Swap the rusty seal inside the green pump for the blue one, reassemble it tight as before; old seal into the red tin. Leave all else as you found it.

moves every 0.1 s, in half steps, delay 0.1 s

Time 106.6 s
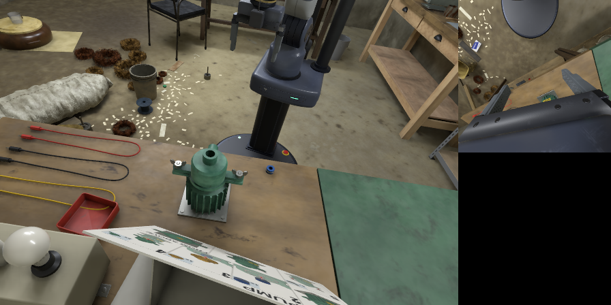C546 R527578426500600499594500465110e568490494

hold
B502497500
B507491500
B514482500
B520472500
B525464500
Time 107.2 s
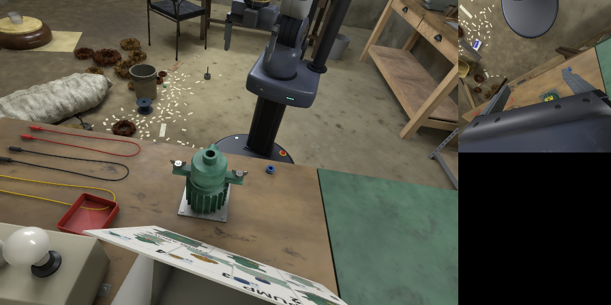C546 R520577424500600499594500465110e563490492

B530459500
B534454500
B537450500
R498500501 B538448500
B537449500
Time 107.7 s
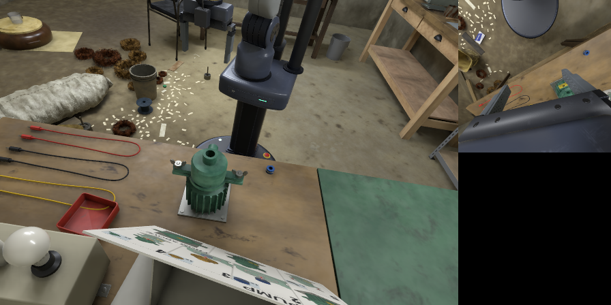C546 R490578415500600499594500465110e535490484

B536450501
B535453501
B531458500
B525465500
B520472500
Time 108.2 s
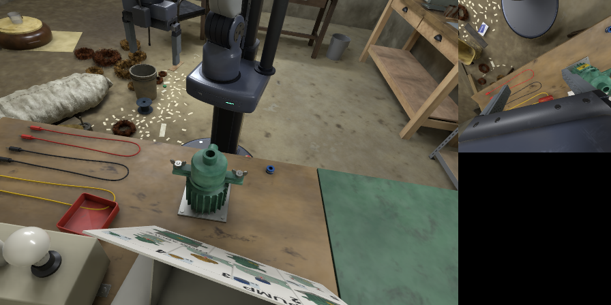C546 R460578406500600500594500465110e504490475

B514482500
B507491500
hold
hold
hold
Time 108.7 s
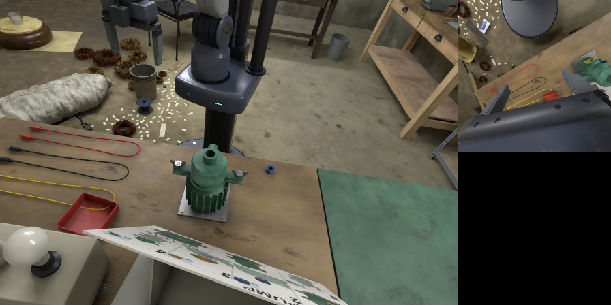C546 R452578404500600499594500465110e493490472

hold
R501500497500502500460
R510500486500508500460
R519502471502520499460
R533504451502538499500
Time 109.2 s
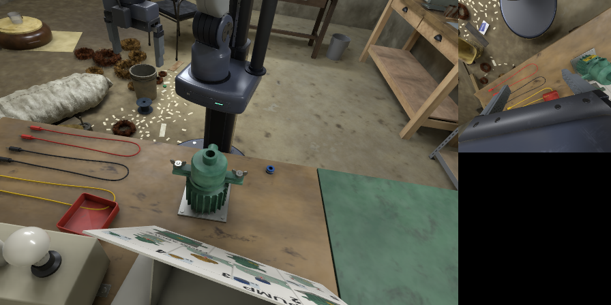C546 R454578402500600500592500461110e493490471

R544508434500556500500
R550510423498574501460
R553512420498590501460
R553512420498596501460
R553514420498598501460
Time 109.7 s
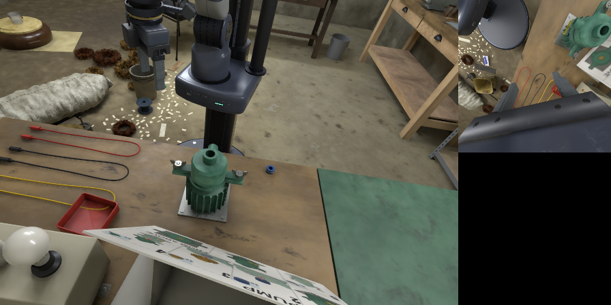C546 R467580382500600501548501412070e490491459

R553518420497598499460
R552522423497596499500
R549528426500582500500
R547532431500566500500
R534538449497546499500
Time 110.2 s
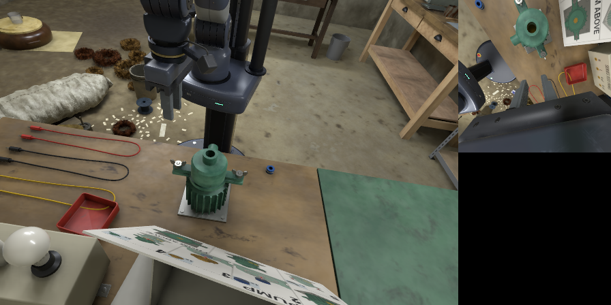C546 R481587361500600501466501406025e491497441

R520538469497528499500
R508530488498514501500
R501520497
R499510503
R497506503
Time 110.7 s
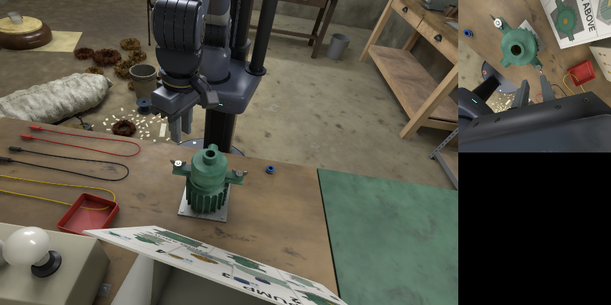C546 R486595354500600500448500414025e492502431

R499502503
hold
R499500503
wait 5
R499496503
hold
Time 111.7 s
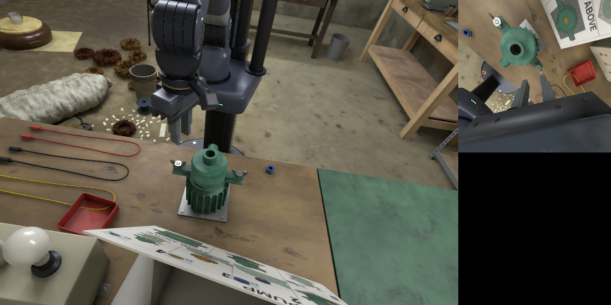C546 R485596354500600500448500414025e492502431

R499498503
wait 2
R498512501
R495526498
R494542496
R493552494
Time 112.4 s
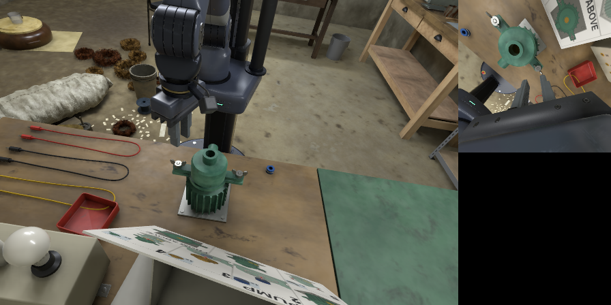C546 R485599354500600500448500414025e492503430

R494554496
R495548498
R496538500
R498530501
R499524503
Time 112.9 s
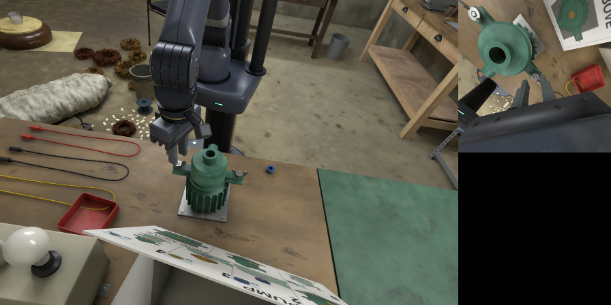C546 R484612352500600500448500414025e491507423

R499516503
R499512503
R501508502
R501504502
R499502503
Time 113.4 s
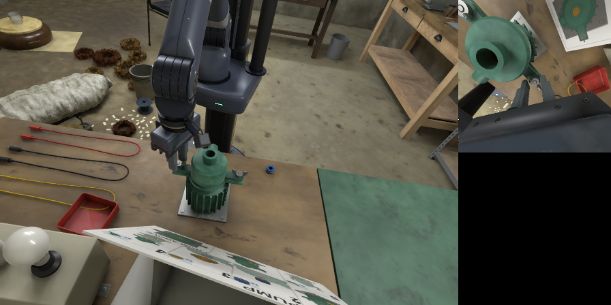C546 R484617352500600500448500414025e490509421

hold
hold
hold
R501498502499500498475
hold
R498498501500500500500
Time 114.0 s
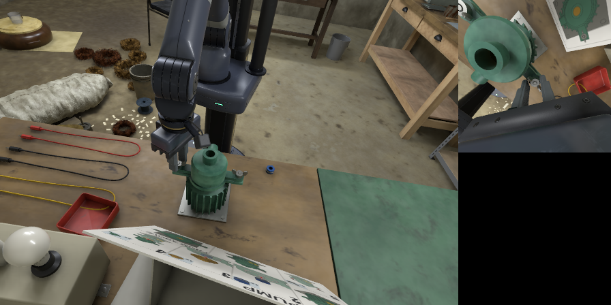C546 R484618353500600500448500414020e490509421

hold
R499498503500486500500
R497498503500460500500
R497500503500432500500
R498500505500410500500
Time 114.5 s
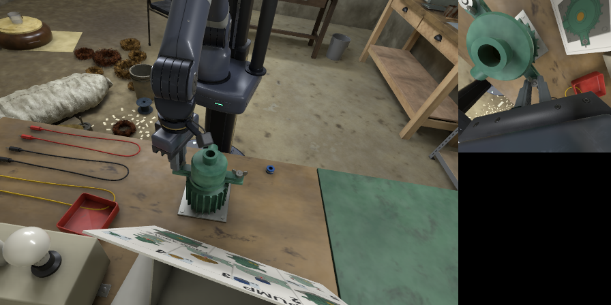C546 R484618352500600500461500408016e490509421

R498500505500398500500
R498500505500392500500
R498500505500392500500
R498500505502392499500
R498500505502394499500
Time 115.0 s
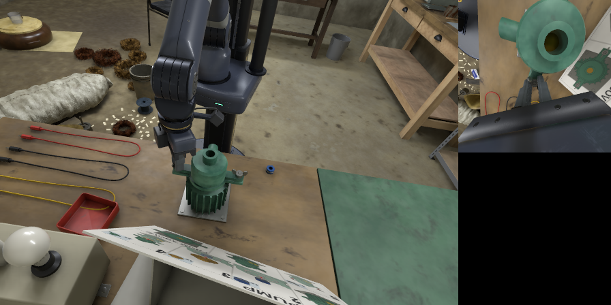C546 R484618352500600499552500415016e490509421

R498498505502392499500
R498498505500394500500
R498498505500394500500
R498498505502392499500
R496500506502392499500
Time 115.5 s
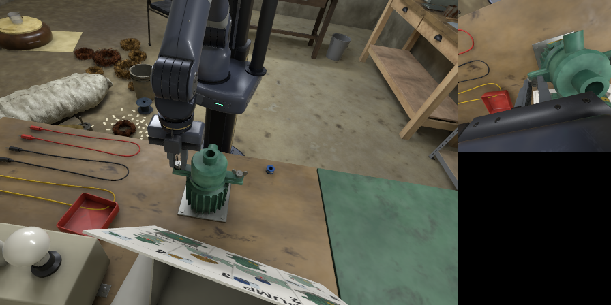C546 R484618352500600499600500499016e490509421

R496500506500392500500
R496500506500394500500
R496500506500394500500
R496500506500392500500
R496500506500392500500
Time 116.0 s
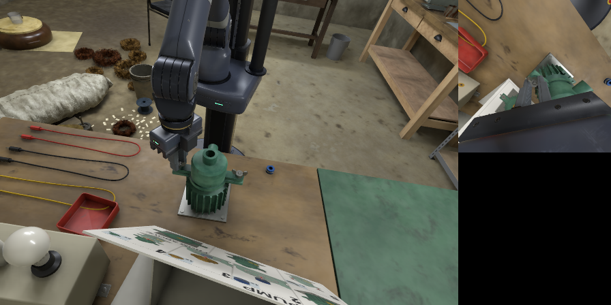C546 R484617352500600499553500585016e490509421

R496498506500392500500
R495498504500392500500
R495498504500394500500
R495498504500392500500
R495498504500392500500
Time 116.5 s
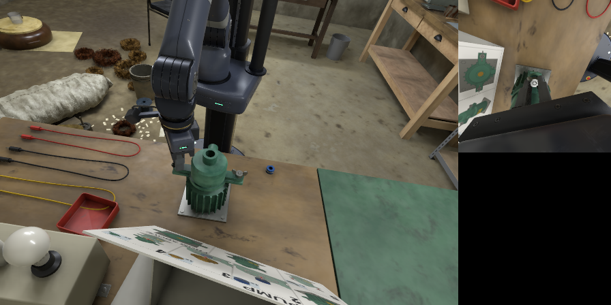C546 R484617352501600500456501590016e490509421

R495498504500402500500
R495500504500420500500
R495500504500448500500
R497500503500476500500
hold
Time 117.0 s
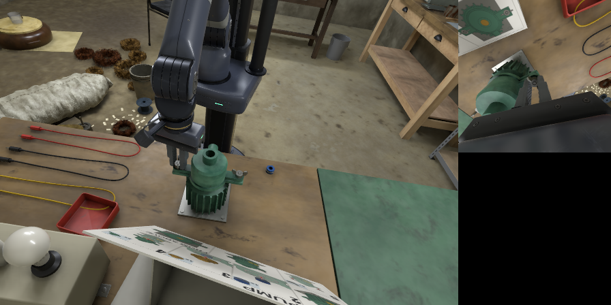C546 R484617352500600500405500531016e490509421

hold
R497500503500500500510
hold
hold
hold
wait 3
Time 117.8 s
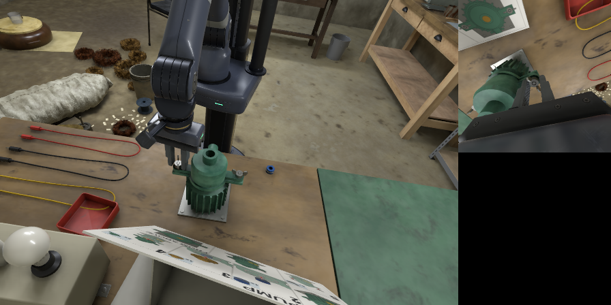C546 R484618353500600500404500528026e490509421

R499498503
R499496503
R498484501500504500500
R500472500500508500500
R501470502500516500500
R501476502500526500500
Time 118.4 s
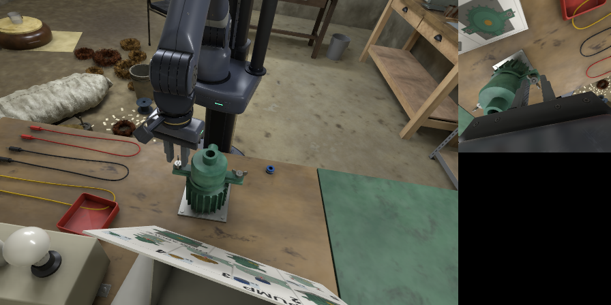C546 R484614352500600500405500532026e490508422

R501484502500558500500
R499494503500592500500
R499498503500606500500
R499498503500608500500
R499498503501610502500
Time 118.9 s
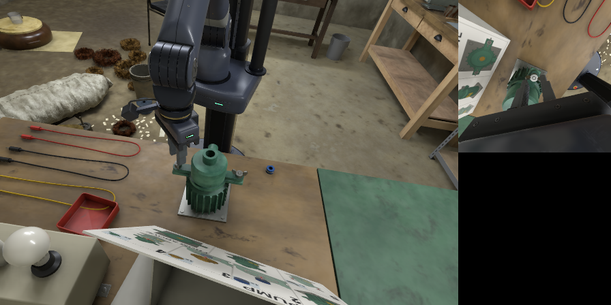C546 R484611352501600500451500587026e490507424

R499500503501610502500
R501500502500608500500
R501498502500610500500
R498498501500608500500
R498498501500610500500
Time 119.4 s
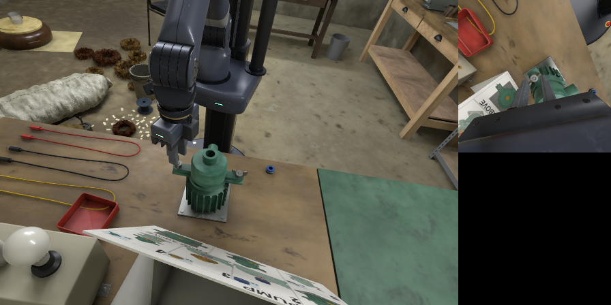C546 R484611352500600500551500586026e491507424

R499498503500610500500
R499498503501610502500
R499498503501610502500
R501500502500608500500
R501500502498610501500
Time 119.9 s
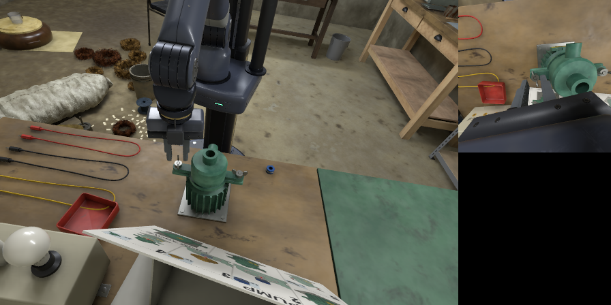C546 R484611352500600500600500498026e491507424

R499498503500610500500
R499498503500610500500
R499498503500608500500
R501498502500610500500
R499498503500610500500
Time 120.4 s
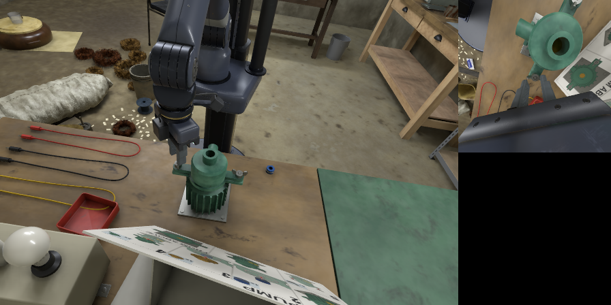C546 R484611352500600500549500413026e490507424

R499498503500610500500
R499498503501610502500
R498498501501610502500
R500500500498610501500
R501500502498610501500
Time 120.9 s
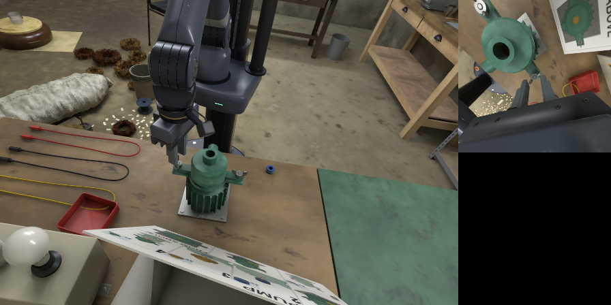C546 R484611352500600500449500414026e490507423

R499500503500606500500
R499510503500592500500
R499522503500576500500
R501524502500552500500
R499522503500530500500
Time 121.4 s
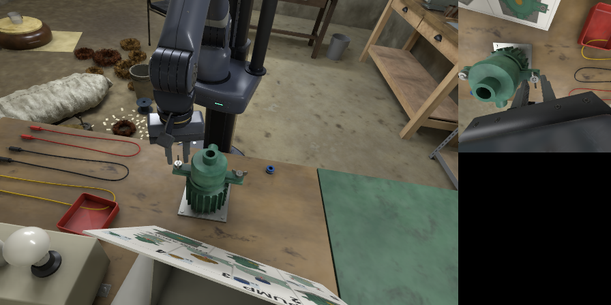C546 R484614352501600500401501483026e490508422

R499514503500512500500
R499506503
hold
hold
hold
R499498503500500500474
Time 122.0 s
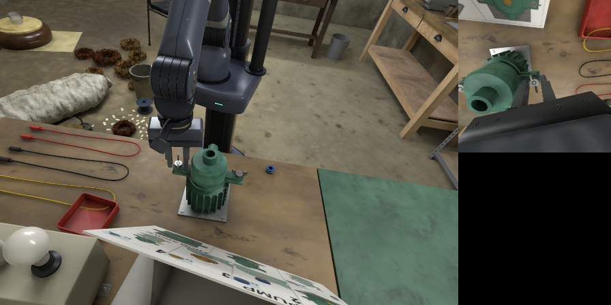C546 R484617352501600500400501492026e490509421

hold
hold
R498498501
R498498501498486501500
R498498501498460501500
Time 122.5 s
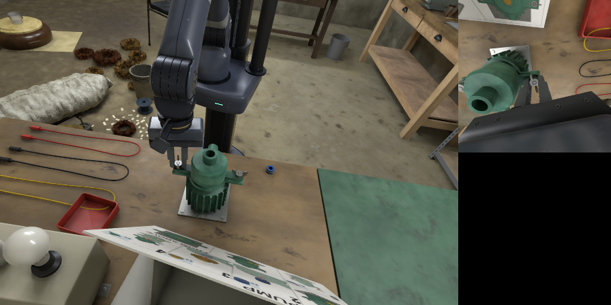C546 R484617353501600500400501491017e490509421

R498498501500430500500
R498498501500406500500
R500498500500394500500
R501498502500392500500
R501498502500392500500
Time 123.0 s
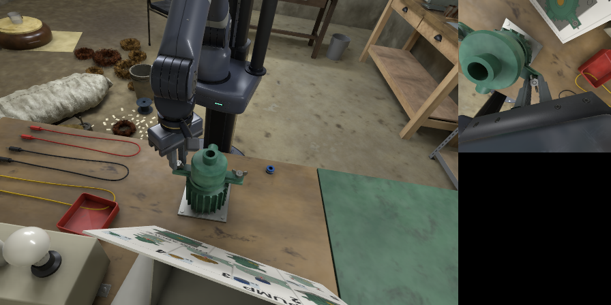C546 R483617352500600500437500423017e490509421

R501498502500392500500
R501498502500392500500
R501498504499390498500
R501498504499390498500
R501498504500392500500
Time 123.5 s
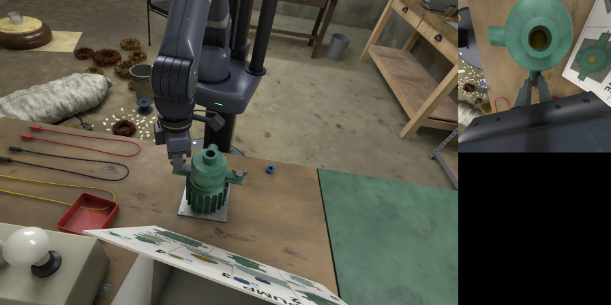C546 R483617352500600500535500406017e490509421

R500498506502392499500
R500498506502390499500
R500498506502390499500
R500498506502390499500
R498498507502390499500
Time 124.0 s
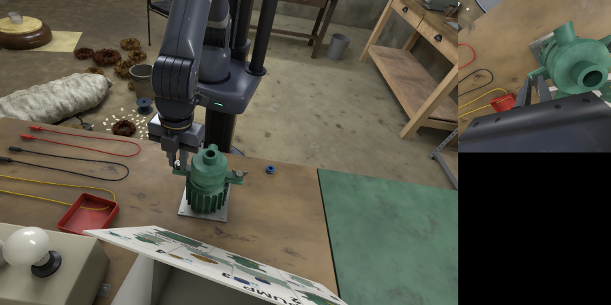C546 R484617352500600499598500482017e490509421

R498498507502390499500
R498498507502390499500
R498498507502392499500
R496498508502392499500
R496498506502390499500
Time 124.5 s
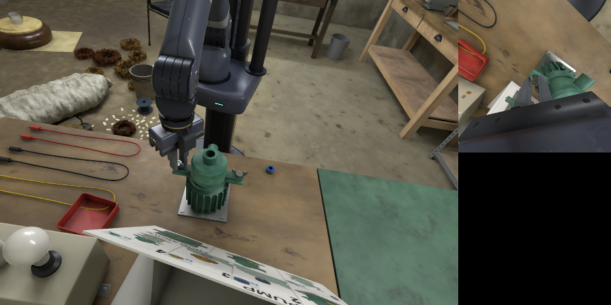C546 R484617352500600499565501576017e490509421

R496498506503392501500
R496498506503392501500
R495498504500390500500
R495498504500392500500
R495498504500392500500
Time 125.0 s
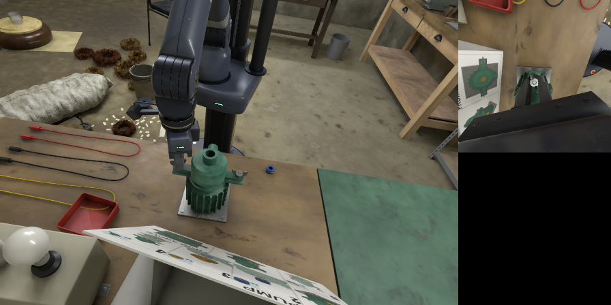C546 R484617352500600500467501594017e490509421

R494498502500390500500
R496498501500400500500
R496498501500418500500
R496498501500446500500
R496498501500476500500
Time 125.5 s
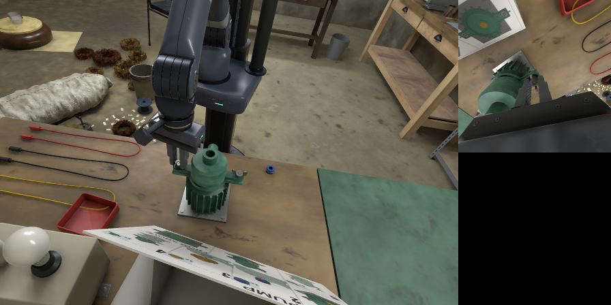C546 R484617353500600500406500533017e490509421

hold
hold
R498500501500502500510
R498500501500502500509
hold
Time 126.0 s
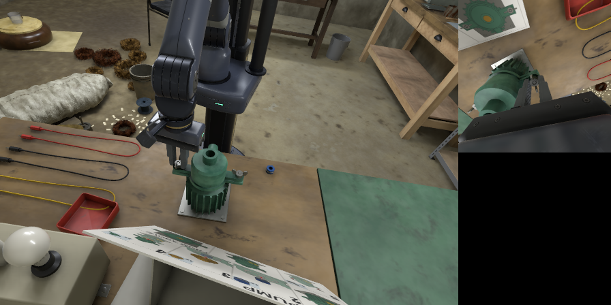C546 R484617352500600500404500528022e490509421

hold
R499496503500502500500
R499484503500510500500
R499472503500524500500
R499470503500540500500
R499474503500558500500
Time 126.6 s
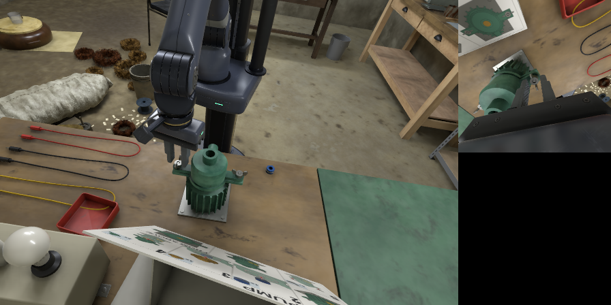C546 R484614352500600500407500537026e490508422

R499484503498580501500
R499494503500598500500
R501500502500608500500
R500500500501610502500
R499498503501608502500
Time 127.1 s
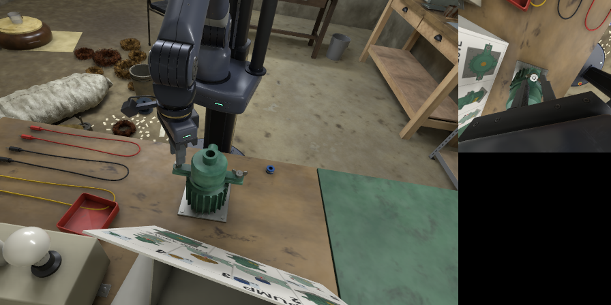C546 R484611352500600500461500592026e491507424

R499498503500610500500
R499498503500608500500
R499500503500610500500
R501500502498610501500
R501498502498610501500
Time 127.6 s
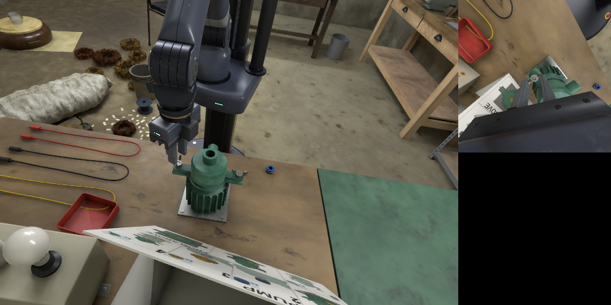C546 R484611353500600500560500580026e491507424

R499498503500608500500
R499498503500610500500
R498498501500608500500
R499498503500608500500
R499500503500608500500
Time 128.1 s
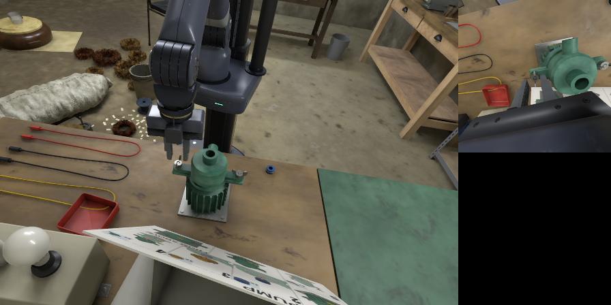C546 R484611352500600500599500488026e491507424

R501500502500608500500
R501498502500610500500
R499498503500610500500
R498498501498610501500
R498498501498608501500
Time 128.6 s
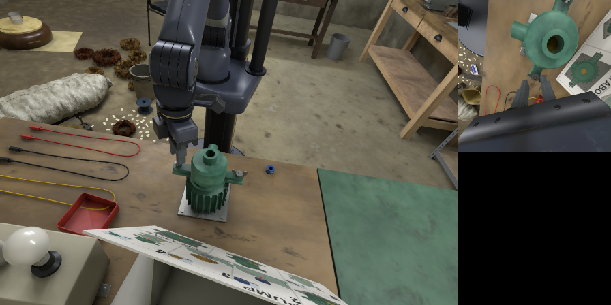C546 R484611353500600500540500409026e491507424

R499498503500610500500
R499500503500608500500
R501500502500608500500
R501498502500608500500
R499498503500608500500
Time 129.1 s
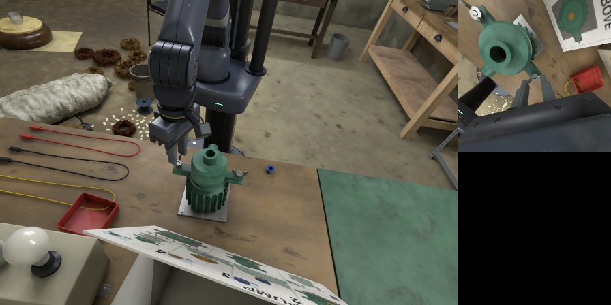C546 R484611352500600500441500419026e491507424

R499500503501602502500
R499510503501576502500
R501522502500548500500
R499526503498526501500
R499522503498514501500
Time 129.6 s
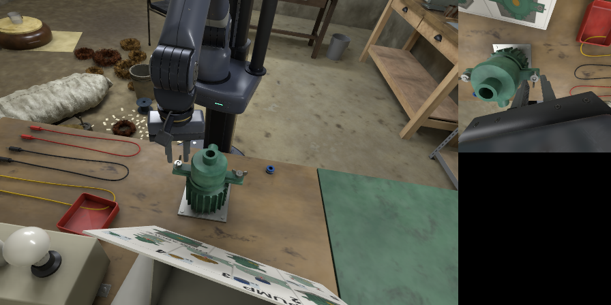C546 R484613352500600501401500486026e490508422

R499514503
hold
R501500502
hold
hold
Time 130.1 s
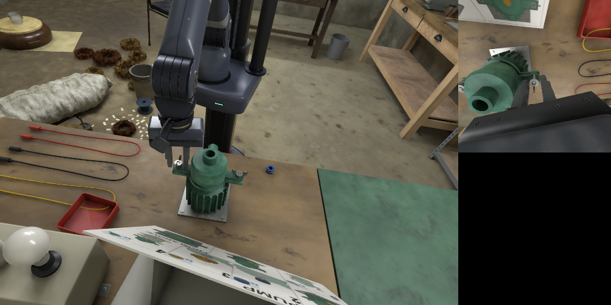C546 R484617352500600500400500492026e490509421

hold
R499498503500500500474
hold
hold
hold
hold
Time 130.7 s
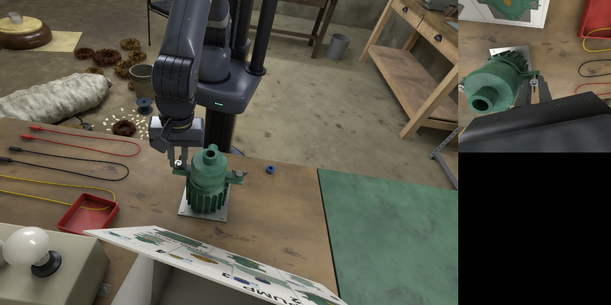C546 R484617353500600500400500492016e490509421

hold
R498498501500486500500
R498498501500460500500
R498500501499430498500
R499500503499406498500
R499500503500396500500
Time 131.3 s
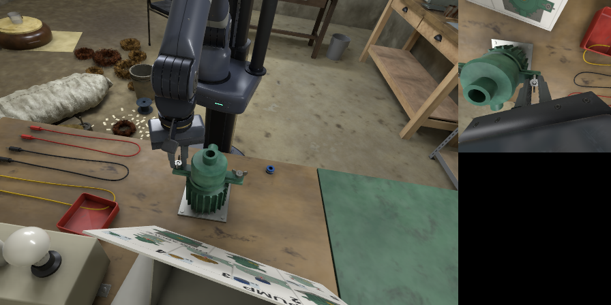C546 R484617352500600500407500463016e490509421

R501498502500392500500
R501498502499390498500
R501498502499390498500
R501498504502392499500
R501498504502390499500
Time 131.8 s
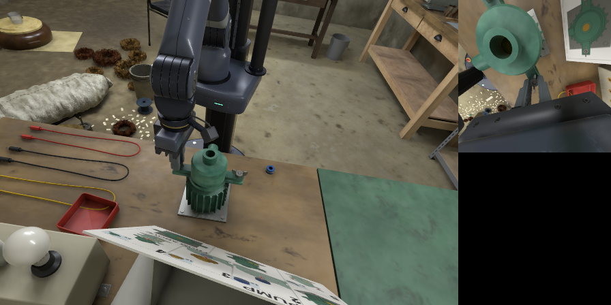C546 R483617352500600499483499401016e490509421

R501498504502390499500
R500498504502390499500
R500498504501392497500
R500498506501390497500
R500498506500392500500
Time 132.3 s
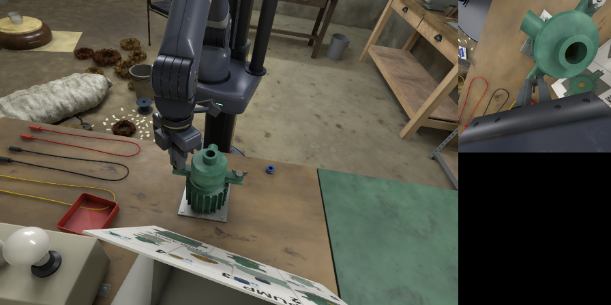C546 R484617352500600500577500436016e490509421

R500498506500392500500
R500498506502390499500
R498498507502392499500
R498498507502392499500
R498498505502390499500
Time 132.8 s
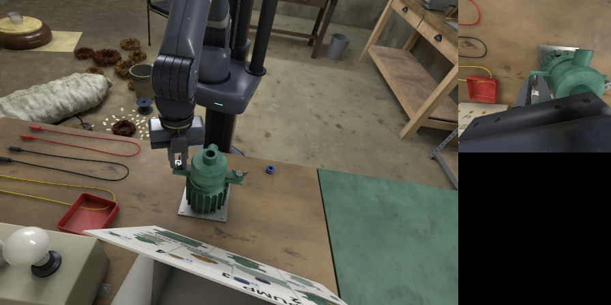C546 R484617352500600499594500533016e490509421

R498498505502390499500
R498498505500392500500
R496498506500392500500
R496498506500392500500
R495498504500390500500
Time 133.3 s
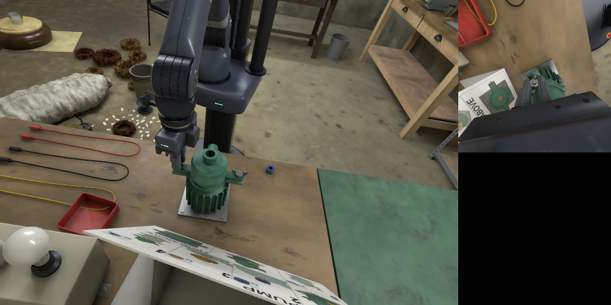C546 R484617352501600500519500598016e490509421

R497498503500392500500
R497498503500390500500
R497498503500390500500
R497498503500400500500
R497498503500420500500
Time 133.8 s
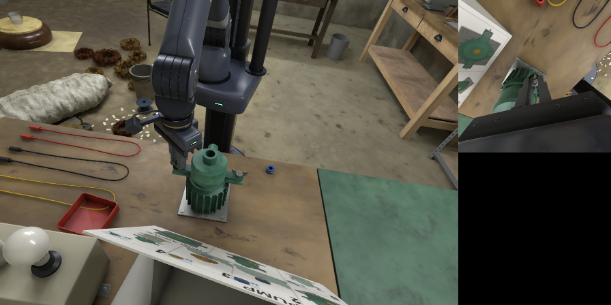C546 R484617352500600500424500565016e490509421

R496500501500446500500
R496500501500476500500
hold
hold
R498500501500500500510
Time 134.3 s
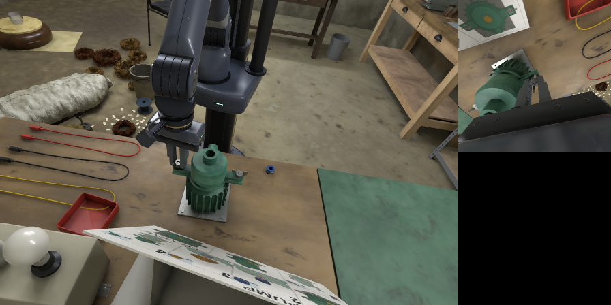C546 R484617352500600500404500528016e490509421

hold
R499498503
hold
R499496503500504500500
R499486503500520500500
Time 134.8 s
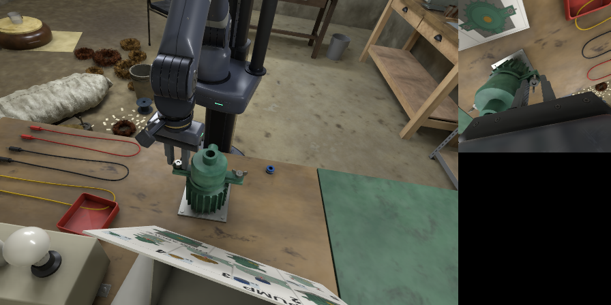C546 R484617352500600500404500528026e490509421

R499474503500540500500
R499470503500570500500
R499474503501594502500
R500484500501604502500
R500494500500604500500
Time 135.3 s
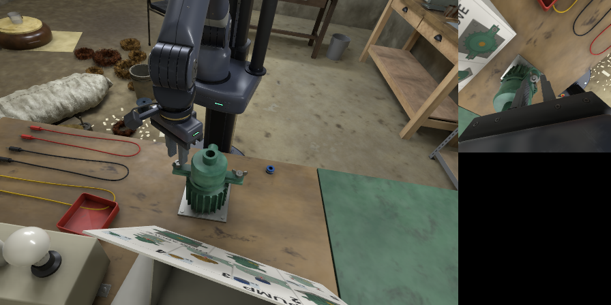C546 R484611353500600500430500571026e490507424

R499498503500604500500
R499498503500606500500
R501500502501604502500
R499500503501604502500
R499498503498604501500
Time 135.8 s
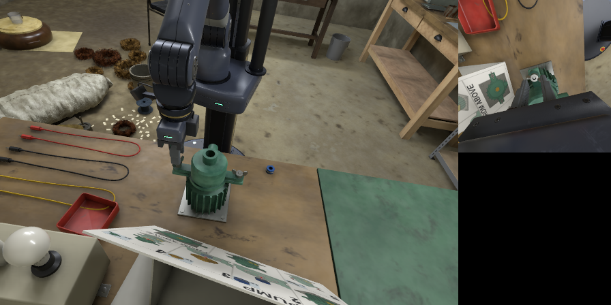C546 R484610352500600500522500598026e491507424

R499498503498604501500
R501498502500604500500
R501500502500604500500
R499500503500604500500
R499498503500606500500
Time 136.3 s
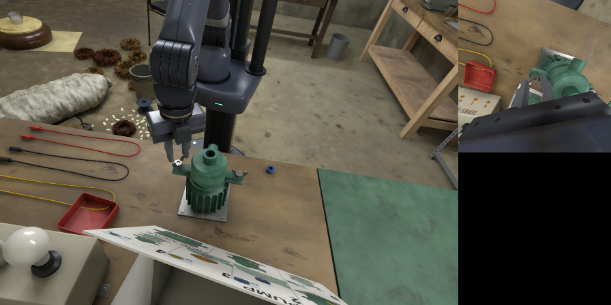C546 R484610352500600500593500535026e491507424

R498498501500604500500
R499500503500604500500
R499510503500606500500
R501522502500602500500
R501526502500574500500
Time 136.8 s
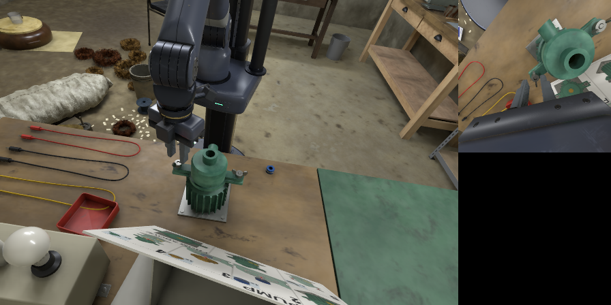C546 R484611352500600500580500440026e491507423

R499522503498544501500
R499514503500520500500
hold
R498500501
hold
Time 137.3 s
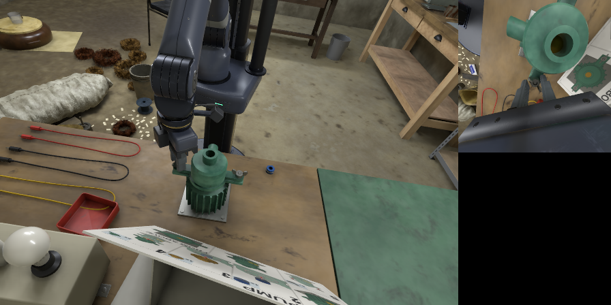C546 R484617352500600500551500414026e490509421

hold
hold
R501498502498500501474
hold
hold
hold
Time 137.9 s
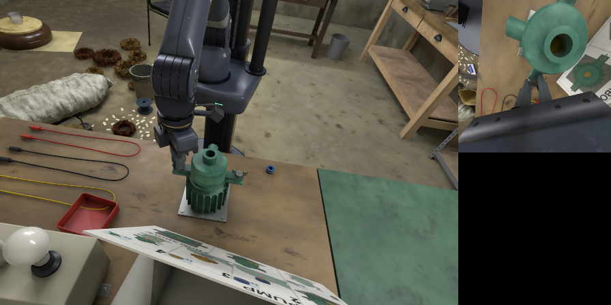C546 R484617352500600499551499414016e490509421

hold
hold
R500500504500484500500
R500500504500458500500
R500500504502430499500
R500500504500404500500
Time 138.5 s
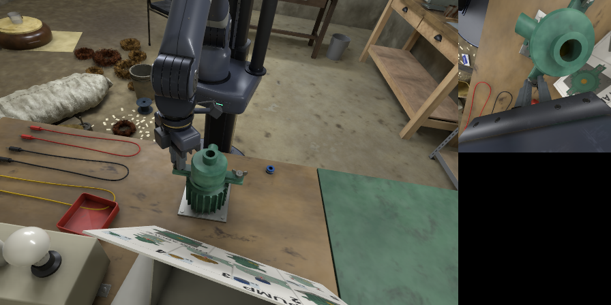C546 R484617352500600499568499427016e490509421

R500500504500392500500
R500500504502388499500
R500500504502390499500
R500500504500390500500
R500500504500388500500
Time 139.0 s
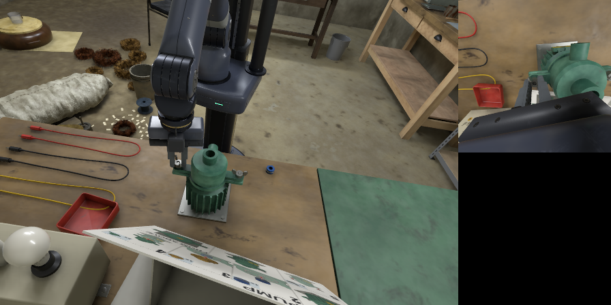C546 R484617352500600499598500519016e490509421

R500500504502388499500
R500500504502388499500
R500500504500390500500
R500500504500390500500
R500500504500390500500
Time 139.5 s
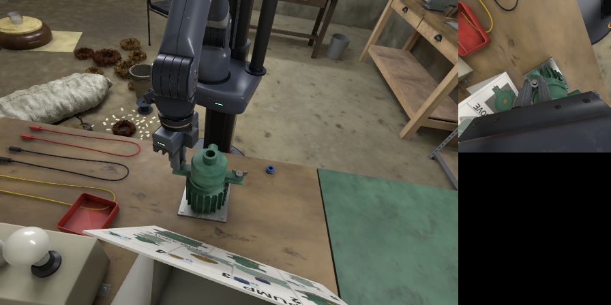C546 R484617352500600499531501595016e490509421

R500500504500388500500
R500500504500388500500
R500500504500390500500
R500500504500390500500
R500500504500400500500
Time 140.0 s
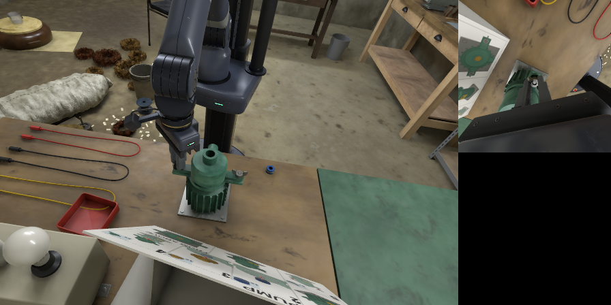C546 R484616352500600499432501574016e490509421

R500500504500416500500
R500500504500444500500
R500500504500474500500
hold
hold
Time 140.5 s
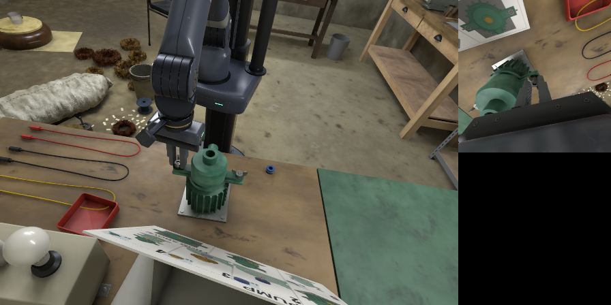C546 R484616352500600499404500527016e490509421

R500500504500502500510
hold
hold
hold
R498496501
R499484503500504500500
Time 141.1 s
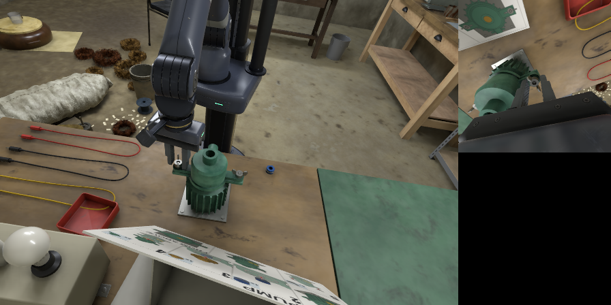C546 R484617353500600499404500528026e490509421

R499472503500510500500
R501470502500518500500
R501474502500528500500
R498484501500560500500
R498494501500592500500
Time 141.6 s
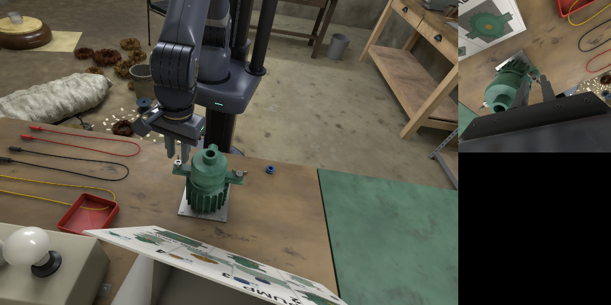C546 R484611353500600500409500541026e491507424

R499500503500604500500
R499500503500608500500
R499498503500610500500
R501498502500612500500
R501498502500610500500
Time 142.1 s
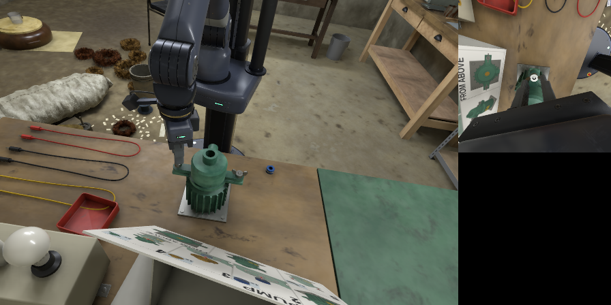C546 R484610352500600500481500598026e491507424

R499500503500608500500
R499500503500608500500
R499498503500608500500
R499498503500610500500
R499498503500610500500
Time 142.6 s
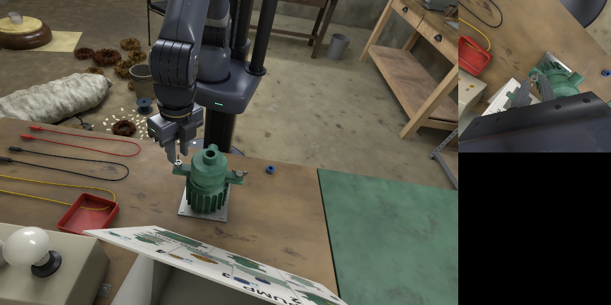C546 R484610353500600500576500565026e491507424

R501500502500610500500
R501500502500610500500
R498498501500610500500
R498498501500608500500
R499498503500608500500
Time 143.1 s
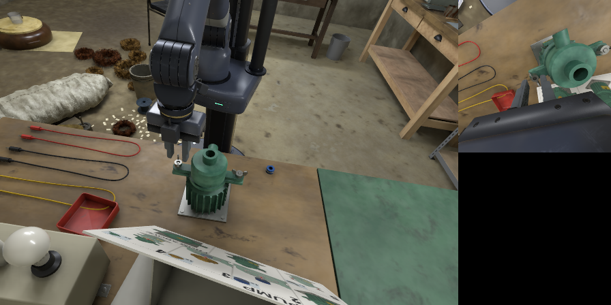C546 R484610352500600500594500467026e491507424

R499498503500610500500
R499498503500608500500
R501500502500610500500
R501500502500608500500
R499498503498608501500
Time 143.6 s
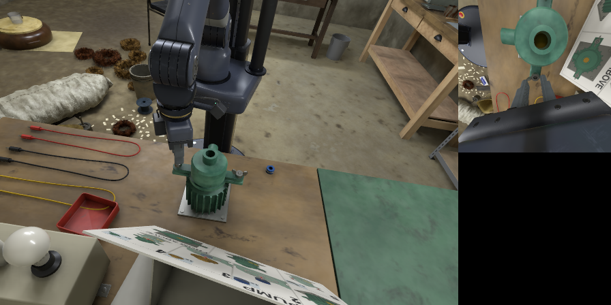C546 R484610353500600500519500402026e491507424

R499498503499608503500
R499498503500610500500
R501498502500608500500
R499500503500606500500
R499512503500592500500
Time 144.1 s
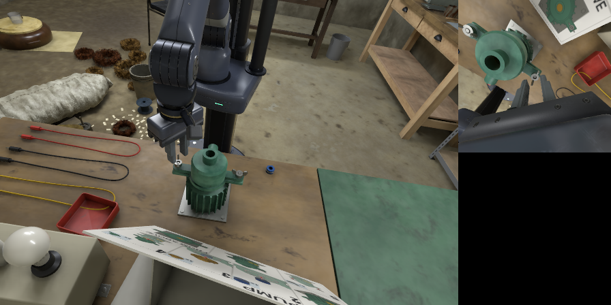C546 R484610353500600500425500434026e491507424

R498522501500572500500
R500524500500548500500
R501522502498526501500
R500514504498510501500
R499506503
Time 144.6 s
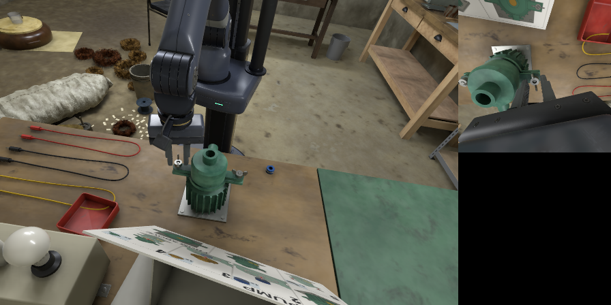C546 R484616352500600500401500488026e490508422

R498500501500500500500
hold
hold
R499500503500500500474
hold
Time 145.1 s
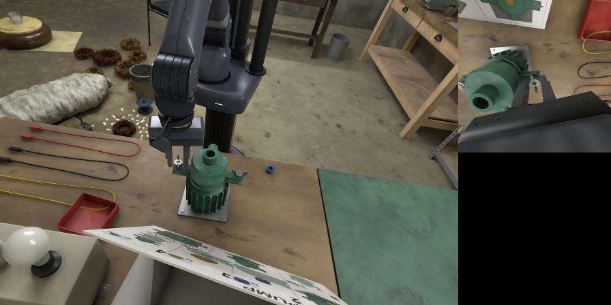C546 R484616352500600500401500489026e490509421

hold
R499498503
R499498503500496500500
R499498503500474500500
R499498503500446500500
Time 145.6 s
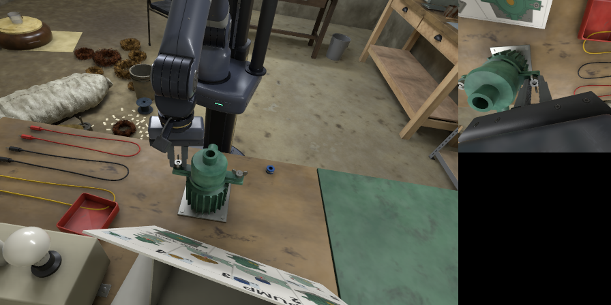C546 R484617352500600500401500488017e490509421

R499498503500420500500
R501498502500404500500
R501498502500398500500
R501498504502396499500
R501498504502394499500
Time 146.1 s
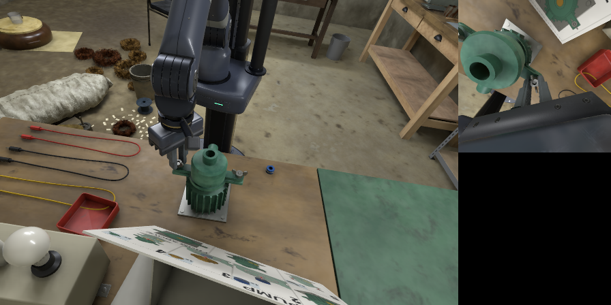C546 R484617352500600500436500423017e490509421

R501498504500394500500
R501498504502396499500
R501498504502396499500
R501498504501396497500
R502498506502396499500
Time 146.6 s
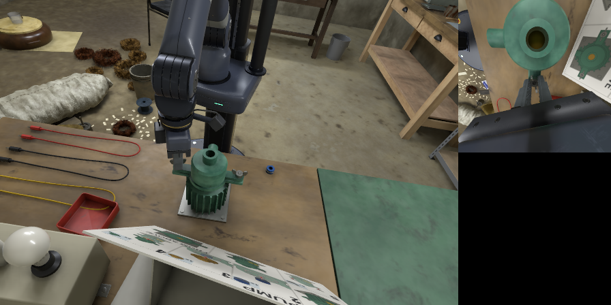C546 R484617352499600499530500405017e490509421

R500498506502396499500
R500498506502396499500
R500498506502394499500
R500498506502394499500
R500498506502396499500
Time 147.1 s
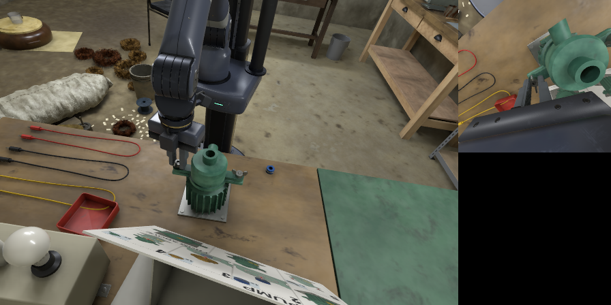C546 R484616352500600499597500474017e490509421

R500498506502396499500
R500498506502396499500
R498498507502396499500
R498498507503396501500
R498498507503396501500
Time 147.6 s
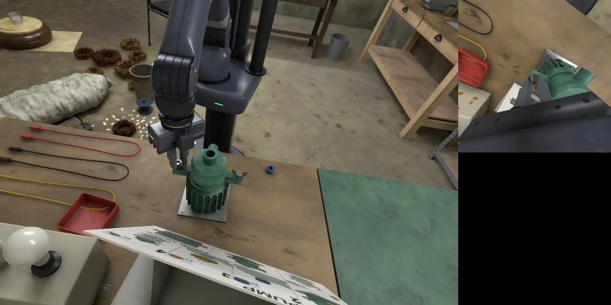C546 R484616352500600499574500568017e490509421

R498498505502396499500
R498498505502400499500
R498496505502414499500
R498494505500434500500
R497494503500462500500
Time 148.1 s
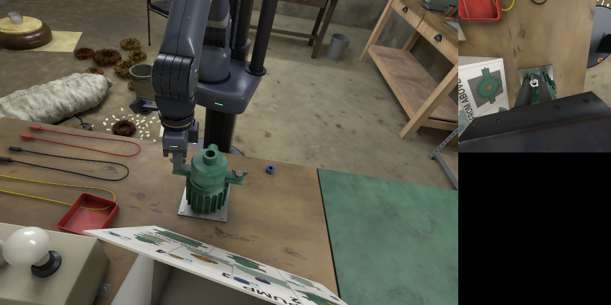C546 R484616352500600500489500599017e490509421

hold
hold
hold
R499486503
R497474503500504500500
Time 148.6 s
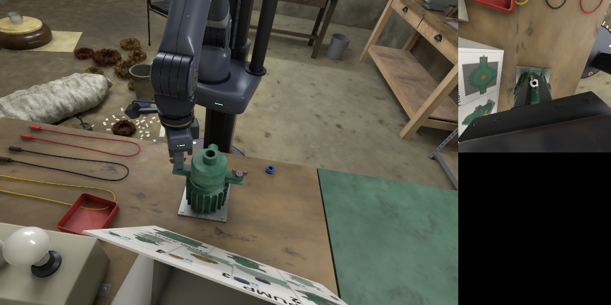C546 R484616352500600500473500596017e490508422

R491470504500522500500
R482476503500544500500
R467490502501570502500
R450506504501592502500
R439526504498600501500
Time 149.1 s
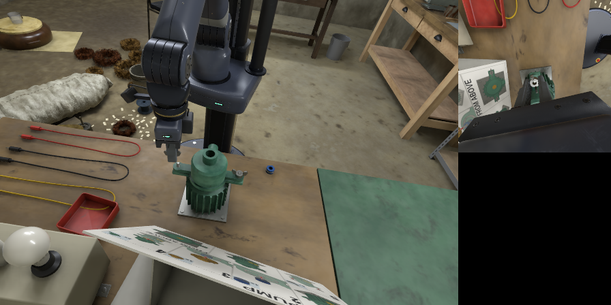C546 R480610353500600500506500600017e489507424

R435544503498602501500
R441556503500602500500
R448564504500602500500
R458570503501600502500
R467574502501602502500
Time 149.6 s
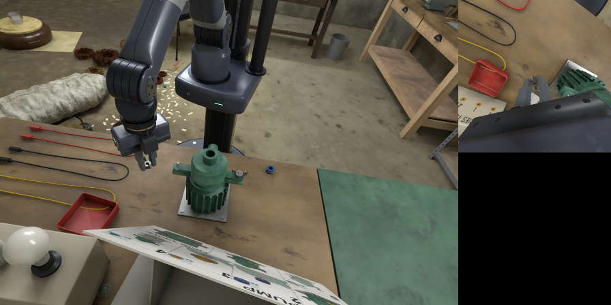C546 R464623353501600500585499552017e480513418

R475574503499602503500
R484570504498598501500
R491560504498580501500
R494544502498558501500
R499528503500530500500
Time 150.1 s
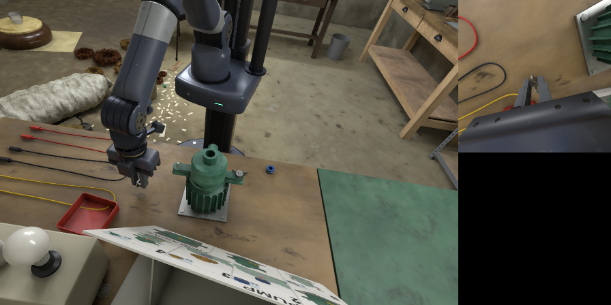C546 R457643353500600500594500465017e475523409

R501518502
R501512502
R501508502498500501500
R501504502
R501502502
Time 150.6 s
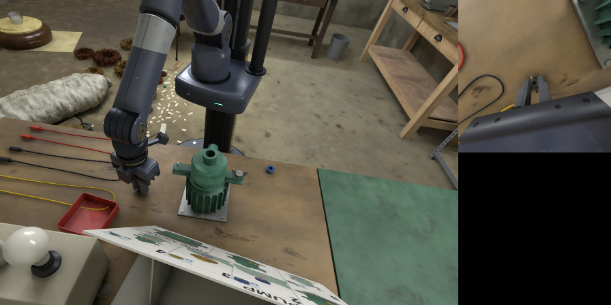C546 R457649353500600500588500453017e474527407

hold
hold
R499500503500500500510
R499500503500500500509
hold
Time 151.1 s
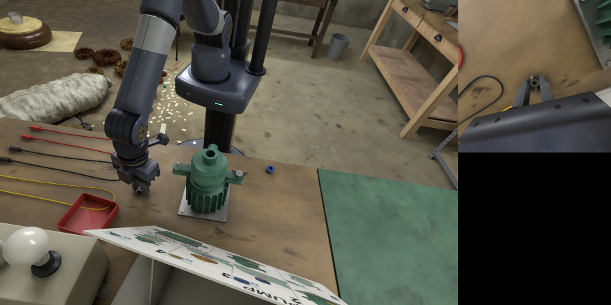C546 R457649353500600500588500453026e474527407

hold
R501494502
R501486502
R501476502
R501468502
R501454502500504500500
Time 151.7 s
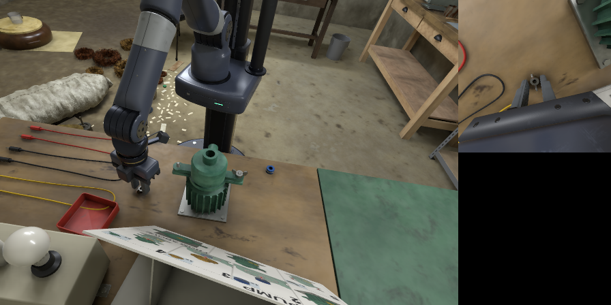C546 R457647353500600500588500453026e474525408

R505438502500508500500
R515422501500516500500
R528412500500526500500
R542406497500538500500
R556410496500550500500
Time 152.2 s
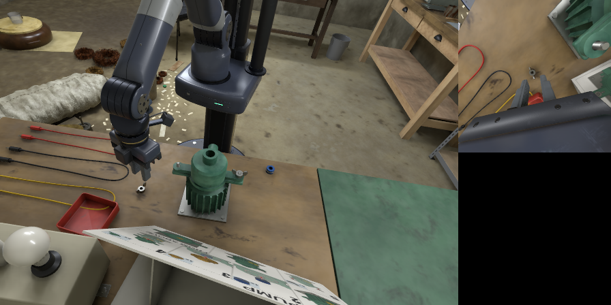C546 R461629353500600500582500442026e479515416

R567418496500560500500
R573426496500566500500
R580434496500570500500
R585442494500570500500
R590450494499570498500
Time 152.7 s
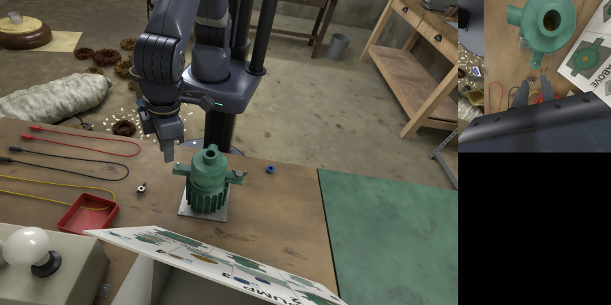C546 R480607351499600500537500407026e489506425

R594460495499570498500
R600472493500568500500
R600488493500562500500
R594510495499554498500
R581534495499544498500
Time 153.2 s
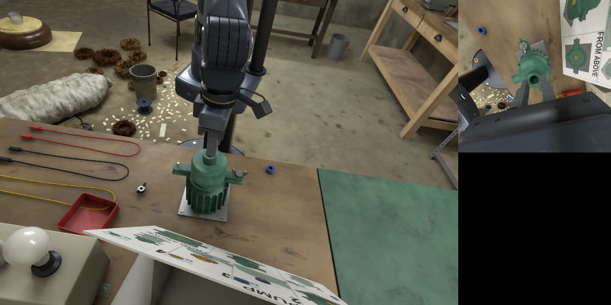C546 R507598349499600500474500403026e500505427

R559552497500532500500
R533560498500520500500
R513556501499512498500
R503542503
R499528503
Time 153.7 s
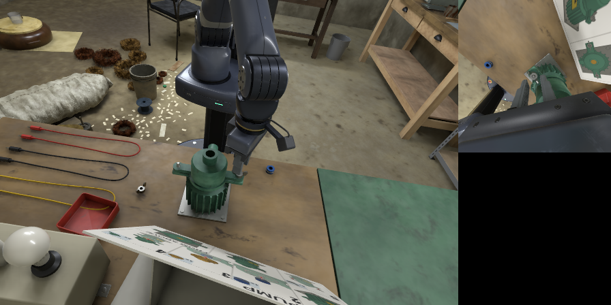C546 R521611348500600500449500414026e507510420

R499518503
R499512503
R499510503
R499508503
R498504501
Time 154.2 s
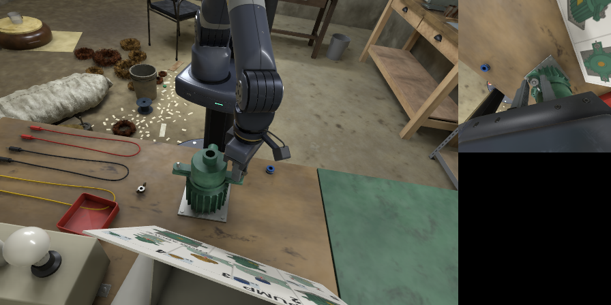C546 R521617348500600500448500414026e507512418

hold
R499500503
hold
R499498503
hold
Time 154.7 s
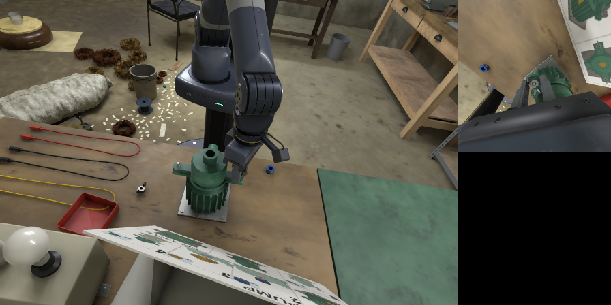C546 R521618348500600500448500414026e507512417

R498498501500500500474
hold
R499498503
hold
R496498501498484501500
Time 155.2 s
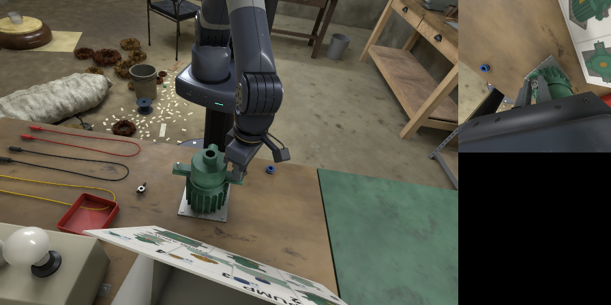C546 R521618348500600501448501414016e507512417

R498498505498456501500
R498498505500428500500
R498498505500404500500
R498498505500390500500
R498498505502388499500
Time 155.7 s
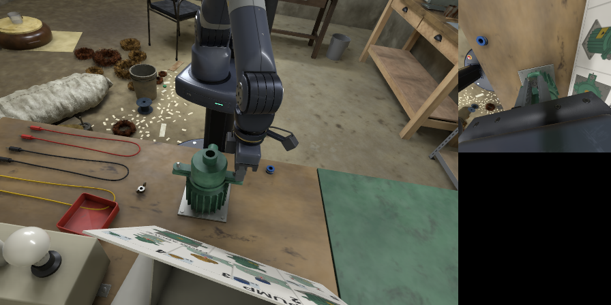C546 R521618348500600500507500400016e507512418

R498498505502386499500
R498498505502384499500
R498498505502388499500
R498498505502386499500
R498498505502384499500
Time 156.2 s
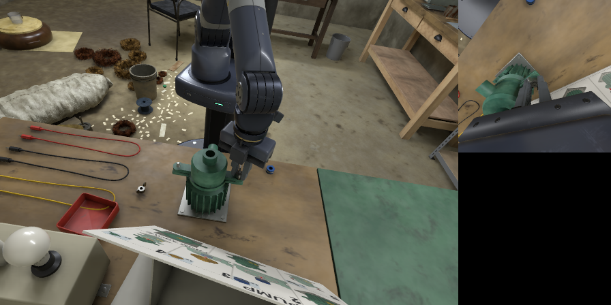C546 R521618348500600499591500458016e507512418

R498498505502386499500
R498498505502386499500
R498498505500386500500
R498498505500386500500
R498498505503388501500
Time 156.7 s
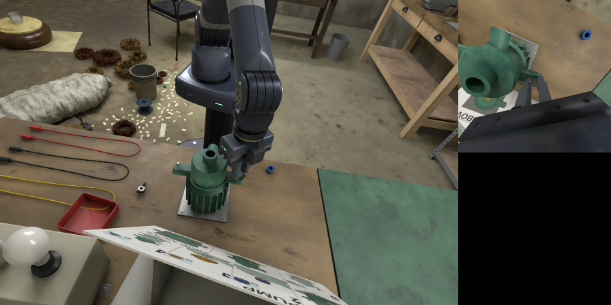C546 R521617348500600499579500561016e507512418

R498498505503386501500
R498498505500386500500
R498498505500386500500
R498498505502386499500
R498498505502384499500
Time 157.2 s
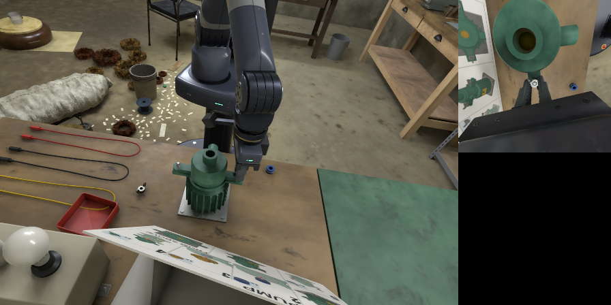C546 R521617348500600499484501599016e507512418

R498498505500386500500
R498498507500386500500
R498498507500388500500
R498498507502398499500
R498498507503414501500
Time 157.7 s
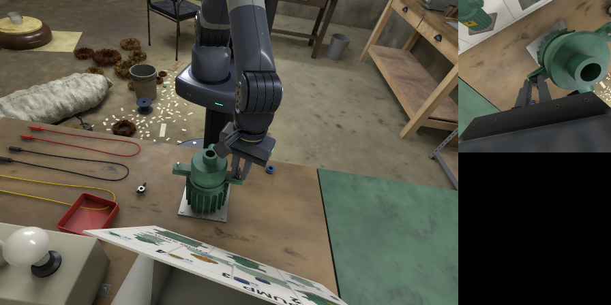C546 R521617348500600499406501534016e507512418

R498498507501442502500
R498498507500474500500
hold
R498498505503498501500
hold
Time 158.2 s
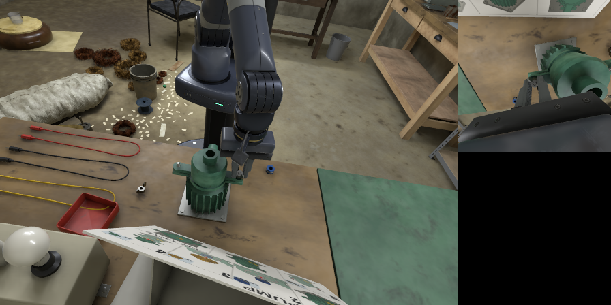C546 R521617348500600499400500500016e507512418

hold
R498498507500500500510
hold
hold
hold
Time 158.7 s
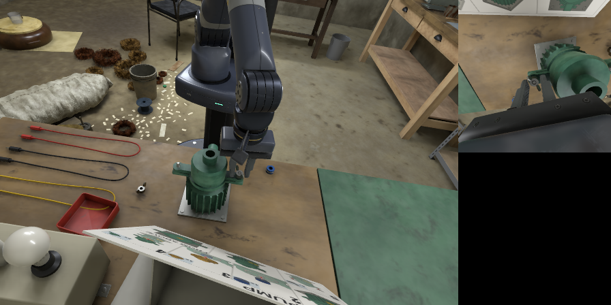C546 R521617349500600499400500499026e507512418

R498492501502502499500
R498478501500506500500
R498470501500512500500
R501470502500518500500
R499478503500542500500
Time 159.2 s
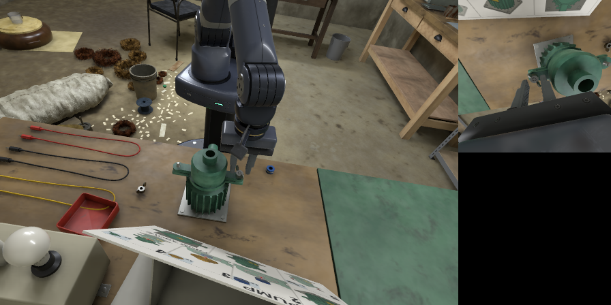C546 R521613349500600500400500506026e507511420

R499490503500578500500
R499496503500602500500
R499498503500608500500
R499498503498610501500
R498500501498610501500
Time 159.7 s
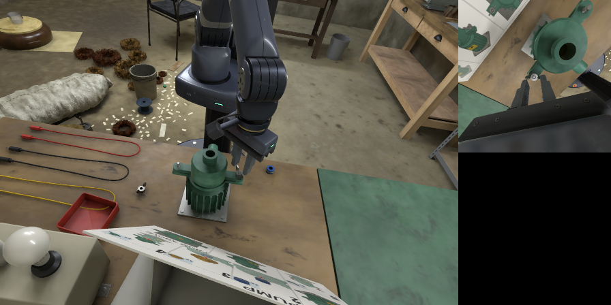C546 R521611349500600500436500577026e507510421

R499498503500612500500
R499498503500610500500
R499498503500610500500
R499498503500610500500
R498498501500610500500
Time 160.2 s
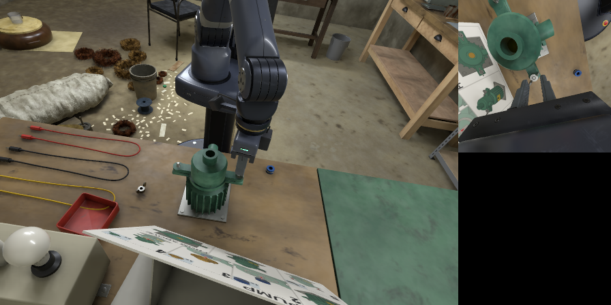C546 R521611349500600500535500594026e507510421

R498500501500610500500
R499500503500610500500
R499498503500610500500
R499498503500610500500
R499498503498610501500
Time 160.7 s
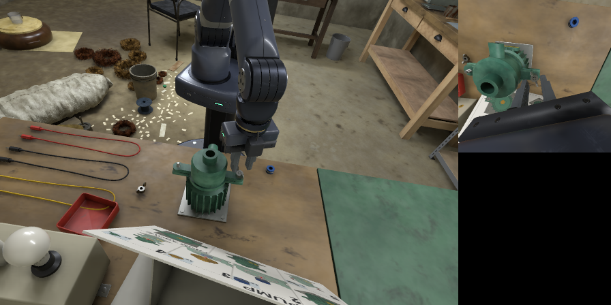C546 R521611349500600500599500516026e507510420

R499498503498608501500
R499498503500608500500
R497498503500608500500
R498498501500610500500
R498498501500610500500
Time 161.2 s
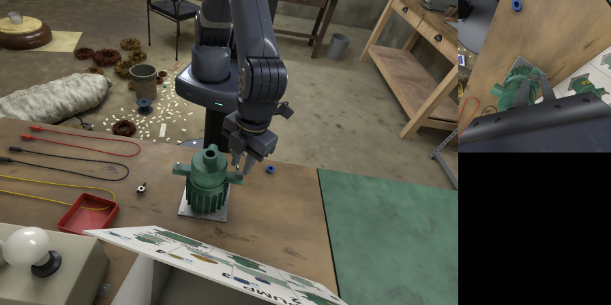C546 R521611349500600500564500423026e507510421

R499500503498610501500
R499498503498610501500
R499498503500610500500
R499498503500610500500
R499498503498608501500
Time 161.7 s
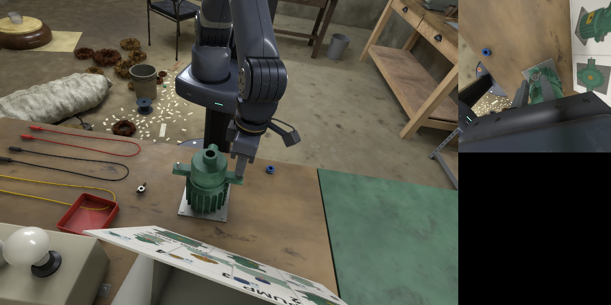C546 R521611349500600500464500407026e507510420

R499504503498600501500
R499516503500586500500
R499524503500564500500
R498524501500538500500
R499518503500518500500
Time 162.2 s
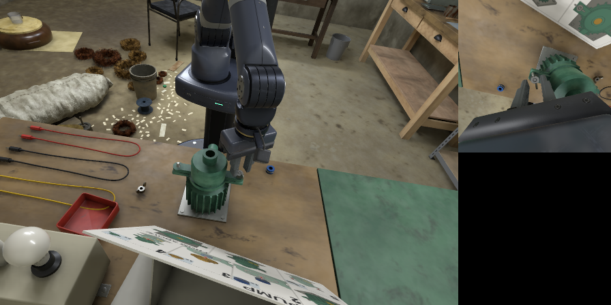C546 R521615349500600500409500459026e507511419

R499510503
hold
hold
hold
R498498501500500500474
hold
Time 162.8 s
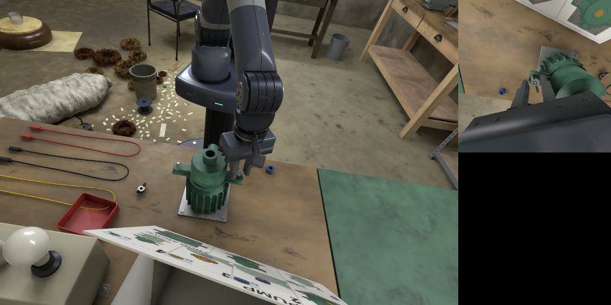C546 R521617349500600500407500463026e507512418

hold
R500500504
R500500504500486500500
R500500504500460500500
R499500503499430498500
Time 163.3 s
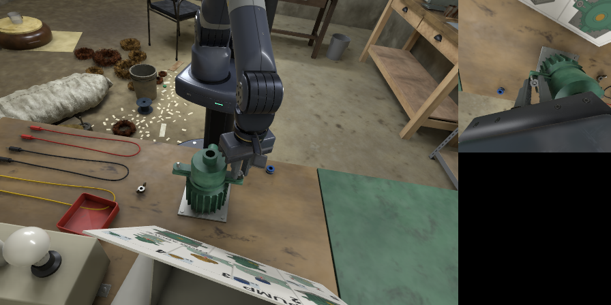C546 R521617348500600500410500456017e507512418

R500500504499406498500
R500500504500396500500
R500500504500390500500
R500500504500390500500
R500500504502392499500
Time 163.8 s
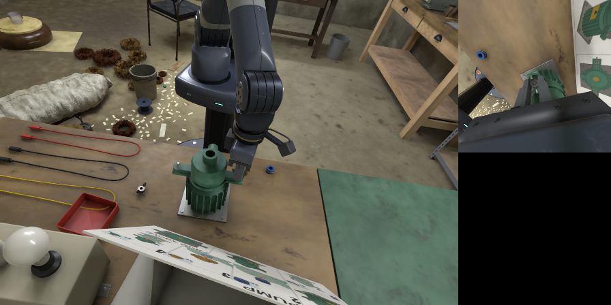C546 R521617348500600499481499402017e507512418

R500500504502390499500
R500500504502390499500
R500500504502392499500
R500500504502392499500
R500500504502390499500
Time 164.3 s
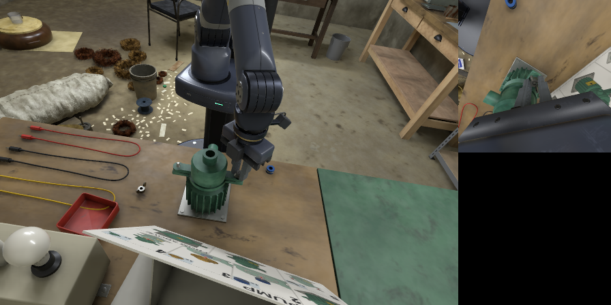C546 R521617348500600499575499434017e507512418

R498500507503390501500
R498500507503392501500
R498500507503390501500
R498500507503390501500
R498500505503390501500
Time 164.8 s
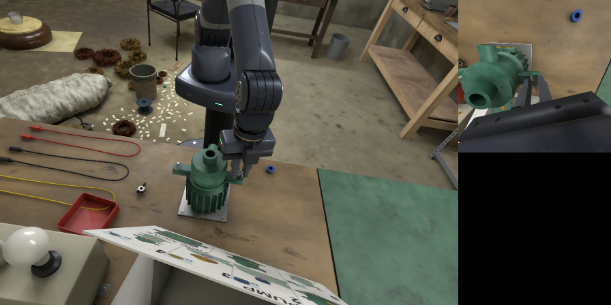C546 R521617348500600499595500532017e507512418

R498500505503390501500
R498500505501392502500
R498500505500390500500
R498500505500390500500
R498500505500390500500
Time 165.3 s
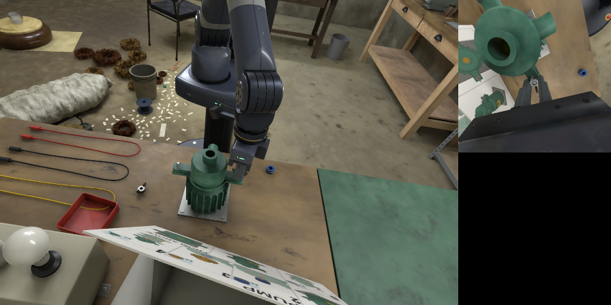C546 R521617348500600499520501598017e507512418

R498500505500392500500
R498500505500390500500
R498500505501390502500
R498500505501390502500
R497500503502390499500
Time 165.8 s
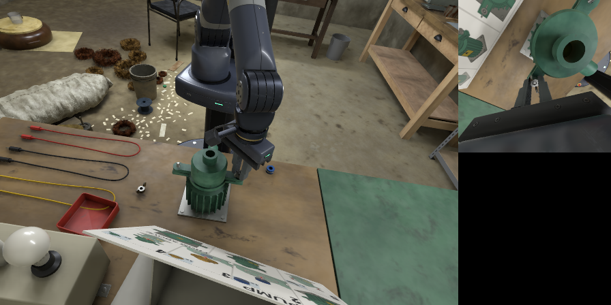C546 R521617348500600499426501567017e507512418

R497500503502400499500
R497500503500418500500
R497500503500444500500
R497500503500476500500
hold
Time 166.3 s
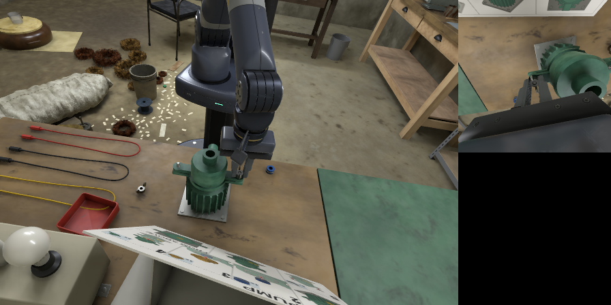C546 R521617348500600500400500500017e507512418

hold
R499500503500500500510
R499500503500500500509
hold
R499498503
R499496503500502500500
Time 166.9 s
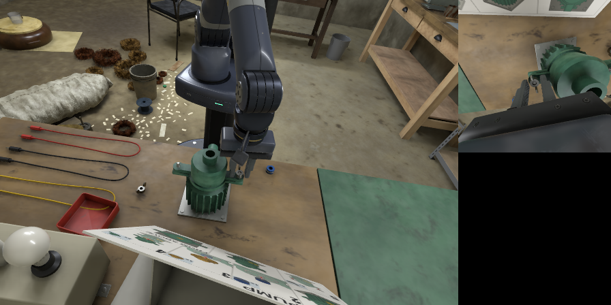C546 R521617348500600500400500499026e507512418

R499484503500512500500
R499472503500524500500
R499470503500542500500
R499474503500558500500
R498484501500580500500
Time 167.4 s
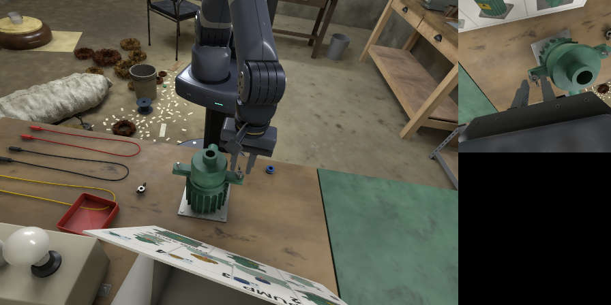C546 R521612349500600500403500524026e507510420

R498494501500600500500
R499498503500608500500
R499498503498608501500
R499498503498608501500
R499500503500610500500
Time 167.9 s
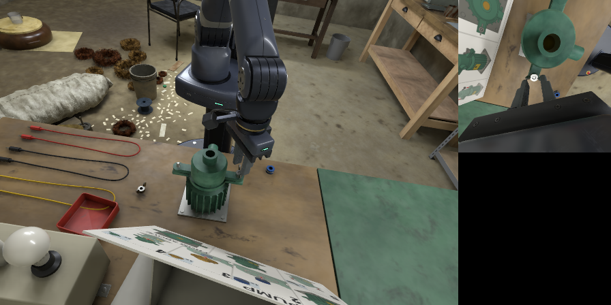C546 R521611349500600499464501593026e507510421

R499500503500608500500
R499498503500608500500
R499498503500610500500
R496498501500610500500
R496498501500610500500
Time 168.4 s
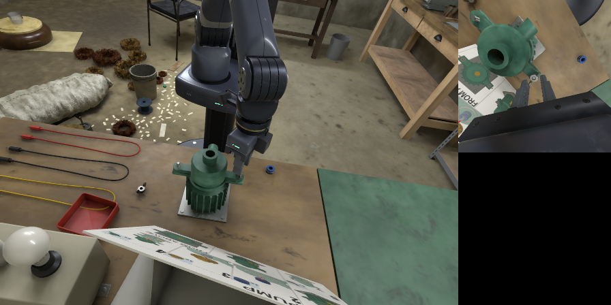C546 R521611349500600500562500579026e507510421

R499498503500610500500
R499498503500608500500
R499498503500610500500
R499498503498608501500
R499498503498610501500
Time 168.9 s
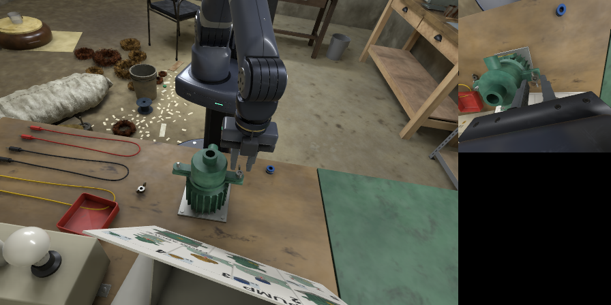C546 R521611349500600500599500486026e507510421

R499498503500608500500
R498500501500610500500
R498500501498608501500
R499498503498608501500
R499498503500608500500
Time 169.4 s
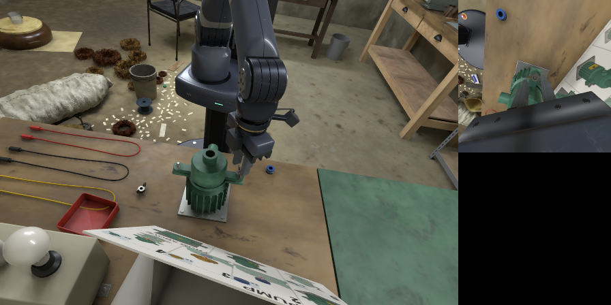C546 R521611349500600500538500407026e507510421

R499498503500608500500
R499498503498610501500
R499498503498610501500
R499498503498608501500
R498500501500604500500
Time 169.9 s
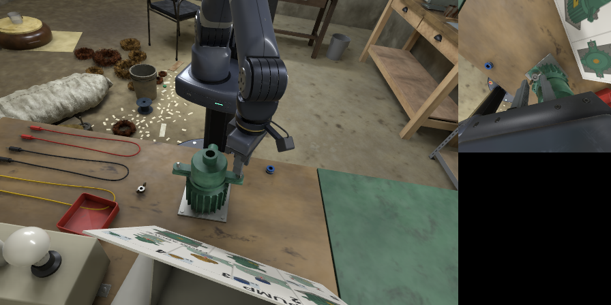C546 R521611349500600500439500421026e507510421

R499510503500578500500
R499522503500548500500
R499526503498524501500
R499522503498512501500
R499512503
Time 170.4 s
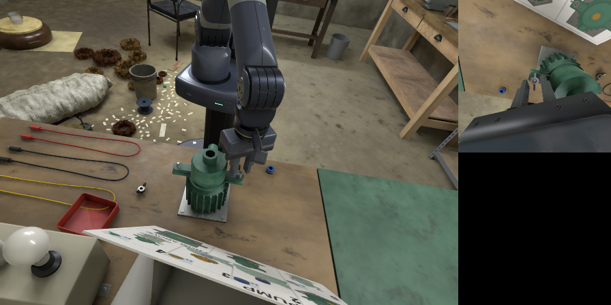C546 R521616349500600500407500462026e507511419

R498504501
hold
hold
R499500503499500498474
hold
R499498503500500500500
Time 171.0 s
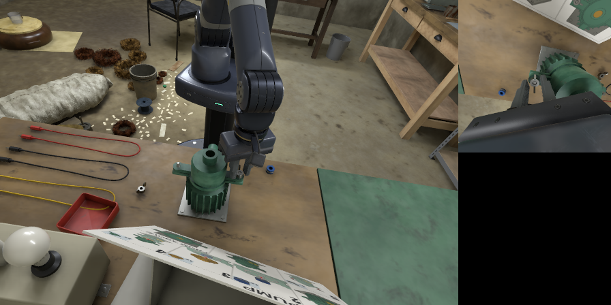C546 R521617349500600500407500464023e507512418

hold
R499498503500496500500
R499498503500472500500
R499498503500444500500
R499498503500418500500
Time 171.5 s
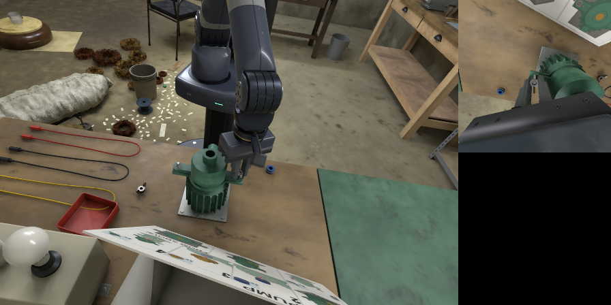C546 R521617349500600500410500456016e507512418

R499498503502400499500
R501498502502394499500
R501498504500390500500
R501498504499390498500
R501498504501392497500
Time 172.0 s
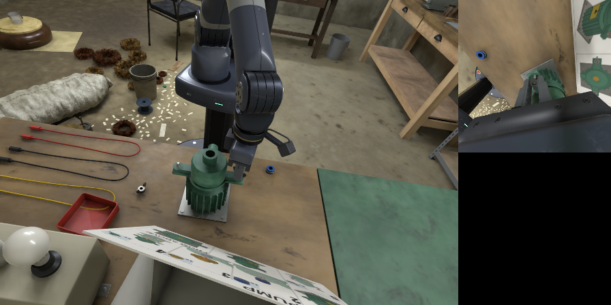C546 R521617348499600500481499402016e507512418

R500498504502392499500
R500498506502390499500
R500498506502390499500
R500498506502392499500
R500498506502392499500
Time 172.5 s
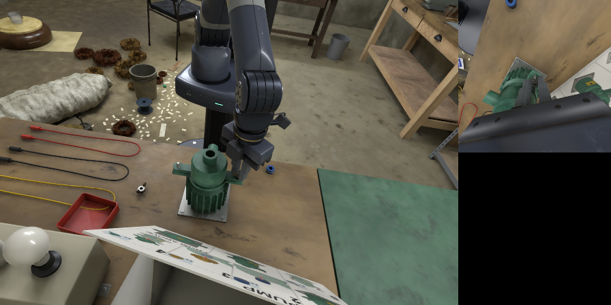C546 R521617348500600499575499434016e507512418

R500498506502392499500
R498498507503390501500
R498498507503390501500
R498498507503390501500
R498498507503392501500
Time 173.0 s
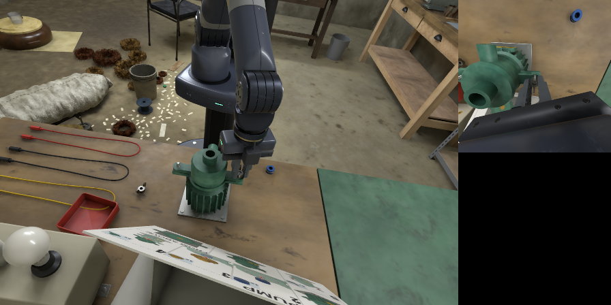C546 R521617348500600499595500532016e507512418

R496498508503390501500
R496498508502390499500
R496498506500390500500
R496498506501390502500
R496498506501392502500
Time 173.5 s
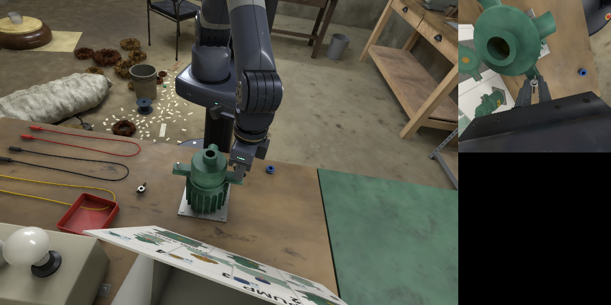C546 R522617348501600499520501598016e507512418

R496498506501390502500
R495498504501390502500
R497498503500390500500
R497498503500392500500
R497498503500394500500
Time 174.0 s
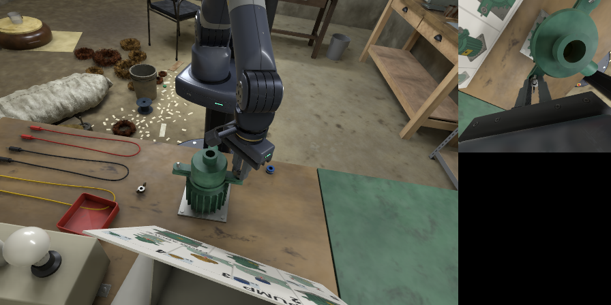C546 R521617348500600500426501567016e507512418

R497498503500410500500
R497498503500430500500
R497498503500460500500
hold
hold
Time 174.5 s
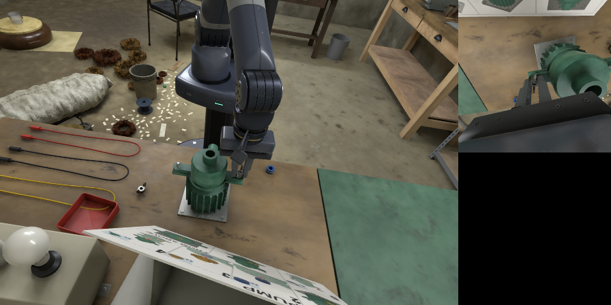C546 R521617349500600499400500500016e507512418

R499498503500500500510
hold
hold
hold
R498496501500504500500
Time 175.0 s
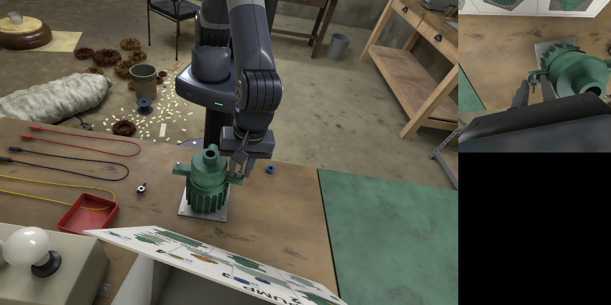C546 R521617349500600500400500499026e507512418

R498484501500520500500
R499472503500540500500
R499470503500568500500
R499474503500594500500
R499484503500604500500
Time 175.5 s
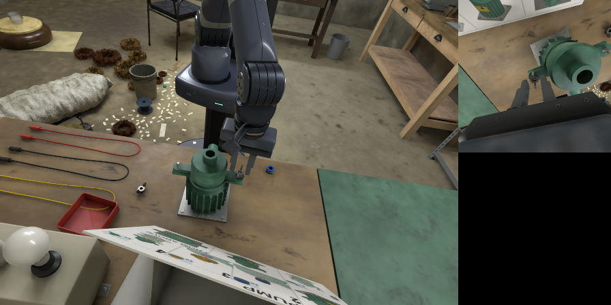C546 R521612349500600500405500530026e507510420

R499494503500606500500
R499498503500604500500
R499498503501604502500
R499498503501604502500
R498500501500604500500
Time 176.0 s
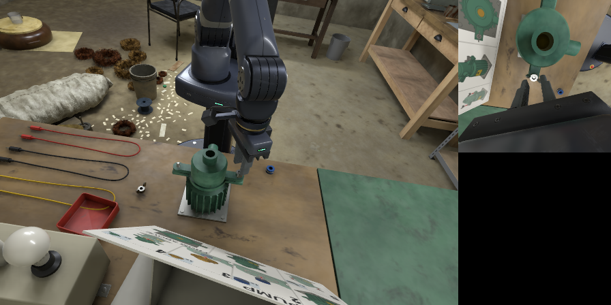C546 R521611349500600500473500596026e507510421

R498498501498604501500
R499498503498602501500
R499498503500604500500
R497498503500604500500
R499498503500606500500
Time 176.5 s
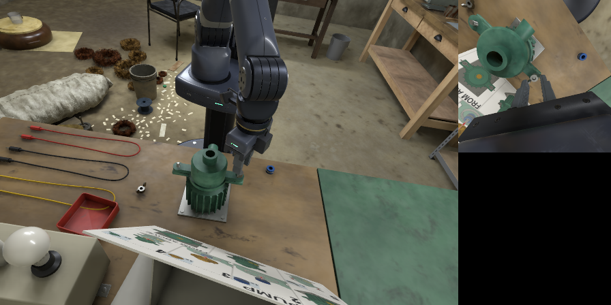C546 R521611349500600500566500575026e507510421

R499498503500604500500
R498500501498604501500
R498500501498606501500
R499510503500606500500
R499522503500602500500
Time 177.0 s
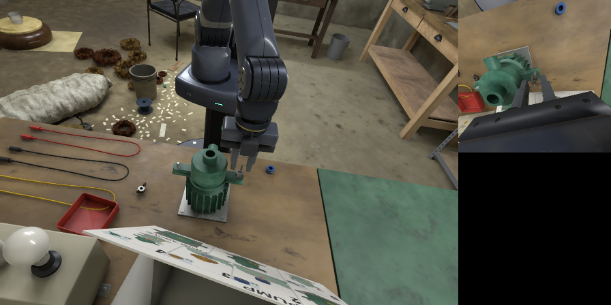C546 R521611348500600500599500485026e507510421

R499524503500574500500
R499522503500544500500
R499514503497520499500
R499506503
R499500503500500500500
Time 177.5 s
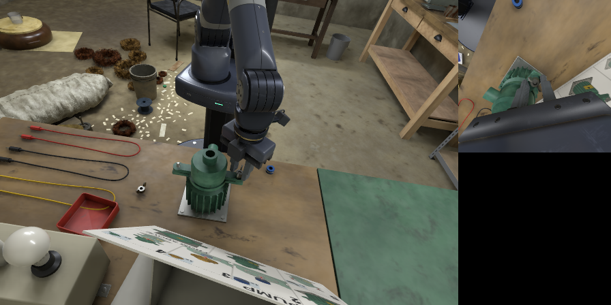C546 R521617348500600500573500432026e507512418

hold
hold
hold
R499498503500500500474
hold
hold
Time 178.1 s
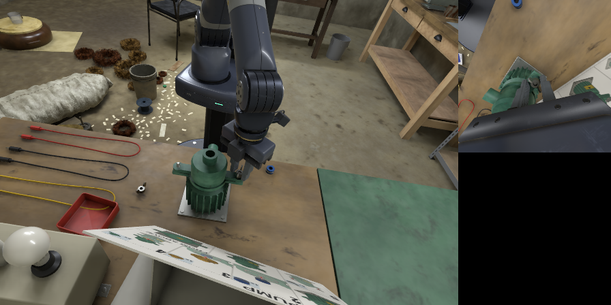C546 R521617349500600500573500432020e507512418

hold
hold
hold
R497498503500484500500
R497498503500456500500
R497498503500430500500
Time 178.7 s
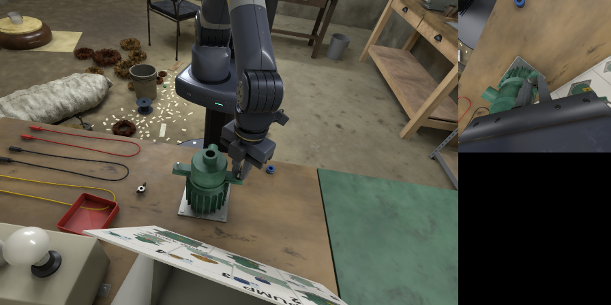C546 R521617348500600500579500439016e507512418

R496498501500406500500
R496498501500392500500
R496498501500388500500
R499498503500388500500
R499498503502390499500
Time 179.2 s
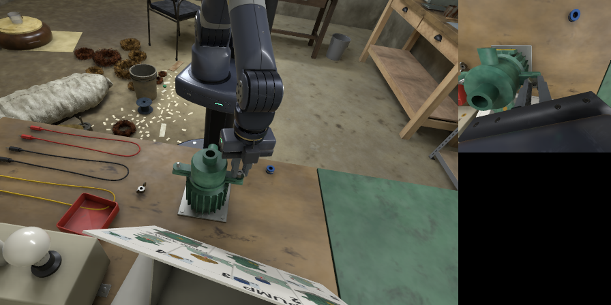C546 R521617349500600500596500528016e507512418

R499498503502390499500
R499498503500388500500
R499498503500390500500
R499498503502390499500
R500498504502388499500
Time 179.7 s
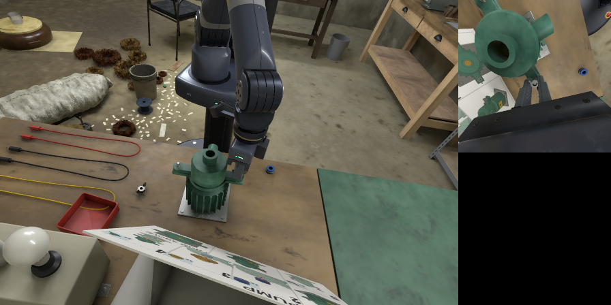C546 R521617348500600499524501597016e507512418

R500498504502388499500
R500498504502388499500
R500498504502390499500
R500498506502388499500
R500498506502388499500
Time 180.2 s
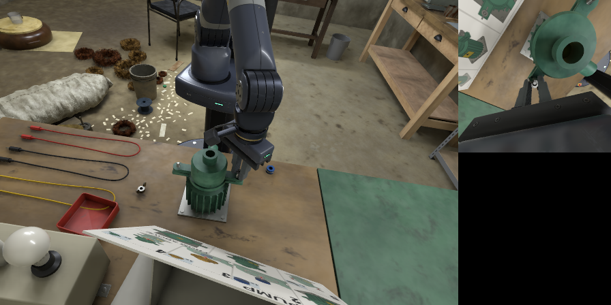C546 R521617348500600499426501567016e507512418

R498498507502400499500
R498498507502418499500
R498498507503444501500
R498498507503476501500
R498498507502494499500
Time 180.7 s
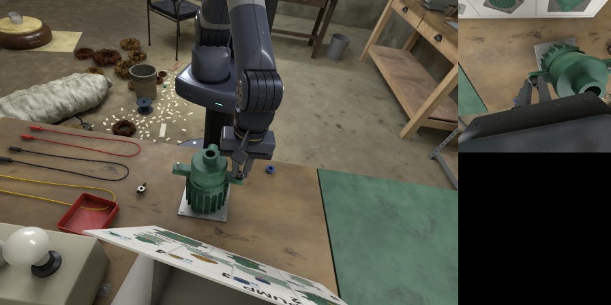C546 R521617348500600499400500500016e507512418

hold
hold
R498498507503500501510
hold
R498498505500502500500
hold
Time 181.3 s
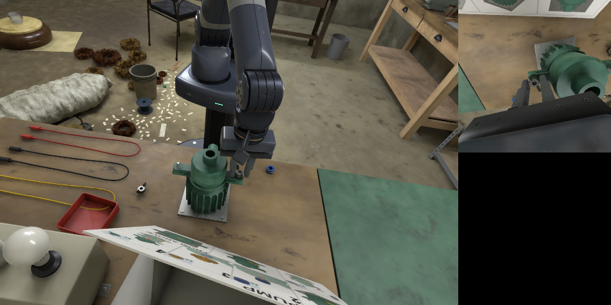C546 R521617349500600500400500498026e507512418

R498492501500502500500
R500478500500506500500
R499470503500514500500
R499470503500520500500
R499478503500542500500
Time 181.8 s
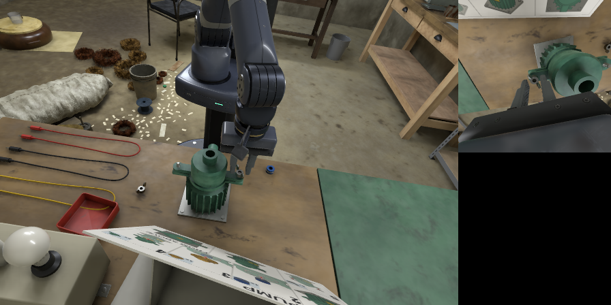C546 R521613349500600500400500504026e507510420

R499490503500578500500
R499496503500600500500
R498498501500606500500
R498498501498610501500
R499500503498610501500
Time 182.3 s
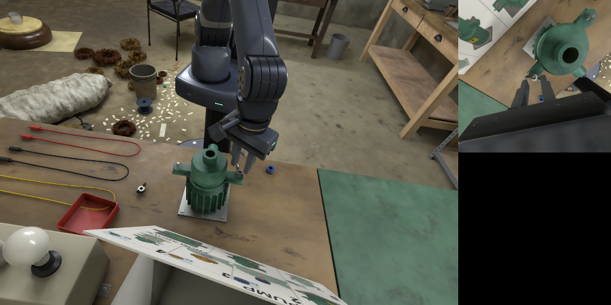C546 R521610349500600500428500570026e507510421

R499498503500610500500
R499498503500610500500
R499498503500610500500
R499498503500608500500
R498498501500610500500
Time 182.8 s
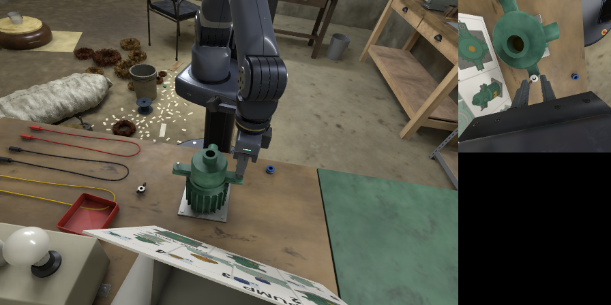C546 R521610349500600500525500597026e507510421

R499498503500608500500
R499498503500610500500
R499498503498610501500
R499500503498610501500
R499498503500608500500
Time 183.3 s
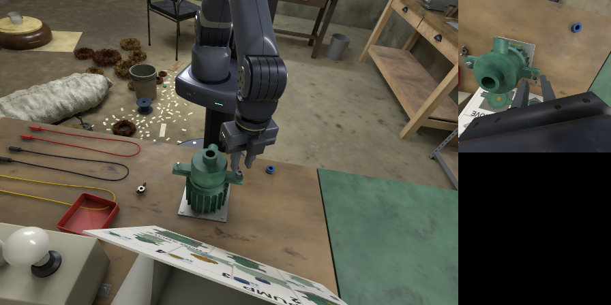C546 R521610349500600500596500527026e507509421

R499498503500608500500
R498498501500608500500
R499498503500608500500
R497498503500608500500
R499498503498608501500
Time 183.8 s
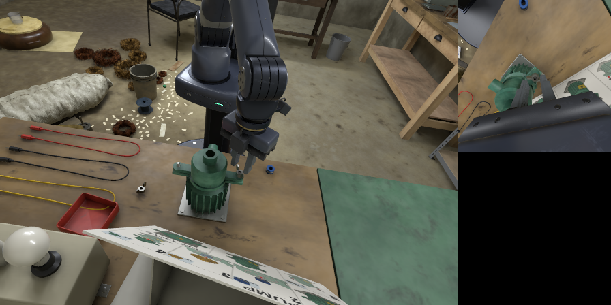C546 R521610349500600500572500431026e507510421

R498498501498610501500
R499498503500608500500
R499500503500608500500
R498500501498610501500
R498498501498610501500
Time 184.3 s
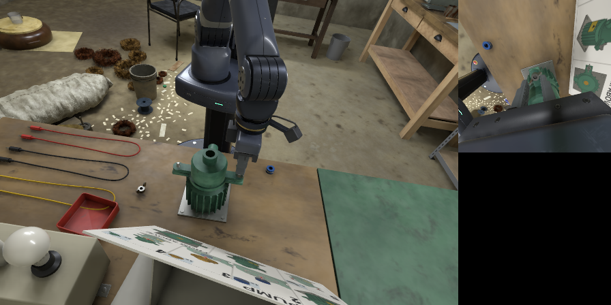C546 R521611349500600500466500406026e507510421

R499504503500598500500
R499516503500582500500
R499524503500560500500
R499524503500536500500
R499518503500518500500
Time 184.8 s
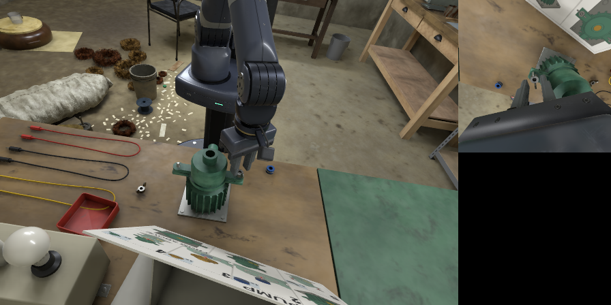C546 R521614348500600500412500453026e507511419

R499510503
hold
hold
hold
R499498503498500501474
hold
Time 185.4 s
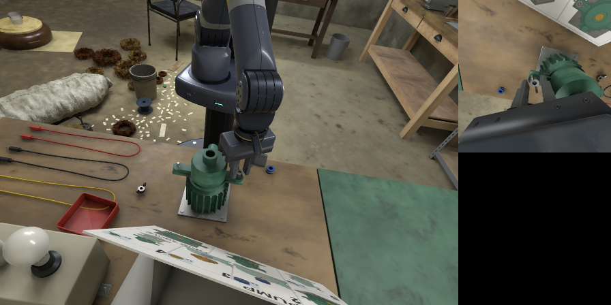C546 R521617348500600500408500460026e507512418

hold
hold
hold
hold
R499498503499486498500
R499498503499460498500
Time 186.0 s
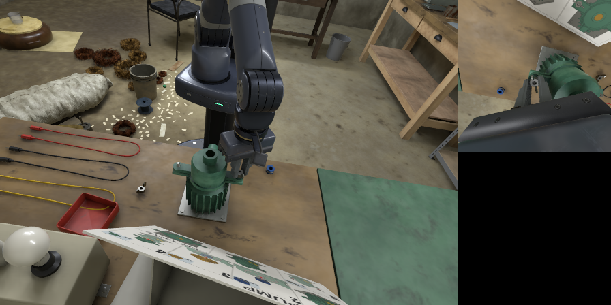C546 R521617349499600500408499460017e507512418

R499498503500432500500
R499498503502410499500
R499498503502398499500
R499498503500394500500
R501498504502392499500
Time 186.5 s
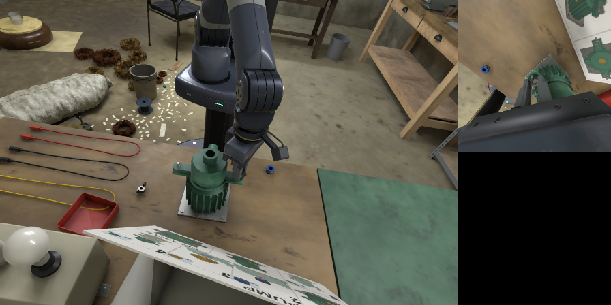C546 R521617348500600500454499411017e507512418

R501498504502392499500
R500498504502394499500
R500498504502392499500
R500498506502394499500
R500498506502392499500
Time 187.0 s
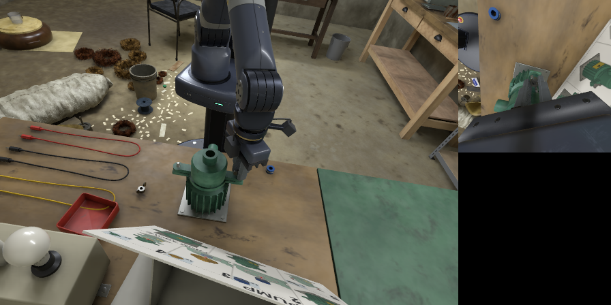C546 R521617348500600499552499414017e507512418

R500498506502394499500
R500498506502392499500
R498498507503392501500
R498498507503392501500
R498498507503392501500
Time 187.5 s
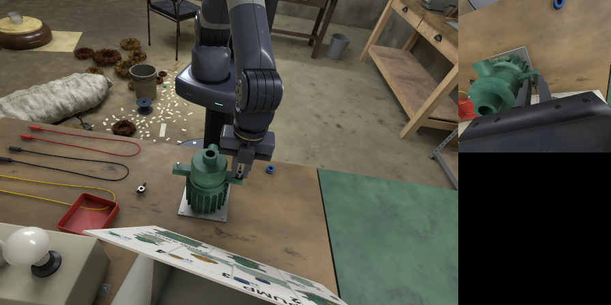C546 R521617348500600499600500499017e507512419

R498498507503392501500
R496498508503394501500
R496498508501394502500
R496498506501394502500
R496498506501394502500
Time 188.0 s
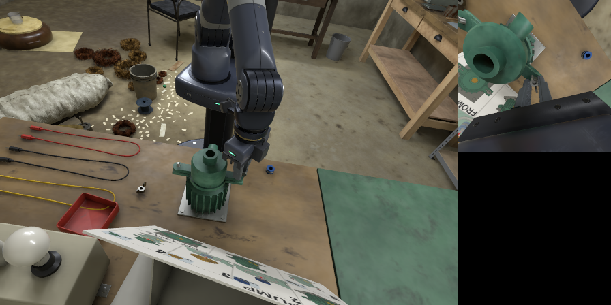C546 R522616348501600499552500585017e507511419

R496496506501404502500
R496494506501420502500
R495494504501446502500
R495496504500476500500
R497496503
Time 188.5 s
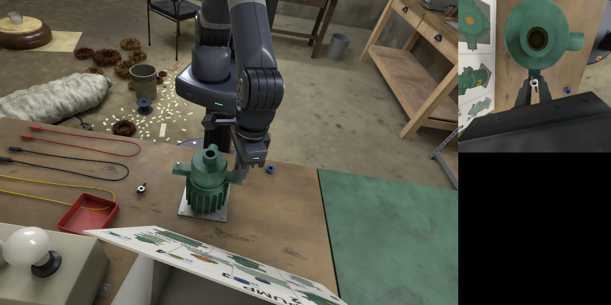C546 R521616348500600500475500597017e507511419

hold
hold
R497486503
R498474505
R505468509500508500500
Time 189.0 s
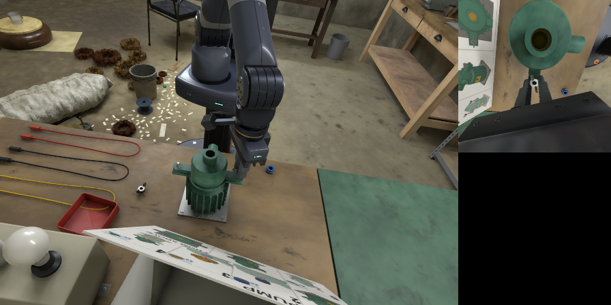C546 R521614349500600499473501596017e507511419

R518474515500516500500
R538494526500528500500
R553518540500542500500
R559542544500552500500
R558560540500558500500
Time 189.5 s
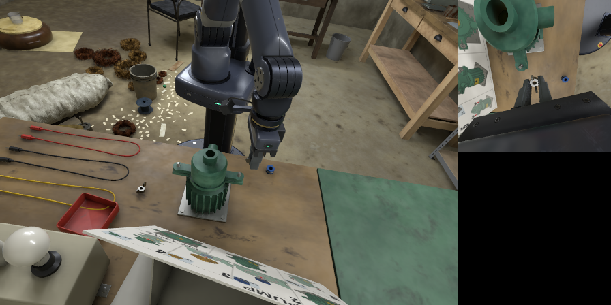C546 R531614355500600499499501600017e510508423

R549574535500562500500
R541582530499560498500
R528586524499554498500
R519586516500548500500
R512574510500534500500
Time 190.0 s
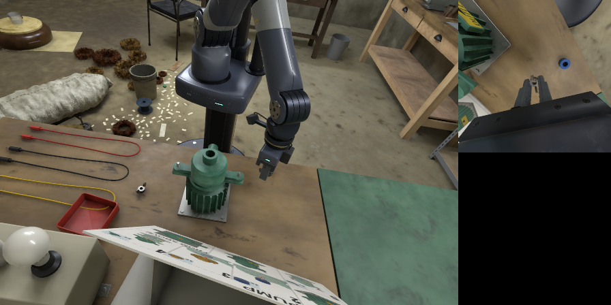C546 R543636363500600500551500586017e519515418

R504556505499520498500
R499534503499510498500
R499520503
R498512501
R499508503
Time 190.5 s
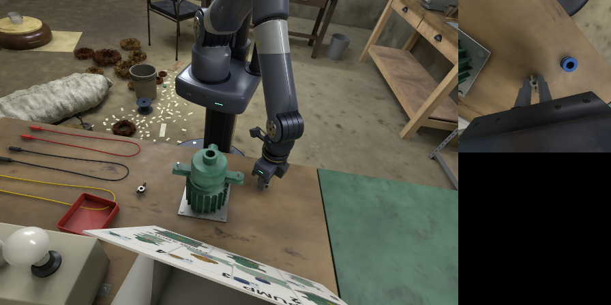C546 R544648364500600500563500578017e523522412

R499504503
R499502503
R498500501
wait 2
R498500501500500500533
hold
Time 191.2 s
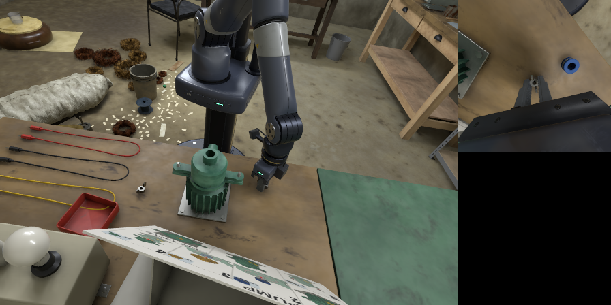C546 R544649364500600500563500578017e523523411

hold
hold
hold
hold
R501494502
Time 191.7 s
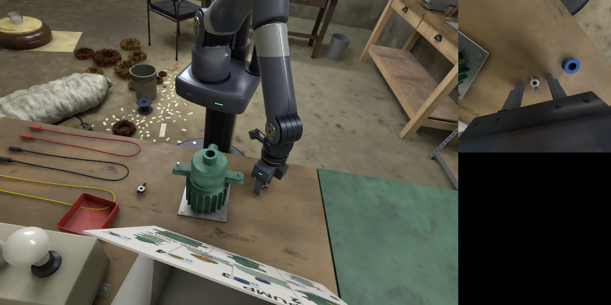C546 R544649364500600500563500578050e523523411

R501486502
R499476503
R499468503
R496454501500502500500
R494436500500508500500
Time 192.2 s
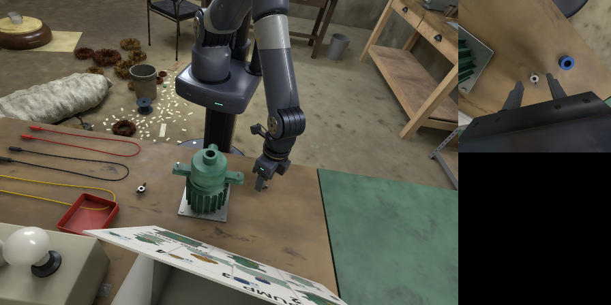C546 R544643364500600500563500578050e523521414

R484418497500516500500
R472406493500526500500
R460400489500538500500
R449404485500548500500
R440412482500552500500
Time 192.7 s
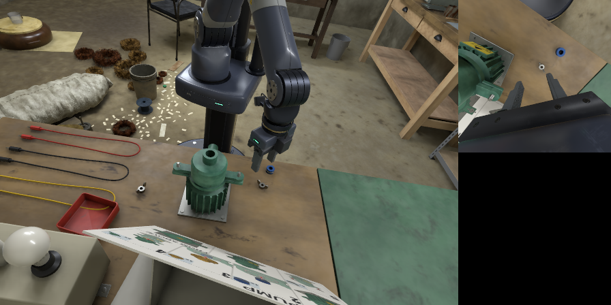C546 R537619362500600500580500560050e515509424

R430418479501556502500
R423426478501556502500
R416434474500554500500
R411448474500550500500
R414470475500542500500
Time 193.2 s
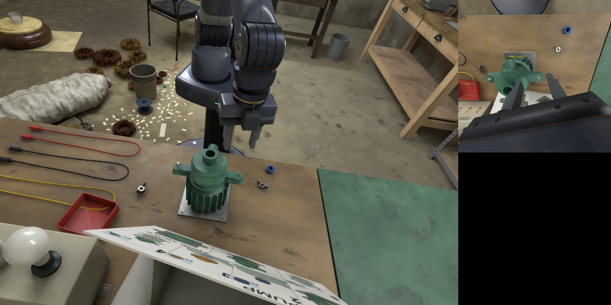C546 R516599355500600500599500512050e505503430

R428496478500532500500
R450522487500520500500
R474534493499510503500
R489534500
R499526503
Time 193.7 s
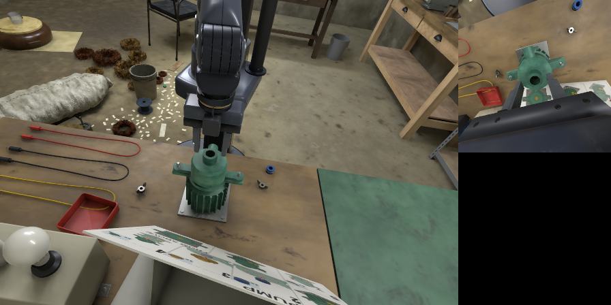C546 R502602350500600500599500490050e498505427

R499520503500500500500
R499516503
R499510503
R501506502
hold
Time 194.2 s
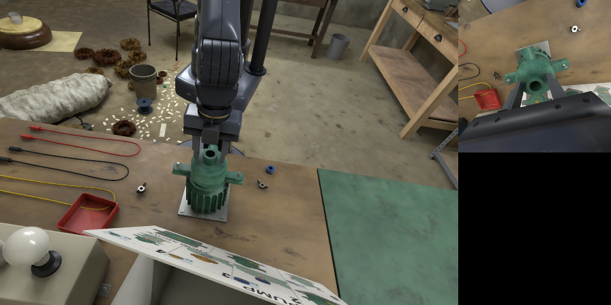C546 R502607351500600500599500490050e499506424

R499502503
hold
hold
hold
R498498501500500500460
R498498501500500500460
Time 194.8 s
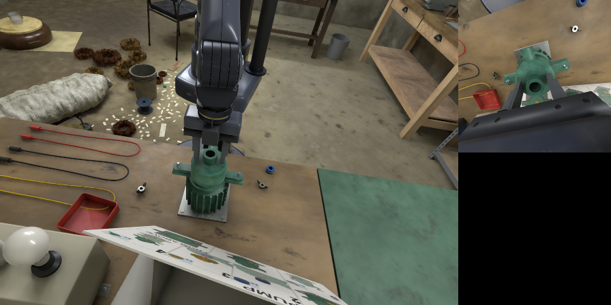C546 R502608351500600500599500490050e499506424

R499498503500500500460
R499498503499500498461
hold
R499498503500500500500
R499494503
R499484503
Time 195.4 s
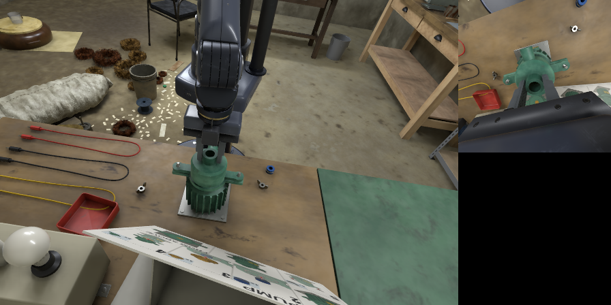C546 R502607350500600500599500490034e499507424

R499470503
R499456503
R499444503
R499444503
R507448497
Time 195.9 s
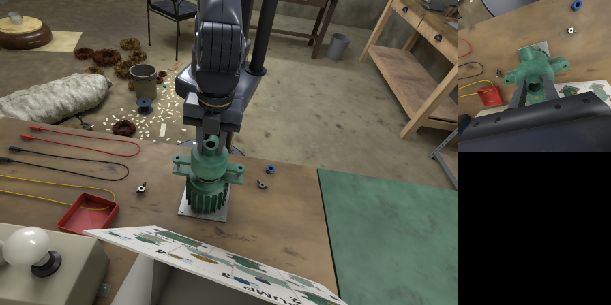C546 R502599351500600500599500490034e498505427

R519446495
R544450486
R570462476
R588482467
R592500466
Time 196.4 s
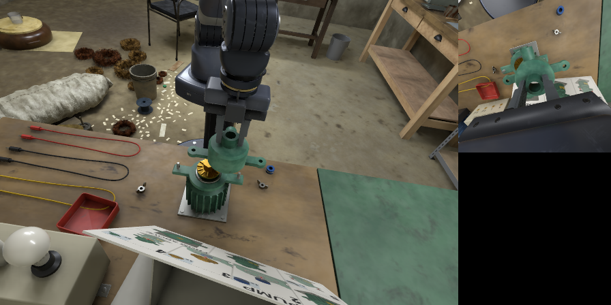C546 R514588346500600500599500490034e502505427

R589520469
R585538470
R576552474
R566564477
R553574482
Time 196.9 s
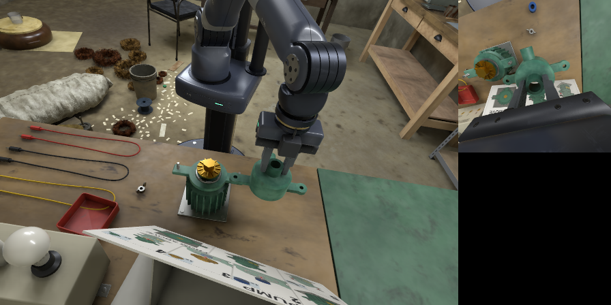C546 R538599337500600500599500490034e513515416

R542584486
R531588491
R519588495500498500500
R510580498
R504562500
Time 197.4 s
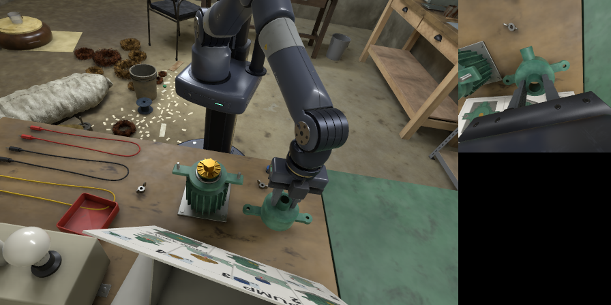C546 R548625333500600500600500491034e521529406

R501540502
R499522503
R497510503
R497504503
R499500503
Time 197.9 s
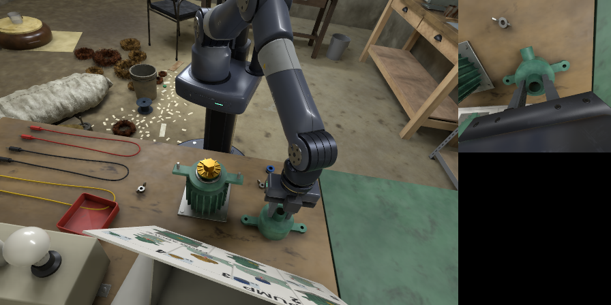C546 R548635333500600500600500491034e523535403

hold
R499494503
hold
hold
R499498503500500500510
hold
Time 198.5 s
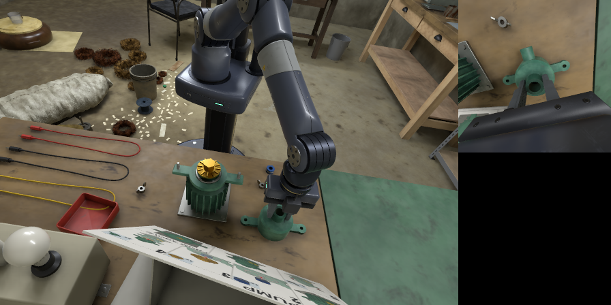C546 R548636333500600500600500491035e523535402

hold
hold
R499496503
R499486503
R499476503
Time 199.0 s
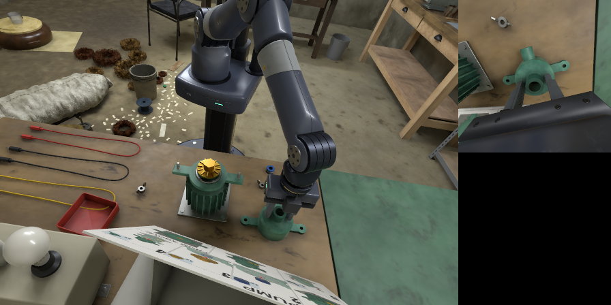C546 R548636333500600500600500491044e523535402

R499468503
R495458504500510500500
R488448507500530500500
R471442513500552500500
R452438520500574500500
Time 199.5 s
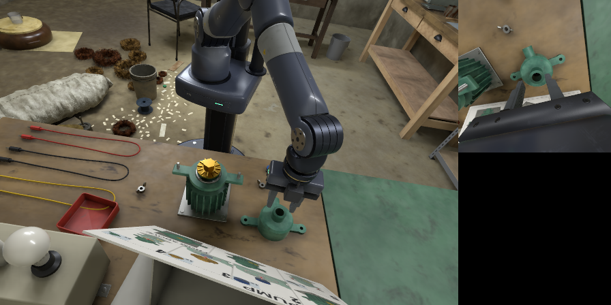C546 R547625334500600500597500475044e521530405

R437440526500588500500
R428446529500592500500
R422454531500592500500
R420460532501592502500
R418468533501592502500
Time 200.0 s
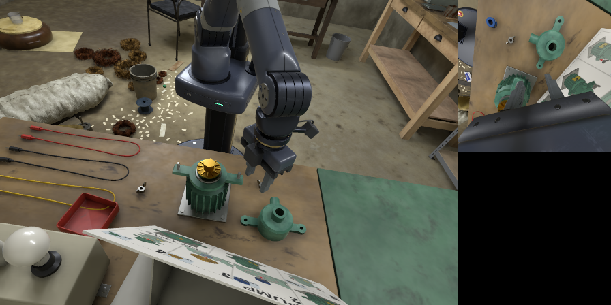C546 R528611341501600500547499411044e511516414

R416474533500590500500
R418482533500590500500
R422492531500592500500
R439504525501580502500
R458514518501562502500
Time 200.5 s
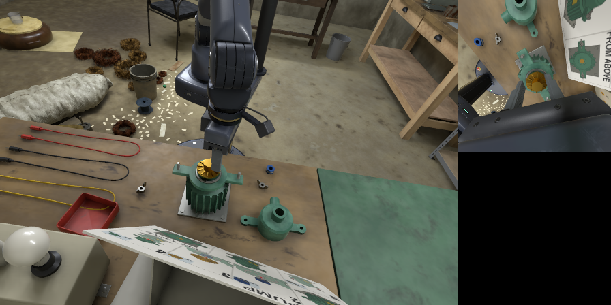C546 R506606349501600499463500407044e501507423

R478518510500538500500
R491516505500516500500
R497512503
R499514503
R501512502
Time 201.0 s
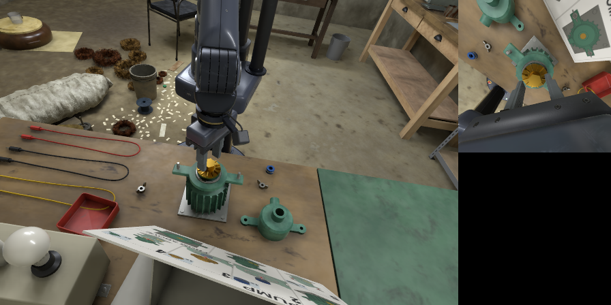C546 R502611351500600500441500419044e498507423

R501510502
R499506503
R498504501
R498502501
hold
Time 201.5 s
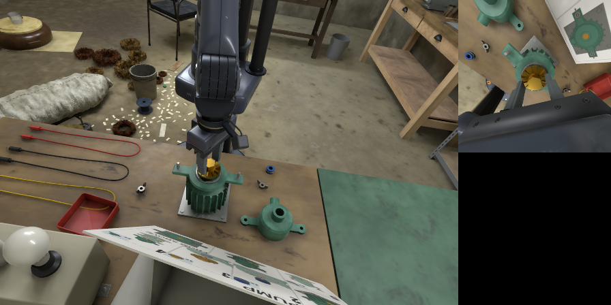C546 R502613350500600500441500419044e499508421

hold
R499498503500500500460
R499498503500500500460
R499498503500500500462
hold
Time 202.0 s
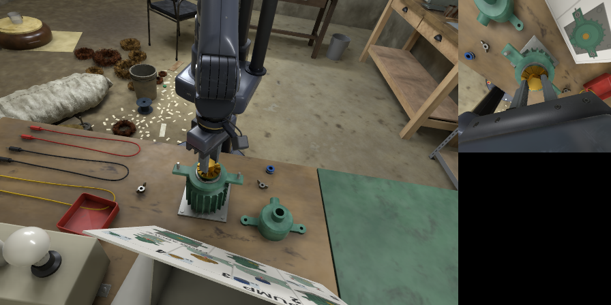C546 R502613350500600500441500419025e499508421

hold
hold
R499498503500496500500
R499498503500472500500
R498498501500442500500
R498498501500416500500
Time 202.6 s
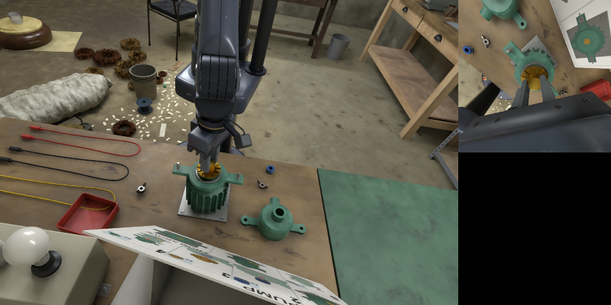C546 R502613350500600500454500411024e499508421

R499498503500398500500
R499498503499390498500
R499498503499388498500
R499498503500388500500
R499498503500388500500
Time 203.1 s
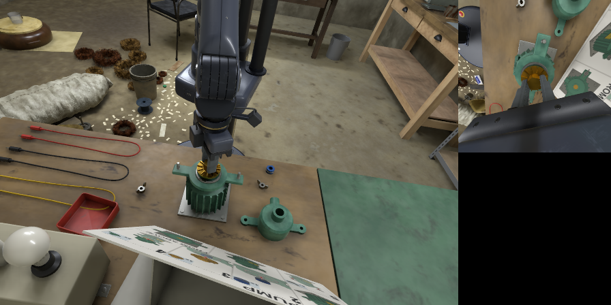C546 R502613350500600500549500413024e499508421

R500498504502388499500
R500498504502388499500
R500498504502388499500
R498498505502388499500
R498498505502390499500
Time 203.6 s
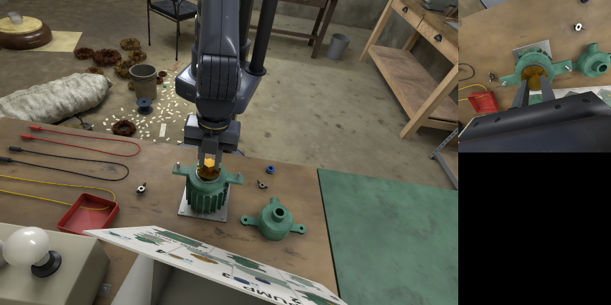C546 R503613350500600499600500501024e499508421

R498498505502388499500
R498498505502388499500
R497498503502388499500
R495498504502388499500
R495498504503388501500
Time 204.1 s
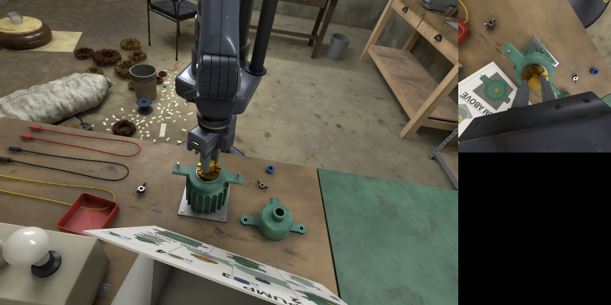C546 R503613350500600499547501588024e499508422

R495498504503390501500
R495498504503388501500
R494498502501388502500
R494498502501388502500
R496498501501388502500
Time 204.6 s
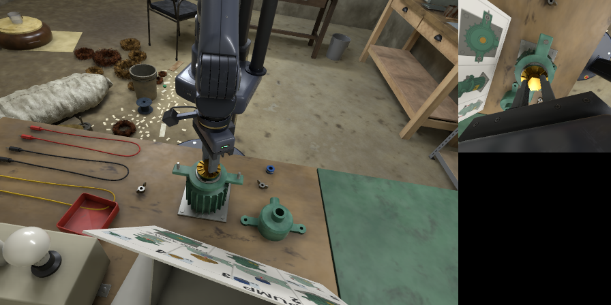C546 R503613350501600499446501584024e499508422

R496498501501392502500
R496498501501408502500
R496498501501430502500
R496498501501460502500
hold
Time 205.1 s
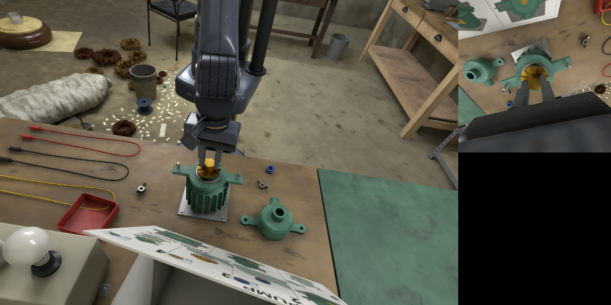C546 R503613350501600500401501516024e499508422

hold
hold
R496498501500500500510
hold
hold
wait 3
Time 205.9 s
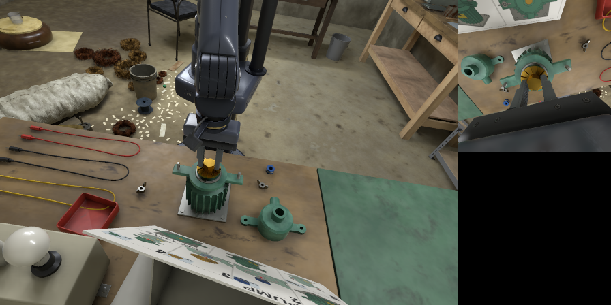C546 R502613350501600500401501513032e498508422

R501498502500516500500
R501498502500544500500
R499500503501572502500
R499500503501596502500
R501498502500608500500
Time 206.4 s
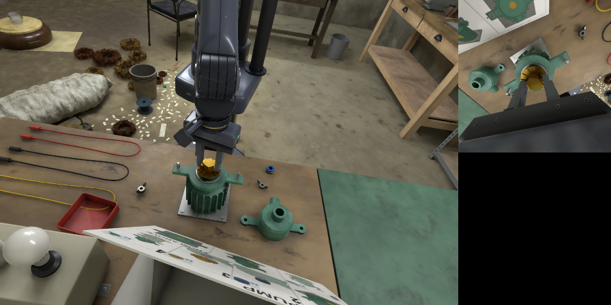C546 R502613350500600500410500543034e499508421

R499498503498612501500
R499498503498612501500
R499498503500612500500
R499498503500612500500
R498498501500614500500
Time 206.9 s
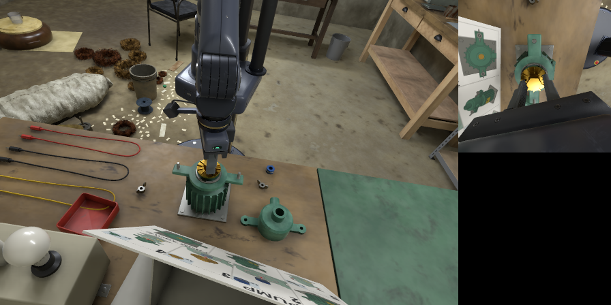C546 R502613350500600500493500600034e499508422

R499498503500614500500
R499498503500612500500
R499498503500612500500
R499498503500612500500
R499500503500612500500
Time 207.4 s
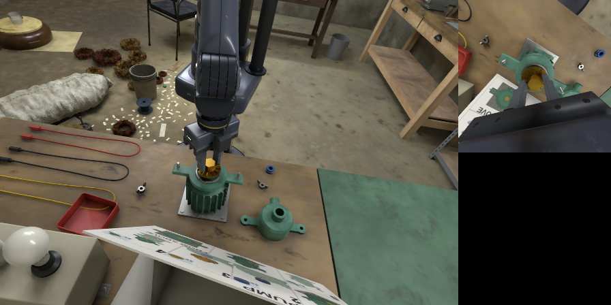C546 R502613350500600500585500553034e499508422

R499500503500614500500
R499498503500612500500
R498498501500612500500
R500498500498612501500
R499498503500614500500
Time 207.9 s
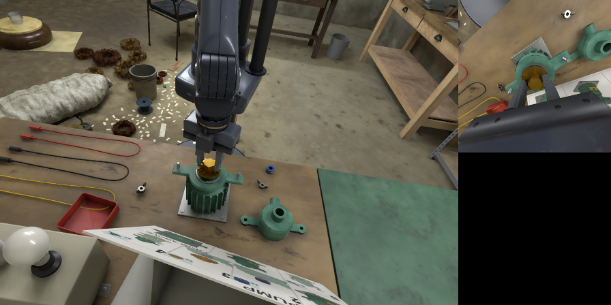C546 R502613350500600500588500452034e498508422

R499498503500614500500
R499498503500614500500
R501500502500612500500
R499498503500612500500
R499498503500602500500
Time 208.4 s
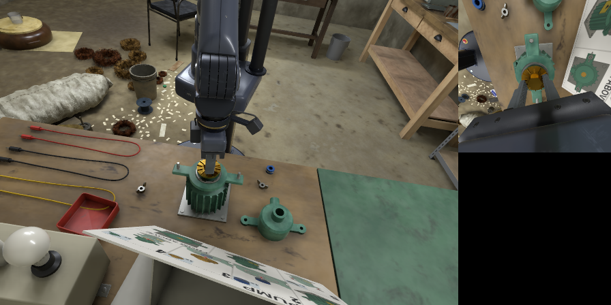C546 R502613350500600500498500400034e499508421

R499498503498584501500
R499500503499556503500
R499498503500526500500
hold
R498498501
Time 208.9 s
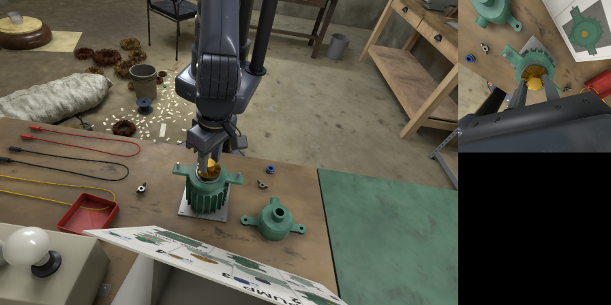C546 R502613350500600500438500422034e499508422

hold
R499498503500500500466
R499498503
hold
hold
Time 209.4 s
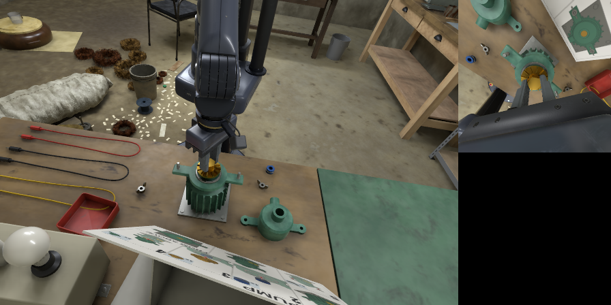C546 R502613350500600500437500422025e499508422

hold
hold
R499500503500484500500
R501500502500456500500
R501500502500428500500
R501500502500404500500
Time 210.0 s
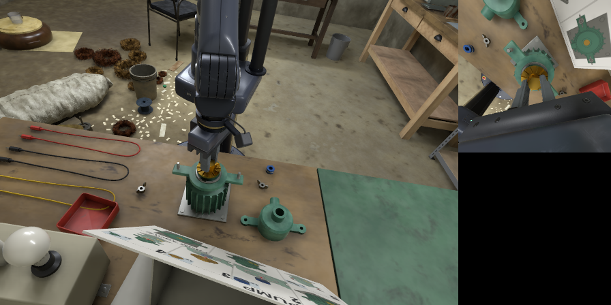C546 R502613350500600500457500410024e499508422

R501500502500392500500
R499500503500388500500
R499500503500388500500
R500500504500386500500
R500500504500386500500
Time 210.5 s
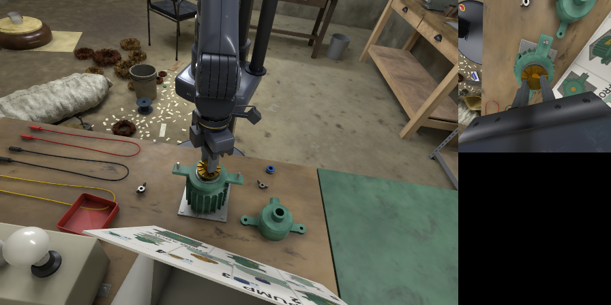C546 R502613350500600500555500417024e499508422

R500500504502388499500
R500500504502386499500
R500500504502388499500
R498500505502388499500
R498500505502388499500
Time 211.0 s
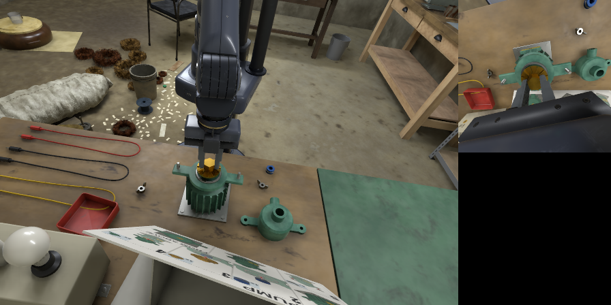C546 R503613350500600499600500509024e499508422

R498500505502388499500
R498500505502388499500
R498500505502388499500
R498500505502386499500
R497500503503386501500
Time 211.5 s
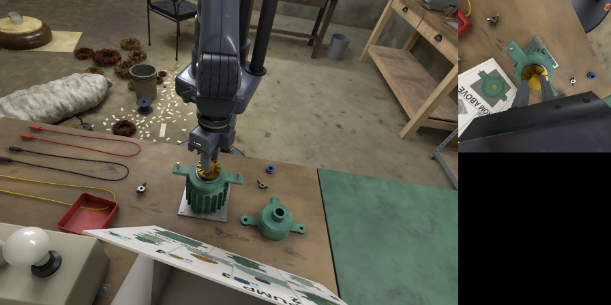C546 R503613350500600499540501592024e499508422

R497500503503386501500
R497500503502386499500
R497500503500388500500
R496500501500388500500
R496500501500388500500
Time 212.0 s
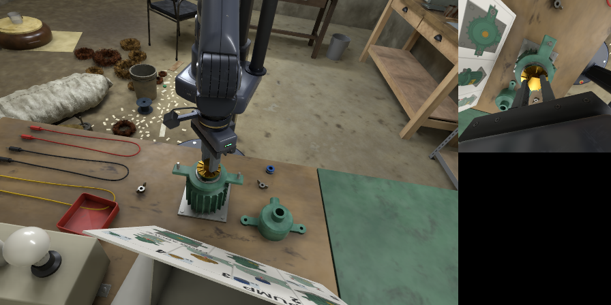C546 R503613350500600499437501578024e499508422

R496500501500398500500
R496500501500416500500
R496500501500444500500
R498500501500474500500
hold
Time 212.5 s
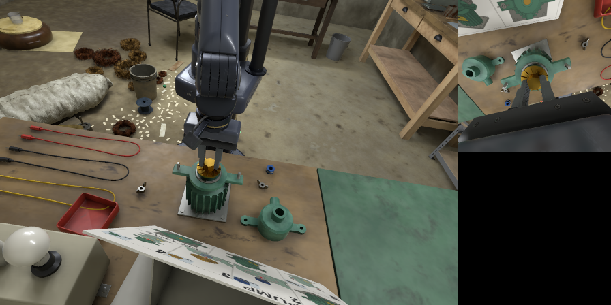C546 R503613350500600499401500514024e499508422

hold
R498500501500502500510
hold
hold
hold
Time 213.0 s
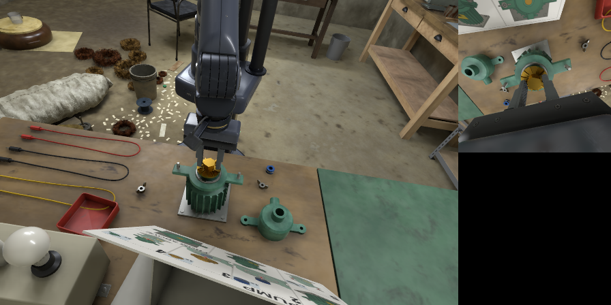C546 R502613350500600500401500513034e499508422

R499498503500504500500
R499498503500528500500
R499498503500558500500
R499498503500584500500
R499498503500602500500
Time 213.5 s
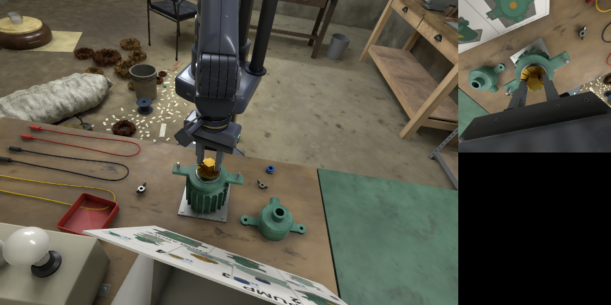C546 R502613350500600500410500543034e499508422

R499498503500610500500
R499498503500612500500
R499498503501612502500
R498498501501612502500
R500500500500614500500
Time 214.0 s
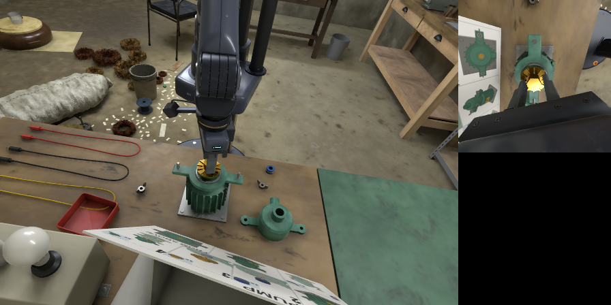C546 R502613350500600500492500600034e499508422

R499500503500614500500
R499498503500612500500
R499498503498612501500
R499498503498610501500
R499498503500612500500
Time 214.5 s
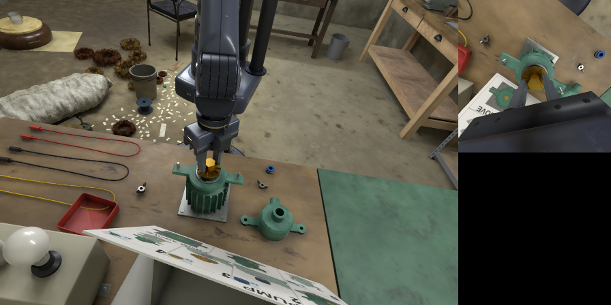C546 R502613350500600500584500555034e499508422

R499498503500612500500
R499500503500612500500
R501498502500612500500
R499498503500612500500
R499498503500612500500
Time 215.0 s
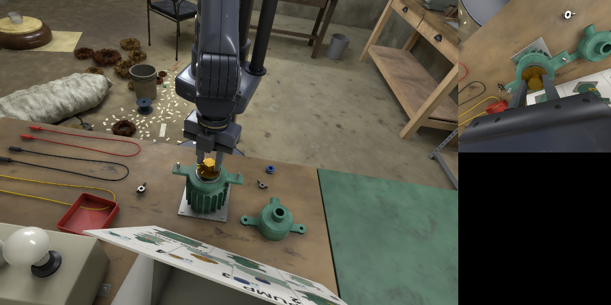C546 R503613350500600500588500453034e499508422

R499498503498612501500
R498500501498612501500
R499500503500612500500
R499498503500612500500
R499498503500608500500
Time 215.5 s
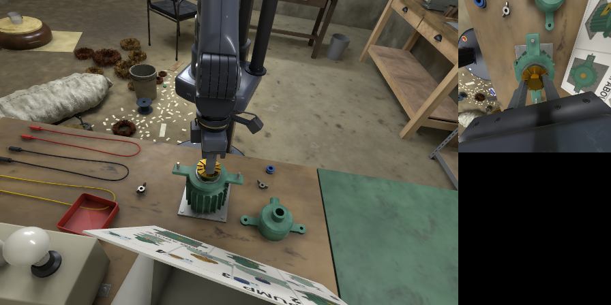C546 R502613350500600500501500400034e499508422

R499498503500592500500
R498498501500572500500
R500498500498540501500
R499500503498512501500
R500498504500502500500
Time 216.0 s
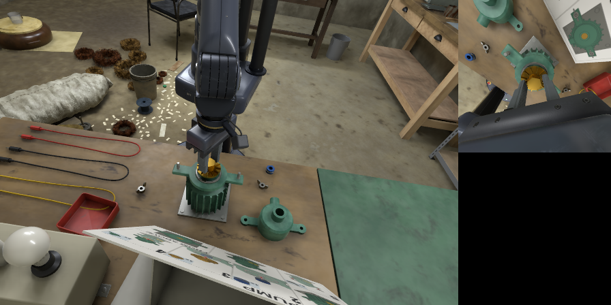C546 R502613350500600500440500420034e499508422

R499498503
hold
R498498501500498500466
hold
R499500503500500500500
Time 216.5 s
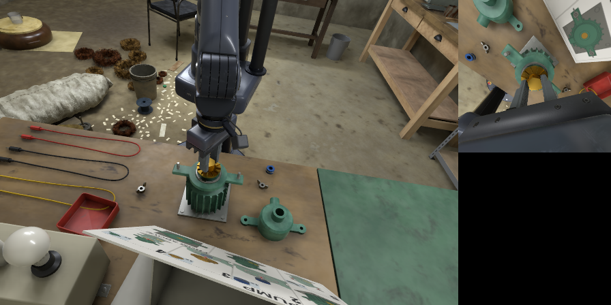C546 R502613350500600500440500420025e499508422

hold
R499500503500496500500
R499500503500472500500
R499500503500442500500
R499500503500416500500
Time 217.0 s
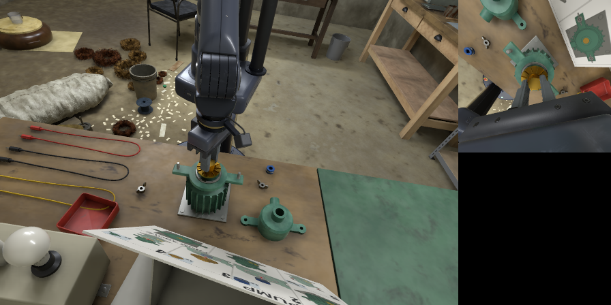C546 R502613350500600500453500412024e499508422

R499500503500396500500
R499500503500388500500
R499500503500388500500
R499500503502388499500
R500500504502388499500
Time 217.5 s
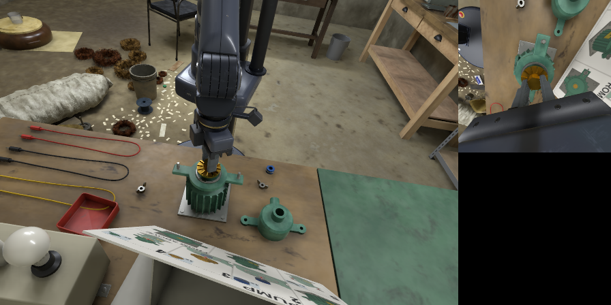C546 R502613350500600500548500412024e499508422

R500500504502388499500
R500500504502388499500
R500500504502388499500
R500500504502390499500
R498500505502388499500
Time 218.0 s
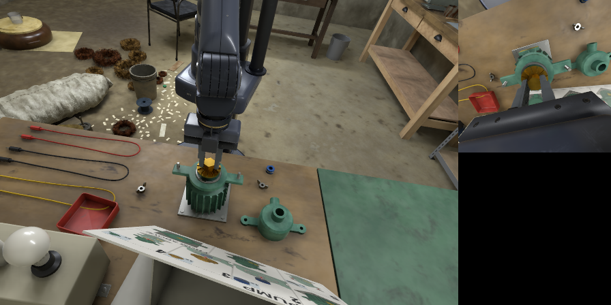C546 R503612350500600499600500500024e499508422

R498500505502386499500
R498500505503388501500
R498500505503388501500
R498500505503388501500
R497500503503388501500
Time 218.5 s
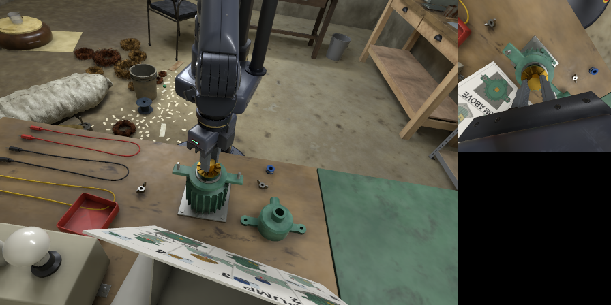C546 R503612350500600499548501588024e499508422

R497500503503388501500
R497500503503388501500
R497500503501386502500
R497500503501386502500
R497500503501390502500
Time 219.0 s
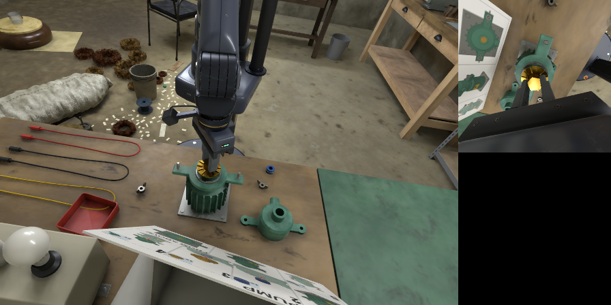C546 R503612350501600499445501584024e499508422

R497500503501392502500
R497500503501406502500
R499500503501430502500
R499500503501460502500
hold
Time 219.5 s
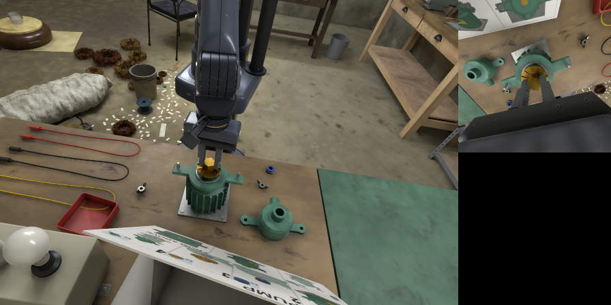C546 R503612350501600500401501516024e499508422

hold
R499500503501500502510
hold
hold
R498498501
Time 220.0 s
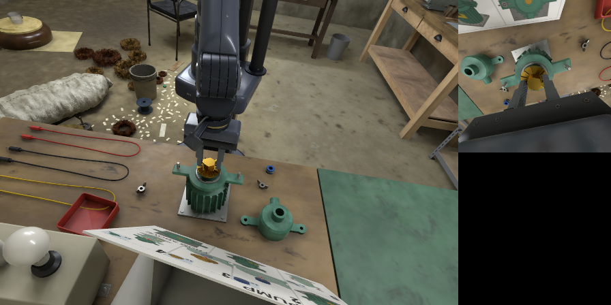C546 R503613350500600500401500513034e499508422

R498498501500504500500
R499498503500528500500
R499498503498558501500
R499498503498586501500
R499498503500602500500
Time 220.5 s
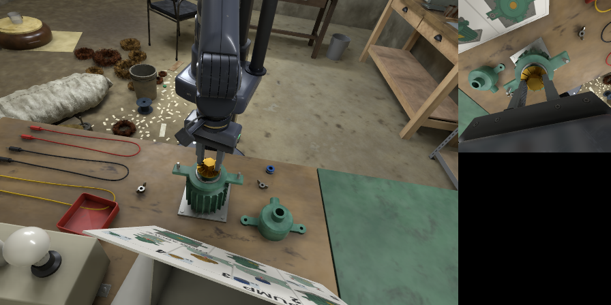C546 R502613350500600500410500543034e499508422

R499498503500610500500
R498498501500612500500
R499498503500612500500
R499500503498612501500
R499500503498612501500
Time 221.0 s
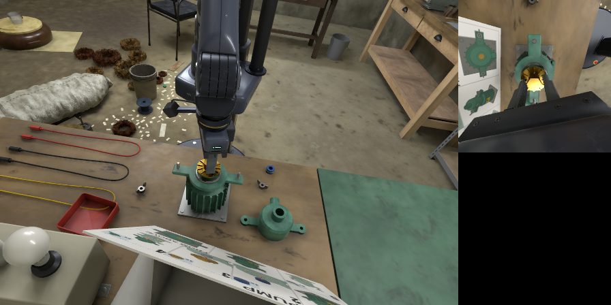C546 R502612350500600500492500600034e499508422

R499498503500614500500
R498498501500614500500
R500498500500612500500
R501498502500610500500
R499498503500614500500
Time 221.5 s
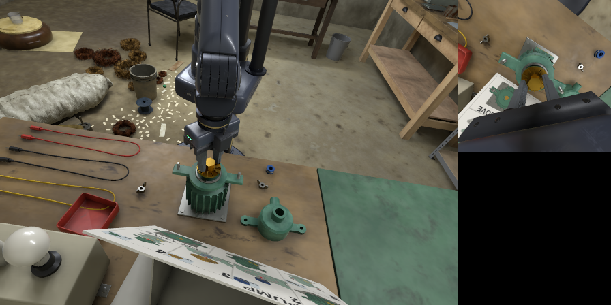C546 R503612350500600500584500554034e499508422

R499498503500612500500
R499498503500612500500
R499500503500614500500
R499500503500614500500
R499498503500612500500
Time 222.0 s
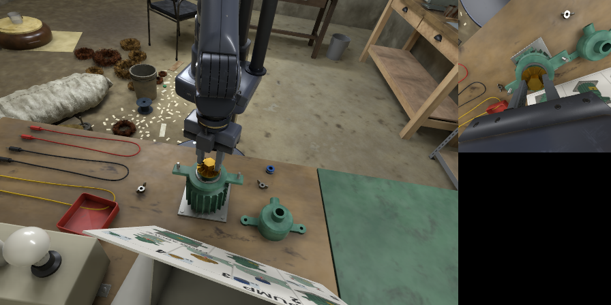C546 R502613350500600500588500452034e499508422

R499498503498612501500
R499498503499612503500
R499498503500614500500
R498498501500612500500
R498500501500610500500
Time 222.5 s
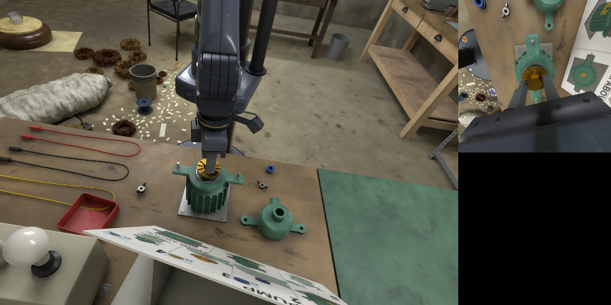C546 R502612350500600500500500400034e499508422

R501500502500594500500
R499498503498572501500
R499498503498540501500
R499498503500514500500
hold
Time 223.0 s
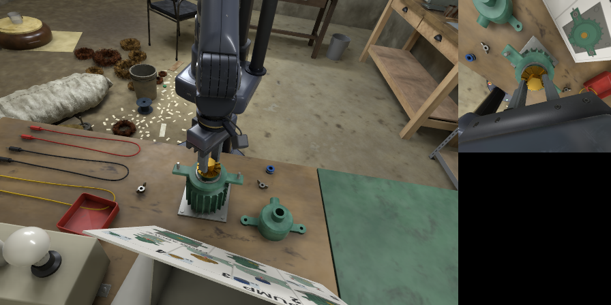C546 R502613350500600500439500421034e499508422

hold
R499498503500498500466
hold
hold
hold
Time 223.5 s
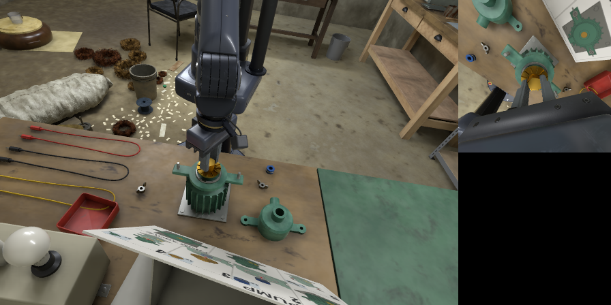C546 R502612350500600500439500421025e499508422

R499500503500496500500
R499500503500472500500
R499500503500442500500
R499498503500416500500
R499498503500398500500
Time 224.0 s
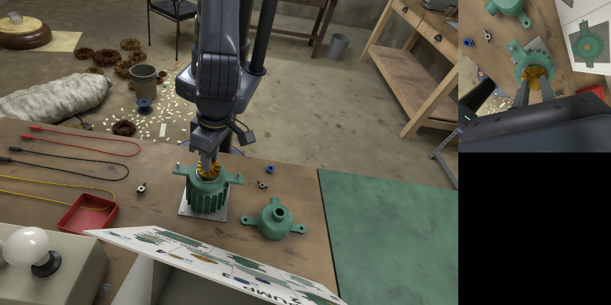C546 R502612350500600500466500406024e499508422

R499500503499388498500
R500500504501386497500
R500500504502388499500
R500500504502388499500
R500500504502386499500
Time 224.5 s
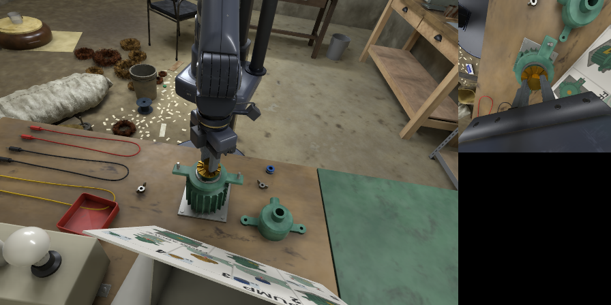C546 R502612350500600499565500424024e499508422

R500500504502388499500
R500500504502388499500
R500500504502386499500
R498500505502388499500
R498498505503388501500
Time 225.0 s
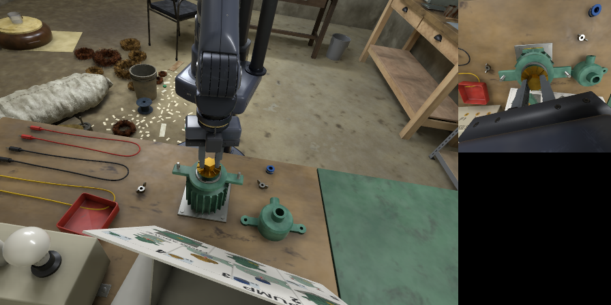C546 R503612350500600499598500521024e499508422

R498498505503388501500
R498498505503388501500
R498498505503388501500
R498498505503388501500
R497500503503388501500
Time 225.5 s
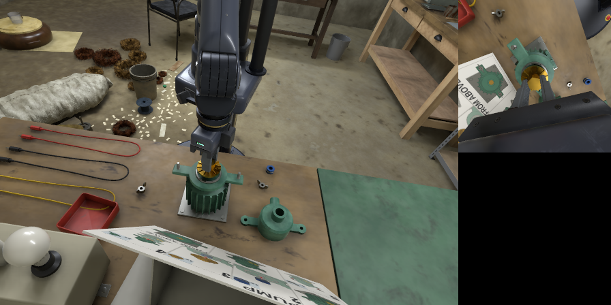C546 R503612350501600499528501596024e499508422

R497500503503388501500
R497500503501388502500
R497500503501388502500
R497500503501388502500
R497500503501390502500
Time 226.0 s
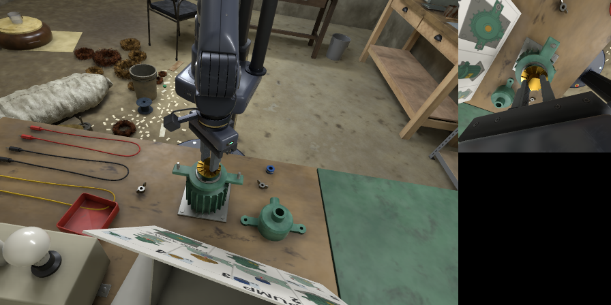C546 R503612350501600500429501571024e499508422

R497500503501406502500
R499500503501430502500
R499500503501460502500
hold
hold
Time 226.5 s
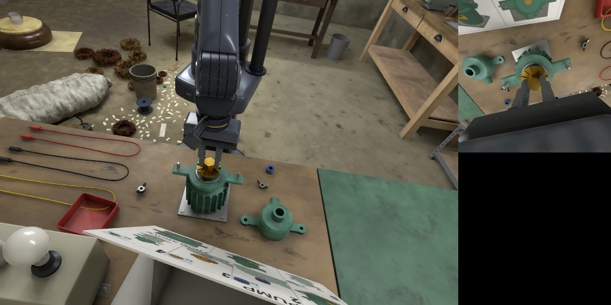C546 R503612350501600500401501513024e499508422

R499500503501500502510
hold
hold
hold
R498498501500504500500
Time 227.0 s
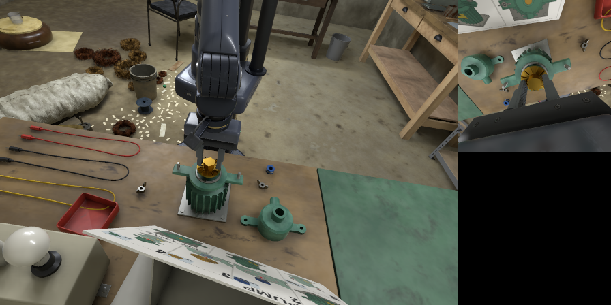C546 R503612350500600500401500513034e499508422

R498498501500528500500
R499498503498558501500
R499498503498584501500
R499498503500602500500
R499498503500612500500
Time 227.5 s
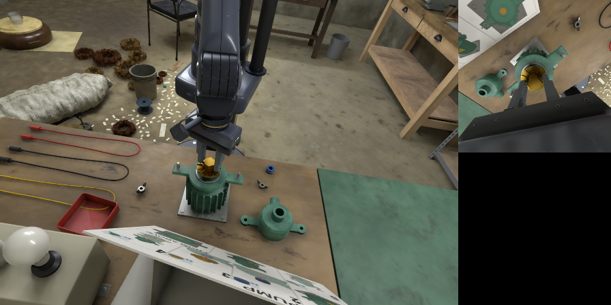C546 R503612350500600500420500559034e499508422

R499498503498612501500
R499498503498614501500
R499498503500614500500
R498498501500614500500
R498498501500612500500
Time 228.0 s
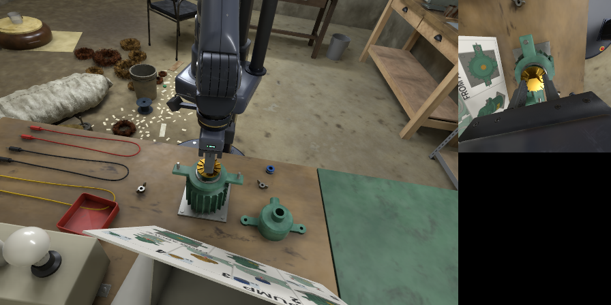C546 R502612350500600500514500599034e499508422

R499500503500612500500
R499500503500612500500
R499498503500612500500
R499498503500612500500
R499498503500612500500
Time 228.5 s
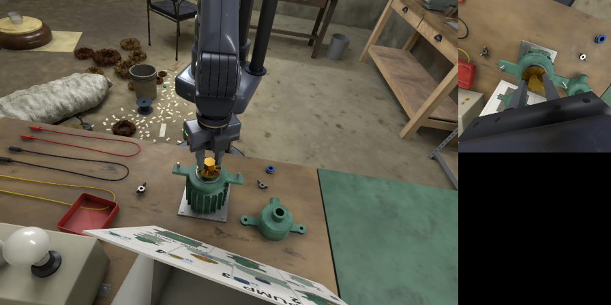C546 R502612350500600500594500535034e499508422

R499498503500612500500
R501498502498612501500
R501498502499612503500
R499498503500612500500
R498500501500612500500
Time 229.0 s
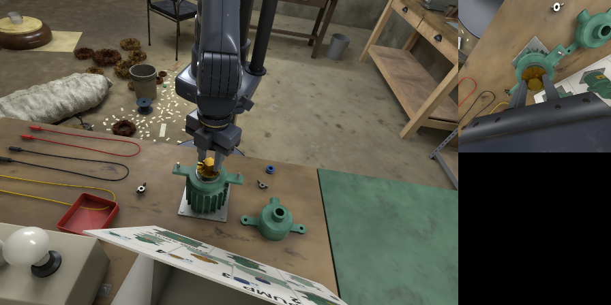C546 R503612350500600500575500434034e499508422

R499500503500612500500
R499498503500612500500
R499498503498614501500
R499498503498610501500
R499498503500592500500
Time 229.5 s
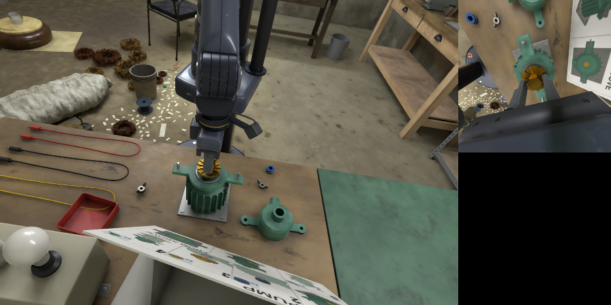C546 R503612350500600500479500402034e499508422

R498498501500572500500
R499500503500540500500
R499498503
hold
hold
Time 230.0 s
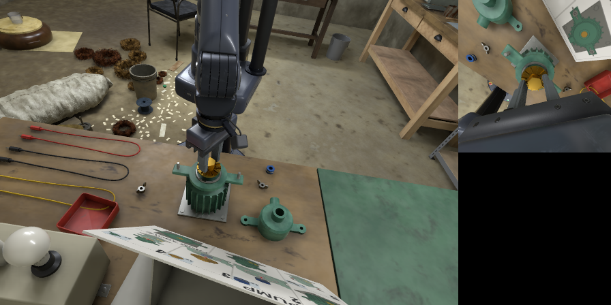C546 R502612350500600500439500421034e499508422

R499500503500500500466
hold
hold
hold
hold
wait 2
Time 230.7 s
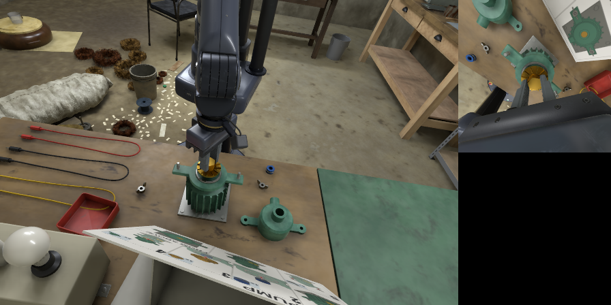C546 R502612350500600500439500421025e499508422

hold
R501498502500494500500
R501498502500472500500
R501498502500446500500
R501498502500420500500
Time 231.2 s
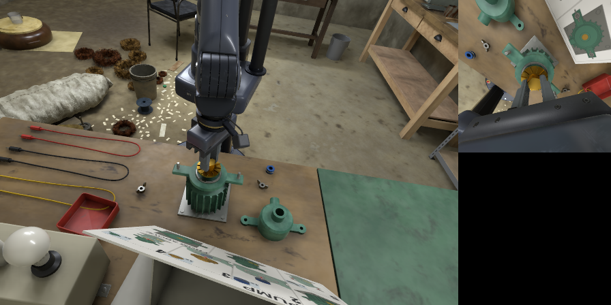C546 R502612350500600500446500416024e499508422

R501498502500400500500
R501498502499394498500
R501498504499392498500
R501498504502390499500
R501498504502392499500
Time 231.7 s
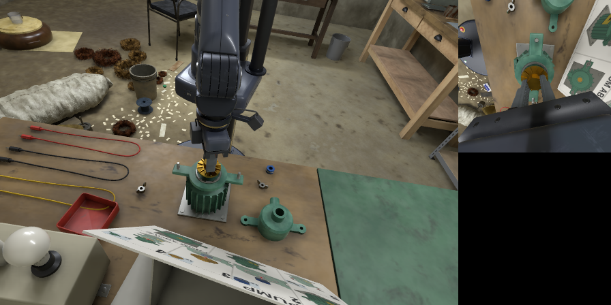C546 R502612350500600500532500405024e499508422

R500498504502394499500
R500498504502392499500
R500498504502392499500
R500498504502392499500
R500498504502394499500
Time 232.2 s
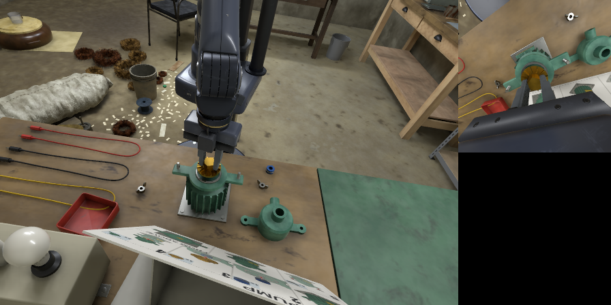C546 R502612350500600499598500479024e499508422

R500498504502392499500
R498498505502392499500
R498498505503394501500
R498498505503392501500
R498498505503394501500
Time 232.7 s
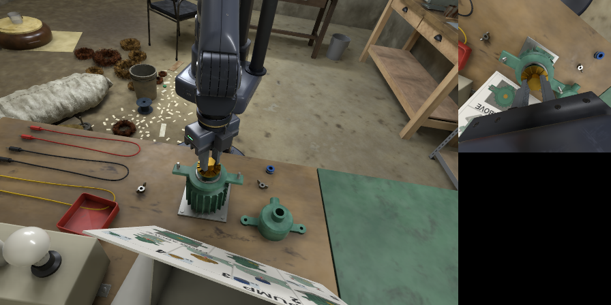C546 R503612350500600499568501573024e499508422

R498498505503394501500
R498498505503394501500
R497498503503392501500
R497496503503396501500
R497494503501412502500
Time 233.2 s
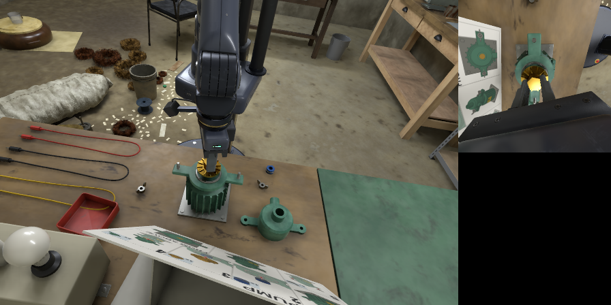C546 R503612350501600499473501596024e499508422

R499492503501432502500
R499494503500462500500
R499496503500488500500
hold
hold
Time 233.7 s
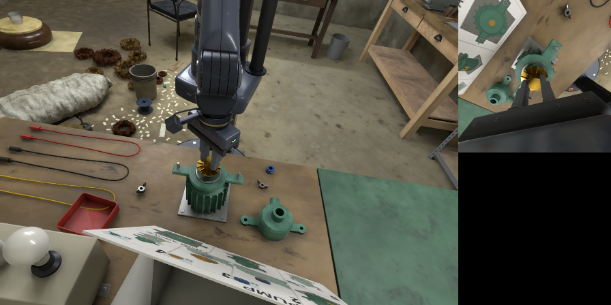C546 R503611350500600500429500570024e499508422

R498486501
R497474503
R490472512
R479476523
R462490540
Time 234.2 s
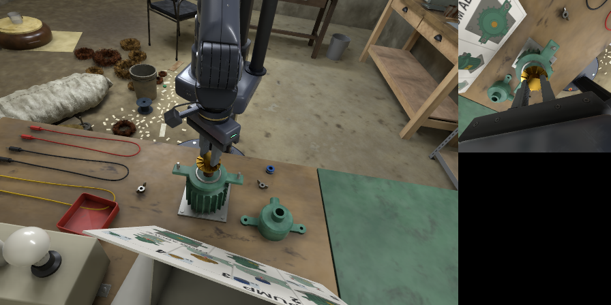C546 R502608351500600500429500570024e498506425

R448506554
R441522560500498500500
R440536563
R444550562
R448558556
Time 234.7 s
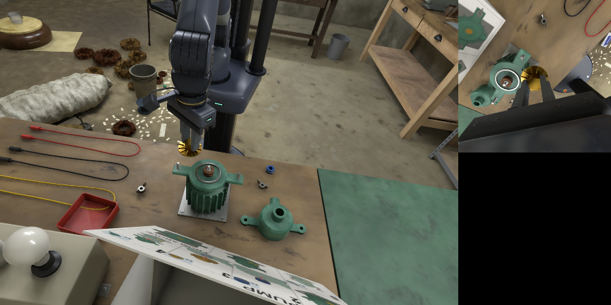C546 R488611365500600500428500570024e493501432

R456566547
R462574540500498500500
R471582532
R481580522
R488566513
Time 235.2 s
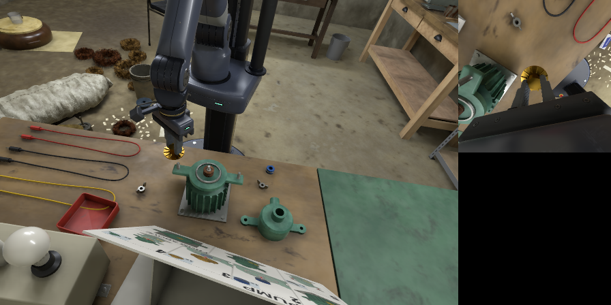C546 R477632377500600500428500569024e486505427

R494552507
R500534504
R501520502
R501510502
R499506503
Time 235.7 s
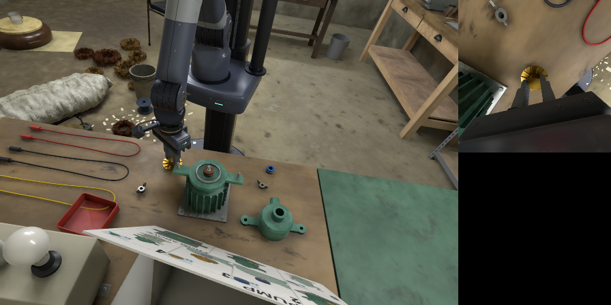C546 R475645378500600500428500569024e483512418

R499504503
hold
R500500500
hold
hold
R501500502500500500515
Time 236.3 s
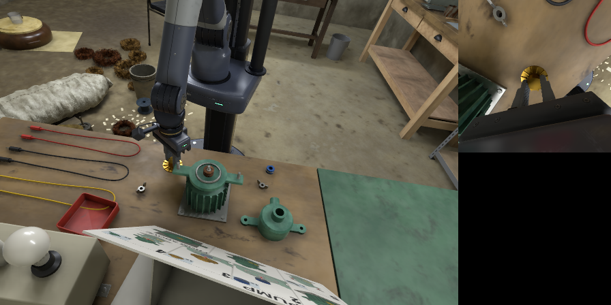C546 R475646378500600500428500569024e483513417

hold
hold
hold
R498496501
R498490501
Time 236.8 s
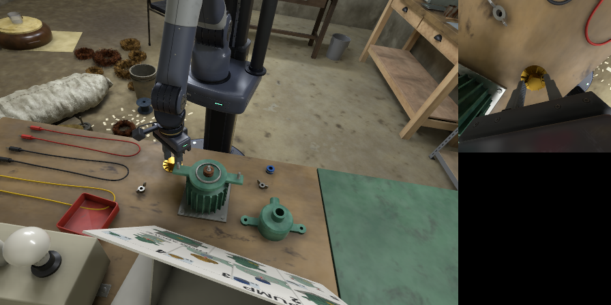C546 R475646378500600500428500569039e483513417

R499484503
R499478503
R501468502
R502456499
R508442493
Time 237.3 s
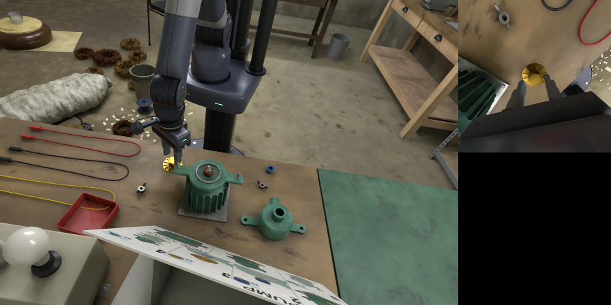C546 R475639378500600500428500569039e484508423

R517428483
R526422473
R536422465
R543430456
R549438449
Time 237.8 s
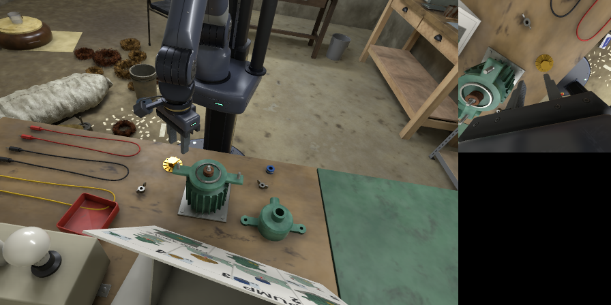C546 R482620371500600500428500569039e489503431

R554450444
R559462440
R557478442
R551498449
R538516460
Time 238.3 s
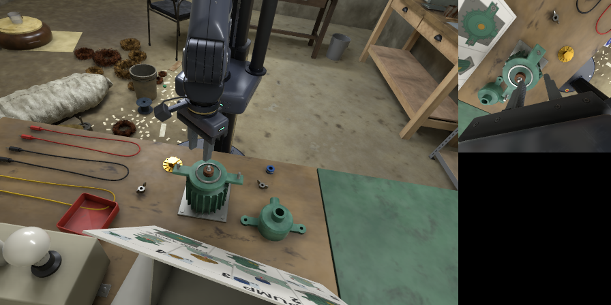C546 R498610355500600500428500569039e496504427

R523530476
R510532492
R502524499
R499514503
R499510503
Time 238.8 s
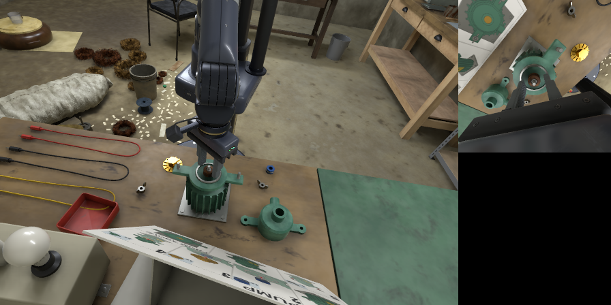C546 R503617350500600500428500569039e499510420

R498506501
R498504501
hold
hold
hold
R499498503500500500461
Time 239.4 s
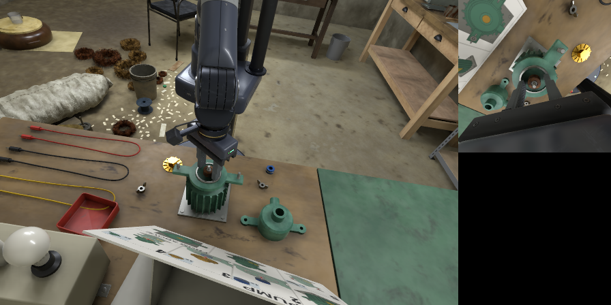C546 R502619350500600500428500569039e499510419

hold
hold
hold
hold
hold
R499494503
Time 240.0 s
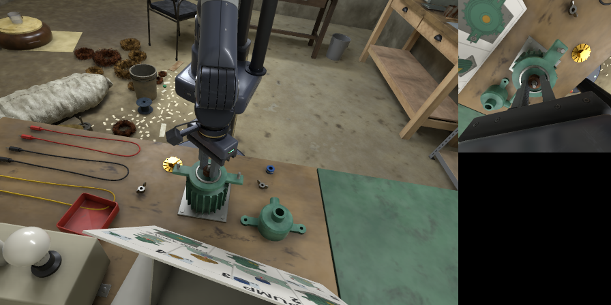C546 R502619350500600500428500569025e499510419

R499482503
R499468503
R499458503
R491456499
R477462496500502500500
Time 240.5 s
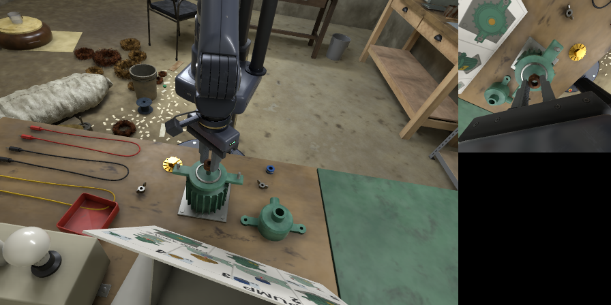C546 R502612350500600500428500569025e499508422

R453476488
R426492479500504500500
R407506475500506500500
R400514473500508500500
R400522471498508501500
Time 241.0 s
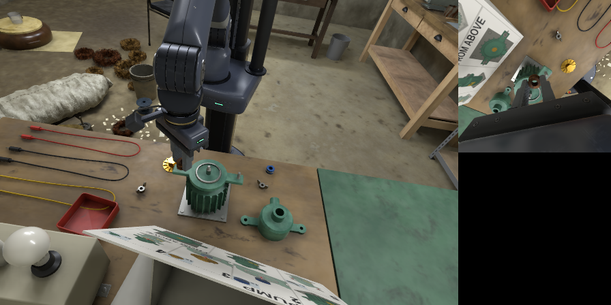C546 R484609345500600500430500572025e492510420

R400528471498510501500
R403532474500510500500
R405534474501510502500
R407536473499508503500
R407540473498508501500
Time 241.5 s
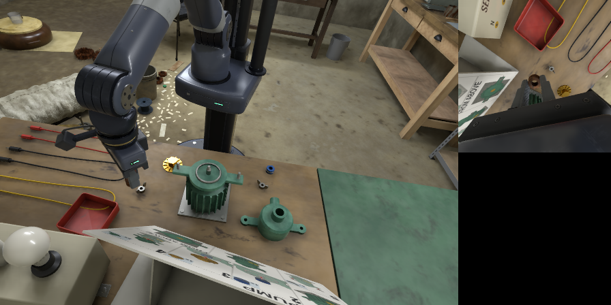C546 R457617337500600501437500578025e479520411

R412546475498508501500
R414552477498508501500
R430552479
R450550487500502500500
R474540495
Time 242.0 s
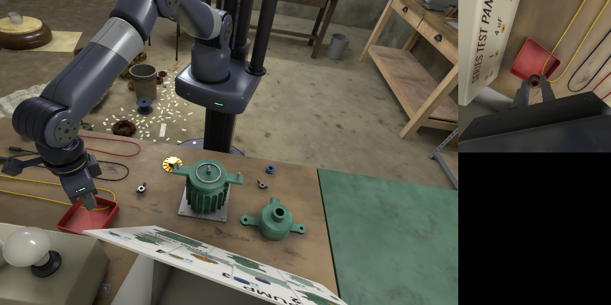C546 R435631330500600500442500581025e465538403

R491526499
R500514500
R501508502
R501504502
R501500502498502501500
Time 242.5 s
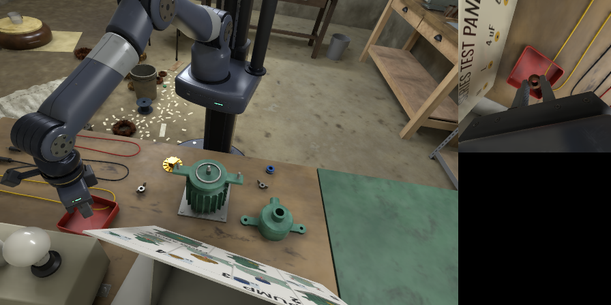C546 R433637329500600500442500582025e463544401

hold
R501498502500500500500
hold
hold
hold
R501514502
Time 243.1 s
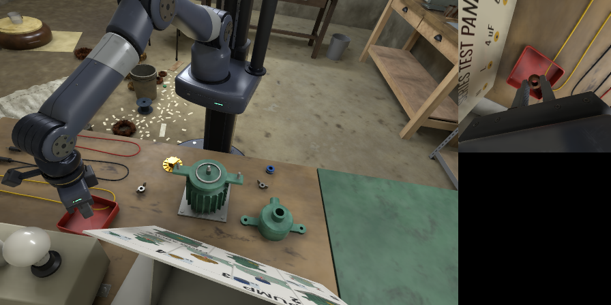C546 R433637329500600500443500582025e463543401

R501528502
R501534502
R500530500
R498522501
R499514503
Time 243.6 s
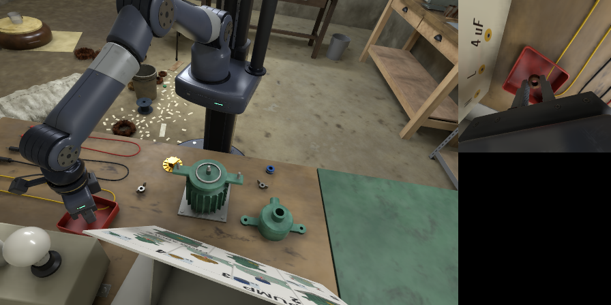C546 R433644329500600500443500582025e462547399

R501506502
R501502502
hold
hold
R501502502500500500515
hold
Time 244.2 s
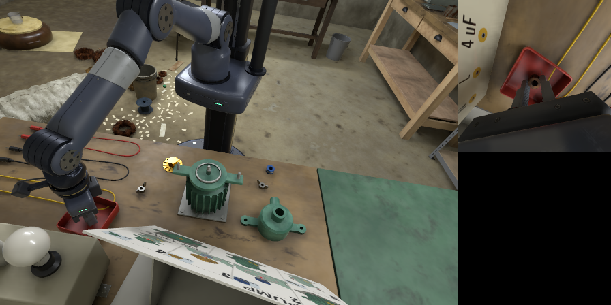C546 R433646329500600500443500582025e462548399

hold
hold
R499492503
R499484503
R501476502
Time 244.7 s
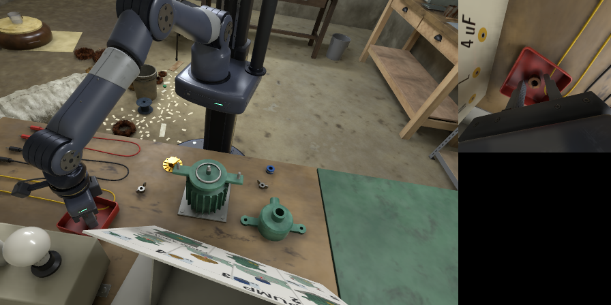C546 R433646329500600500443500582040e462548399

R501470502
R506466511
R516464526
R531466548
R544470571500498500500
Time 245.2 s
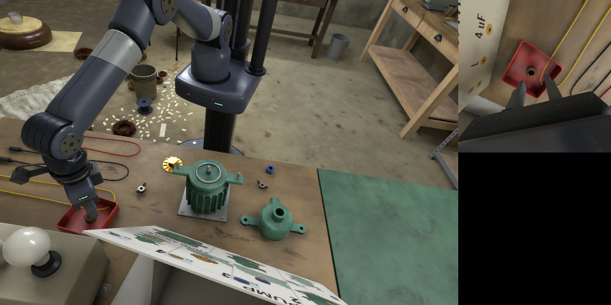C546 R435638333500600500443500582040e464541401

R556474586
R562478590
R565482587
R570484585500498500500
R575488581500496500500
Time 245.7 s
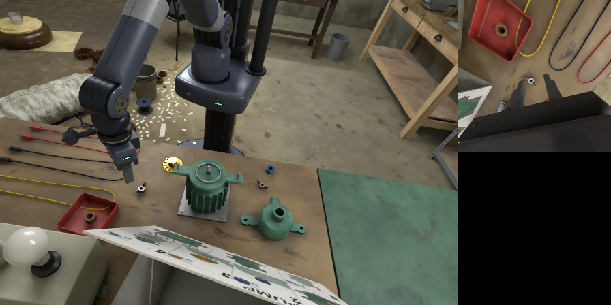C546 R452632356500600499442500581040e472519414

R578488577
R582490572502498499500
R586492564502498499500
R592494557501496497500
R598494551
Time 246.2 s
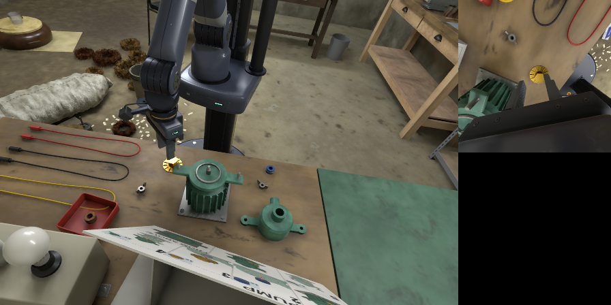C546 R475630375499600500440500580040e484506426

R599494542500498500500
R602496532500498500500
R605498525
R607500518501496497500
R606502509
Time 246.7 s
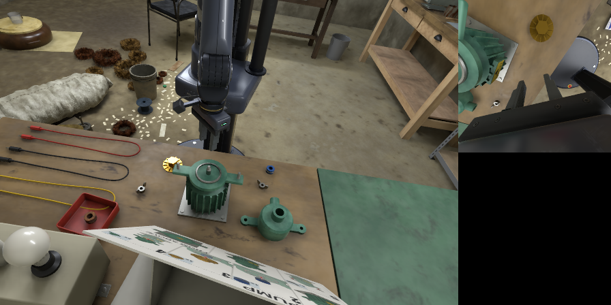C546 R503629384499600499438500578040e498501433

R608504502500498500500
R607506496500498500500
R608508492
R606512486
R603516483499498498500
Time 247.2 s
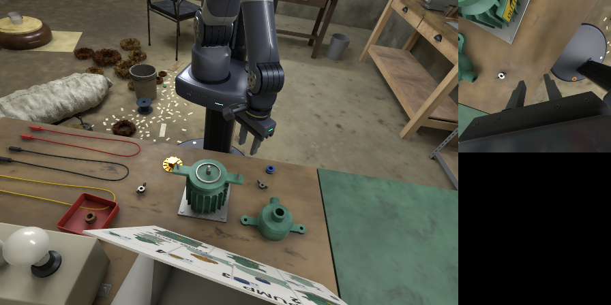C546 R533631384499600500436499577040e513503432

R586520485
R562526489
R533526492
R513520495
R502514499
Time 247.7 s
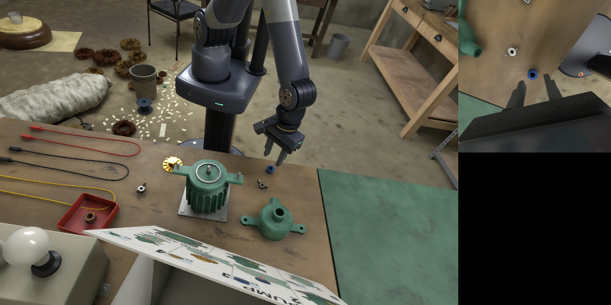C546 R551637381499600500436500577040e525511426

R498508501
R498504501
hold
R498500501
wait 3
R500512500
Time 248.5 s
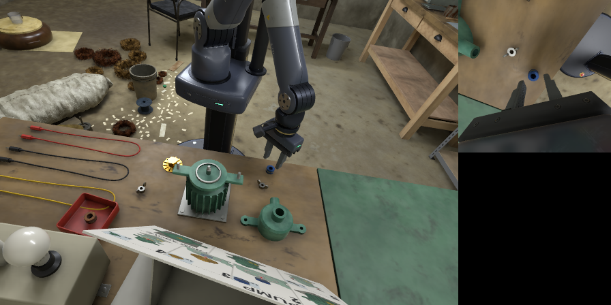C546 R551639381500600500436500577040e526512425

R502526499
R502532499
R500530500
R498520501
R498512501
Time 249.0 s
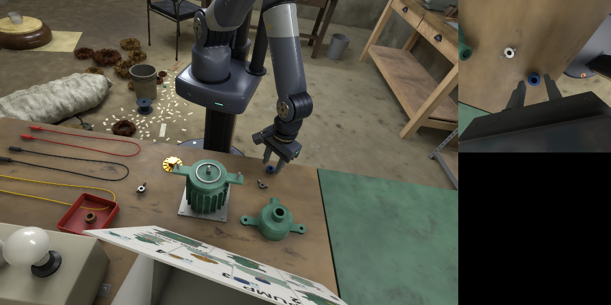C546 R552646380500600500436500577040e528516421

hold
R499502503
hold
hold
hold
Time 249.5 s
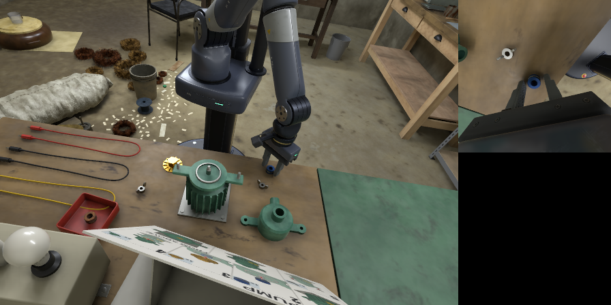C546 R552648380500600500436500577040e529517420

R498500501500500500460
hold
hold
R499498503
hold
hold
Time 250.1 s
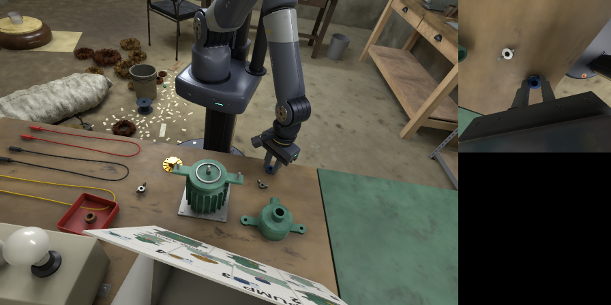C546 R552648380500600500436500577024e529517420

R498492501
R498480501
R493468498
R487456494
R473446485502498499500
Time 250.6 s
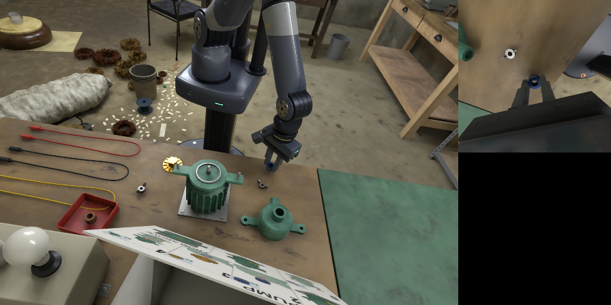C546 R551643380500600500436500576024e527515422

R456436474
R442434466500498500500
R437436464500496500500
R435438463500494500500
R431440459
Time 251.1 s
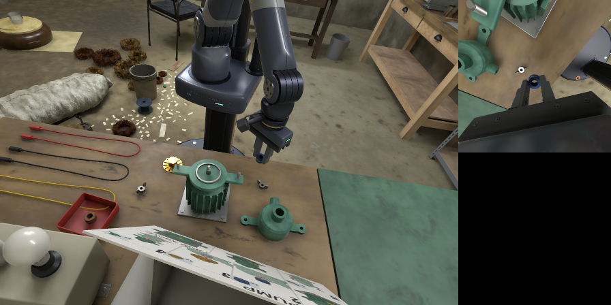C546 R537626371501600500433500575024e516507427

R429444458500496500500
R429446458500494500500
R429450458499494503500
R426452457499496503500
R429460458500496500500
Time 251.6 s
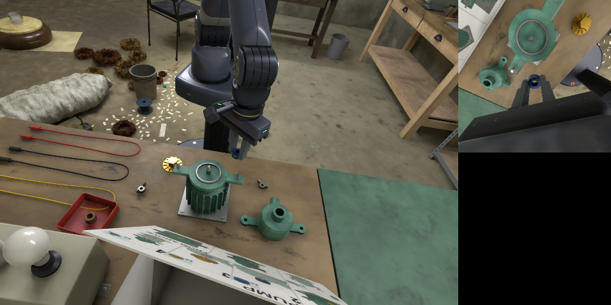C546 R517611359500600500430500571024e506504428

R432470461500496500500
R443486468
R460504479
R479516491500498500500
R492516496
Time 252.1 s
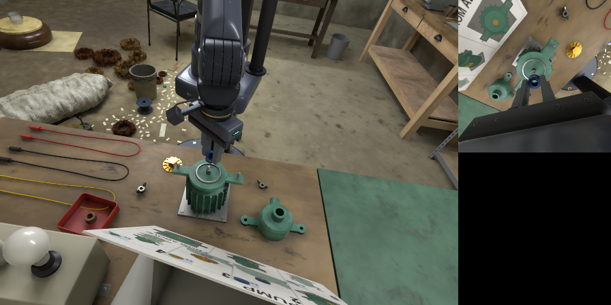C546 R503607351500600500428500569024e499506424

R498514501
R499508503
R499504503
hold
hold
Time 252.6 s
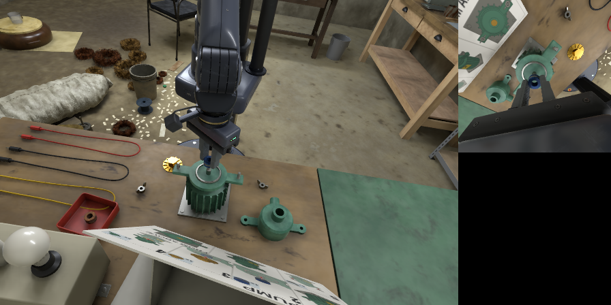C546 R502610350500600500428500569024e499507423

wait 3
R499508503
R500518504
R499522503
R501522502
R499522503
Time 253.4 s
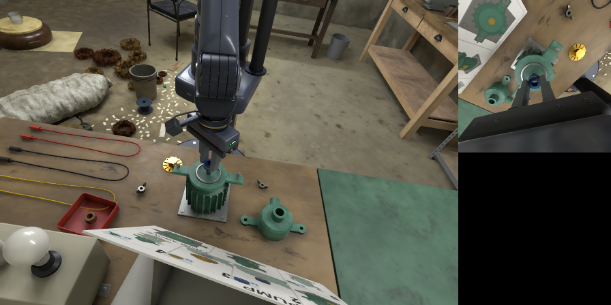C546 R502613350500600500428500569024e499509421

R499520503
R499516503
R499512503
R499508503
hold
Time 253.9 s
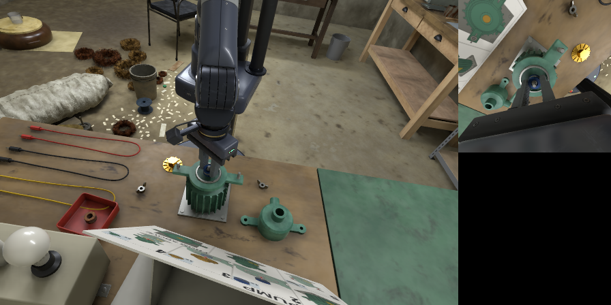C546 R503619350500600500428500569024e499510419

R499502503
hold
hold
R499502503500500500514
hold
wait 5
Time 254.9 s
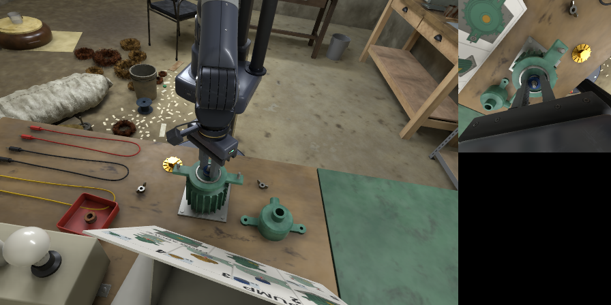C546 R502619350500600500428500569025e499510419

hold
R502494499
R502486499
R502472499
R501464502
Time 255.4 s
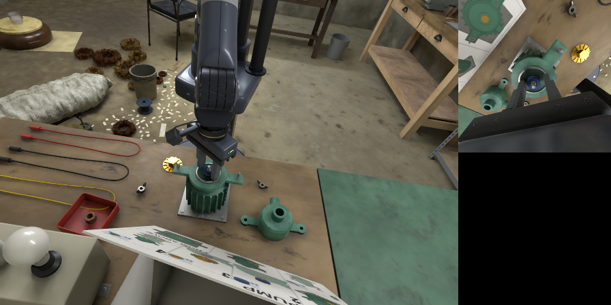C546 R502618350500600500428500569038e499510419

R494462507
R486464514
R471476530
R456494548
R443514560
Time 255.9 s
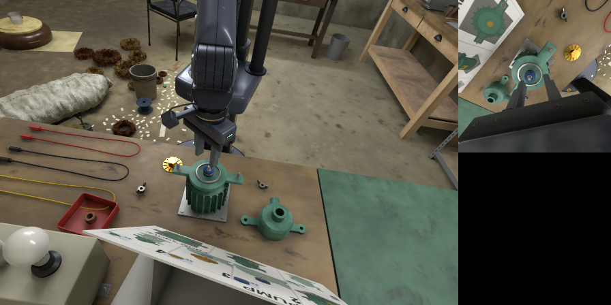C546 R499610353500600500428500569038e497506425

R437530564
R438542564
R442550562
R446558556
R452566550
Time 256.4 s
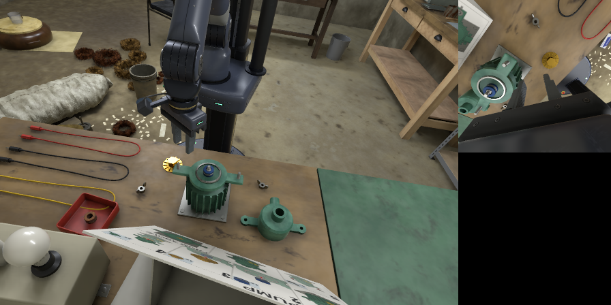C546 R483619370500600500428500569038e490502431

R463564539
R478556526
R490542512
R497528503
R499516503
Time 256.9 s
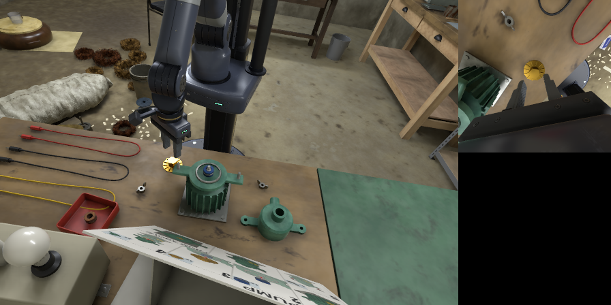C546 R475635378500600500428500569038e485506425

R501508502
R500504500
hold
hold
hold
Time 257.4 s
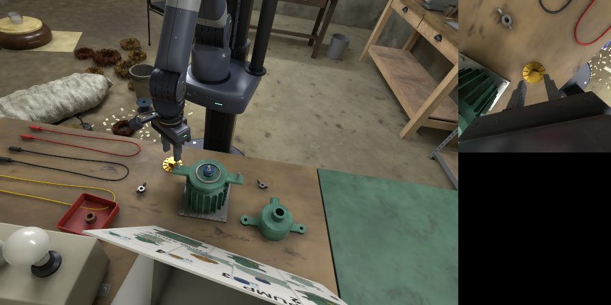C546 R475638378500600500428500569038e484508423

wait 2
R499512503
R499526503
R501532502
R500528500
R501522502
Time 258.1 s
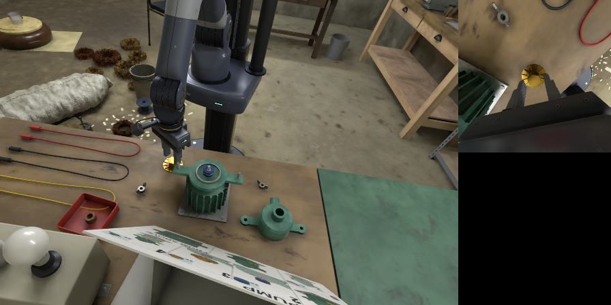C546 R475643378500600500428500569038e484511420

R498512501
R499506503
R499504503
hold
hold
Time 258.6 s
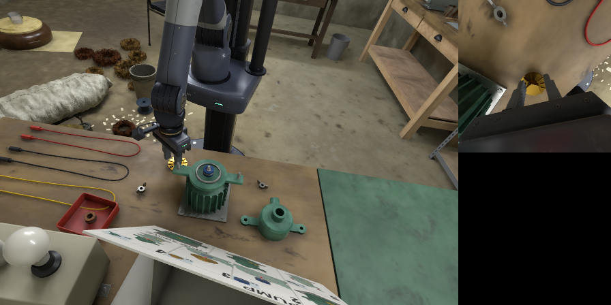C546 R475646378500600500428500569038e483513417

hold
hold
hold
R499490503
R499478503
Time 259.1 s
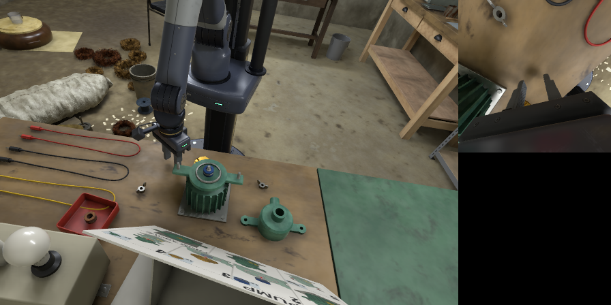C546 R475646378500600500428500569038e483513417

R499472503
R499472503
R500474500
R500480500
R500486500
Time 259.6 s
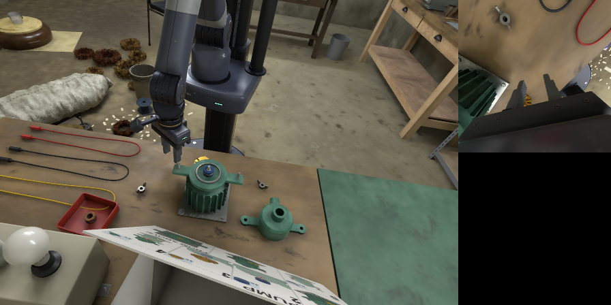C546 R475639378500600500428500569038e484509422

R499492503
hold
hold
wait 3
R510500503499520498500
R523500504499544498500
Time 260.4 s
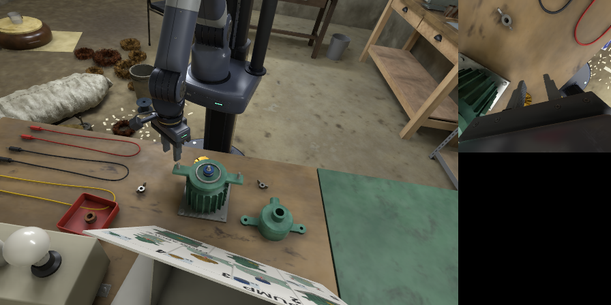C546 R475638378500600500428500569038e484508423

R536500506500568500500
R545502507501588502500
R557504509501596502500
R564508510498598501500
R559510510498596501500
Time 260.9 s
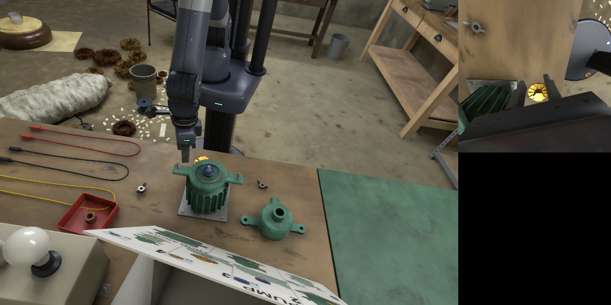C546 R486639380500600500487500599038e490507423

R550512507500594500500
R536516506499578498500
R521518505499556498500
R510518503500530500500
R503516501
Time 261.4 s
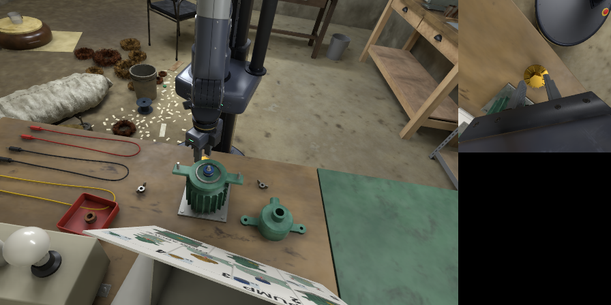C546 R498643381500600499559501580038e497509421

R498512501
R499508503
R499506503
hold
hold
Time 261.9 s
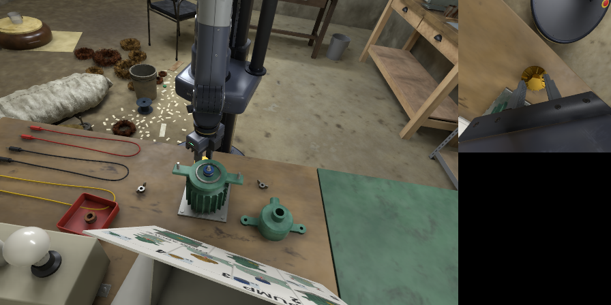C546 R498646381500600500563501578038e497511418

hold
R498500501499500498462
hold
hold
R501498502
hold
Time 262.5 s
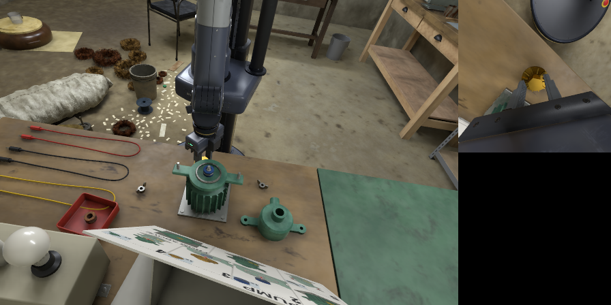C546 R498647381500600499563500578038e497511418

hold
hold
hold
hold
hold
R499492503
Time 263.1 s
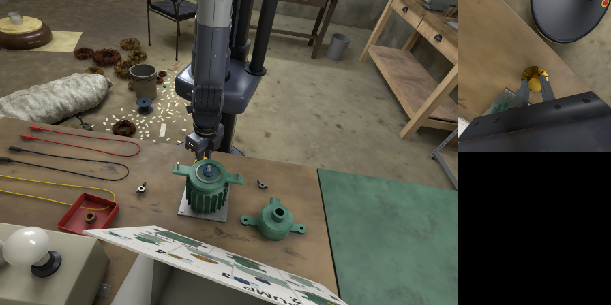C546 R498646381500600499563500578024e497511418

R499482503
R498466501500490500500
R499448498500474500500
R500428494500454500500
R501410487500432500500
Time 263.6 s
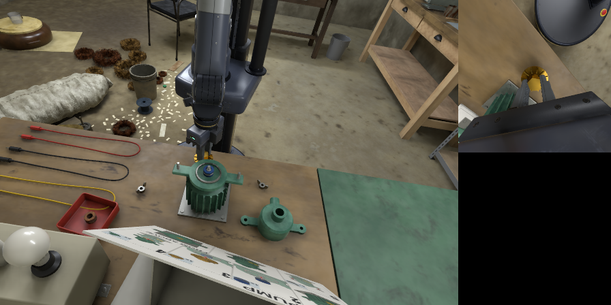C546 R498637381500600499551500586024e497507423

R503402473500420500500
R504402460500418500500
R506412449500418500500
R508422435500416500500
R509436422500416500500
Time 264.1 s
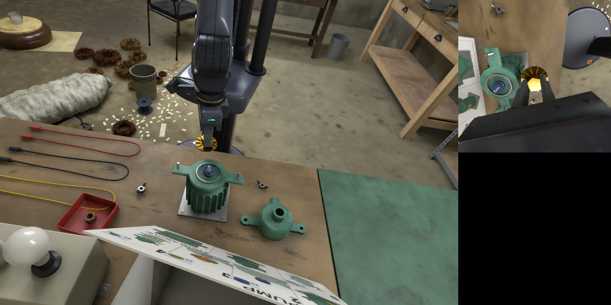C546 R500612370500600500478500597024e497499436

R509456415500418500500
R508480424499428498500
R507504444499444498500
R503516469498466501500
R500516489498484501500
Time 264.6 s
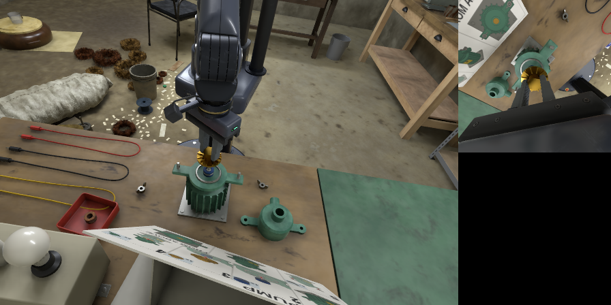C546 R502606351500600500423500564024e498505426

R500512500
R499508503
R499504503
hold
hold
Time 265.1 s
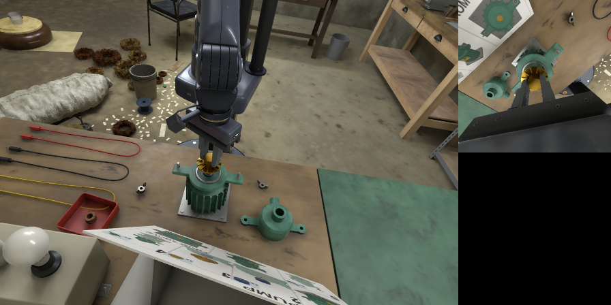C546 R502609350500600500421500561024e499507423

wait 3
R499506503
R497514503
R497514503
R499508503
R499508503
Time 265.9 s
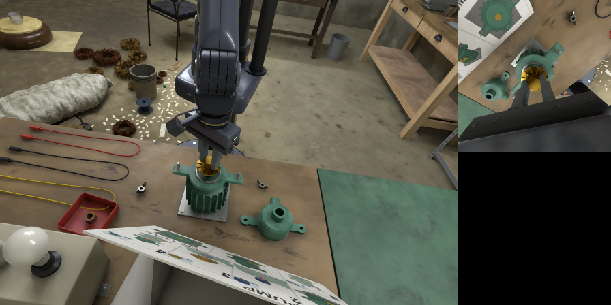C546 R502611350501600500421501561024e498508423

R497504503500506500500
R497500503500528500500
R497500503500554500500
R498500505500580500500
R498500505500598500500
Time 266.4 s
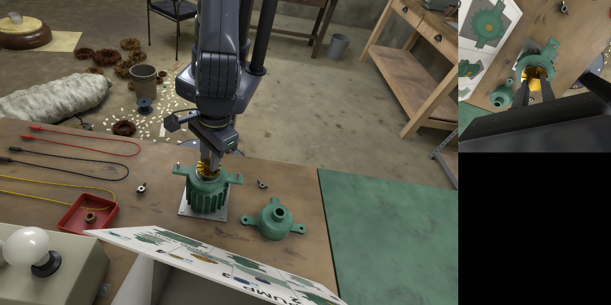C546 R503612350500600500442501581024e499508422

R498500505500606500500
R498500505500608500500
R498500505500610500500
R498500505500608500500
R498500505501608502500
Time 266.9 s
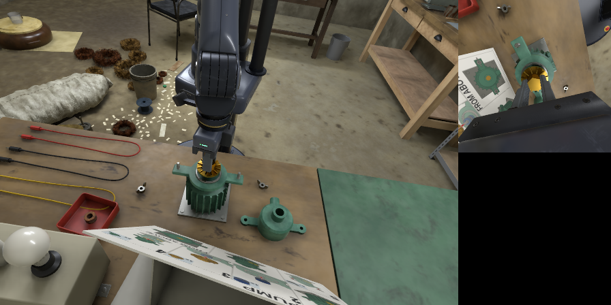C546 R503612350500600499537500593024e499508422

R498500505503608501500
R498500505502608499500
R500500504500608500500
R500500504502608499500
R500500504502608499500
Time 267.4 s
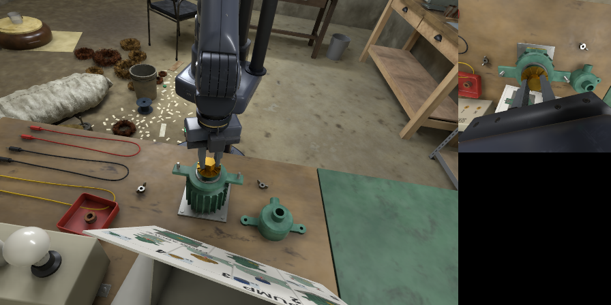C546 R503612350500600499599500516024e499508422

R500500504502606499500
R500500504502606499500
R500500504502608499500
R500500504502608499500
R499500503502608499500
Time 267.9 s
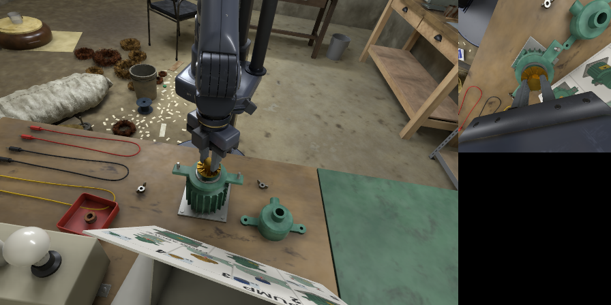C546 R503612350500600499565499424024e499508422

R499500503502608499500
R499500503502606499500
R499500503500606500500
R499500503500608500500
R499500503502608499500
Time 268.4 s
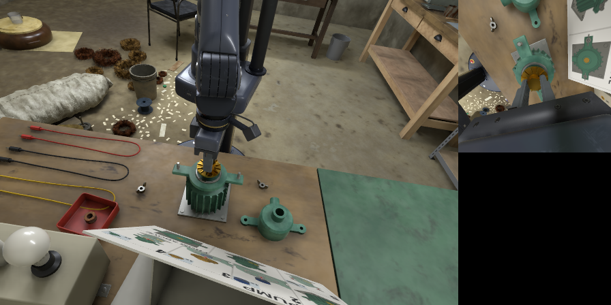C546 R503612350500600499470499405024e499508422

R497498503500608500500
R497498503500604500500
R497498503500590500500
R497498503500568500500
R497498503500538500500
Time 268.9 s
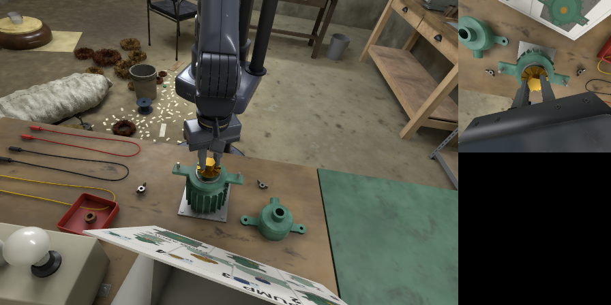C546 R503612350500600500406500467024e499508422

R497498503500512500500
hold
hold
R497500503500498500510
hold
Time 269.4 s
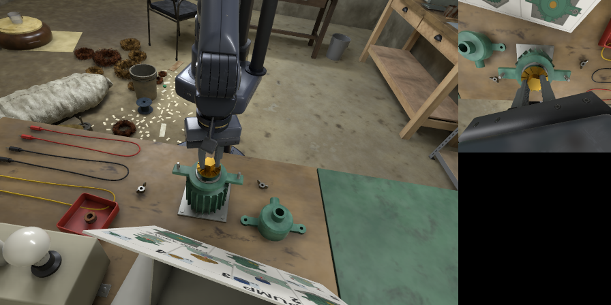C546 R502612350500600500402500478025e499508422

hold
R501498502500500500500
R501498502500496500500
R499498503500472500500
R499498503500442500500
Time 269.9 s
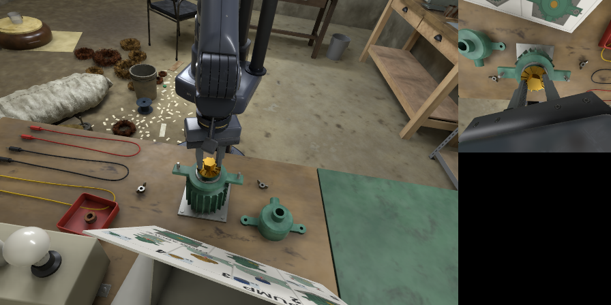C546 R502613350500600500404500474034e499508422

R499498503500414500500
R499498503499398498500
R499498503499390498500
R498498501500386500500
R500498500500388500500
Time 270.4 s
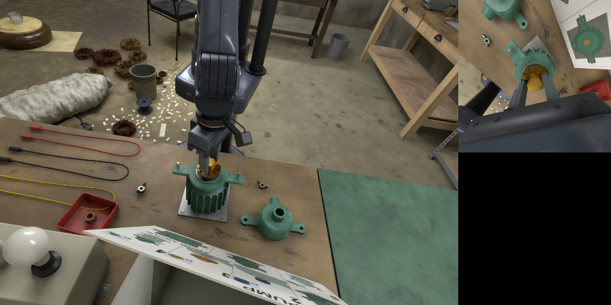C546 R502613351500600500460500408034e498508422

R501498502500388500500
R499498503500388500500
R499498503500388500500
R499498503502386499500
R499498503501388497500
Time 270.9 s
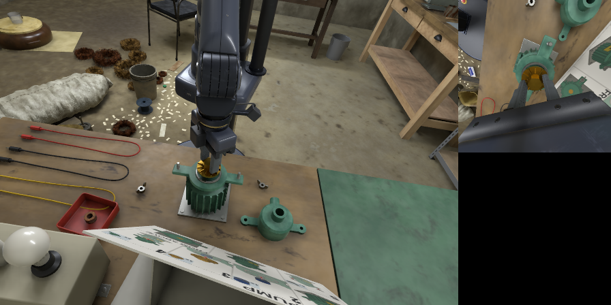C546 R502612350500600500562500421034e499508422

R499498503499388498500
R499498503500388500500
R499498503500388500500
R499500503500388500500
R499500503500386500500
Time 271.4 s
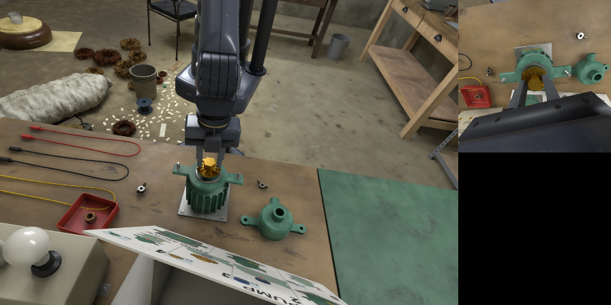C546 R502612350500600500599500516034e499508422

R499498503499386498500
R498498501499388498500
R498498501500388500500
R499498503500388500500
R499498503500388500500
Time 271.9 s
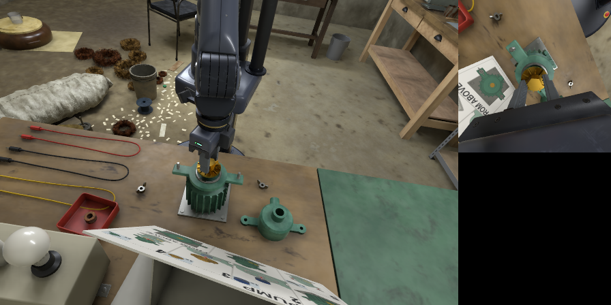C546 R502612350500600500533500594034e499508422

R499498503500388500500
R499498503500390500500
R499498503499406498500
R499498503499428498500
R499498503500462500500
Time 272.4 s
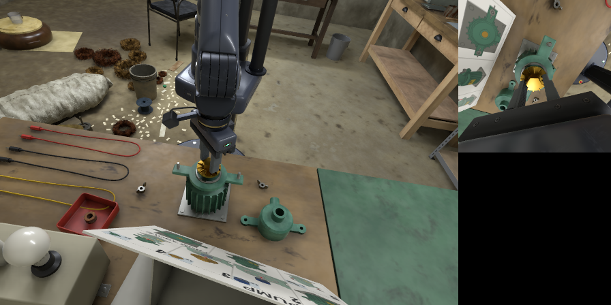C546 R502612350501600500441500580034e499508422

R499498503500488500500
hold
hold
R498498501500500500466
hold
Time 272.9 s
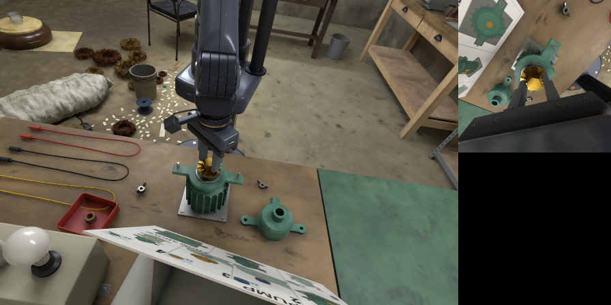C546 R502612351500600500432500573034e499508422

R499500503
hold
R500500504500506500500
R500500504500530500500
R499500503500558500500
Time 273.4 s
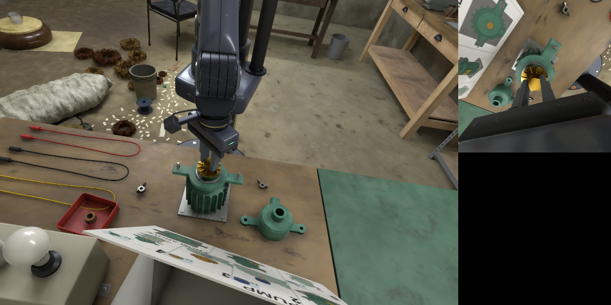C546 R503612350500600500436500576024e499508422

R499500503500584500500
R499500503499602503500
R499500503501610502500
R499500503501612502500
R499500503501612502500
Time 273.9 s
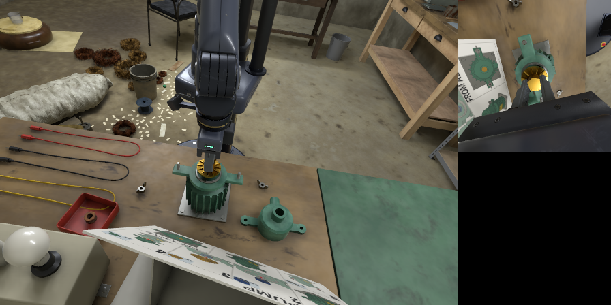C546 R503612350501600500519500598024e499508422

R499500503501612502500
R499500503501612502500
R499500503501612502500
R499500503501614502500
R499500503501612502500
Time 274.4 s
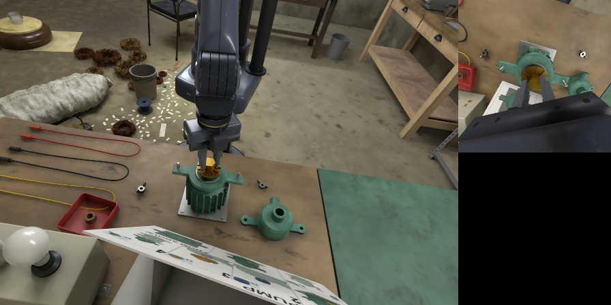C546 R503612350501600499595500530024e499508422

R497500503501612502500
R497500503503612501500
R497500503503612501500
R499500503500612500500
R499500503500612500500
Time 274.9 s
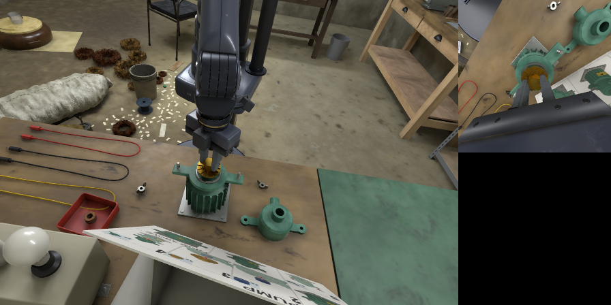C546 R503612350500600499572499431024e499508422

R499500503500612500500
R499500503500612500500
R497500503500612500500
R497500503500612500500
R497500503500612500500
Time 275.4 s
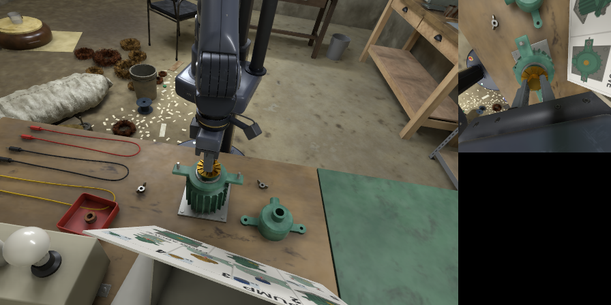C546 R503612350500600499474499404024e499508422

R497500503500612500500
R497500503500608500500
R499500503500594500500
R499500503500572500500
R497500503500540500500
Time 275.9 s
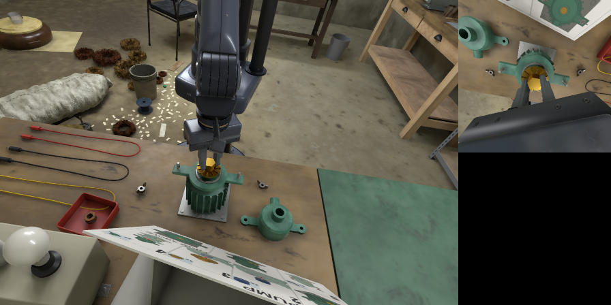C546 R503612350500600499406500467024e499508422

hold
hold
R497500503500500500510
hold
hold
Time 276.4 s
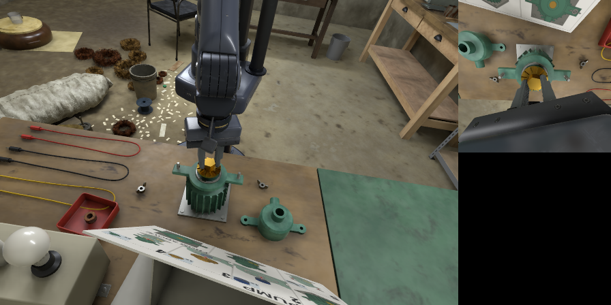C546 R502613350500600500402500478030e499508422

R501498502500498500500
R501498502500494500500
R499498503500472500500
R499498503500442500500
R499498503500414500500
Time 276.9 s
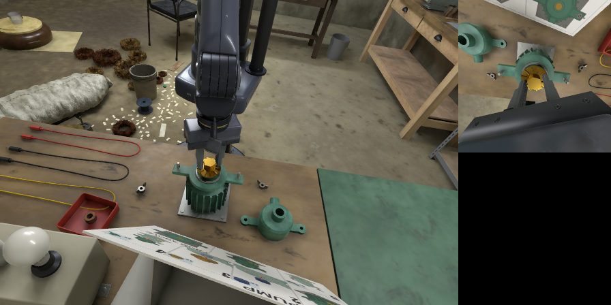C546 R502613350500600500407500463034e499508422

R499498503500398500500
R498498501500390500500
R498498501499388498500
R499498503501388497500
R499498503500388500500
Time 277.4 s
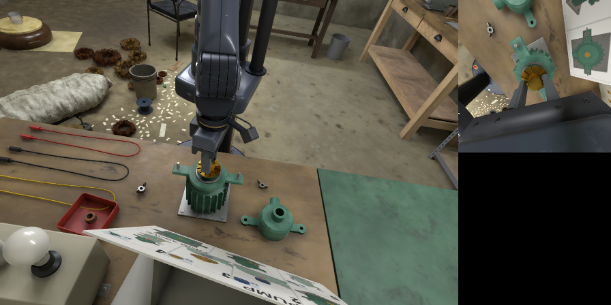C546 R502613350500600500480500402034e499508422

R501500502500388500500
R501500502500388500500
R499498503500388500500
R499498503500388500500
R499498503500388500500
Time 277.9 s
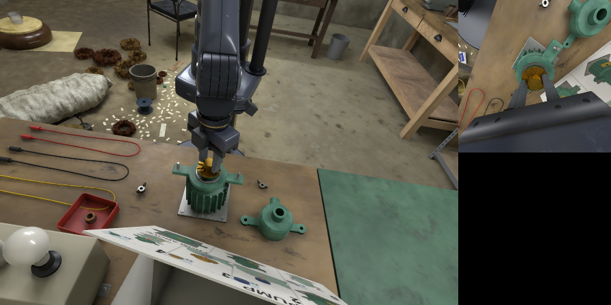C546 R502613350500600500577500436034e499508422

R498498501502388499500
R499498503502390499500
R499500503499386498500
R499500503499388498500
R499498503500388500500
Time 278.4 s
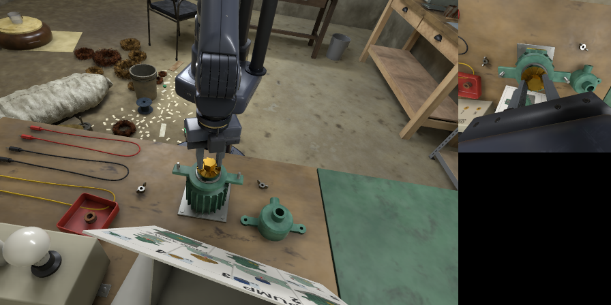C546 R502613350500600500593500537034e499508422

R499498503500388500500
R499498503500386500500
R498498501500388500500
R498498501500388500500
R499500503500388500500
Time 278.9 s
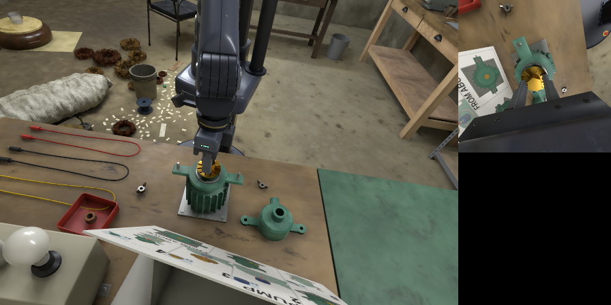C546 R502612350500600500513500599034e499508422

R499500503499390498500
R499498503499406498500
R499498503500428500500
R499498503500460500500
hold
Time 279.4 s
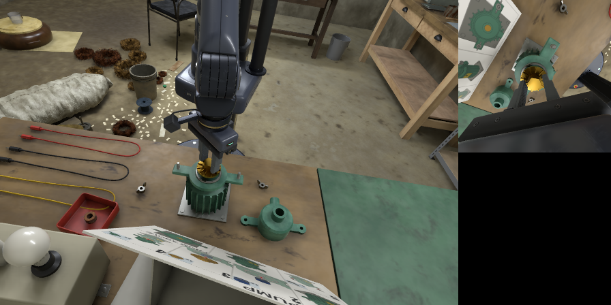C546 R502613350500600500434500575034e499508422

hold
hold
R499498503500500500466
hold
hold
hold
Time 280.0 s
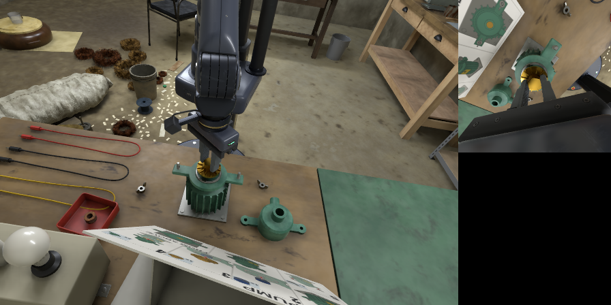C546 R503613350500600500432500573025e499508422

R499498503500516500500
R499498503500542500500
R499498503501572502500
R499498503501596502500
R499500503501606502500
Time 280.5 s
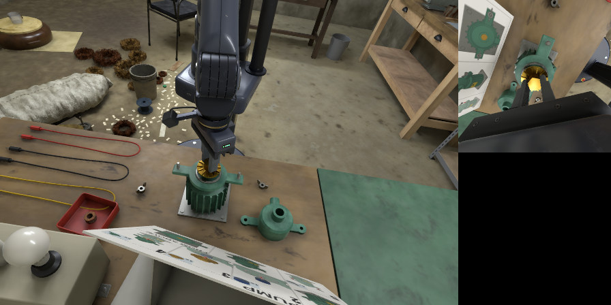C546 R503613350500600500458500591024e499508422

R497500503501610502500
R497500503501612502500
R497498503501612502500
R498498505501612502500
R498498505501612502500
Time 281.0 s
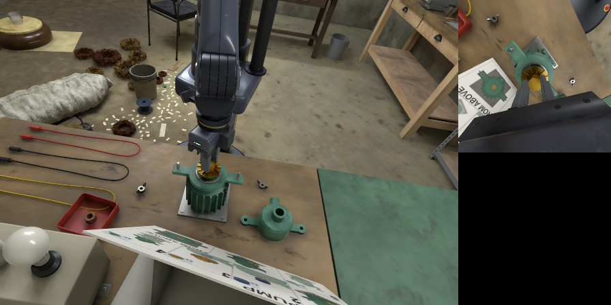C546 R503613350501600499558500581024e499508422

R500498504501612502500
R500498504501612502500
R500498504503612501500
R498498505503614501500
R500500504500612500500
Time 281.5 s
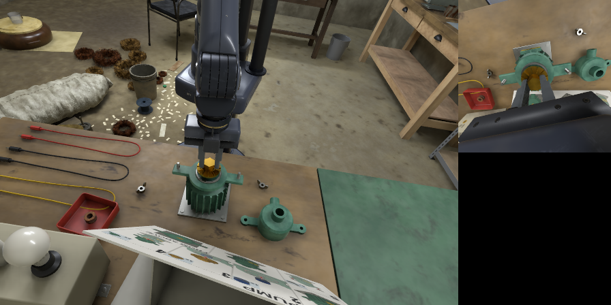C546 R503613350500600499599500488024e499508422

R500500504500612500500
R500500504502612499500
R500500504500612500500
R500500504500612500500
R500500504500612500500
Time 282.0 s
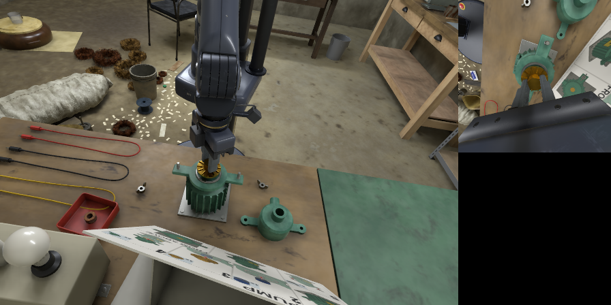C546 R502613350500600499538499407024e499508422

R500500504500614500500
R500498504500614500500
R500498504500612500500
R499498503500612500500
R499498503500602500500
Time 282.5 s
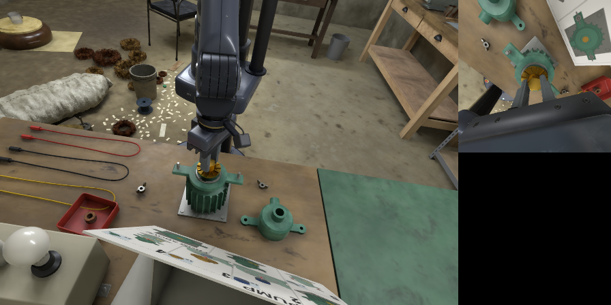C546 R502613350500600499437500423024e499508422

R499498503500584500500
R499498503500556500500
R499498503500526500500
hold
hold
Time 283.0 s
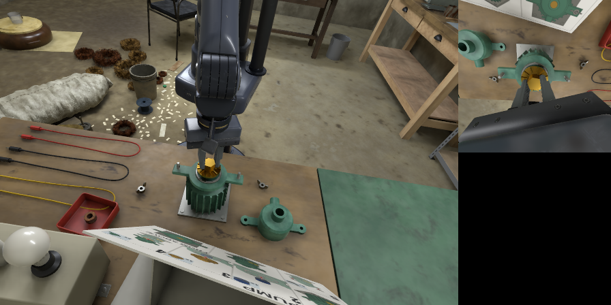C546 R503613350500600500403500478024e499508422

R499498503500500500510
hold
hold
R499500503
R499500503500494500500
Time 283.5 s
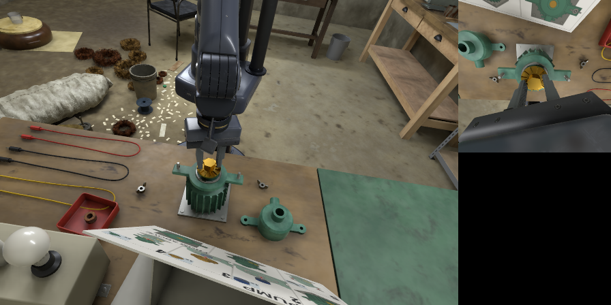C546 R502613350500600500402500478034e499508422

R499498503500470500500
R499498503500442500500
R499498503500416500500
R499498503500398500500
R499498503500390500500
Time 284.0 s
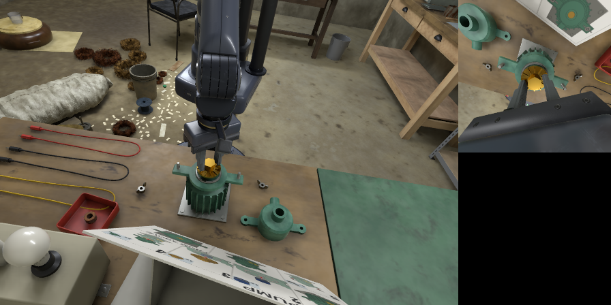C546 R502613350500600500419500441034e499508422

R499498503500388500500
R498498501501388497500
R498498501501388497500
R499500503500388500500
R499500503500386500500
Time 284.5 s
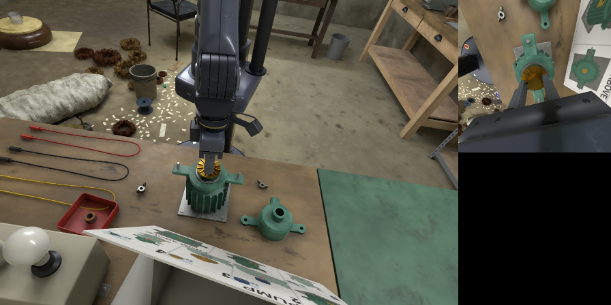C546 R502613350500600500512500401034e499508422

R501498502500390500500
R499498503500390500500
R499498503500388500500
R499498503499388498500
R499498503501388497500
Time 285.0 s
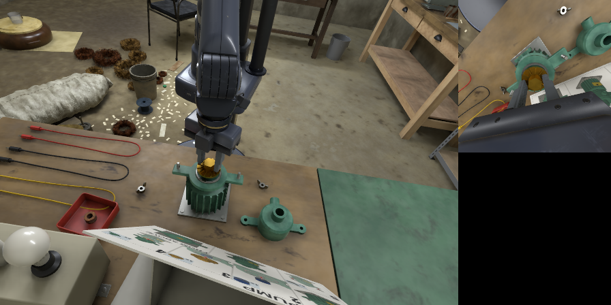C546 R502613350500600500593500463034e499508422

R498498501500388500500
R498500501500388500500
R499500503500388500500
R499498503500386500500
R499498503500390500500
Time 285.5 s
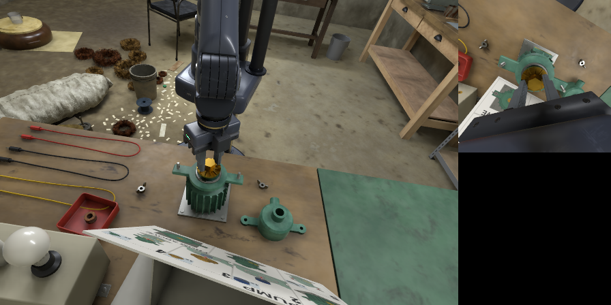C546 R502613350500600500576500565034e499508422

R501498502500390500500
R499498503500388500500
R499498503500386500500
R499498503500392500500
R499500503499406498500
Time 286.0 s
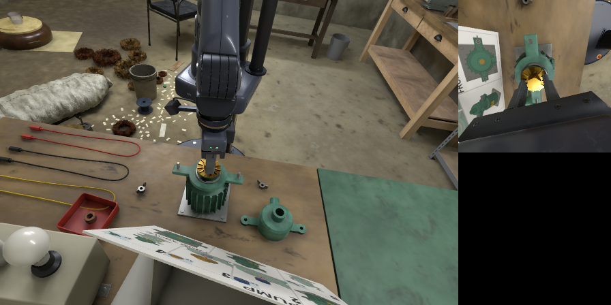C546 R502613350500600500481500598034e499508422

R499500503499428498500
R498498501500460500500
hold
R499498503500498500500
hold
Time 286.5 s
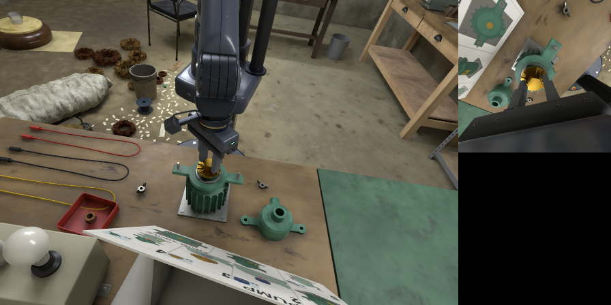C546 R502613350500600500433500574034e499508422

hold
R499498503500500500466
hold
hold
hold
R499498503500506500500
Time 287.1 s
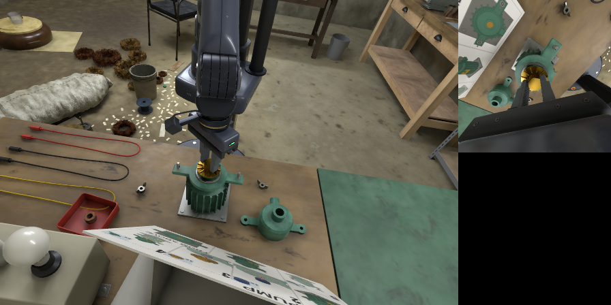C546 R503613350500600500432500573025e499508422

R499500503500530500500
R499500503500558500500
R497500503500584500500
R497500503500602500500
R497500503500610500500
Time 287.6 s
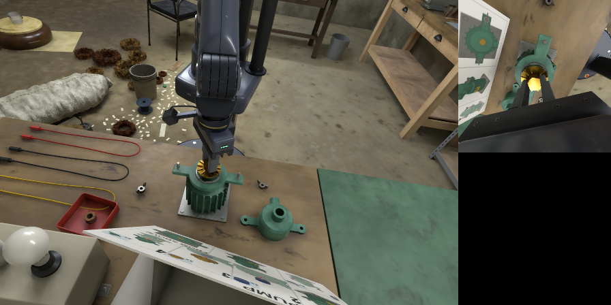C546 R503613350500600500467500594024e499508422

R497500503501612502500
R497500503501612502500
R498500505501614502500
R498500505501612502500
R498500505501612502500
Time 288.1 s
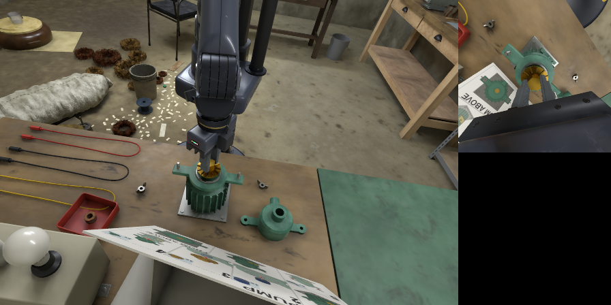C546 R503613350501600500567500575024e499508422

R498500505501612502500
R498500505501610502500
R498500505501612502500
R498500505501612502500
R500500504501614502500
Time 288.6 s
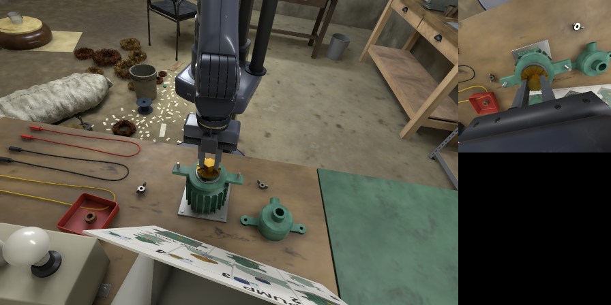C546 R502613350501600499598499478024e499508422

R500500504501612502500
R500500504503612501500
R500500504503612501500
R500500504503612501500
R500500504502612499500
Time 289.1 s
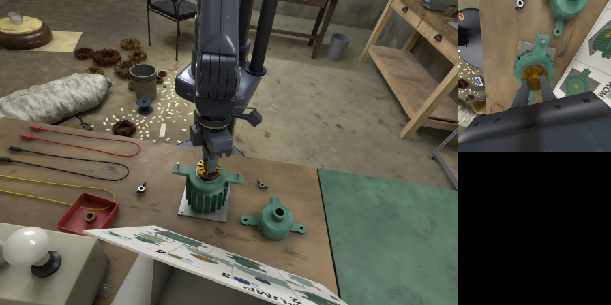C546 R502613350500600499527499404024e499508422

R500500504500614500500
R500500504500612500500
R500500504500612500500
R500500504500610500500
R499500503500592500500
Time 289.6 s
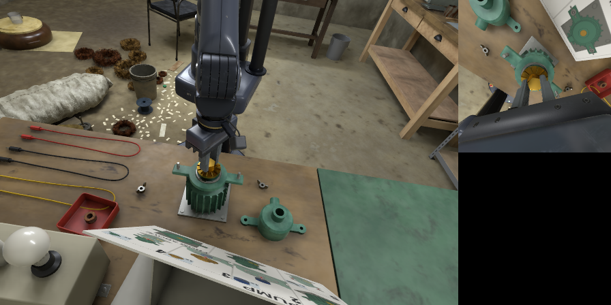C546 R502613350500600499428500430024e499508422

R499500503500572500500
R499500503500540500500
hold
hold
R499500503500500500510
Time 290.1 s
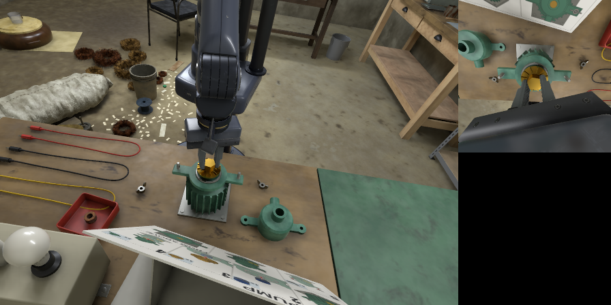C546 R502613350500600499403500477024e499508422

hold
hold
hold
R499496503500494500500
R499498503500472500500
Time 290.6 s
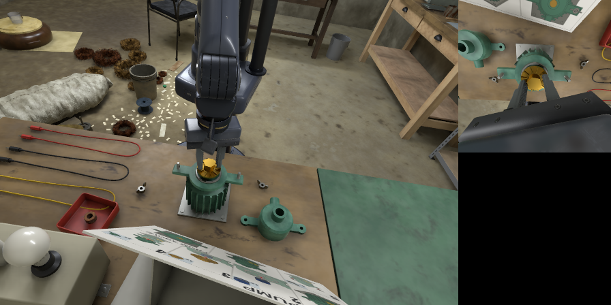C546 R502613350500600500403500478034e499508422

R499498503500444500500
R498498501500416500500
R498498501500396500500
R499498503502390499500
R501498502502388499500
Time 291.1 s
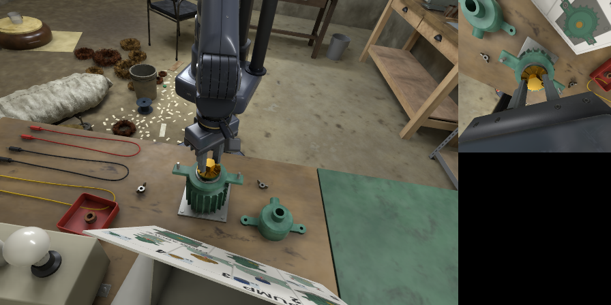C546 R502613350500600500433499426034e499508422

R501500502499386498500
R499500503499388498500
R497498503500388500500
R499498503500388500500
R499498503500388500500
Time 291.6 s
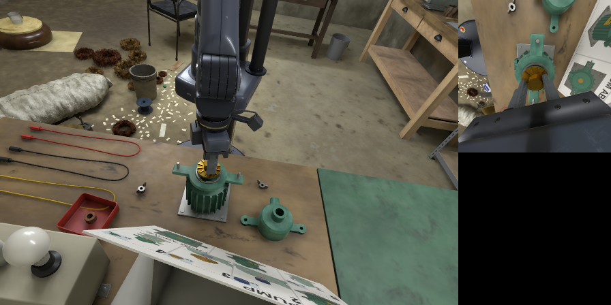C546 R502613350500600500533500406034e499508422

R498498501500388500500
R498498501502388499500
R499498503502386499500
R499500503499386498500
R499500503499388498500
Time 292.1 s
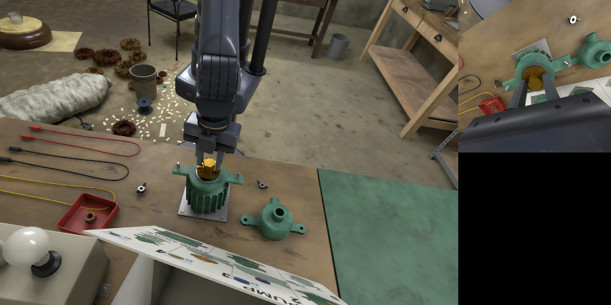C546 R502613350500600500599500485034e499508421

R499498503500388500500
R501498502500390500500
R501498502500388500500
R499498503500386500500
R499498503500388500500
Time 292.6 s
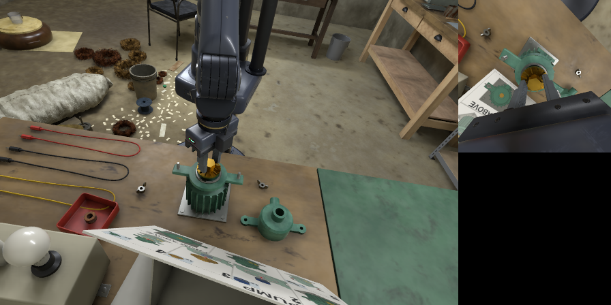C546 R503613350500600500561500579034e499508422

R499498503500388500500
R498498501500388500500
R498498501500390500500
R499500503500406500500
R499500503500428500500
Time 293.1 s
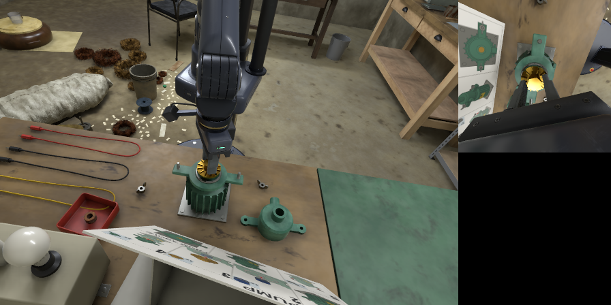C546 R502613350500600500460500592034e499508422

R499498503499460498500
hold
R499498503500498500500
hold
R499498503500500500466
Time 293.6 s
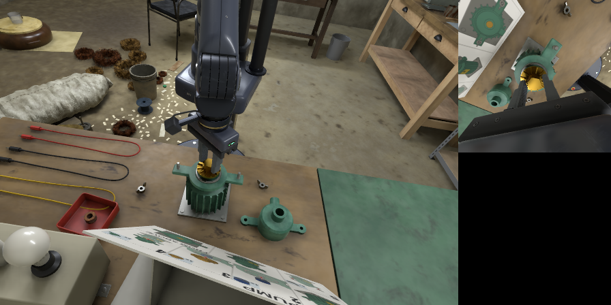C546 R502613350500600500432500573034e499508422

hold
hold
hold
R497500503500506500500
R499500503500528500500
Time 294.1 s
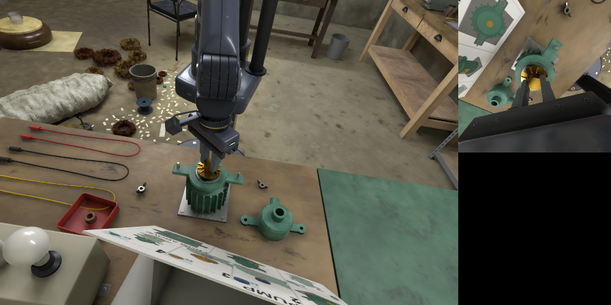C546 R503613350500600500431500573024e499508422

R499500503500554500500
R497500503500582500500
R497500503500598500500
R497500503501604502500
R497500503501608502500
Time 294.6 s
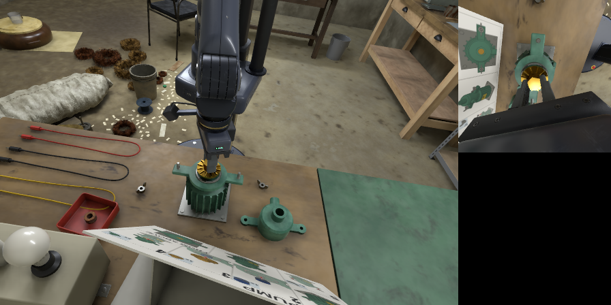C546 R503613350500600500483500599024e499508422

R497500503501608502500
R497500503501608502500
R498500505501608502500
R498500505501606502500
R498500505501606502500
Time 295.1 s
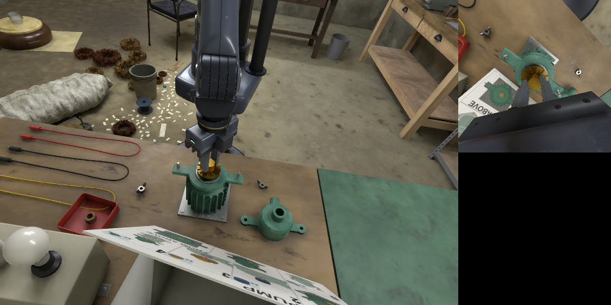C546 R503613350501600500576500565024e499508421

R498500505501608502500
R498500505501608502500
R498500505501608502500
R498500505501608502500
R500500504501606502500
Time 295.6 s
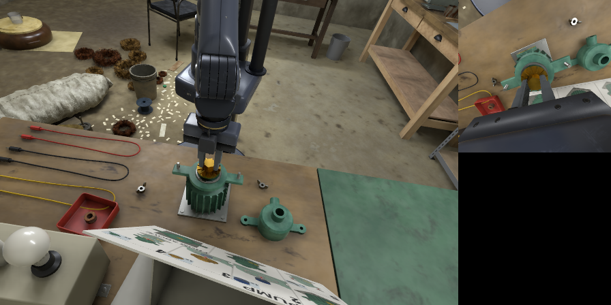C546 R502613350501600499595499469024e499508421

R500500504501608502500
R500500504501606502500
R500500504501608502500
R500500504501608502500
R500500504501608502500
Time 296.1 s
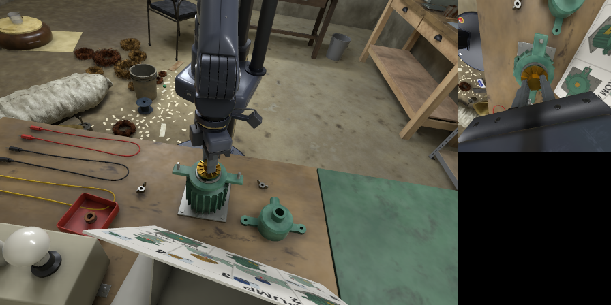C546 R502613350500600499523499403024e499508422

R500500504501604502500
R500500504501582502500
R500500504502558499500
R501500504502532499500
R501500502500514500500
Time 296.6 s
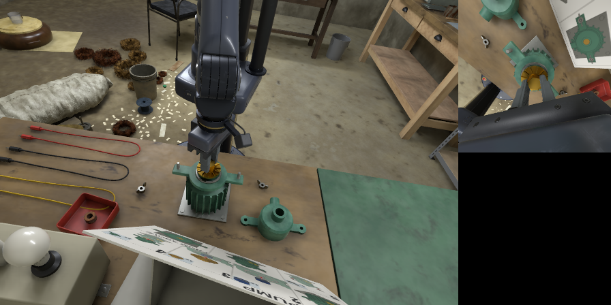C546 R502613350500600500445500416024e499508422

hold
hold
R499500503500506500526
hold
R499498503
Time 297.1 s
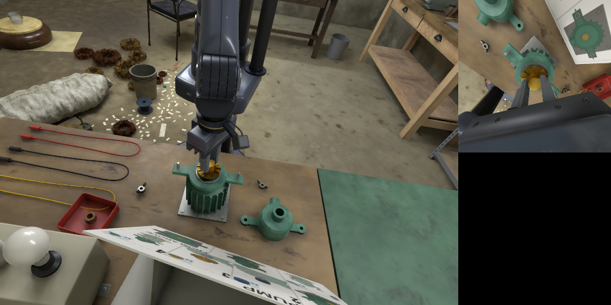C546 R502613350500600500442500419030e499508421

hold
R501498502500500500500
hold
R498498501
R499492503
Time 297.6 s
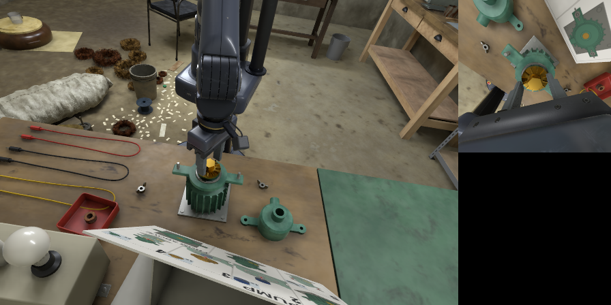C546 R503613350500600500441500420050e499508421

R499486503
R499482503
R501478502500498500500
R507474497500480500500
R521474492500460500500
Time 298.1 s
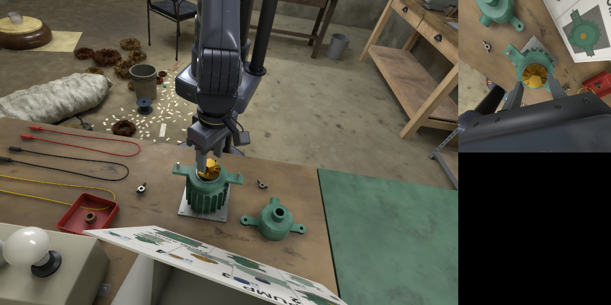C546 R503610350500600500441500419050e499507423

R542484486500438500500
R561496479500418500500
R573508473500410500500
R579514471501408497500
R579520471501408497500
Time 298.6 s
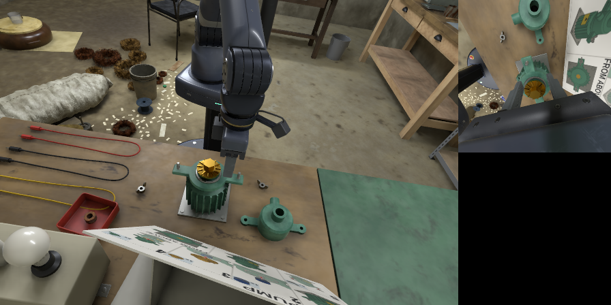C546 R516607345499600500500500400050e505510420

R577526471499408498500
R575530472499410498500
R576534474500410500500
R570538476500410500500
R560540478499412498500
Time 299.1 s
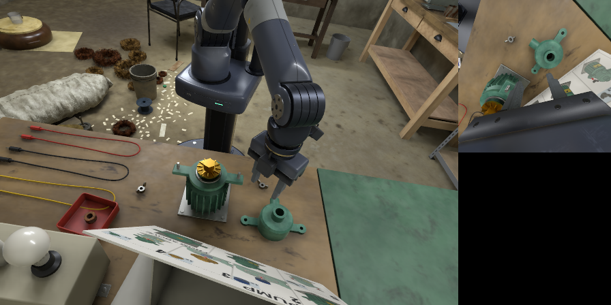C546 R538615337499600501577501436050e516521411

R543540484499428498500
R527536492499450498500
R512528498499472498500
R503520501
R499510503
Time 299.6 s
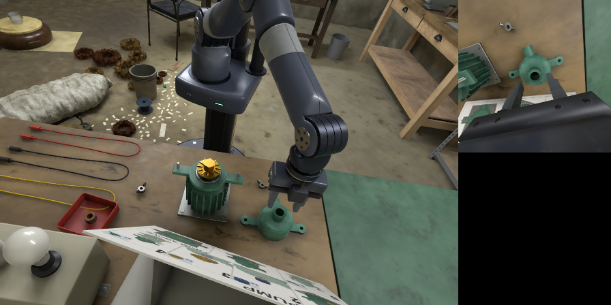C546 R548626333500600500599500489050e522531405

R499504503
R499502503
hold
hold
hold
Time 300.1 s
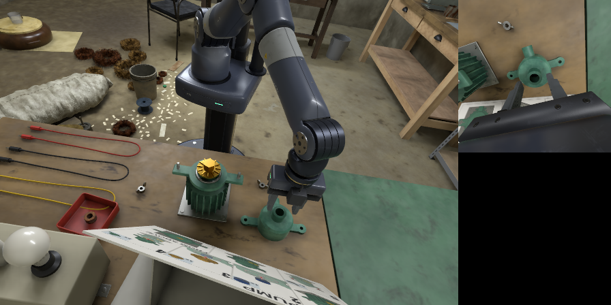C546 R548628333500600500599500489050e522532404

hold
R499512503
R499526503
R499530503
R499526503
R499520503
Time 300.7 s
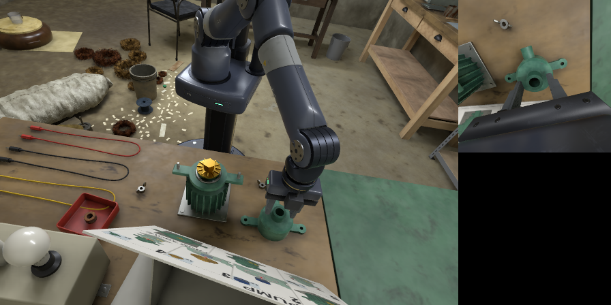C546 R548633333500600500599500489050e522534403

R499512503
R499504503
R499502503
hold
R498498501
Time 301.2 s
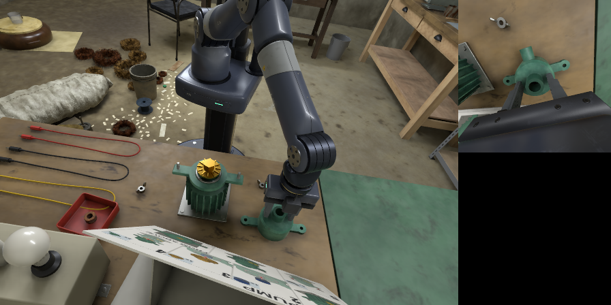C546 R548636333500600500599500489050e523536402

hold
hold
R499498503500500500460
R499498503500500500460
R499498503498500501460
R499498503498500501463
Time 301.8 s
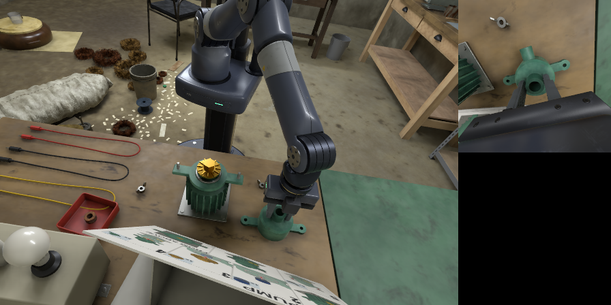C546 R548636333500600500599500489034e523536402

R499498503
hold
R499496503
R499486503
R499472503
R498448501
R496430501
R491408505
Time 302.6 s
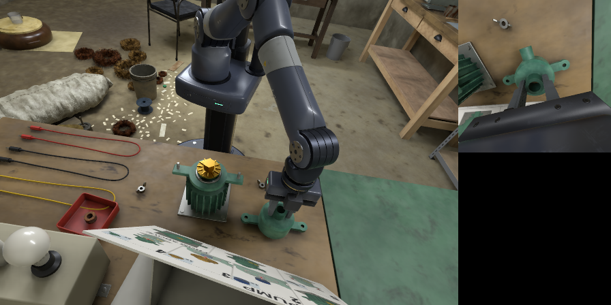C546 R548632333500600500599500489034e522533404

R484394508
R474394512
R463400516
R452406520
R441412524
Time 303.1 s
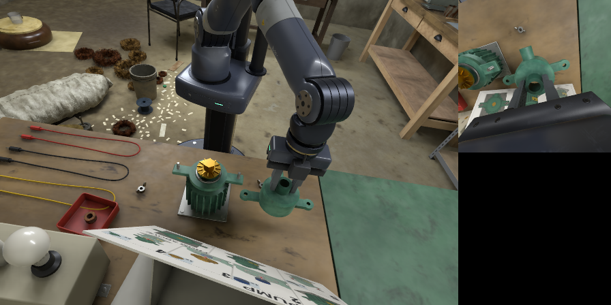C546 R543607335500600500599500489034e517520412

R431424528
R420434532
R413450535
R409466536
R408484539
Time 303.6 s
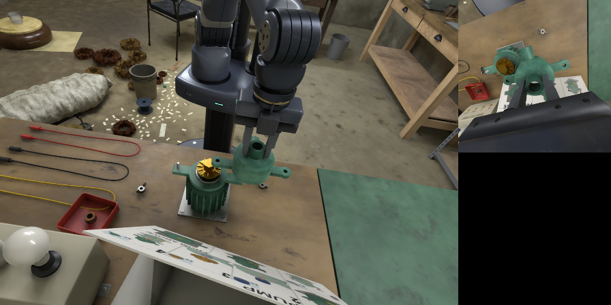C546 R523589343500600499599500489034e507508423

R412498537
R433514527
R460524517
R483522511
R493514505
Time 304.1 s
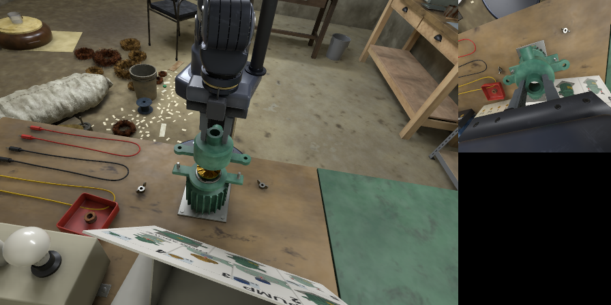C546 R503592350500600499599500489034e499503430

R499506503
R499500503
hold
hold
hold
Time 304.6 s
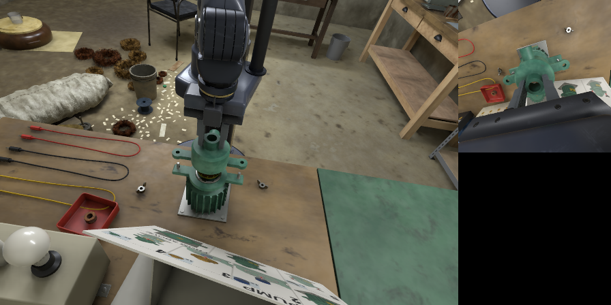C546 R503595350500600499599500489034e499503429

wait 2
R500506504
R500518504502500499500
R500520504
R499516503
R499514503
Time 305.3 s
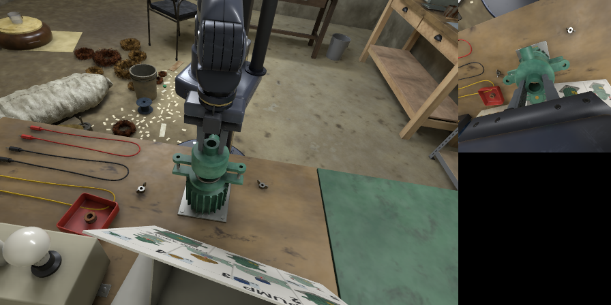C546 R503600351500600500599500489034e499504427

R499514503
R499516503
R498516505
R500510504
R500504504
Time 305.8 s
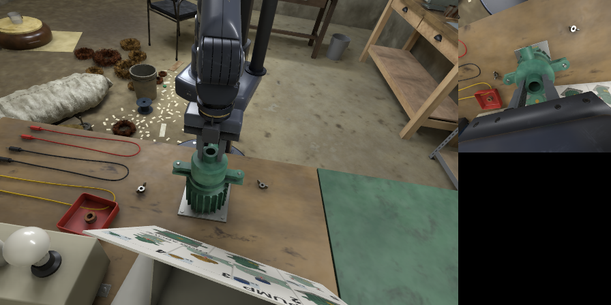C546 R503606350500600500599500489034e499506425

R500500504
R499498503
hold
hold
R499502503500500500510
hold
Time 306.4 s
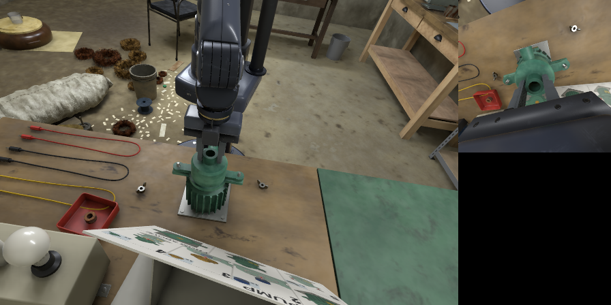C546 R503608350500600500599500489034e499507424

hold
hold
R499494503
R499486503
R499476503
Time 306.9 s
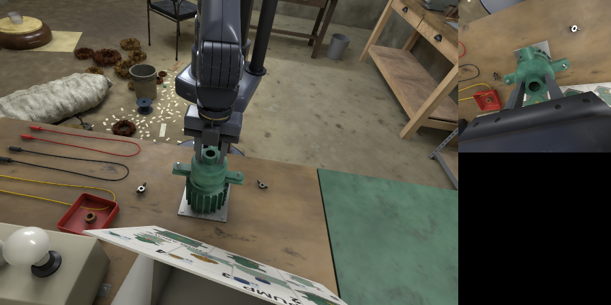C546 R503607350500600500599500489044e499507424

R499468503
R504460505500498500500
R514458508500492500500
R535470515500484500500
R560490522500474500500
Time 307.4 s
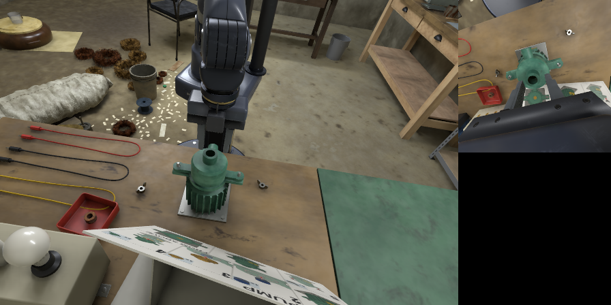C546 R505598351500600500600500493044e499504428

R576514527500462500500
R583534529500452500500
R584552530500448500500
R577564529499446498500
R569570525501446497500
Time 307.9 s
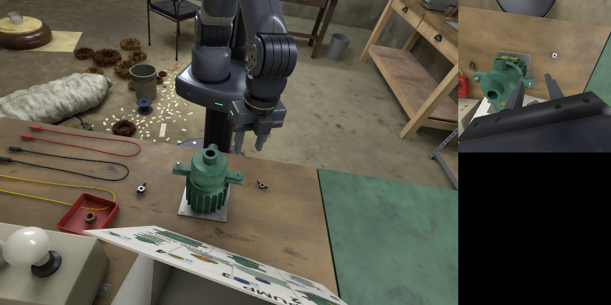C546 R527607359499600500594501534044e508504429

R564576523502446499500
R555582522500452500500
R545590517499458498500
R530584512499468498500
R515568507499480498500
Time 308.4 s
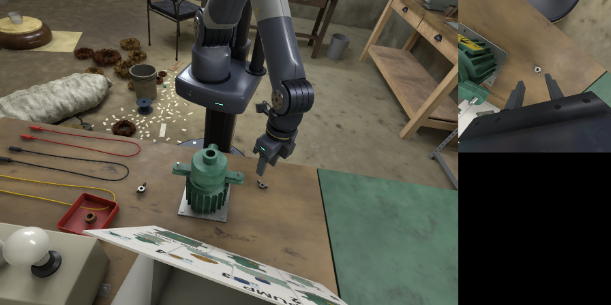C546 R542630364499600500570500572044e518512421

R506548504499490498500
R499530503
R499516503
R498506501
R499502503
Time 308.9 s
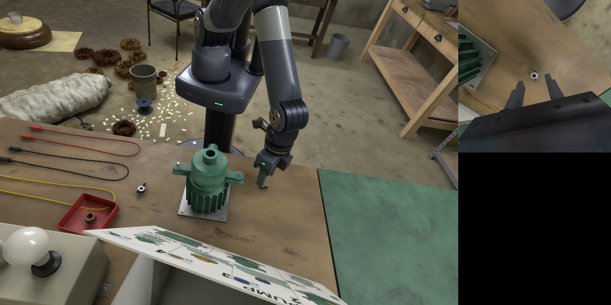C546 R544640364500600500564500576044e522518416

R499502503
hold
hold
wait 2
R498512501500498500486
R498526501
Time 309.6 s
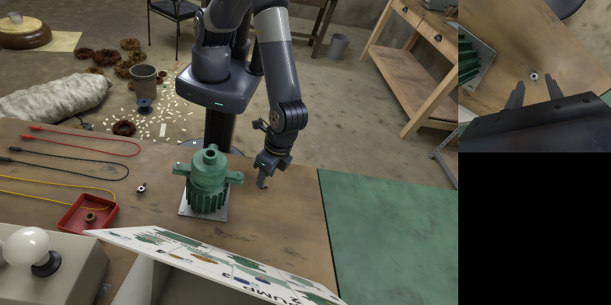C546 R544641364500600500565500576044e522518416

R498530501500498500500
R498528501
R499520503
R499510503
R499506503
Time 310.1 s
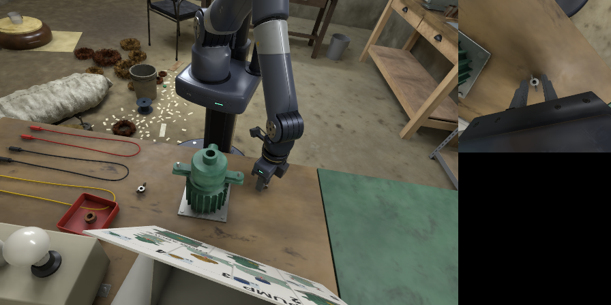C546 R544648364500600500563500577030e523523412

hold
R498500501
hold
hold
R499498503498500501470
hold
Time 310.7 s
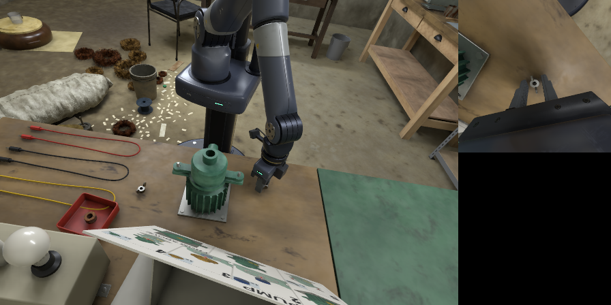C546 R544649364500600500563500577030e523523411

R501498502500500500500
hold
hold
hold
R498496501
R498488501
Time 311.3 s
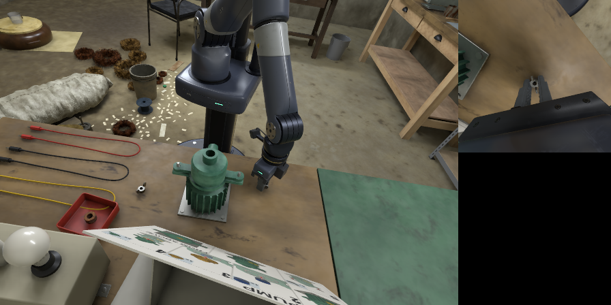C546 R544649364500600500563500577017e524523412

R498474501500498500500
R496458501500490500500
R493444498500480500500
R485428493500460500500
R475414486500440500500
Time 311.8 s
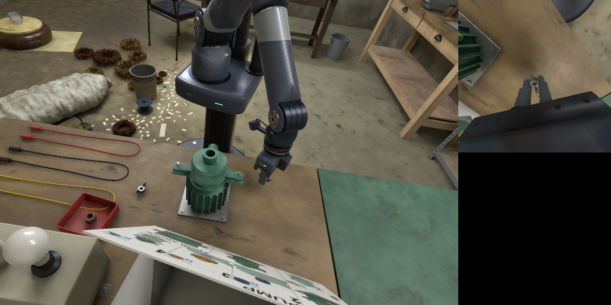C546 R543639364500600500554500584017e521518416

R466410478502426499500
R460414472502416499500
R449422468500412500500
R444428463500412500500
R444444463500422500500
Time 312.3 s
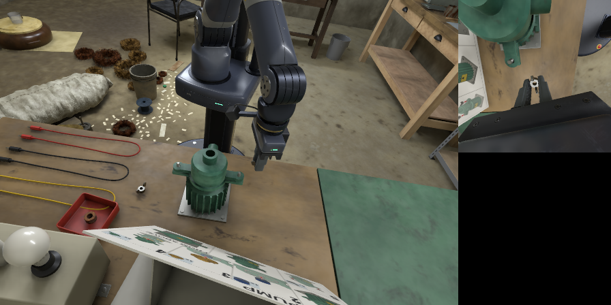C546 R532615356500600500481500598017e513509423

R446462465500432500500
R460490474500452500500
R475512486500472500500
R490518495498486501500
R496514500
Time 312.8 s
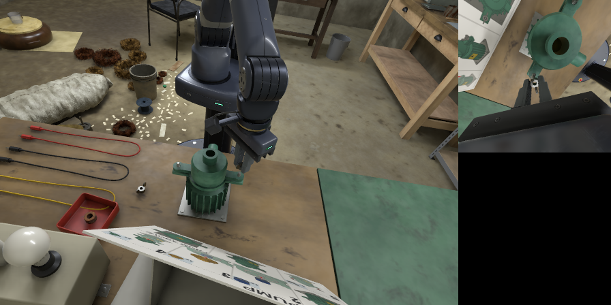C546 R521611349500600500439500579017e507510421

R499510503
R499508503
hold
hold
hold
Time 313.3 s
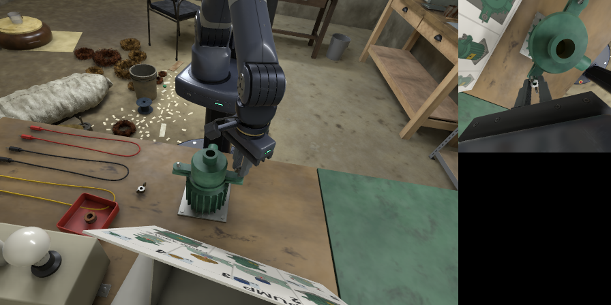C546 R521614349500600500438500578017e507511420

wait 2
R499506503
R497514503
R497512503
R498510501
R498512501
R498514501502504499500
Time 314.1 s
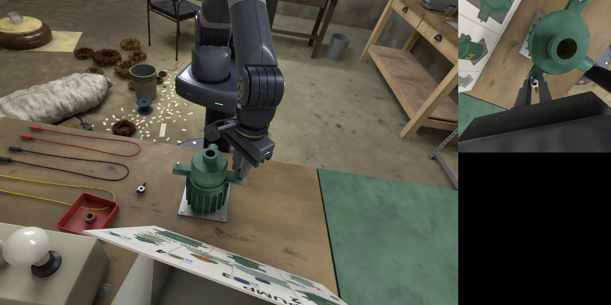C546 R521615349500600499438501578017e507511419

R499514503502528499500
R497514503500556500500
R498506505500580500500
R498502505502600499500
R498502505500608500500
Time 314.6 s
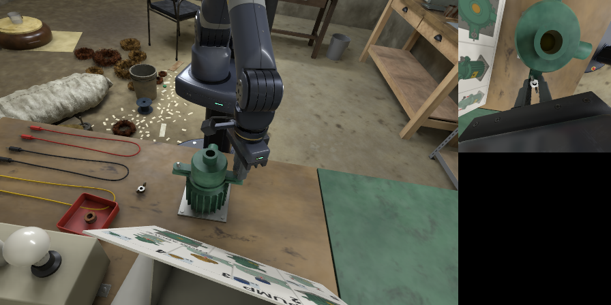C546 R521616348500600499471501596017e507512419

R498502507500610500500
R498502507502610499500
R500502506502608499500
R500502506500608500500
R500502506500610500500
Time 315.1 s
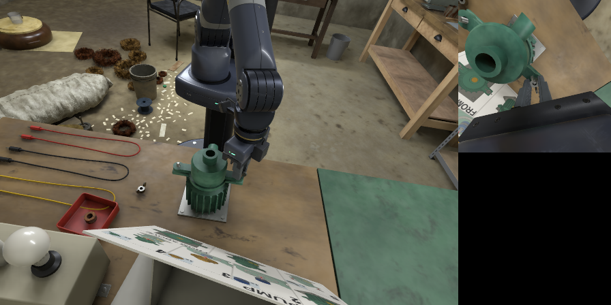C546 R521616348500600499567500575017e507512418

R500502506500608500500
R500502504500608500500
R500502504500610500500
R500500504500610500500
R500500504500610500500
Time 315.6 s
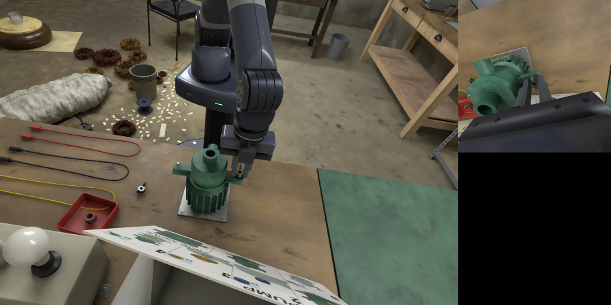C546 R521617348500600499598500482017e507512418

R500500504500608500500
R500500504500608500500
R500500504500610500500
R500500504500610500500
R500500504500610500500
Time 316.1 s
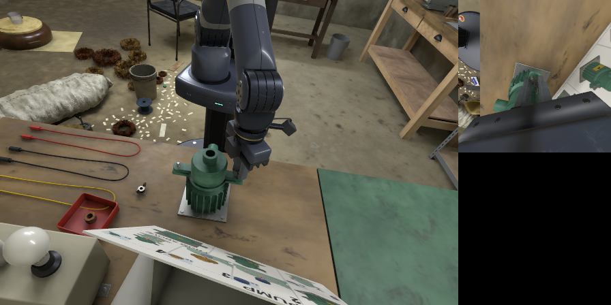C546 R521617348500600500535500406017e507512418

R500500504500608500500
R500500504500610500500
R500500504501608502500
R500500504501606502500
R500500504500590500500
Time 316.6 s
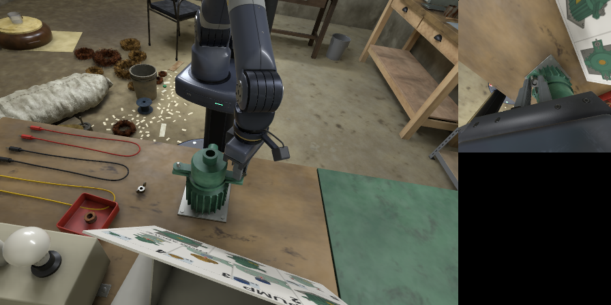C546 R521617348500600500438500422017e507512418

R500500504500570500500
R498500505500540500500
hold
hold
R500500504501500502510
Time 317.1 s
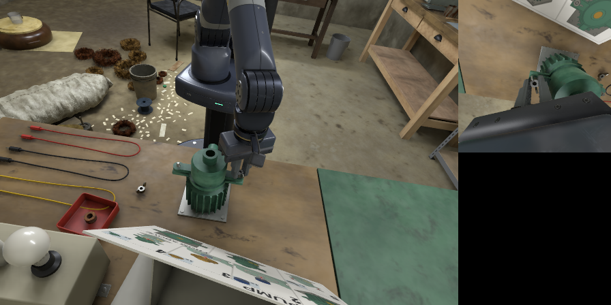C546 R521617348500600500407500463017e507512418

R500500504501500502509
hold
hold
R498496501
R499484503499488498500
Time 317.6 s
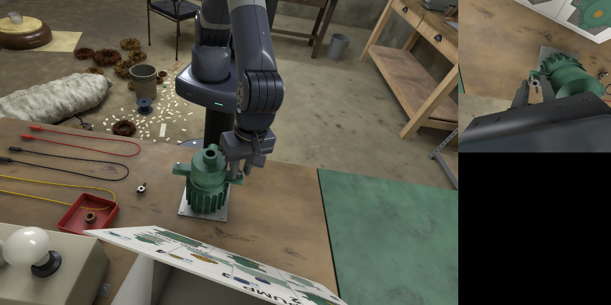C546 R521617348500600500407500463026e508512418

R497474503499474498500
R497470503500456500500
R499472503500438500500
R501484502500416500500
R499494503500400500500
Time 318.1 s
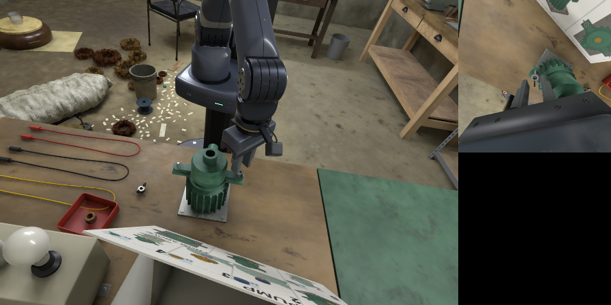C546 R521611349500600500429500429026e507510421

R498498501500392500500
R498498501499392498500
R499498503502390499500
R499498503502390499500
R499500503499392498500
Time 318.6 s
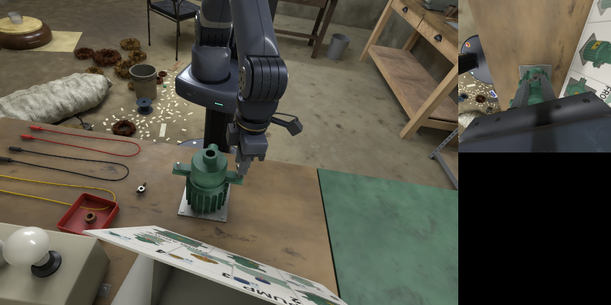C546 R521610349500600500524500403026e507510421

R498498501499392498500
R499498503500392500500
R499498503500390500500
R499498503500392500500
R499498503500390500500
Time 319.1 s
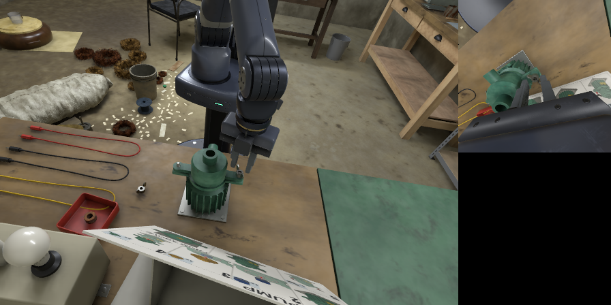C546 R521610349500600500596500471026e507510421

R499498503502390499500
R498498501502392499500
R498498501500392500500
R499498503500390500500
R499498503499390498500
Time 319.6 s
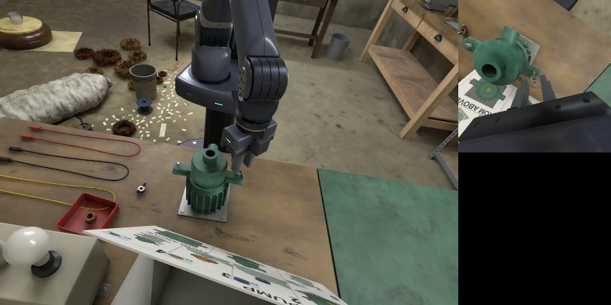C546 R521610349500600500573500568026e507510421

R499498503499392498500
R497498503500392500500
R499498503500392500500
R499498503500390500500
R498498501500392500500
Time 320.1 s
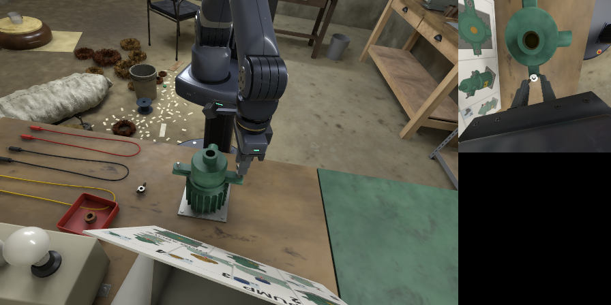C546 R521610349500600500478500598026e507510421

R498498501500390500500
R499500503500392500500
R499500503500392500500
R499500503502396499500
R499510503502426499500
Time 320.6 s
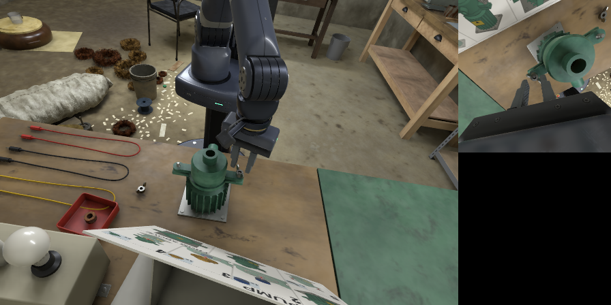C546 R521611349500600500405500530026e507510421

R499520503499458498500
R499524503499480498500
R497522503500490500500
R498514501
R499506503
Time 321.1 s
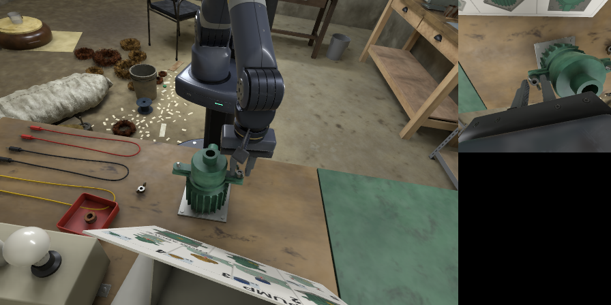C546 R521616349500600500400500499026e507511419

hold
hold
hold
R498498501500500500474
hold
hold
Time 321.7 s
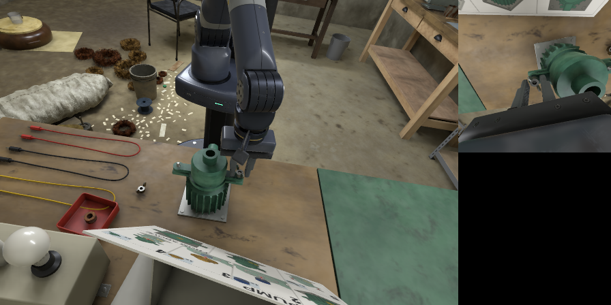C546 R521617349500600500400500499020e507512418

hold
R499498503500516500500
R499498503498542501500
R499498503498568501500
R499498503500592500500
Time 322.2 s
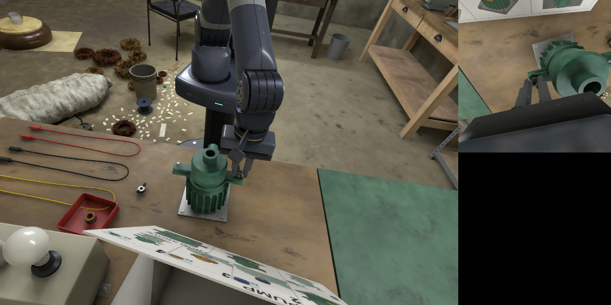C546 R521617348500600500401500514016e507512418

R499498503500604500500
R497498503498608501500
R497498503498608501500
R497498503500608500500
R497498503500610500500
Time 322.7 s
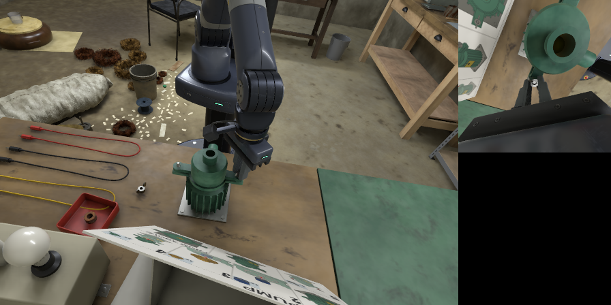C546 R521617348500600500455500590016e507512418

R497498503500610500500
R498498505500608500500
R498498505501610502500
R498498505501610502500
R498498505500608500500
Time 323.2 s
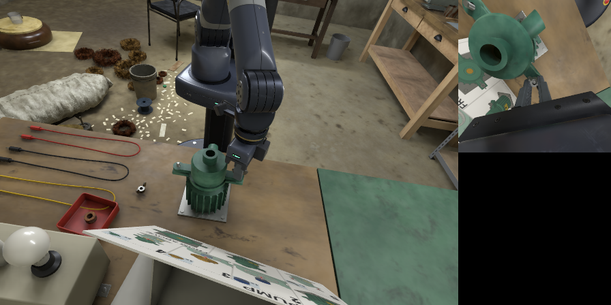C546 R521617348500600500555500583016e507512418

R498498505500608500500
R498498505500610500500
R498498507500608500500
R498498507501608502500
R498498507501610502500
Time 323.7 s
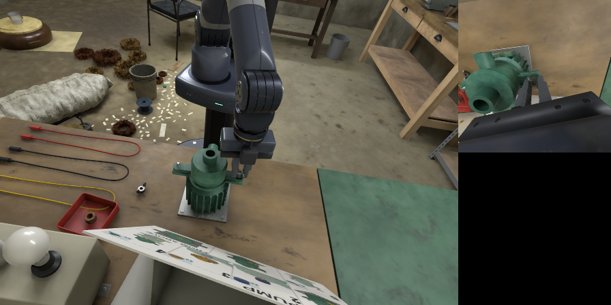C546 R521617348500600499600500495016e507512418

R498498507500608500500
R500498506500608500500
R500498506500610500500
R500498506500610500500
R500498506500610500500
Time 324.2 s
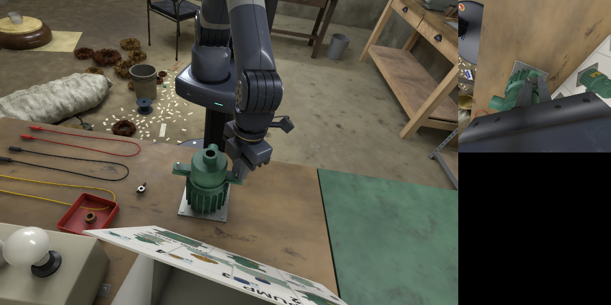C546 R521617348500600499546499411016e507512418

R500498504500608500500
R500498504500608500500
R500498504500608500500
R500498504500610500500
R500498504500600500500
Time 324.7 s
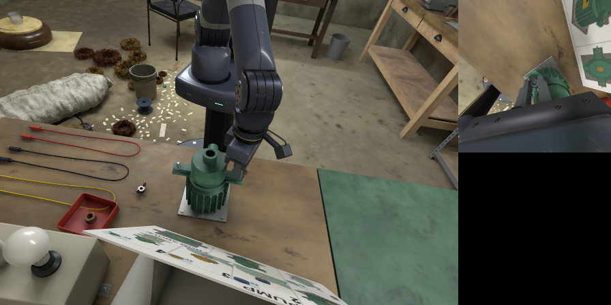C546 R521617348500600500447500415016e507512418

R500498504500580500500
R500498504500554500500
R499498503500526500500
hold
hold
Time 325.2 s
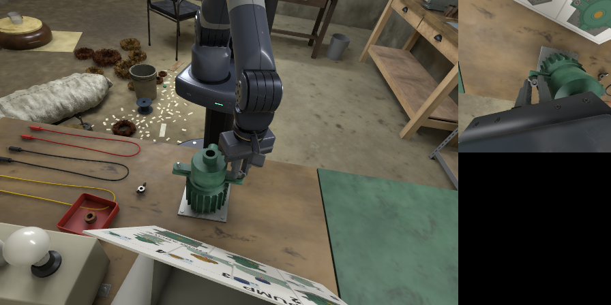C546 R521617348500600500407500464016e507512418

R499498503500500500510
hold
hold
hold
R499496503500496500500
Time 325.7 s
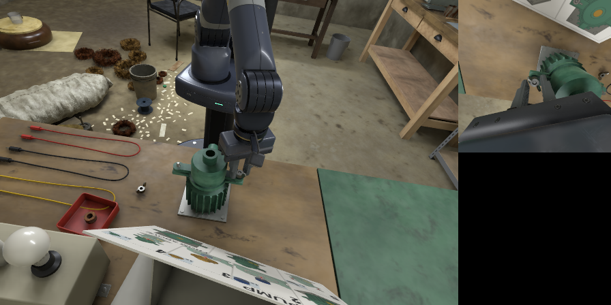C546 R521617349500600500407500464026e507512418

R499486503500480500500
R499474503500460500500
R499470503500430500500
R499474503500404500500
R499484503500396500500
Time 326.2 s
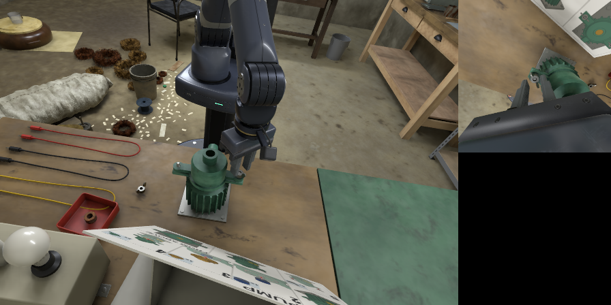C546 R521613349500600500423500436026e507510420

R499494503500394500500
R498498501502394499500
R498498501502394499500
R498498501499394498500
R499498503499394498500
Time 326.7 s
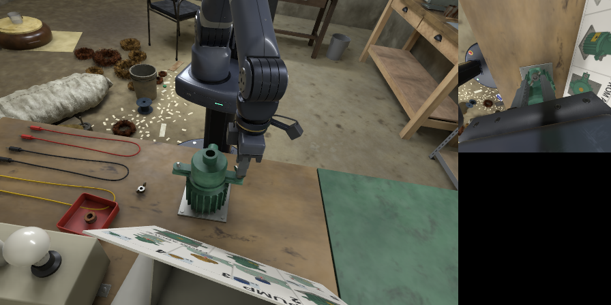C546 R521611348500600500512500401026e507510421

R499498503500394500500
R499498503500396500500
R499498503500394500500
R499498503502394499500
R499498503502394499500
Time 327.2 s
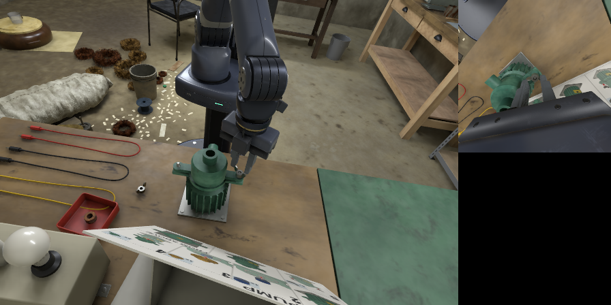C546 R521611349500600500591500457026e507510421

R498500501500396500500
R498500501499394498500
R499500503500392500500
R497510503500392500500
R499520503500396500500
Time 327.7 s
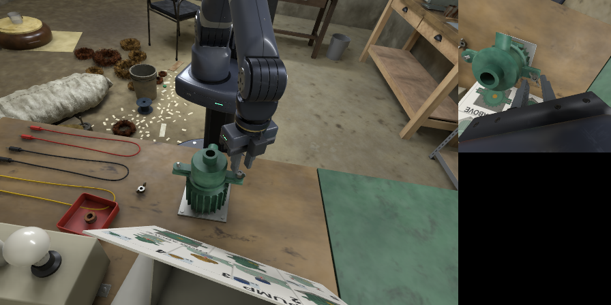C546 R521611348500600500584500554026e507510421

R499524503500422500500
R499522503500456500500
R499514503500480500500
R499506503
hold
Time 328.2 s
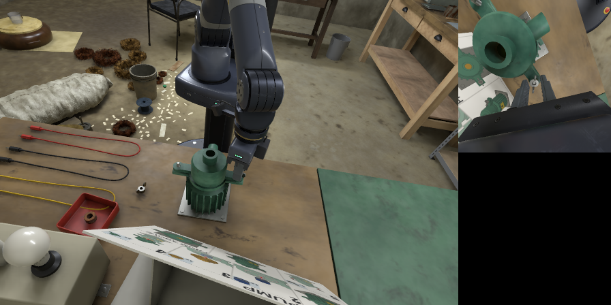C546 R521617349500600500537500593026e507512418

hold
hold
R498498501500500500474
hold
hold
hold
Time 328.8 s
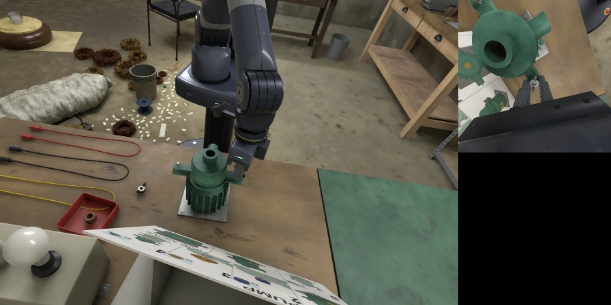C546 R521617348500600500537500593017e507512418

hold
hold
R500498504500516500500
R498500505500544500500
R498500505500572500500
R498500505500596500500
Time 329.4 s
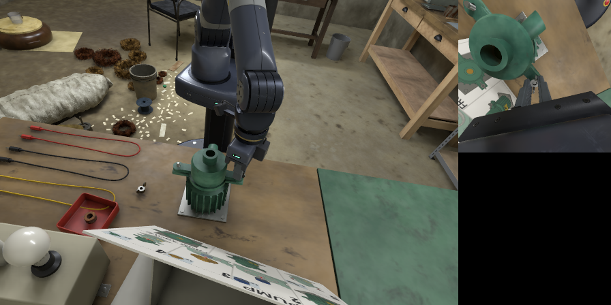C546 R521617348500600500551500586016e507512418

R498500505500610500500
R500500504500612500500
R500500504500614500500
R500500504500614500500
R498500505500614500500
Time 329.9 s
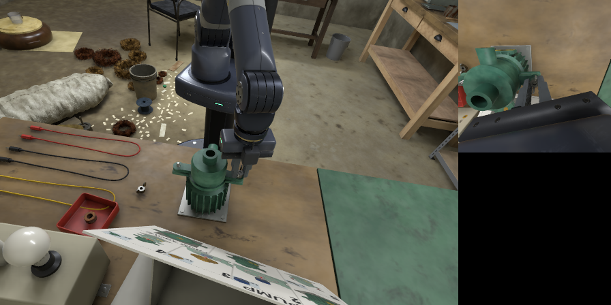C546 R521617348500600500600500504016e507512418

R498500505498614501500
R498500505501614502500
R498500505501614502500
R498500505500616500500
R498500505500614500500
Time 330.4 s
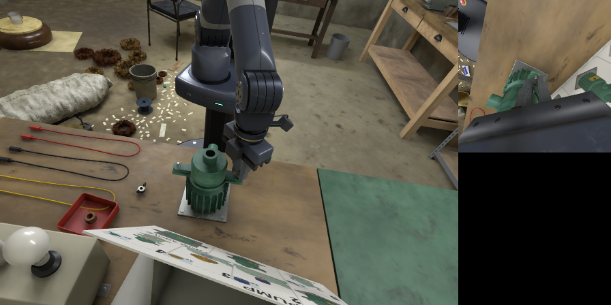C546 R521617348500600500551500414016e507512418

R498500505500614500500
R498500505500614500500
R498500505500616500500
R498500505501616502500
R498500505501604502500
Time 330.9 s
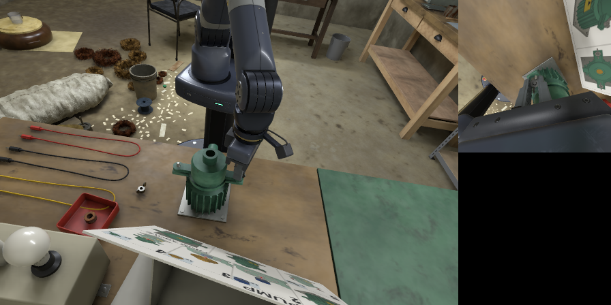C546 R521617348500600500449500414016e507512418

R498500505500586500500
R498500505500558500500
R498500505500526500500
hold
hold
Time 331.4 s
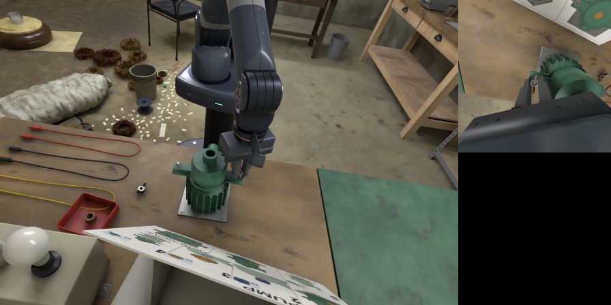C546 R521617348500600499407500463016e507512418

R498500505501500502510
hold
R499498503
hold
R498496501
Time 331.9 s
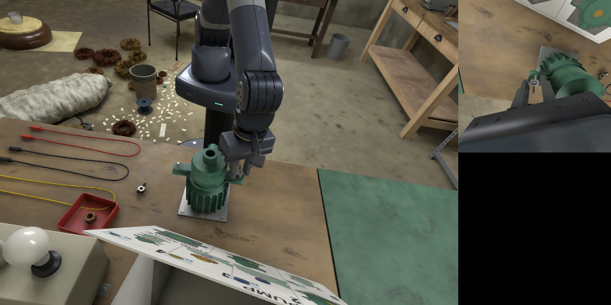C546 R521617349500600500407500463026e507512418

R499484503499496498500
R499472503499492498500
R499470503500486500500
R499474503500476500500
R499484503500442500500
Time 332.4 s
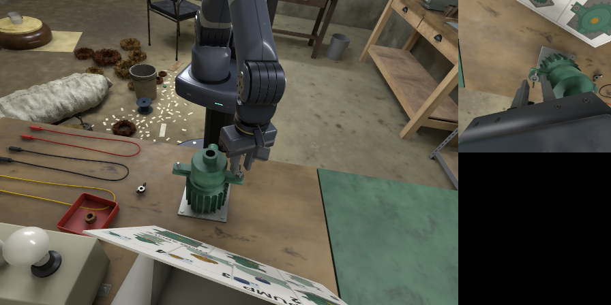C546 R521612349500600500411500455026e507510420

R498494501500408500500
R498498501500394500500
R499498503502392499500
R499498503502390499500
R499500503499390498500
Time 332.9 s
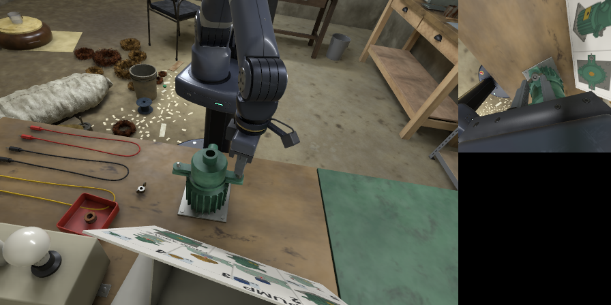C546 R521611349500600500478500402026e507510421

R499500503499390498500
R499498503500390500500
R498498501500390500500
R498498501500390500500
R499498503500390500500
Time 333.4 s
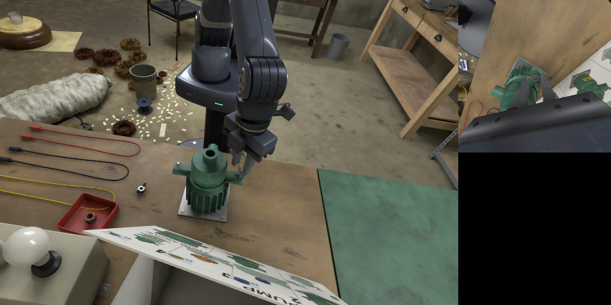C546 R521611348500600500574500432026e507510421

R499498503502390499500
R499498503502390499500
R499498503500392500500
R499498503499392498500
R499498503499390498500
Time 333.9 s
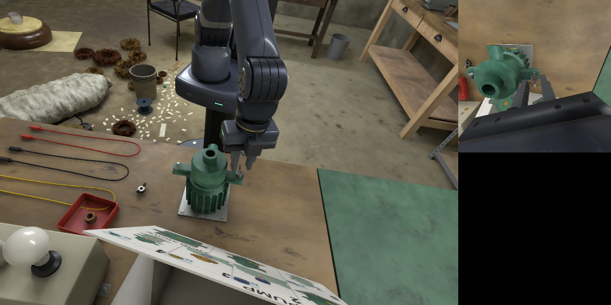C546 R521611349500600500595500530026e507510421

R498498501500390500500
R499498503500390500500
R499500503500390500500
R499498503500390500500
R499498503500392500500
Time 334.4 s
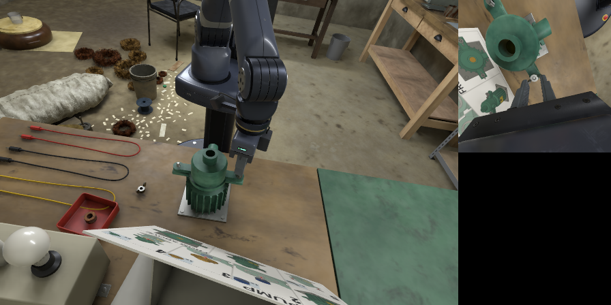C546 R521611349500600500521500598026e507510421

R498498501500392500500
R498498501500390500500
R499498503500390500500
R499498503500390500500
R497500503502392499500
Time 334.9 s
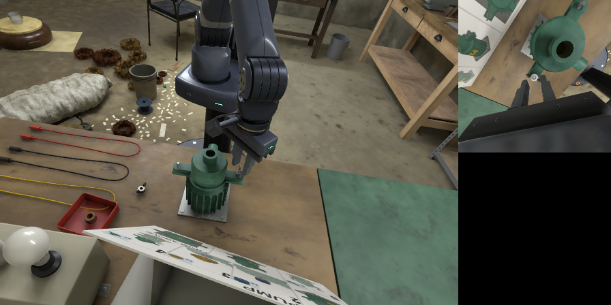C546 R521611348500600500426500568026e507510421

R497512503501406497500
R498522501499424498500
R499524503500448500500
R499522503500470500500
R499514503
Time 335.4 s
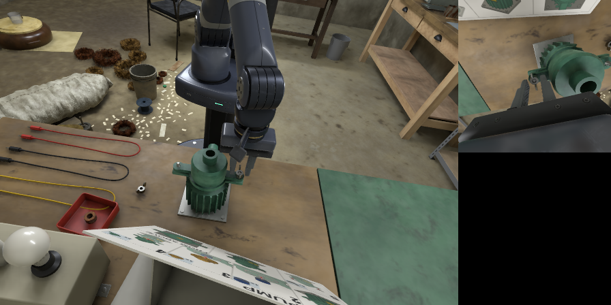C546 R521616349500600500400500503026e507511419

R499506503
hold
hold
hold
R499498503500500500474
hold
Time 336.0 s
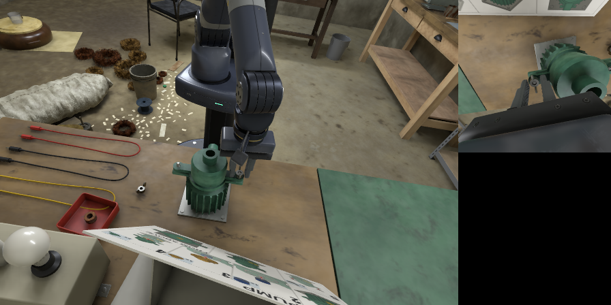C546 R521617349500600500400500500026e507512418

hold
hold
hold
hold
R498498501500514500500
R498498501498540501500
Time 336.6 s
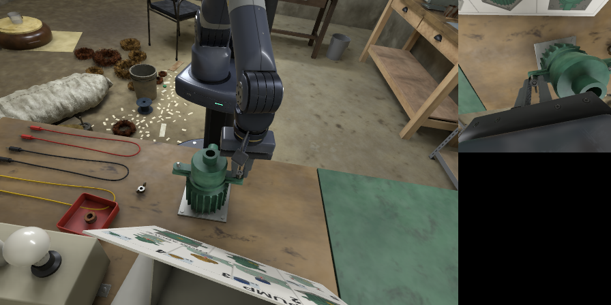C546 R521617349500600500400500501017e507512418

R498498501498568501500
R498498501498592501500
R498498501498606501500
R496498501498610501500
R496498501498610501500
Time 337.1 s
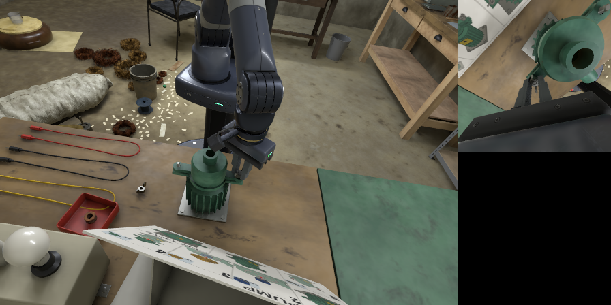C546 R522617348500600500430500572017e507512418

R497498503500608500500
R497498503500610500500
R495498504501608502500
R495498504501608502500
R496498506501610502500
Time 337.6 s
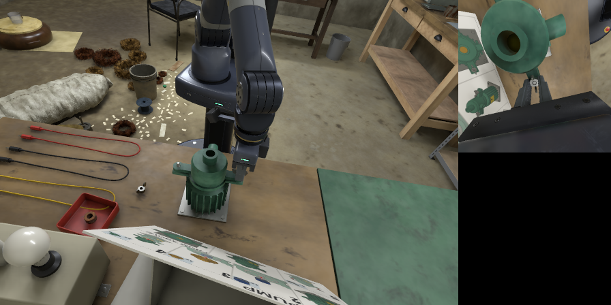C546 R522617348501600500526500596017e507512418

R496498506501610502500
R496498506501608502500
R496498506501608502500
R496498508501608502500
R496498508501610502500
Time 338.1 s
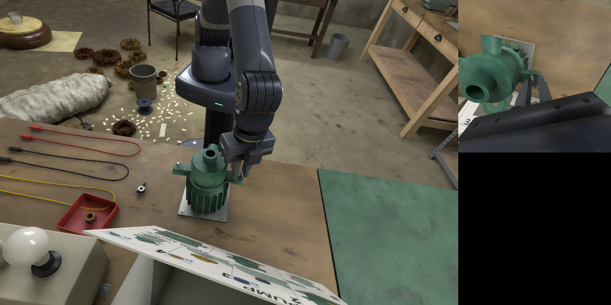C546 R521617348501600499597499526017e507512418

R498498507501610502500
R498498507501608502500
R498498507501608502500
R498498507502610499500
R500498506502610499500
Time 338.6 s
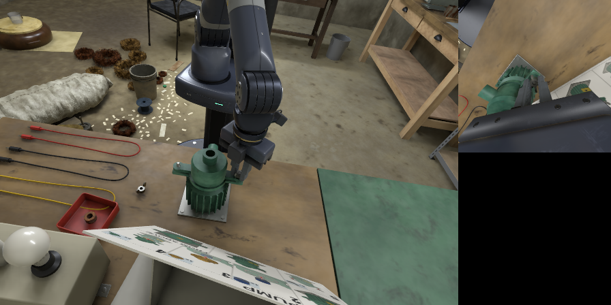C546 R521617348500600499571499430017e507512418

R500498506500610500500
R500498506500608500500
R500498506500608500500
R501498504500608500500
R501498504500608500500
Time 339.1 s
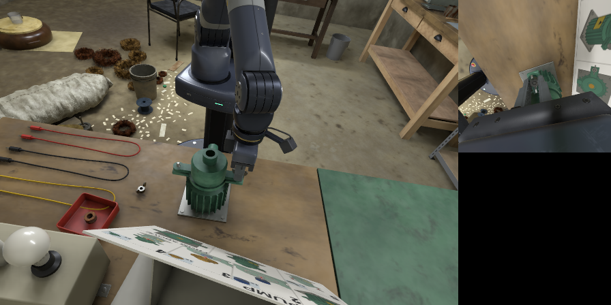C546 R521617348500600499475499403017e507512418

R501498504500608500500
R501498504500598500500
R501498502500582500500
R501498502500554500500
R501498502500524500500
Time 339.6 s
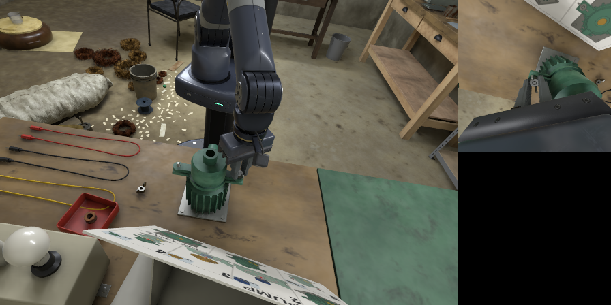C546 R521617349500600500409500458017e507512418

hold
hold
R499498503500498500510
R499498503500498500509
hold
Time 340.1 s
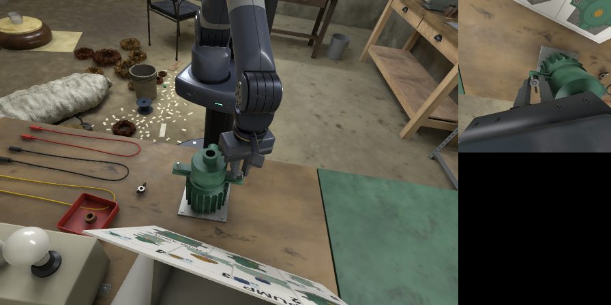C546 R521617349500600500407500464024e507512418

hold
R499496503500498500500
R499486503500488500500
R498474501500476500500
R498470501500460500500
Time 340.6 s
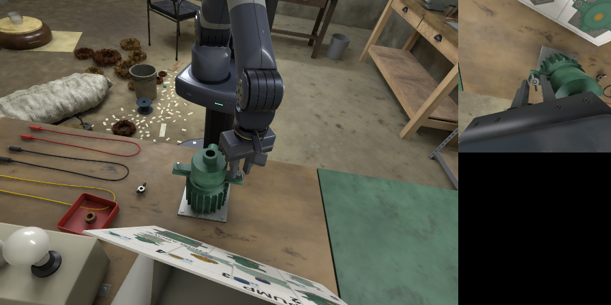C546 R521616349500600500409500458026e507512419

R499472503500442500500
R499484503500420500500
R499494503500400500500
R499498503502392499500
R499498503502392499500
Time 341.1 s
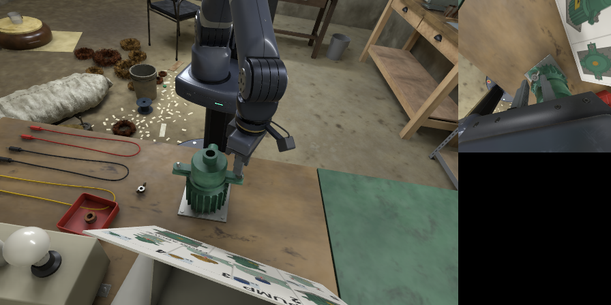C546 R521611349500600500460499408026e507510421

R499500503499392498500
R499498503499392498500
R499498503500392500500
R498498501500392500500
R499498503502390499500
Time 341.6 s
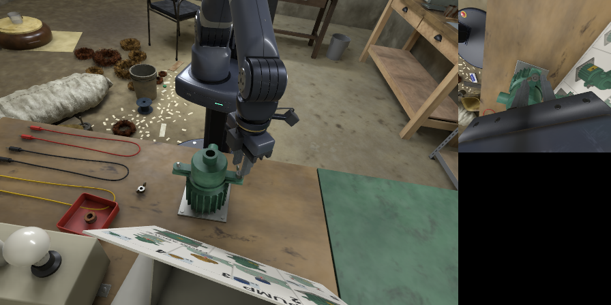C546 R521611349500600499558500419026e507510421

R497498503502392499500
R499500503500392500500
R498500501500392500500
R499498503500392500500
R499498503500390500500
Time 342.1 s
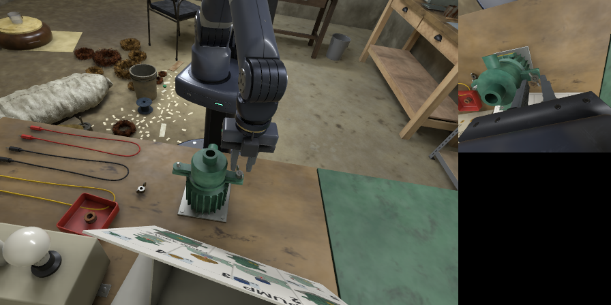C546 R521611348500600500600500509026e507510420

R499498503500392500500
R498498501502392499500
R499498503502392499500
R499498503499390498500
R499498503499392498500
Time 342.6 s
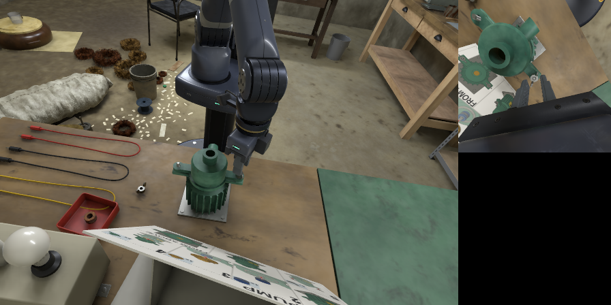C546 R521611349500600500543500590026e507510420

R498498501500392500500
R498498501500392500500
R499498503500390500500
R499498503500390500500
R499498503500392500500
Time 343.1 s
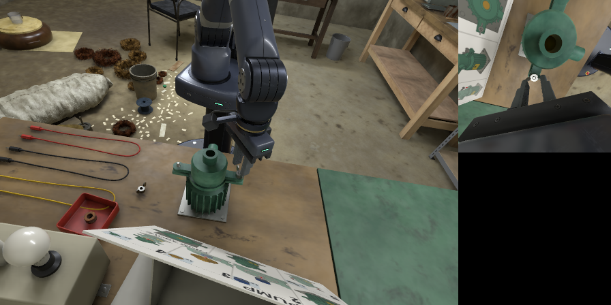C546 R521611349500600500444500583026e507510420

R499498503499392498500
R499500503499396498500
R497510503500426500500
R499522503500460500500
R499526503500482500500
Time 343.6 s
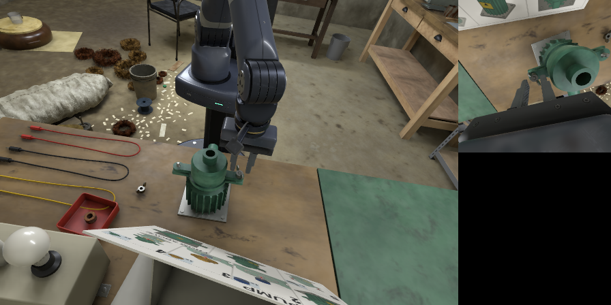C546 R521613349500600500401500512026e507510420

R499522503500490500500
R499514503
R498506501
hold
hold
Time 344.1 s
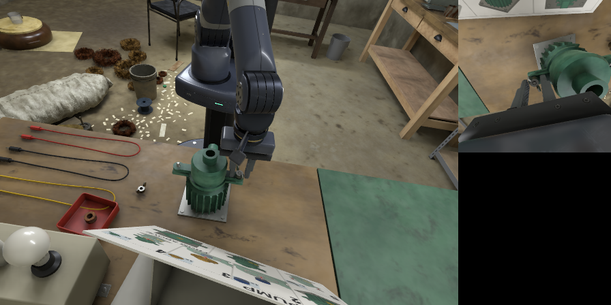C546 R521618349500600500400500505026e507512418

hold
R499498503500500500474
hold
hold
hold
hold
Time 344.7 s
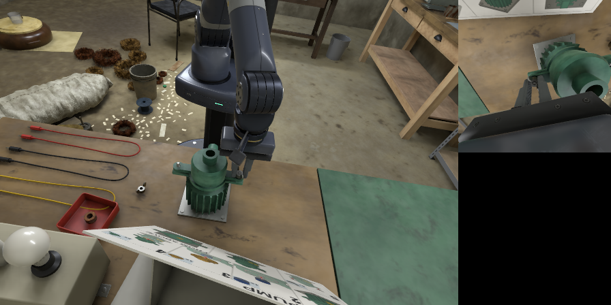C546 R521617349500600500400500505016e507512418

hold
R499498503500516500500
R499498503500542500500
R499498503500570500500
R499498503498594501500
R497498503498606501500
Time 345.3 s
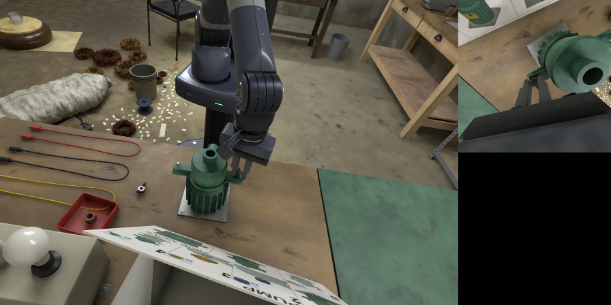C546 R521617348500600500410500544016e507512418

R497498503500610500500
R497498503500610500500
R497498503500610500500
R497498503500610500500
R495498504500610500500
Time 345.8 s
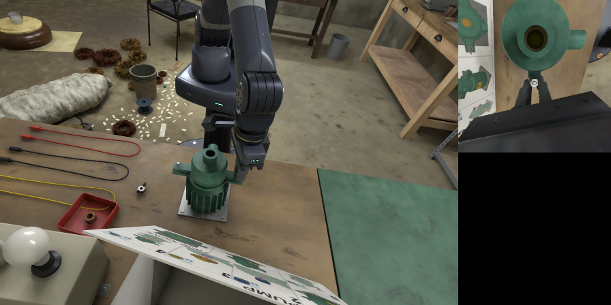C546 R522618348500600500493500600016e507512418

R496498506501610502500
R496498506501612502500
R496498506501610502500
R496498506501610502500
R496498506500610500500
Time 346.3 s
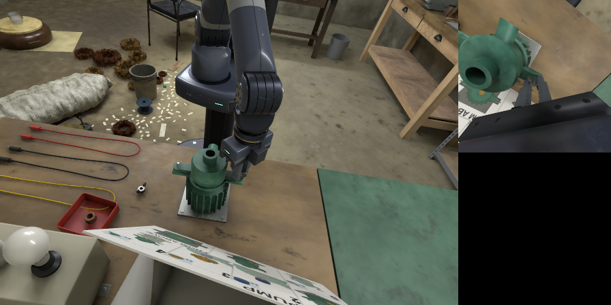C546 R521618348500600500583500555016e507512418

R496498508501610502500
R498498507501610502500
R498498507500610500500
R498498507500610500500
R498498507502610499500
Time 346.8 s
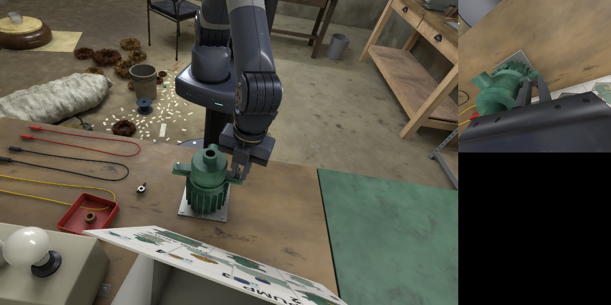C546 R521618348500600499589499455016e507512418

R498498507502610499500
R500498506500608500500
R500498506500610500500
R500498506500610500500
R500498506500612500500
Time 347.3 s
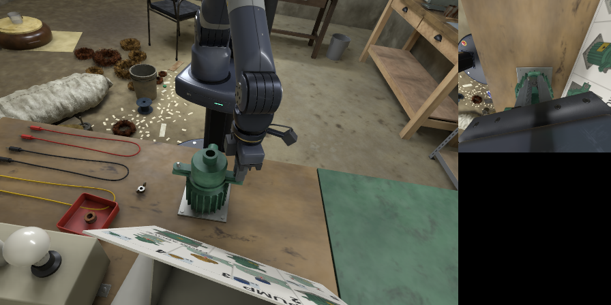C546 R521618348500600499506499400016e507512418

R500498504500612500500
R500498504500596500500
R500498504500574500500
R500498504500548500500
hold
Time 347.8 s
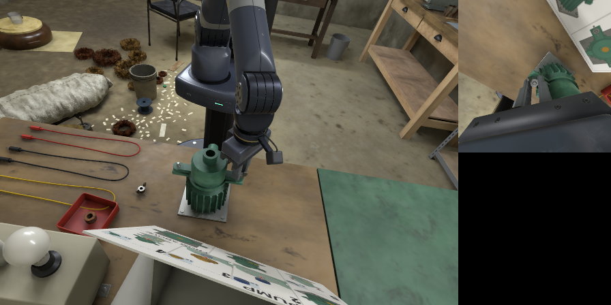C546 R521618348500600500429500430016e507512418

hold
R500498504500504500500
hold
hold
R500498504500502500510
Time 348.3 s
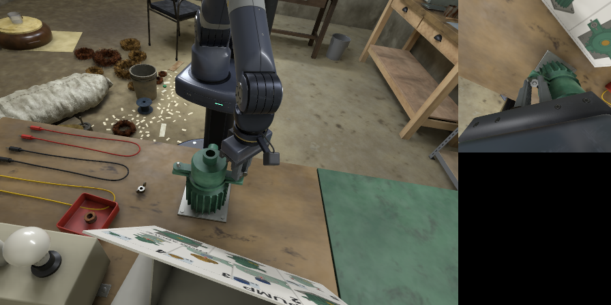C546 R521618348500600500426500433016e507512418

hold
R499498503
hold
R498494501
R499486503
R499476503
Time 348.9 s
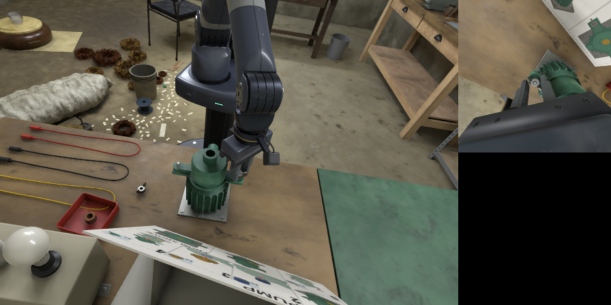C546 R521617349500600500425500434026e507512418

R499468503
R494456502500496500500
R488444502500490500500
R474438504500482500500
R451440506500470500500
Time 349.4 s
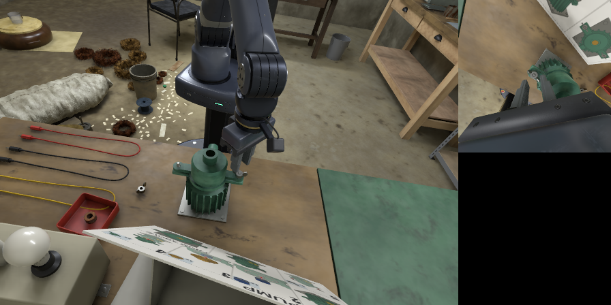C546 R520607349500600500428500431026e506508422

R426456508502454499500
R410478510502440499500
R399498510500428500500
R398514508500422500500
R403528509500418500500
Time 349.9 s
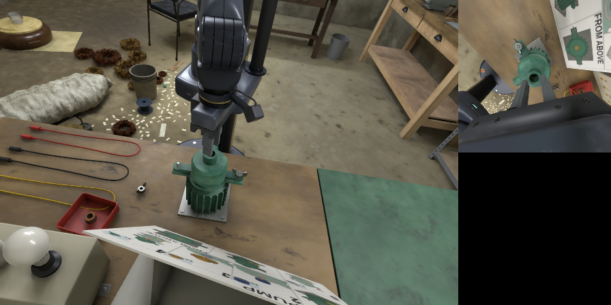C546 R500598350500600500468500405026e497504427

R405540510500416500500
R410548510500416500500
R415554508500416500500
R419562507500418500500
R426570508500424500500
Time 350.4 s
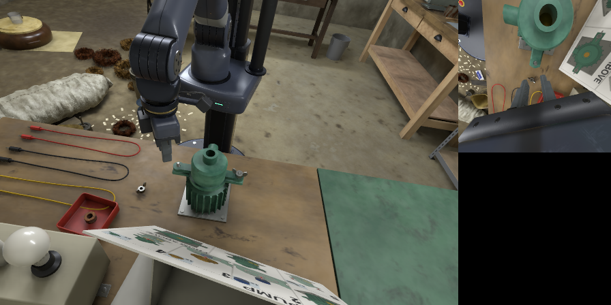C546 R474610352500600500545500410026e486507424

R439576508500436500500
R447584507500448500500
R463580505498462501500
R482566503498476501500
R493548503499488503500
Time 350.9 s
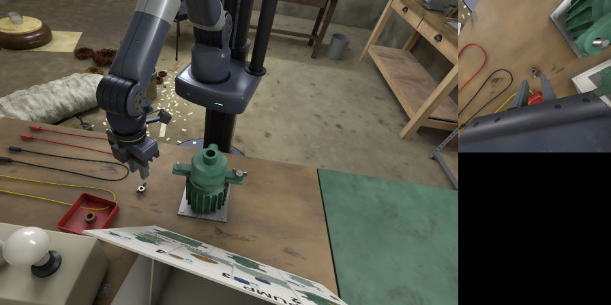C546 R458632353501600500585499448026e477517414

R496528501
R501514502500500500500
R501506502
R501504502
hold
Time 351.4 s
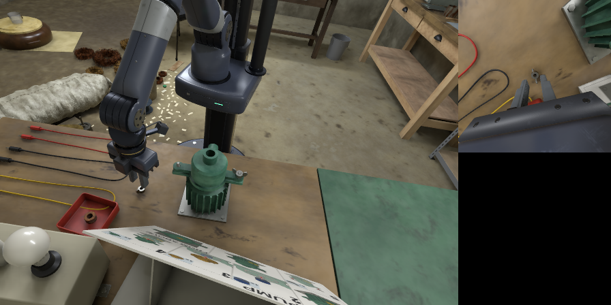C546 R457640353500600500588500453026e475522411

hold
hold
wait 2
R499512503500498500504
R500526504
R501532502
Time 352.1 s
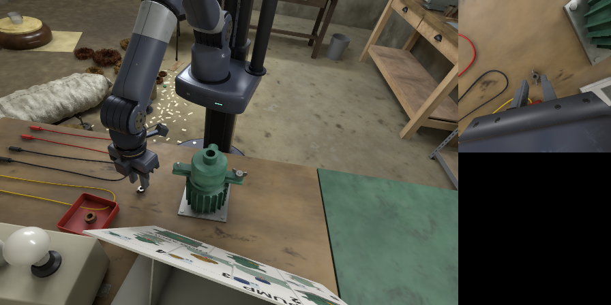C546 R457642353500600500588500453030e475522410

R501528502
R501520502
R499512503
R499506503
hold
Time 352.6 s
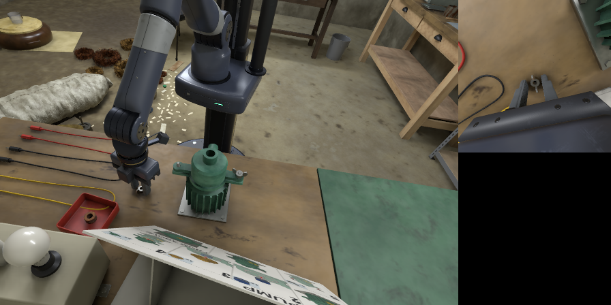C546 R457649353500600500588500453030e474526407

R501500502
hold
hold
hold
R501498502500500500470
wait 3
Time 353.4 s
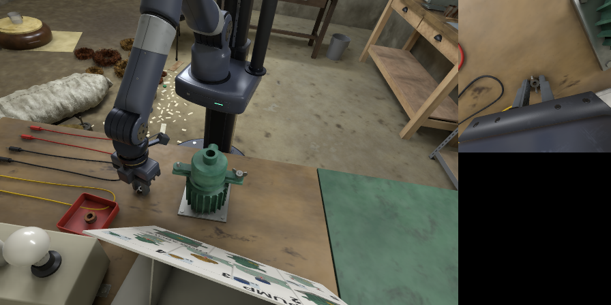C546 R457649353500600500588500453018e474527407

hold
hold
R499492503
R499482503
R499470503500488500500
R501460502500468500500
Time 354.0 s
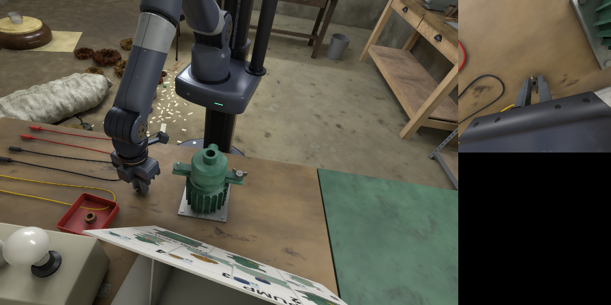C546 R457647354500600500588500453017e474526408

R505448502500444500500
R511436500499420498500
R517426500499406498500
R524424502500400500500
R535426502500398500500
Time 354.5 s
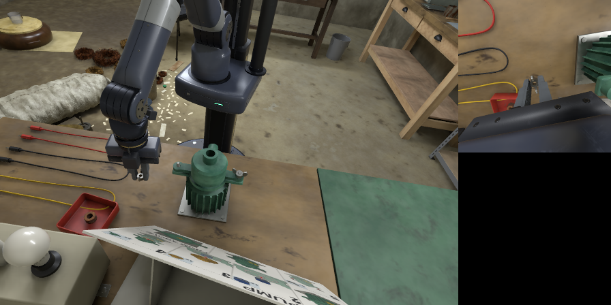C546 R460632353500600500599500511017e477517414

R542432499500400500500
R549438499500402500500
R558442500500400500500
R560454501502400499500
R558468500502400499500
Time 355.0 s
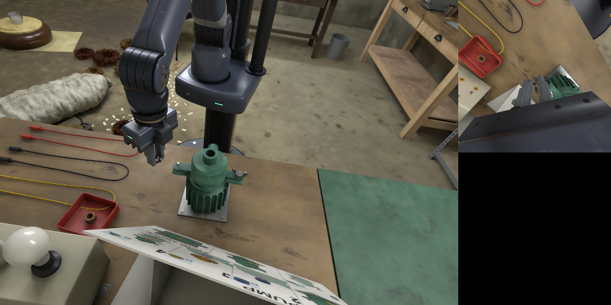C546 R472614353500600500547501588017e486508423

R546484498499412498500
R532500501499434498500
R518510502499458498500
R507516502500482500500
R501514502
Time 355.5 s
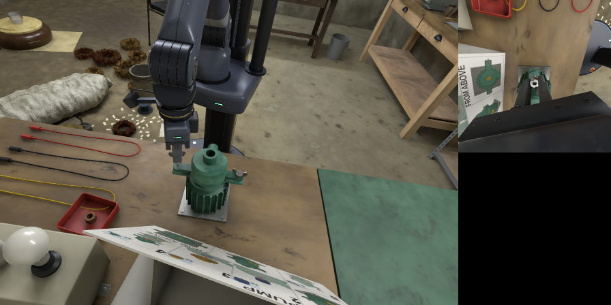C546 R483611353500600500478500598017e491507424

R499508503
R499504503
hold
hold
hold
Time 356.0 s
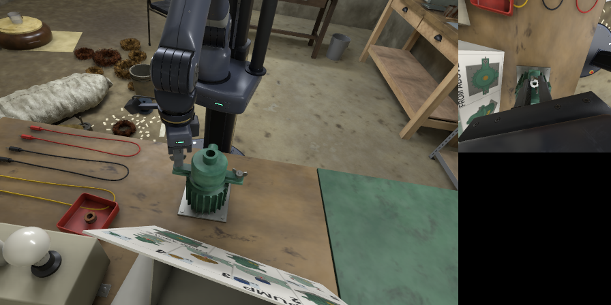C546 R484614353500600500476500597017e491508423

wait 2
R499506503
R498512501
R498512501
R499510503
hold
R500504504500504500500
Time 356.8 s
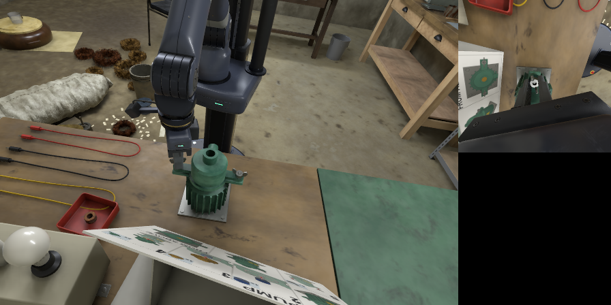C546 R484616352500600500476500597017e490509421

R498502505500526500500
R498502505500552500500
R498502505500578500500
R498502505500598500500
R498502505500606500500
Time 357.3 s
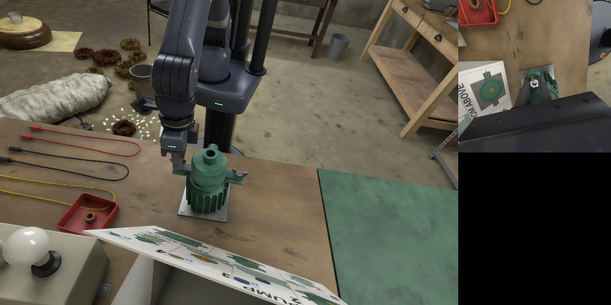C546 R484616352500600500513500599017e490509421

R500502504500606500500
R500502504500606500500
R500502504500606500500
R500502504500606500500
R500502504500606500500
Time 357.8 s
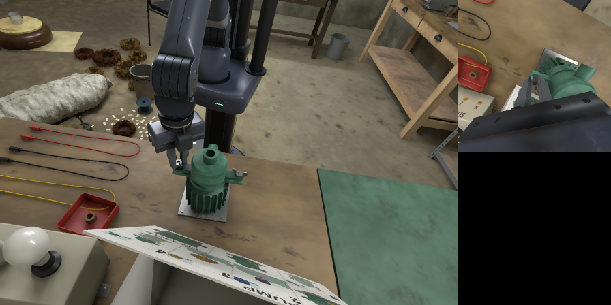C546 R484616352500600500590500544017e490509421

R500502504500604500500
R500502504501606502500
R500500504501608502500
R500500504500606500500
R500500504500606500500
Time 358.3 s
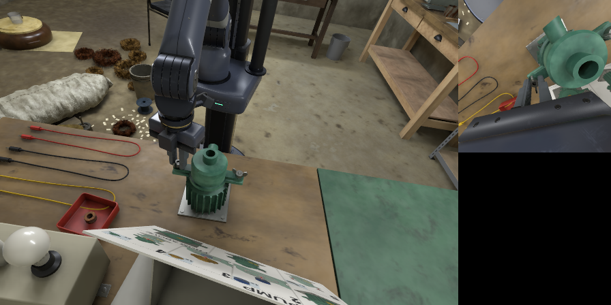C546 R484617352500600500585500448017e490509421

R500500504500606500500
R500500504500606500500
R500500504500606500500
R500500504500608500500
R500500504500606500500
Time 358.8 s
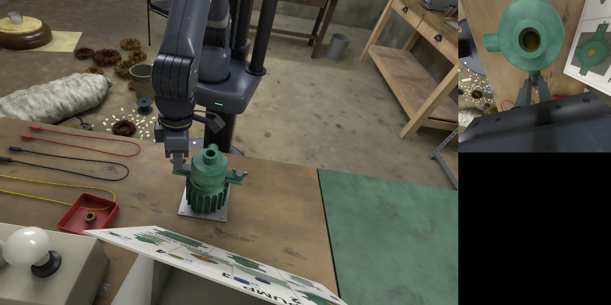C546 R484617352500600499502499400017e490509421

R499500503500606500500
R499500503500606500500
R499500503500606500500
R499500503500602500500
R499500503500588500500
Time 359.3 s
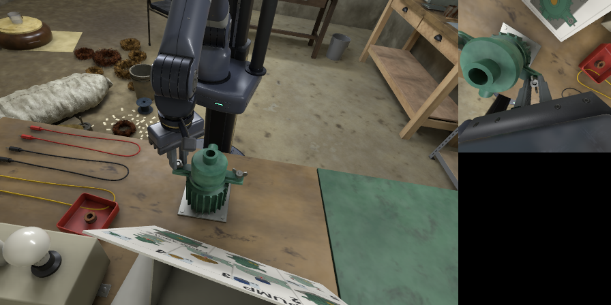C546 R484617352500600499412500452017e490509421

R497500503500568500500
R498500505500538500500
hold
hold
R500500504502498499510
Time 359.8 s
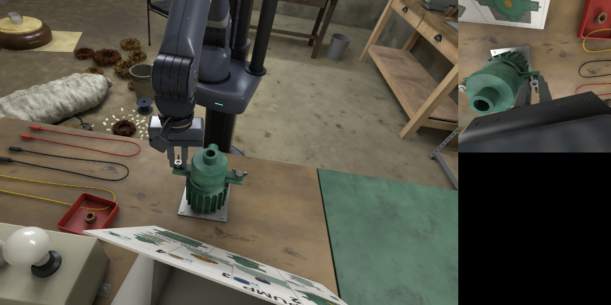C546 R484617352500600499400500492017e490509421

R499500503502498499509
hold
R499498503
R499496503
R499484503498488501500
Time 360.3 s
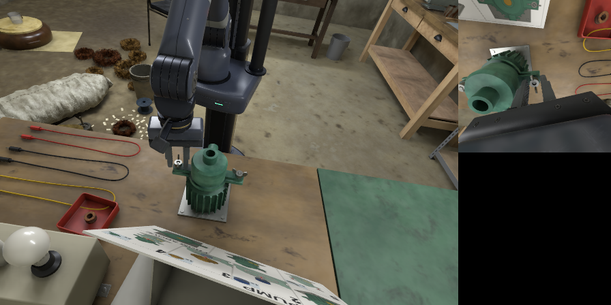C546 R484617352500600500400500492026e490509421

R499472503498474501500
R501470502500456500500
R501474502500438500500
R499484503500418500500
R499494503500402500500
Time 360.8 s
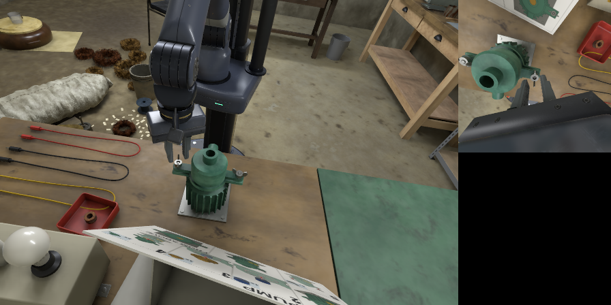C546 R484611353500600499412500453026e491507424

R499500503500392500500
R499500503500390500500
R499498503502390499500
R500498500502392499500
R500500500500390500500
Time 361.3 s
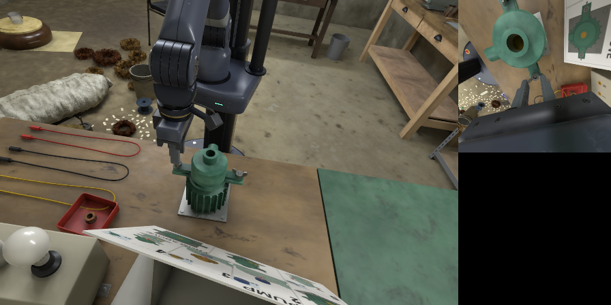C546 R484610353500600500495500400026e491507424

R499498503499392498500
R499498503499390498500
R499498503500390500500
R499498503500392500500
R499498503500392500500
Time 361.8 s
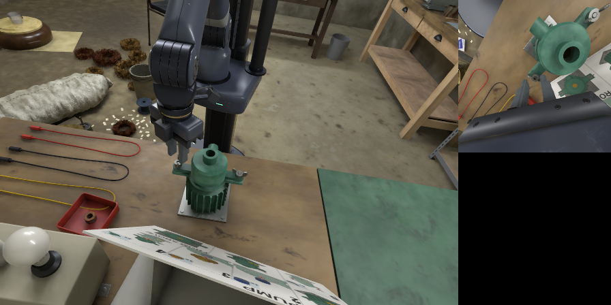C546 R484610352500600500583500445026e491507424

R499498503500390500500
R501498502500390500500
R501500502500392500500
R499500503500392500500
R499498503500390500500
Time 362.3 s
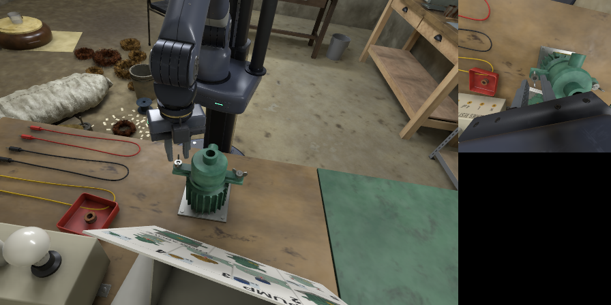C546 R484610352500600500590500544026e491507424

R499498503500390500500
R499498503500390500500
R499498503500390500500
R501498502500390500500
R500498500500390500500
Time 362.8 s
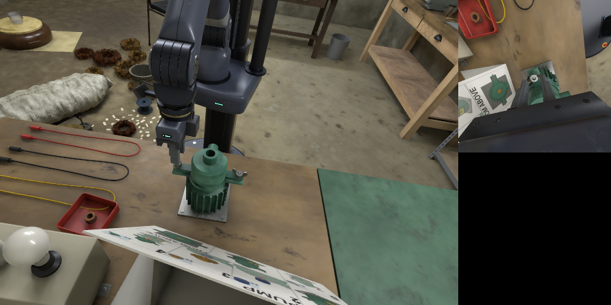C546 R484610353500600500507500600026e491506424

R498500501500392500500
R499500503500390500500
R499498503500392500500
R499500503500396500500
R499510503500426500500
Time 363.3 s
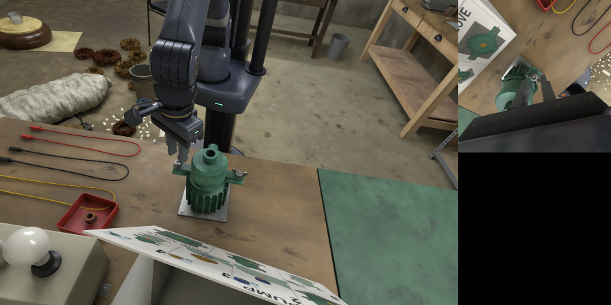C546 R484610352500600500418500557026e491507424

R499522503500456500500
R501524502500476500500
R501522502500490500500
R499514503499496498500
R499506503
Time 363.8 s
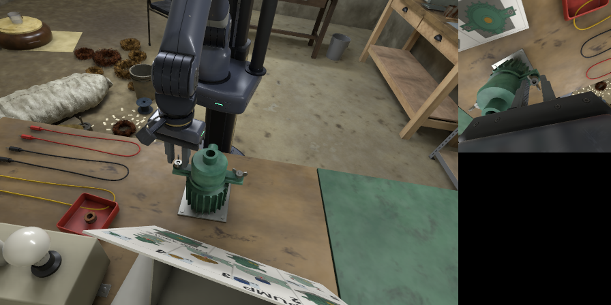C546 R484616353500600500404500528026e491508422

hold
hold
R498500501500500500474
hold
R499498503
hold
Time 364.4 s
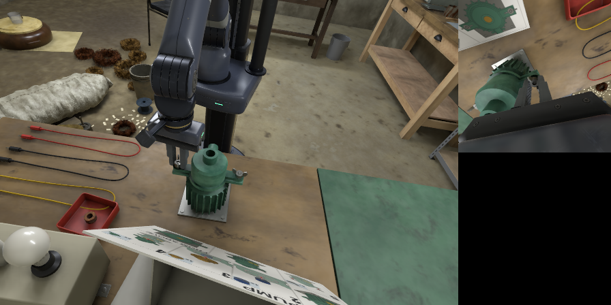C546 R484617352500600500404501528016e490509421

R499498503500506500500
R499498503501528502500
R499498503501556502500
R499498503501582502500
R499498503501600502500
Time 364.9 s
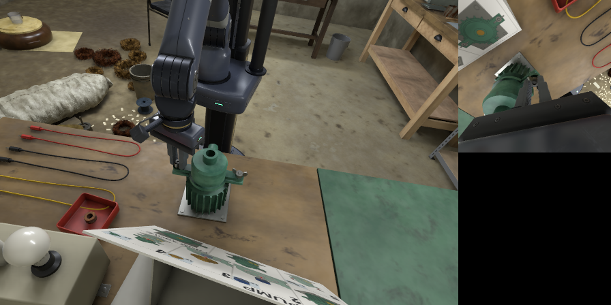C546 R484617352500600500417500556016e490509421

R497498503501606502500
R497498503501608502500
R497498503501610502500
R497498503501610502500
R497498503501610502500
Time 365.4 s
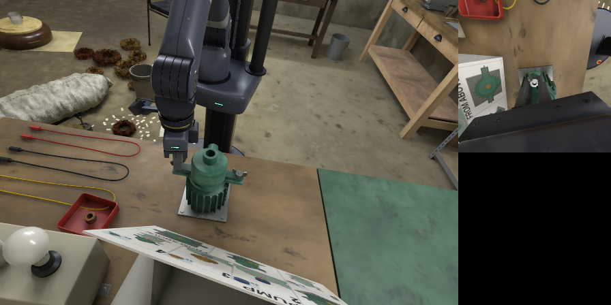C546 R484617352500600500503500600016e490509421

R497498503501610502500
R498498505501610502500
R498498505501608502500
R498498505501608502500
R498498505500610500500
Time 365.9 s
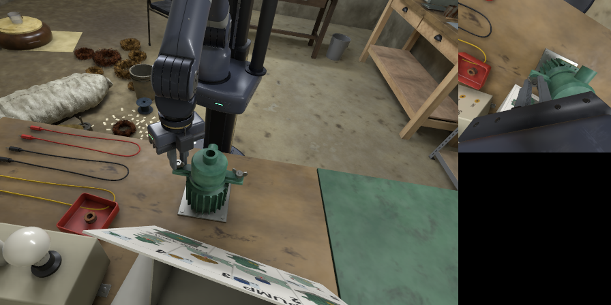C546 R484617352500600500588500547016e490509421

R498498505500608500500
R498498505501610502500
R498498505501610502500
R500498504500608500500
R500498504500610500500
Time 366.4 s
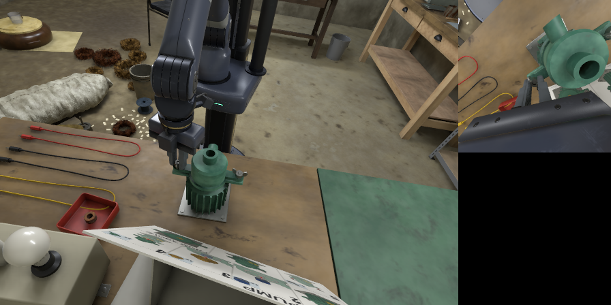C546 R484617352500600500585500447016e490509421

R500498504500610500500
R500498504500610500500
R500498504500608500500
R500498504501608502500
R500498504501608502500
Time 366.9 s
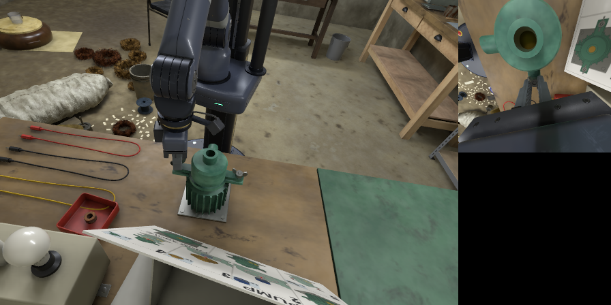C546 R484617352500600500498500400016e490509421

R500498504500610500500
R500498504500610500500
R500498504500610500500
R499498503500604500500
R499498503501590502500
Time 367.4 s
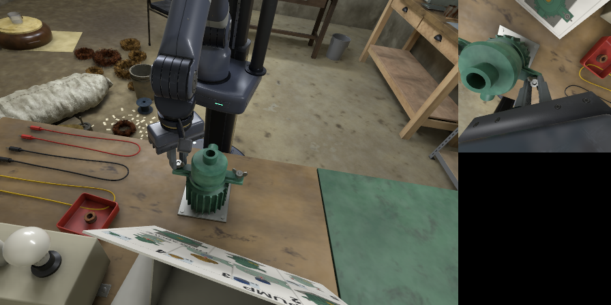C546 R484617352500600500413500452016e490509421

R499498503501570502500
R499498503500540500500
hold
hold
R499498503500500500510
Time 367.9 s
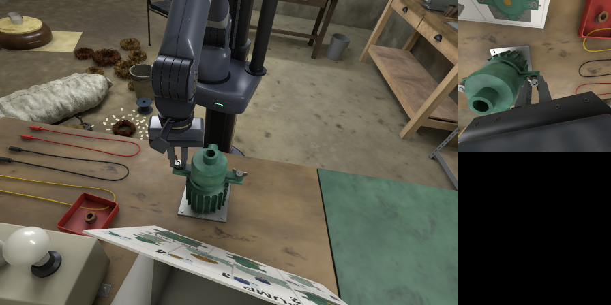C546 R484617352500600500400500492016e490509421

hold
hold
hold
R501496502500496500500
R501486502500480500500
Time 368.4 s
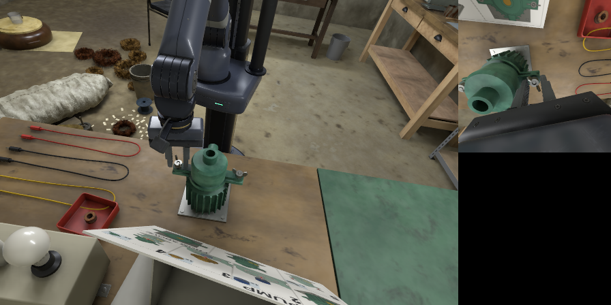C546 R484617352500600500400500492026e490509421

R499474503498460501500
R499470503500430500500
R499474503500406500500
R498484501500396500500
R499494503500394500500
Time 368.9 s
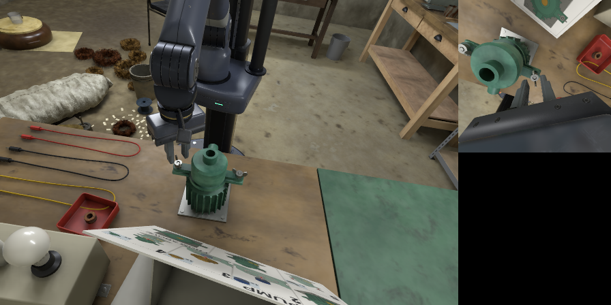C546 R484611352500600500423499436026e491507424

R501498502502394499500
R501498502502394499500
R499500503499396498500
R499500503499396498500
R499498503500394500500
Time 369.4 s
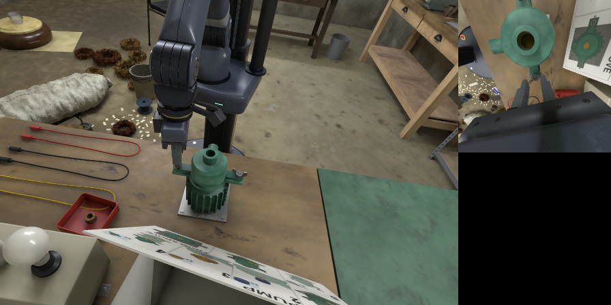C546 R484611353500600500512500401026e491507424

R498498501500394500500
R499498503502396499500
R499500503502396499500
R501500502499394498500
R501498502499392498500
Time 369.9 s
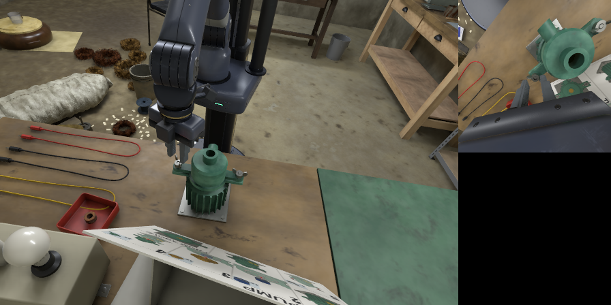C546 R484611352500600500590500457026e491507424

R499498503500394500500
R498500501500394500500
R499510503500390500500
R499522503500394500500
R501526502500422500500
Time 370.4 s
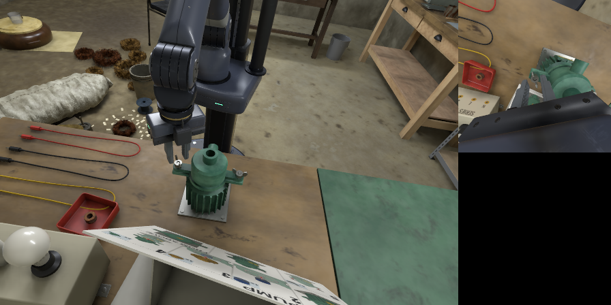C546 R484612353500600500583500555026e491507423

R501522502500456500500
R499514503500480500500
hold
R499500503
hold
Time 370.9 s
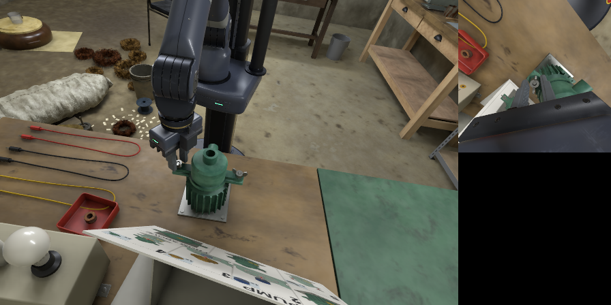C546 R484617352500600500563500578026e490509421

hold
R498498501500500500474
hold
hold
hold
R501500502500504500500
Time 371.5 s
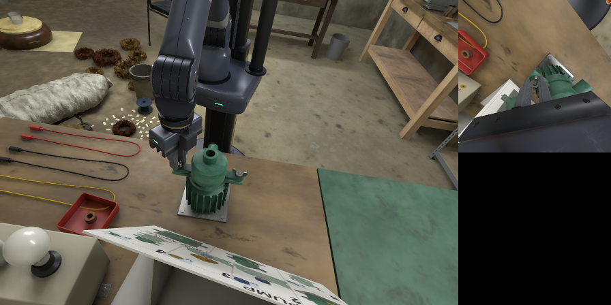C546 R484617352500600500563500577016e490509421

R501500502500528500500
R501500502500558500500
R501500502500586500500
R499500503498602501500
R499500503498610501500
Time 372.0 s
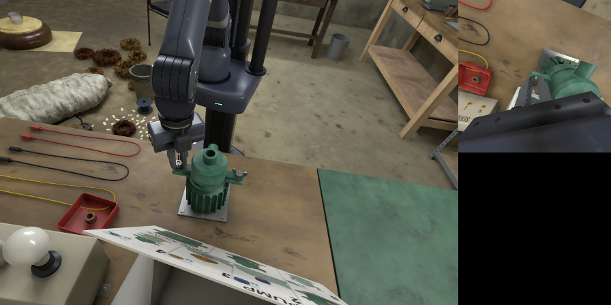C546 R484617352500600500593500537016e490509421

R499500503500614500500
R499500503500612500500
R499500503500610500500
R499500503501612502500
R499500503501614502500
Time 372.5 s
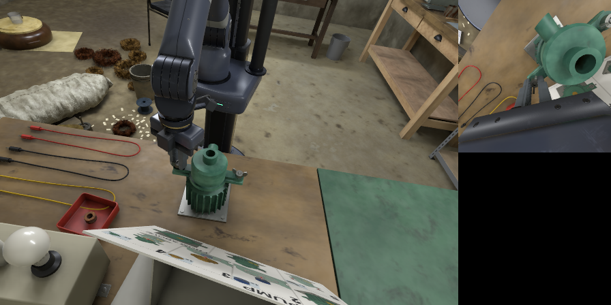C546 R484617352500600500577500437016e490509421

R497500503501612502500
R497500503501612502500
R497500503501612502500
R497500503501612502500
R497500503501612502500
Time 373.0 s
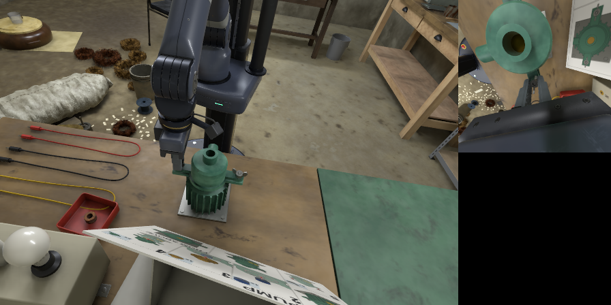C546 R484617352501600500481500402016e490509421

R497500503501612502500
R498500505501612502500
R498500505501608502500
R498500505501592502500
R498500505501572502500
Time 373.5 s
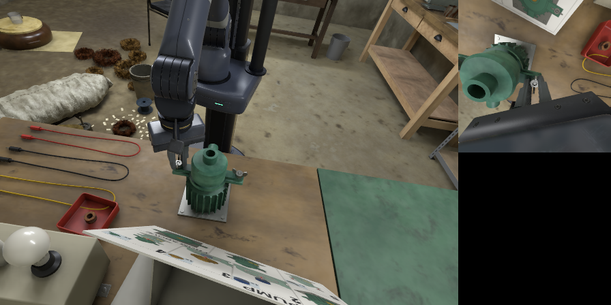C546 R484617352501600499406500467016e490509421

R498500505501540502500
hold
hold
R498500505501500502510
hold
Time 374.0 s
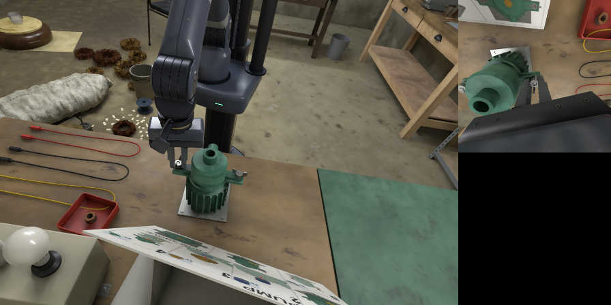C546 R484617352500600499400500492016e490509421

hold
hold
R501494502
R501484502500496500500
R499474503500492500500
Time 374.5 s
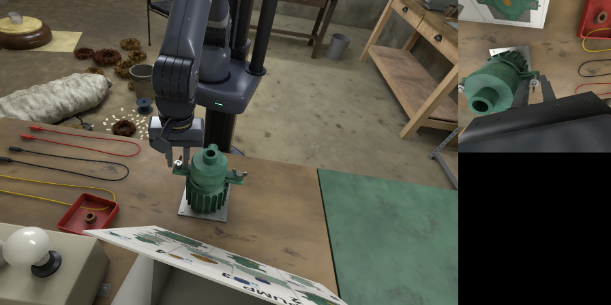C546 R484617352500600500400500492026e490509421

R499470503499486498500
R499474503499474498500
R498484501500442500500
R500494500500408500500
R501500502500392500500
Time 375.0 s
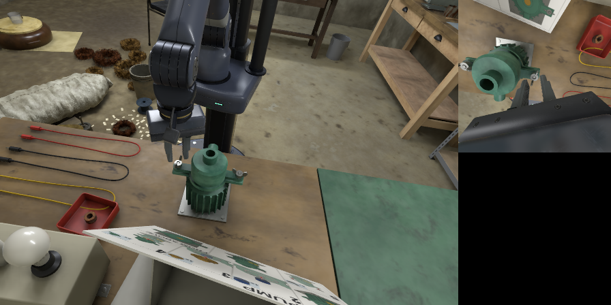C546 R484611352500600500409500458026e491507424

R499500503500390500500
R499498503502392499500
R499498503502390499500
R499498503499390498500
R499498503499392498500
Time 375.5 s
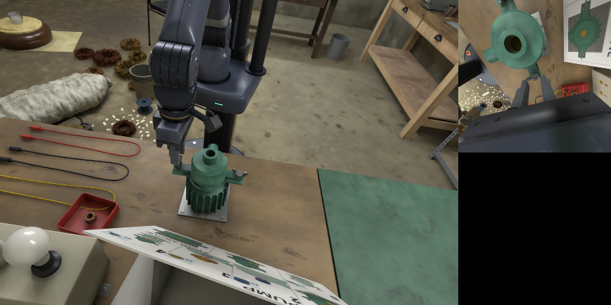C546 R484611352500600500492500400026e491507424

R499498503500392500500
R501500502500390500500
R501500502500390500500
R499498503500390500500
R499498503500390500500
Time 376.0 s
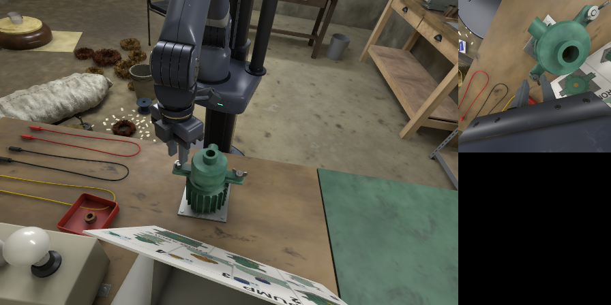C546 R484611352500600500582500443026e491507424

R499498503502392499500
R498500501502390499500
R498500501499390498500
R501498502499392498500
R501498502500392500500
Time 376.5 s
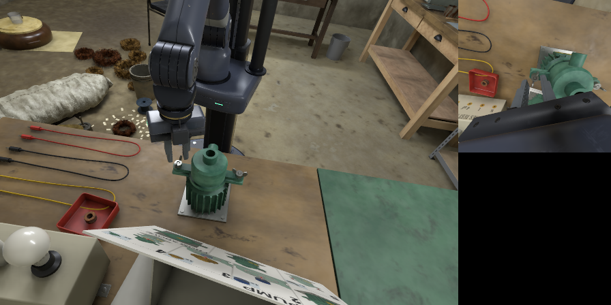C546 R484611352500600500591500542026e491507424

R499498503500390500500
R499498503500388500500
R499498503500390500500
R499500503500392500500
R499500503500390500500
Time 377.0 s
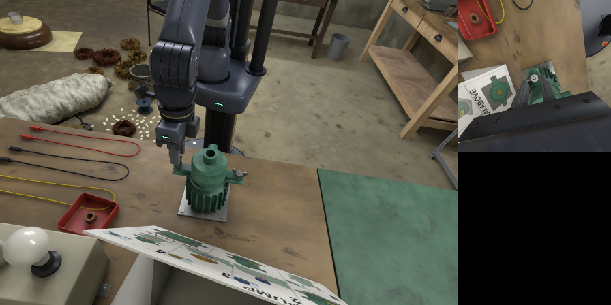C546 R484611352500600500509500600026e491507424

R501498502499392498500
R501498502499390498500
R499500503500392500500
R499510503500406500500
R498522501500422500500
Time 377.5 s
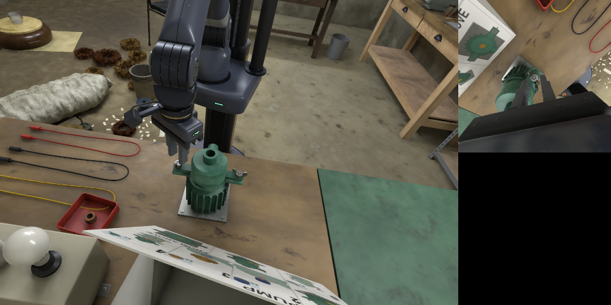C546 R484611352500600500419500559026e491507424

R498526501500450500500
R499522503500472500500
R499512503500488500500
R501506502
hold
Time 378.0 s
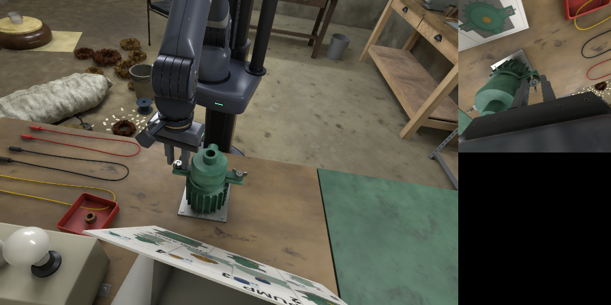C546 R484617352500600500404500528026e490509421

hold
R499498503
hold
R499498503500500500474
hold
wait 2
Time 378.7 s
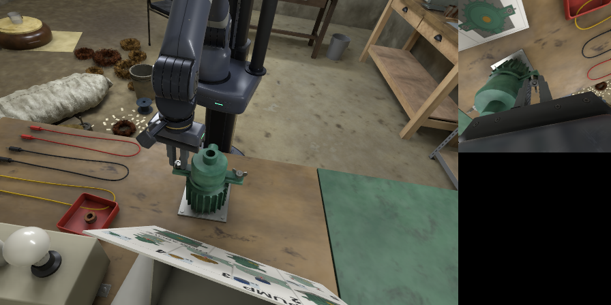C546 R484617352500600500404500529017e490509421

R498498501500504500500
R499498503500526500500
R499498503498556501500
R499498503498582501500
R497498503500600500500
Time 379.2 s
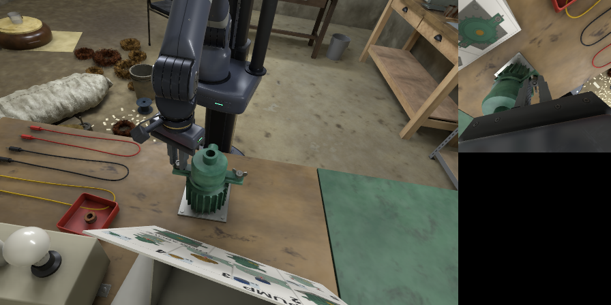C546 R484617352500600500417500555017e490509421

R497498503500608500500
R497498503500608500500
R497498503500608500500
R497498503500608500500
R497498503501610502500
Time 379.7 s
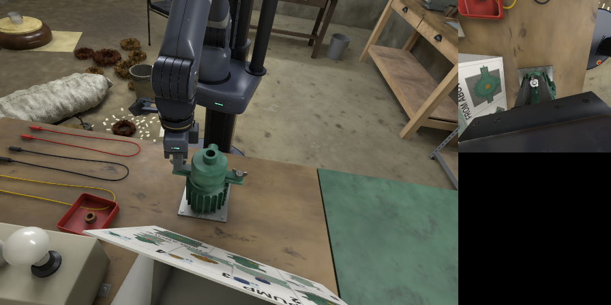C546 R484617352501600500503500600017e490509421

R497498503501610502500
R498498505501610502500
R498498505501610502500
R498498505501610502500
R498498505501608502500
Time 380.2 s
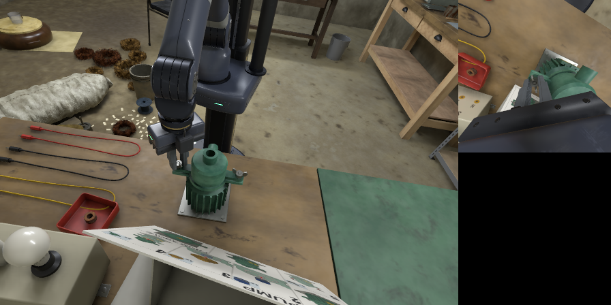C546 R484617352500600500588500547017e490509421

R498498505501610502500
R498498505501610502500
R498498505501610502500
R498498507501610502500
R498498507501608502500
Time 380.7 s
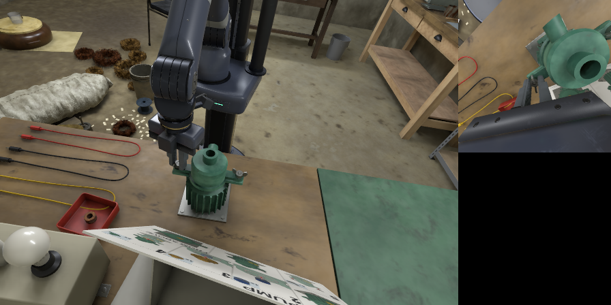C546 R484617352500600500585499448017e490509421

R500498506501610502500
R500498504500610500500
R500498504500608500500
R500498504500608500500
R500498504500610500500
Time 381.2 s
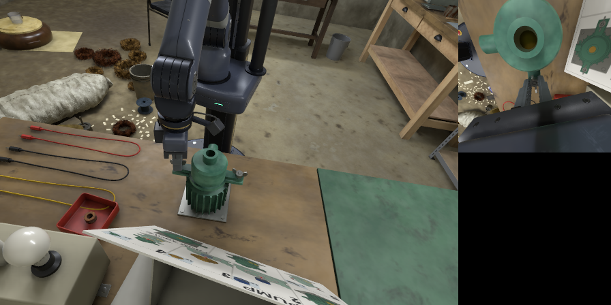C546 R484617352500600499497499400017e490509421

R500498504500608500500
R501498504500608500500
R501498502500608500500
R499498503500606500500
R499498503500590500500
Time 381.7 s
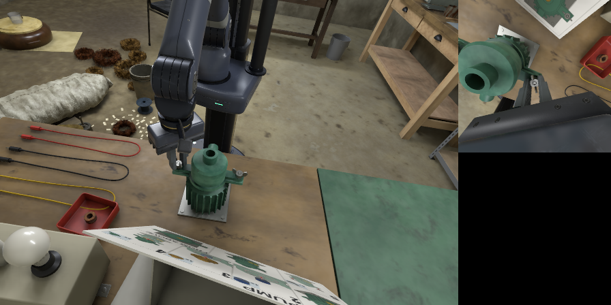C546 R484617352500600500413500451017e490509421

R499498503500570500500
R499498503500538500500
R499498503500512500500
hold
hold
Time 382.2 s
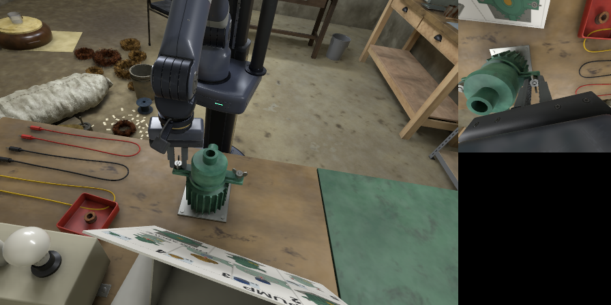C546 R484617352500600500400500492017e490509421

R499498503500500500510
R499498503500500500509
hold
hold
R499492503500494500500
R499480503500484500500
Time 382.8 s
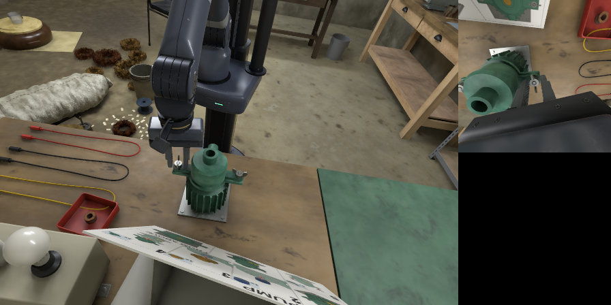C546 R484617352500600500400500492026e490509421

R500470500500468500500
R500470500500450500500
R499478503500430500500
R499490503500410500500
R499498503500396500500
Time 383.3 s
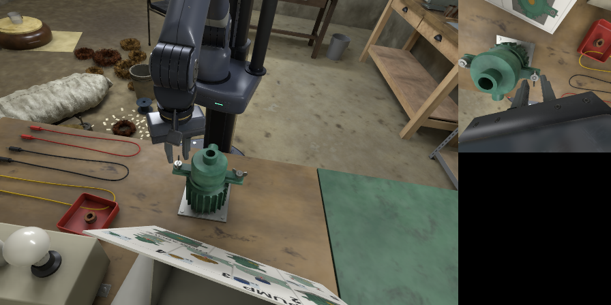C546 R484611352500600500411500454026e491507424

R501500502500392500500
R499498503501392497500
R499498503501392497500
R499500503500392500500
R501500502500390500500
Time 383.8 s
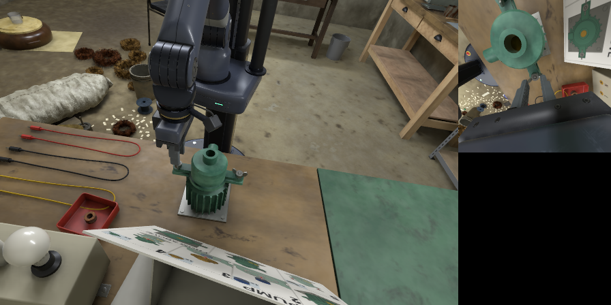C546 R484611352500600500492500400026e490507424

R501498502500392500500
R499498503499392498500
R499498503499392498500
R498498501500392500500
R499500503500392500500
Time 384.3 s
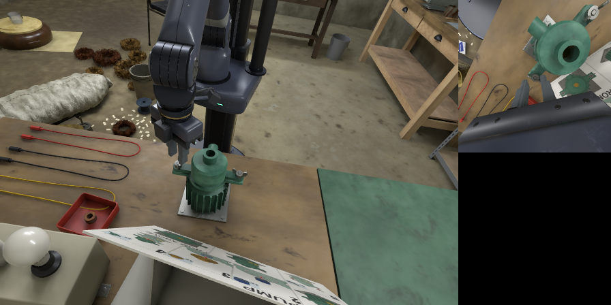C546 R484611352500600500582500442026e491507424

R499500503500392500500
R499498503500392500500
R501498502500392500500
R501498502500392500500
R499498503500392500500
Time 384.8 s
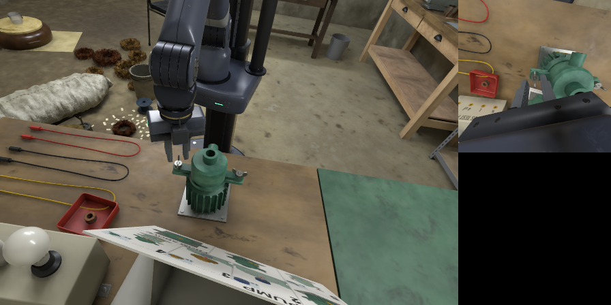C546 R484611352500600500591500541026e491507424

R499498503500390500500
R499500503500390500500
R498500501500392500500
R498498501502392499500
R499498503502392499500
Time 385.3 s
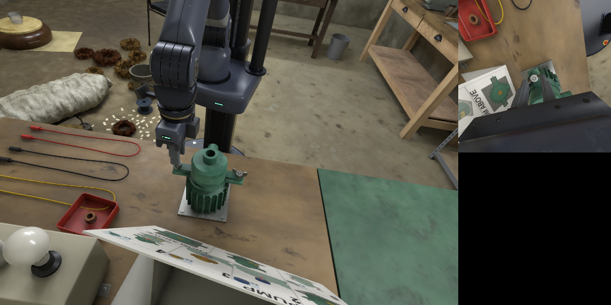C546 R484611352500600500511500599026e491507424

R501498502499390498500
R501498502499392498500
R499498503500394500500
R499506503500410500500
R499516503499444498500
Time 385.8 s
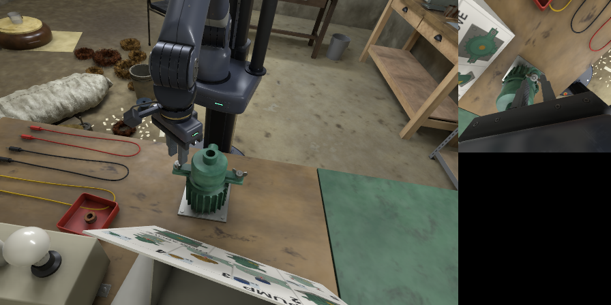C546 R484611352500600500420500560026e491507424

R499524503499470498500
R499524503500486500500
R501518502500494500500
R501510502
hold
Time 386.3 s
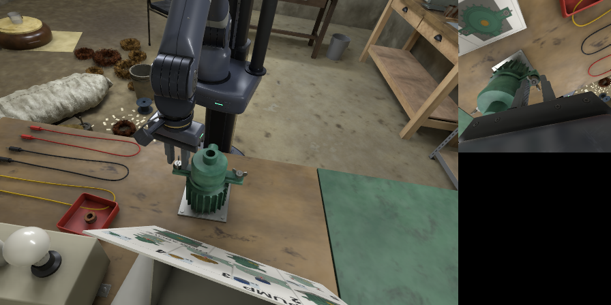C546 R484617352500600500406500534026e490509421

R499500503
hold
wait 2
R498498501500500500474
hold
hold
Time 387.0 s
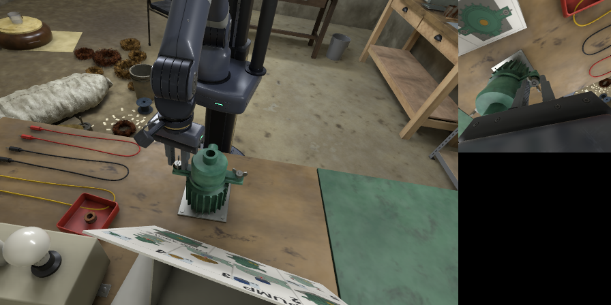C546 R484617352500600500406500534020e490509421

hold
R499498503498514501500
R499498503498542501500
R499498503500572500500
R499498503500596500500
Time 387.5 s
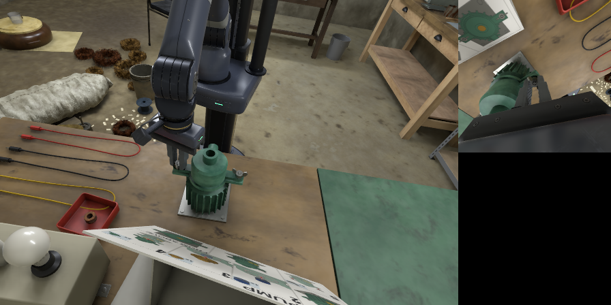C546 R484617352500600500412500547016e490509421

R499498503501608502500
R497498503501612502500
R497498503500612500500
R497498503501612502500
R497498503501612502500
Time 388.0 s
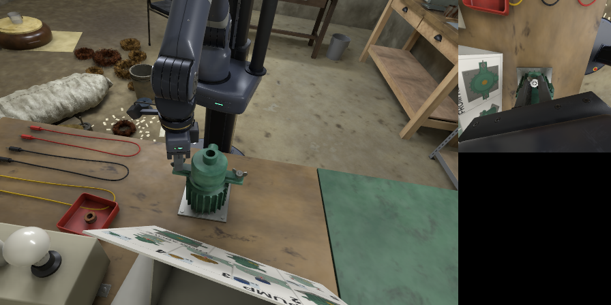C546 R484617352500600500492500600016e490509421

R497498503500612500500
R497498503500612500500
R498498505501614502500
R498498505501614502500
R498498505500612500500
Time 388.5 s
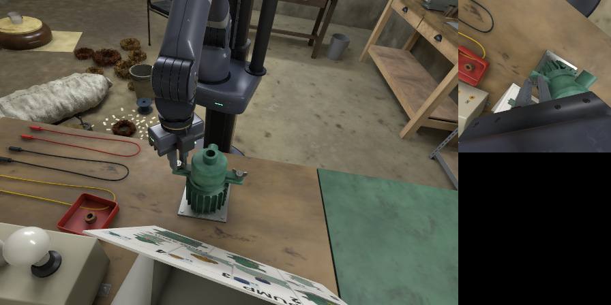C546 R484618352500600500584500554016e490509421

R498498505500612500500
R498498505500612500500
R498498505500614500500
R500498504501614502500
R500498504501612502500
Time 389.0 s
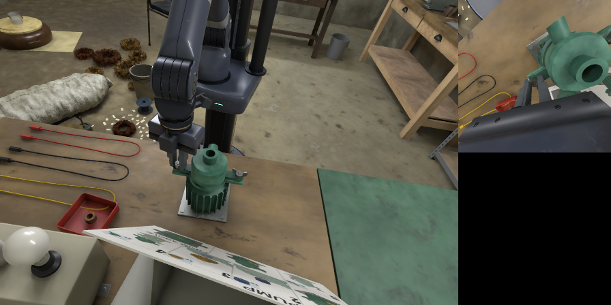C546 R484618352500600499587499452016e490509421

R500498504500614500500
R500498504500612500500
R500498504500612500500
R500498504500614500500
R500498504500616500500
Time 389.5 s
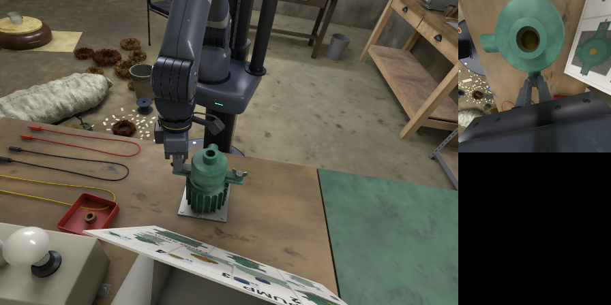C546 R484618352500600500501500400016e490509421

R499498503500602500500
R499498503500576500500
R499498503500548500500
R499498503500522500500
hold
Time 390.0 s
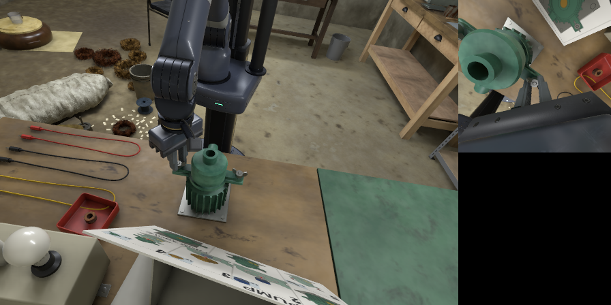C546 R484618352500600500430500428016e490509421

hold
R499498503500504500512
hold
hold
R499498503500502500500
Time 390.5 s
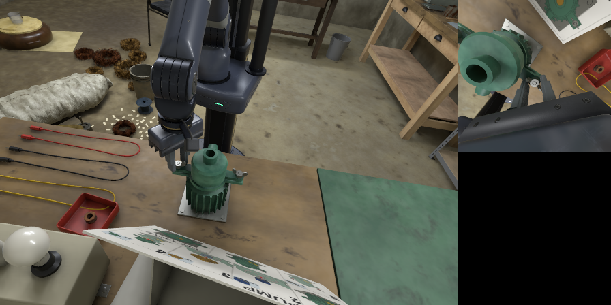C546 R484618352500600500428500430028e490509421

hold
R499490503
R501480502
R501468502
R499462503
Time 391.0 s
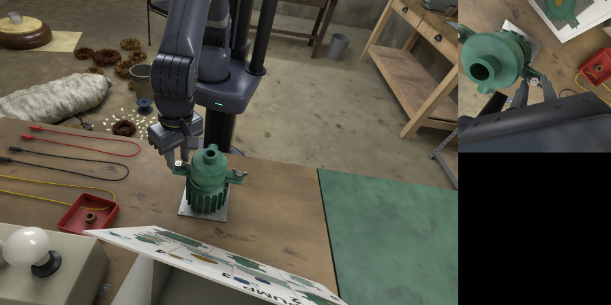C546 R484616352500600500427500431028e490508422

R499458503
R499462503
R499478503
hold
R500498500
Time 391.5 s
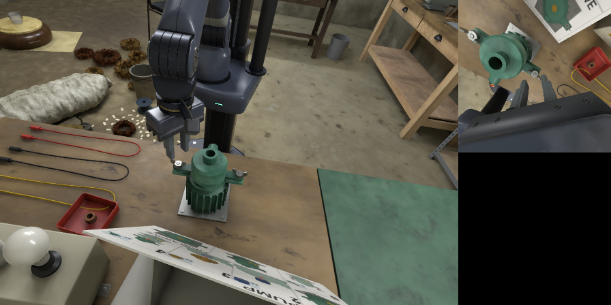C546 R484606353500600500428500431028e491505426

hold
R500496504500500500540
R501482515500500500540
R501462525500500500540
R503440537500500500540
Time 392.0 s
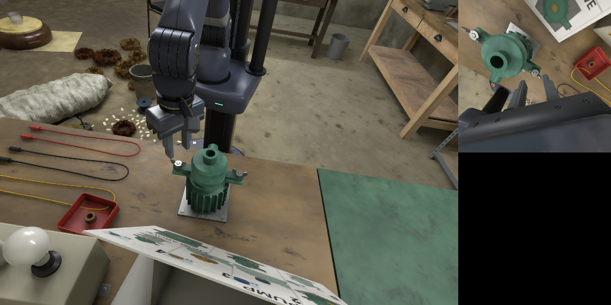C546 R484605353500600500428500431039e491505427

R504426545500500500537
R505422547
R505430543
R504446535
R502462523
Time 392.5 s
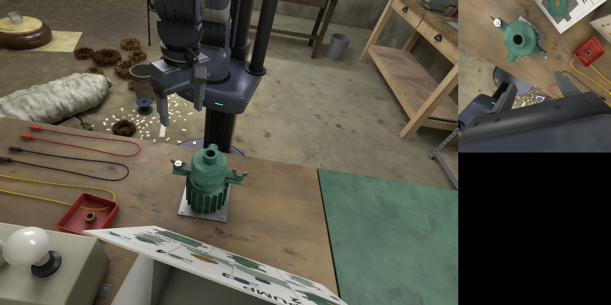C546 R485586364500600500428500431084e493496443

R500480513
hold
hold
hold
hold
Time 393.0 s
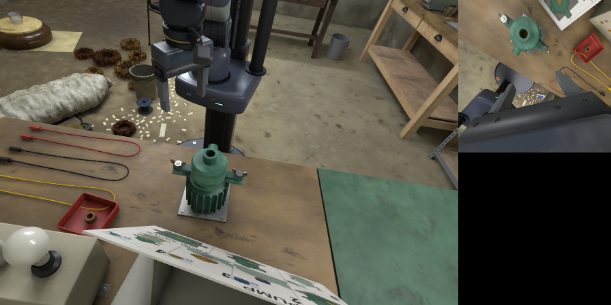C546 R486581368500600500428500431085e493495447

hold
hold
hold
hold
hold
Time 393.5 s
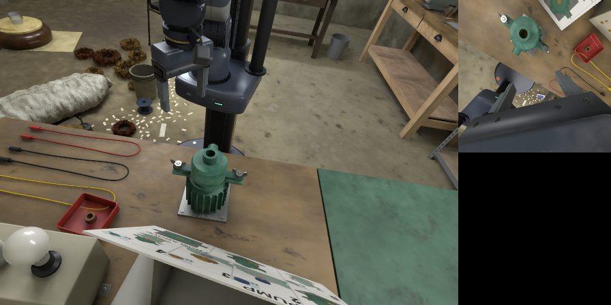C546 R486581367500600500428500431085e493495447

done
